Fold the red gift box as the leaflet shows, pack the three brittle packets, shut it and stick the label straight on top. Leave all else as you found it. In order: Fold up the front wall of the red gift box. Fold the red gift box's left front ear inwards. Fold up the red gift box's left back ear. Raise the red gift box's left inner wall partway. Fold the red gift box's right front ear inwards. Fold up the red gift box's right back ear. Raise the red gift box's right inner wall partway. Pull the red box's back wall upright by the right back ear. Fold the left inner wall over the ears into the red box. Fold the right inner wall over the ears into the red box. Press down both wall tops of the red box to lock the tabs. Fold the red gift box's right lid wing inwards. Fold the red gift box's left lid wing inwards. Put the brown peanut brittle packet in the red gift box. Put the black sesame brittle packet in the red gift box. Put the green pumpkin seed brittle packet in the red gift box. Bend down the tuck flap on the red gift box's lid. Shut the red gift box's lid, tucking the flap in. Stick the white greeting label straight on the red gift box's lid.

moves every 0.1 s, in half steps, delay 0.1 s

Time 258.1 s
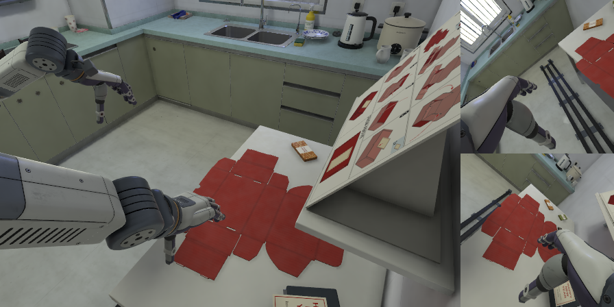C539 R476615328500600500551500586096t515488623i521606624m504606625r487607622l472604602e435506261 L416595417500600500450500413096t515512623i521394624m504394625r487393622l472396602e328580407

hold
R500496500 L500496500
R500486500e500486500 L500486500e500486500
R500472500e500472500 L500472500e500472500
R500460500e500460500 L500460500e500460500
R500450500e496454498 L499452498e502454499
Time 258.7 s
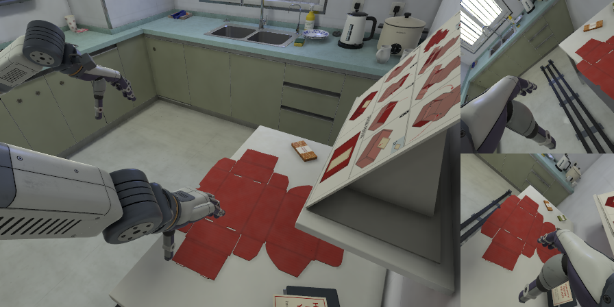C539 R476611328500600500551500586096t515488623i521606624m504606625r487607622l472604602e435503261 L416591417500600500450500413096t515512623i521394624m504394625r487393622l472396602e328576407

R500446500e493452498 L499446498e502452499
R500452500e497454500 L500452500e500454500
R499460498e501458502 L500458500e500456500
R500462500e503458500 L501460502e500458500
R500456500e500458500 L501456502e500458500
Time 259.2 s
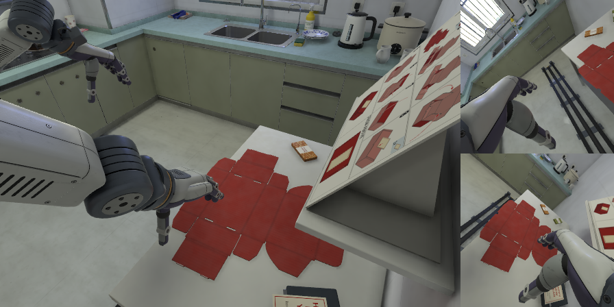C539 R476598328500600500551500586096t515488623i521606624m504606625r487607622l472604602e434491261 L416578417500600500450500413096t515512623i521394624m504394625r487393622l472396602e328564407

R500454500e499456498 L500456500e500456500
R500458500e500458500 L499460498e500458500
R500460500e501460502 L500458500e500458500
R500460500e501460502 L500458500e500460500
R500462500e503460500 L500460500e500460500
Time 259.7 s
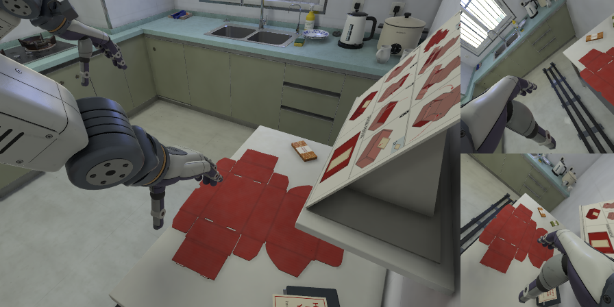C539 R476587328500600500551500586096t515488623i521606624m504606625r487607622l472604602e434480261 L416566417500600500450500413096t515512623i521394624m504394625r487393622l472396602e328553407

R500462500e503458500 L500462500e498460501
R500468500e507462502 L500468500e498464501
R500478500e507472502 L500478500e498474501
hold
hold
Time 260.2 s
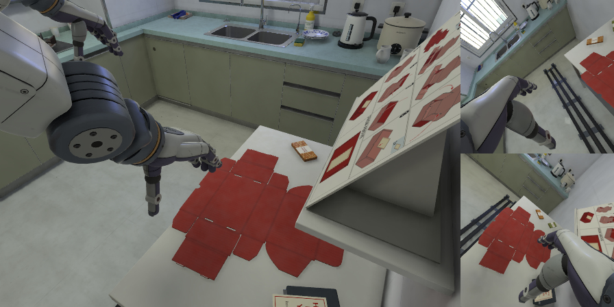C539 R476579328500600500551500586096t515488623i521606624m504606625r487607622l472604602e435470261 L416558417500600500450500413096t515512623i521394624m504394625r487393622l472396602e328543407

hold
hold
hold
hold
R502500499
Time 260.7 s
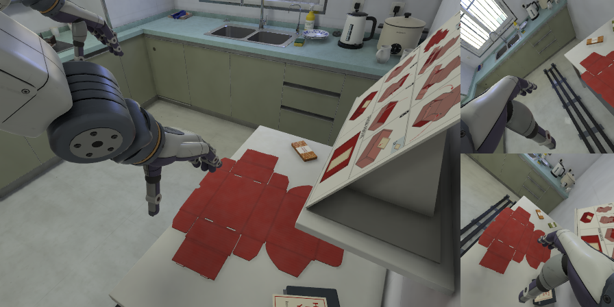C539 R476579328500600500551500586096t515488623i521606624m504606625r487607622l472604602e435470261 L416559417500600500450500413096t515512623i521394624m504394625r487393622l472396602e328543407

R503506498503502500500
R505512496507502500500
R505520494510502500500 L500500500
R506528491513504500500
R504536489513506500500
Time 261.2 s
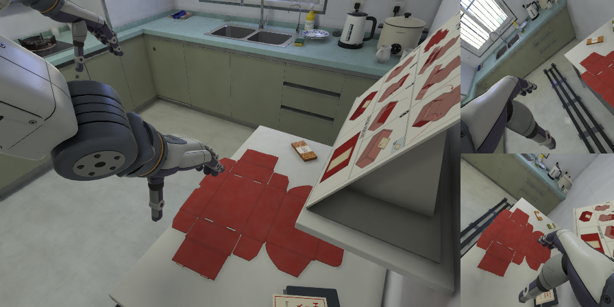C539 R477582328500600505552495585096t515488623i521606624m504606625r487607622l472604602e438474257 L416559417500600500450500413096t515512623i521394624m504394625r487393622l472396602e328543407

R503544490513508500500
R498552494514508502500e536568448
R492560496514508502500e538584444
R486568498512508503500e536592448
R476574501511508504500e534598455
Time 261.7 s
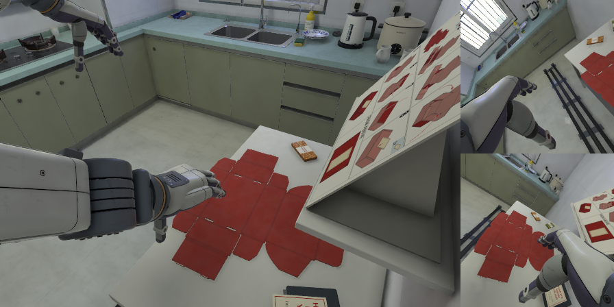C539 R476598326499598519559485580096t515488623i521606624m504606625r487607622l472604602e449495242 L416559417500600500450500413096t515512623i521394624m504394625r487393622l472396602e328543407

R464580509508508504500e532608463
R452584516506506505500e530614473
R441584522503504508500e523620478
R432578529500502510500e519616488
R421576534497498510500e516618501
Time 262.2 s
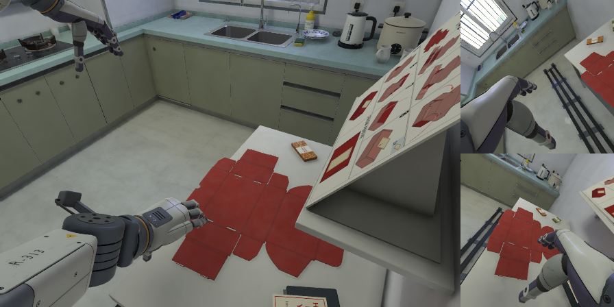C539 R465617330494597524563485576096t515488623i521606624m504606625r487607622l472604602e455519236 L416559417500600500450500413096t515512623i521394624m504394625r487393622l472396602e328543407

R415570536497496510500
R412560539497494510500
R410552537494490509500e501598524
R409544535494488509500e498588531
R415532533495488506500
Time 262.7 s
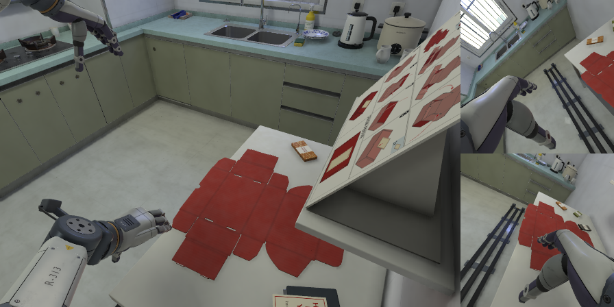C539 R439635340484597519559494581096t515488623i521606624m504606625r487607622l472604602e457552240 L416558417500600500450500413096t515512623i521394624m504394625r487393622l472396602e328543407

R423524528495488506500
R436516525496488505500
R449512518498490504500
R462508513498494504500
R479504508
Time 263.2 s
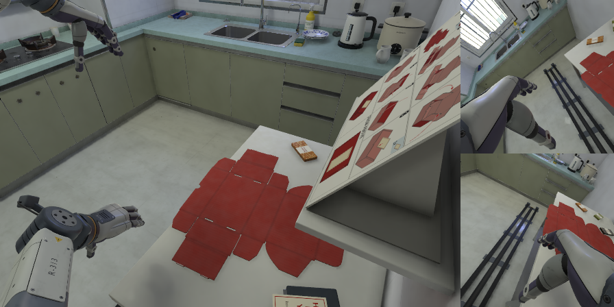C539 R422639345478597514551500586096t515488623i521606624m504606625r487607622l472604602e456566246 L416559417500600500450500413096t515512623i521394624m504394625r487393622l472396602e328543407

R492502503498498501500
hold
hold
hold
L465530496499500498500e454506525
L430562490496500495500e411514544
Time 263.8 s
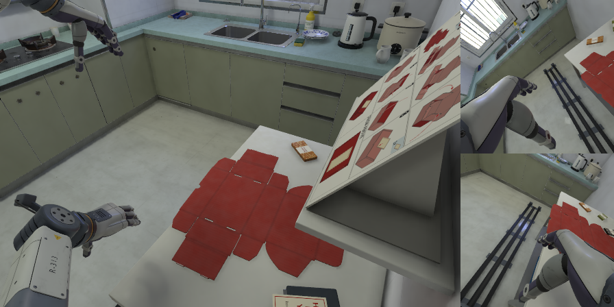C539 R421639345477597513550500586096t515488623i521606624m504606625r487607622l472604602e455567247 L416559417500600500450500413096t515512623i521394624m504394625r487393622l472396602e328543407

L410580490495500494500e395532543
L407578489495500494500
L410578487495500494500
L416576485496500495500
L418574487495500496500
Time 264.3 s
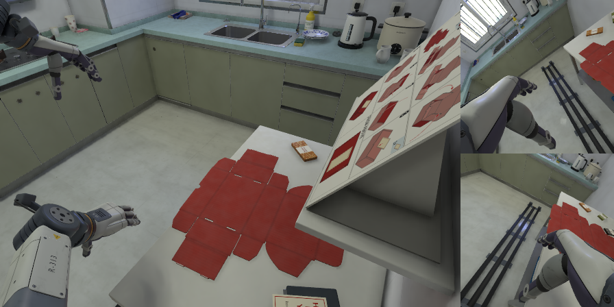C539 R421639345477597513550500586096t515488623i521606624m504606625r487607622l472604602e456567247 L393579413507600497450501413096t515512623i521394624m504394625r487393622l472396602e298556415

L413576487495500496500
L412576489495500494500
L412576489495500494500
L414576489496500495500
L415576486496502495500
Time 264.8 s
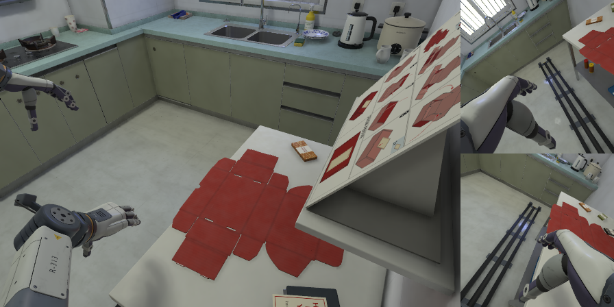C539 R421639345477597513550500586096t515488623i521606624m504606625r487607622l472604602e456567247 L373597409511599494450500413096t515512623i521394624m504394625r487393622l472396602e276566412

L415576486495500494500
L413576487495500494500
L414576489496500495500
L413578487496500495500
L416576488495500494500
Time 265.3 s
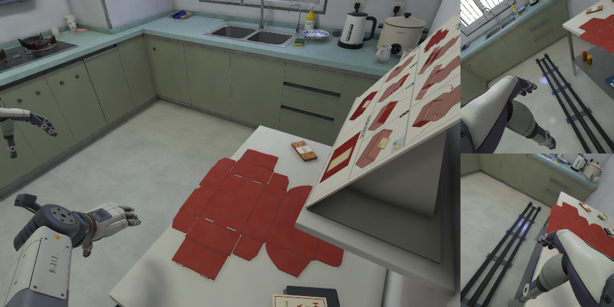C539 R421639345477597513550500586096t515488623i521606624m504606625r487607622l472604602e456567247 L351617405516598491450500414096t515512623i521394624m504394625r487393622l472396602e247570401

L416574488495500494500
L413576487496500495500
L419572488496500495500
L450546493
L482516499
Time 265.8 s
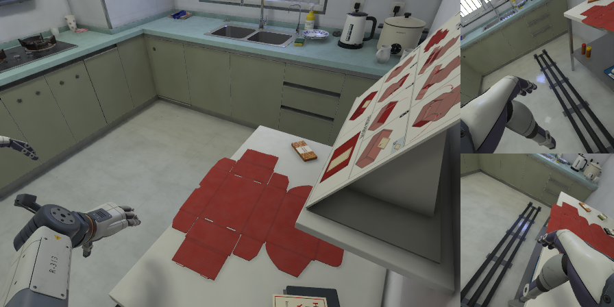C539 R421639345477597513550500586096t515488623i521606624m504606625r487607622l472604602e456567247 L328637401522597487449500414096t515512623i521394624m504394625r487393622l472396602e227563389

hold
hold
hold
hold
B501500498
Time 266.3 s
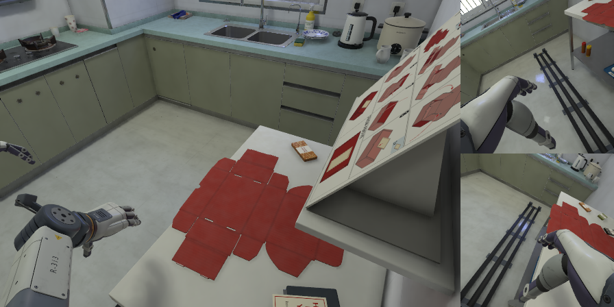C539 R421639345477597513550501586096t515488623i521606624m504606625r487607622l472604602e456567247 L326639401522597487449500414096t515512623i521394624m504394625r487393622l472396602e225562387

B504500494
B508500487
B513500480
B518500472
B523501465
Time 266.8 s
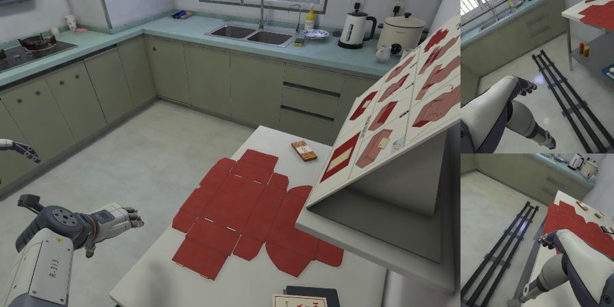C539 R425639344478597514553500585096t515488623i521606624m504606625r487607622l472604602e456567245 L331639403522597486446500416096t515512623i521394624m504394625r487393622l472396602e230562393

B528502459
B532503453
B537504447
B542506441
B546509437
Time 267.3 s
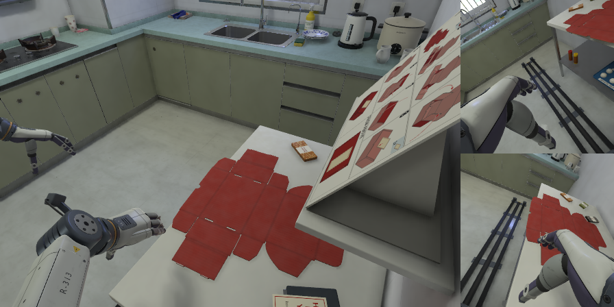C539 R441639341481597517568500573096t515488623i521606624m504606625r487607622l472604602e453567237 L360639416519597483432500427096t515512623i521394624m504394625r487393622l472396602e263562428

B550512432
B554516428
B558521424
B561525420
B562530418
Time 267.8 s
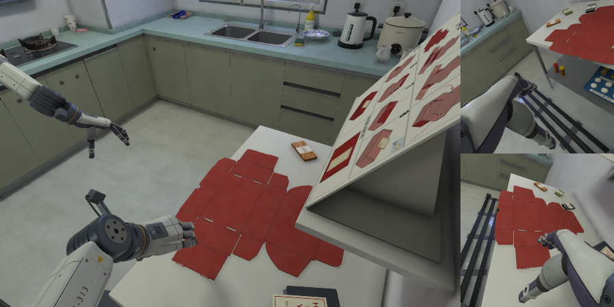C539 R459639338485597522583500556096t515488623i521606624m504606625r487607622l472604602e447567235 L398639430514597479417500444096t515512623i521394624m504394625r487393622l472396602e301562462

B562535416
B561539414
B559543415
B556547414
B554552413
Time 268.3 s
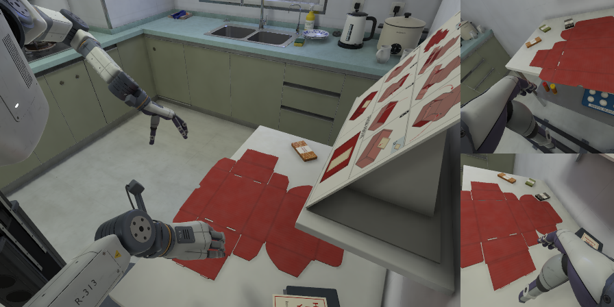C539 R476639336492597525596500528096t515488623i521606624m504606625r487607622l472604602e432567241 L445639442507597475404500473096t515512623i521394624m504394625r487393622l472396602e363562502

L500500500 B549554414
B544555417
B539554420
B534554421
B528553424
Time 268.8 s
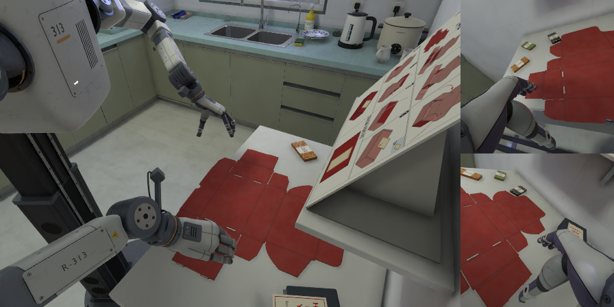C539 R482639338501597526600500494096t515488623i521606624m504606625r487607622l472604602e407567265 L489639448498597474400500507096t515512623i521394624m504394625r487393622l472396602e437562533

B524551428
B519548433
B515544437
B512539443
B508535449
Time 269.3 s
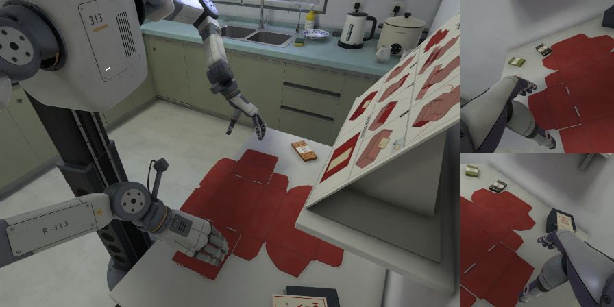C539 R478639340508597525595500469096t515488623i521606624m504606625r487607622l472604602e387567288 L512639445492597476405500531096t515512623i521394624m504394625r487393622l472396602e481562541

B505530455
B504525461
B503521467
B502517474
B501512481
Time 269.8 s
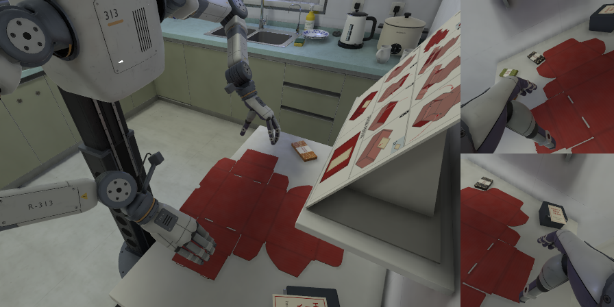C539 R471639342511597523589500455096t515488623i521606624m504606625r487607622l472604602e374567303 L521639441488597477411500545096t515512623i521394624m504394625r487393622l472396602e503562540

B500507488
hold
hold
hold
hold
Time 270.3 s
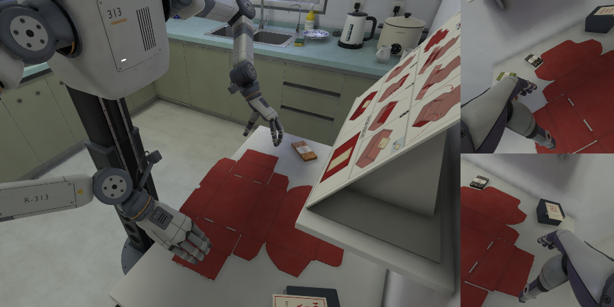C539 R470639343512597523588500452096t515488623i521606624m504606625r487607622l472604602e372567305 L522639440488597478412500548096t515512623i521394624m504394625r487393622l472396602e506562540

hold
hold
hold
hold
hold
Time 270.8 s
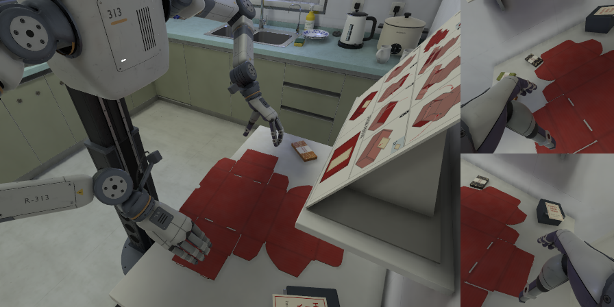C539 R470639343512597523588500452096t515488623i521606624m504606625r487607622l472604602e373567305 L522639440488597478412500548096t515512623i521394624m504394625r487393622l472396602e506562540

R495528526493486490500t500511501i500489501m500488500r500488500l500491504 L524528482496516488500t500489501i500511501m500512500r500512500l500509504
R490554553484472482500 L548554464490532477500
R485566566480464477500t500512501i500487500m500488500r500489500 L559566456488540474500t500487501i500513500m500512500r500511500
R486564565480464477500t500512500i500489500m500488500r500489500l501493503 L560566457490540473500t500488500i500511500m500512500r500512500l501507503
R485568566482464476500t500512500i500488500m500488500r500488500l501486503 L562566456488540471500t500488500i500512500m500512500r500512500l501514503
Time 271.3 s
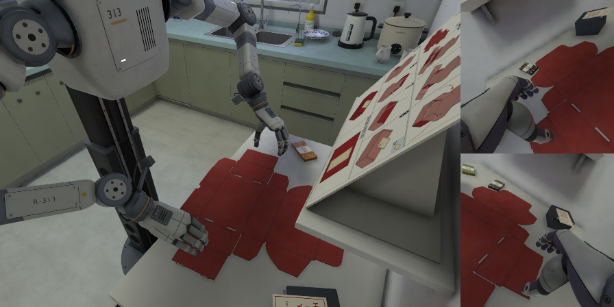C539 R468650353521597516595484472077t515500624i521592625m504593625r488594622l472596606e369577312 L533650433497596474426515566076t515499625i521408625m504407625r488406622l472404606e508571534

R487562560483468478500t500512500i500488500m500488500r500488500 L556560458488536474500t500488500i500512500m500512500r500512500
R490538537488480487500t500502500i500499500m500499500r500494500l500493501 L534540475492524483500t500497500i500502500m500501500r500506500l500507501
R495514514495492496500t501513499i500494500m500497500r500494500l500496500 L511516492t501486499i500506500m500503500r500506500l500504500
Rt500503500i500497500m500496500 Lt500497500i500503500m500504500
Rt500503500l500498500 Lt500497500l500502500
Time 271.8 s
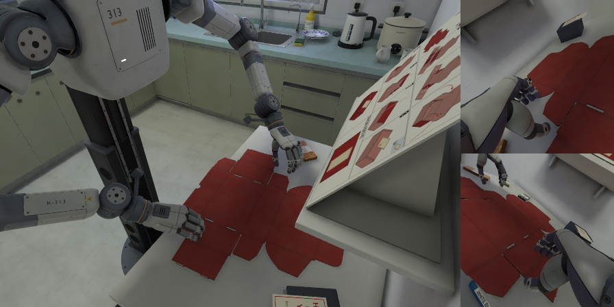C539 R466660363530595511595471492054t515513624i521581626m504583625r488581622l473582609e366584319 L542660426505595468445529578053t515486624i521419625m504417625r488420622l473418609e508579528

Rt500506499i500496499 Lt500493499i500505499
Rt499500500i500499500 Lt500501500i500501500
R500508500t500499500 L500510500i500499500
R503524500 L502526499
R503534500t500498500i500501500 L502534499
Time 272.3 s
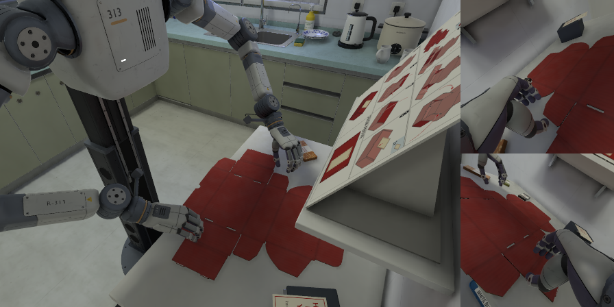C539 R466662362530595511595471492045t515517624i521577625m504578625r488578622l473580609e366585320 L542662426505595468445529578044t515482624i521423625m504422625r488422622l473420609e507581527

R502534499 L501534502
R500526500e502512509 L501524502
R497516500500500500500e502506503 L500516503
Lt499504501
Rt501495501
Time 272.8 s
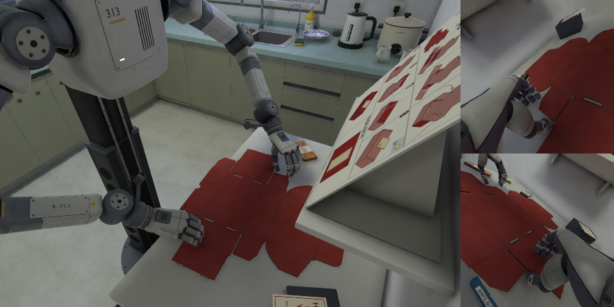C539 R465666363530595511595471492042t514521623i521577625m504578625r488578622l473580609e367587321 L542666426505595468445529578042t515479624i521423625m504422625r488422622l473420609e506583526

Rt501493502 Lt499506501
R507510500t501493502 L499512498t499507501
R512506503t501492502 L490508497t499508501
R509504506t501491501 L484504492
R498504504 L478500484t501510501
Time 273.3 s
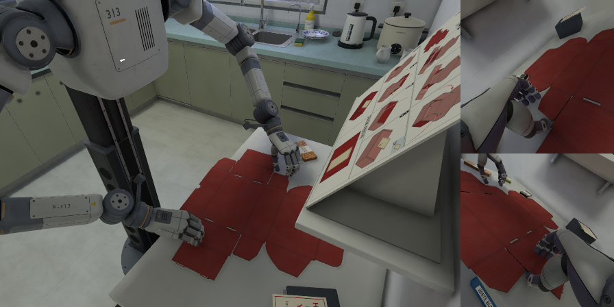C539 R466666363529595511595471492044t514518624i521577625m504578625r488578622l473580609e367587321 L542666426505595469445529578042t513479624i521423625m504422625r488422622l473420609e505583526

R476504498 L472500469t502510501
R449502488t503494501 L465502446t503508501
R444500485 L473500448e509518468
R458496487 L494496472t505503500
R477482492 L512482493
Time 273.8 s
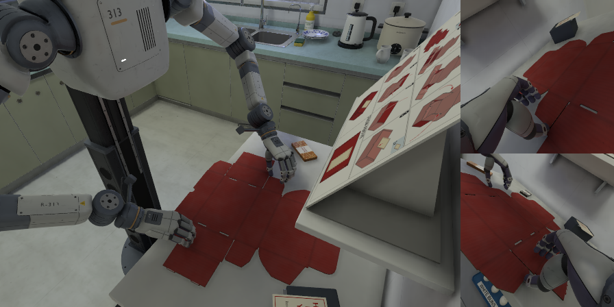C539 R459665361530595511595471492048t517515625i521577625m504578625r488578622l473580609e361583321 L535665417505595468445529578051t513488625i521423625m504422625r488422622l473420609e506586522

R488460497t499498500 L515462504t502497500
R494458525499506496500t499503499 L494460492496500505500t499495500
R498480567500516487500t499505499e481534544 L457480470490498517500
R501496599501522482500t499504499 L434498452485498526500t499497500
R504502609503526480500 L425504446482498529500
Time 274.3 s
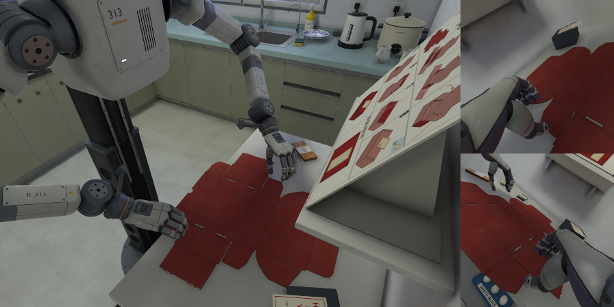C539 R455658369536593509593466485048t516515625i521577625m504578625r488578622l473580609e355585328 L532659412498593464442528576048t516485625i521423625m504422625r488422622l473420609e508585521

R504504609503526480500 L430504447483498528500
R504502609501526482500e485564624 L429506448483498528500
R503502608501526482500e497556622 L430506447483498528500
R506504608500526480500e507550622 L428506447483498528500
R505502584501520484500 L444504459487498522500
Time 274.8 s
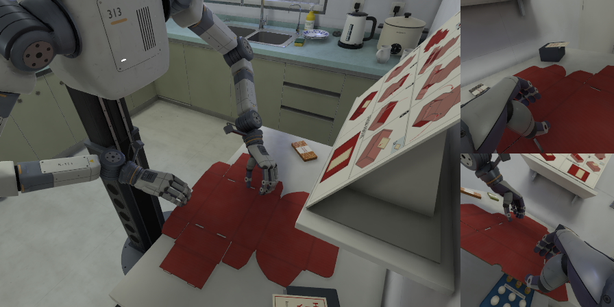C539 R456659397553585500579451463046t515516624i521577625m504578625r488578622l473580609e351602361 L512659397476583449434524571047t516484625i521423625m504422625r488422622l473420609e501596514

R502500543 L471504482
L494500495
hold
L502500499
R500500500
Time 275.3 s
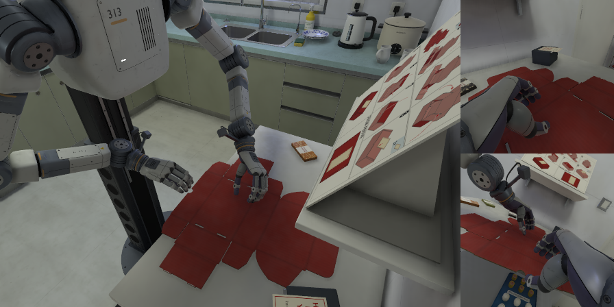C539 R457659405557582497574447458046t515516624i521577625m504578625r488578622l473580609e351604366 L506660393471578445432523569047t516484625i521423625m504422625r488422622l473420609e499598513

hold
L501500502
hold
hold
hold
R505526496500496500500 L501516504500496500500
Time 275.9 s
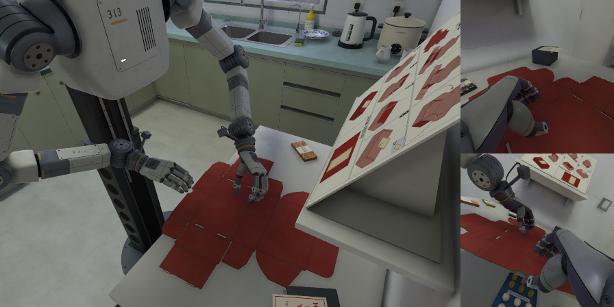C539 R457659405557582497574447458046t515516624i521577625m504578625r488578622l473580609e351604366 L507660393471579446432523570047t516484625i521423625m504422625r488422622l473420609e500598513

R510550490500492500500 L502532506500492500500
R518554484500492500500 L502540506500492500500
R524542482500494500500 L502536503500492500500
R531512482 L501524504
R536480481500498500500 Lt496500500
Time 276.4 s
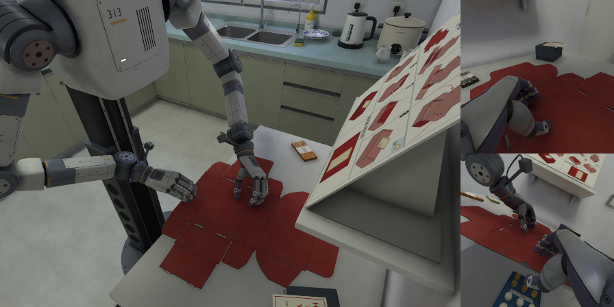C539 R461669402557582500576447462046t515516624i521577625m504578625r488578622l473580609e358607363 L507666394474578443428523565045t519483625i521423625m504422625r488422622l473420609e492603512

R532452483501498502500
R530440483504500505500t500502500 Lt493503500
R540438477507502512500t501506500
R554446472509502518500t502510500e520510490 Lt491507500
R566462468510500520500t503512500 Lt491510500r499502500
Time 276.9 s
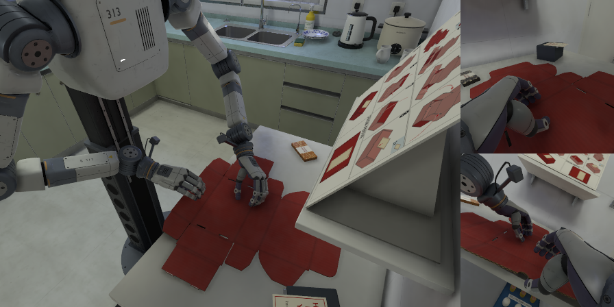C539 R468658398553585502578452461054t513508624i521577625m504578625r488578622l473580609e357606362 L507666394474578443428523565039t519476624i521423625m504422625r488421622l473420609e492603512

R572480463510500520500t503514500 Lt491513501
R572500463513500520500t503514500 Lt491515501
R570512463512500519500t502514499 Lt491515501
R559526468506500515500t502513499e566516471 Lt492516500r500502500
R545530476504500509500 Lt492517500
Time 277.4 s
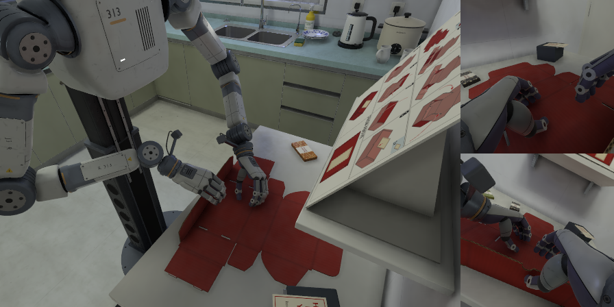C539 R484655391537592511586471457046t516516625i521577625m504578625r488578622l473580609e372612356 L507666394475578443428524565040t516478624i521423625m504422625r487422622l473420609e491604512

R525522486 Lt492518500
Rt500506499 Lt491518500
R503506498498500501500 Lt491519500
Rt499506499 Lt491520500
Lt491521500
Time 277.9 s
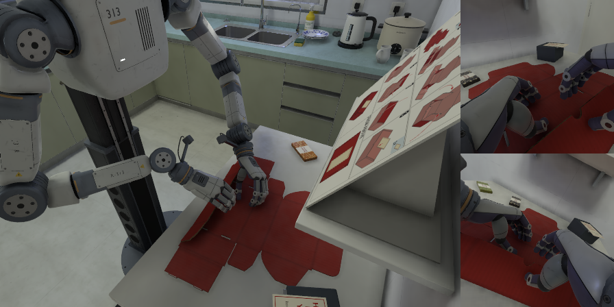C539 R489658388532594513587476457044t516518624i521577625m504578625r488578622l473580609e379613353 L507666393474578443428523565041t515479623i521423625m504422625r487423621l473420609e492603512

Rt499509499i500495500m500495500r500495500l500495500 Lt491522500
R499502498t499506500 Lt491522500
R494498499499498498500t499505500i500495500m500495500r500495500l500495500 Lt491523499r500499500
R493494500t499500500i500495500m500495500r500495500l500495500 Lt491523499
R490494500500496500500i500495500m500495500r500495500l500495500 Lt491523499
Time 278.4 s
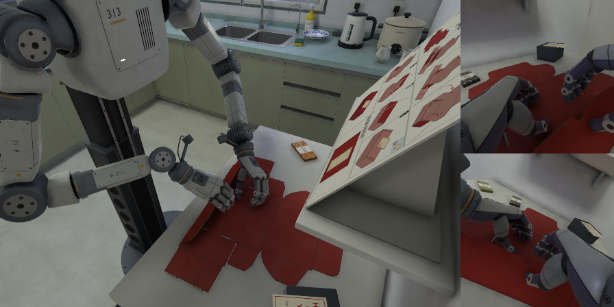C539 R489658388532594514587476458038t516519625i521573625m504573625r488573622l473575609e378613353 L508665393474578443427523565043t516481624i521423625m504422625r487423621l473420609e492603512

R488494501i500495500m500495500r500495500l500495500 Lt490523498r500499500
R487494502498498501500i500495500m500495500r500495500l500495500 Lt490523498
R485496506501498504500t498501500i500495500m500495500r500495500l500495500 Lt490523498
R485498506502498506500i500495500m500495500r500495500l500495500
R483500508502500506500i500495500m500495500r500494500l500495500 Lt490521498
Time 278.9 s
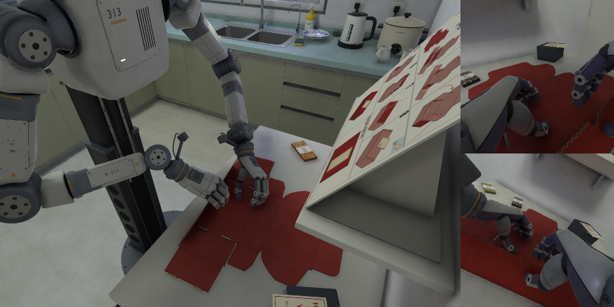C539 R485656390530594515589478460032t517517625i521564625m504564626r488564622l472566609e376612351 L508665393474578443427523565046t516483624i521423625m504422625r487422621l473420609e492603512

R483502508503500508500i500495500m500495500r500495500l500495500 Lt490520498
R483502508503498508500i500495500m500494500r500494500l500495500 Lt490519498
R483502508503498508500i500495500m500494500r500494500l500495500 Lt491517498
R484502509503496508500i500495500m500494500r500494500l500495500 Lt491516498
R486504508504492509500i500494500m500494500r500494500l500495500 Lt491515499
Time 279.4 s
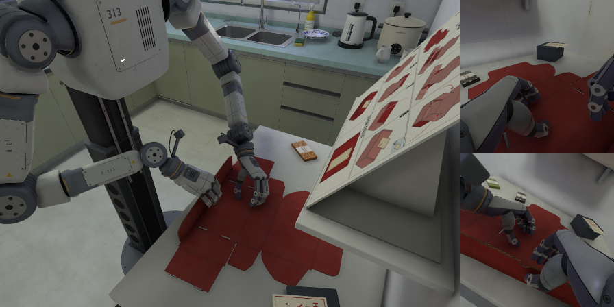C539 R480656392524595518590485460024t516517625i521557626m504556626r488555622l472559609e374611351 L508666393474578443427523565046t516483623i521423625m504422625r487422621l473420609e492603512

R489504506504490509500t499505500m500498500r500495500l500494500 Lt494514500
R489504506504490509500t500513498i500496498m500499498l500495500 L499510508t498506502
R489504506503492508500t501526494i499490495m500495497r500496499 L508478524502498499500t499503502
R489506506503492508500t503534489i499486493m500491496l501496500 L517444542500494500500t498503501
R492504506503492508500t503530488i499486493m501491496r500502500l500499500 L518428557496492505500t500498500e515450566
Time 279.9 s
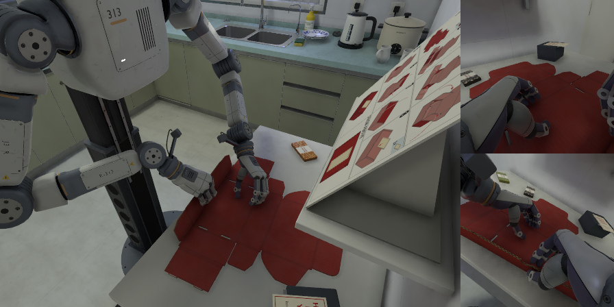C539 R477657393516596522594493466005t515529623i521548623m504551624r487549622l472552609e375610347 L508665396474579444427522565049t515487624i521423625m504422625r487422621l473420609e493602514

R494502505t503525490i498484493m501492497r500499500l500498500 L511436572496490511500t500495500i500503500m500502500e504446575
Rt502525489i497482492m501492497 L505454586492488519500t501483498i500509499m500505499e478450581
Rt502526489m500491497 L497468597490486523500t500499500i500499500m500500499e458452584
L494476602489484526500i500497500m500498500
Rt503527488 L493476600488484527500
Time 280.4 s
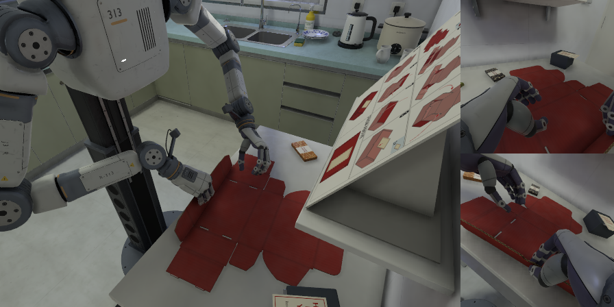C539 R476657394512596524595496470000t516534623i520547624m504547624r487547622l472549610e376609345 L510649418471571436417515554038t515478624i521426625m504425625r487422621l473420609e486586538

L494476602488484527500
R498504501500498503500 L490480597488486527500
L477496590485490524500
L461516574483492520500
L443538558481494514500
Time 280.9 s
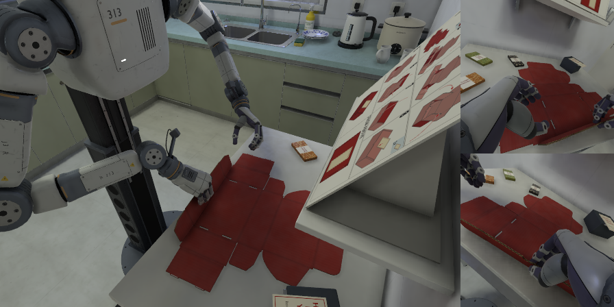C539 R475657394511596524595496470000t515534623i520547624m503547625r487547621l472549609e376609344 L505644442465555424410502543046t515483624i521423625m504423625r487422621l473420609e470575552

L429554548478498511500
L422560543477500512500e429534488
L426558538477500512500e440534483
L452536523e463522488
L482512509
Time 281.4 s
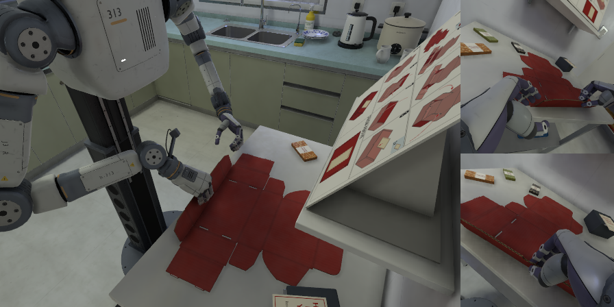C539 R475657394511597524595496471000t515534623i520547624m503547625r487547621l472549609e376609344 L487657453462535414409500541046t515484624i521423625m504423625r487422621l473420609e453582549

Rt502527488m502492495 L500500500500502500500
L502500499
hold
hold
hold
hold
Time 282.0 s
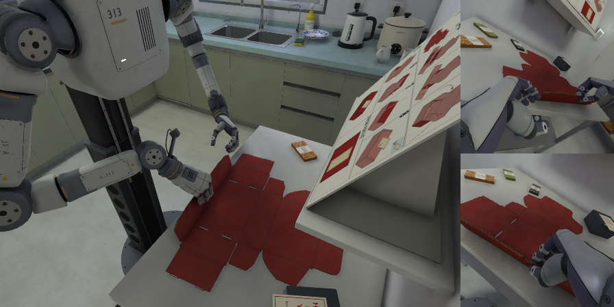C539 R475657394511596524595496470000t515534623i520547624m503546624r487547621l472549609e376609344 L486657454461534415409500541046t515484624i521423625m504423625r487422621l473420609e453582550

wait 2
R500508500 L493506478
R500514500 L486510455
R499518498 L486512445
R497522500 L494510449500498500500
R500524500e502502499 L514504455
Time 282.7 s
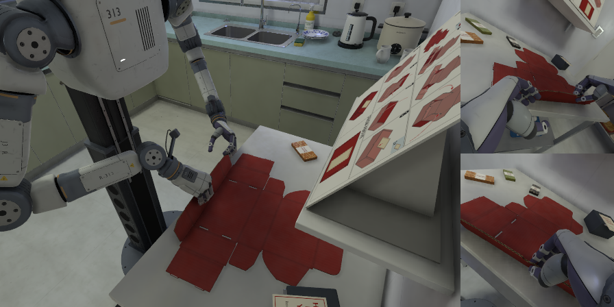C539 R475658394512596524595496471000t515533623i520546624m503546624r487547621l472549609e376609344 L484659444462534414409500541046t515484624i521423625m504423625r487422621l473420609e452588545

R500522500t503529488i499486493m502493497e502502499 L532494459
Re501502502 L542490456
L541488452
L530488443
L513492438i500497501
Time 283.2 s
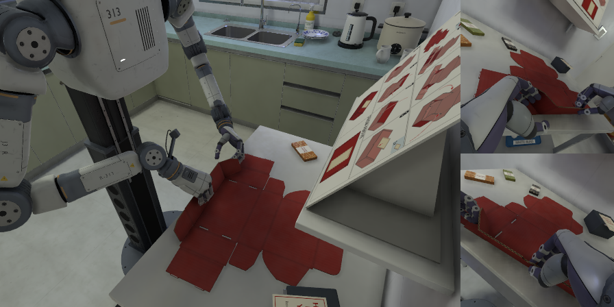C539 R476658394512596524595496471000t515533623i521545624m503545624r487547621l472549609e377609344 L492657433462534414409500541045t515484624i521425625m504423625r487422621l473420609e458592542

L494496435
L476500438
L461504452i500498500
L454506465
L453508480
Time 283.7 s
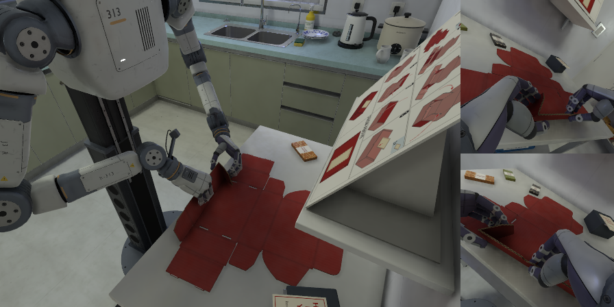C539 R475658394512596524595496471000t516533623i521545624m503545624r487547621l472549609e377609344 L487657419462534414409500541047t515484624i521421626m504422625r487422621l473420609e457599534

L464508489i501501500
L500502500i500502500m500501500
L537494510
R500522500 L556492521
L553494530
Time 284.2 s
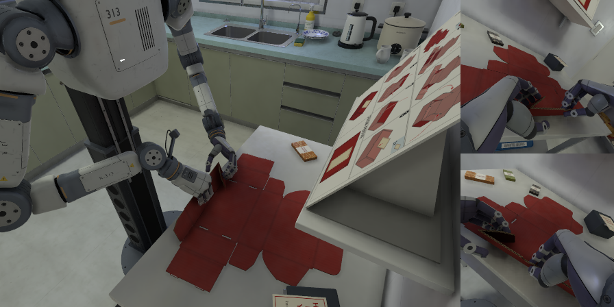C539 R475658394512596524595496471000t516533623i521545624m503545624r487547621l472549609e377609344 L485657418462534414409501541046t515484624i521423626m504422625r487422621l473420609e455600533

L543498540
L542500549e517476522
L548504554
L557506552
L564504545498504494500
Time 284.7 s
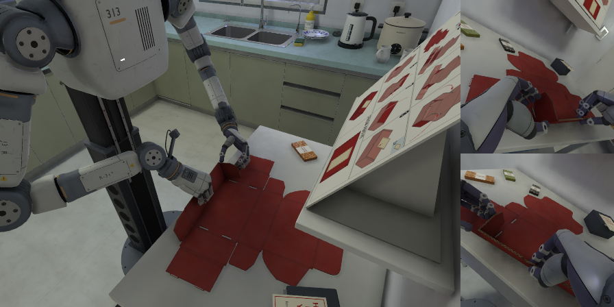C539 R475658394512596524595496471000t516533623i521545624m503545624r487547621l472549609e376609344 L497657430462534414409500541046t515484624i521423626m504423625r487422621l473420609e462595539

L567504532496508485500
L573502510496516468500
L577500490494524455500
L582498479490528447500
L579498476491528444500
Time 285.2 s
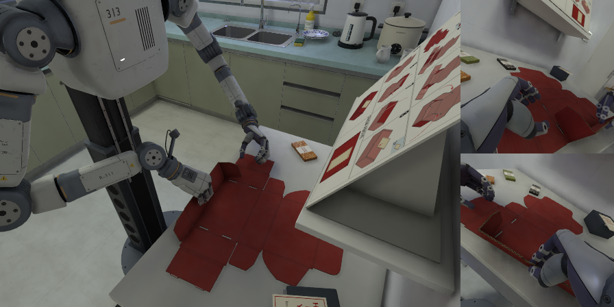C539 R475658394512596524595496471000t516533623i521545624m503545624r487547621l472549609e376609344 L515657435460541418419525552046t515484624i521423626m504423625r487422621l473420609e474594537

L579498476491528444500
L576498478492526446500
L578498477491526444500
L573498478492526449500
L548500487494518469500
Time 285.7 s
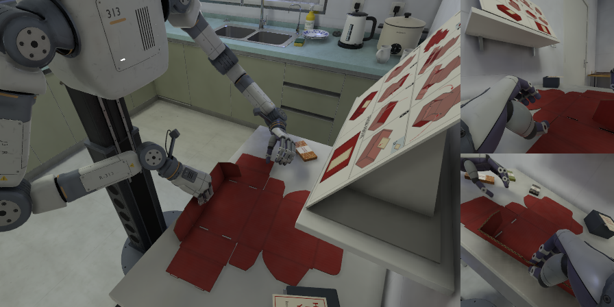C539 R475658394512596524595496471000t516533623i521545624m503545624r487547621l472549609e376609344 L535656430465555424457563565046t515484624i521423626m504423625r487422621l473420609e489600521

L519502496499506488500
hold
hold
hold
hold
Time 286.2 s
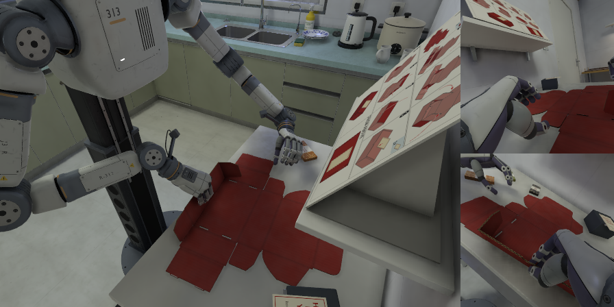C539 R475658394512596524595496471000t516533623i521545624m503545624r487547621l472549609e376609344 L539656429467558425467567566046t515484624i521423626m504423625r487422621l473420609e495600515

hold
L504504499
hold
hold
hold
R502500499502502506500 L509512486
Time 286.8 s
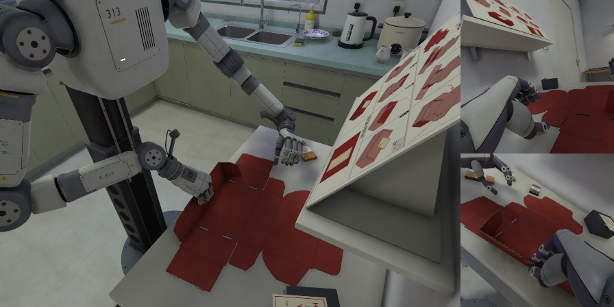C539 R475658394512596524595496471000t516533623i521545624m503545624r487547621l472549609e376609344 L540657429467558425467567566046t515484624i521423626m504423625r487422621l473420609e495601514

R505478496503502510500 L514522472
R509458496506500511500 L515528466
R509446496506500511500i498484492 L512524469
R504444499506500511500 L506514481
R504448499504500509500e532500483 L498506491
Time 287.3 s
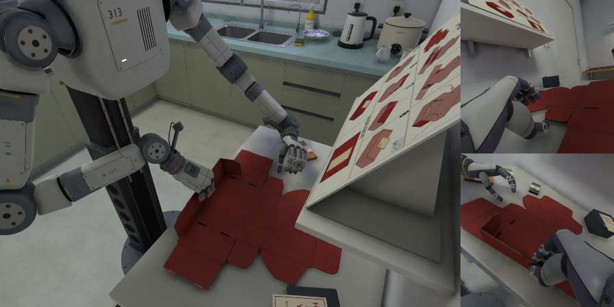C539 R476649394504596527595505470000t516534623i521547624m503546625r487547621l472549609e382609342 L543662422467557425467567566046t515484624i521423626m504423625r487422621l473420609e498603504

R504468499502498506500e525500486 L492504483
R502490499 L482502466
L475500454
R497504500 L475500456
R497522502498500497500 L485502474
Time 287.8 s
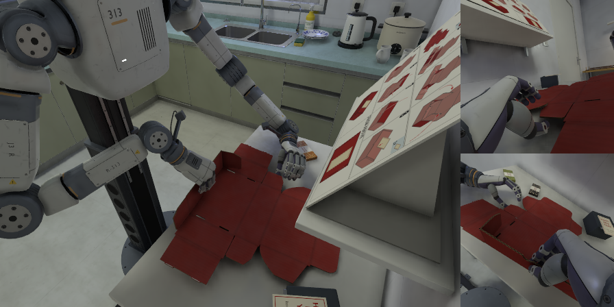C539 R477643393500596528595508471000t516534623i521547625m503546625r487547621l472549609e385609340 L540663416467557425467567566046t515484624i521423626m504423625r487422621l473420609e497605503

R495542504497500492500 L496502491
R495554504496500491500t503527488i498483491m502492495
R494556502494500489500
R494554502494500489500
R492550503496500491500
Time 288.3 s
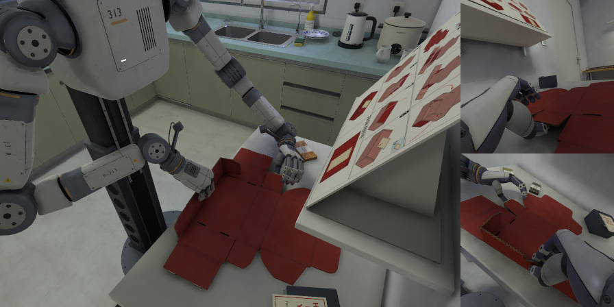C539 R476655394508597525595500470000t516534623i520547624m503546625r487547621l472549609e378609343 L538663412467558425467567566046t515484624i521423626m504423625r487422621l473420609e496606502

R497532502498500494500
Rt503528487i499485492m502494496
R500524500 Lt501499501
hold
L502498499502502499500
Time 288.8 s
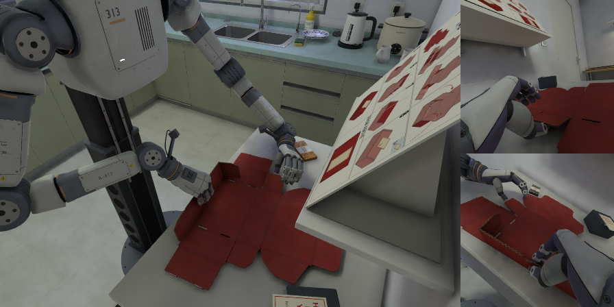C539 R475658394512596524595495470000t516533623i520545624m506545623r487547621l472549609e376609344 L538662412467557425467567566047t514484624i521423626m504423625r487422621l473420609e496606501

L493480488506508491500t501498500
L486462475511516484500
L481460464513520480500e519480518
L478468457514520479500t502498499
L475480454514522479500
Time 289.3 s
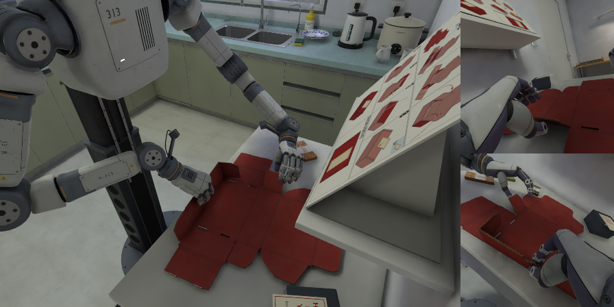C539 R475658394512596524595495470000t516533623i520545623m507545623r487547621l472549609e376609344 L535657408466566433481565573047t514485625i521423626m504423625r487422621l473420609e499602505

L476486455514522479500t502498499
L478496457514522479500t502497500
L477504460514522479500
L478512461514522479500
L478518464513522480500
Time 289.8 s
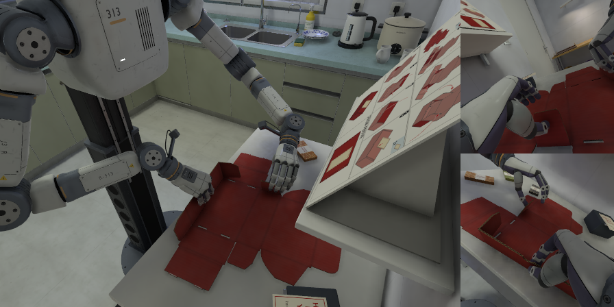C539 R475658394512596524595496470000t516533623i520545623m507545623r487547621l472549609e376609344 L528654397469580450508555583046t516484624i521423626m504423625r487422621l473420609e507598501

L480524467513520480500
L484530472512516483500
L488532477508514487500t500499500
L492528483506510491500
L503502500504506495500t499500500
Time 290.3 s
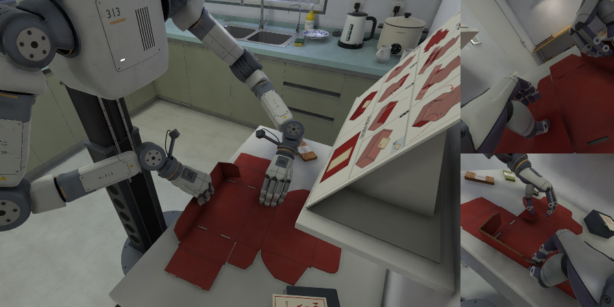C539 R475658394512596524595495470000t516533623i520545623m507545623r487547621l472549609e376609344 L523662389475590464532542585044t516482624i521423626m504423625r487422621l473420609e511597491

L513472520
L520462537t499501500
L522468543t499501500
L523480548
L523490550t500501500
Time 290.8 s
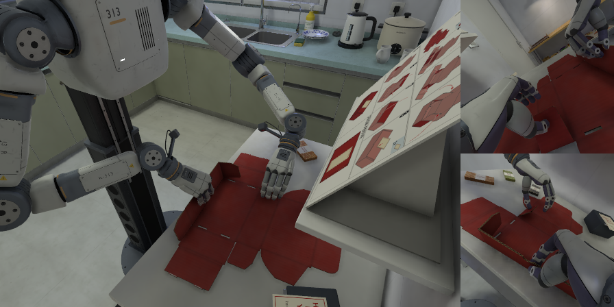C539 R475658394512596524595495470000t516533623i520545623m507545623r487547621l472549609e376609344 L526655397477591466534541585045t515483624i521423626m504423625r487422621l473420609e514592500

L522494559t500501500
L516492568
L507492580496500501500
L499498586491500502500
L493504595488500501500
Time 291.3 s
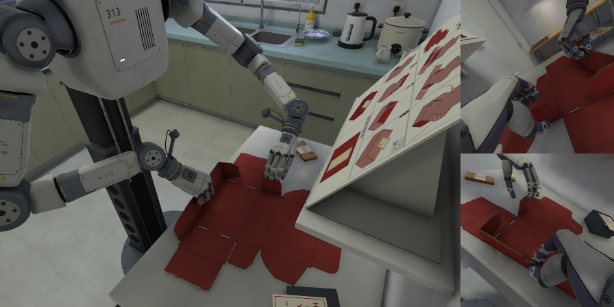C539 R475658394512596525595496470000t516533623i520545623m507545623r487547621l472549609e376609344 L529653412476591465534542584045t515483624i521423626m504423625r487422621l473420609e512588511

L489508598486498501500
L487510600484498499500
L487512600486500501500
L490510600484500502500
R500518500 L488512594486500501500
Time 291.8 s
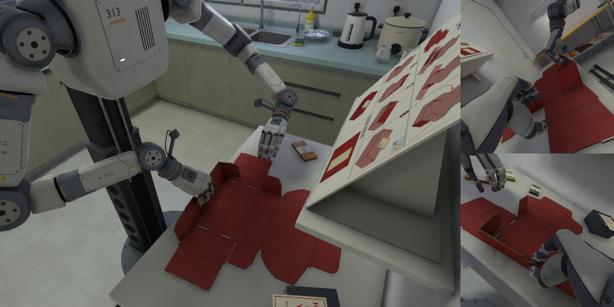C539 R475658394512596525595495470000t516533623i520545623m507545623r487547621l472549609e376609344 L524654440477585452533553578045t515483624i521423626m504423625r487422621l473420609e500583532

R500496500e504500495 L478522564491500502500
R500470500e507498490 L469536536
R502444499 L463540518
R500438497 L464536512
R500460500 L465522494
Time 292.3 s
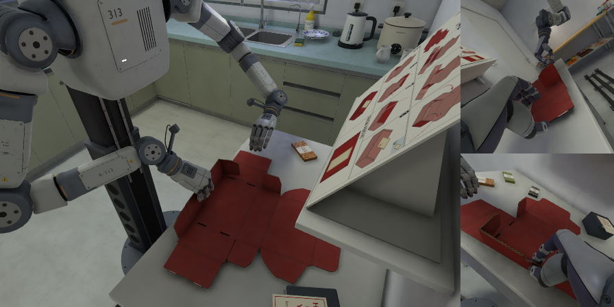C539 R475652394511596524595497470000t516534623i520546624m507546624r487547621l472549609e377609343 L518660453477582447533558575045t515483624i521423626m504423625r487422621l473420609e495583536

L471508472
R500498500 L476502461
R500506500 L478500461
R500528500 L485500476
R498552501
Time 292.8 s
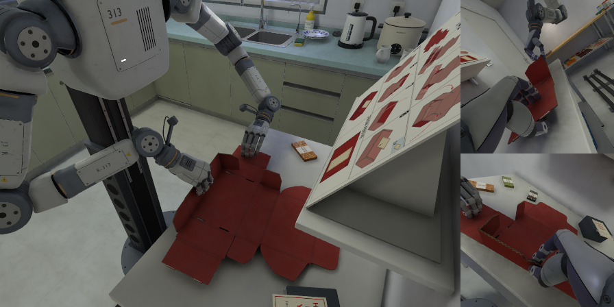C539 R475647394511596524595496470000t516534623i520546624m507546624r487547621l472549609e378608342 L511663447477582448533557575046t515483624i521423626m504423625r487422621l473420609e493586535

R498562501
R501560502
R501538502
Lt500498500
hold
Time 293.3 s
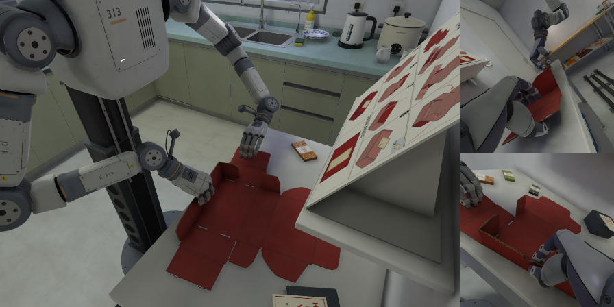C539 R475658394512596524595495470000t516534623i520546624m507546623r487547621l472549609e376609344 L510663446477582448533557575047t514485624i521423626m504423625r487422621l473420609e493586535

R500522500 L503502500500500500500t501497500
L500496497
L490462493502496499500
L478428484503494498500t502498500
L470412467508496497500
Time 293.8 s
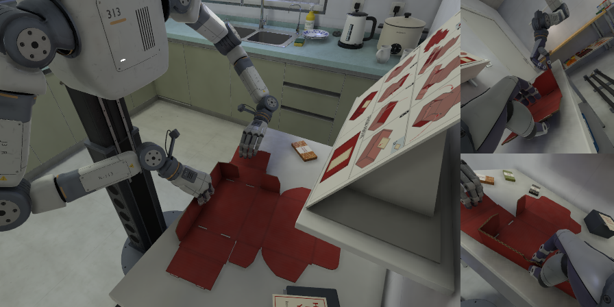C539 R475658394512596525595496470000t516534623i520546624m507546623r487547621l472549609e376609344 L508658445478583448532556576046t514484624i521423626m504423625r487422621l473420609e493580539

L472416449512498496500e520452520
L472426433516498495500t501498500e530466500
L472440426520500493500e542478483
L470454420518500491500
L468466417517500492500
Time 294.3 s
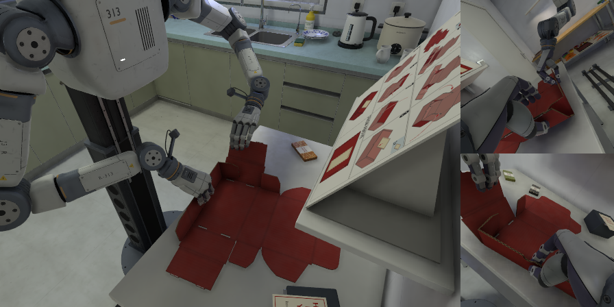C539 R475658394512596525595496470000t516534623i520546624m507546623r487547621l472549609e376609344 L501640431483589458534545583046t515484624i521423626m504423625r487422621l473420609e499572540

L468478417518500494500
L471488424516500495500t500498500
L483494450510498497500
hold
Lt499498500
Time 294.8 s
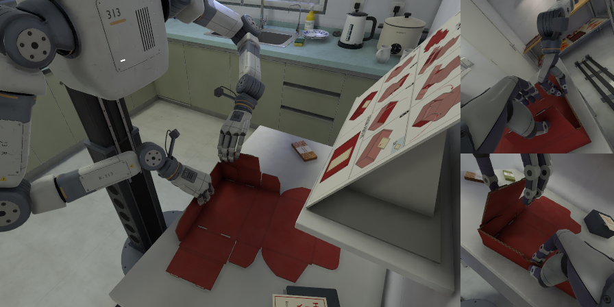C539 R475658394512596525595496470000t516534623i520546624m507546623r487547621l472549609e376609344 L494634413488595471536531588046t516484625i521423626m504423625r487422621l473420609e511576526

hold
L504502499
hold
R497520502498500501500t501515495i500493497m498497499 L513506520497500502500t500496500i500502500m500501500r500507500l500507500
R492516503498496497500t499500500i500499500m500499500 L528510557491500504500t500491499i500505500m500502500
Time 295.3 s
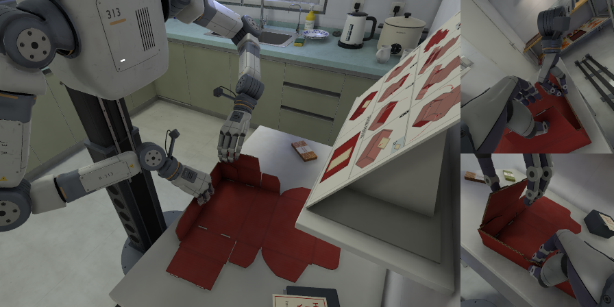C539 R475658394512596525595495470000t516533623i520546624m507546623r487547621l472549609e376609344 L494635414488595471535532588045t515483625i521423626m504423625r487423622l473421609e511576527

R489512506495494494500t500498500i500502500m501502500r500502500l500502500e484492495 L539518586488500504500i500505500m500503500r500506500
R488506507496494491500t500496500i500507501m502504500r500505500l500505500e482490496 L543528590486500505500t500493499i500505499m500503500r500504500l500503500
R488498504494496489500t500491500i500516500m502513502r499520502l500511500e478490501 L535528581486500505500t500503500i500500499r500498500l500498500
R490496503496498488500t500479500i501534499m502525502r499525501l500526500 L526516571490500503500i500499500l500497500
R488488501498500491500t499484501i500528499m499523502r500520500l499522501 L514496559494498502500
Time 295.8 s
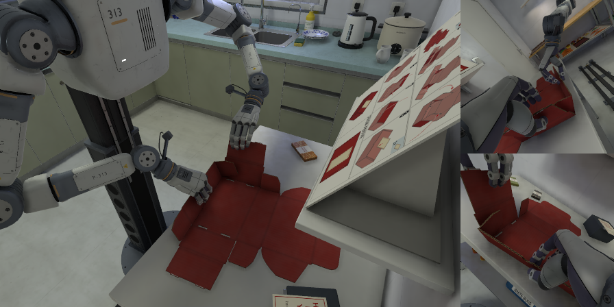C539 R473658395518596522596488475014t516525623i520554625m508555625r487559623l472557610e372607344 L502640434484591461534542584034t515477624i521428625m504426625r487428622l472426609e502569540

R486476501498500494500t499494501i500516500m497516500r501509499l500514500 L506478548498496504500
R483458500499500498500i500506501r501507499l501508499 L496470528502486509500
R479442498501500502500i500501501m499503500 L485474506506470515500
R476442478510502503500t500502500m498502500 L476480491508458521500
R472456449523502500500 L471484482508450524500
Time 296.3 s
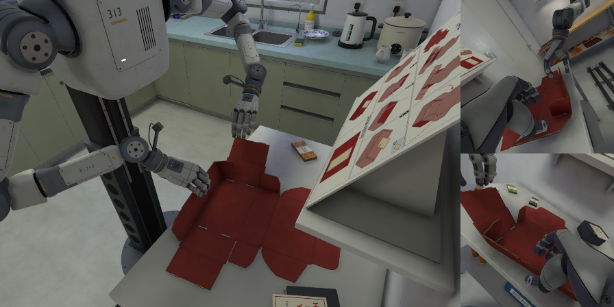C539 R468648395521595522596485475046t515515624i521577625m506576626r488577622l472579609e367604343 L501634441483590459517543589038t515480624i521427625m504427625r487427622l472424609e498559547

R470474420533504498500e464408402 L470484477509448526500
R470490400539506496500 L471486474509448526500
R470496390544506495500 L471488472508446524500
R468496387545504494500 L468492471508446524500
R467496390545504494500 L461504462510448517500
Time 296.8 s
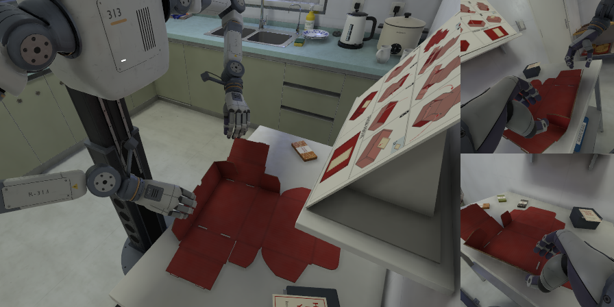C539 R461642372524583551594493467046t515516624i521577626m504577626r488578621l472580609e358580320 L494630435483589457464535586038t515480624i521427625m504427625r487426622l472424609e497557549

R469496391545506494500 L450522443513450510500
R477496412536506495500 L439538428516450505500
R488498454 L434548422520450503500
R497500490504500499500 L434550422521452502500e406672388
L434550422521452502500e389650371
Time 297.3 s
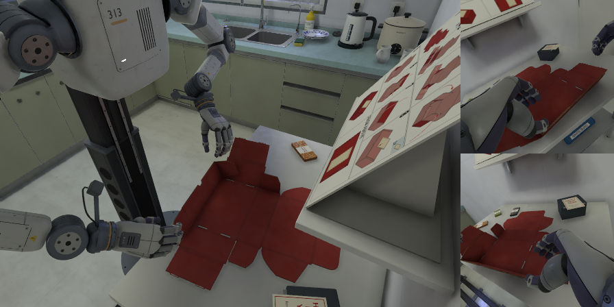C539 R456641352529564571593500463046t515516624i521577626m504577626r488578621l472580609e358560310 L478640416495593465423519561038t515480624i521427625m504427625r487426622l472424609e482597530

R500500503 L448536437517462502500e401602391
L472518466508480501500e447546442
hold
hold
hold
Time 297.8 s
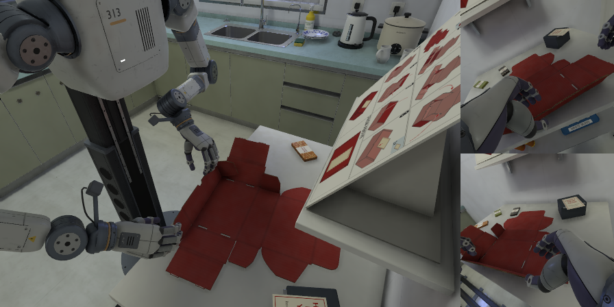C539 R456641352529564571593500463046t515516624i521577626m504577626r488578621l472580609e358560310 L471645408499596471413514548038t515480624i521427625m504427625r487426622l472424609e469611515

hold
hold
L497496500
L497496500
hold
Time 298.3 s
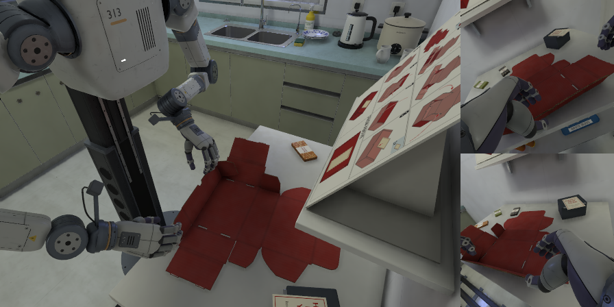C539 R456641353529564571593500463046t515516624i521577626m504577626r488578621l472580609e358560310 L471644408499596471413514548038t515480624i521427625m504427625r487426622l472424609e469611515

hold
hold
R472534503518500491500 L503518498t500497500i500504500m500503500r500503500l500503500
R444570509535500484500 L508538494t500495500i500505500m500505500r500505500l500505500
R428586511544500482500 L510546493499500498500i500505500m500505500r500505500
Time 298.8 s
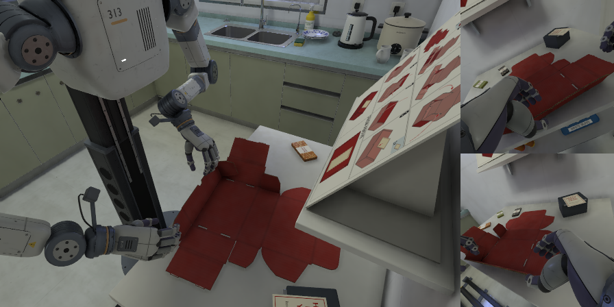C539 R452645353531557576593500463046t515516624i521577626m504577626r488578621l472580609e358562311 L472647407499596471413514548035t515479624i521429625m504428625r487428622l472426609e469611515

R433578510541500482500 L511544492498500497500t500496500i500505500m500505500r500505500l500505500
R459548508526500488500 L511542492498500497500t500497500i500505500m500505500r500505500l500505500
R485518506 L511538492498500497500t500497500i500505500m500505500r500505500l500505500
L508524494t499497500i500505500m500505500r500505500l500505500
L506512495t499496500i500505500m500505500r500505500l500505500e511500494
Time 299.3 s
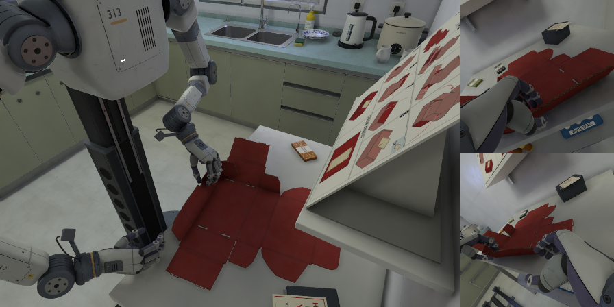C539 R441657356535534587593500462046t515516624i521577626m504577626r488578621l472580609e357577319 L475658405502595469414517548020t515472624i521438626m504437625r487437622l472434609e469611514

L505502496i500506500m500505500r500505500l500505500e512500496
L506500498501500502500t500496500i500506500m500505500r500505500l500505500
L506498498504500505500t500496500i500506500m500505500r500505500l500505500
L506498498505500506500t500496500i500506500m500505500r500505500l500506500
L508498497504500509500t500496500i500505500m500505500r500505500l500506500
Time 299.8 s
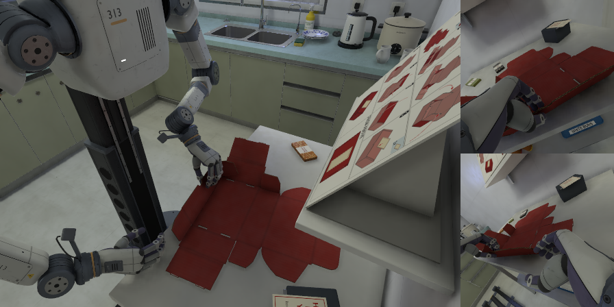C539 R441657355535534587593500463046t515516624i521577626m504577626r488578621l472580609e357577319 L476658404499596471413514548007t515467624i521446626m504445625r487445622l472443609e471611513

L508498497506500511500t500495500m500505500r500505500
L508498497506500511500t500499500i500503499m500500499r500507500l501505500
L505498496506500508500t501488496i499509497m500502498l501505500
L503500498505500506500t503476489i499515493m500505496
L502500499t504468484i498518491m500507496r501506497
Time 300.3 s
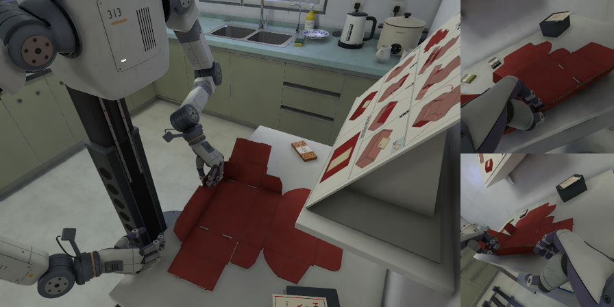C539 R441657355535534587593500463046t515516624i521577626m504577626r488578621l472580609e357577319 L478658404491597475413504548000t515464624i522450626m504449624r487451622l473450610e474612511

Lt504470485
Lt503469485i495519491m501506498r502506497
hold
hold
Lr501505497
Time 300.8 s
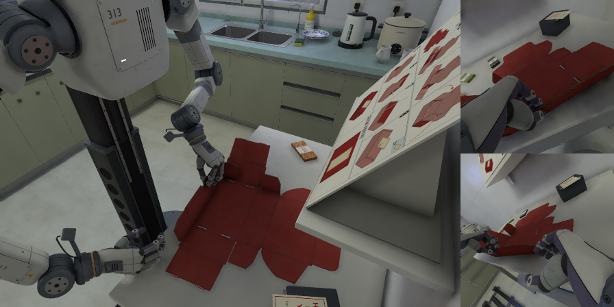C539 R441657355535534587593500463046t515516624i521577626m504577626r488578621l472580609e357577319 L478658404491597476413504548000t516463623i522450626m505450624r488452622l473451609e474611511

hold
L500502503
hold
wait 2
R514504519 L500506500
R526508538 L500512500
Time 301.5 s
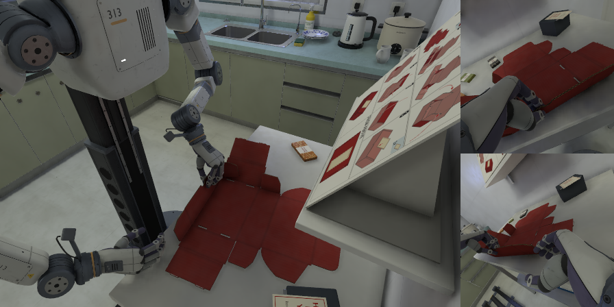C539 R442658357535534587593500463046t515516624i521577626m504577626r488578621l472580609e357578320 L478658404491596475413504548000t516463623i522450626m505451624r487452621l473451609e474611511

R534510545 L498518501
R537510540501502502500 L498522501
R544504519
R552496506 L502520499r501503499
R562490496
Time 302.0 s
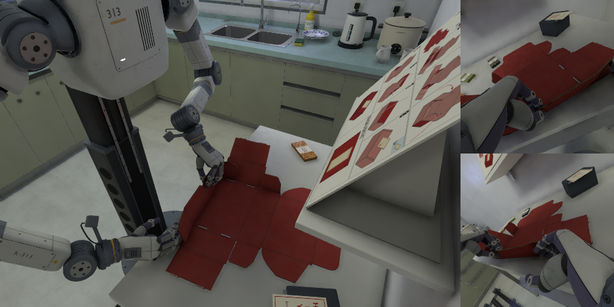C539 R453659365536534587592500462046t515516624i521577626m504577625r488578621l472580609e361584322 L477658404491596475413505549000t516463624i522451625m505451623r488452621l473451609e474611511

R564490499
R562490513
R556492531i500503500
R543496548
R530500557i501503500
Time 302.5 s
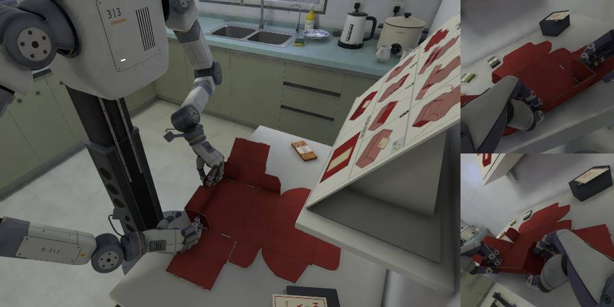C539 R466657370536534587592500462045t515516624i521576625m504577626r488578621l472580609e367588322 L477658404491596475413505549000t516463624i522451625m505451623r488452621l473451609e474611511

R512504559i501502500
R496506558e485524536
R485508546
R482508533i500499500
R500502500
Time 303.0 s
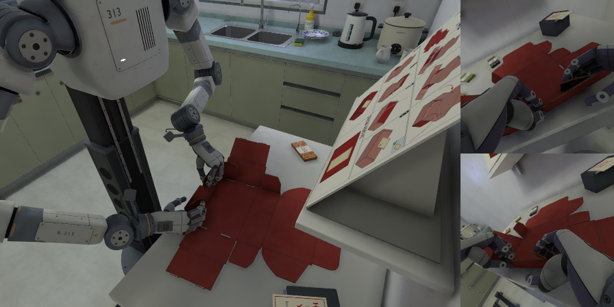C539 R466658385536534587592500462047t515516624i522578625m504578626r488578621l472580609e364595331 L477658404491596475413505549000t516463624i522451625m505451623r488452621l473451609e474611511

R518496467
R519494446
R510494440
R498496437
R489500436500500500500
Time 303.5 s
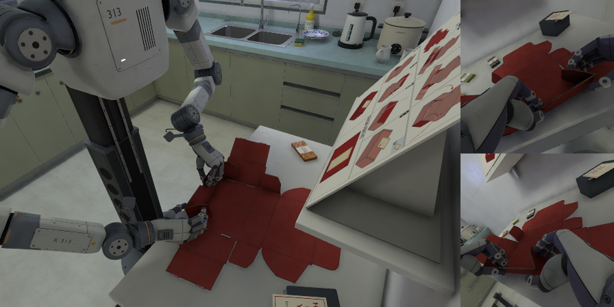C539 R468656373536534587592500462046t515516624i521578625m504578626r488578621l472580609e367591324 L477658404491596475413505549000t516463624i522451625m505451623r488452621l473451609e474611511

R490504430
R495504424499500498500
R506504421495496494500
R518504427490492487500
R540502437480484477500
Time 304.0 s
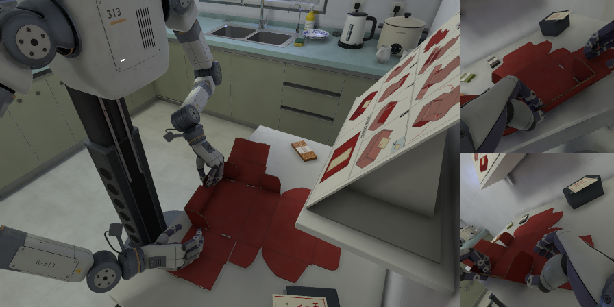C539 R467657356535535587593496464046t515516624i521578625m504578626r488578621l472580609e370587319 L477658404491596475413505549000t516463624i522451625m505451623r488452621l473451609e474611511

R559500448471476464500
R568498454466472458500
R569498456463472458500
R568498454463474458500
R568498454465472456500
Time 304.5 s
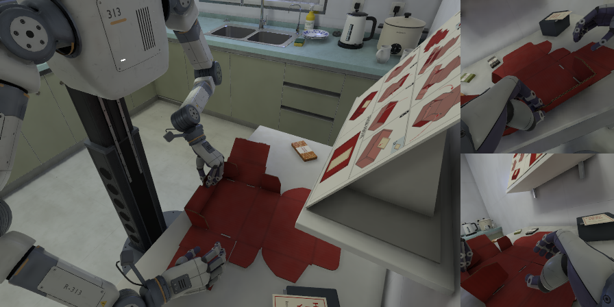C539 R484657342531549582588453495046t515516624i521578625m504578626r488578621l472580609e391594319 L477658404491596475413505549000t516463624i522451625m505451623r488452621l473451609e474611511

R569500456465472456500
R566500458467474460500
R541500472479484476500
R514502489492494493500
L500520500
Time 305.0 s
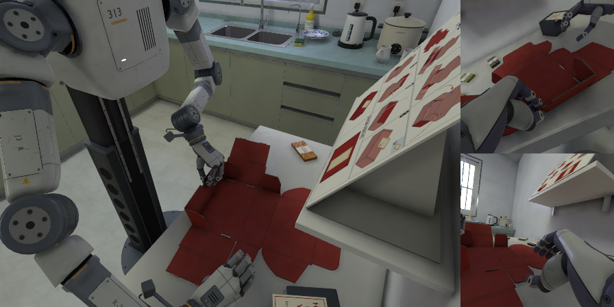C539 R497656334531557576571433522046t515516624i521578625m504578626r488578621l472580609e414596322 L478658404491596475413504549000t516463624i522451625m505451623r488452621l473451609e474611511

hold
hold
hold
R502504496
R504504495
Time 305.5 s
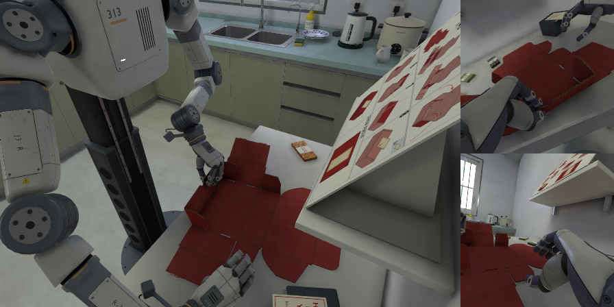C539 R497657334531557576571433522046t515516624i521578625m504578626r488578621l472580609e414596322 L477658404491596475413505549000t516463624i522451625m505451623r488452621l473451609e474611511

hold
hold
hold
R515512504 L503498498504500505500
R529524508 L508476497507500510500
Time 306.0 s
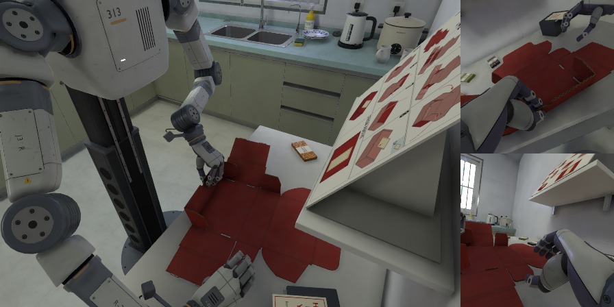C539 R498658334531557576571433522046t515516624i521578625m504578626r488578621l472580609e417597323 L477658404490596476413503549000t516463623i522450626m505451624r488452622l473451609e474611511

R537528512 L509456496506500511500e523498488
R531526512 L508446497504500512500
R519514508 L506446498504500512500
R508504507 L505448496504500509500
R507502520 L502466496
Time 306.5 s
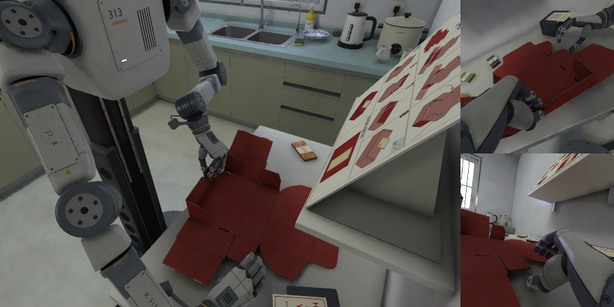C539 R504662336531557576571433521046t515516624i521578625m504578626r488578621l472580609e432598331 L479646404481596479413493548000t516463623i522450626m505450624r488452622l473451609e478611508

R512502536
R516500548
R516500545 L500504503
R511502532 L500522503498500497500m500507496r501504498
L497544502497500492500
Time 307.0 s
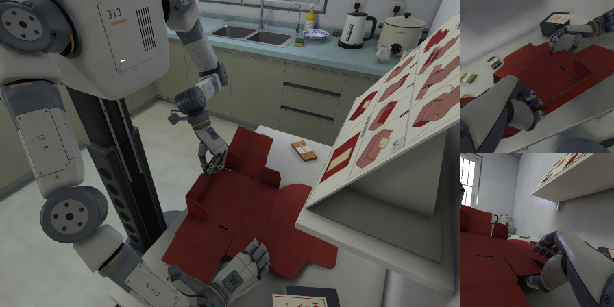C539 R507663346531557576571433522046t515516624i521578625m504578626r488578621l472580609e425600330 L479644404480596480413492548000t516462623i522450626m505450624r488452622l473451609e479611507

R500500500 L494554502496500491500
L491554502496500491500e488498514
Rt501500500 L492554503496500491500
L495550504496500491500
L497532502498500494500
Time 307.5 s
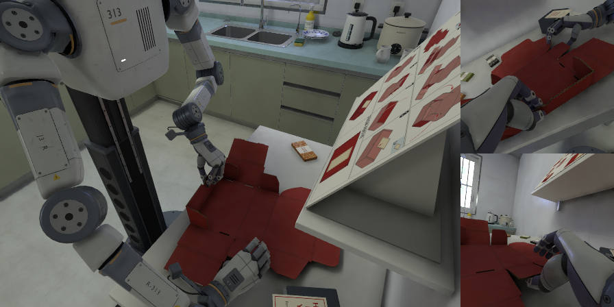C539 R508663347531557576571433522047t514516624i521578625m504578626r488578621l472580609e424600330 L478658404488596476413502549000t516463623i522450626m504451624r488452621l473451609e476611510

Lm500505497
hold
hold
R510482510489490498500t502501500
R515462526480480497500
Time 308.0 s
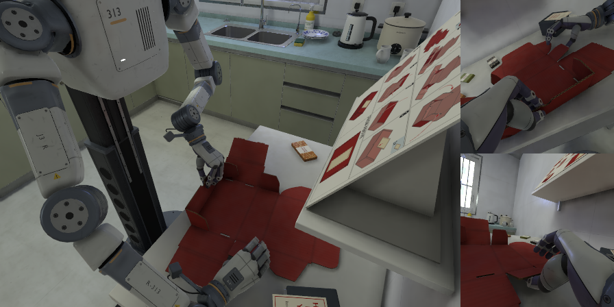C539 R508662347531558576571433522047t515516624i521578625m504578626r488578621l472580609e425600331 L477658404491596474413504549000t516463623i522450626m503451623r488453621l473451609e474611511

R519456538475476496500
R519468546475478496500
R519478548475478496500t501503500
R516486548475478496500
R516496545476478495500
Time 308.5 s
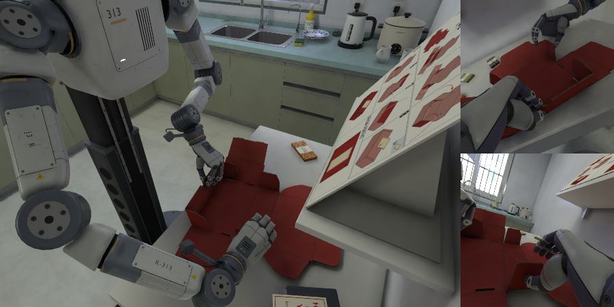C539 R511654359517575564559440554048t515515624i521578625m504578626r488578621l472580609e422594322 L477658404491596474413504549000t516463623i522450626m503451623r488453621l473451609e474611511

R516504545476478495500
R515512544475478496500t501503500
R513518540475478496500t501503500
R511524534478480497500
R510528533480484497500
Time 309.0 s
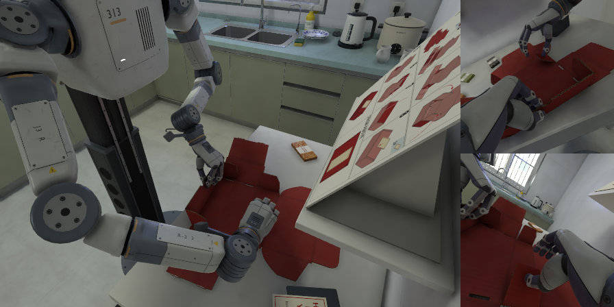C539 R513657369510586550545451575046t516517625i521578625m504578626r488578621l472580609e429591322 L477658404491596474413504549000t516463623i522450626m503451623r488453621l473451609e474611511

R508532524483488498500t500502500
R506528518489490498500
R499502496494494499500t499501500
R493472478t499500500
R487464462t499499500
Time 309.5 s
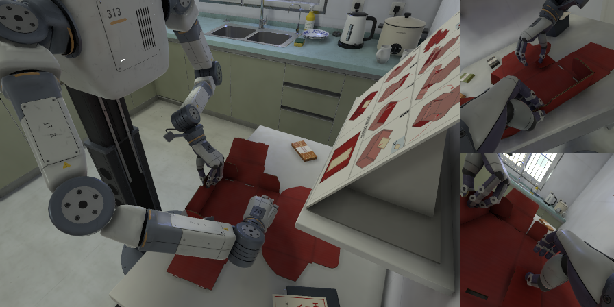C539 R514661373508591541537459584043t516519624i521578625m504578626r488578621l472580609e434590325 L477658404490596474413504549000t516463623i522450626m503451623r488453621l473451609e474611511

R484468455500500500500t499498500
R481480452
R479488446t500498500
R469492446
R458492441
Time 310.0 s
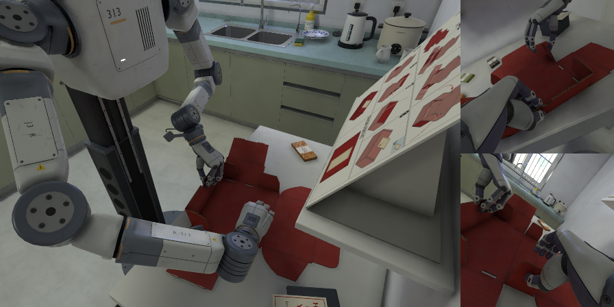C539 R508654359508591541536460584046t515517624i521578625m504578626r488578621l472580609e426585316 L477658404490596474413504549000t516463623i522450626m503451623r488453621l473451609e474611511

R447494442503500498500
R437498442506500495500
R425504444510500493500
R420508443512500489500
R417510442512500489500
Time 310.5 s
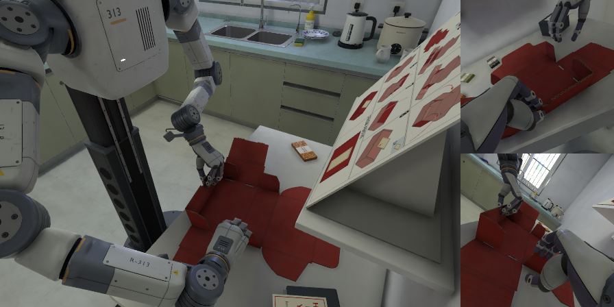C539 R492653345512588545535454582046t515517624i521578625m504578626r488578621l472580609e414583311 L477658404490596474413504549000t516463623i522450626m503451623r488453621l473451609e474611511

R417510442510500490500
R418510444510500490500
R420514447510500490500 L501516502
R437522472508500494500 L501494502
R454532499 L501468502
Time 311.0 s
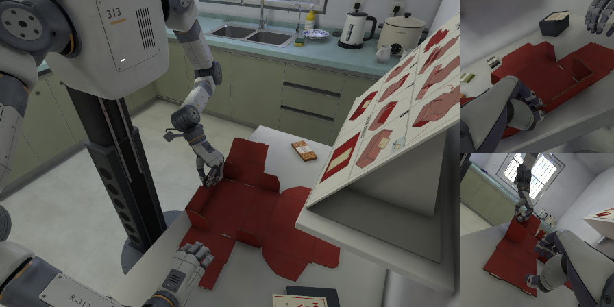C539 R471655331521582553530443577046t515517624i521578625m504578626r488578621l472580609e399582309 L477658404490596475413504549000t516463623i522450626m503451623r488453621l473451609e474611511

R464538515 L503444500
R467536520 L501438502e512498493
R483522530 L500460500
R502510539
R512502543
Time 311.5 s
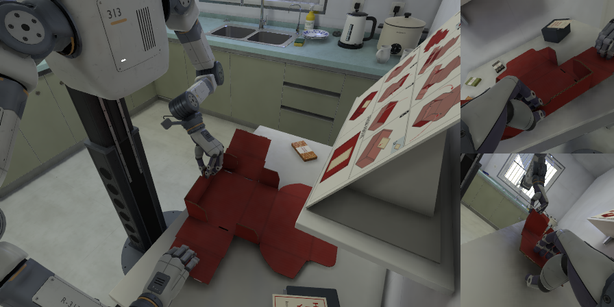C539 R464663337521582554530442576046t515517624i521578625m504578626r488578621l472580609e394585311 L477647404490597476413503548000t516462623i522450626m503451623r488453621l473451609e476611510

R512500543 L500504500
R508500527 L500526500
R502500509 L500552500
L500564500
L500560500
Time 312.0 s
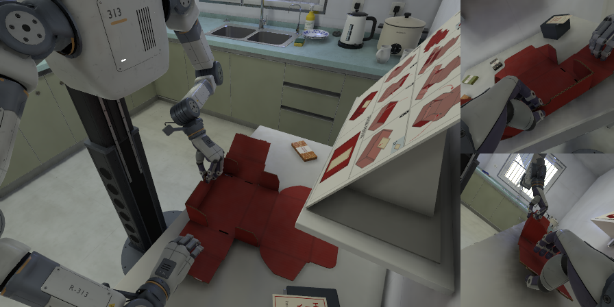C539 R465663343521582554530442576047t515515624i521578625m504578626r488578621l472580609e393585311 L478655404490597476413503549000t516462623i522450626m503451623r488452621l473451609e474611511

L500540500
hold
Rt500502500
hold
R503494500t500501500i500495500m500494500r500495500l500495500
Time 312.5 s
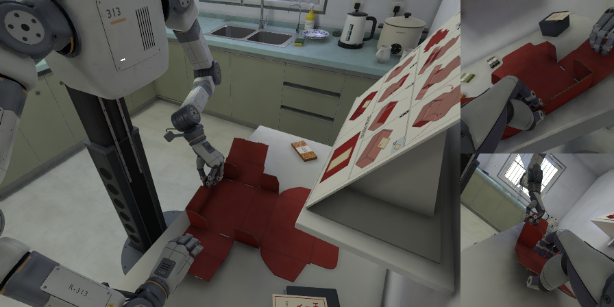C539 R465663343521582554530442576046t515516624i521578625m504578626r488578621l472580609e393585311 L478658404490596474413504549000t516462623i522450626m503451623r488453621l473451609e473611511

R502462513498502501500
R503428528497502502500i500495500m500494500r500495500l500495500
R511414542492502503500t501504500i499500500m500500499r500495500l500495500
R520418550486502505500t501515498i499495499m500498499
R528430561483500508500t502527494i499489498m500496498
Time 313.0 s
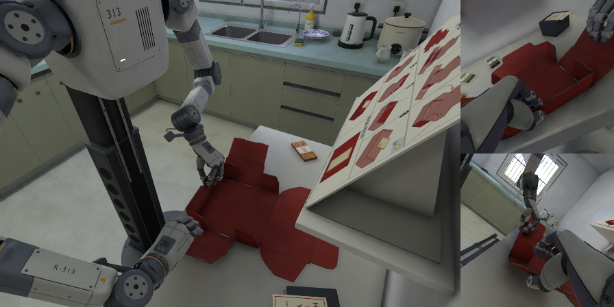C539 R467647351520586548532448579038t515519624i521572625m504572625r488570622l472572609e386575306 L477658404490596474413504549000t516462623i522450626m503451623r488453621l473451609e473611511

R533440570483500508500t503532490i500485496m500493498
R536454575483500508500t502518494i500492498m500496499
R536466578483500508500t499483504i501508502m500503501r500502500l500502500
R536480578483500508500t498472507i500512503m500505502
R535488566483500508500t498472506
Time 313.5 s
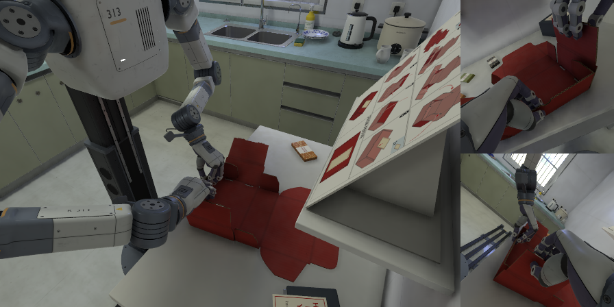C539 R475636371514594533535465587026t515527623i521568625m504569624r488571622l472573609e394571302 L477658404491596474413504549000t516462623i522450626m503451623r488453621l473451609e473611511

R520500507486500508500t499483502i500503501
R507510442488500507500
R512520409491502504500t499498500
R527526410492502503500t500503500
R543528418492500503500t500506500
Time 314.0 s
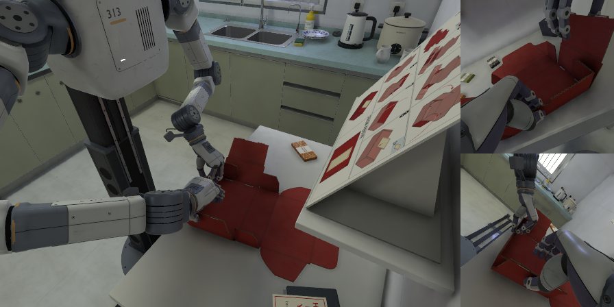C539 R479639360509597522537476590045t515511625i521571626m504571625r488572622l472573609e398569301 L477658404491596475413504549000t516462623i522450626m503451623r488453621l473451609e473611511

R558526424492500503500t500508500
R566524435494500505500t500509499
R573522450493500508500t500507499
R576512488492498513500
R574506525491498522500
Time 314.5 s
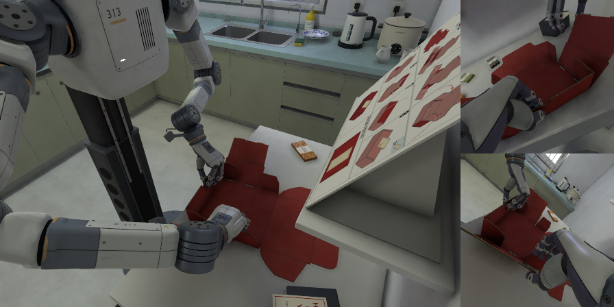C539 R494644346505598517538483591035t515521625i521571626m504571625r488572622l472573609e409572303 L477658404491596475413504549000t516462623i522450626m503451623r488453621l473451609e473611511

R562510546492500523500t500501500
R546522545496500521500
R526540531499500516500
R510554517503500510500
R500562510503500508500
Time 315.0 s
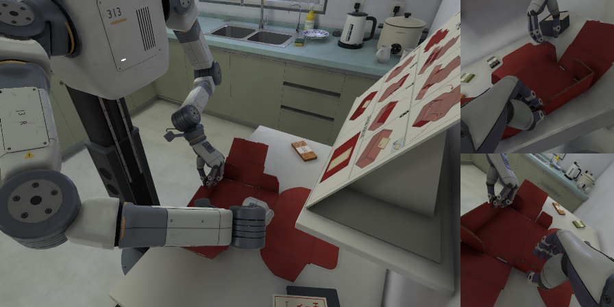C539 R505652356486598513539493592033t515522624i521571626m504571625r488572622l472573609e432577313 L478658404490596474413504549000t516462623i522450626m503451623r488453621l473451609e473611511

R500560507502500506500
R501538504
R503514500
hold
hold
hold
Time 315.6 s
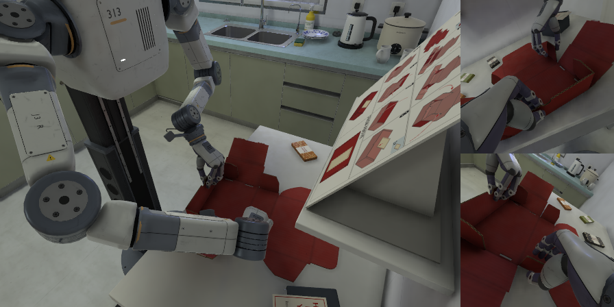C539 R505659357484598514539493592033t515522624i521571626m504571625r488572622l472573609e435581316 L478658404490596474413504549000t516462623i522450626m503451623r488453621l473451609e473611511

hold
Rt500505500i500494500m500495500r500495500l500495500
hold
Rt500505500i500494500m500495500r500495500l500495500
Rt500505500i500493500m500495500r500495500l500495500
Rt500504500i500494500m500495500r500495500l500495500
Rt500504500i500493500m500495500r500495500l500495500
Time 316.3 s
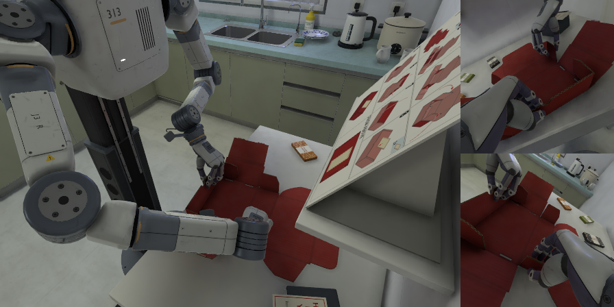C539 R505659357484598514539493592019t515529624i521562626m504564625r488565622l472566609e435581316 L478658404490596474413504549000t516462623i522450626m503451623r488453621l473451609e473611511

Rt500504500i500493500m500495500r500495500l500495500
Rt500505500i500493499m500495500r500495500l500495500
Rt500505500i500493499m500495500r500495500l500494500
Rt500505500m500495500r500495500l501494500
Rt500505500m500495500r500495500l501494500
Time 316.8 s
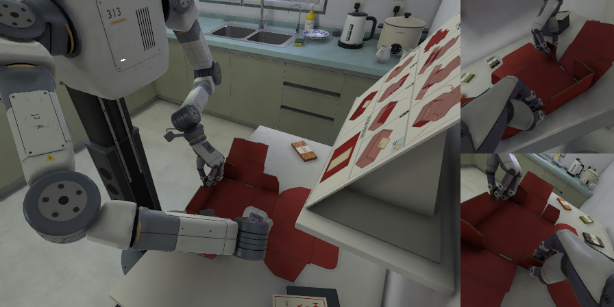C539 R505659357484598514539493592005t515535625i521553625m504557625r488557622l472559609e435581316 L478658404490596474413504549000t516462623i522450626m503451623r488453621l473451609e473611511

Rt500501500i500499500m500497500r500494500l500495500
Rt501512495i499493497m500498498r500494500l500495500
Rt502524489i499486494m500496497r500495500
Rt504533483i498482491m500494495r501495497
R502502499t504531484r501493497
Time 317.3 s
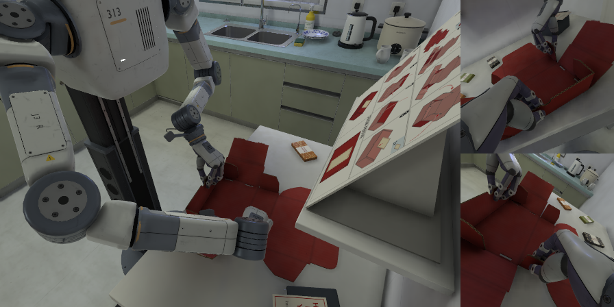C539 R505659357484598514539493592000t515538624i522551625m504552624r487551623l472550609e435581316 L478658404490596474413504549000t516462623i522450626m503451623r488453621l473451609e473611511

R494500502498500494500t504531484i497482491m501494497l500499500
R483496508493500480500t504531485i497482491r501494497 L501522502504500502500
R474496512487500470500r502493497 L503522500505500504500e511500494
R469496516485500466500i499481491r502492496 L503522500506500505500
R466498515486500468500 L503522500505500506500
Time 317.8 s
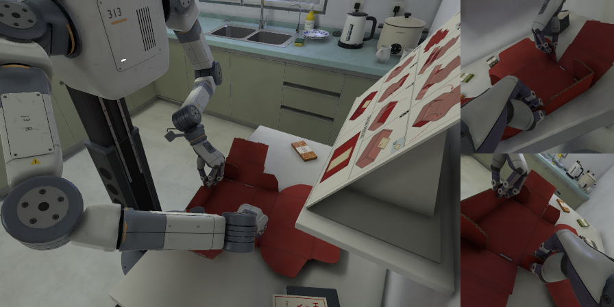C539 R503659358497600509538493592000t515539624i520551625m505552624r487551622l472550610e427580312 L478658404489596475413503549000t516462623i522450626m503451623r488453621l473451609e475611511

R466502515488500467500 L503522500505498506500
R465504516488500467500 L506522501
R465508516486500468500 L503522500505500504500
R463512518486500468500 L501522502505500504500
R463518518488500467500
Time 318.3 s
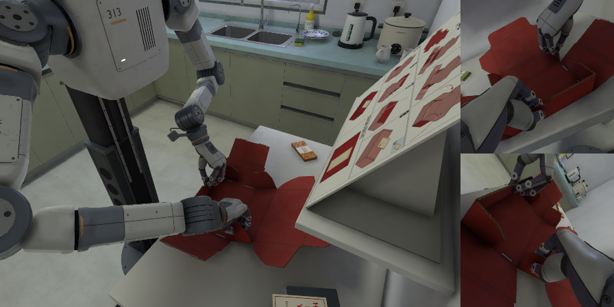C539 R497658361527596496536494593000t515540624i520552626m505552624r487550622l472549609e412577307 L478658403485596477413498549000t516462623i522450625m503451623r488452621l473451609e477611510

R465524516488500467500
R463528518487498470500i499479490r501494497l501499499
R465534516487498470500i499481491r501495498
R468538514487500470500
R471540512488500474500
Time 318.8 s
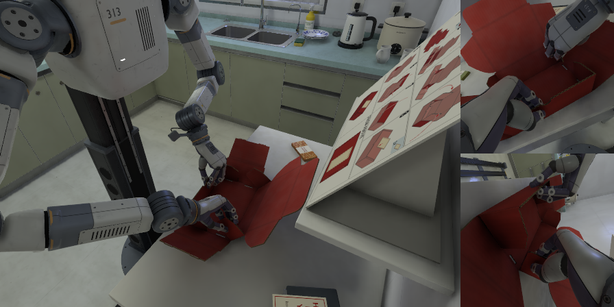C539 R492659364557581485533494594000t513539623i520552626m505552624r487550622l471550609e396584310 L478658403484596477413498549000t516462623i522450625m503451623r488452621l473451609e477611510

R476538508490500480500
R484530505494500485500
R488526504496500488500
R491524502497500492500
R493524500499500498500
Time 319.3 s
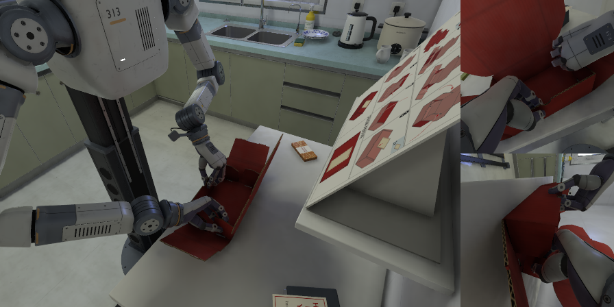C539 R488662365573564478532495595000t512540623i521552626m505552624r487550622l471550609e381593320 L478658403484596477413498549000t516462623i522450625m503451623r488452621l473451609e477611509

R496526501500500500500
R496528501501500502500
R497526500501500502500
R500522497
hold
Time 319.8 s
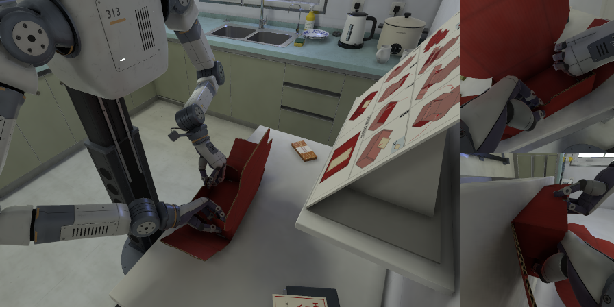C539 R487663366577559477532496595000t512540623i521552626m505552624r487550622l471551609e379595323 L478658403485596477413498549000t516462623i522450625m503451623r488452621l473451609e477611509

R500520497502500506500
hold
hold
L500518503504500502500t501484494i499510496m501503499r500502499
L497516502504502502500t501500500i500501500m500501500r500501500
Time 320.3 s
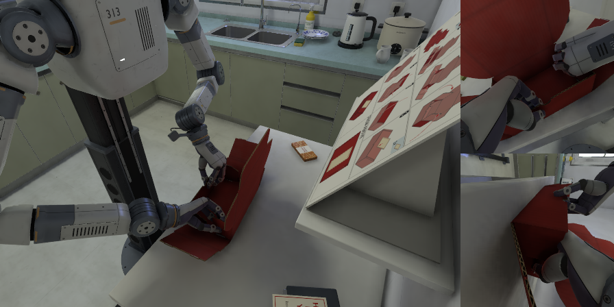C539 R487663366577560476532496594000t512540623i521552626m505552624r487550622l471551609e379595323 L478658404484596477413497549000t516462623i522450626m503451623r488452621l473451609e477611509

L494512505504504502500t500502500i500498500m500498500r500498500l500498500
L491506504504504502500t500504500i500496500m499496500r500496500l500495500
L494492505t499510500i500486499m499489500r500482502l500488500
L494474505503498500500t499522500i501469498m499476501r501475500l498475500
L499450506500492497500t499528501i498457493m501468502r500467499l499473502
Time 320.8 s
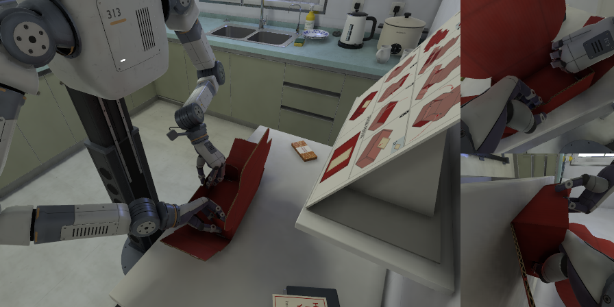C539 R487663366577560477532496594000t512540623i521552626m505552624r487550622l471551609e378595323 L477657405483596480414496551013t516470624i522442627m503443623r488441623l473443609e477611510

L502434506498490497500t499519500i498474498m501477501r500477499l500474500
L508430511494494495500t500509500i499492500m501487500l501487499e503494510
L516430518491500494500t500502500i500504503m501495500l501492498e520482527
L531440534484518495500e549450566
L543448548478534494500e573410605
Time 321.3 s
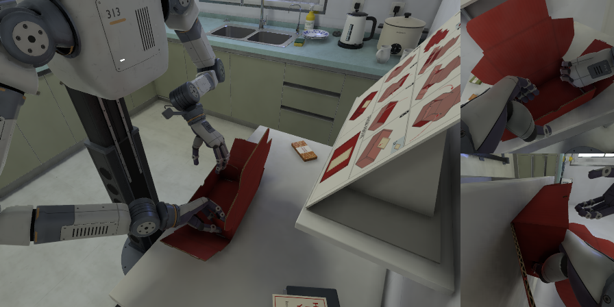C539 R487663366577560477532495595000t512540623i521552626m505552624r487550622l471551609e379595323 L479638409488595472414504550065t515493624i521412625m504413625r488413622l472411609e480607517

L552452556474544492500e583372621
L553454558472546493500e576346615
L555464564471548492500
L555476566473544490500
L544492559480534490500
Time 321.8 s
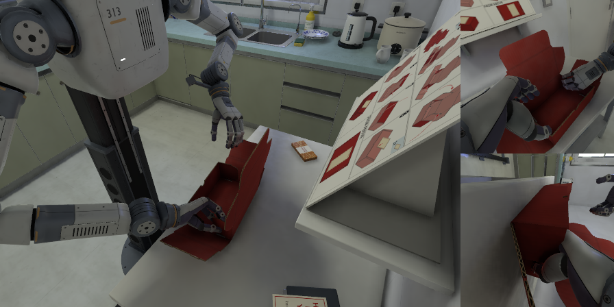C539 R487663366577560477532496594000t512540623i521552626m505552624r487550622l471551609e379595323 L492627426482588456442526577065t515493624i521413625m504413625r488413622l472410609e496569545

L536502548484526492500
L528508541487522492500
L527510540487522492500
L530514547486524491500
L538516557484526489500
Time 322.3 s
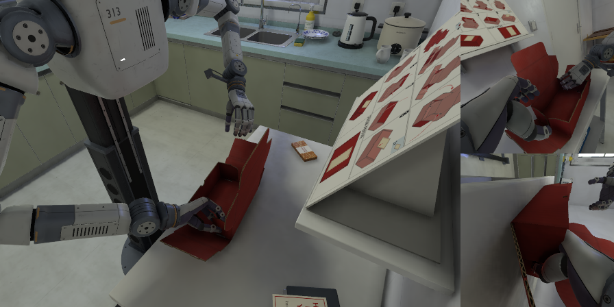C539 R487663366577560477532496595000t512540623i521552626m505552624r487550622l471551609e379595323 L498628437479584450461539583065t515493624i521413625m504413625r488413622l472410609e491559551

L543514560483528488500e471500514
L550514567481532484500
L555520574477538482500
L548536564476538481500
L537552542477534482500
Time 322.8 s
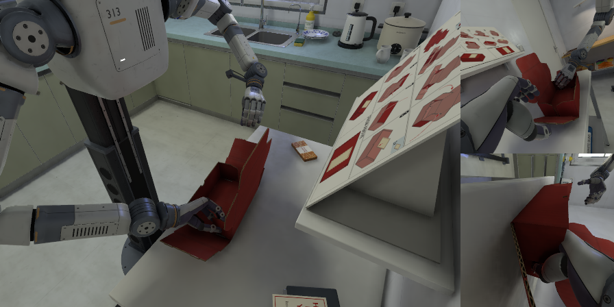C539 R487663366577560477532496595000t512540623i521552626m505552624r487550622l471551609e379595323 L510633456475577442496559580065t515493624i521413625m504413625r488413622l472410609e483564553

L524568519481530484500
L517578502482528483500
L515584494484528482500
L515582494484526482500
L512552496490518490500
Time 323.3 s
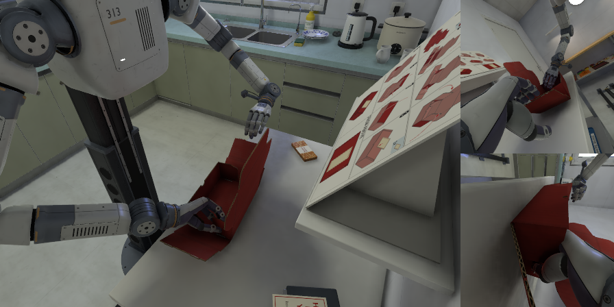C539 R487663366576560477532496594000t512540623i521552626m505552624r487550622l471551609e379595323 L515653459472571436526570566065t515493624i521413625m504413625r488413622l472410609e485587538

L504522499
hold
L502502499
hold
L494500479498498501500
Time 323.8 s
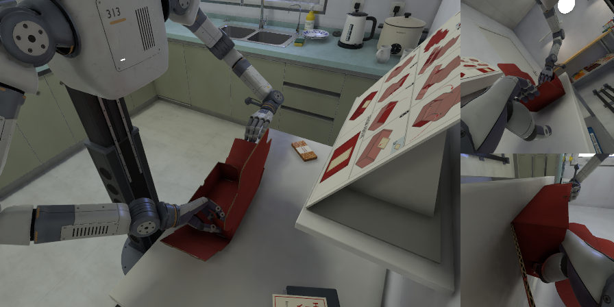C539 R487663366576560477532496594000t512540623i521552626m505552624r487550622l471551609e379595323 L515655459470571436529571564065t515493624i521413625m504413625r488413622l472410609e486590535

L480502453494498502500
L469498436492500503500
L467492430495500504500
L470484430
L471478432498500501500
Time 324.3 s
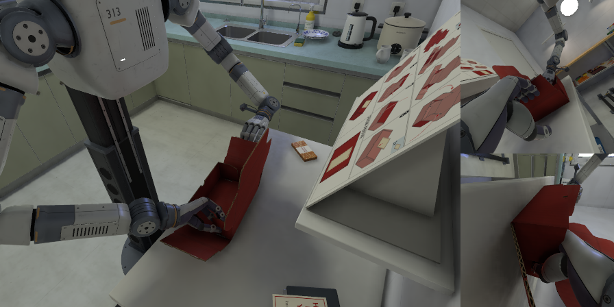C539 R487663366576560477532496594000t512540623i521552626m505552624r487550622l471551609e379595323 L508654445469567433528574561065t515493624i521413625m504413625r488413622l472410609e484593533

L471480432
L471486432498500501500e490522483
L473494438495498504500
L476502445491498504500
L482510453491500504500
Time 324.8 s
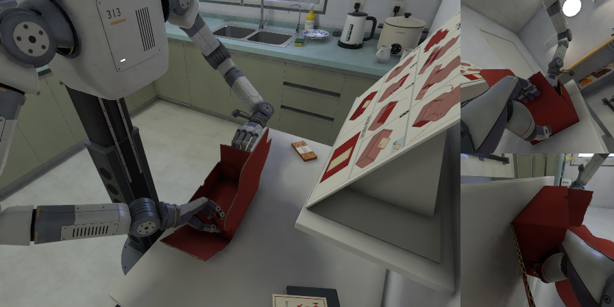C539 R487663366576560477532496594000t512540623i521552626m505552624r487550622l471551609e379595323 L500650427469564430526577558064t515493624i521415626m504413625r488413622l472410609e481599528

L484516459
L485520464502500499500i500497500
R499518496 L486520465511500494500
R499516496 L490518470521500492500
L493516478526500488500m500499501
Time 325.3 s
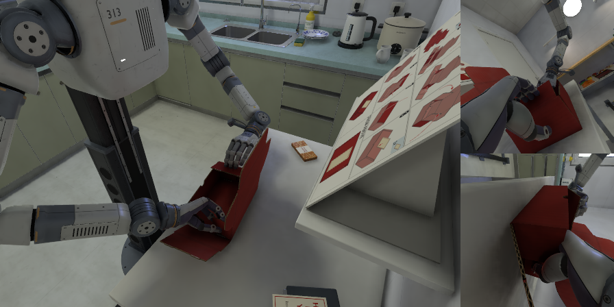C539 R487663365576560477532496595000t512540623i521552626m505552624r487550622l471551609e379595323 L496654418470568433528573562065t515493624i521413625m504413625r488413622l472410609e482602523

R500514497 L495514484529500486500i500501500
R500512497 L496512488532500486500
L498508491523500490500
L501504494511500494500
Lm500501500
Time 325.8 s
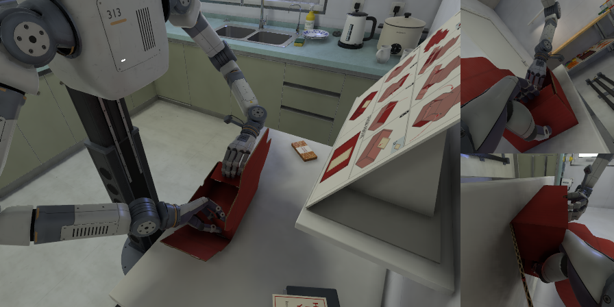C539 R487663365576560477532496595000t512540623i521552626m505552624r487550622l471551609e379595323 L496657416477583449534556575065t515493624i521413625m504412625r488413622l472410609e488598525

hold
Lt500499500r499501500
L502506499504498499500t500495500r499504500l500504500
L503510498511498494500m499500500
L505512496517500492500t500495500m499500500r500505500l500504500
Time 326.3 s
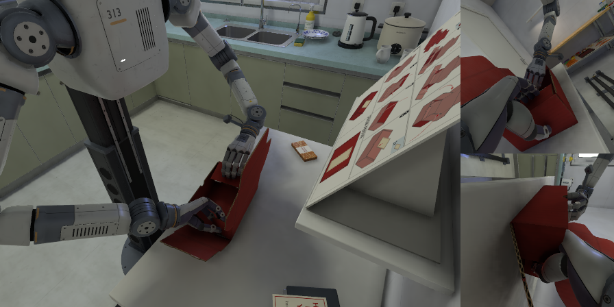C539 R487663365576560477532496595000t512540623i521552626m505552624r487550622l471551609e379595323 L496657416479585452535553577062t515490624i521413625m504413625r487416622l472414609e489597525

L504512495518500491500t500496500m500500499r500505500l500504500
L504514495518500491500t500496500m501500500r501500500l500505500
L505514496518500491500t500496500r500499500l500504500
L505514496518500494500t500496500r500498500l500504500
L503512498516500495500t500497500l500504500
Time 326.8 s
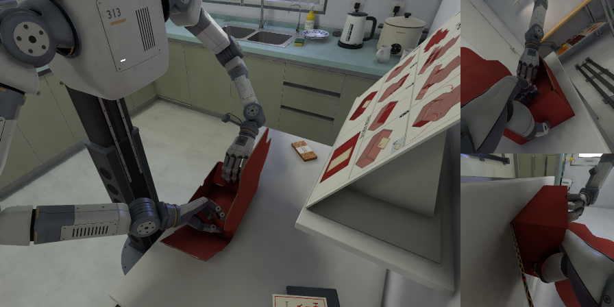C539 R487663365576560477532496595000t512540623i521552626m505552624r487550622l471551609e379595323 L496660416485592464538539584057t515485624i521413625m504412625r488417622l472420609e495594524

L502512499515500494500t500497500l500504500
L502510499515500494500t500497500l500504500
L502510499514500495500t500497500l500504500
L502512499514500495500t500497500l500505500
L502512499512500493500t500497500l500499500
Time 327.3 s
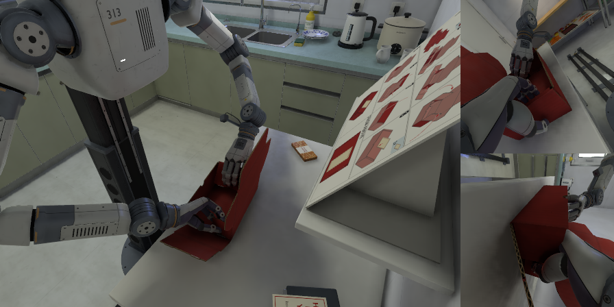C539 R487663365576560477532496595000t512540623i521552626m505552624r487550622l472551609e379595323 L497662416489597477539526588052t515480624i521413625m505412625r488416622l472425609e500592522

L502508499512500493500t500497500
L502508499512500496500t500497500
L503508500510500497500t500497500
L503506500508500497500t499497500
L502504499508500497500t499497500
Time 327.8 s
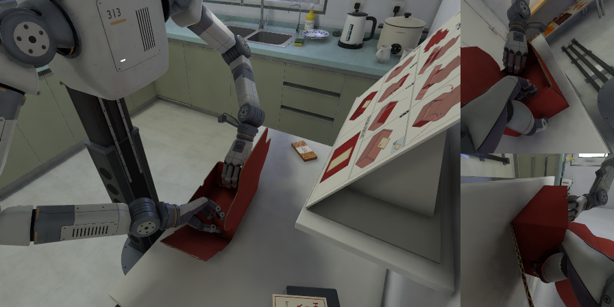C539 R487663365576560477532496595000t512540623i521552626m505552624r487550622l472551609e379595323 L497664417494599486540515590048t516476625i521413625m505412625r488416622l472424609e502592519

L502506499508500497500t500497500
L502506499508500497500t500497500
L503506500508500497500t500494498i500504500m500502500r500501500l500493500
Rt506530485 Lt501482494i500511499m500506499r500503500
L503504500504500499500t503472489i499518499m500509499r500505500l500494500
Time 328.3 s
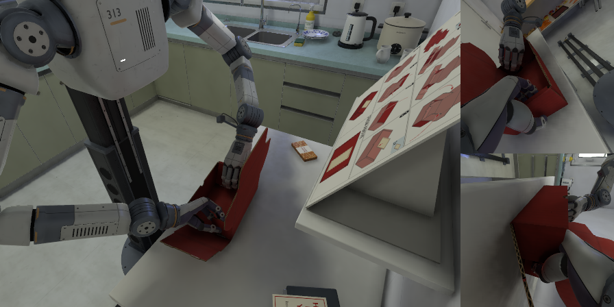C539 R487663365576560477532496595000t512540623i521552626m505552624r487550622l472551609e379595323 L497665417497600493541508591040t515470623i521416625m505415625r488417622l472418609e503593518

L502500499t503473489i499517498m500508499l500499500
L502496496t502475490i499516498m500508499r500505499l500501500
L502496496498500501500i500514497m500507499r500505499
Lt501478491i500515497m500506499
L502496493i500516497r500504500l500501500
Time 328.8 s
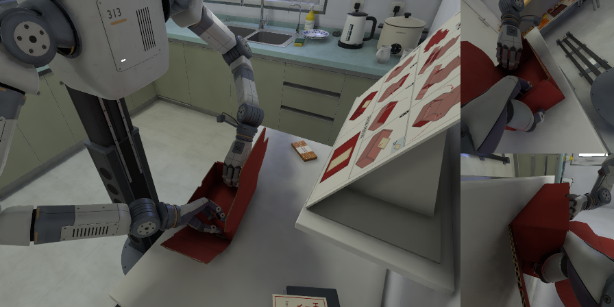C539 R487663365576560476533496594000t512540623i521552626m505552624r487549622l472550609e379595323 L497665418497600494541507591021t517460621i521425625m505424624r488424621l473418609e503593518

L504496495t500478491m500505499
L504494495496500501500i500515497r500503500l500501500
L502494493494500502500t500478491m500504500r500503500l500501500
L502494493492500503500i499514496m500504499r500503500
L502494493492500503500t500479490m500504499r500503500l500501500
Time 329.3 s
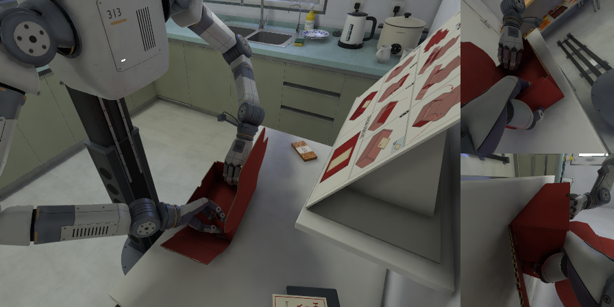C539 R487663365576560476533496594000t512540623i521552626m505551624r487549622l472550609e379595323 L498665419496600492541509591011t517456621i521431625m505430624r488429621l473419609e503592520

Rl500499500 L502494493492500503500t500479490i499513496m500504499r500503500l500501500
L502494493492500503500t500481491r500503500
L502494493492500503500i500510497m500502500l500501500
L502494493494500502500i500511497m500502500r500503500l500501500
L502494493494500502500t499482492m500503500
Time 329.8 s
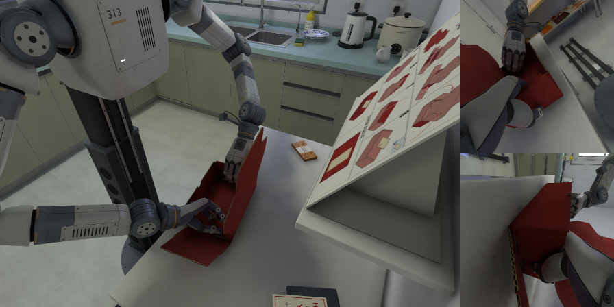C539 R487663365576560476533496594000t512540623i521553626m505551624r487549621l471549609e379595323 L498664419494599487541514590004t517453620i521434624m505433623r488433621l473420609e502591521

L502494493i500512497r500503500l500501500
Lt499481491m500503499
L502496493500498500500i499513496m500504498r500503499l500501500
L502498493502498499500t499480490r500504499l500501500
L502498493502500499500
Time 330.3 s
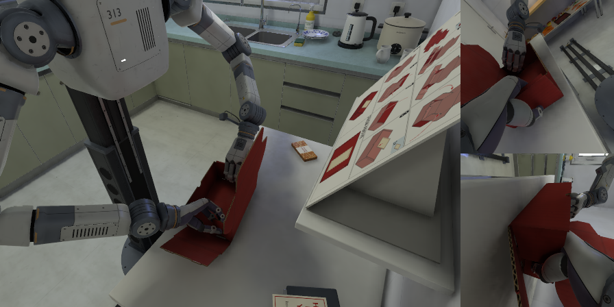C539 R487663365576560476533496594000t512540623i521553626m505551624r487549621l471549609e379595323 L498664420494599487540514590004t516453621i521434624m505434623r487434621l473421609e502591521

L502498493502500499500t499481491i500513496m500504499l500502500
L502498493503500498500
L501500494
L502500496502500499500l500502500
hold
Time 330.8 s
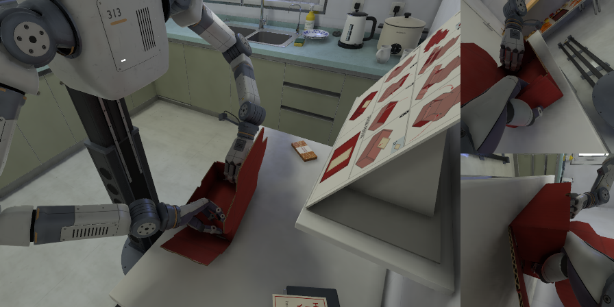C539 R487663365576560476533496594000t512540623i521553626m505551624r487549621l471549609e379595323 L498664420495599491541511591004t516453622i521434624m504434624r487434621l472423609e503591520

Li500514495m500506498r501504499
Ll500502500
Lt498481491
L502500496i499514496
L504504499502500499500l500502500
L504508502505500496500
L505510504506498498500t498480490i500515495m500507497r500505498l500502500
L504510505506498498500
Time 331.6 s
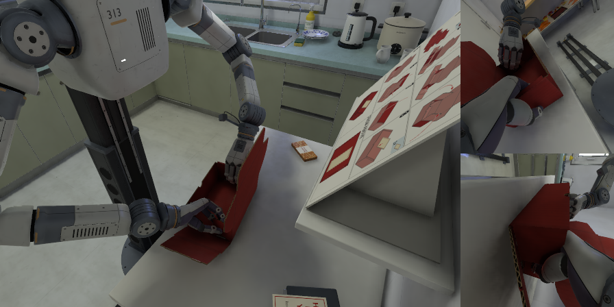C539 R487663365576560476533496594000t512540623i521552626m505551624r487549622l471550609e379595323 L499665420497600493541508591004t515453622i521434625m504434624r488434622l472427609e503591520

L505512506505500496500
L505512506505500496500l500502500
hold
L505512506503500500500
Lt498481491m500508497r501505499l500502500
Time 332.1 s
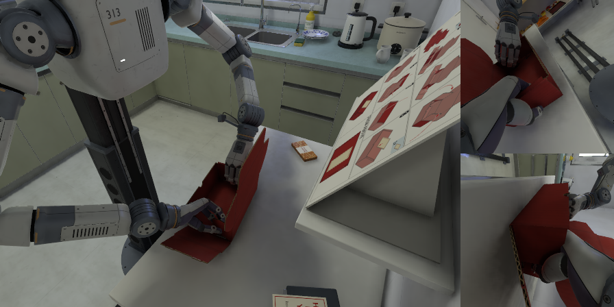C539 R487663365576560476533496594000t512540623i521552626m505552624r487550622l471550610e379595323 L499666420499600496541504591003t515452622i521434625m504434623r487434621l472430609e503592519

hold
Rt505529486i498481491l501498499
R496508501t502515495i499491497m500497499r500498499l501499500 Lt498482491r500505498l500502500
R493502498t500499500i500501500m500501500r500501500l500501500 L503516508
R492498496t500498500i500502500m500502500r500502500l499502500 L503518508
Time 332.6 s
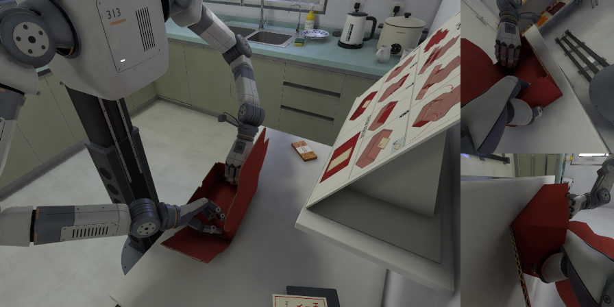C539 R487663365576561476533496594000t512538624i521553626m505552624r487551622l471551610e378595322 L499666420498600496541505591003t515452622i521434625m504434623r487434621l472432609e503592519

R491494494501500502500t501496500i500505500m500504500r500504500l501502500 L504520509l500502500
R489484496502500503500t502490499i500515499m500512500r500517500l501513500 L503522508
R488472497505500506500t503476500i500521500m500518501r500523500l502523500e488480487 Lt504474485m501506499r500503500l501502500
R489458498508498511500t502472500i500523500m500528501r500526500l500530500e491468474
R485444504512494516500t501480501i500521500m499522501r501516500l501523499e498454461
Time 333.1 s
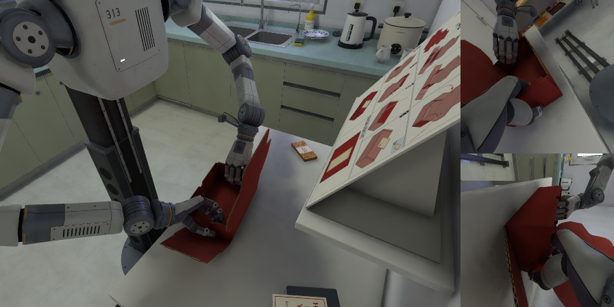C539 R483658364573565479532494594042t514516624i521574626m505572625r487574622l472575611e376590319 L499666420499600495541505591003t516451622i521433625m504433624r487433621l473433609e503592519

R483436500516492518500m499514500r501512499l501514499e509436446
R480436500519492518500r500508499l501506499e522420436
R483450498518492517500t501499500m500502500e530420440
R488470494515494514500m500501500r500502500
R493484488513496510500
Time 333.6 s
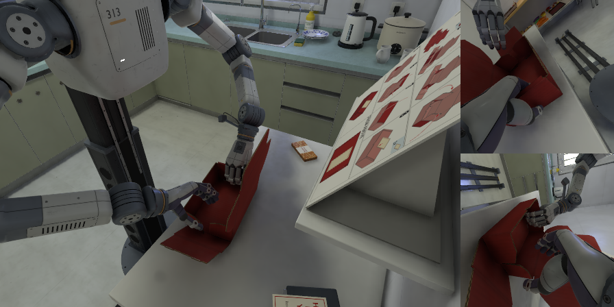C539 R478645364564577493528486595065t515507624i521587626m504586625r487587621l473589609e380575307 L499666420499600495541505591003t516451622i521433625m505433624r487433621l473433609e503592519

R495488486512498509500
R496488488512498509500e503478490
R494490492512496509500e493490498
R496488491512496506500e487496502
R488480481522492513500e476498505
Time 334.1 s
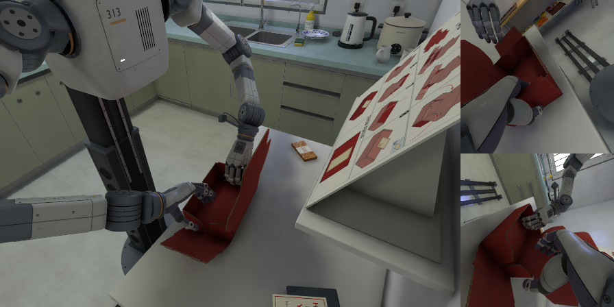C539 R475641362557582503526478594065t515507624i521587626m504587625r488587622l473589609e382565302 L499666420499600495541505591003t516451622i521433625m505433624r487433621l473433610e503592519

R482468469533488520500
R476464458540486523500
R474468449542488523500
R474482435541490522500
R472496419539492518500
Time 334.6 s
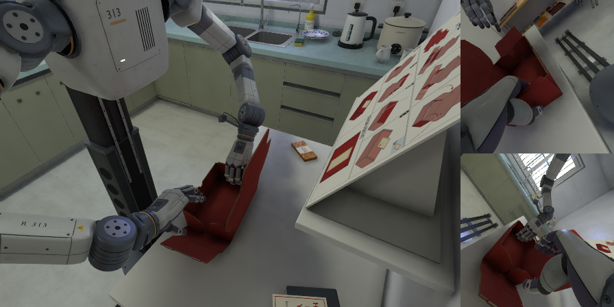C539 R469633353541585534523455586065t515507624i521587626m504587625r488587622l473589609e378563302 L499666420499600495541505591003t516451622i521433625m505433624r487433622l473433610e503592519

R471506407535496516500
R471512404535496516500
R474526415530496513500
R479544436523498510500
R487566460515498506500
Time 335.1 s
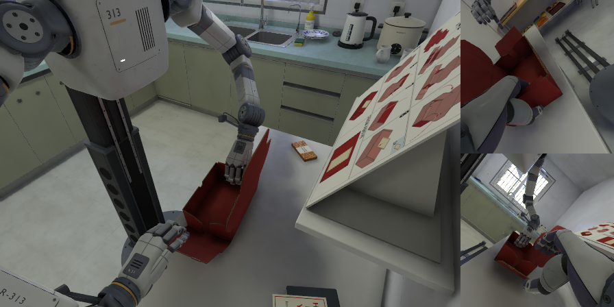C539 R460637329528574561527433569065t515507624i521587626m504587625r488587622l473589609e384570304 L499666420499600495541505591003t516451622i521433625m505433624r487433622l473433610e503592519

R493584478508498504500
R497594490504498502500
R498594491503500500500
R500568493503500500500
R500532497
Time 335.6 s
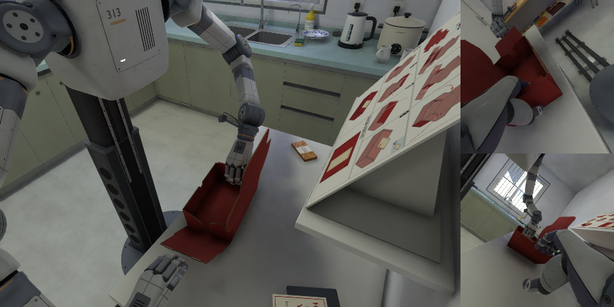C539 R459658325527570566527429565065t515507624i521587626m504587625r488587622l473589609e398586311 L499666420499600495541505591003t517451622i521433625m505433624r487433622l473433610e503592519

hold
hold
hold
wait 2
R503500500
hold
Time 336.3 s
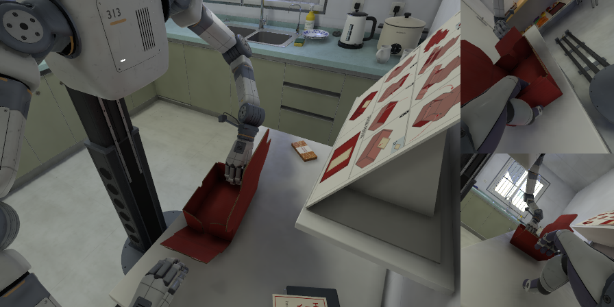C539 R459658325527571565527429565065t515507624i521587626m504587625r488587622l473589609e399587312 L499666420499600495541505591003t516451622i521433625m505433624r487433622l473433610e503592519

R503500500
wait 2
R516494531503500498500
R528488561506500498500
R534484575506500498500
R534482572506500498500
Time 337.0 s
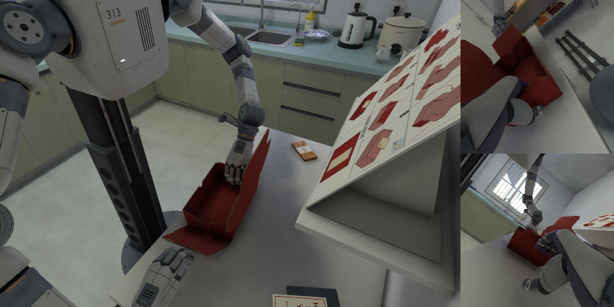C539 R462657334527569567526427563065t515507624i521587626m504587625r488587622l473589609e396586312 L499666420499600495541505591003t516451622i521433625m505433624r487433622l473433610e503592519

R534476572
R533474570
R534478569
R534486569502500499500
R530496563508500497500
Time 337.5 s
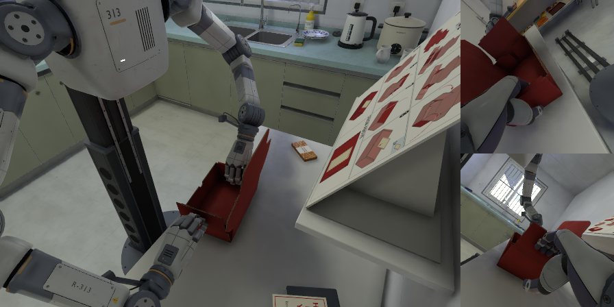C539 R471650355528567569525426562065t515507624i521587626m504587625r488587622l473589609e393586312 L499666420499600495541505591003t516451622i521433625m505433624r487433622l473433610e503592519

R526504555511502494500
R523512548509502496500
R520518540
R519520536494500502500
R517520532483500508500m500502501
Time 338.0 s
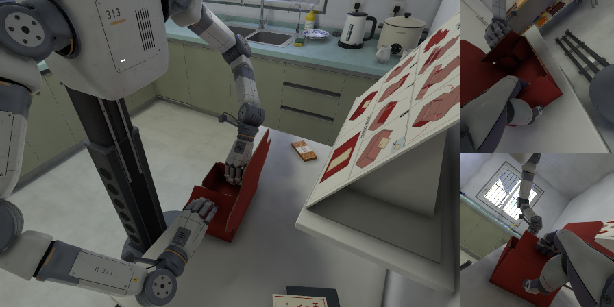C539 R476653367530563572524422558065t515507624i521587626m504586625r488587622l473589609e396592316 L499666420499600495541505591003t516451622i521433625m505433624r487433622l473433610e503592519

R514516525476500511500m500502501
R509514516472500513500
R508512511471500514500
R507510510472500513500i500499500
R506506505482500509500
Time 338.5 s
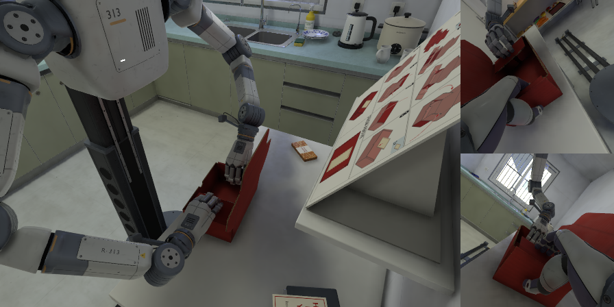C539 R477656371523581554531441575066t515507624i521587626m504588625r488587622l473589609e397587312 L499666420499600495541505591003t516451622i521433625m505433624r487433622l473433610e503592519

R504504502
hold
Rm499499500
R503504500498500501500t500505500m499500500r500495500l500497500
R504508499492500503500i500501500
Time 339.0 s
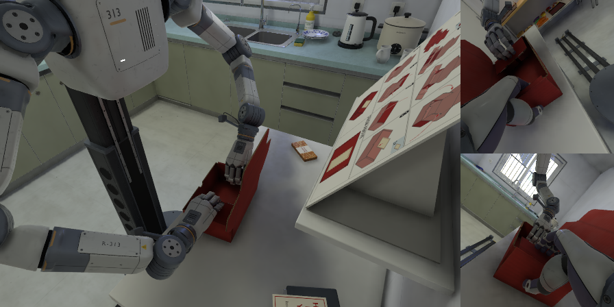C539 R478657371522583552532444576065t515507624i521587625m504588625r488586622l473588610e398586311 L499666420499600495541505591003t516451622i521433625m505433624r487433622l473433610e503592519

R506512498486500505500t499500500r500495500l499498500
R507514500483500508500t500506500i500495500m501497500r500499500l499500499
R507514500482500509500l499501498
R506514498482500509500t500507500r500499500l499501498
R506514498482500509500t500506500i499495500m500497500l499499498
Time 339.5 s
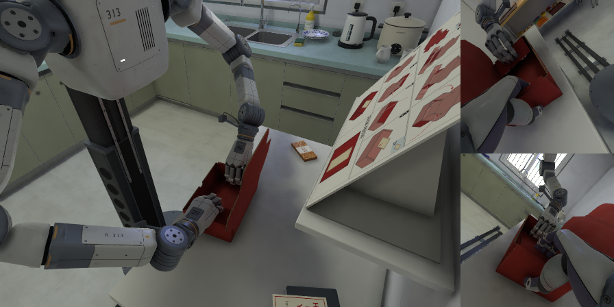C539 R478659371517591539535457584057t516513624i522585625m504586625r488583622l473582610e401583309 L499666420499600495541505591003t516451622i521433625m505433624r487433622l473433610e503592519

R504514499484500509500t500505500i499495500m500496500l499498499
R504512499486500508500t500505500i500495500r500499500l500497500
R504512499486500508500t500505500i500495500m500496500l500497500
R504512499485500506500t499505499i500495500l500497500
R503512500485500506500t499505499i500495500m500496500r500499500l500497500e526482491
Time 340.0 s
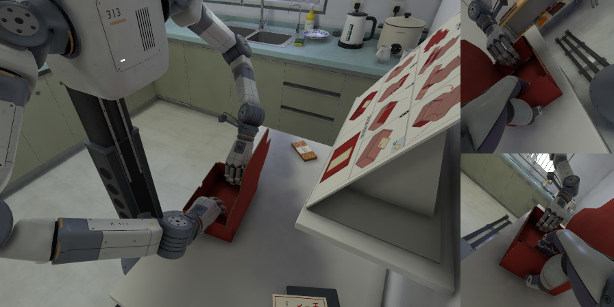C539 R478662370511596526537472589047t516518624i521579625m504580625r488582622l473578609e406579307 L499666420499600495541505591003t516451622i521433625m505433624r487433622l473433610e503592519

R503512500488500507500t499505499i500495500l500497500e527482492
R503510500489500506500t500506499i500495499m500497499
R503510500489500506500t500508499i500495499m500497499r500499500l500497500
R503508500491498504500t500508499i500495499m500497499
R503508500491498504500t500509499i500495500m500497500r500499500
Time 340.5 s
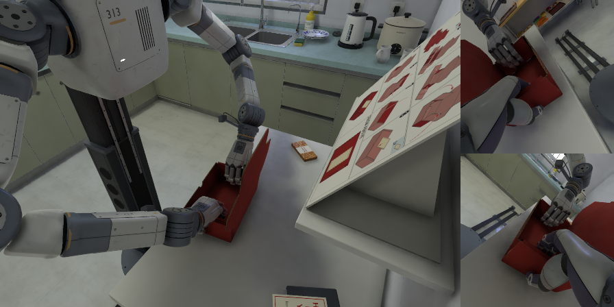C539 R478664370507598516538482591039t515522624i521575625m504576624r488581622l473575609e410575305 L499666420499600495541505591003t516451622i521433625m505433624r487433622l473433610e503592519

R503508500492500503500t500510499i500495500m500497500r500498500l500499500
R503508500494500505500t500511498i500495500m500497500l500498500
R503508500494500505500t500512498i499494500m500497500r500498500
R503508500492500503500t500513497i499494499m500497500r500498500l500497500
R504508502492500503500t501514497i500493499m500496500r500498500
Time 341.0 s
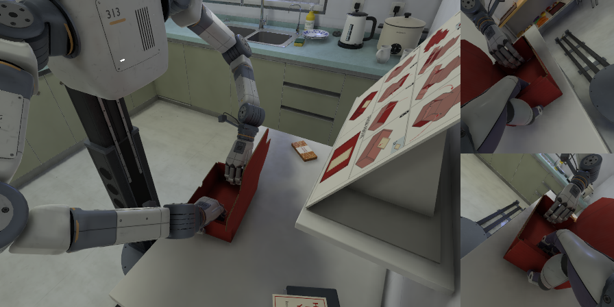C539 R478664369504600508539491592028t515527623i521569625m504571624r488578622l473572609e415572304 L499666420499600495541505591003t516451622i521433625m505433624r487433622l473433610e503592519

R504508502t501514497i500493499r500498500l500497500
R504506502t501515497i500493499m500497500r500497500
Rt501517496i499493499m500497500l500497500
R502504503501498502500t501518495i499493498m500496499r500497500
R502504503t501519494i500492498m500496499r500497499l500497500
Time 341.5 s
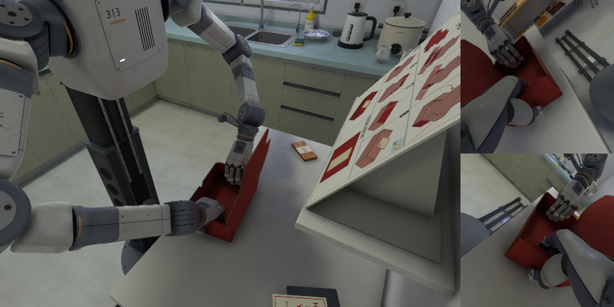C539 R477665368503600506538493592020t515530623i521565625m504566624r488574622l473568609e416571304 L499666420499600495541505591003t516451622i521433625m505433624r487433622l473433610e503592519

R504502502t502520494i500491497m500496499r500497499 L502520506
Ri500490497r500497500
R502500503503500500500t502521493m500496499r500498500
R502500503504500499500t502521492i499490497r500498500
R502498503506500498500t502523492i499489497m500495499r500497500l500498500
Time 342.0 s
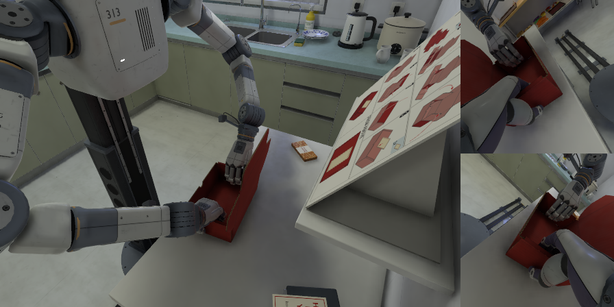C539 R477665368503600507538492592016t515533623i521563624m504564624r488571621l473566609e416571304 L499666420499600495541505591003t517451622i521433625m505433624r487433622l473433610e503592519

R502496503506500498500t502523491i500488496
R502496503506500498500t503524490i500488496m500495498r500497500l500497500
R504496505509498498500t503525490i500488496m500494498r500497500
R504498505509498498500i499488496r500497499l499498500
R505496506506500498500t503524490m500496499r500497499l499498500
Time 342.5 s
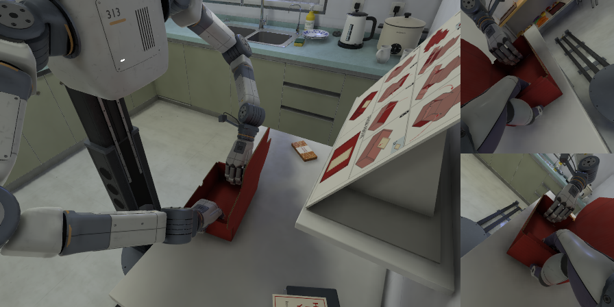C539 R477664367505599512538487592005t515538622i521557623m504559623r488566621l473563609e412572304 L499666420499600495541505591003t517451622i521433625m505433624r487433622l473433609e503592519

R505496506506500498500t503525489i499489496m500496499l500497500
hold
R505500506r500499500
Rl500498500
R505502506498500501500m500495498
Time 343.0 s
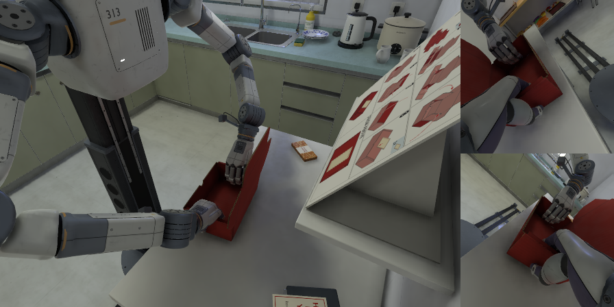C539 R477664367506599514538484591004t515539622i520558624m504558623r488564620l472561609e410573304 L499666420499600495541505591003t517451622i521433625m505433624r487433622l473433609e503592519

R504502505497500502500r500499500
R504502505497498502500t504524489
hold
R504502505497500502500r500499500
R504502505497500502500
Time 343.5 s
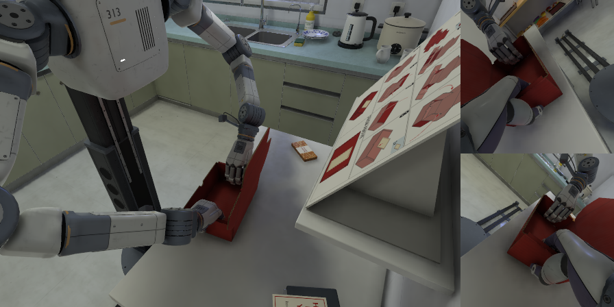C539 R477664366505599511538488592004t515539622i520558624m504558623r488563620l472560610e412572304 L499666420499600495541505591003t517451622i521433625m505433624r487433622l473433609e503592519

hold
hold
R504504505500500503500
R504508505495500504500
R504510505495500504500t504523490i500489496m501494497r500499500
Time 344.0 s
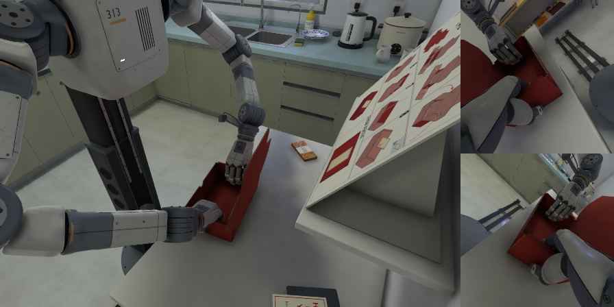C539 R477665366504600508538491592004t515539622i520558624m504558623r488562620l472560609e414571304 L499666420499600495541505591003t517451622i521433625m505433624r487433622l473433610e503592519

R502512503495500504500t504525489i500487496m501492497l500498499
R502516503495500504500
R502518503495500504500
R501520502t504527487i499487495m500495499r500499500
hold
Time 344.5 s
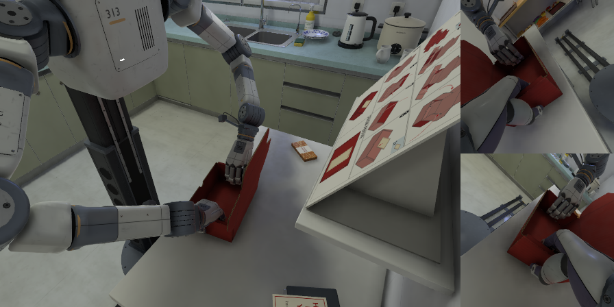C539 R477665367503600504539496592003t515539622i522557624m505557623r488561620l472558609e416570304 L499666420499600495541505591003t516451622i521433625m505433624r487433622l473433610e503592519

R500518500500498503500
hold
hold
R501516502t503521491i499490496m500496498 L501514504503498500500t502481490i499512497m500505499
R504512502t501507498i500497499m500499500 L502510503503496500500t501493497i500504499m500502500r500501500l500501500
R506508501t500499500i500501500m500501500r500501500l500501500 L502504503503494500500t500501500i500499500m500499500r500499500l500499500
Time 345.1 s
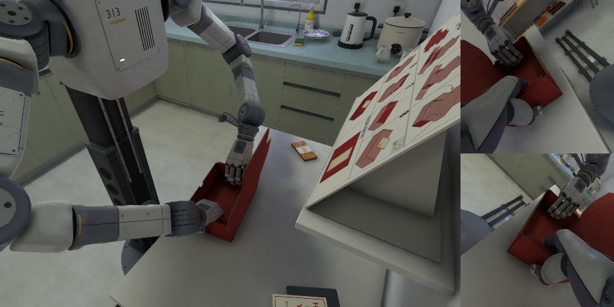C539 R477665367502600504538496592003t515539622i522557624m505558624r488560620l472559609e417570304 L499666420499600495541505591003t516451622i521433625m505433624r487433622l473433610e503592519

R506502501t500497500i500503500m500503500r500504500l500503500 L504494502503494500500t500503500i500497500m500497500r500497500l500497500
R506486501t500495500i500505500m500505500r500506500 L502478496t500505500i500495500m500495500r500495500l500496500
R504464502t499486501i500512501m500511501r500510501l498514500 L497458490t499523501i500489500m500489500r500491500l500494500
R501444502502498499500t499486501i499511501m500511501l499513500 L493442488498498501500t499525501i500492500m500492500r500494500l500494500
R498436501503498498500t500490501m499507501l500510500 L494438489497498502500t499518501i500499500m500498500r501500500l500498500e513480508
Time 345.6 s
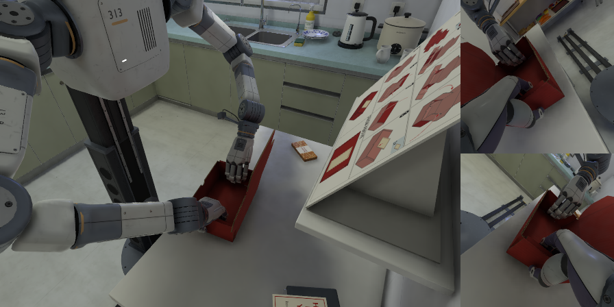C539 R478660367502600504538496592023t515529623i522567625m505567624r488568621l472568609e416566302 L499660419499600496538504592027t516466623i521424625m505424624r487425622l473427610e503590521

R501436504508500497500t500497501 L494438489492500503500i500506500m500505501r500504500e514478509
R506444511512500496500 L495444486489500506500t500501501m499507501
R511460522515500494500 L490458477485500506500
R514474532515500494500 L488472467485500506500
R511490524510500497500 L489488476489500506500
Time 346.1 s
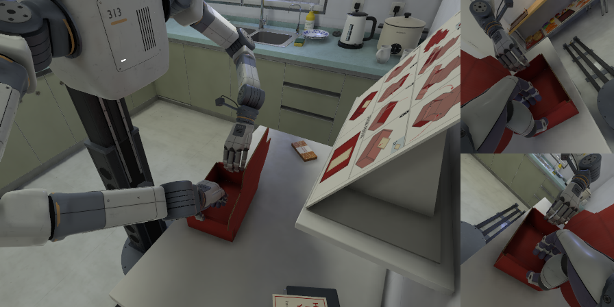C539 R479647370505599512537487592034t515523624i521571625m504571625r488571621l472574609e412563300 L498647415495599489537512592035t515478624i521428625m504428625r487428622l473426610e505587522

hold
R500502500
hold
hold
hold
R497502500
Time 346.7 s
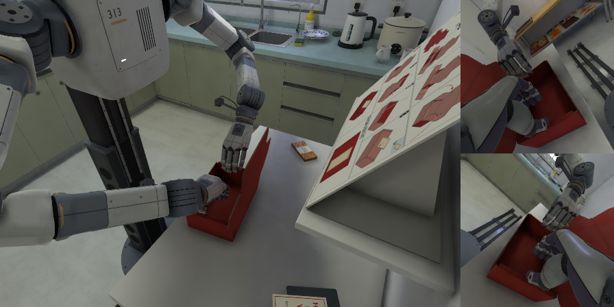C539 R481645373506598516537483591033t515523624i521571625m504571625r488571621l472574609e413564301 L496645412493598484537518591034t515478624i521428625m504429625r487428622l473426610e505588521

hold
hold
hold
R503514498 L503514498
R508526497 L506528495
R506530498 L504534495
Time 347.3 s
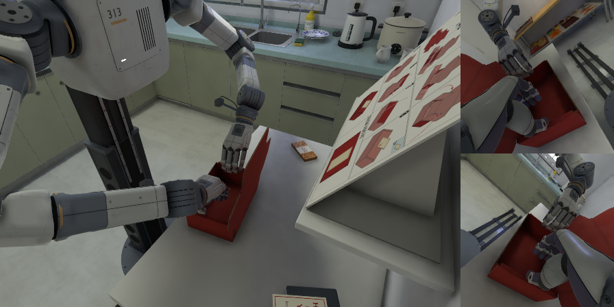C539 R481646373506599516537483591033t515523624i521571625m504571625r488571621l472574609e413565301 L496646412493598484537518591034t515478624i521428625m504429625r487428622l473426610e505589521

R502532499t499499500 L502532499
R500532500 L500534500t498500500
Rt497498501 L502532499500500500500
Rt497497501 Lt499502501
R501530502504498499500t497496502 Lt498502502
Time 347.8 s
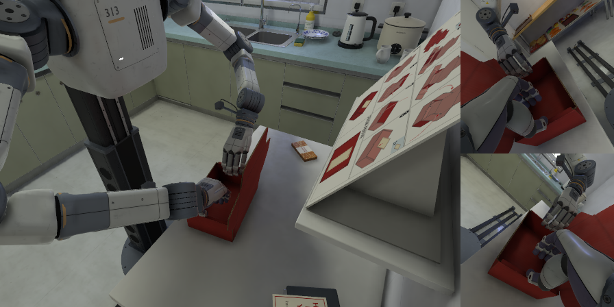C539 R481648372506599514537484591031t517525623i521571625m504571625r488571621l472574609e414565301 L497648412495599484537516592032t516476623i521428625m504429625r487428622l473426610e505590520

Rt496495502 Lt497503502
hold
R501528502t495494502 L500530497t497504502
R501520502t495493502 L502532496
R501514502 L502536496t497505502
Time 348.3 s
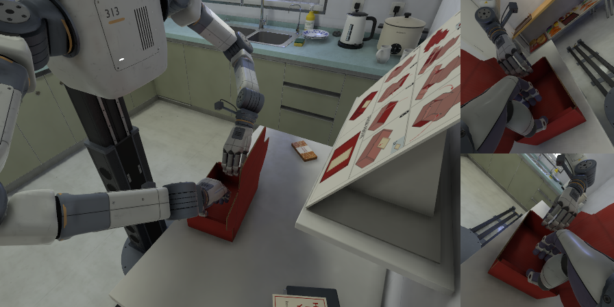C539 R481648372506599514537484592031t517525624i521571625m504571625r488571621l472574609e414565301 L497648412495599485536516592032t516476623i521428625m504429625r487428622l473426610e505590520

R504510502t495492502 L500540497
R504508499 L502544499t496506502
R504508499 L499544498
R506508498 Lt495507503
Lt494508503
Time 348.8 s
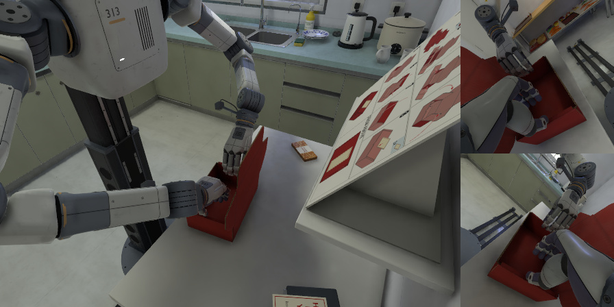C539 R481647373507599515536483592035t514521625i521571625m504571625r488571621l472574609e414565301 L497648412495599485536515592031t517475624i521428625m504429625r487428622l473426610e505590519

Rt497496500 Lt494509502
hold
Rt498497499 Lt493510501
R506510495t498498499 L500544500
L500536500t493510501
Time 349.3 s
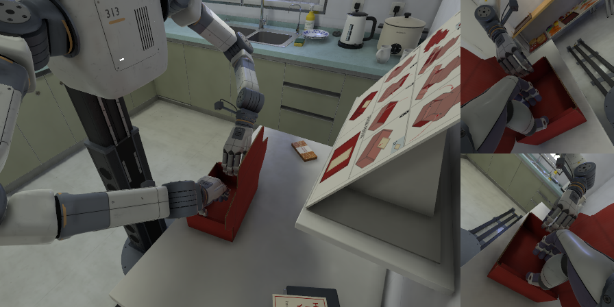C539 R481647373507599516536483592036t514521625i521571625m504571625r488571621l472574609e414565301 L497648412495599485536515592032t517476624i521428625m504429625r487428622l473426610e505590519

R506512495t498498500 L500528500
R505518496 L502518499t493510501
R505526496t498498500 L503510500t493510501
R503534498 L503508500497502502500
R502542499
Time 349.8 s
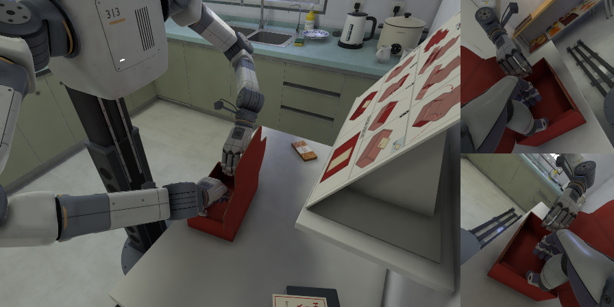C539 R481648373507599515537483591033t517523623i521571625m504571625r488571621l472574609e414566301 L496648412494599485537516592034t514478625i521428625m504429625r487428622l473426610e504590520

Rt495496502
Rt494494503 Lt497507500
Lt498506500
Rt493492503 Lt499506500
Rt492491503 Lt499505500
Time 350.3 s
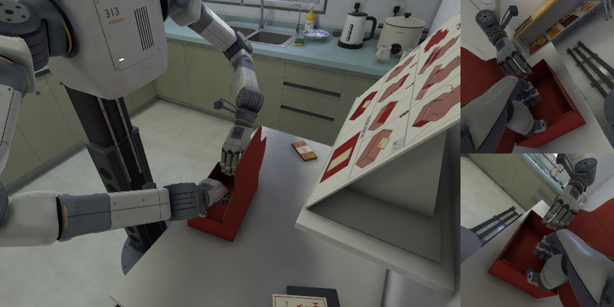C539 R481648372506599514537485592031t518526623i521571625m504571625r488571621l472574609e415565301 L496647412494599484537517591036t512480625i521428625m504429625r487428622l473426610e504590520

Lt500505500
Rt491490503
R501532504 Lt500505500
R500524503t490490502 L507512500t501505500
R501516502 L507518500
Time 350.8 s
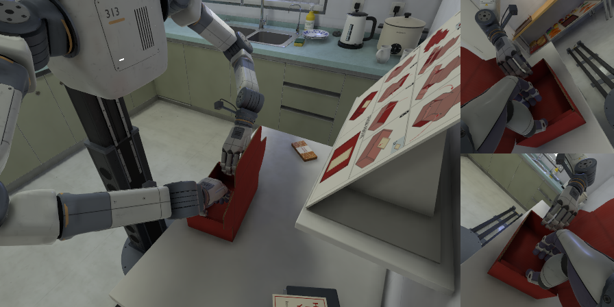C539 R481648373506599514537485592032t516524625i521571625m504571625r488571621l472574609e415565301 L496648412494599484537517591035t513479624i521428625m504429625r487428622l473426610e504590520

R503510500t491490500 L506524498t501505500
R503508498 L504532499t500505501
Rt492492499 L503538500
L501540502
Rt496494499
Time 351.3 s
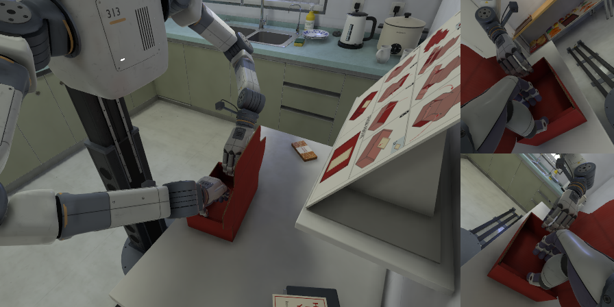C539 R481647373506599515537483592036t512520625i521571625m504571625r488571621l472574609e414565301 L497648412495599484537516592033t517477623i521428625m504429625r487428622l473426610e504590519

Rt498495499 Lt497507502
Rt499496500
Rt500497500 L497538500t496507503
Rt501498500
R502506496t502492500i500506500m500506500r500507501l500506500 L497534500t496514502i500494500m500494500r500494500l500494500
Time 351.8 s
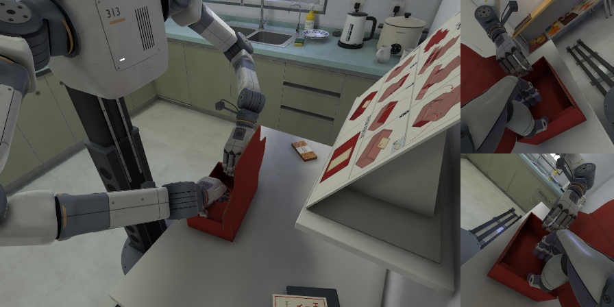C539 R481647373507599516536483592037t511519624i521571625m504571625r488571621l472574609e413566301 L497648412495599485537515592032t516476623i521428625m504429625r487428622l473426610e505590519

R493494490500502500500t502491500 L493514500495500504500t496515502
R484482482t503491500 L486492498492496503500t496516501e496494515
R479478468504502499500t502500500 L473478488485486504500t497516501e483502520
R473484460510500497500t502504500 L457472472476472505500e456522521
R470488460521500492500 L444476459470462507500t502496500e409554515
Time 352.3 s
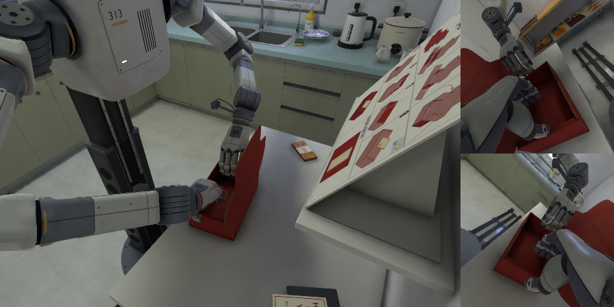C539 R477644367508598519537480591049t514513624i521577625m504577625r488578622l472580609e405563299 L492644408495597477527524593055t512493625i521422625m504423625r487422622l473420610e500592522

R471490462530500487500t501503500 L444488452470460507500t503492500e368578507
R474490462535502486500 L462520456478470504500t503492499e367574489
R480490460534508489500 L480550460487482502500e392560473
R488488457533522500500 L494572465494492502500t500498500e427546462
R494488455533534510500 L500580470497496500500t500499500
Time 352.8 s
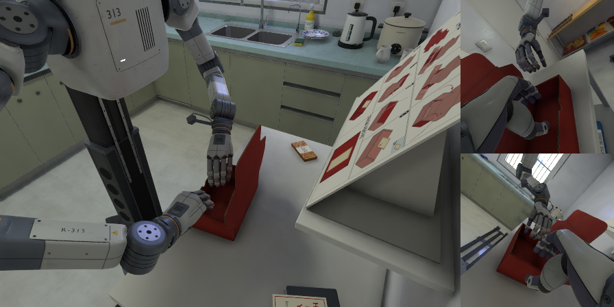C539 R471640358517589543538454580046t515516624i521577625m504577625r488578622l472580609e392566301 L484649397498591460504540591047t515484624i521422625m504423625r487422622l473420610e476606520

R495486454533540518500 L503572480
R495486454531542522500 L502558489
R496486451532544523500 L501546494
R497486452532544523500 L499538498
R502488456532544523500 L500522500
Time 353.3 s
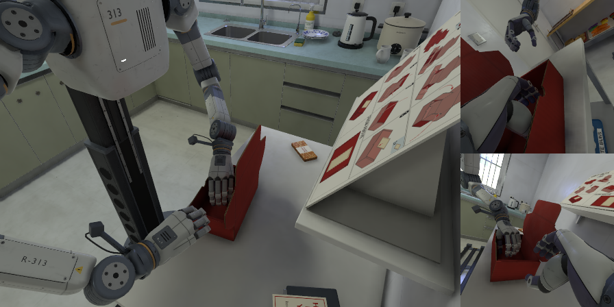C539 R471636346522577560572446544046t515516624i521577625m504577625r488578622l472580609e382564302 L484664393499591459504541591044t515482624i521422625m504423625r487422622l473420610e472611513

R512492459534540525500
R535500464538534527500 Lt499506501
R555506466542530529500 L500516497
R567510472543528528500 Lt499508502
R568510474543528528500 Lt499509502
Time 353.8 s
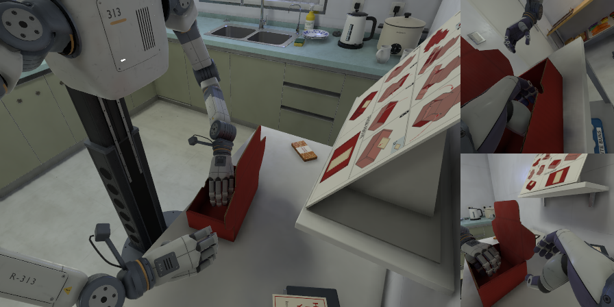C539 R479634338526560575592460500046t515516624i521577625m504577625r488578622l472580609e381565302 L485665394499591460504540591041t516479623i521422625m504423625r487422622l473420610e472611513

R566508475544528529500 Lt498510502
R565508474544528529500 Lt498511501
R566510475543526528500 Lt498512501
R563510478540524527500 Lt498513501
R539508486526516518500 Lt498513501
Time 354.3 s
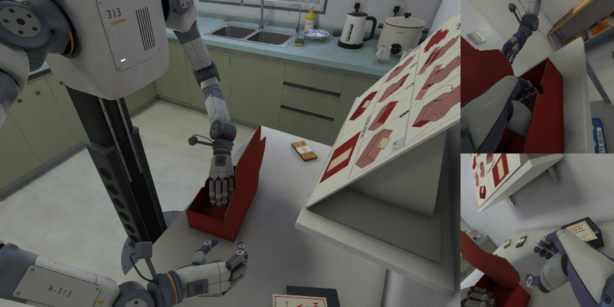C539 R496635333533535587594492467046t515516624i521577625m504577625r488578622l472580609e393572303 L485664394499591460503540591042t516480624i521422625m504423625r487422622l473420610e472611513

R515502494 Lt497514501
Lt497515501
Lt496515501
Lt497516501
Lt497516501
R503504498 Lt497517501
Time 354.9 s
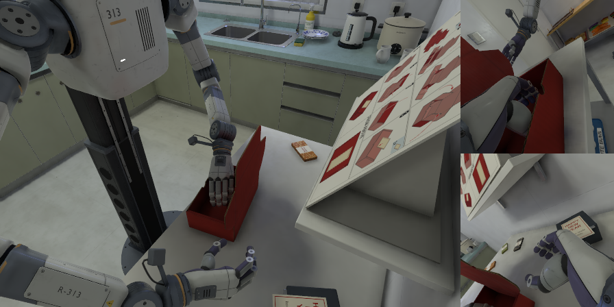C539 R500635332536530588593500462046t515516624i521577625m504577625r488578622l472580609e396573304 L485664393499591459503541591043t516481624i521422625m504423625r487422622l473420610e472611512

R505504496 Lt496517500
Lt496518500
hold
Lt496518500
hold
R509502516t500505500i500495500m500495500r500495500l500495500 Lt496519500
R519502546 Lt496519499
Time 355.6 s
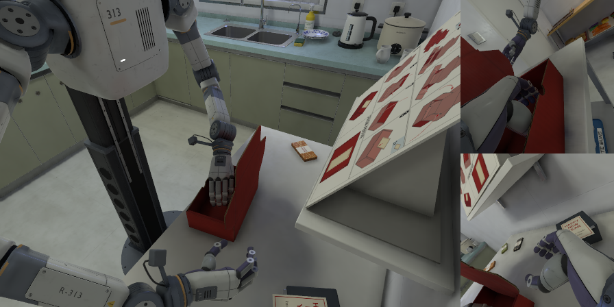C539 R500635331536531588593500462046t515516624i521577625m504577625r488578622l472580609e396574304 L484664393499591459503541591044t516481625i521422625m504423625r487422622l473420610e472611512

R520502567 Lt496520499
R512500566t500507499i500496499
R492500553t500501500i500499500 Lt495520500
R469502538t500505500i500496500m500498500
R458502534t500497501i500501500m500501500
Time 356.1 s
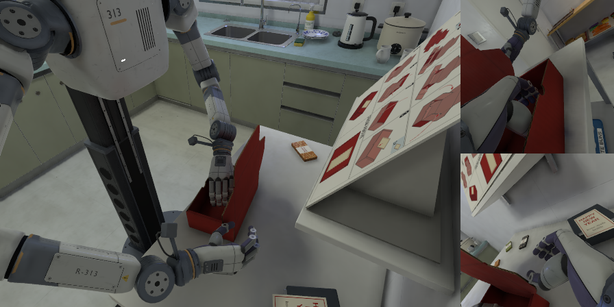C539 R502635345536530588593500462032t515524624i521571625m504572625r488573622l472575609e395576305 L484664393499591459503541591044t516482624i521422625m504423625r487422622l473420610e472611512

R463500538t500496501m500501500 Lt495519499
R477502550t501493501m500501500
R490502557t501493500
R500500550t502492500 Lt496518500
Rt502492501 Lt496516500
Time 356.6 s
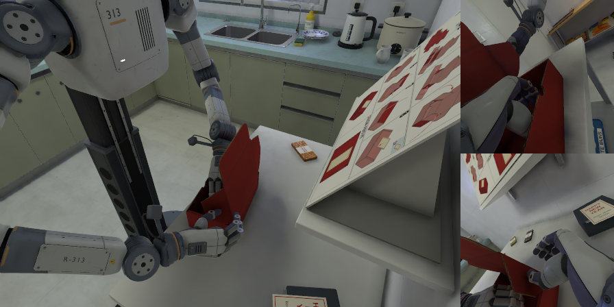C539 R493635356536531588593500462032t514525624i521572625m504572625r488573622l472575609e387578307 L484664393499591459503541591045t515483623i521422625m504423625r487422622l473420610e472611512

R504500509t502493501
Lt496516500
hold
Rt501499500i500499500m500498500r500497500l500497500 Lt496515500
R508502507t500505500i500496500m500495500r500494500l500494500
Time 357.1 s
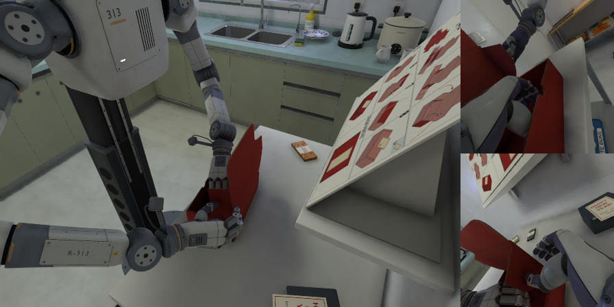C539 R493635360536530588593500462039t515518624i521572625m504572625r488572622l472574609e387579308 L484664393499591459503541591045t515482623i521422625m504423625r487422622l473420610e472611512

R514502515 Lt497514500
R518502521t500505500i500497500m500495500r499494500l500495500
R520502520t499505500i500496500m500495500r499494500l500495500 Lt497514501
R520502517m500501500r500494500l500495500 Lt497513501
R521500514500498500500t500506500i500496500m500502500r501500500l500495500 Lt497512501
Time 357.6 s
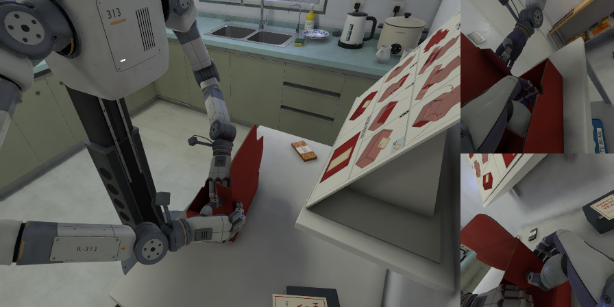C539 R497635364536530588593500462028t515523625i521566625m504566625r487564622l472565609e390582309 L484664393499591459503541591044t515482623i521422625m504423625r487422622l473420610e472611512

R518502511t500501500i500496500l500495500
R516502508r500501499l500495500 Lt498512501
R513504508i500496500l500495500
R511502504i500496500l500495500
R508502504i500496500l500499500
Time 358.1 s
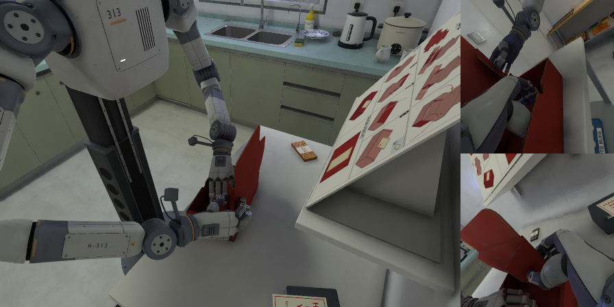C539 R500635366535530589593500463026t515523625i521560625m504568625r488565621l472558609e393583310 L484665393499591459503541591043t515481622i521422625m504423625r487422622l473420610e472611512

R508502504i500496500l500501500 Lt498512502
R509502506i500496500
R509502506t501512498i500497499m500497499l500502500
R508502504t502525493i500491496m500494498r500498500
R507502502t504534487i499486493m501491497r500496499 Lt497513502
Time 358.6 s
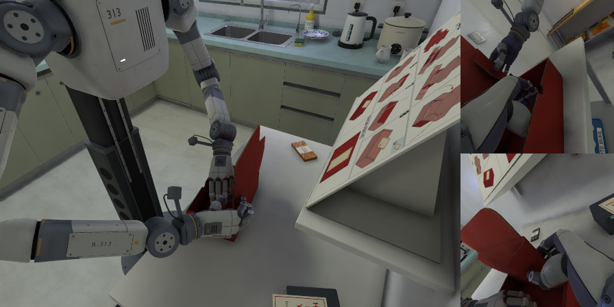C539 R501635367535530589593500463019t515527624i521557625m504567625r488565621l472560609e394584310 L484664393499591459503541591043t516481623i521422625m504423625r487422622l473420610e472611512

R506502501i499485493l500499500
R504500499t503520492i499483493m500494499r500497499 Lt497514502
Ri499481492r500498500
Rt502520492i499480492m500497500l500499500 Lt497515501
R504500499500500500500t502523490i496480491m500496499r500499500l500499500 Lt497515500
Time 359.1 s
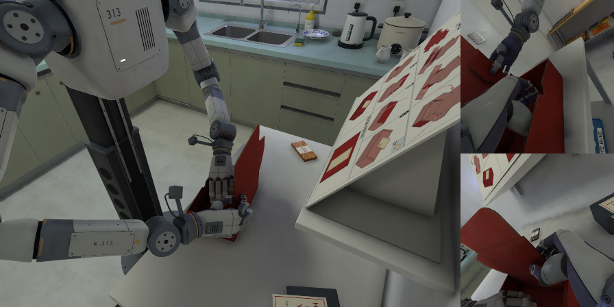C539 R501636368535531588593500463003t516537622i524554624m504557623r488560621l472559609e394584310 L485664393499591459503541591043t515481624i521422625m504423625r487422622l473420610e472611512

Rt502524490r500498500 Lt497516500
Rt503525490i499478491m500496499l500499500
hold
Rt503523490i498482492m500496498r500498500l500499500 Lt498517500
Rt501511496i500491496m500498499r500499500
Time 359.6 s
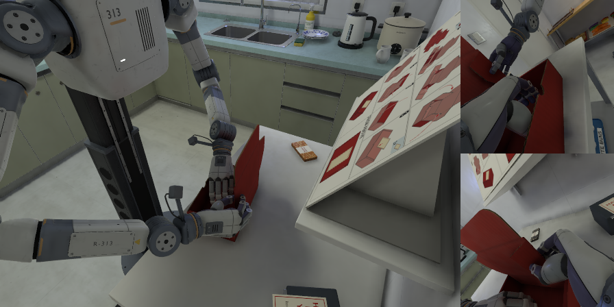C539 R501635367535530588593500463002t515538623i520554626m504556623r488557621l472557609e394584310 L484664393499591459503541591044t515481624i521422625m504423625r487422622l473420610e472611512

R500502500t500500499i501501500m500501500r500501500l500501500
R499502498t500498500i502503500m500503500r500504500l500504500 Lt498517500
R499502498t500496500i501505500m500505500r500506500l500506500
R498502497t500487500i501516499m500514501r500510500l500513500 Lt498518500
R496502495t500485501i500517499r500511501l500510500
R492502493t501486501i499513499m500508502l500510500
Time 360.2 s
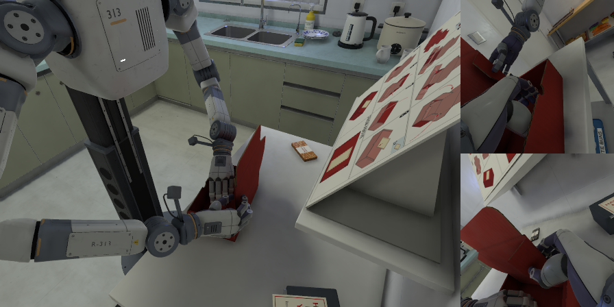C539 R500635367535531588593500463022t515528623i522565625m504566624r488565621l472567609e393584310 L485664393499591459503541591044t515482623i521422625m504423625r487422622l473420610e472611512

R488500491t501490501i499503500l500505500
R484500489
R482500486
R484502485t501500500i500499500m500501500
R487502482t500502500m500499500r500498500l500498500 Lt498517501
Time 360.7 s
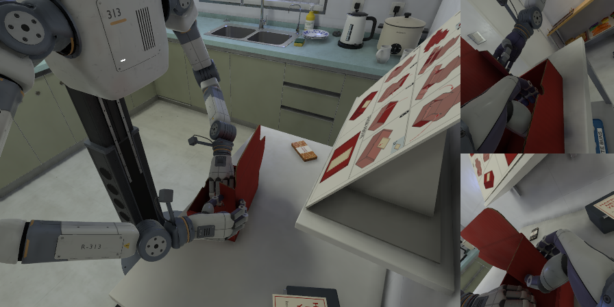C539 R496635364535531588593500463041t515515624i521572625m504572626r487572622l472574609e389582309 L485664393499591459503541591044t515482623i521422625m504423625r487422622l473420610e472611512

R488502477t500512499i500496500m500496499r500495500l500494500
R487502472t501522496i499491498m500493498r500498499
R488502461t502525494i499489498m500492498r500497499
R491502454t499496501i500502500m500503500r500503500l500503500
R496500465r500504501l500506500
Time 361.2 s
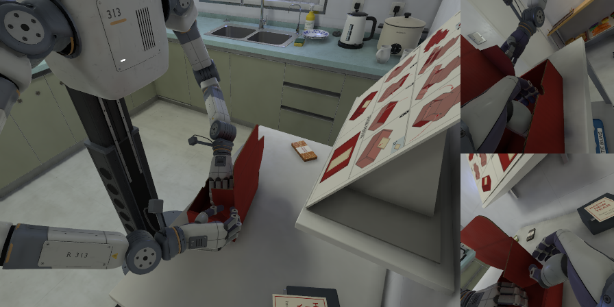C539 R493635357535531588593500463011t517538620i520563624m504565624r488568621l473568609e388578307 L485664393499591459503541591044t515482624i521422625m504423625r487422622l473420610e472611512

R501500482l500505500
Lt498518500
hold
Rt501498500i500502500m500502500r500502500l500502500
R486502501490496493500t501494500i500506500m500506500r500506500l500506500 L497494510e506492511
R462500503478488484500 L499458518e496488525
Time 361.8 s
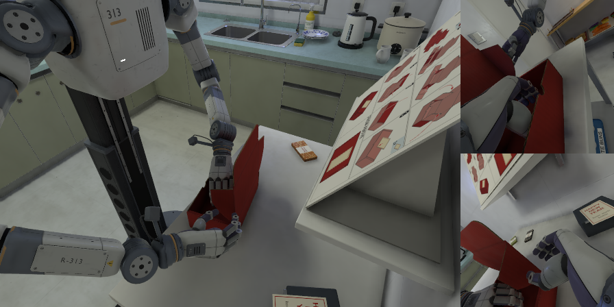C539 R492635354535531588593500463034t515522624i521571625m504572625r487572622l473574609e388576306 L485664393499591459503541591044t515482624i521422625m504423625r487422622l473420610e472611512

R445496504469482478500 L500426523t499514500e488486534
R441496504468482477500 L498410524498498501500t501493501e469492528
R441496504466482475500 L500416533498498501500t502487500e468488534
R441498504466482475500 L504426542497498500500t502486500e486476545
R448498507466482475500 L512446563492498499500e515448574
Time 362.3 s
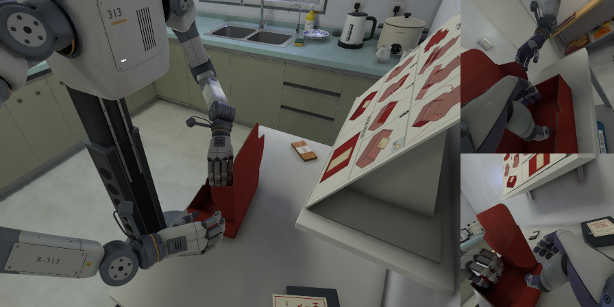C539 R479635354531547583594474479045t515517624i521577625m504577625r487578622l473579609e379572306 L484647399499591459503541591054t514492625i521422625m504423625r487422622l473420610e466609520

R457500512466480475500 L516466585486500501500e544416599
R473500518471482482500 L515482581487500502500e557408590
R489500518479486486500 L514490559491498504500e554422559
R496502515484490489500 L513494540494498505500
R498504511486490491500 L512496533495498504500
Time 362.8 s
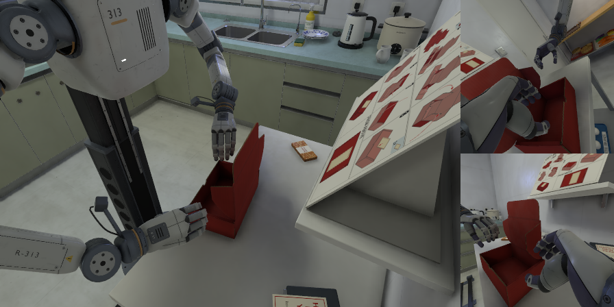C539 R470635357530562573588453504045t515517624i521577625m504577625r487578622l473579609e373568306 L487637417498587451501549587046t515484624i521422625m504423625r487422622l473420610e476590540

R498504511486490491500 L514498535495498504500e529450526
R498502517483488488500 L523496540494496509500e475478526
R498502527475486484500 L539494548493490520500e435498526
R497504532469482478500 L554492552490484530500e428504521
R496506535464478475500 L569492556490478540500e445502514
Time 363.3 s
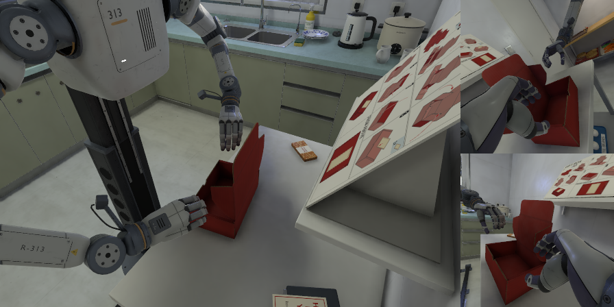C539 R469636362530571564580444524045t515517624i521577625m504577625r487578622l473579609e374569306 L494636429492583445490554584046t515484624i521422625m504423625r487422622l473420610e472581548

R497506540462474473500 L580492557490474547500e466500508
R502506543461474474500 L583494551490474550500
R506508548462478479500 L580498540490472550500
R520508560468484491500 L574500515490472550500
R540510573475490504500 L567504490490474550500
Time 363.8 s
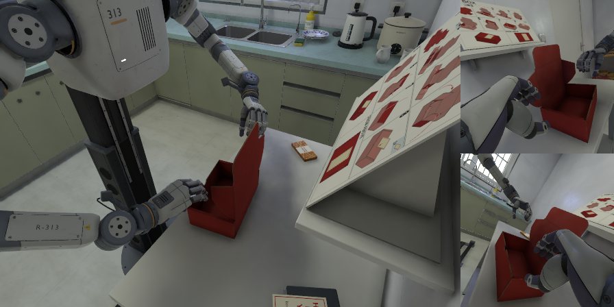C539 R469638371536581546559442556045t515517624i521577625m504577625r487578622l473579609e377570306 L511634441475571434453551573046t515484624i521422625m504423625r487422622l473420610e468581549

R555512576480496510500 L562506473492476549500
R558514574484498512500 L560508470493476548500
R547530560487500510500 L558508471493474548500
R534554542490500507500 L557508472492474549500
R526572531 L556508471490472550500
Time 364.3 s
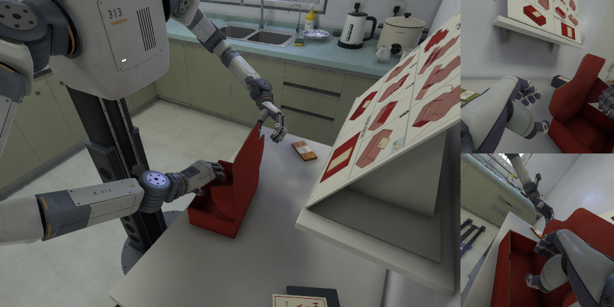C539 R481643389529590532559457568045t515517624i521577625m504577625r487578622l473580609e406571303 L528634435464550421421527554046t515484624i521422625m504423625r487422622l473420610e477586543

R521576522 L556508471492472549500
R515568514 L543506478495480536500
R509558508 L522502489498490517500
R505546504
R501538502
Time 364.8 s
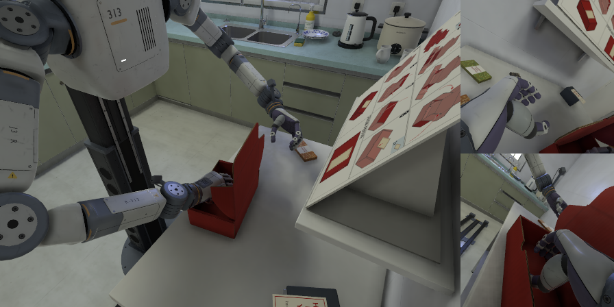C539 R486662395527591531560459569045t515517624i521577625m504577625r487578622l473580609e411587313 L540635429465531411407500536046t515484624i521422625m504423625r487422622l473420610e485589537

R498526501
hold
Rt500494501
Rt500492502
Rt500490502
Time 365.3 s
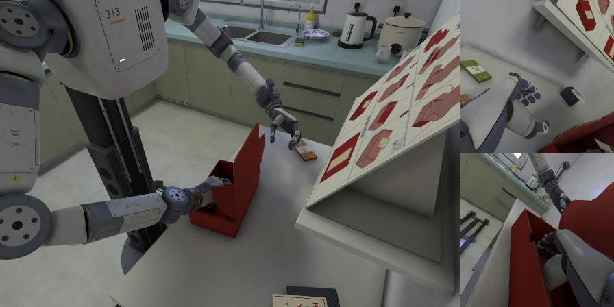C539 R485665395527591530560459569040t515522623i521577625m504577625r487578622l473580609e410588313 L539635429466531411407500536046t515484624i521422625m504423625r487422622l473420610e484589537

Rt500489502
Rt500488502
Rt500488502 L504500499
Rt500487502 Le496506498
Rt500486502
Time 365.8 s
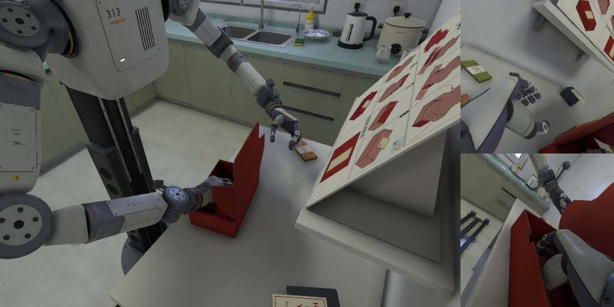C539 R486664395527592530560460569041t515521624i521577625m504577625r487578622l473580609e411587313 L539635429466531411407500536046t515484624i521422625m504423625r487422622l473420610e484589537

Rt501485501 L503502500
Rt501484501
Rt501483501 L501502494t500496500i500504500m500505500r500505500l500503499
R501518502 L482502473
Rt500482501 L465502456t500496500i500504500l499503500
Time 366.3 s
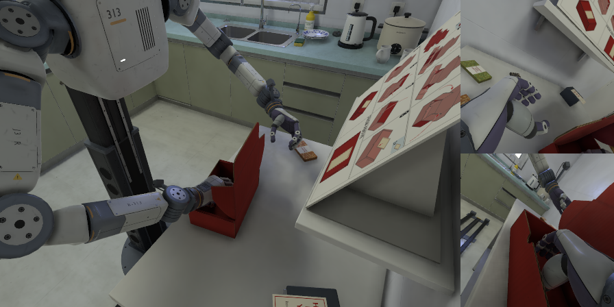C539 R486664395527592530560460569042t515520624i521577625m504577625r487578622l473580609e411587313 L538635427466531411407500536040t515481624i521425625m504427625r487426622l473423609e484590536

L456502458500502500500t500496499l499502500
Rt500481500 L455500474t500488498i500505500m501503499
L454500492t500497499i500501500m500501499
Rt500480500 L454502502t501492499i500505500m500502500
L452502496t500508502i500498501m500498501
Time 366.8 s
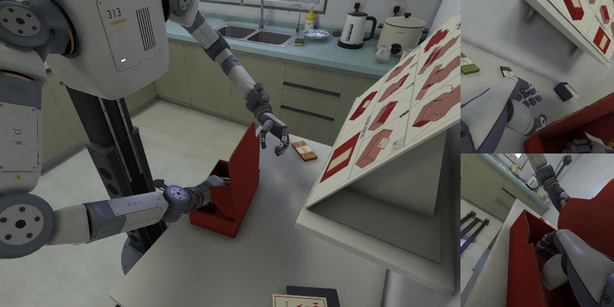C539 R486664395527592530560460569044t515518624i521577625m504577625r487578622l473580609e412587313 L526635422465531412407501537027t515472623i521429625m504430625r487427622l472425609e479592537

Rt500480500 L452500483t500509502
L458500471t500512502i500497500
L465502466t501511501
Rt499480501 L478500474t501510501
Lt502510501
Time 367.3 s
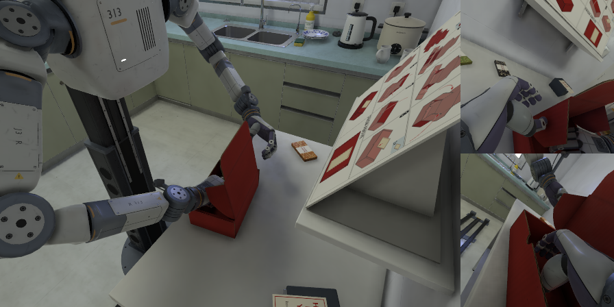C539 R486664395527592530560460569044t516518624i521577625m504577625r487578622l473580609e412587313 L516635417465531412407501537037t514479624i521428625m504428626r487427622l472425609e476594536

hold
hold
Rt500479500 L499502488t501498500i500503500m500504500r500504500l500504500
L498502477t500494500i500505500m500506500r500506500l500506500
Rt500479499 L498502471t500493500r500506500
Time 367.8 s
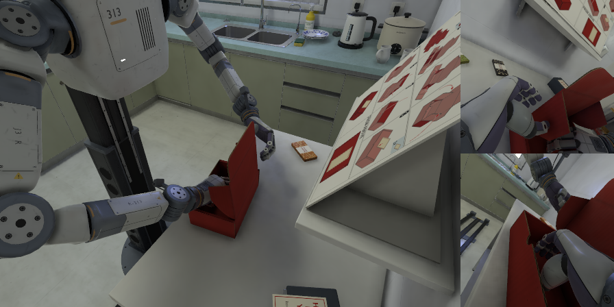C539 R486664395527592530560460569044t515518625i521577625m504577625r487578622l473580609e412587313 L515635414465531412407501537037t515482625i521430625m504431626r487430622l472428609e477595535

L501502472t500493500i500505500m500506500r500506500l500505500
L504502475t500493500i500505500m500506500r500506500l500505500
L505502476t500493499i500505500r500506500l500505500
L504502479t500498499i500505500m500500499r500506500l500505500
L504502482i500505500r500501499l500505500
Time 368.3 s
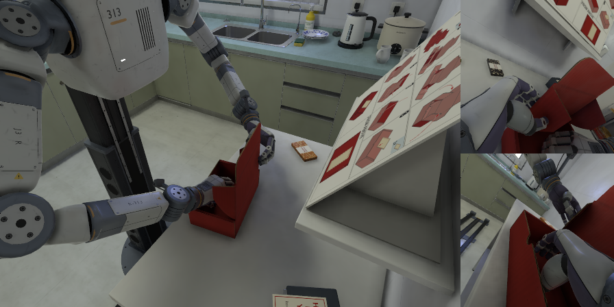C539 R486664395527592530560460569045t515517624i521577625m504577625r487578622l473580609e412587313 L516635409465531412407501537023t516476625i521437625m504437626r487439622l472436609e480596532

Rt500480499 L505502486i500505500l500505500
L503502490i500505500l500505500
Rt500481500 L503504490i500506500l500505500
L503502490t500494499i500503499m500501500l500501500
Rt500483500 L503502490t500491499
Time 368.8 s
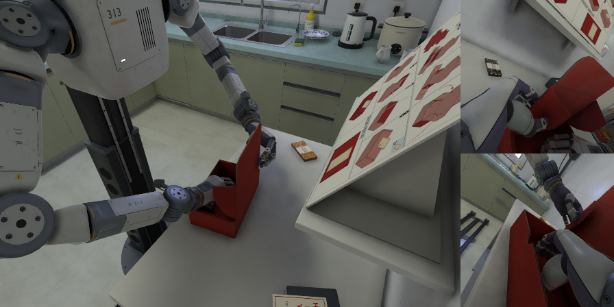C539 R486664395527592530560460569045t515517623i521577625m504577625r487578622l473580609e412587313 L516635407465531412407501537022t516476624i521443626m504436625r487438621l472443609e481597530

Rt501483500 L501502492t500489498i499503498m500502499l501500500
Rt501484500 L503502490i499504499m500502500l500501500
Rt501484501 L501502492t500492498i499506498m500503499
Rt501485501 Lt500492499l500501500
Rt501486501 L502502496t500492498i500506498m500503499r501501500l500502500
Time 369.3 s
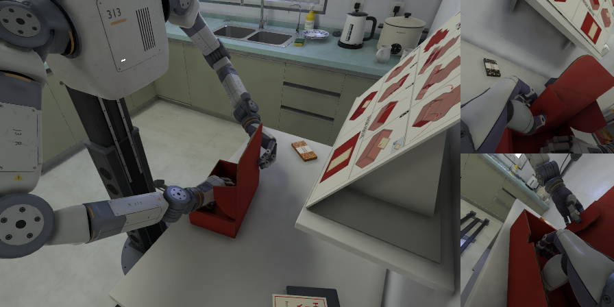C539 R486664395527591530560460569044t515518622i521577625m504577625r487578622l473580609e411588313 L516635405465531412407501537010t516468623i520446624m504439624r487438621l473443609e482598529

Rt501487501 Lt500492498i500506498
Rt501488501 Lt500491498i500507498m500503500
Lr500501500l500501500
Rt501488501 Lt500491497i500507498m500502500l500501500
Rt501489502 Lt501488496i499508497m500502500r500501500
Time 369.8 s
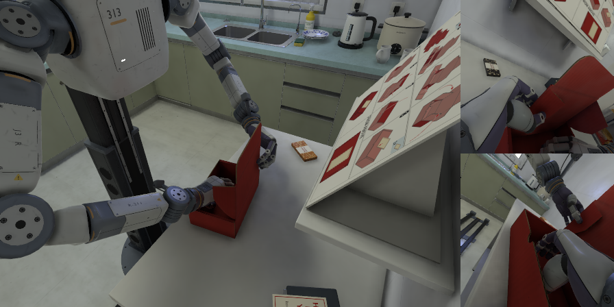C539 R486665395527591530560460569044t515518622i521577625m504577625r487578622l473580609e411588313 L517635405465531412407501537005t516466623i521448624m504443624r488440621l473445609e482598529

Rt501490502 Lt500491497i499507498m500501500l500501500
Lt500492498m500501500l500501500
Rt501490502 L500502500t500498499i500502499m500499500
Lt500501500i501499500m500498500r500498500l500498500
L500502503t500503500i501496500m500496500r500496500l500496500
Rt501489502 Lt500505500i501495500m500494500r500494500l500494500
L501502504t500512500i500484500m500488501r500490500l500484500
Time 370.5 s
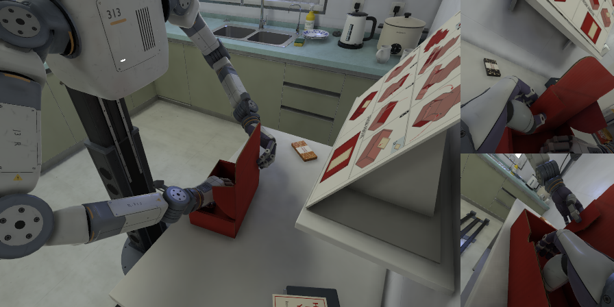C539 R486665395527591530560460569042t516520622i521577625m504577625r487578622l473580609e411588313 L516635406465531412407501537013t515470624i521444625m504440624r488437621l473443609e481598530

Rt501488502 L500502507t500513500i500484499l500485500
Rt501488503 L500500513t500512500i500487500m500492501
Rt501487503 L498500517t500508501i500495501l500495500
L497500520
Rt501486502 L498502521i500501500
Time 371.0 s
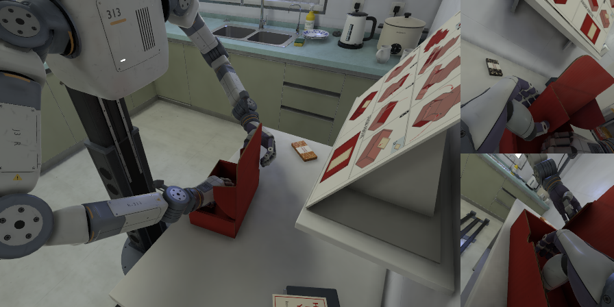C539 R486664395527592530560460569042t516520624i521577625m504577625r487578622l473580609e411587313 L515635409465531412407501537042t515485624i521428625m504429625r488429621l473427609e480597532

L502502523t500499500
Rt501485501 L504500522t500496500
L511500524t500493500
Rt500484501 L514502529t500493500
Rt500483501 L524502535t501492499i499504500m500502500e489490516
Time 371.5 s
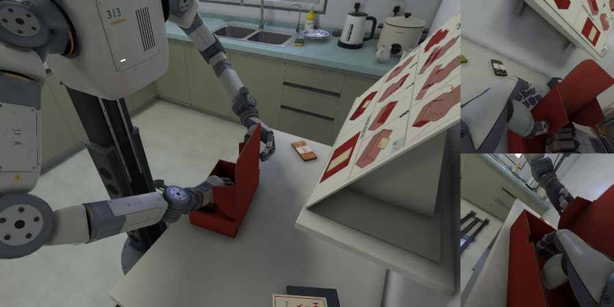C539 R486664395527592530560460569042t516520624i521577625m504577625r487578622l473580609e411587313 L516635415465531412407501537038t515481624i521428625m504429625r488429621l473427609e477594535

L526502535t501483496i499509498m500505499
Rt500482501 L520502523t500499500i500499500m500499500
Lm500498501
Lm500497501
Rt500482500
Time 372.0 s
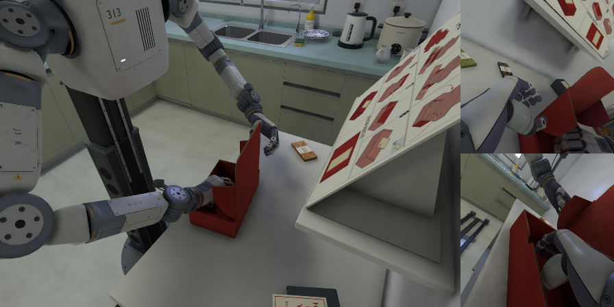C539 R486664395527592530560460569043t516519624i521577625m504577625r487578622l473580609e412587313 L519635421465531412407501537031t515475624i521429625m504429625r488429621l473427609e475592538

Rt500481500
Lt500501500
Rt500481500 L503502498
Rt500481500
hold
Rt500480501
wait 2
L503502498t500501501i500498501
Lt500508502i500490503m500494501r500505498l500501500
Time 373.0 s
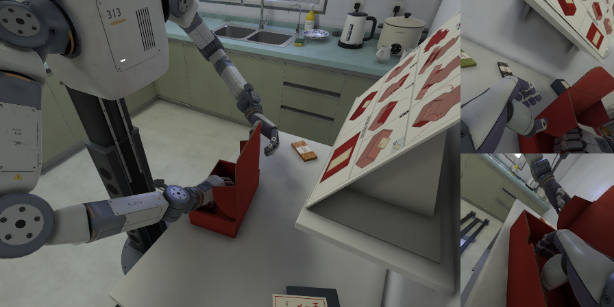C539 R486664395527591530560460569044t515518624i521577625m504577625r487578622l473580609e412587313 L520635421465531412407501537034t515478624i521429625m504429625r488429621l473427609e475592538

Lt500520502i501482502m501483502r500518487l502514496
Rt500480500 Lt500528499i502473499m502472501r502529467l506531480
Lt500526497i502476497m502472499r502525454l506532462
Lr502511461l504518458
Lr501502479l501505474
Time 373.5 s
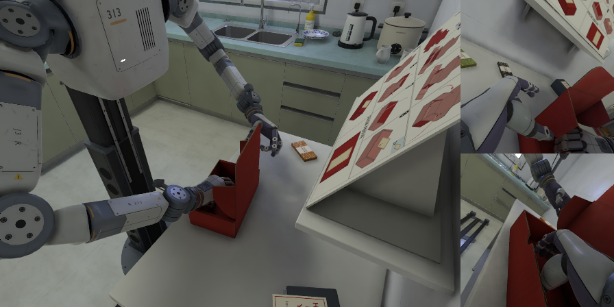C539 R486664395527591530560460569044t515518624i521577625m504577625r487578622l473580609e412587313 L520635421465531412407501537089t515505625i523400626m506402627r490458588l478457589e475592538

Lr500500493
Rt500479499 Lr500500498
R495500496 L508504507512498499500t500485501i501511500m500511499l500499496
R488464494 L518510521532494496500r500500499
R484430492 L528514531547490492500i500511500m500511500
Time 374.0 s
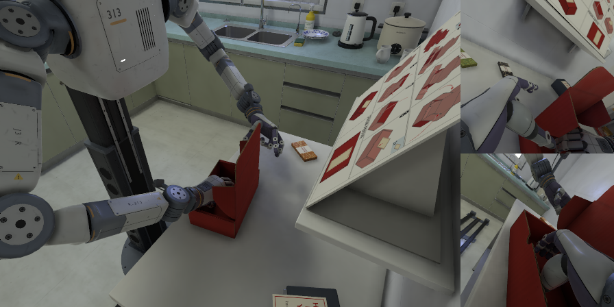C539 R486664395527592530560460569047t515514624i521577625m504577625r487578622l473580609e412587313 L520635422465534412407500537096t515509624i523399626m506397626r490460567l479462562e477591539

R485410494502502499500t500505500 L530514537551488492500e613388511
R479412486502502499500t500515501 L530516543554488489500t500497500i500501500m500502500e593404498
R474424475503500498500t500516501 L527520542556488491500t500500501i500501500m500503500
R462442456506500495500 L526522541554488492500t500501500
R449462436511500492500t500505500 L526520538554488492500t500501500
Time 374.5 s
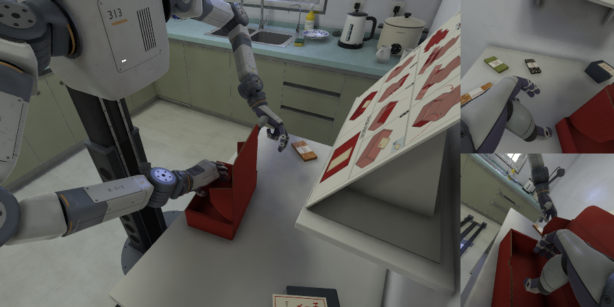C539 R480642390529591531560458568049t515513624i521577625m504577625r487578622l473580609e405569301 L529641433479575437403491523072t515496625i524410626m506408625r490460566l479461559e503565541

R440478420513502490500 L524520535554490492500
R441486414516506491500e362494523 L524520532554490492500
R453490420519518496500 L527522532554488492500
R471494434526532501500 L531524534554488492500
R484498445530540507500 L540524533547486492500
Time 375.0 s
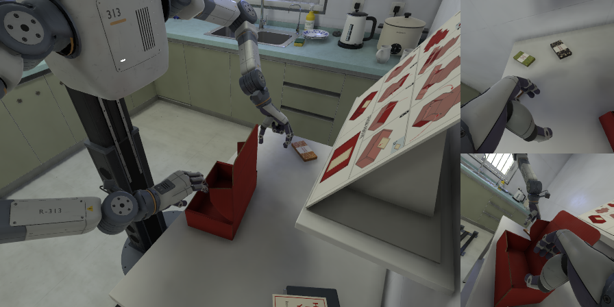C539 R468636372536584540561446558046t515516624i521577625m504577625r487578622l473580609e376567304 L535647444488596474401490509072t515497624i524410626m506409625r490460566l479461559e508567536

R489500448530546510500 L553522530537482492500
R490500450530548510500 L572522529524476492500
R487500452533548510500 L590522527511470492500
R491500454533548510500 L602520529503466490500e515508474
R492500456531548512500 L605520527500466490500
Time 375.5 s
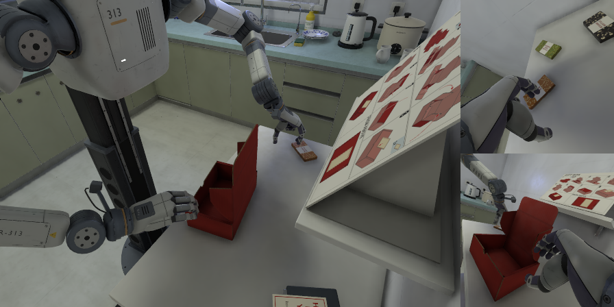C539 R465635357548575546582443508046t515516624i521577625m504577625r487578622l473580609e357568314 L554653455496600501401496484072t515497624i524410626m506410625r490460566l479461559e514573525

R491500454531548512500 L584516522498474491500
R488500454532548509500 L540508510499488496500
R488498454532548509500
R488498454531548512500
R489496456531550512500
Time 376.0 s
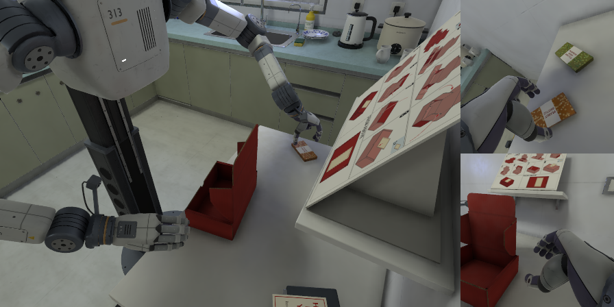C539 R463634345560567543579457457046t515516624i521577625m504577625r487578622l473580609e343574330 L568656458500600500405500470072t515497624i524410626m506410625r490460566l479461559e515575522

R489498456530550510500
R492498466525538506500
R497498482512518503500
hold
R500502497
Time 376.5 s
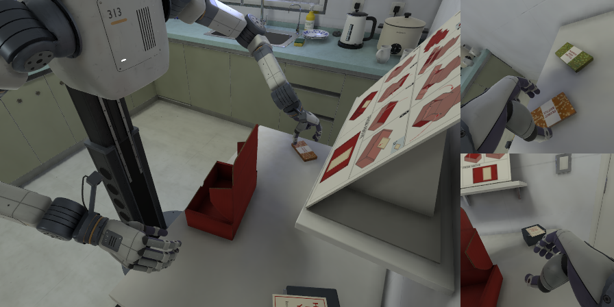C539 R461633336568564537564474428046t515516624i521577625m504577625r487578622l473580609e337584351 L568656459500600500405500470072t515497624i524410626m506410625r490460566l479461559e515575522

hold
hold
R500500503
R498498504 L498500501
L498500501
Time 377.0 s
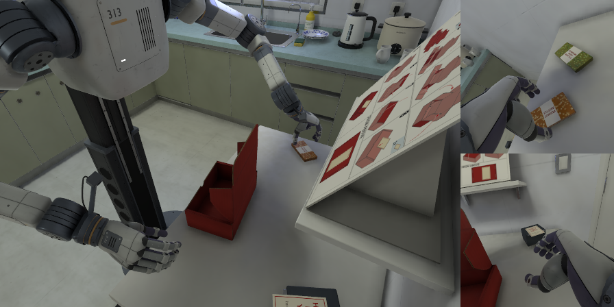C539 R461633336568564536564473428046t515516624i521577625m504577625r487578622l473580609e337584351 L568656458500600500405500470072t515497624i524410626m506410625r490460566l479461559e515575522

hold
hold
L500514500
L502530499
L502536499
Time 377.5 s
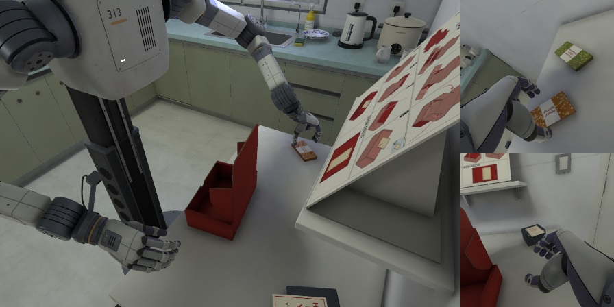C539 R461633336568564536564473428046t515516624i521577625m504577625r487578622l473580609e336584351 L567658459500600500405500470072t515497624i524410626m506410625r490460566l479461559e515575522

L502534499
L502536499
L500534497
L502520499
L502506499
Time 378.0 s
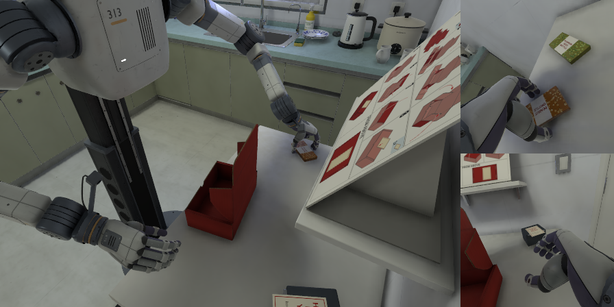C539 R461633336568564536564473428046t515516624i521577625m504577625r487578622l473580609e336584351 L568667458500600500405500470072t515497624i524410626m506410625r490460566l479461559e514580519

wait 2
Lt500488500i500511500m500512500
hold
Lt500489500i500511500m500512500
Lt500499500i500499500m500501500
Lt500494499i500501499m500502499r500499498l500500499
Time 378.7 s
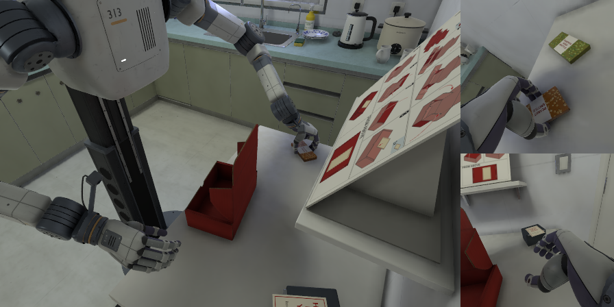C539 R461633336568564536564473428046t515516624i521577625m504577625r487578622l473580609e336584351 L568667458500600500405500470052t515488625i524420626m506420626r490460566l479461559e514580519

Lt501489499i500503500m500504499r500500497l501500497
Li500505500r500500497
Lt500489499i499507500m500508499r500500497l501499497
Lr500500497l501500497
Lr500500497
Lt500488498i500506499r500500497l500500498
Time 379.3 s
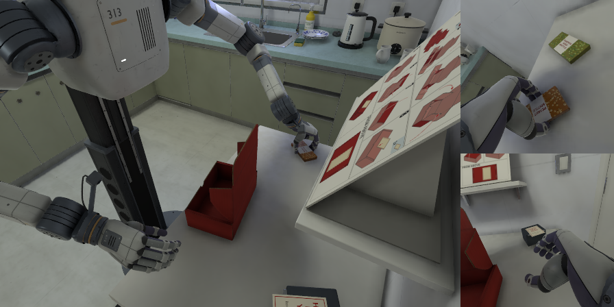C539 R461633336568564536564473428046t515516624i521577625m504577625r487578622l473580609e336584351 L568667458500600500405500470050t515486624i523420626m506421626r490460561l479461555e514580519

L500486500
L500460500r500499497l500499498
L490444497500504500500
L474446492501508502500e507468522
L447456482501516504500t501488499r499499499l500499499
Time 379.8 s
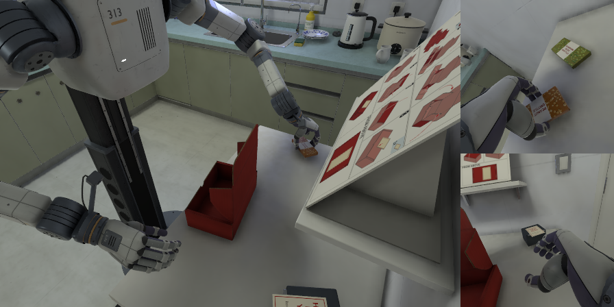C539 R461633336568564536564473428046t515516624i521577625m504577625r487578622l473580609e336584351 L566659458500600500404500472050t515486624i524421625m506421626r491459557l479460552e515576522

L418468474500526507500
L394478469500532510500
L388480467500534510500r500499499l500499499
L387480469502532509500
L386480475502530509500
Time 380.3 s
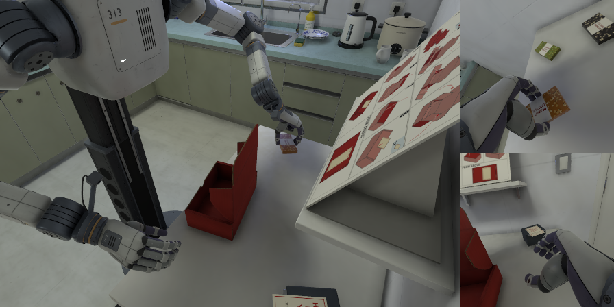C539 R461633336568564536564473428046t515516624i521577625m504577625r487578622l473580609e336584351 L543651450494600501400494496051t515487624i524421625m506421626r490458556l478458551e512573527

L384482479500528507500e494504505
L384482482500526507500e494508502
L385482483500526507500e492514496
L384482485500526507500e491522492
L387484482500524507500
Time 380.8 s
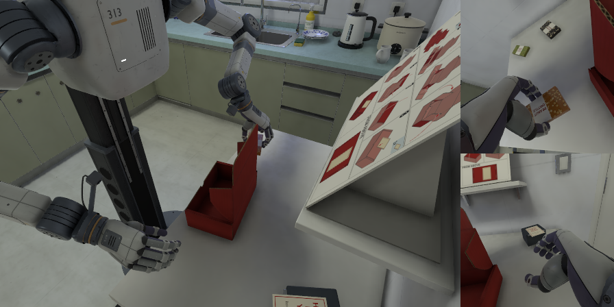C539 R461633336568564536564474428046t515516624i521577625m504577625r487578622l473580609e336584351 L515646444489599504402488519051t515487624i524421625m506421626r490458556l478458551e511575527

L390484477500524507500
L404488459500518507500
L423492430501512504500
L438496407e494578385
L449496396e491570372
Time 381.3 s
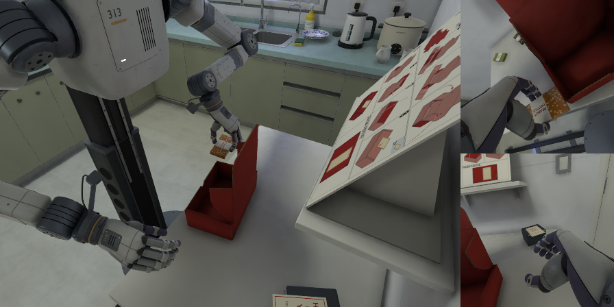C539 R461633337568564536564473428046t515516624i521577625m504577625r487578622l473580609e336584351 L488643434485599506408483536051t515487624i524421625m506421626r490458556l478458551e508589516

L459498391e484560372
L467500392499500498500e480548380
L495504396496500491500e486526398
L532510406492500483500e498506424
L552526419490500480500e504496449
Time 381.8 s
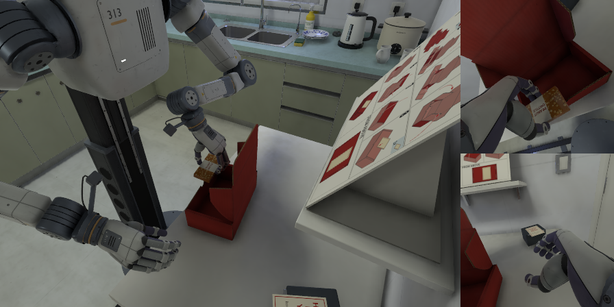C539 R461633336568564536564473428046t515516624i521577625m504577625r487578622l473580609e336584351 L481643404489599505408488537050t515487624i524421625m506421626r490458556l478458551e505603481

L552546436490500483500e502498469
L537568460493500488500e495504486
L518586484e486512501
L504584499e483514508
L500566503e485512506
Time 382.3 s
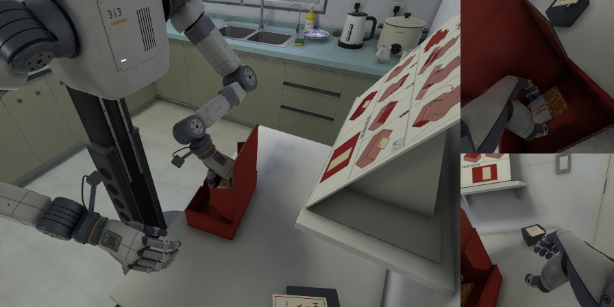C539 R461633336568564536564473428046t515516624i521577625m504577625r487578622l473580609e336584351 L491659392500600501407500537050t515487624i524421625m506421626r490458556l478458551e503605476

L501538502e491506504
L501516502
hold
hold
Lt501490500i499504500m500505499r500499500
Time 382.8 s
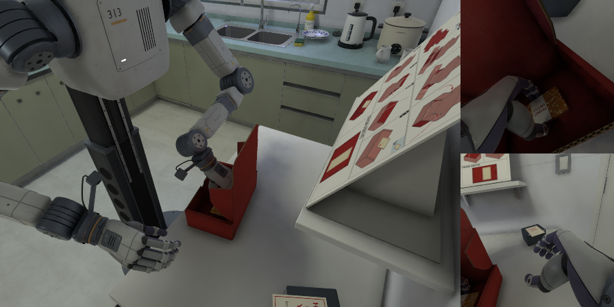C539 R461633336568564536564473428046t515516624i521577625m504577625r487578622l473580609e336584351 L491666392500600500407500537050t515487624i524421625m506421626r490458556l478458551e502605477

Lt500497500i500501500m500502500
Lt500501500i500499500m500499500r500501500
Lt500503500i500497500m500497500r500501500
Lt500505500i500495500m500495500
Lt500511500i500490500m500489500r500501504l500502504
Lt500508500i500492500m500491500r500501503l500501503
Lt500504500r500501507l501502506
L500494500l500500503
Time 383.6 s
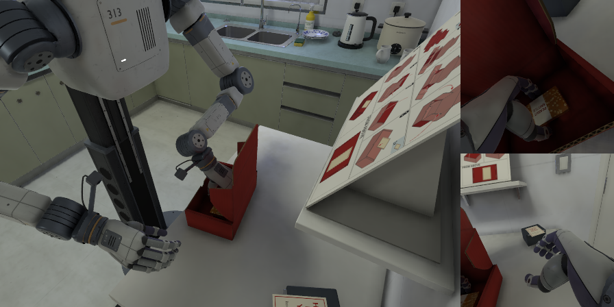C539 R461633336568564536564473428046t515516624i521577625m504577625r487578622l473580609e336584351 L491666392500600500407500537071t515497625i524411626m506411626r490459559l478460553e502605477

L492456503l500500503
L485416506r500500502l500500502e515490496
L478404511506500498500r500500502e516488485
L476416515513502498500r500500502
L475448516520502500500m500501500l500500501
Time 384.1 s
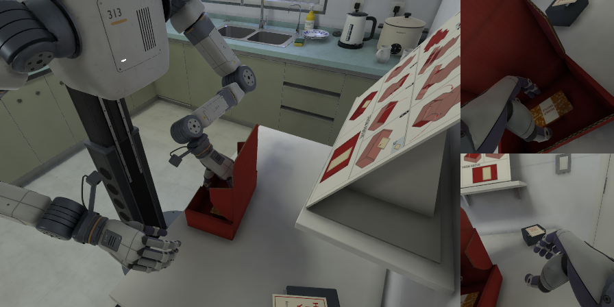C539 R461633336568564536564473428046t515516624i521577625m504577625r487578622l473580609e336584351 L488652393500600501407500537072t515497625i524410625m506409626r490460565l478460558e504604476

L477476520524502499500
L473488518524502499500e511486452
L470490517526502501500l501501501e559432411
L473492520527504500500e589374371
L484496529532502496500e566376378
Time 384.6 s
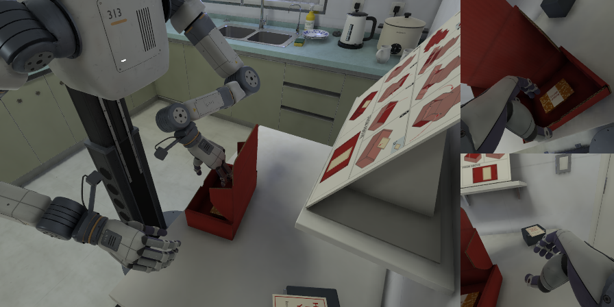C539 R461633337568564536564473428046t515516624i521577625m504577625r487578622l473580609e336584351 L480644399501597523408491539072t515497625i524410625m506410626r490460566l479461559e514591456

L486498531532500496500e524420412
L482496533529500498500e504450439
L494494555524500499500e511460472
L513496578520500500500e526470511
R501500502 L533500598513500500500e540476550
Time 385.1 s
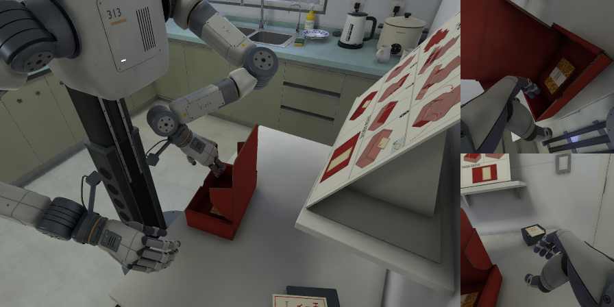C539 R461633336568564536564473428046t515516624i521577625m504577625r487578622l473580609e336584351 L477643409503589545408485537072t515497625i524410625m506410626r490460566l479461560e519577443

L543502605e546478575
L550502607500502500500e547474590
L554504599499506498500e545464591
L570508573499518498500e544444582
L589512546498532497500e541428574
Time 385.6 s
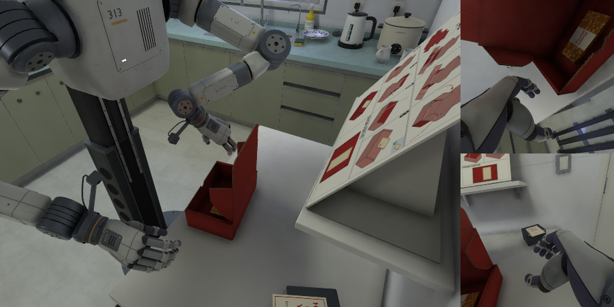C539 R461633337568564536564473428046t515516624i521577625m504577625r487578622l473580609e336584351 L488643436504587549409483538072t515497625i524410625m506410626r490460566l479461560e530570462

L604516525496544498500e532430593
L609518516493548498500e517450627
L612518513493550498500e499468656
L612518513492552496500e481476662
L613516508492552496500e467480647
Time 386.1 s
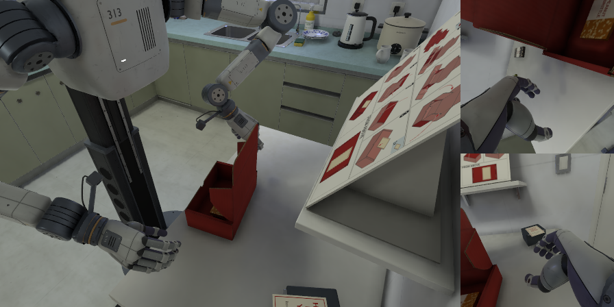C539 R461633336568564536564474428046t515516624i521577625m504577625r487578622l473580609e336584351 L517648444525589539433487573072t515497625i524410625m506410626r490460566l479461560e534554500

L610516497494548495500e465486616
L601516472495542496500e475500564
L594514445493536498500e492508513
L586514425493530498500e512506469
L582512416496528498500e522500443
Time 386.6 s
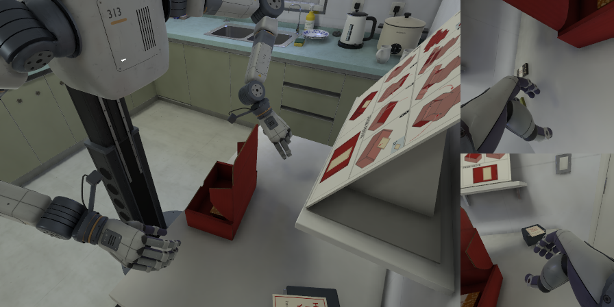C539 R461633337568564536564473428046t515516624i521577625m504577625r487578622l473580609e336584351 L542652440539589523463492593072t515497625i524410625m506410626r490460566l479461560e529553514

L580512413496526498500e524498432
L581512415494526499500e520500430
L581512417494526499500e516502425
L581510417496528498500e515502416
L581512417496528498500e508508414
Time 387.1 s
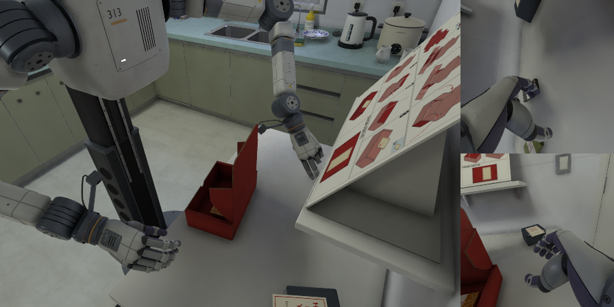C539 R461633336568564536564473428046t515516624i521577625m504577625r487578622l473580609e336584351 L565655418544589509487496599072t515497625i524410625m506410626r490460566l479461560e535553496

L581512417496528498500e502516409
L577512420496526498500
L574510422495524496500
L550506450496516498500
L520502483
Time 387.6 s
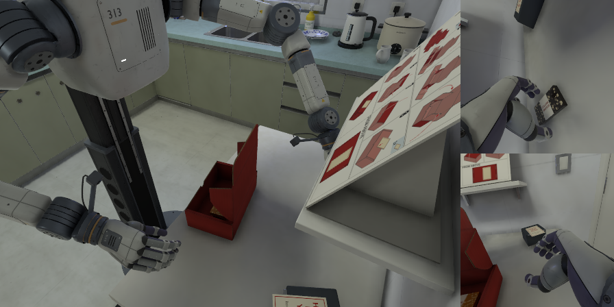C539 R461633336568564536564474428046t515516624i521577625m504577625r487578622l473580609e336584351 L588658394547588494513500599072t515497625i524410625m506410626r490460566l479461560e535559467

hold
hold
L501500502
hold
L500506497
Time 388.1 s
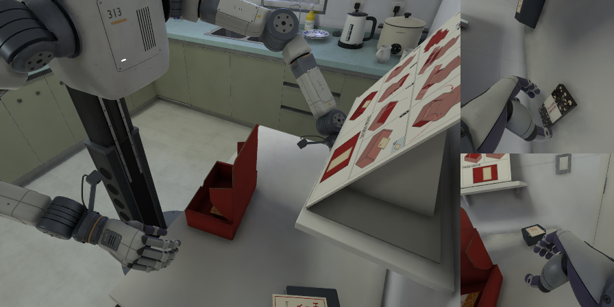C539 R461633337568564536564473428046t515516624i521577625m504577625r487578622l473580609e336584351 L589658394547588493514500599072t515497625i524410625m506410626r490460566l479461560e535559467

L500514497e493520500
L500522500
L501526502
L502526499
L502526496
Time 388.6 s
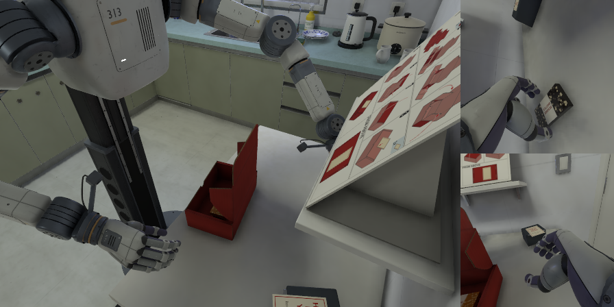C539 R461633337568564536564473428046t515516624i521577625m504577625r487578622l473580609e336584351 L589662394546588493514500599072t515497625i524410625m506410626r490460566l479461560e533564466

L500522497
hold
hold
L501498502
hold
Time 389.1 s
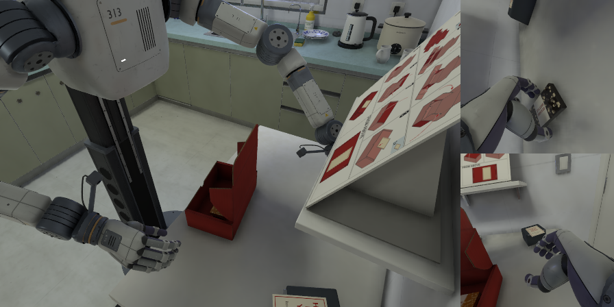C539 R461633336568564536564473428046t515516624i521577625m504577625r487578622l473580609e336584351 L589666393546588493514500599072t515497625i524410625m506410626r490460566l479461560e531568464

Lt500490500i500510500m500511500
Lt500489500i500512500m500512500
Lt500489500i500511500m500511500
Lt500497500
Lt500500499i500501500m500501500
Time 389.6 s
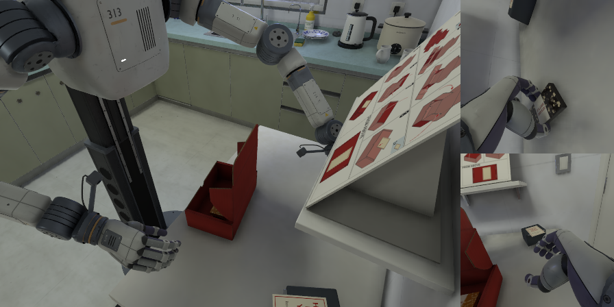C539 R461633336568564536564473428046t515516624i521577625m504577625r487578622l473580609e336584351 L589666393547588493514500599052t515488625i524420626m506421626r490460566l479461560e531568464

Lt500495500i500502500m500502499r500500499l500500499
Lt501490499i499504499m500504498r500500497l500500497
Lt501488499i499505499m500505498l501500497
Lt501488499i499507499m500506499r500500497
Lt500488499r500500497l501499497
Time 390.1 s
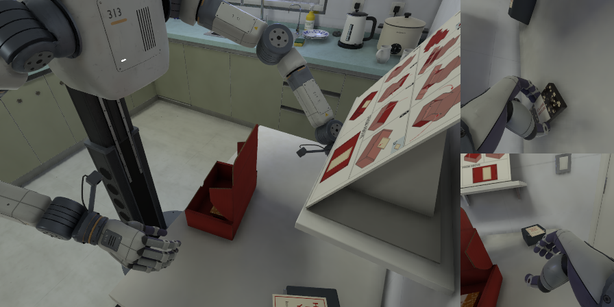C539 R461633336568564536564473428046t515516624i521577625m504577625r487578622l473580609e336584351 L589666393547588493514500599049t515487624i524421625m506424625r490460563l479461557e531568464

Li500508500
Lr500500497l500500498
Li499508499r500500497l500500498
L498490501
L498468504
L488454514500494500500r499499498l500499498
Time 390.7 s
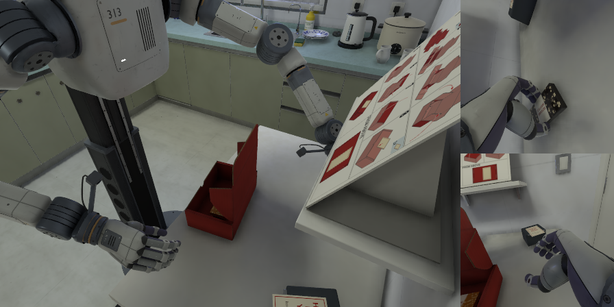C539 R461633336568564536564474428046t515516624i521577625m504577625r487578622l473580609e336584351 L589665393547588493514500599049t515487624i524422626m506424625r491460559l479460553e532565466

L465458536501488502500
L443472558504482502500
L431480574504476502500
L420486580504474502500r500498499l500499499
L420486580502474503500
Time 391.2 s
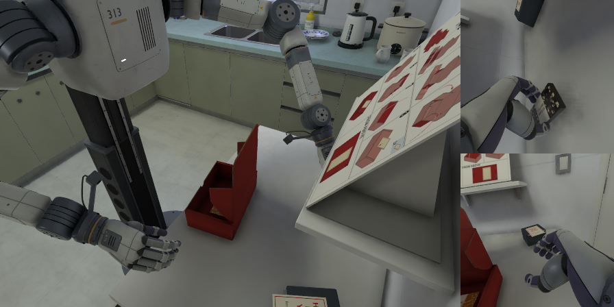C539 R461633336568564536564473428046t515516624i521577625m504577625r487578622l473580609e336584351 L576656407546589502499498600049t514487624i524422625m506424625r490459557l479459551e537553486

L418488581502474503500
L420490580504474502500e486498575
L418490581504474502500e480504577
L421488582504474502500e473512580
L423488580504474502500
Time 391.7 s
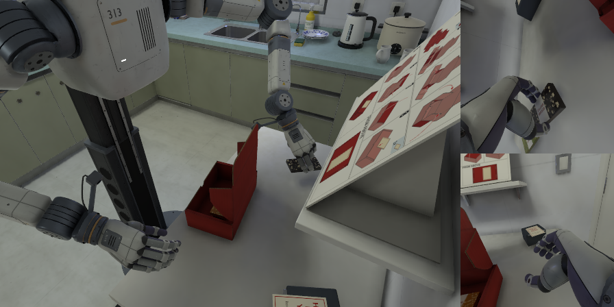C539 R461633336568564536564474428046t515516624i521577625m504577625r487578622l473580609e336584351 L555653428543589515475496597049t514487624i524422625m506424625r490457556l478458550e531554508

L422488579504472502500
L418488567505470504500
L408486544505464504500e490520510
L400484520505458504500e501536474
L393484497507454502500e510554443
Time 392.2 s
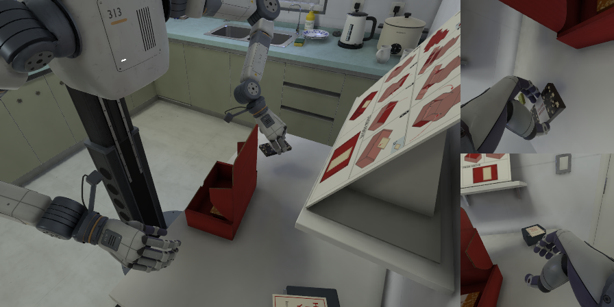C539 R461633337568564536564473428046t515516624i521577625m504577625r487578622l473580609e336584351 L534650444535589528452492587049t514487624i524422625m506424625r490457556l478458550e526557518

L390484487508452504500t502488499m500503500e507570420
L388484484508450504500e498582407
L388484484508450504500e489584398
L387482482508450504500e483578388
L397486469508458504500e501534347
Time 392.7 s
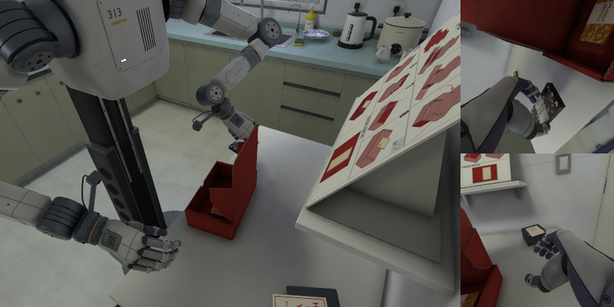C539 R461633336568564536564473428046t515516624i521577625m504577625r487578622l473580609e336584351 L505645443516588544419486558049t515487625i524421625m506424625r490457556l478458550e527574499

L416490445505472504500e510486313
L436492421504484499500e500470313
L447496402503492500500e477482345
L453498393e460494373
L457498392500500500500e455498394
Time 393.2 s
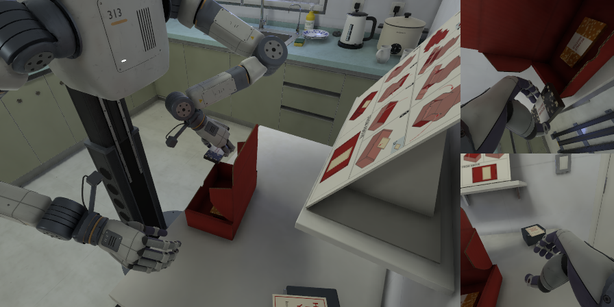C539 R461633336568564536564474428046t515516624i521577625m504577625r487578622l473580609e336584351 L483643424504587549408483537049t515487625i524421625m506424626r490457556l478458550e524576451

L477502400496500495500e459496416
L513508410494500489500
L546516425492500483500
L564530439490500480500
L558548457491500482500e488512494
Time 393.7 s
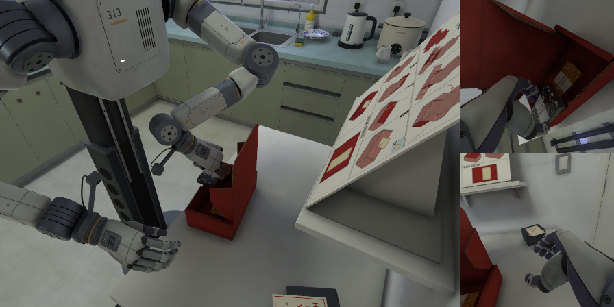C539 R461633336568564536564474428046t515516624i521577625m504577625r487578622l473580609e336584351 L485645400512588547407493537049t515487625i524421625m506424626r490457556l478458550e517574437

L533570478e478542511
L511576492e474554519
L503562500497502500500
L501540502
hold
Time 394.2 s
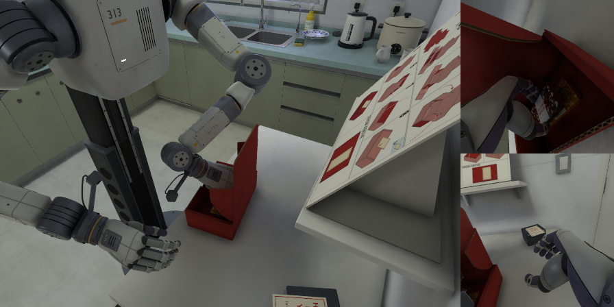C539 R461633336568564536564473428046t515516624i521577625m504577625r487578622l473580609e336584351 L492660396517588544407499537049t515487625i524421625m506424626r490457556l478458550e513582439

hold
hold
Lt500490499i500506499m500502500
Lt500496500i500502500m500501500
Lt500501500i500499500m500499500
Lt500503500i500497500m500497500
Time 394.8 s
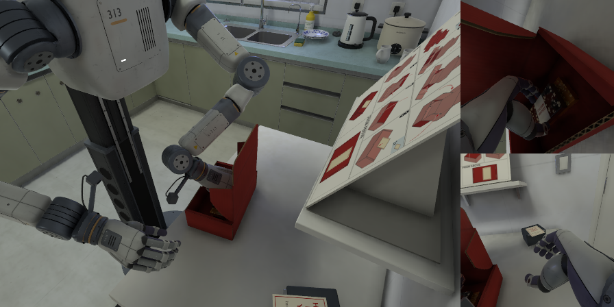C539 R461633336568564536564473428046t515516624i521577625m504577625r487578622l473580609e336584351 L492662396518588544407500537050t515488625i524421626m506425625r490457556l478458550e512583439

Lt500505500i500495500m500494500
Lt500511500i500488500m500483501r500502503l500500503
L500502500t500508500i500491500m501484500r500502506l500501503
Lt500504500m501491500r500502506l501502506
L498496501m500499500r500500503l500501503
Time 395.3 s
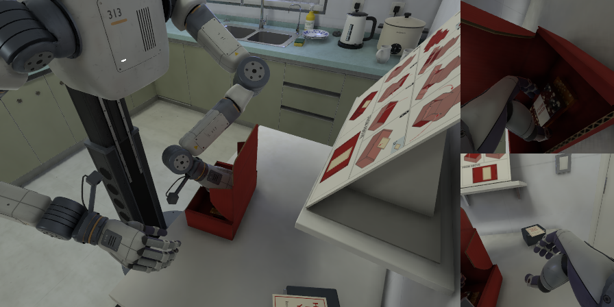C539 R461633336568564536564473428046t515516624i521577625m504577625r487578622l473580609e336584351 L492662396517588544407500537073t515497625i524410626m506408625r490460560l478459553e512584439

L494460502m500502500r500500502l501502503
L488420507r500500502l501501503
L471412522494498509500e530472513
L455428536490498520500r500500502l500500502
L446450558484498529500r500500502
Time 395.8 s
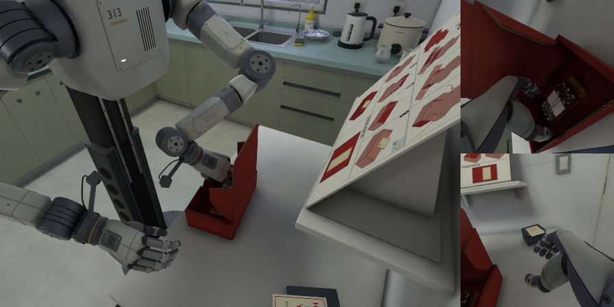C539 R461633336568564536564474428046t515516624i521577625m504577625r487578622l473580609e336584351 L486646400511591540407495537073t515497625i524409626m506409625r490460564l479461559e518579443

L449472576482496533500l500500501
L477488592486496525500e542490583
L513496600494498512500e549462576
L537500607e550454587
L549502608501500502500e542458603
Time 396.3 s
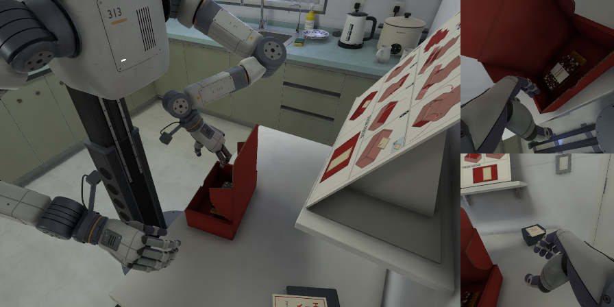C539 R461633336568564536564473428046t515516624i521577625m504577625r487578622l473580609e336584351 L482643423495595530408484536073t515497625i524409625m506409625r490460566l479461560e528574464

L555504596501504502500e532462616
L565506581500508500500
L585512554498516497500
L601516525496526495500e507446610
L610518507496530495500e488466621
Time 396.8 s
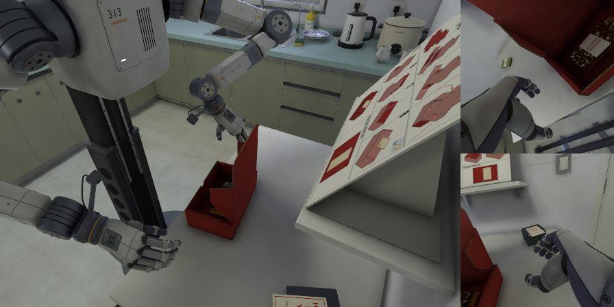C539 R461633337568564536564473428046t515516624i521577625m504577625r487578622l473580609e336584351 L501645441499596529413485547073t515497625i524409625m506409625r490460566l479461560e533561494

L618518507495532494500e479468613
L618518507494532495500e477470592
L619518506494532495500e480470573
L620518500494528495500e486474545
L618516494494526495500e496474521
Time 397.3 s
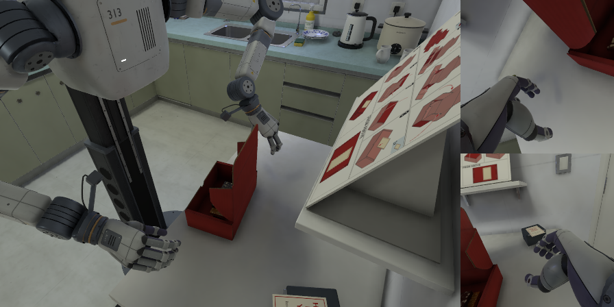C539 R461633337568564536564473428046t515516624i521577625m504577625r487578622l473580609e336584351 L529649444510596524428490568073t515497625i524409625m506409625r490460566l479461560e529555514

L616514488495522496500e504478502
L618514487495518496500e509486486
L617514483496518498500e514488475
L617514483498518497500e518488461
L617514483496518495500e520494453
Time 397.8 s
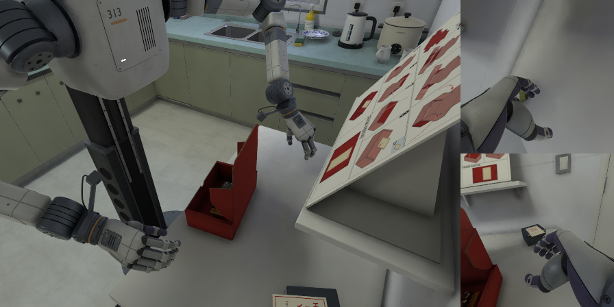C539 R461633337568564536564473428046t515516624i521577625m504577625r487578622l473580609e336584351 L564654441517597518443495582073t515497625i524409625m506409625r490460566l479461560e531549511

L614514482495518496500e521494444
L612514483496516498500
L615514484498516497500
L614512485496516495500
L611510485496516495500
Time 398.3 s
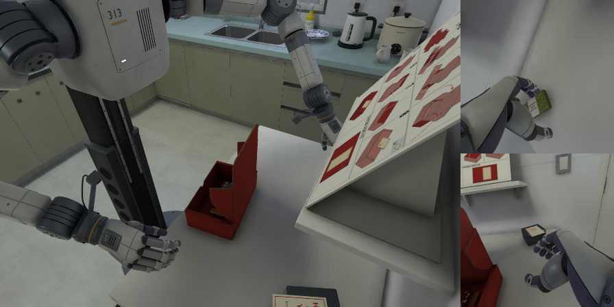C539 R461633337568564536564474428046t515516624i521577625m504577625r487578622l473580609e336584351 L595658437522597512456499590073t515497625i524409625m506409625r490460566l479461560e537548491

L577506490498512497500
L535500494e497520472
hold
hold
L498510501
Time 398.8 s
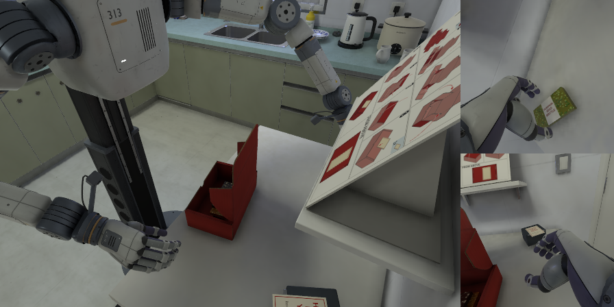C539 R461633337568564536564473428046t515516624i521577625m504577625r487578622l473580609e336584351 L605658436524597510461500592073t515497625i524409625m506409625r490460566l479461560e537552481

L502522499
L502528496
L502524496
L502524496500502500500e490534490
L502522499e491534492
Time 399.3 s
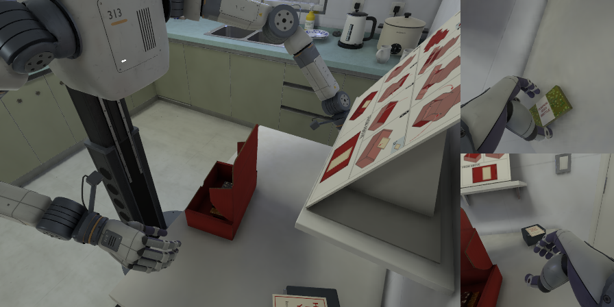C539 R461633336568564536564474428046t515516624i521577625m504577625r487578622l473580609e336584351 L605664435524596510461500592073t515497625i524409625m506409625r490460566l479461560e536557479

L503516500e492522496
L502506499
hold
hold
Lt500496500i500505500m500506500
Lt500490500i500512500m500512500
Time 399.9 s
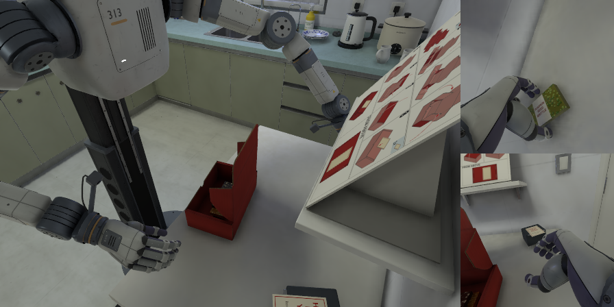C539 R461633336568564536564473428046t515516624i521577625m504577625r487578622l473580609e336584351 L605666435524596510462500593072t515497625i524409625m506410625r490460566l479461560e535562478

Lt500490500m500512500
Lt500490500i500505500m500505500
Lt500498500i500505500m500504500
Li500502500m500502500
Lt500496499i500504499m500504499r500500498l500499498
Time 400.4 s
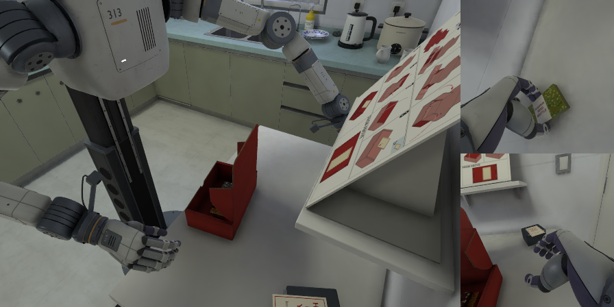C539 R461633336568564536564473428046t515516624i521577625m504577625r487578622l473580609e336584351 L605666435524596510462500592052t515488625i524421626m506421626r490460566l479461560e535562478

Lt501489499i499504500m500505499r500500497l501500497
Ll501500497
Lt500488499i499507500m500507499r500500497l501500497
Lt500488499r500500497
Li500507499l500500498
Lr500500497l500500498
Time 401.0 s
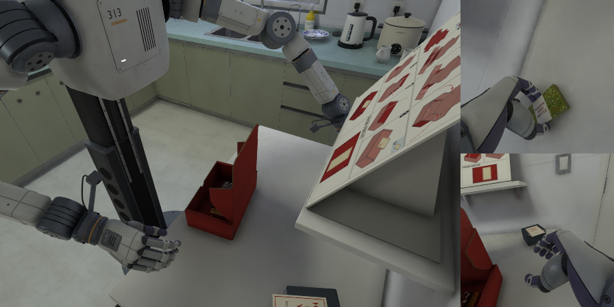C539 R461633336568564536564473428046t515516624i521577625m504577625r487578622l473580609e336584351 L605666435524596510462500592050t515488625i523422626m506422625r490460561l479461555e535562478

L498496501
L496476501r500499497l500499498
L488454501500498500500
L463452508501492502500
L428464511502488503500r499499499l500499499
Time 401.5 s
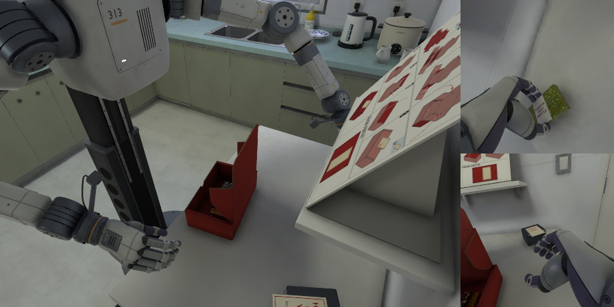C539 R461633336568564536564474428046t515516624i521577625m504577625r487578622l473580609e336584351 L602660435524597511460500592050t515488625i524422626m507422625r490459557l479460552e537552484

L402476513502486503500
L391482514502484503500
L382488516502484503500r500499499l500499499e482498586
L382488516502484503500e473518588
L383488517504484505500
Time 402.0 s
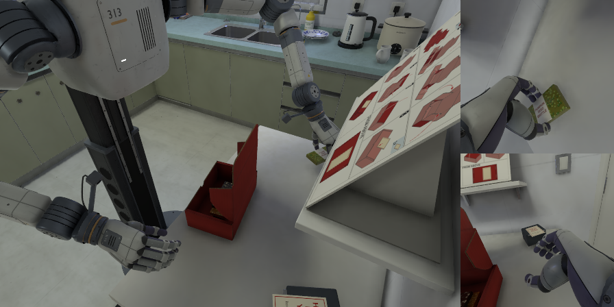C539 R461633336568564536564474428046t515516624i521577625m504577625r487578622l473580609e336584351 L576655439520597516448497586050t515488625i524422626m507422625r490458556l478458551e535546502

L385486516504484505500
L384486515502484503500
L385488513502482503500
L385488513504480505500e491514514
L386486511504480505500e496518498
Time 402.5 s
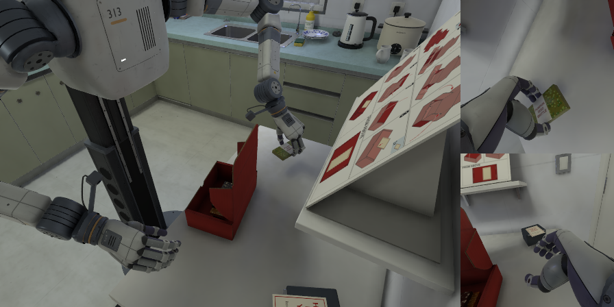C539 R461633336568564536564473428046t515516624i521577625m504577625r487578622l473580609e336584351 L546651442515597520435494576050t515488625i524422626m507422625r490458556l478458551e528551516

L384484505505476504500e501528484
L387482499506472505500e504536469
L385482496506470505500e508544451
L386482495506468505500e507552440
L385482493506468505500e503562430
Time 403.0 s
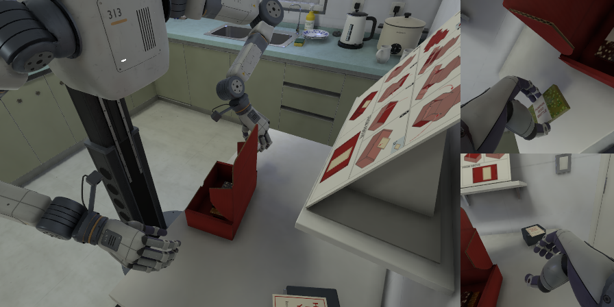C539 R461633336568564536564474428046t515516624i521577625m504577625r487578622l473580609e336584351 L515647442505596526419488558050t515488625i524422626m507422625r490458556l478458551e529559512

L388482491506470505500e495570424
L398486477506474505500e494568405
L410490457505480504500e486566391
L430492427e480558383
L445496404e473550383
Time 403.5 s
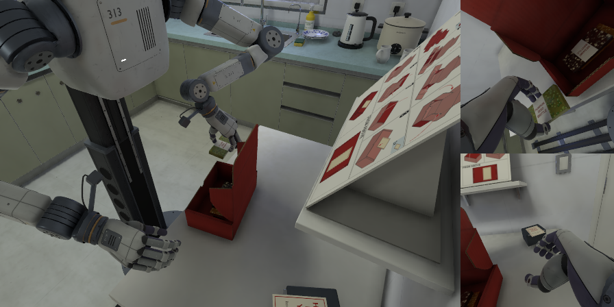C539 R461633337568564536564473428046t515516624i521577625m504577625r487578622l473580609e336584351 L487643432495595530409483537050t515488625i524422626m507422625r490458556l478458551e527579483

L453498393e469536381
L457500392500500500500e473510373
L482502399496498495500e478492394
L512506406494500489500e483486420
L543514418491500482500e490486450
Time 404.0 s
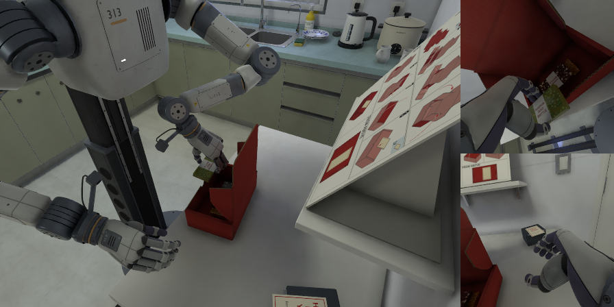C539 R461633336568564536564474428046t515516624i521577625m504577625r487578622l473580609e336584351 L480643405498596529408487537050t515488625i524422626m507422625r490458556l478458551e521582454

L563524428489500478500e496486468
L552550453492500483500e490506487
L532570476496500491500e482528503
L511566494
L503546500
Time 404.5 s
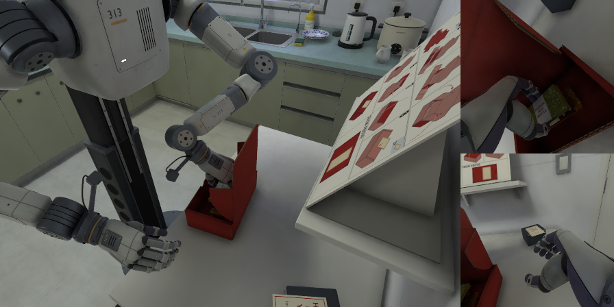C539 R461633336568564536564474428046t515516624i521577625m504577625r487578622l473580609e336584351 L492655394509596525407500537050t515488625i524422626m507422625r490458556l478458551e518583450

L498524501
hold
hold
hold
Rt500497501i500505502m500502501r500499499
Rt500489501i501513502m501509501r500485494l501494500
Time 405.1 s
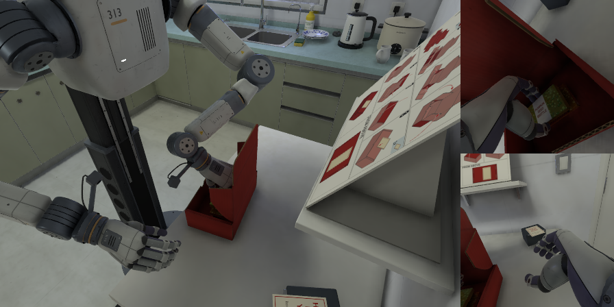C539 R461633336568564536564474428046t515516624i521577625m504577625r487578622l473580609e336584351 L492659394510597524407500537050t515488625i524422626m507422625r490458556l478458551e516586451

Rt500479500i502522500m502519501r502467476l504475492 Lt502488499r500499500
Rt500477498i502521498m502524500r502465457l507460471
Rt500482497i502513498m502520499r505480454l505469458
Ri501507498m501511499r501495470l505487463
Rt500496499l501499481
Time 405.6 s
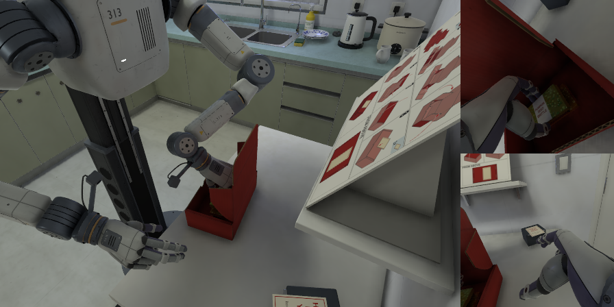C539 R461633336568564536564473428096t515490623i523603625m506604626r491540573l479538574e336584351 L491659394510597524407500537050t516488625i524422626m507422625r490457556l478458551e516586451

hold
Rr500500498l501500498 Lt500488499i499506499
Rl500500498 Lt500495500i500502500m500503500
Lt500501500i500499500m500499500
Rl500500498 Lt500503500i500497500m500497500
Lt500504500i500495500m500495500
Lt500509500i500489500m500489500r500501502l500501501
Lt500505500i500492500m500491500r500500504l501502505
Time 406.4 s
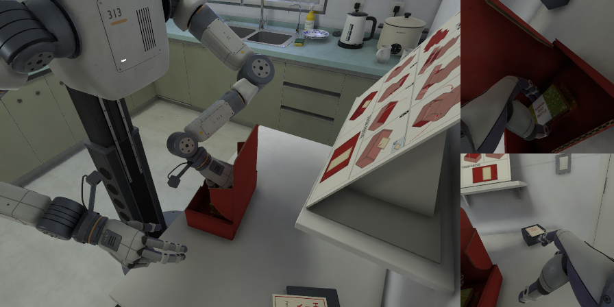C539 R461633336568564536564473428096t515487623i524606624m506606625r490540566l479539560e336584351 L491659394510597524407500537056t516491625i524419626m507419626r490457556l478458551e516586451

Lm500495500r500501504l500501504
Lr500503504l501502504
L498482501r500502504l501502503
L492456503r500501505l501501503
L488440504
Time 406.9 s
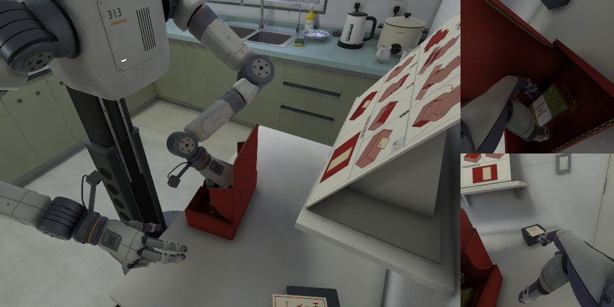C539 R461633336568564536564473428096t515487623i524606624m506606625r490540566l479539560e336584351 L491658394510597524407500537069t516496625i524411626m507411626r490460562l479461556e516586451

L488436504l500500501e514478492
L492454503t499499500l500500501
Ll500500501
L498498501
hold
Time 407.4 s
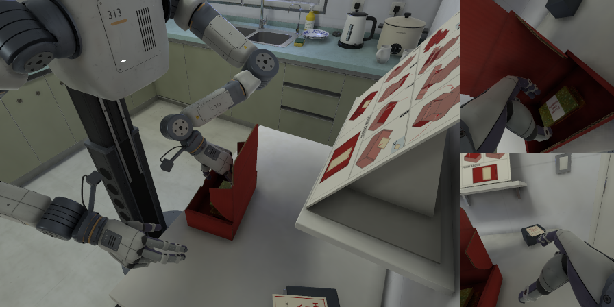C539 R461633336568564536564473428096t515487623i524606624m506606625r490540566l479539560e336584351 L489645395510597524407500537069t515495625i524411626m507411626r490460566l479461559e519582450

hold
R500498500 L500498500
R500486500e501486502 L500486500e500484500
R500468500e501468502 L500468500e500466500
R500454500e500456500 L500454500e500456500
R500448500e498454501 L500450500e501454502
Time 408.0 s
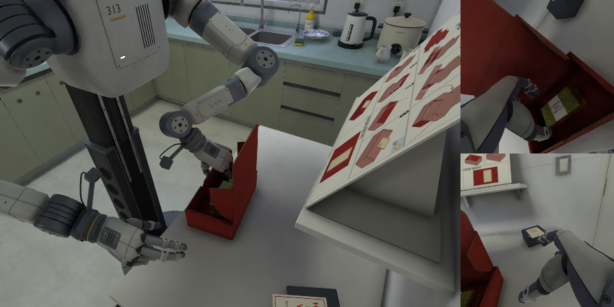C539 R461628336568564536564474428096t515487623i524606624m506606625r490540566l479539560e336579351 L489641395510597524407500537069t515495625i524411626m507411626r490460566l479461559e519576450

R500450500e498456501 L500450500e503454500
R500458500e500458500 L500458500e500458500
R500474500e503464498 L500474500e497464500
Re503480498 Le498482501
hold
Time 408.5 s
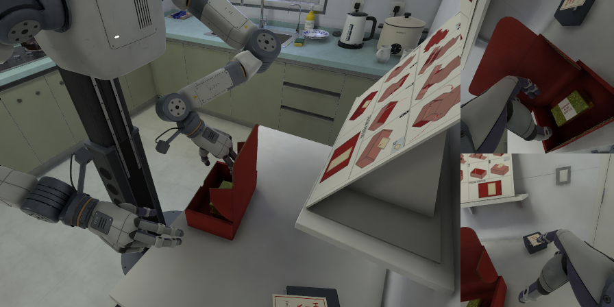C539 R461618336568564536564474428096t515487623i524606624m506606625r490540566l479539560e336570351 L489631395510597524407500537069t515495625i524411626m507411626r490460566l479461559e519567450

hold
L502498499
hold
hold
Le494518512
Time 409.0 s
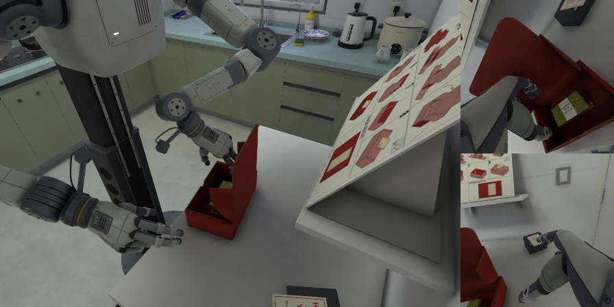C539 R461618336568564536564473428096t515487623i524606624m506606625r490540566l479539560e336569351 L489631395510597524407500537069t515495625i524411626m507411626r490460566l479461559e519567450

Le478548534
Le464568549
Le456570551
L498500501e449568548
Le442562546
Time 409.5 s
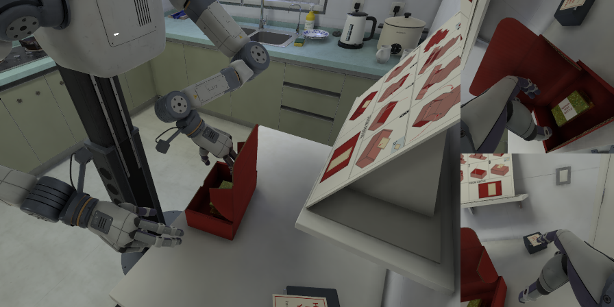C539 R461618337568564536564473428096t515487623i524606624m506606625r490540566l479539560e336569351 L489630395509597525407500537069t515495625i524411626m507411626r490460566l479461559e512579458

L499500498499502498500e437558542
Le433554538
L500500500e428552534
Le420548530
Le415542526
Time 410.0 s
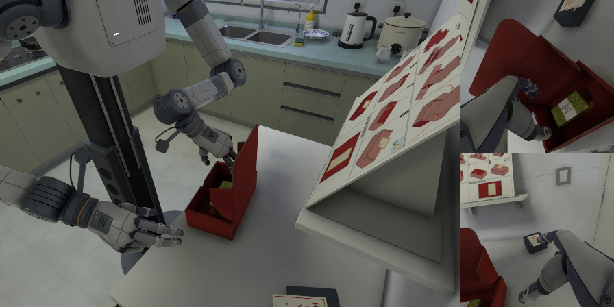C539 R461618336568564536564473428096t515487623i524606624m506606625r490540566l479539560e336569351 L489630395510597524407500538069t515495625i524411626m507411626r490460566l479461559e490597470

Le411536521
Le406532518
Le401526514
R501502502t500507502i500496501m500497500 L500500500499500498500e400520510
R521522514503496508500t500518502i500484501m500488500e519522496 L501486502488502487500e431512522
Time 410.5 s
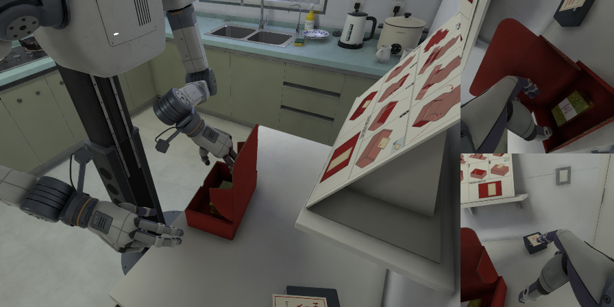C539 R461618336568564536564473428096t515488623i524605624m506606625r490540566l479539560e336569351 L489630395510597524407500538069t515495625i524411626m507411626r490460566l479461559e471604473

R546546531508488517500e544548492 L500466503475504474500
R563560540510484523500t500512500i500488500m500488500e564562489 L500456503466504465500
R565562544509482526500t500509499i500488500m500488500 L502456503465506464500
R562562543508484524500t500511500i500488500m500488500 L501456504465506464500
R558560544508484521500t500506500i500495500m500488500 L500456503465506464500
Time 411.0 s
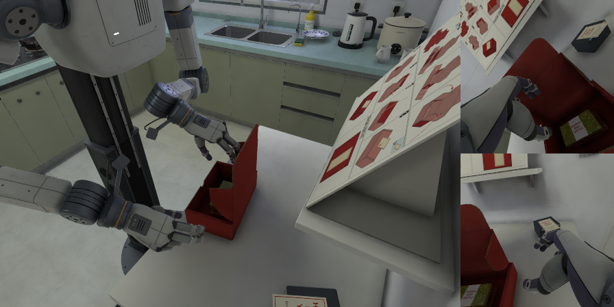C539 R473632346551571548575490435062t515509624i524584625m506588625r490540566l479539560e348581349 L490621395536593501413533537069t515495625i524411626m507411626r490460566l479461559e463605483

R548552544506488515500t500504500i500496500m500495500 L503456500466506465500
R538542544503492510500t500503500m500495500 L508456497470504467500e528494524
R526536545t500506499i500495499m500498499l500501499 L523452488478502477500
R521530544t500501500i500499500m500498500 L539446476488502487500
R513520530t500506499i500496500m500496499 L552442466495502494500
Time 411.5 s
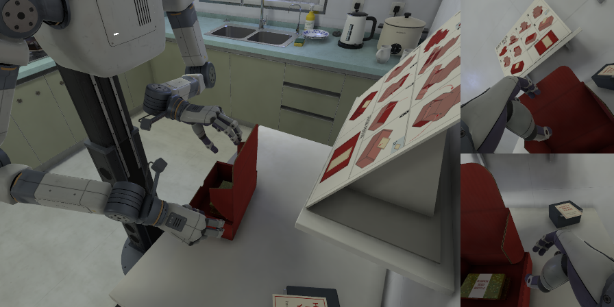C539 R484645360540574554581500441044t515518624i524576625m506578625r490540566l478539559e364593355 L496606392559577477428564528069t515495625i524411626m507411626r490460566l479461559e470603489

R506508511t500499500i500501500m500499500 L555442464
Ri500501500 L540458473
Le515498486
hold
L500500503
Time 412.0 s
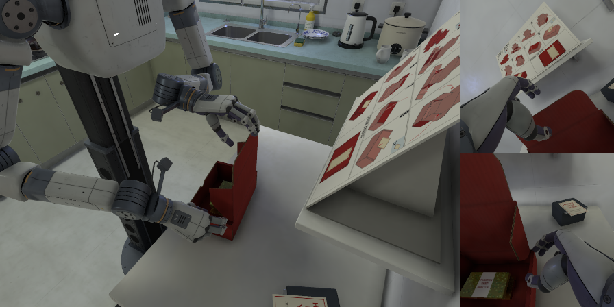C539 R484646361540574554580500441045t515517624i524577625m506577625r490540566l478539559e365594357 L504598387560577477429564528069t515495625i524411626m507411626r490460566l479461559e475603483

hold
hold
hold
R500500497 L500500497
hold
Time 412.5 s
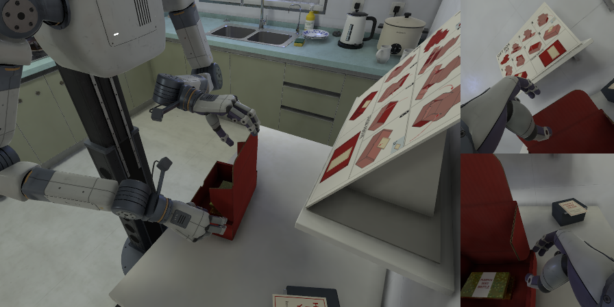C539 R484646361540574554580500441045t515517624i524577625m506577625r490540566l478539559e365594356 L504598387560576477429564528069t515495625i524411626m507411626r490460566l479461559e475603483

R499500498
Rm500501500
hold
R500504500 L500502500t500496500i500504500m500505500
R500510500 L502506499
R500516503 L504510499i500504500m500505500
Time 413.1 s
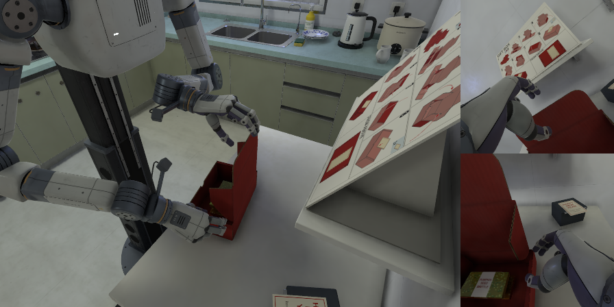C539 R484646361540574554580500441045t515517624i524577625m506578625r490540566l478539559e364594356 L504598387560576476429565528065t515493625i524413626m507414626r490460566l479461559e475603483

R500520503500498500500 L504512499t500497500i500504500m500505500
R500518503 L504512499498498501500t500497500i500504500m500505500
L504510499t500497500i500504500m500506500
L504510499t500496500i500505500m500506500
R498506501t497500500 L504510499t500496500i500505500m500506500
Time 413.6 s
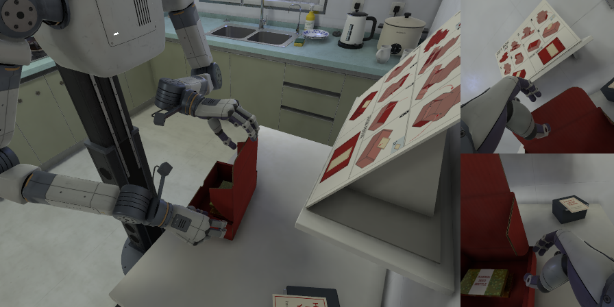C539 R484649361539574554581500441045t518517624i524577625m506578625r490540566l478539559e365594355 L505601386560576476429564527052t515488625i524420626m507423626r490460566l479461559e475603484

Rt496499500 L504512499t500496500i500505500m500506500
L504512499t500496500i500506500m500506500
Rt495499500 L506510498t500496500i500506500m500506500
Rt494499500 L506510498t500495500i500506500m500506500
Rt494499501 L504508499t500495500i500506500m500506500
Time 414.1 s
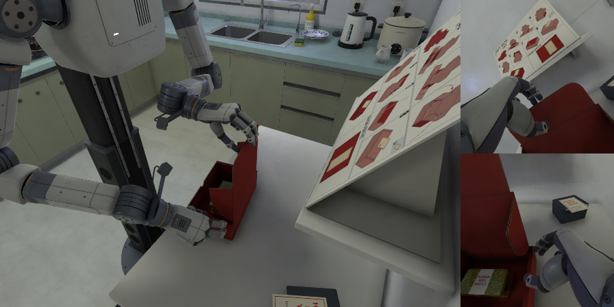C539 R484649361539574555581500441045t518517624i524577625m506578625r490540566l478539559e365594355 L506603386560576476429564527038t515483625i524428626m507431626r490460566l479461559e475603484

Rt493499501 L502506499501498502500t500495500i500506500m500506500
Lt500494500i500506500m500506500
Rt493499500 L500502500500500500500t500494500i500506500m500506500
Rt492498499 Lt500494500i500506500m500506500
R498508501498500501500 L502500499t500494500i500506500m500506500
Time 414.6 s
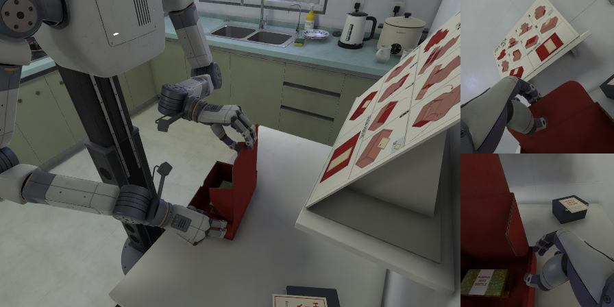C539 R484649361539574555581500441045t517517625i524577625m506578625r490540566l478539559e365594355 L506605386560577477428564527019t515474625i524438626m507442626r490460566l479461559e475603484

Lt500494500i500506500m500506500
R498508501t492498499 Lt500494499i500507499m500506499
Rt491498500 Lt500494499i500507499
L500500500t500494500i500503500
Lt501490497i499504498m499505497
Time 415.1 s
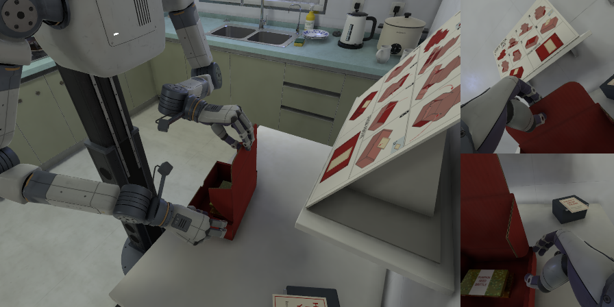C539 R484649361539574555581501441046t516517625i524577625m506578625r490540566l478539559e365594355 L506604386560577477428564527006t515468625i525445626m507448625r490460566l479461559e475603484

Lt502477491i497510495m499510494r500500497l500499498
L496504501499500496500t504467484i496516492m498515491l501500497
Rt491498499 L480508507494500485500r500500497l501499497
L468514514489500476500m497516491r500500497l501499498e493500520
L465522514487500470500i495512495r500500497l501499498e493500518
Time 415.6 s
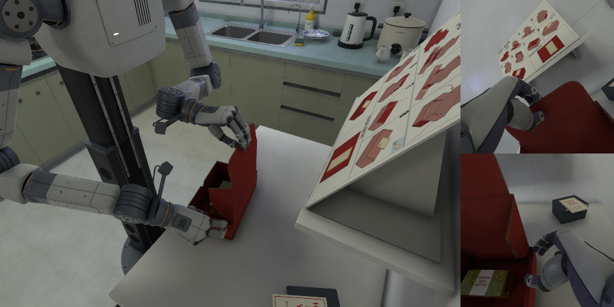C539 R484649361539574555581501441045t515517624i524577625m506578625r490540566l478539559e365594355 L503605388567570474434571524000t516463623i525449624m507450625r490460562l479460556e473603487

L473532510489498468500r500500497l500500498e494500512
L480542507491500472500i495513494r500500497l500500498
L486550505491500474500t504474488i497515493m497518489l500500498
L489558506491500474500t504477490i498517493m497520488r500499497l500499498
Rt491496499 L492556503494500479500t504477489i497517493m497519490
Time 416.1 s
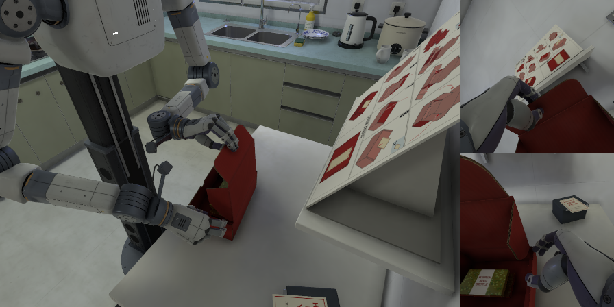C539 R484649361539574554581500441045t515518624i524577625m506578625r490540566l478539559e366594355 L497611390581549469454587516000t515458621i523447625m507447626r490460559l479460553e472603488

L499536498497500490500t503474487i496515493m497518490l500499499
Lt504471485i498513494m498516491r499499499l500499499
Rt491497500
Rt491497500
L503512498t502481492i499507497m500510495
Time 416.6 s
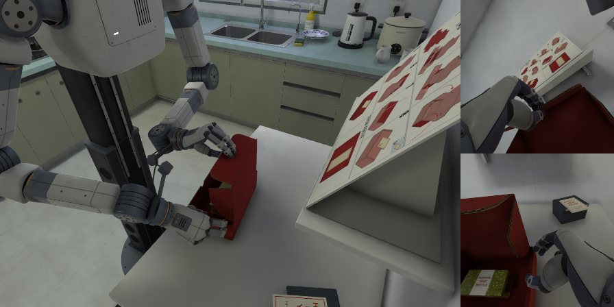C539 R484649361539574554581500441045t515517624i524577625m506578625r490540566l478539559e366594355 L496615390585541467461591514000t515461623i522449625m506448626r490458556l478458551e471603487

L503516498501500502500t501497499i500501499m500502499
Rt491496500 L501520494t500502500i501499500m501499500
L500522493501500502500t500504500i500497500m500497500
L500522493502500499500t500508500i500492500m500490499r500501502l500501501
L500522493t500521500i502477500m500480498r501503503l500502504
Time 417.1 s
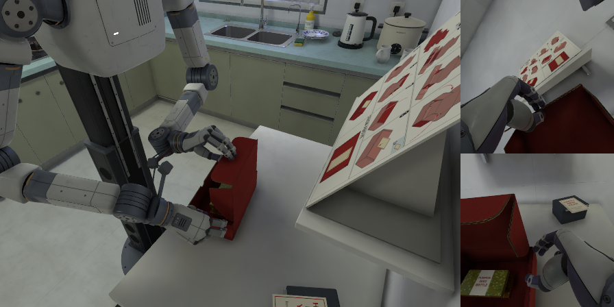C539 R484649361539574554581500441046t515517625i524577625m506578625r490540566l478539559e366594355 L495618390586540467462592514009t515466623i523442625m507441626r490459557l478458551e470604486

L501524494499500498500t500516501i501479499m499480498r500501506l500501503
L502526496499500498500i500482498m499481498l501501505
L505528496500500497500i498491498r500500503l501501504
L506528495500500497500r500500502l501501504
Rt492496499 L506528495500500497500i499502500m500501500r500500502
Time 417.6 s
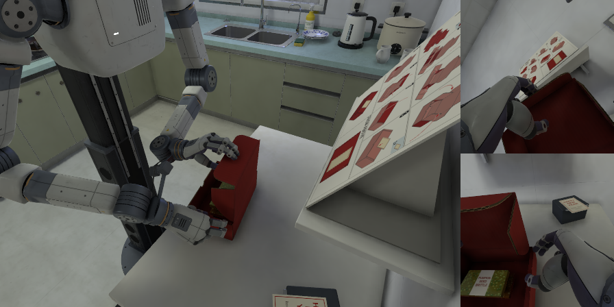C539 R484649361539574555581500441046t515517625i524577625m506578625r490540566l478539559e366594355 L496623389587537467465593513052t515482624i523414624m506414623r490460563l479461557e469604484

L508526497499500498500i500506501m500505501r500500502l500500502
L509526496499500498500i500509501m501508501r500500502
L509526496i500510501m501510501
L502516499504500505500i500511500m501510500
L488492504509500518500i500510500m500511500
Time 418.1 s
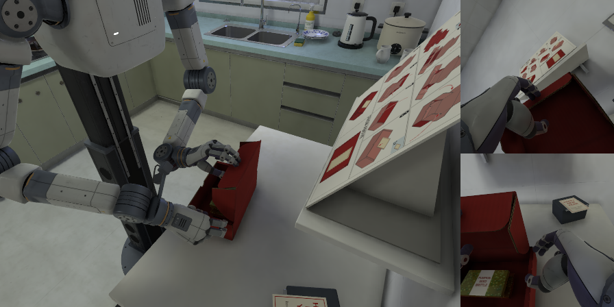C539 R484649361539574554581500441046t515516624i524577625m506578625r490540566l478539559e366594355 L497629389587535466467594512048t515482624i523421625m506418625r490460566l479461560e469604481

L474470509513500530500i500508500m500511499
L471456512515500534500i500506500m500509499e492498536
L476452511515500534500m500507499
L483448508514500535500
L494438502515500536500i501500500m500502500
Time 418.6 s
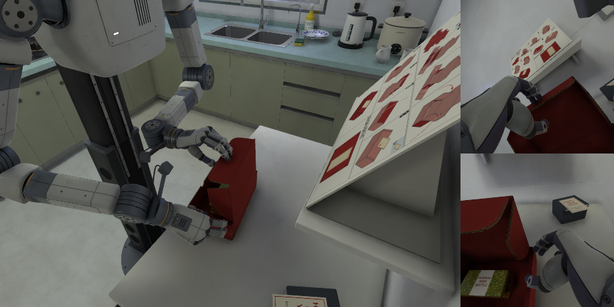C539 R484649361539574555581500441046t515516624i524577625m506578625r490540566l478539559e366594355 L490619391573563472441578522038t515482624i523429625m506429624r490460566l479461560e466604490

L514424495515502536500i501498500m500498500
L534422485518506537500i500496500m500496501e512502476
L550434467519512538500m500496501e528500451
L559452448520518540500e538498431
L563462438522522543500e548490417
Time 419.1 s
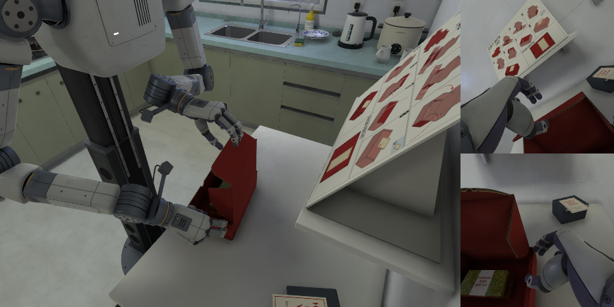C539 R484649361539574554581500441046t515516624i524577625m506578625r490540566l478539559e366594355 L496603387548585479422552535041t515482624i524425625m506426625r490460566l479461560e467604485

L555470444519522538500m500499500e548486421
L529486468510514520500
hold
L498500501500500500500
Rt491498499
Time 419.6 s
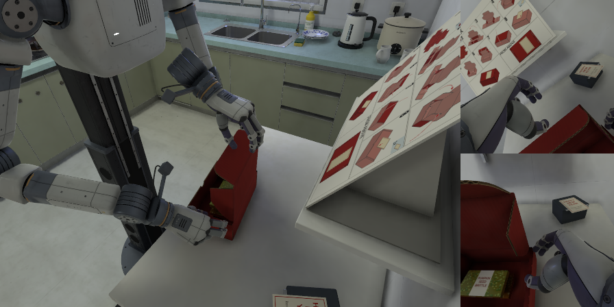C539 R484649361539574555581501441046t515516624i524577625m506578625r490540566l478539559e365594355 L505599379526595484418531549042t515482624i523425625m506425625r490460566l479461560e476602471

hold
Rt491497500 L498504491502504503500t500502500i500498500m500498500
L490514477510512513500
L482522466516518521500
L478526461519520526500
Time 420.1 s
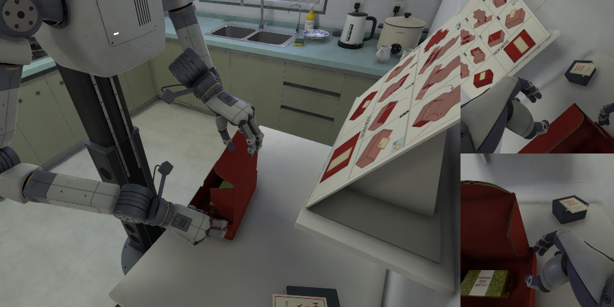C539 R484649361539574554581500441046t515516625i524577625m506578625r490540566l478539559e366594355 L502601375517598488420521556045t515483624i524423625m506423625r490460566l479461560e477601467

L479526466517518522500
L477528480511514514500
L475530494505508506500
Rt491498499 L471532504
L471534512497500500500
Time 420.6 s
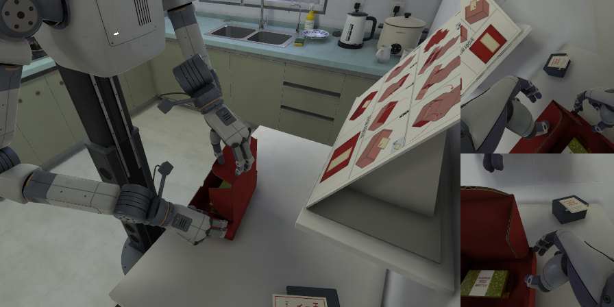C539 R484649361539574555581501441046t515516625i524577625m506578625r490540566l478539559e366594355 L496608371505600495425507565045t515483624i524423625m506423625r490460566l479461560e476601462

L471538512495500496500
L476540511495500494500
L477540510495500494500
L479542508494500492500
L477546510490500490500e488506544
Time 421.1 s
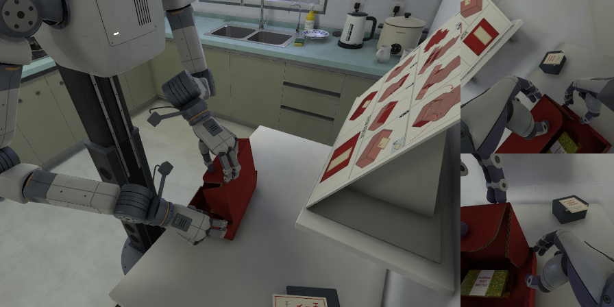C539 R484649361539574555581501441046t515516624i524577625m506578625r490540566l478539559e366594355 L489617374509599491425512565045t515483624i524423625m506423625r490460566l479461560e470603470

Rt492497499 L470550513486500485500t501501501
L460552520483500480500i500500501
Rt492498500 L452554523478500477500i500501501
Rt492498500 L452558523475500474500
L460560520475500474500e474496549
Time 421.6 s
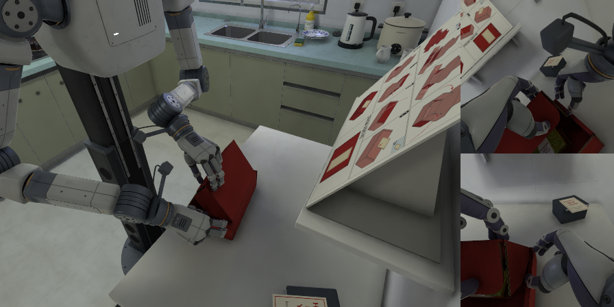C539 R484649361539574555581500441046t515517624i524577625m506578625r490540566l478539559e366594355 L479631378528593475430538561048t515485625i524421626m506423625r490460566l479461560e461605487

L469560516479500476500t500499500i500503500e484496532
L478556511483500480500
L485548506486500485500
Rt493497500 L494536502491500492500t499497499i500503499
L500520500496500495500t499495499i500504499
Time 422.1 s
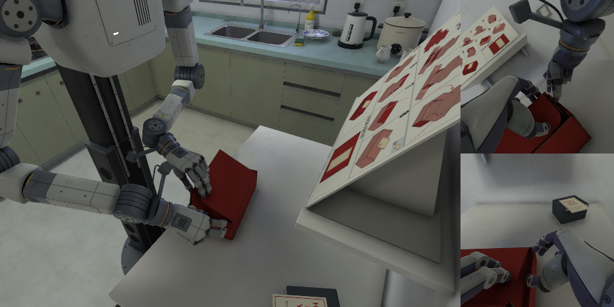C539 R484649361539574554581500441045t515517624i524577625m506578625r490540566l478539559e366594355 L473642380542583463438556554050t516487625i524421626m506423625r490460566l479461560e458604492

Rt493496500 Li500503499m500502499
Lt500491499i499504500m500504499r500499499l500500498
Lr500500497
Rt497508500i500491500m500491500 L502502499l501500497
Rt499505500i500498500m500498500 L491502504i500504500r500500497
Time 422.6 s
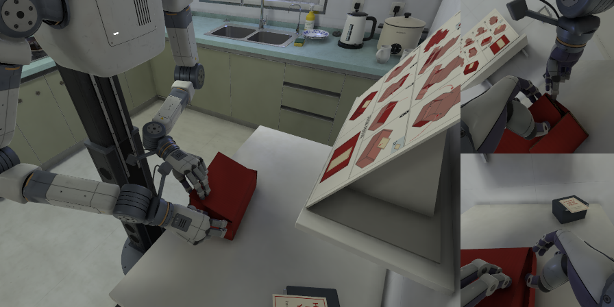C539 R484649361539574555581500441045t516516625i524577625m506577625r490540566l478539559e366594355 L473644380543582462438558554047t516485624i524422625m506424625r490460564l478461558e458604492

Rt500518497i499493499m500493498r500500498l501500498 L479504508500498500500l501499498
Rt501531491i499487497m500488496r500500497 L474510509i500506500m500504500r500499497l500500498
Rt501535488i498484496m499485495r500500497l501500497 L477516510t499504501i500500499m500498501r500500503l500500502
Rt501525490i499486496m499487496r500500497 L483524508i500499500r500500505l500501504
Rt500510497i499492499m500492499r500500497l500500498 L486528505m500496500
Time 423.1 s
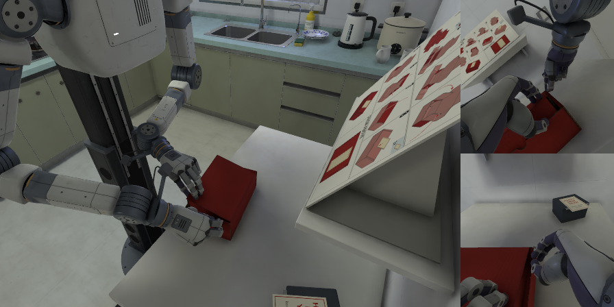C539 R484650361539574554581501441000t518550615i522559622m505559620r490540562l479540556e365594355 L467647383543582462438558553044t515482625i524423625m506423626r490460564l479461558e454604493

Rt497477509i501508503m501508505r500500502l500499502 L490528503t500502500
Ri501508503r500499503 L494528502i500501500
L497526500
R498494497t499490502r500500502l500500502 L500520500
R493478488499500498500t499491501 L500512500m500501500
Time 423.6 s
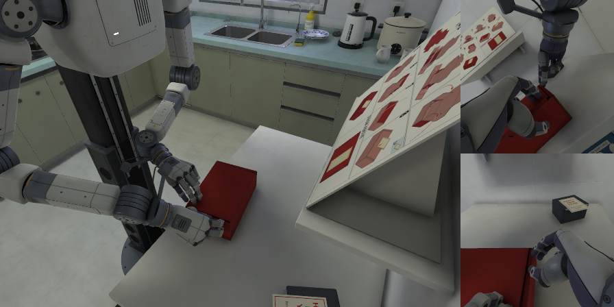C539 R484649361539575554581500441021t515530624i523567625m507566625r490539565l479539558e365594355 L466653383543582462438558553047t515484625i524422626m506421625r490460566l479461560e454604491

R496464471494498495500t500495501 Lm500502500
R508468451482496489500t500499500 Li500502500
R524482435468496481500 Lm500503500
R534494425461494474500
R537498420457494472500t500501500 Lm500503500
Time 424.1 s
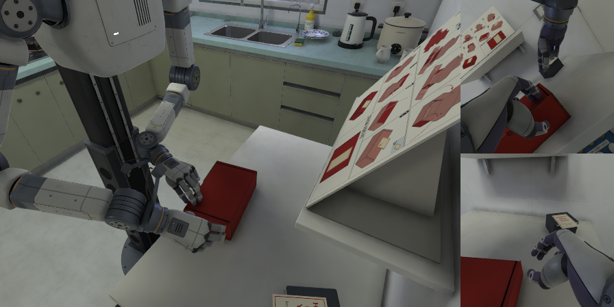C539 R487644349546578543581482445025t515526624i523567625m507566625r490540566l479539559e364591349 L466654383543582462438558553047t515484625i524423626m506421625r490460566l479461560e454604491

R539498418457494472500 Li500501499
R539500418456494471500 Lm500503499
R539500418456494471500
R539502418454494472500 Li500499500m500504499
R539500418454492472500
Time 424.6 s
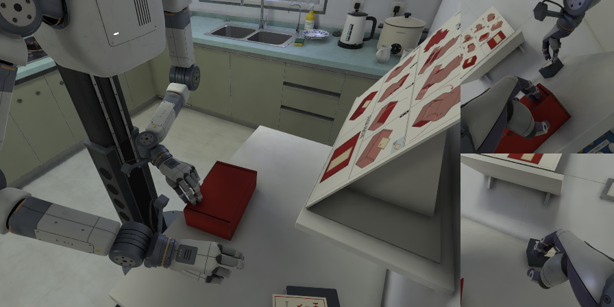C539 R498643327565574515574442465025t515527624i523567625m507566625r490540566l479539559e374588335 L466654383543582462438558553046t515484625i524424625m507422625r490460566l479461560e454604491

R539502418454492472500 Li500499501
R539502416456494471500 Lm499504500
R533502430464494475500
R518500461
R504500492495500496500
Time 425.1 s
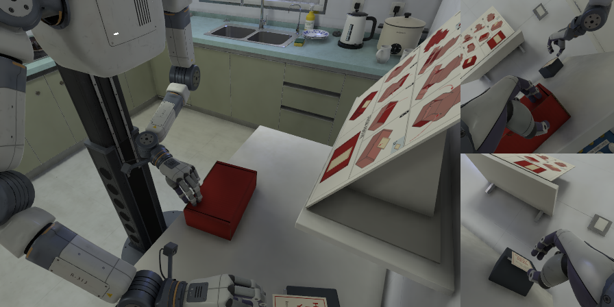C539 R509643306581558495558418496025t515527624i523567625m507566625r490540566l479539559e392588329 L466654383543582462438558553046t515484625i524422626m506423625r490460566l479461560e454604491

hold
R498500501
L500500500m500501499
hold
Lm501500500
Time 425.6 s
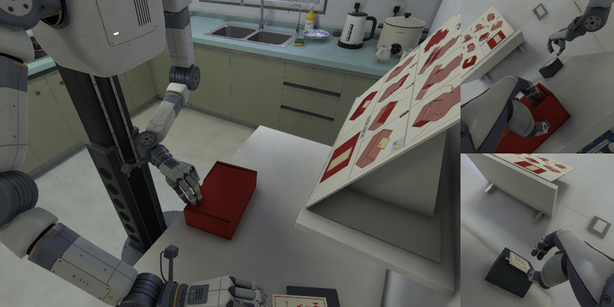C539 R509643306582557495557418496025t515527624i523567625m507566625r490540566l479539559e394588329 L466654383543582462438558553045t515484625i524422626m506425625r490460566l479461560e454604491

hold
R498500501 Lm501499500
R498500501 Lm500499500
Lm500498500
R500500500
hold
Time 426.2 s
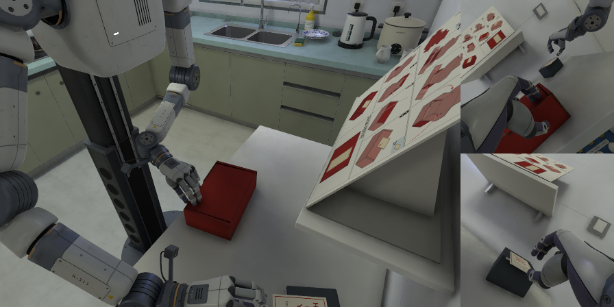C539 R509643306582557495557418496025t515527624i523567625m507566625r490540566l479539559e394588329 L466654383543582462438558553046t515484625i524422626m507423625r490460566l479461560e453604491

R500502500 L500498500
R509512498 L496484501
R520526500500502500500 L492466503
R527532500 L491456504e500498513
R528532497 L492456506e501498512
R529524496498502501500 L494468505
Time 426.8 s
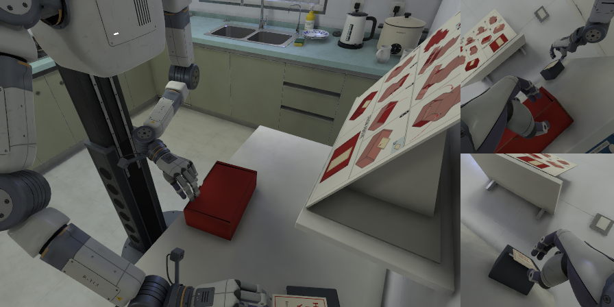C539 R513648306582557494557418495025t515527624i523567625m507566625r490540566l479539559e403590332 L464647384543582462438557553046t515484625i524422626m507423625r490460566l479461560e453604494

R529516496
R529508496
R528506497
R519504498
R510502500
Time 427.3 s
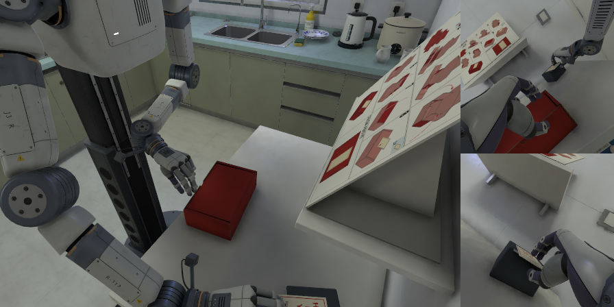C539 R520651305581558493557418495025t515527624i523567625m507566625r490540566l479539559e412591334 L463644384543582462438558553046t515484625i524422626m507423625r490460566l479461560e453604494

hold
hold
hold
hold
Rt500505500i500495500m500496500 L525492524496502521500t500495500i500506500m500505500
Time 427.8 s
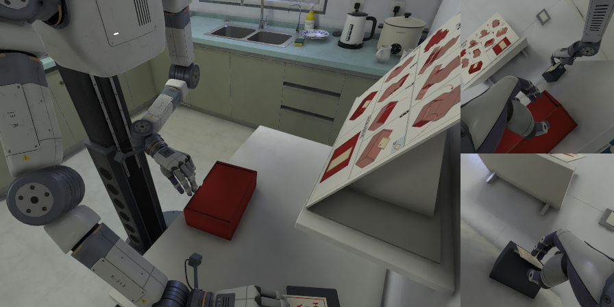C539 R521652305581558493558418495025t515527624i523567625m507566625r490540566l479539559e414591334 L463644384543582462438558553046t515484625i524422626m507423625r490460566l479461560e453604494

L552482549491502542500
Ri500495500m500495500 L564476562490504550500t500495500i500506500
Rt500504500i500495500m500495500 L563478560490504550500t500496500i500506500m500505500e578462584
Rt500504500i500495500m500495500 L563478558490504550500t500496500i500506500e587452580
Rt500504500i500495500m500495500 L563478558490504550500t500496500i500506500m500504501e590440577
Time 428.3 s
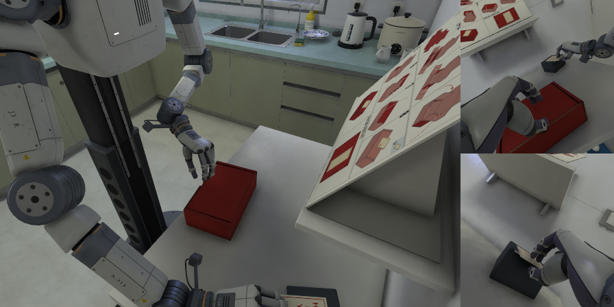C539 R521651305581558493558418495012t515533624i524560626m507560625r490540566l479539559e414591334 L475640397510588454422535551033t515478625i524431626m507429625r490460566l479461560e465598511

R499500498t500504500i500494500m500495500 L560480557490504550500t500495500i500506500m500505501e588430571
Rt500504500i500494500m500495500 L560482557490504550500t500495500i500506500m500505500
Rt500504500m500495500 L562486543489504546500t500495500i500506500m500506500
Rt500506500i500500499m500500499 L566492525487504540500t500495500i500507500m500506500
Rt501505498i499496498m499498498 L572504493486502528500t500495500i500507500m500506500
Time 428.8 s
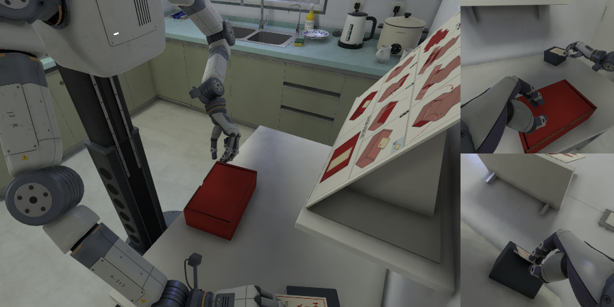C539 R521651305581558493557418495004t515536625i524555626m507555626r490540566l479539559e413591334 L491634411468577444415503553016t515470625i524441626m507438626r490460566l479461560e490577530

Rt501508497i499494498m499496498r500501498l501501498 L572512469488500517500t500495500i500507500m500506500
Rm499495498r500500497 L547510470492500509500t500495499i500506499m500506499
Rl501500497 Lt500494499m500506499
Rr500500497l500500498 Lt500495500m500506500
Rr500500497l500500498 Lm500504500
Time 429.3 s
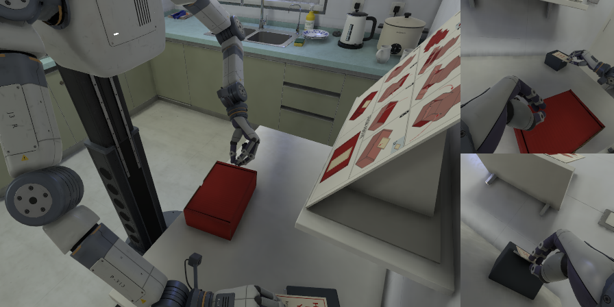C539 R521651305582557493557418495001t515538624i524554626m506554625r490540563l479539557e413591334 L501636406462570440415500553000t515463624i524450625m507446625r490460566l479461560e496576527

Rr500500497l500500498 Lt500497500
Rr500500497l500501498 Lt500495500
R496498501r500501498l500501498 Lt500496499i499502500m499503499r500500499l500500499
R490486500 Lt500493497i499504499m499504498r500500497l500500497
R481472502 Lt500496498i499503499m500503499l501500497
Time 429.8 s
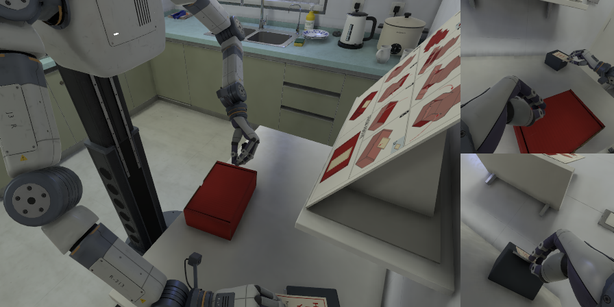C539 R521650305582557493557418495000t515540624i524553626m506553625r491541559l479540553e411591333 L501636406462570440415500553000t515459624i524450626m506450625r490460565l479461559e496576527

R474460502t501504499i498495498r499501499l500501499 Lr500500497
R474444502 Lr500500497l500499498
R472434503 Lr500499498
R470432510 Lr500499498
R470438523500502497500
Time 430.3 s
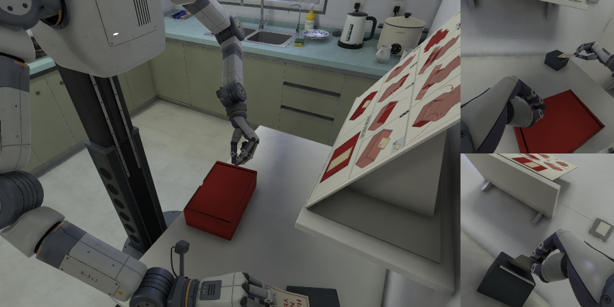C539 R513635306581558493558419495000t515540624i523551625m506553624r490541558l478541553e392588328 L501636406462570440415500553000t515459624i524450625m507450625r490459561l478460555e496576527

R469456548499504496500
R469476578499506496500
R467492597500510493500
R467498607500512493500
R467502610498510494500
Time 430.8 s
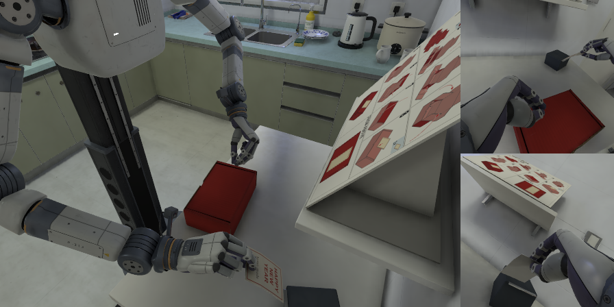C539 R504629326583555487554416491000t515540624i523551625m506553624r490541558l478541553e376594345 L501636406462570440415500553000t515459624i524450625m507450625r490459560l478460555e496576527

R466500608498510494500
R466500608498510494500
R466500608498512491500
R467500607498510491500
R467502610498510494500
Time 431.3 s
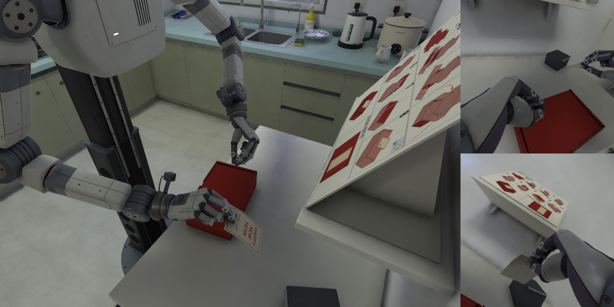C539 R494629354584549477548413488000t515540624i523551625m506553624r490541558l478541553e366598375 L501636406462570440415500553000t515459624i524450625m507450625r490459560l478460555e496576527

R467502610498510494500
R469500608500510493500t500504499i500497499r500501499
R469502608498510494500
R467502607498510494500e488476577
R471510589499508496500e496482555
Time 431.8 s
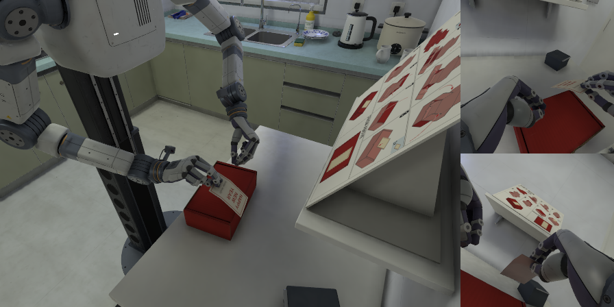C539 R486629379584545469542411485000t515540624i524551625m506553624r490542557l478541552e362594396 L501636406462570440415500553000t515459624i524450625m507450625r490459560l478460555e496576527

R481526562499506496500
R491528532
R498516511
R500504500
hold
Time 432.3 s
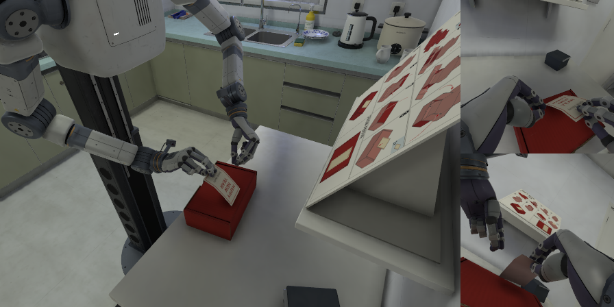C539 R482633391584542466539409484000t515540624i524551625m506553624r490542557l478541552e362592405 L501636406462570440415500553000t515459624i524450625m507450625r490459560l478460555e496576527

hold
R502504499506506498500e507504500
R502510496509512496500e514508499
R500518497506512495500e516512488
R494524502502506493500e515514476
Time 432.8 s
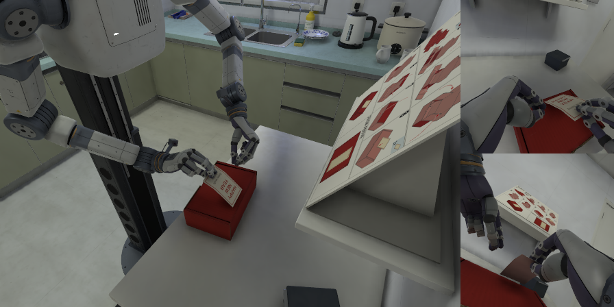C539 R482635390583542462536409478000t515540624i524551625m506553624r490542557l478541552e364594404 L501636406462570440415500553000t515459624i524450625m507450625r490459560l478460555e496576527

R488530504498502491500e516514475
R485532506496500491500
R486530505494500489500
R488530507494500489500
R489532506494500489500
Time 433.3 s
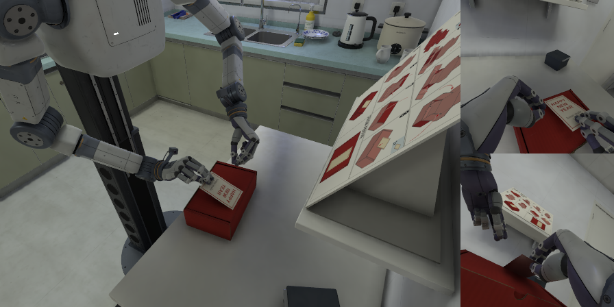C539 R479642391586533461527406481000t515540624i524551625m506553624r490542557l478541552e370597399 L501636406462570440415500553000t515459624i524450625m507450625r490459560l478460555e496576527

R489532506496500491500
R492520503498500494500
hold
hold
Rt499505498i499496499m501498500
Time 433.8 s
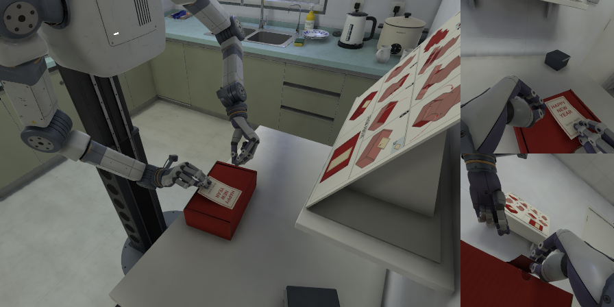C539 R477646392587528460522404483000t515540624i524551625m506553624r490542557l478541552e375599398 L501636406462570440415500553000t515459624i524450625m507450625r490459560l478460555e496576527

L498504494502500499500
L485514466511500492500
L469526436524502485500e512544426
L461532422528502481500e510554403
L462534423528502481500e501554397
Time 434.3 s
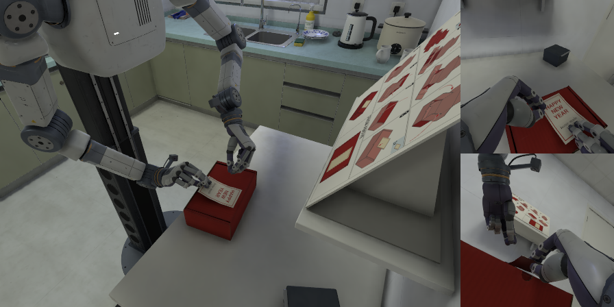C539 R477646392587528460523404483000t514539624i524550625m507553625r490542557l478541552e374599398 L497640398467579448416500554000t515459624i524450625m507450625r490459560l478460555e497581519

L471532442522500486500e492542419
L482530463514500489500
L492528486
R501500502 L498526497
Rt501506499m499497499 L501516502
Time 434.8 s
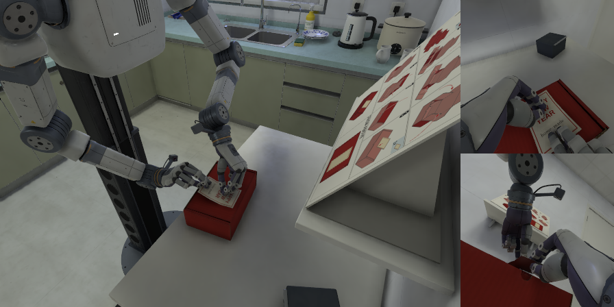C539 R477646392587528460523404483000t514539624i524550625m507553625r490542557l478541552e374599398 L492648387475588460416501554000t515459624i524450625m506452624r490459560l478460555e495591501

L500512503503500500500t500496499
hold
hold
Rt501504499i499497499m500498499 L499512506m500500501
Rt500501500i500499500m500499500
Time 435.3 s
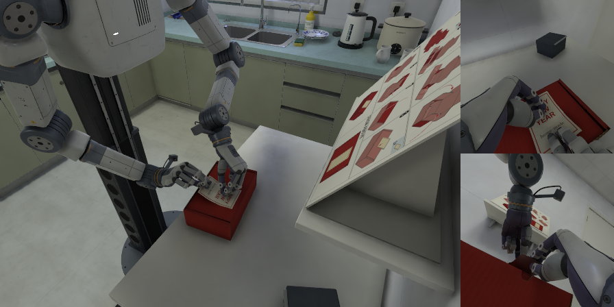C539 R477646392587528460523404483000t514540624i524551626m506553625r490542557l478541552e374599398 L492648387475588460416501554000t515460624i524450625m506452624r490459560l478460555e495591501

Rt500499500i500501500m500501500
Rt500497500i500503500m500503500
Rt500495500i501508501m500506500
Rt500490500i500514501m500509500r500499504l500499502 Lm499499501
Rt501490500i500509500l500498505
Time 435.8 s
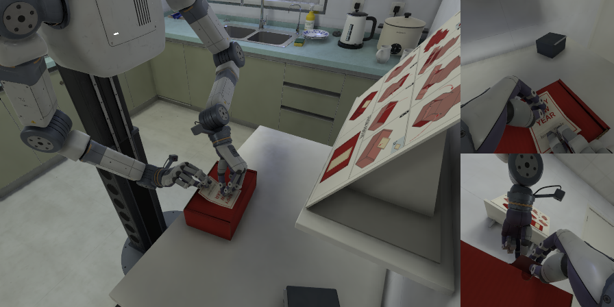C539 R477646392587528460523404483009t514535624i524559626m506559626r490542558l478541553e374599398 L492648387475588460416501554000t515460624i524450625m506452624r490459560l478460555e495591501

Rt501491500i499504499
Rt501491500r500500502l500500503
Rt501491501r500500502l501500502
Rt501490501r500500502 Lm500500501
R492506503t501489502r500500502
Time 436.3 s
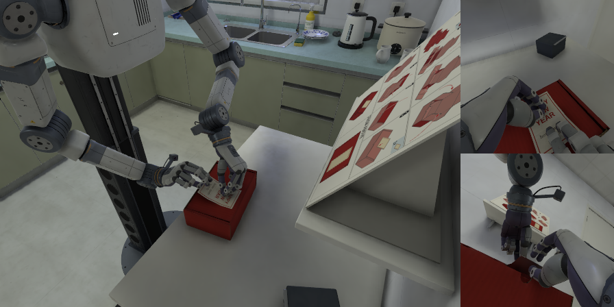C539 R477646392587528460522404482014t515533623i523563625m506563626r490541563l478540558e374599398 L492648387475588460416501554000t515459624i524450625m506451624r490459560l478460555e495591501

R486506508t501488502r500500502l500500501
R480506510
R477506512t500489501r500500502 L499512506t501493498i499503499m500501500l500499499
R472506513r500499501 Li499504499m500501501r500499498l500499498
R471504514r500499501 Li499503499m500499501
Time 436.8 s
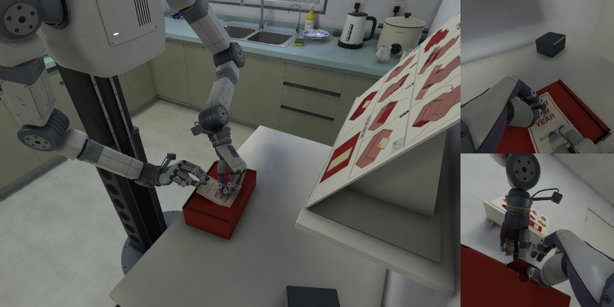C539 R475645393587528460522404483018t517530624i523563625m506563626r490541565l478540559e373599399 L492649387475588460416500554000t516459624i524450625m505455622r490459560l478460555e495591501

R468504514t498490501 Lr500499498l500499498
R473500510t498492501
R482500506t498494501
R491502504t497496501 Lr499500499
Rt497497501
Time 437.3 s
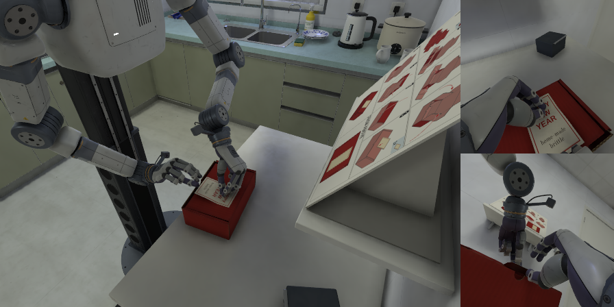C539 R469645395587527460522404483022t517525625i523563625m506563626r490540566l478540559e369597400 L492649387475588461416500554000t516459624i523450625m505456621r490458558l478458552e495591501

Rt497498501
Rt497498500
Rt496499500
Rt496500500
R497496500t496500500 Lt499496499i500502499m501496503r500500501l501501500
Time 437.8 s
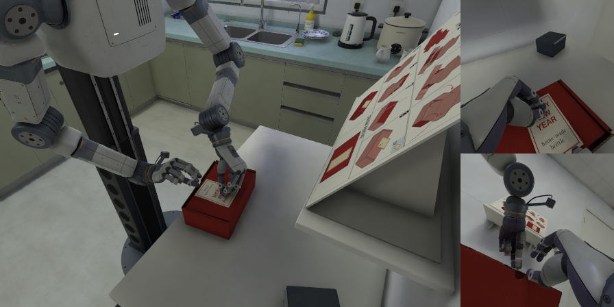C539 R469645395587527460522404483021t516526625i523563625m506563626r490540566l478540559e369597400 L492649387475588461416500554000t516459624i523450625m505456621r489458557l478458552e495591501

R497492500t496501500 Ll501501501
R498492501t500504500 Lr500501502l501501502
R497494502t502505499
R491496504
R485496506 Lt500496498m500496503r500500501
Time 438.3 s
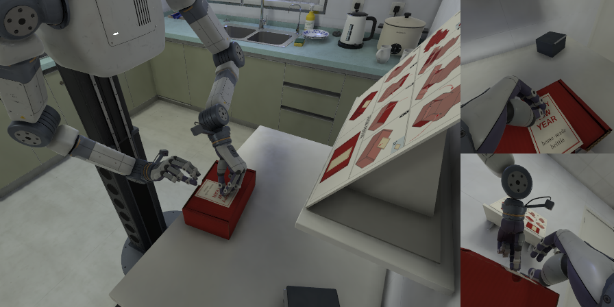C539 R468643396587528460523404483017t514531624i523563625m506563626r490540566l478540559e366596400 L492649387475588461416500554000t516460625i524450625m506456621r490459560l479460554e495591501

hold
Rt501500500
R502500499
hold
R499498496t500494500i500506500m500506500 L502506503m500495503
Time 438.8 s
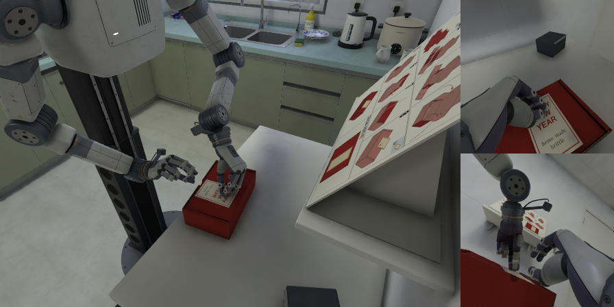C539 R466643396587528460523404483016t515531624i523563625m506563626r490540566l478540559e365595400 L492649387475588461416500554000t516460624i524450625m505456621r490459560l479460554e495591501

R486480478t500482500i500518500m500518500 L504496502t500496499
R472462459t500479500i500520500m500520500 L509488498
R465456446504498502500i500515500m500515500 L517490492m500497502
R468458441511496504500e436470448 L520498490
R480468437522492513500e436468428 L515510494
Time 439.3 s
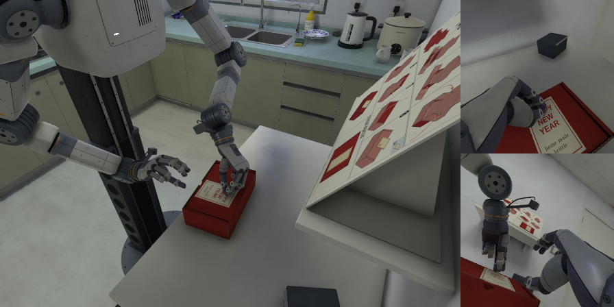C539 R461636387587530462524405481057t515511624i524583626m506583626r490540566l478540559e356591396 L495647386475588461416500554000t516459624i524450625m505451624r490459560l479460554e496591500

R491480434536486521500 L506518498m501500500
R496486431542484523500 L500514500
R497488430545482526500 L497510502t500497499
R499488428546482528500 L491498504
R499490428548482527500 L485488506m500498502
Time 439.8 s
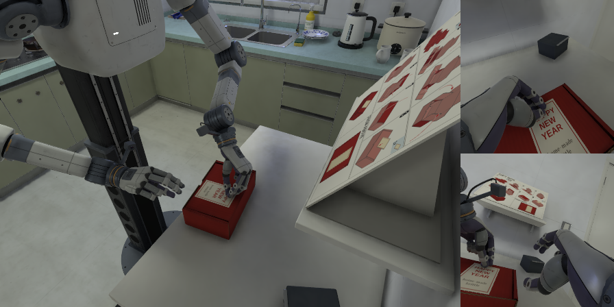C539 R459632371581557489547424456060t515509624i524584626m506584626r490540566l478540559e341581378 L496648386475588460416500554000t516459624i524450625m506453622r490459560l479460554e497590499

R499490426548482527500 L468488514e492502513
R499490428546482528500 L453492520e482506519
R500490430546482528500 L444498525e472508523
R500492430546482528500 L445500526e470508523
R500494430545482526500 L452504523e472508519
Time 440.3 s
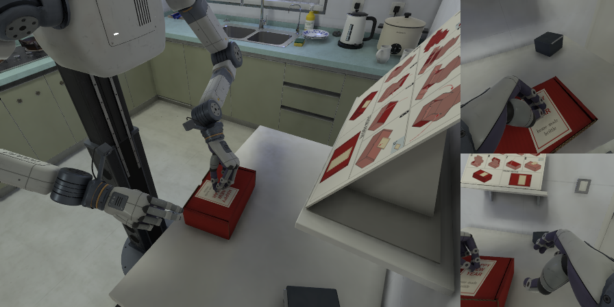C539 R459629353563572529571462441060t515509624i524584626m506584626r490540566l478540559e336573362 L485646390475588461416500554000t516459624i524450625m506452624r490459560l479460554e493592503

R500496433542484526500 L460508517e475508516
R501498454528490517500 L474516509e482506509
L486520505
R498502501 L497514502
hold
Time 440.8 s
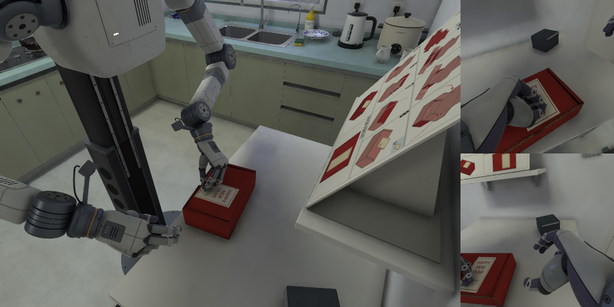C539 R458628343548570553581488442060t515509624i524584626m506584626r490540566l478540559e340571347 L478649393475588460416500554000t516459624i524450625m506452623r490459560l479460554e487593506

hold
Lm500500501
hold
hold
L499478506i499502499
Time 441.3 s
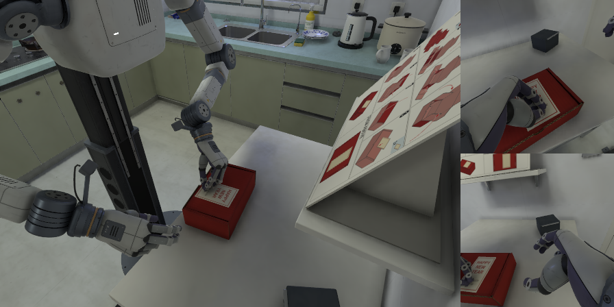C539 R458628343548571552581488442060t515509624i524584626m506584626r490540566l478540559e340571347 L478649393475588460416500554000t516459624i524450625m506453623r490459560l479460554e487594506

L502452509500498500500t499505500i500493501m501490503r500500502l500500501
L512444523496496501500t499521501i502479502m501481502l500501504
L522454546493492500500t500527501i501470500m501469502r500499503e511472554
L533468570490486500500t500526500i500474499m499478500r500500502l501501504e503458580
L539478588486482501500t499515499i498484498m499482499r500500502e493446598
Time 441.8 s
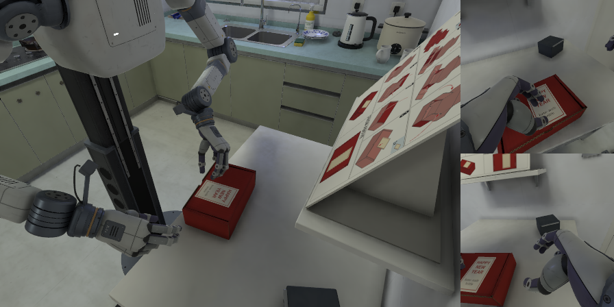C539 R458628343548570552581488442060t515509624i524584626m506584626r490540566l478540559e340571347 L482638402478586455413503548045t516484625i525422626m507424626r490458563l478461558e489588517

L542484596483482500500e487436602
L543484598484482499500i499498500r500501501e483430598
L543482598484482499500t500501500r500501501e481424589
L543484598484482499500e483420580
L542484596484482499500r500501501e487418570
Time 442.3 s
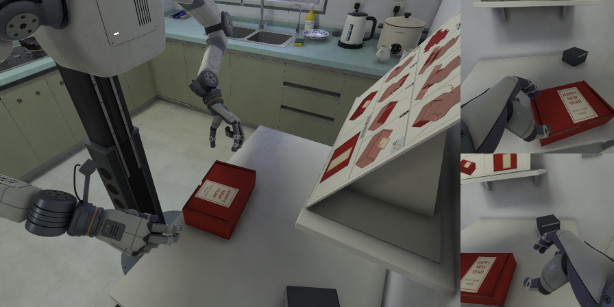C539 R458628343548570552581488442060t515509624i524584626m506584626r490540566l478540559e340571347 L493633428487579440406509533060t515491624i524416625m506415625r490459565l479461560e484569542

L543484595484480499500e490418557
L543486595486480501500e499416548
L541486589486482501500e508422534
L526490555490488500500
hold
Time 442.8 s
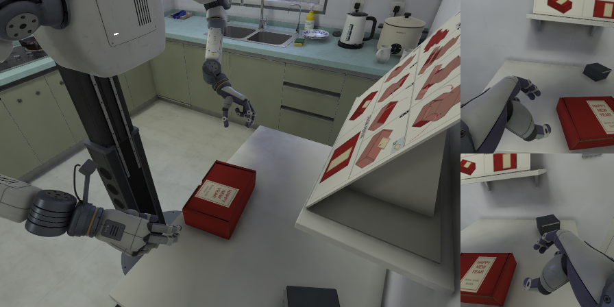C539 R458628343548571552581488442060t515509624i524584626m506584626r490540566l478540559e340571347 L503628450497571430402512517060t515491624i523416625m506415625r490460566l479461560e484549553

hold
hold
L500500500
hold
hold
hold
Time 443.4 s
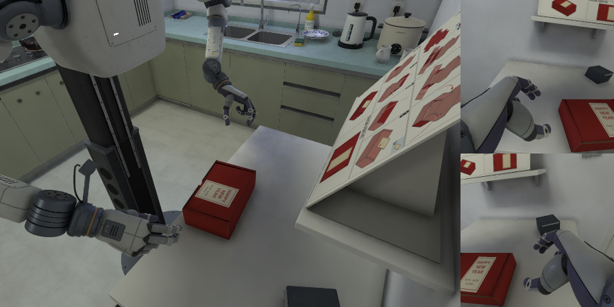C539 R458628343548571552581488442060t515509624i524584626m506584626r490540566l478540559e340571347 L503628450497571430402512516060t515491624i523416625m506415625r490460566l479461560e484549553

hold
hold
hold
hold
hold
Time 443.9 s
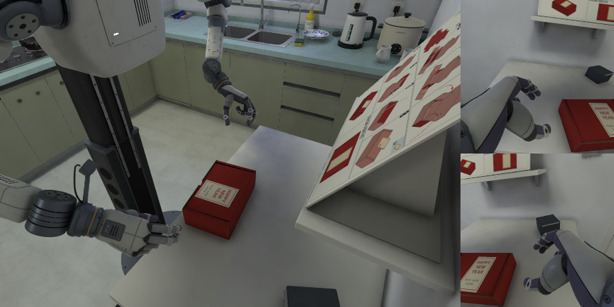C539 R458628343548571552581488442060t515509624i524584626m506584626r490540566l478540559e340571347 L503628450497571430402512516060t515491624i523416625m506415625r490460566l479461560e484549553

hold
hold
hold
hold
hold
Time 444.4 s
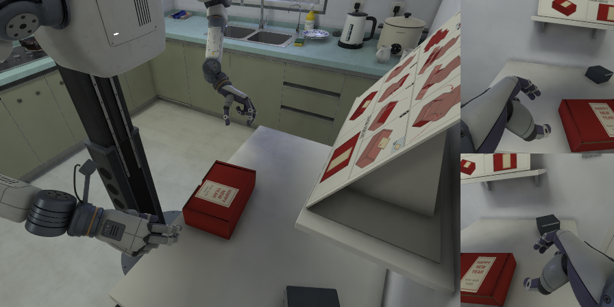C539 R458628343548571552581488442060t515509624i524584626m506584626r490540566l478540559e340571347 L503628450497571430402512516060t515491624i523416625m506415625r490460566l479461560e484549553

done
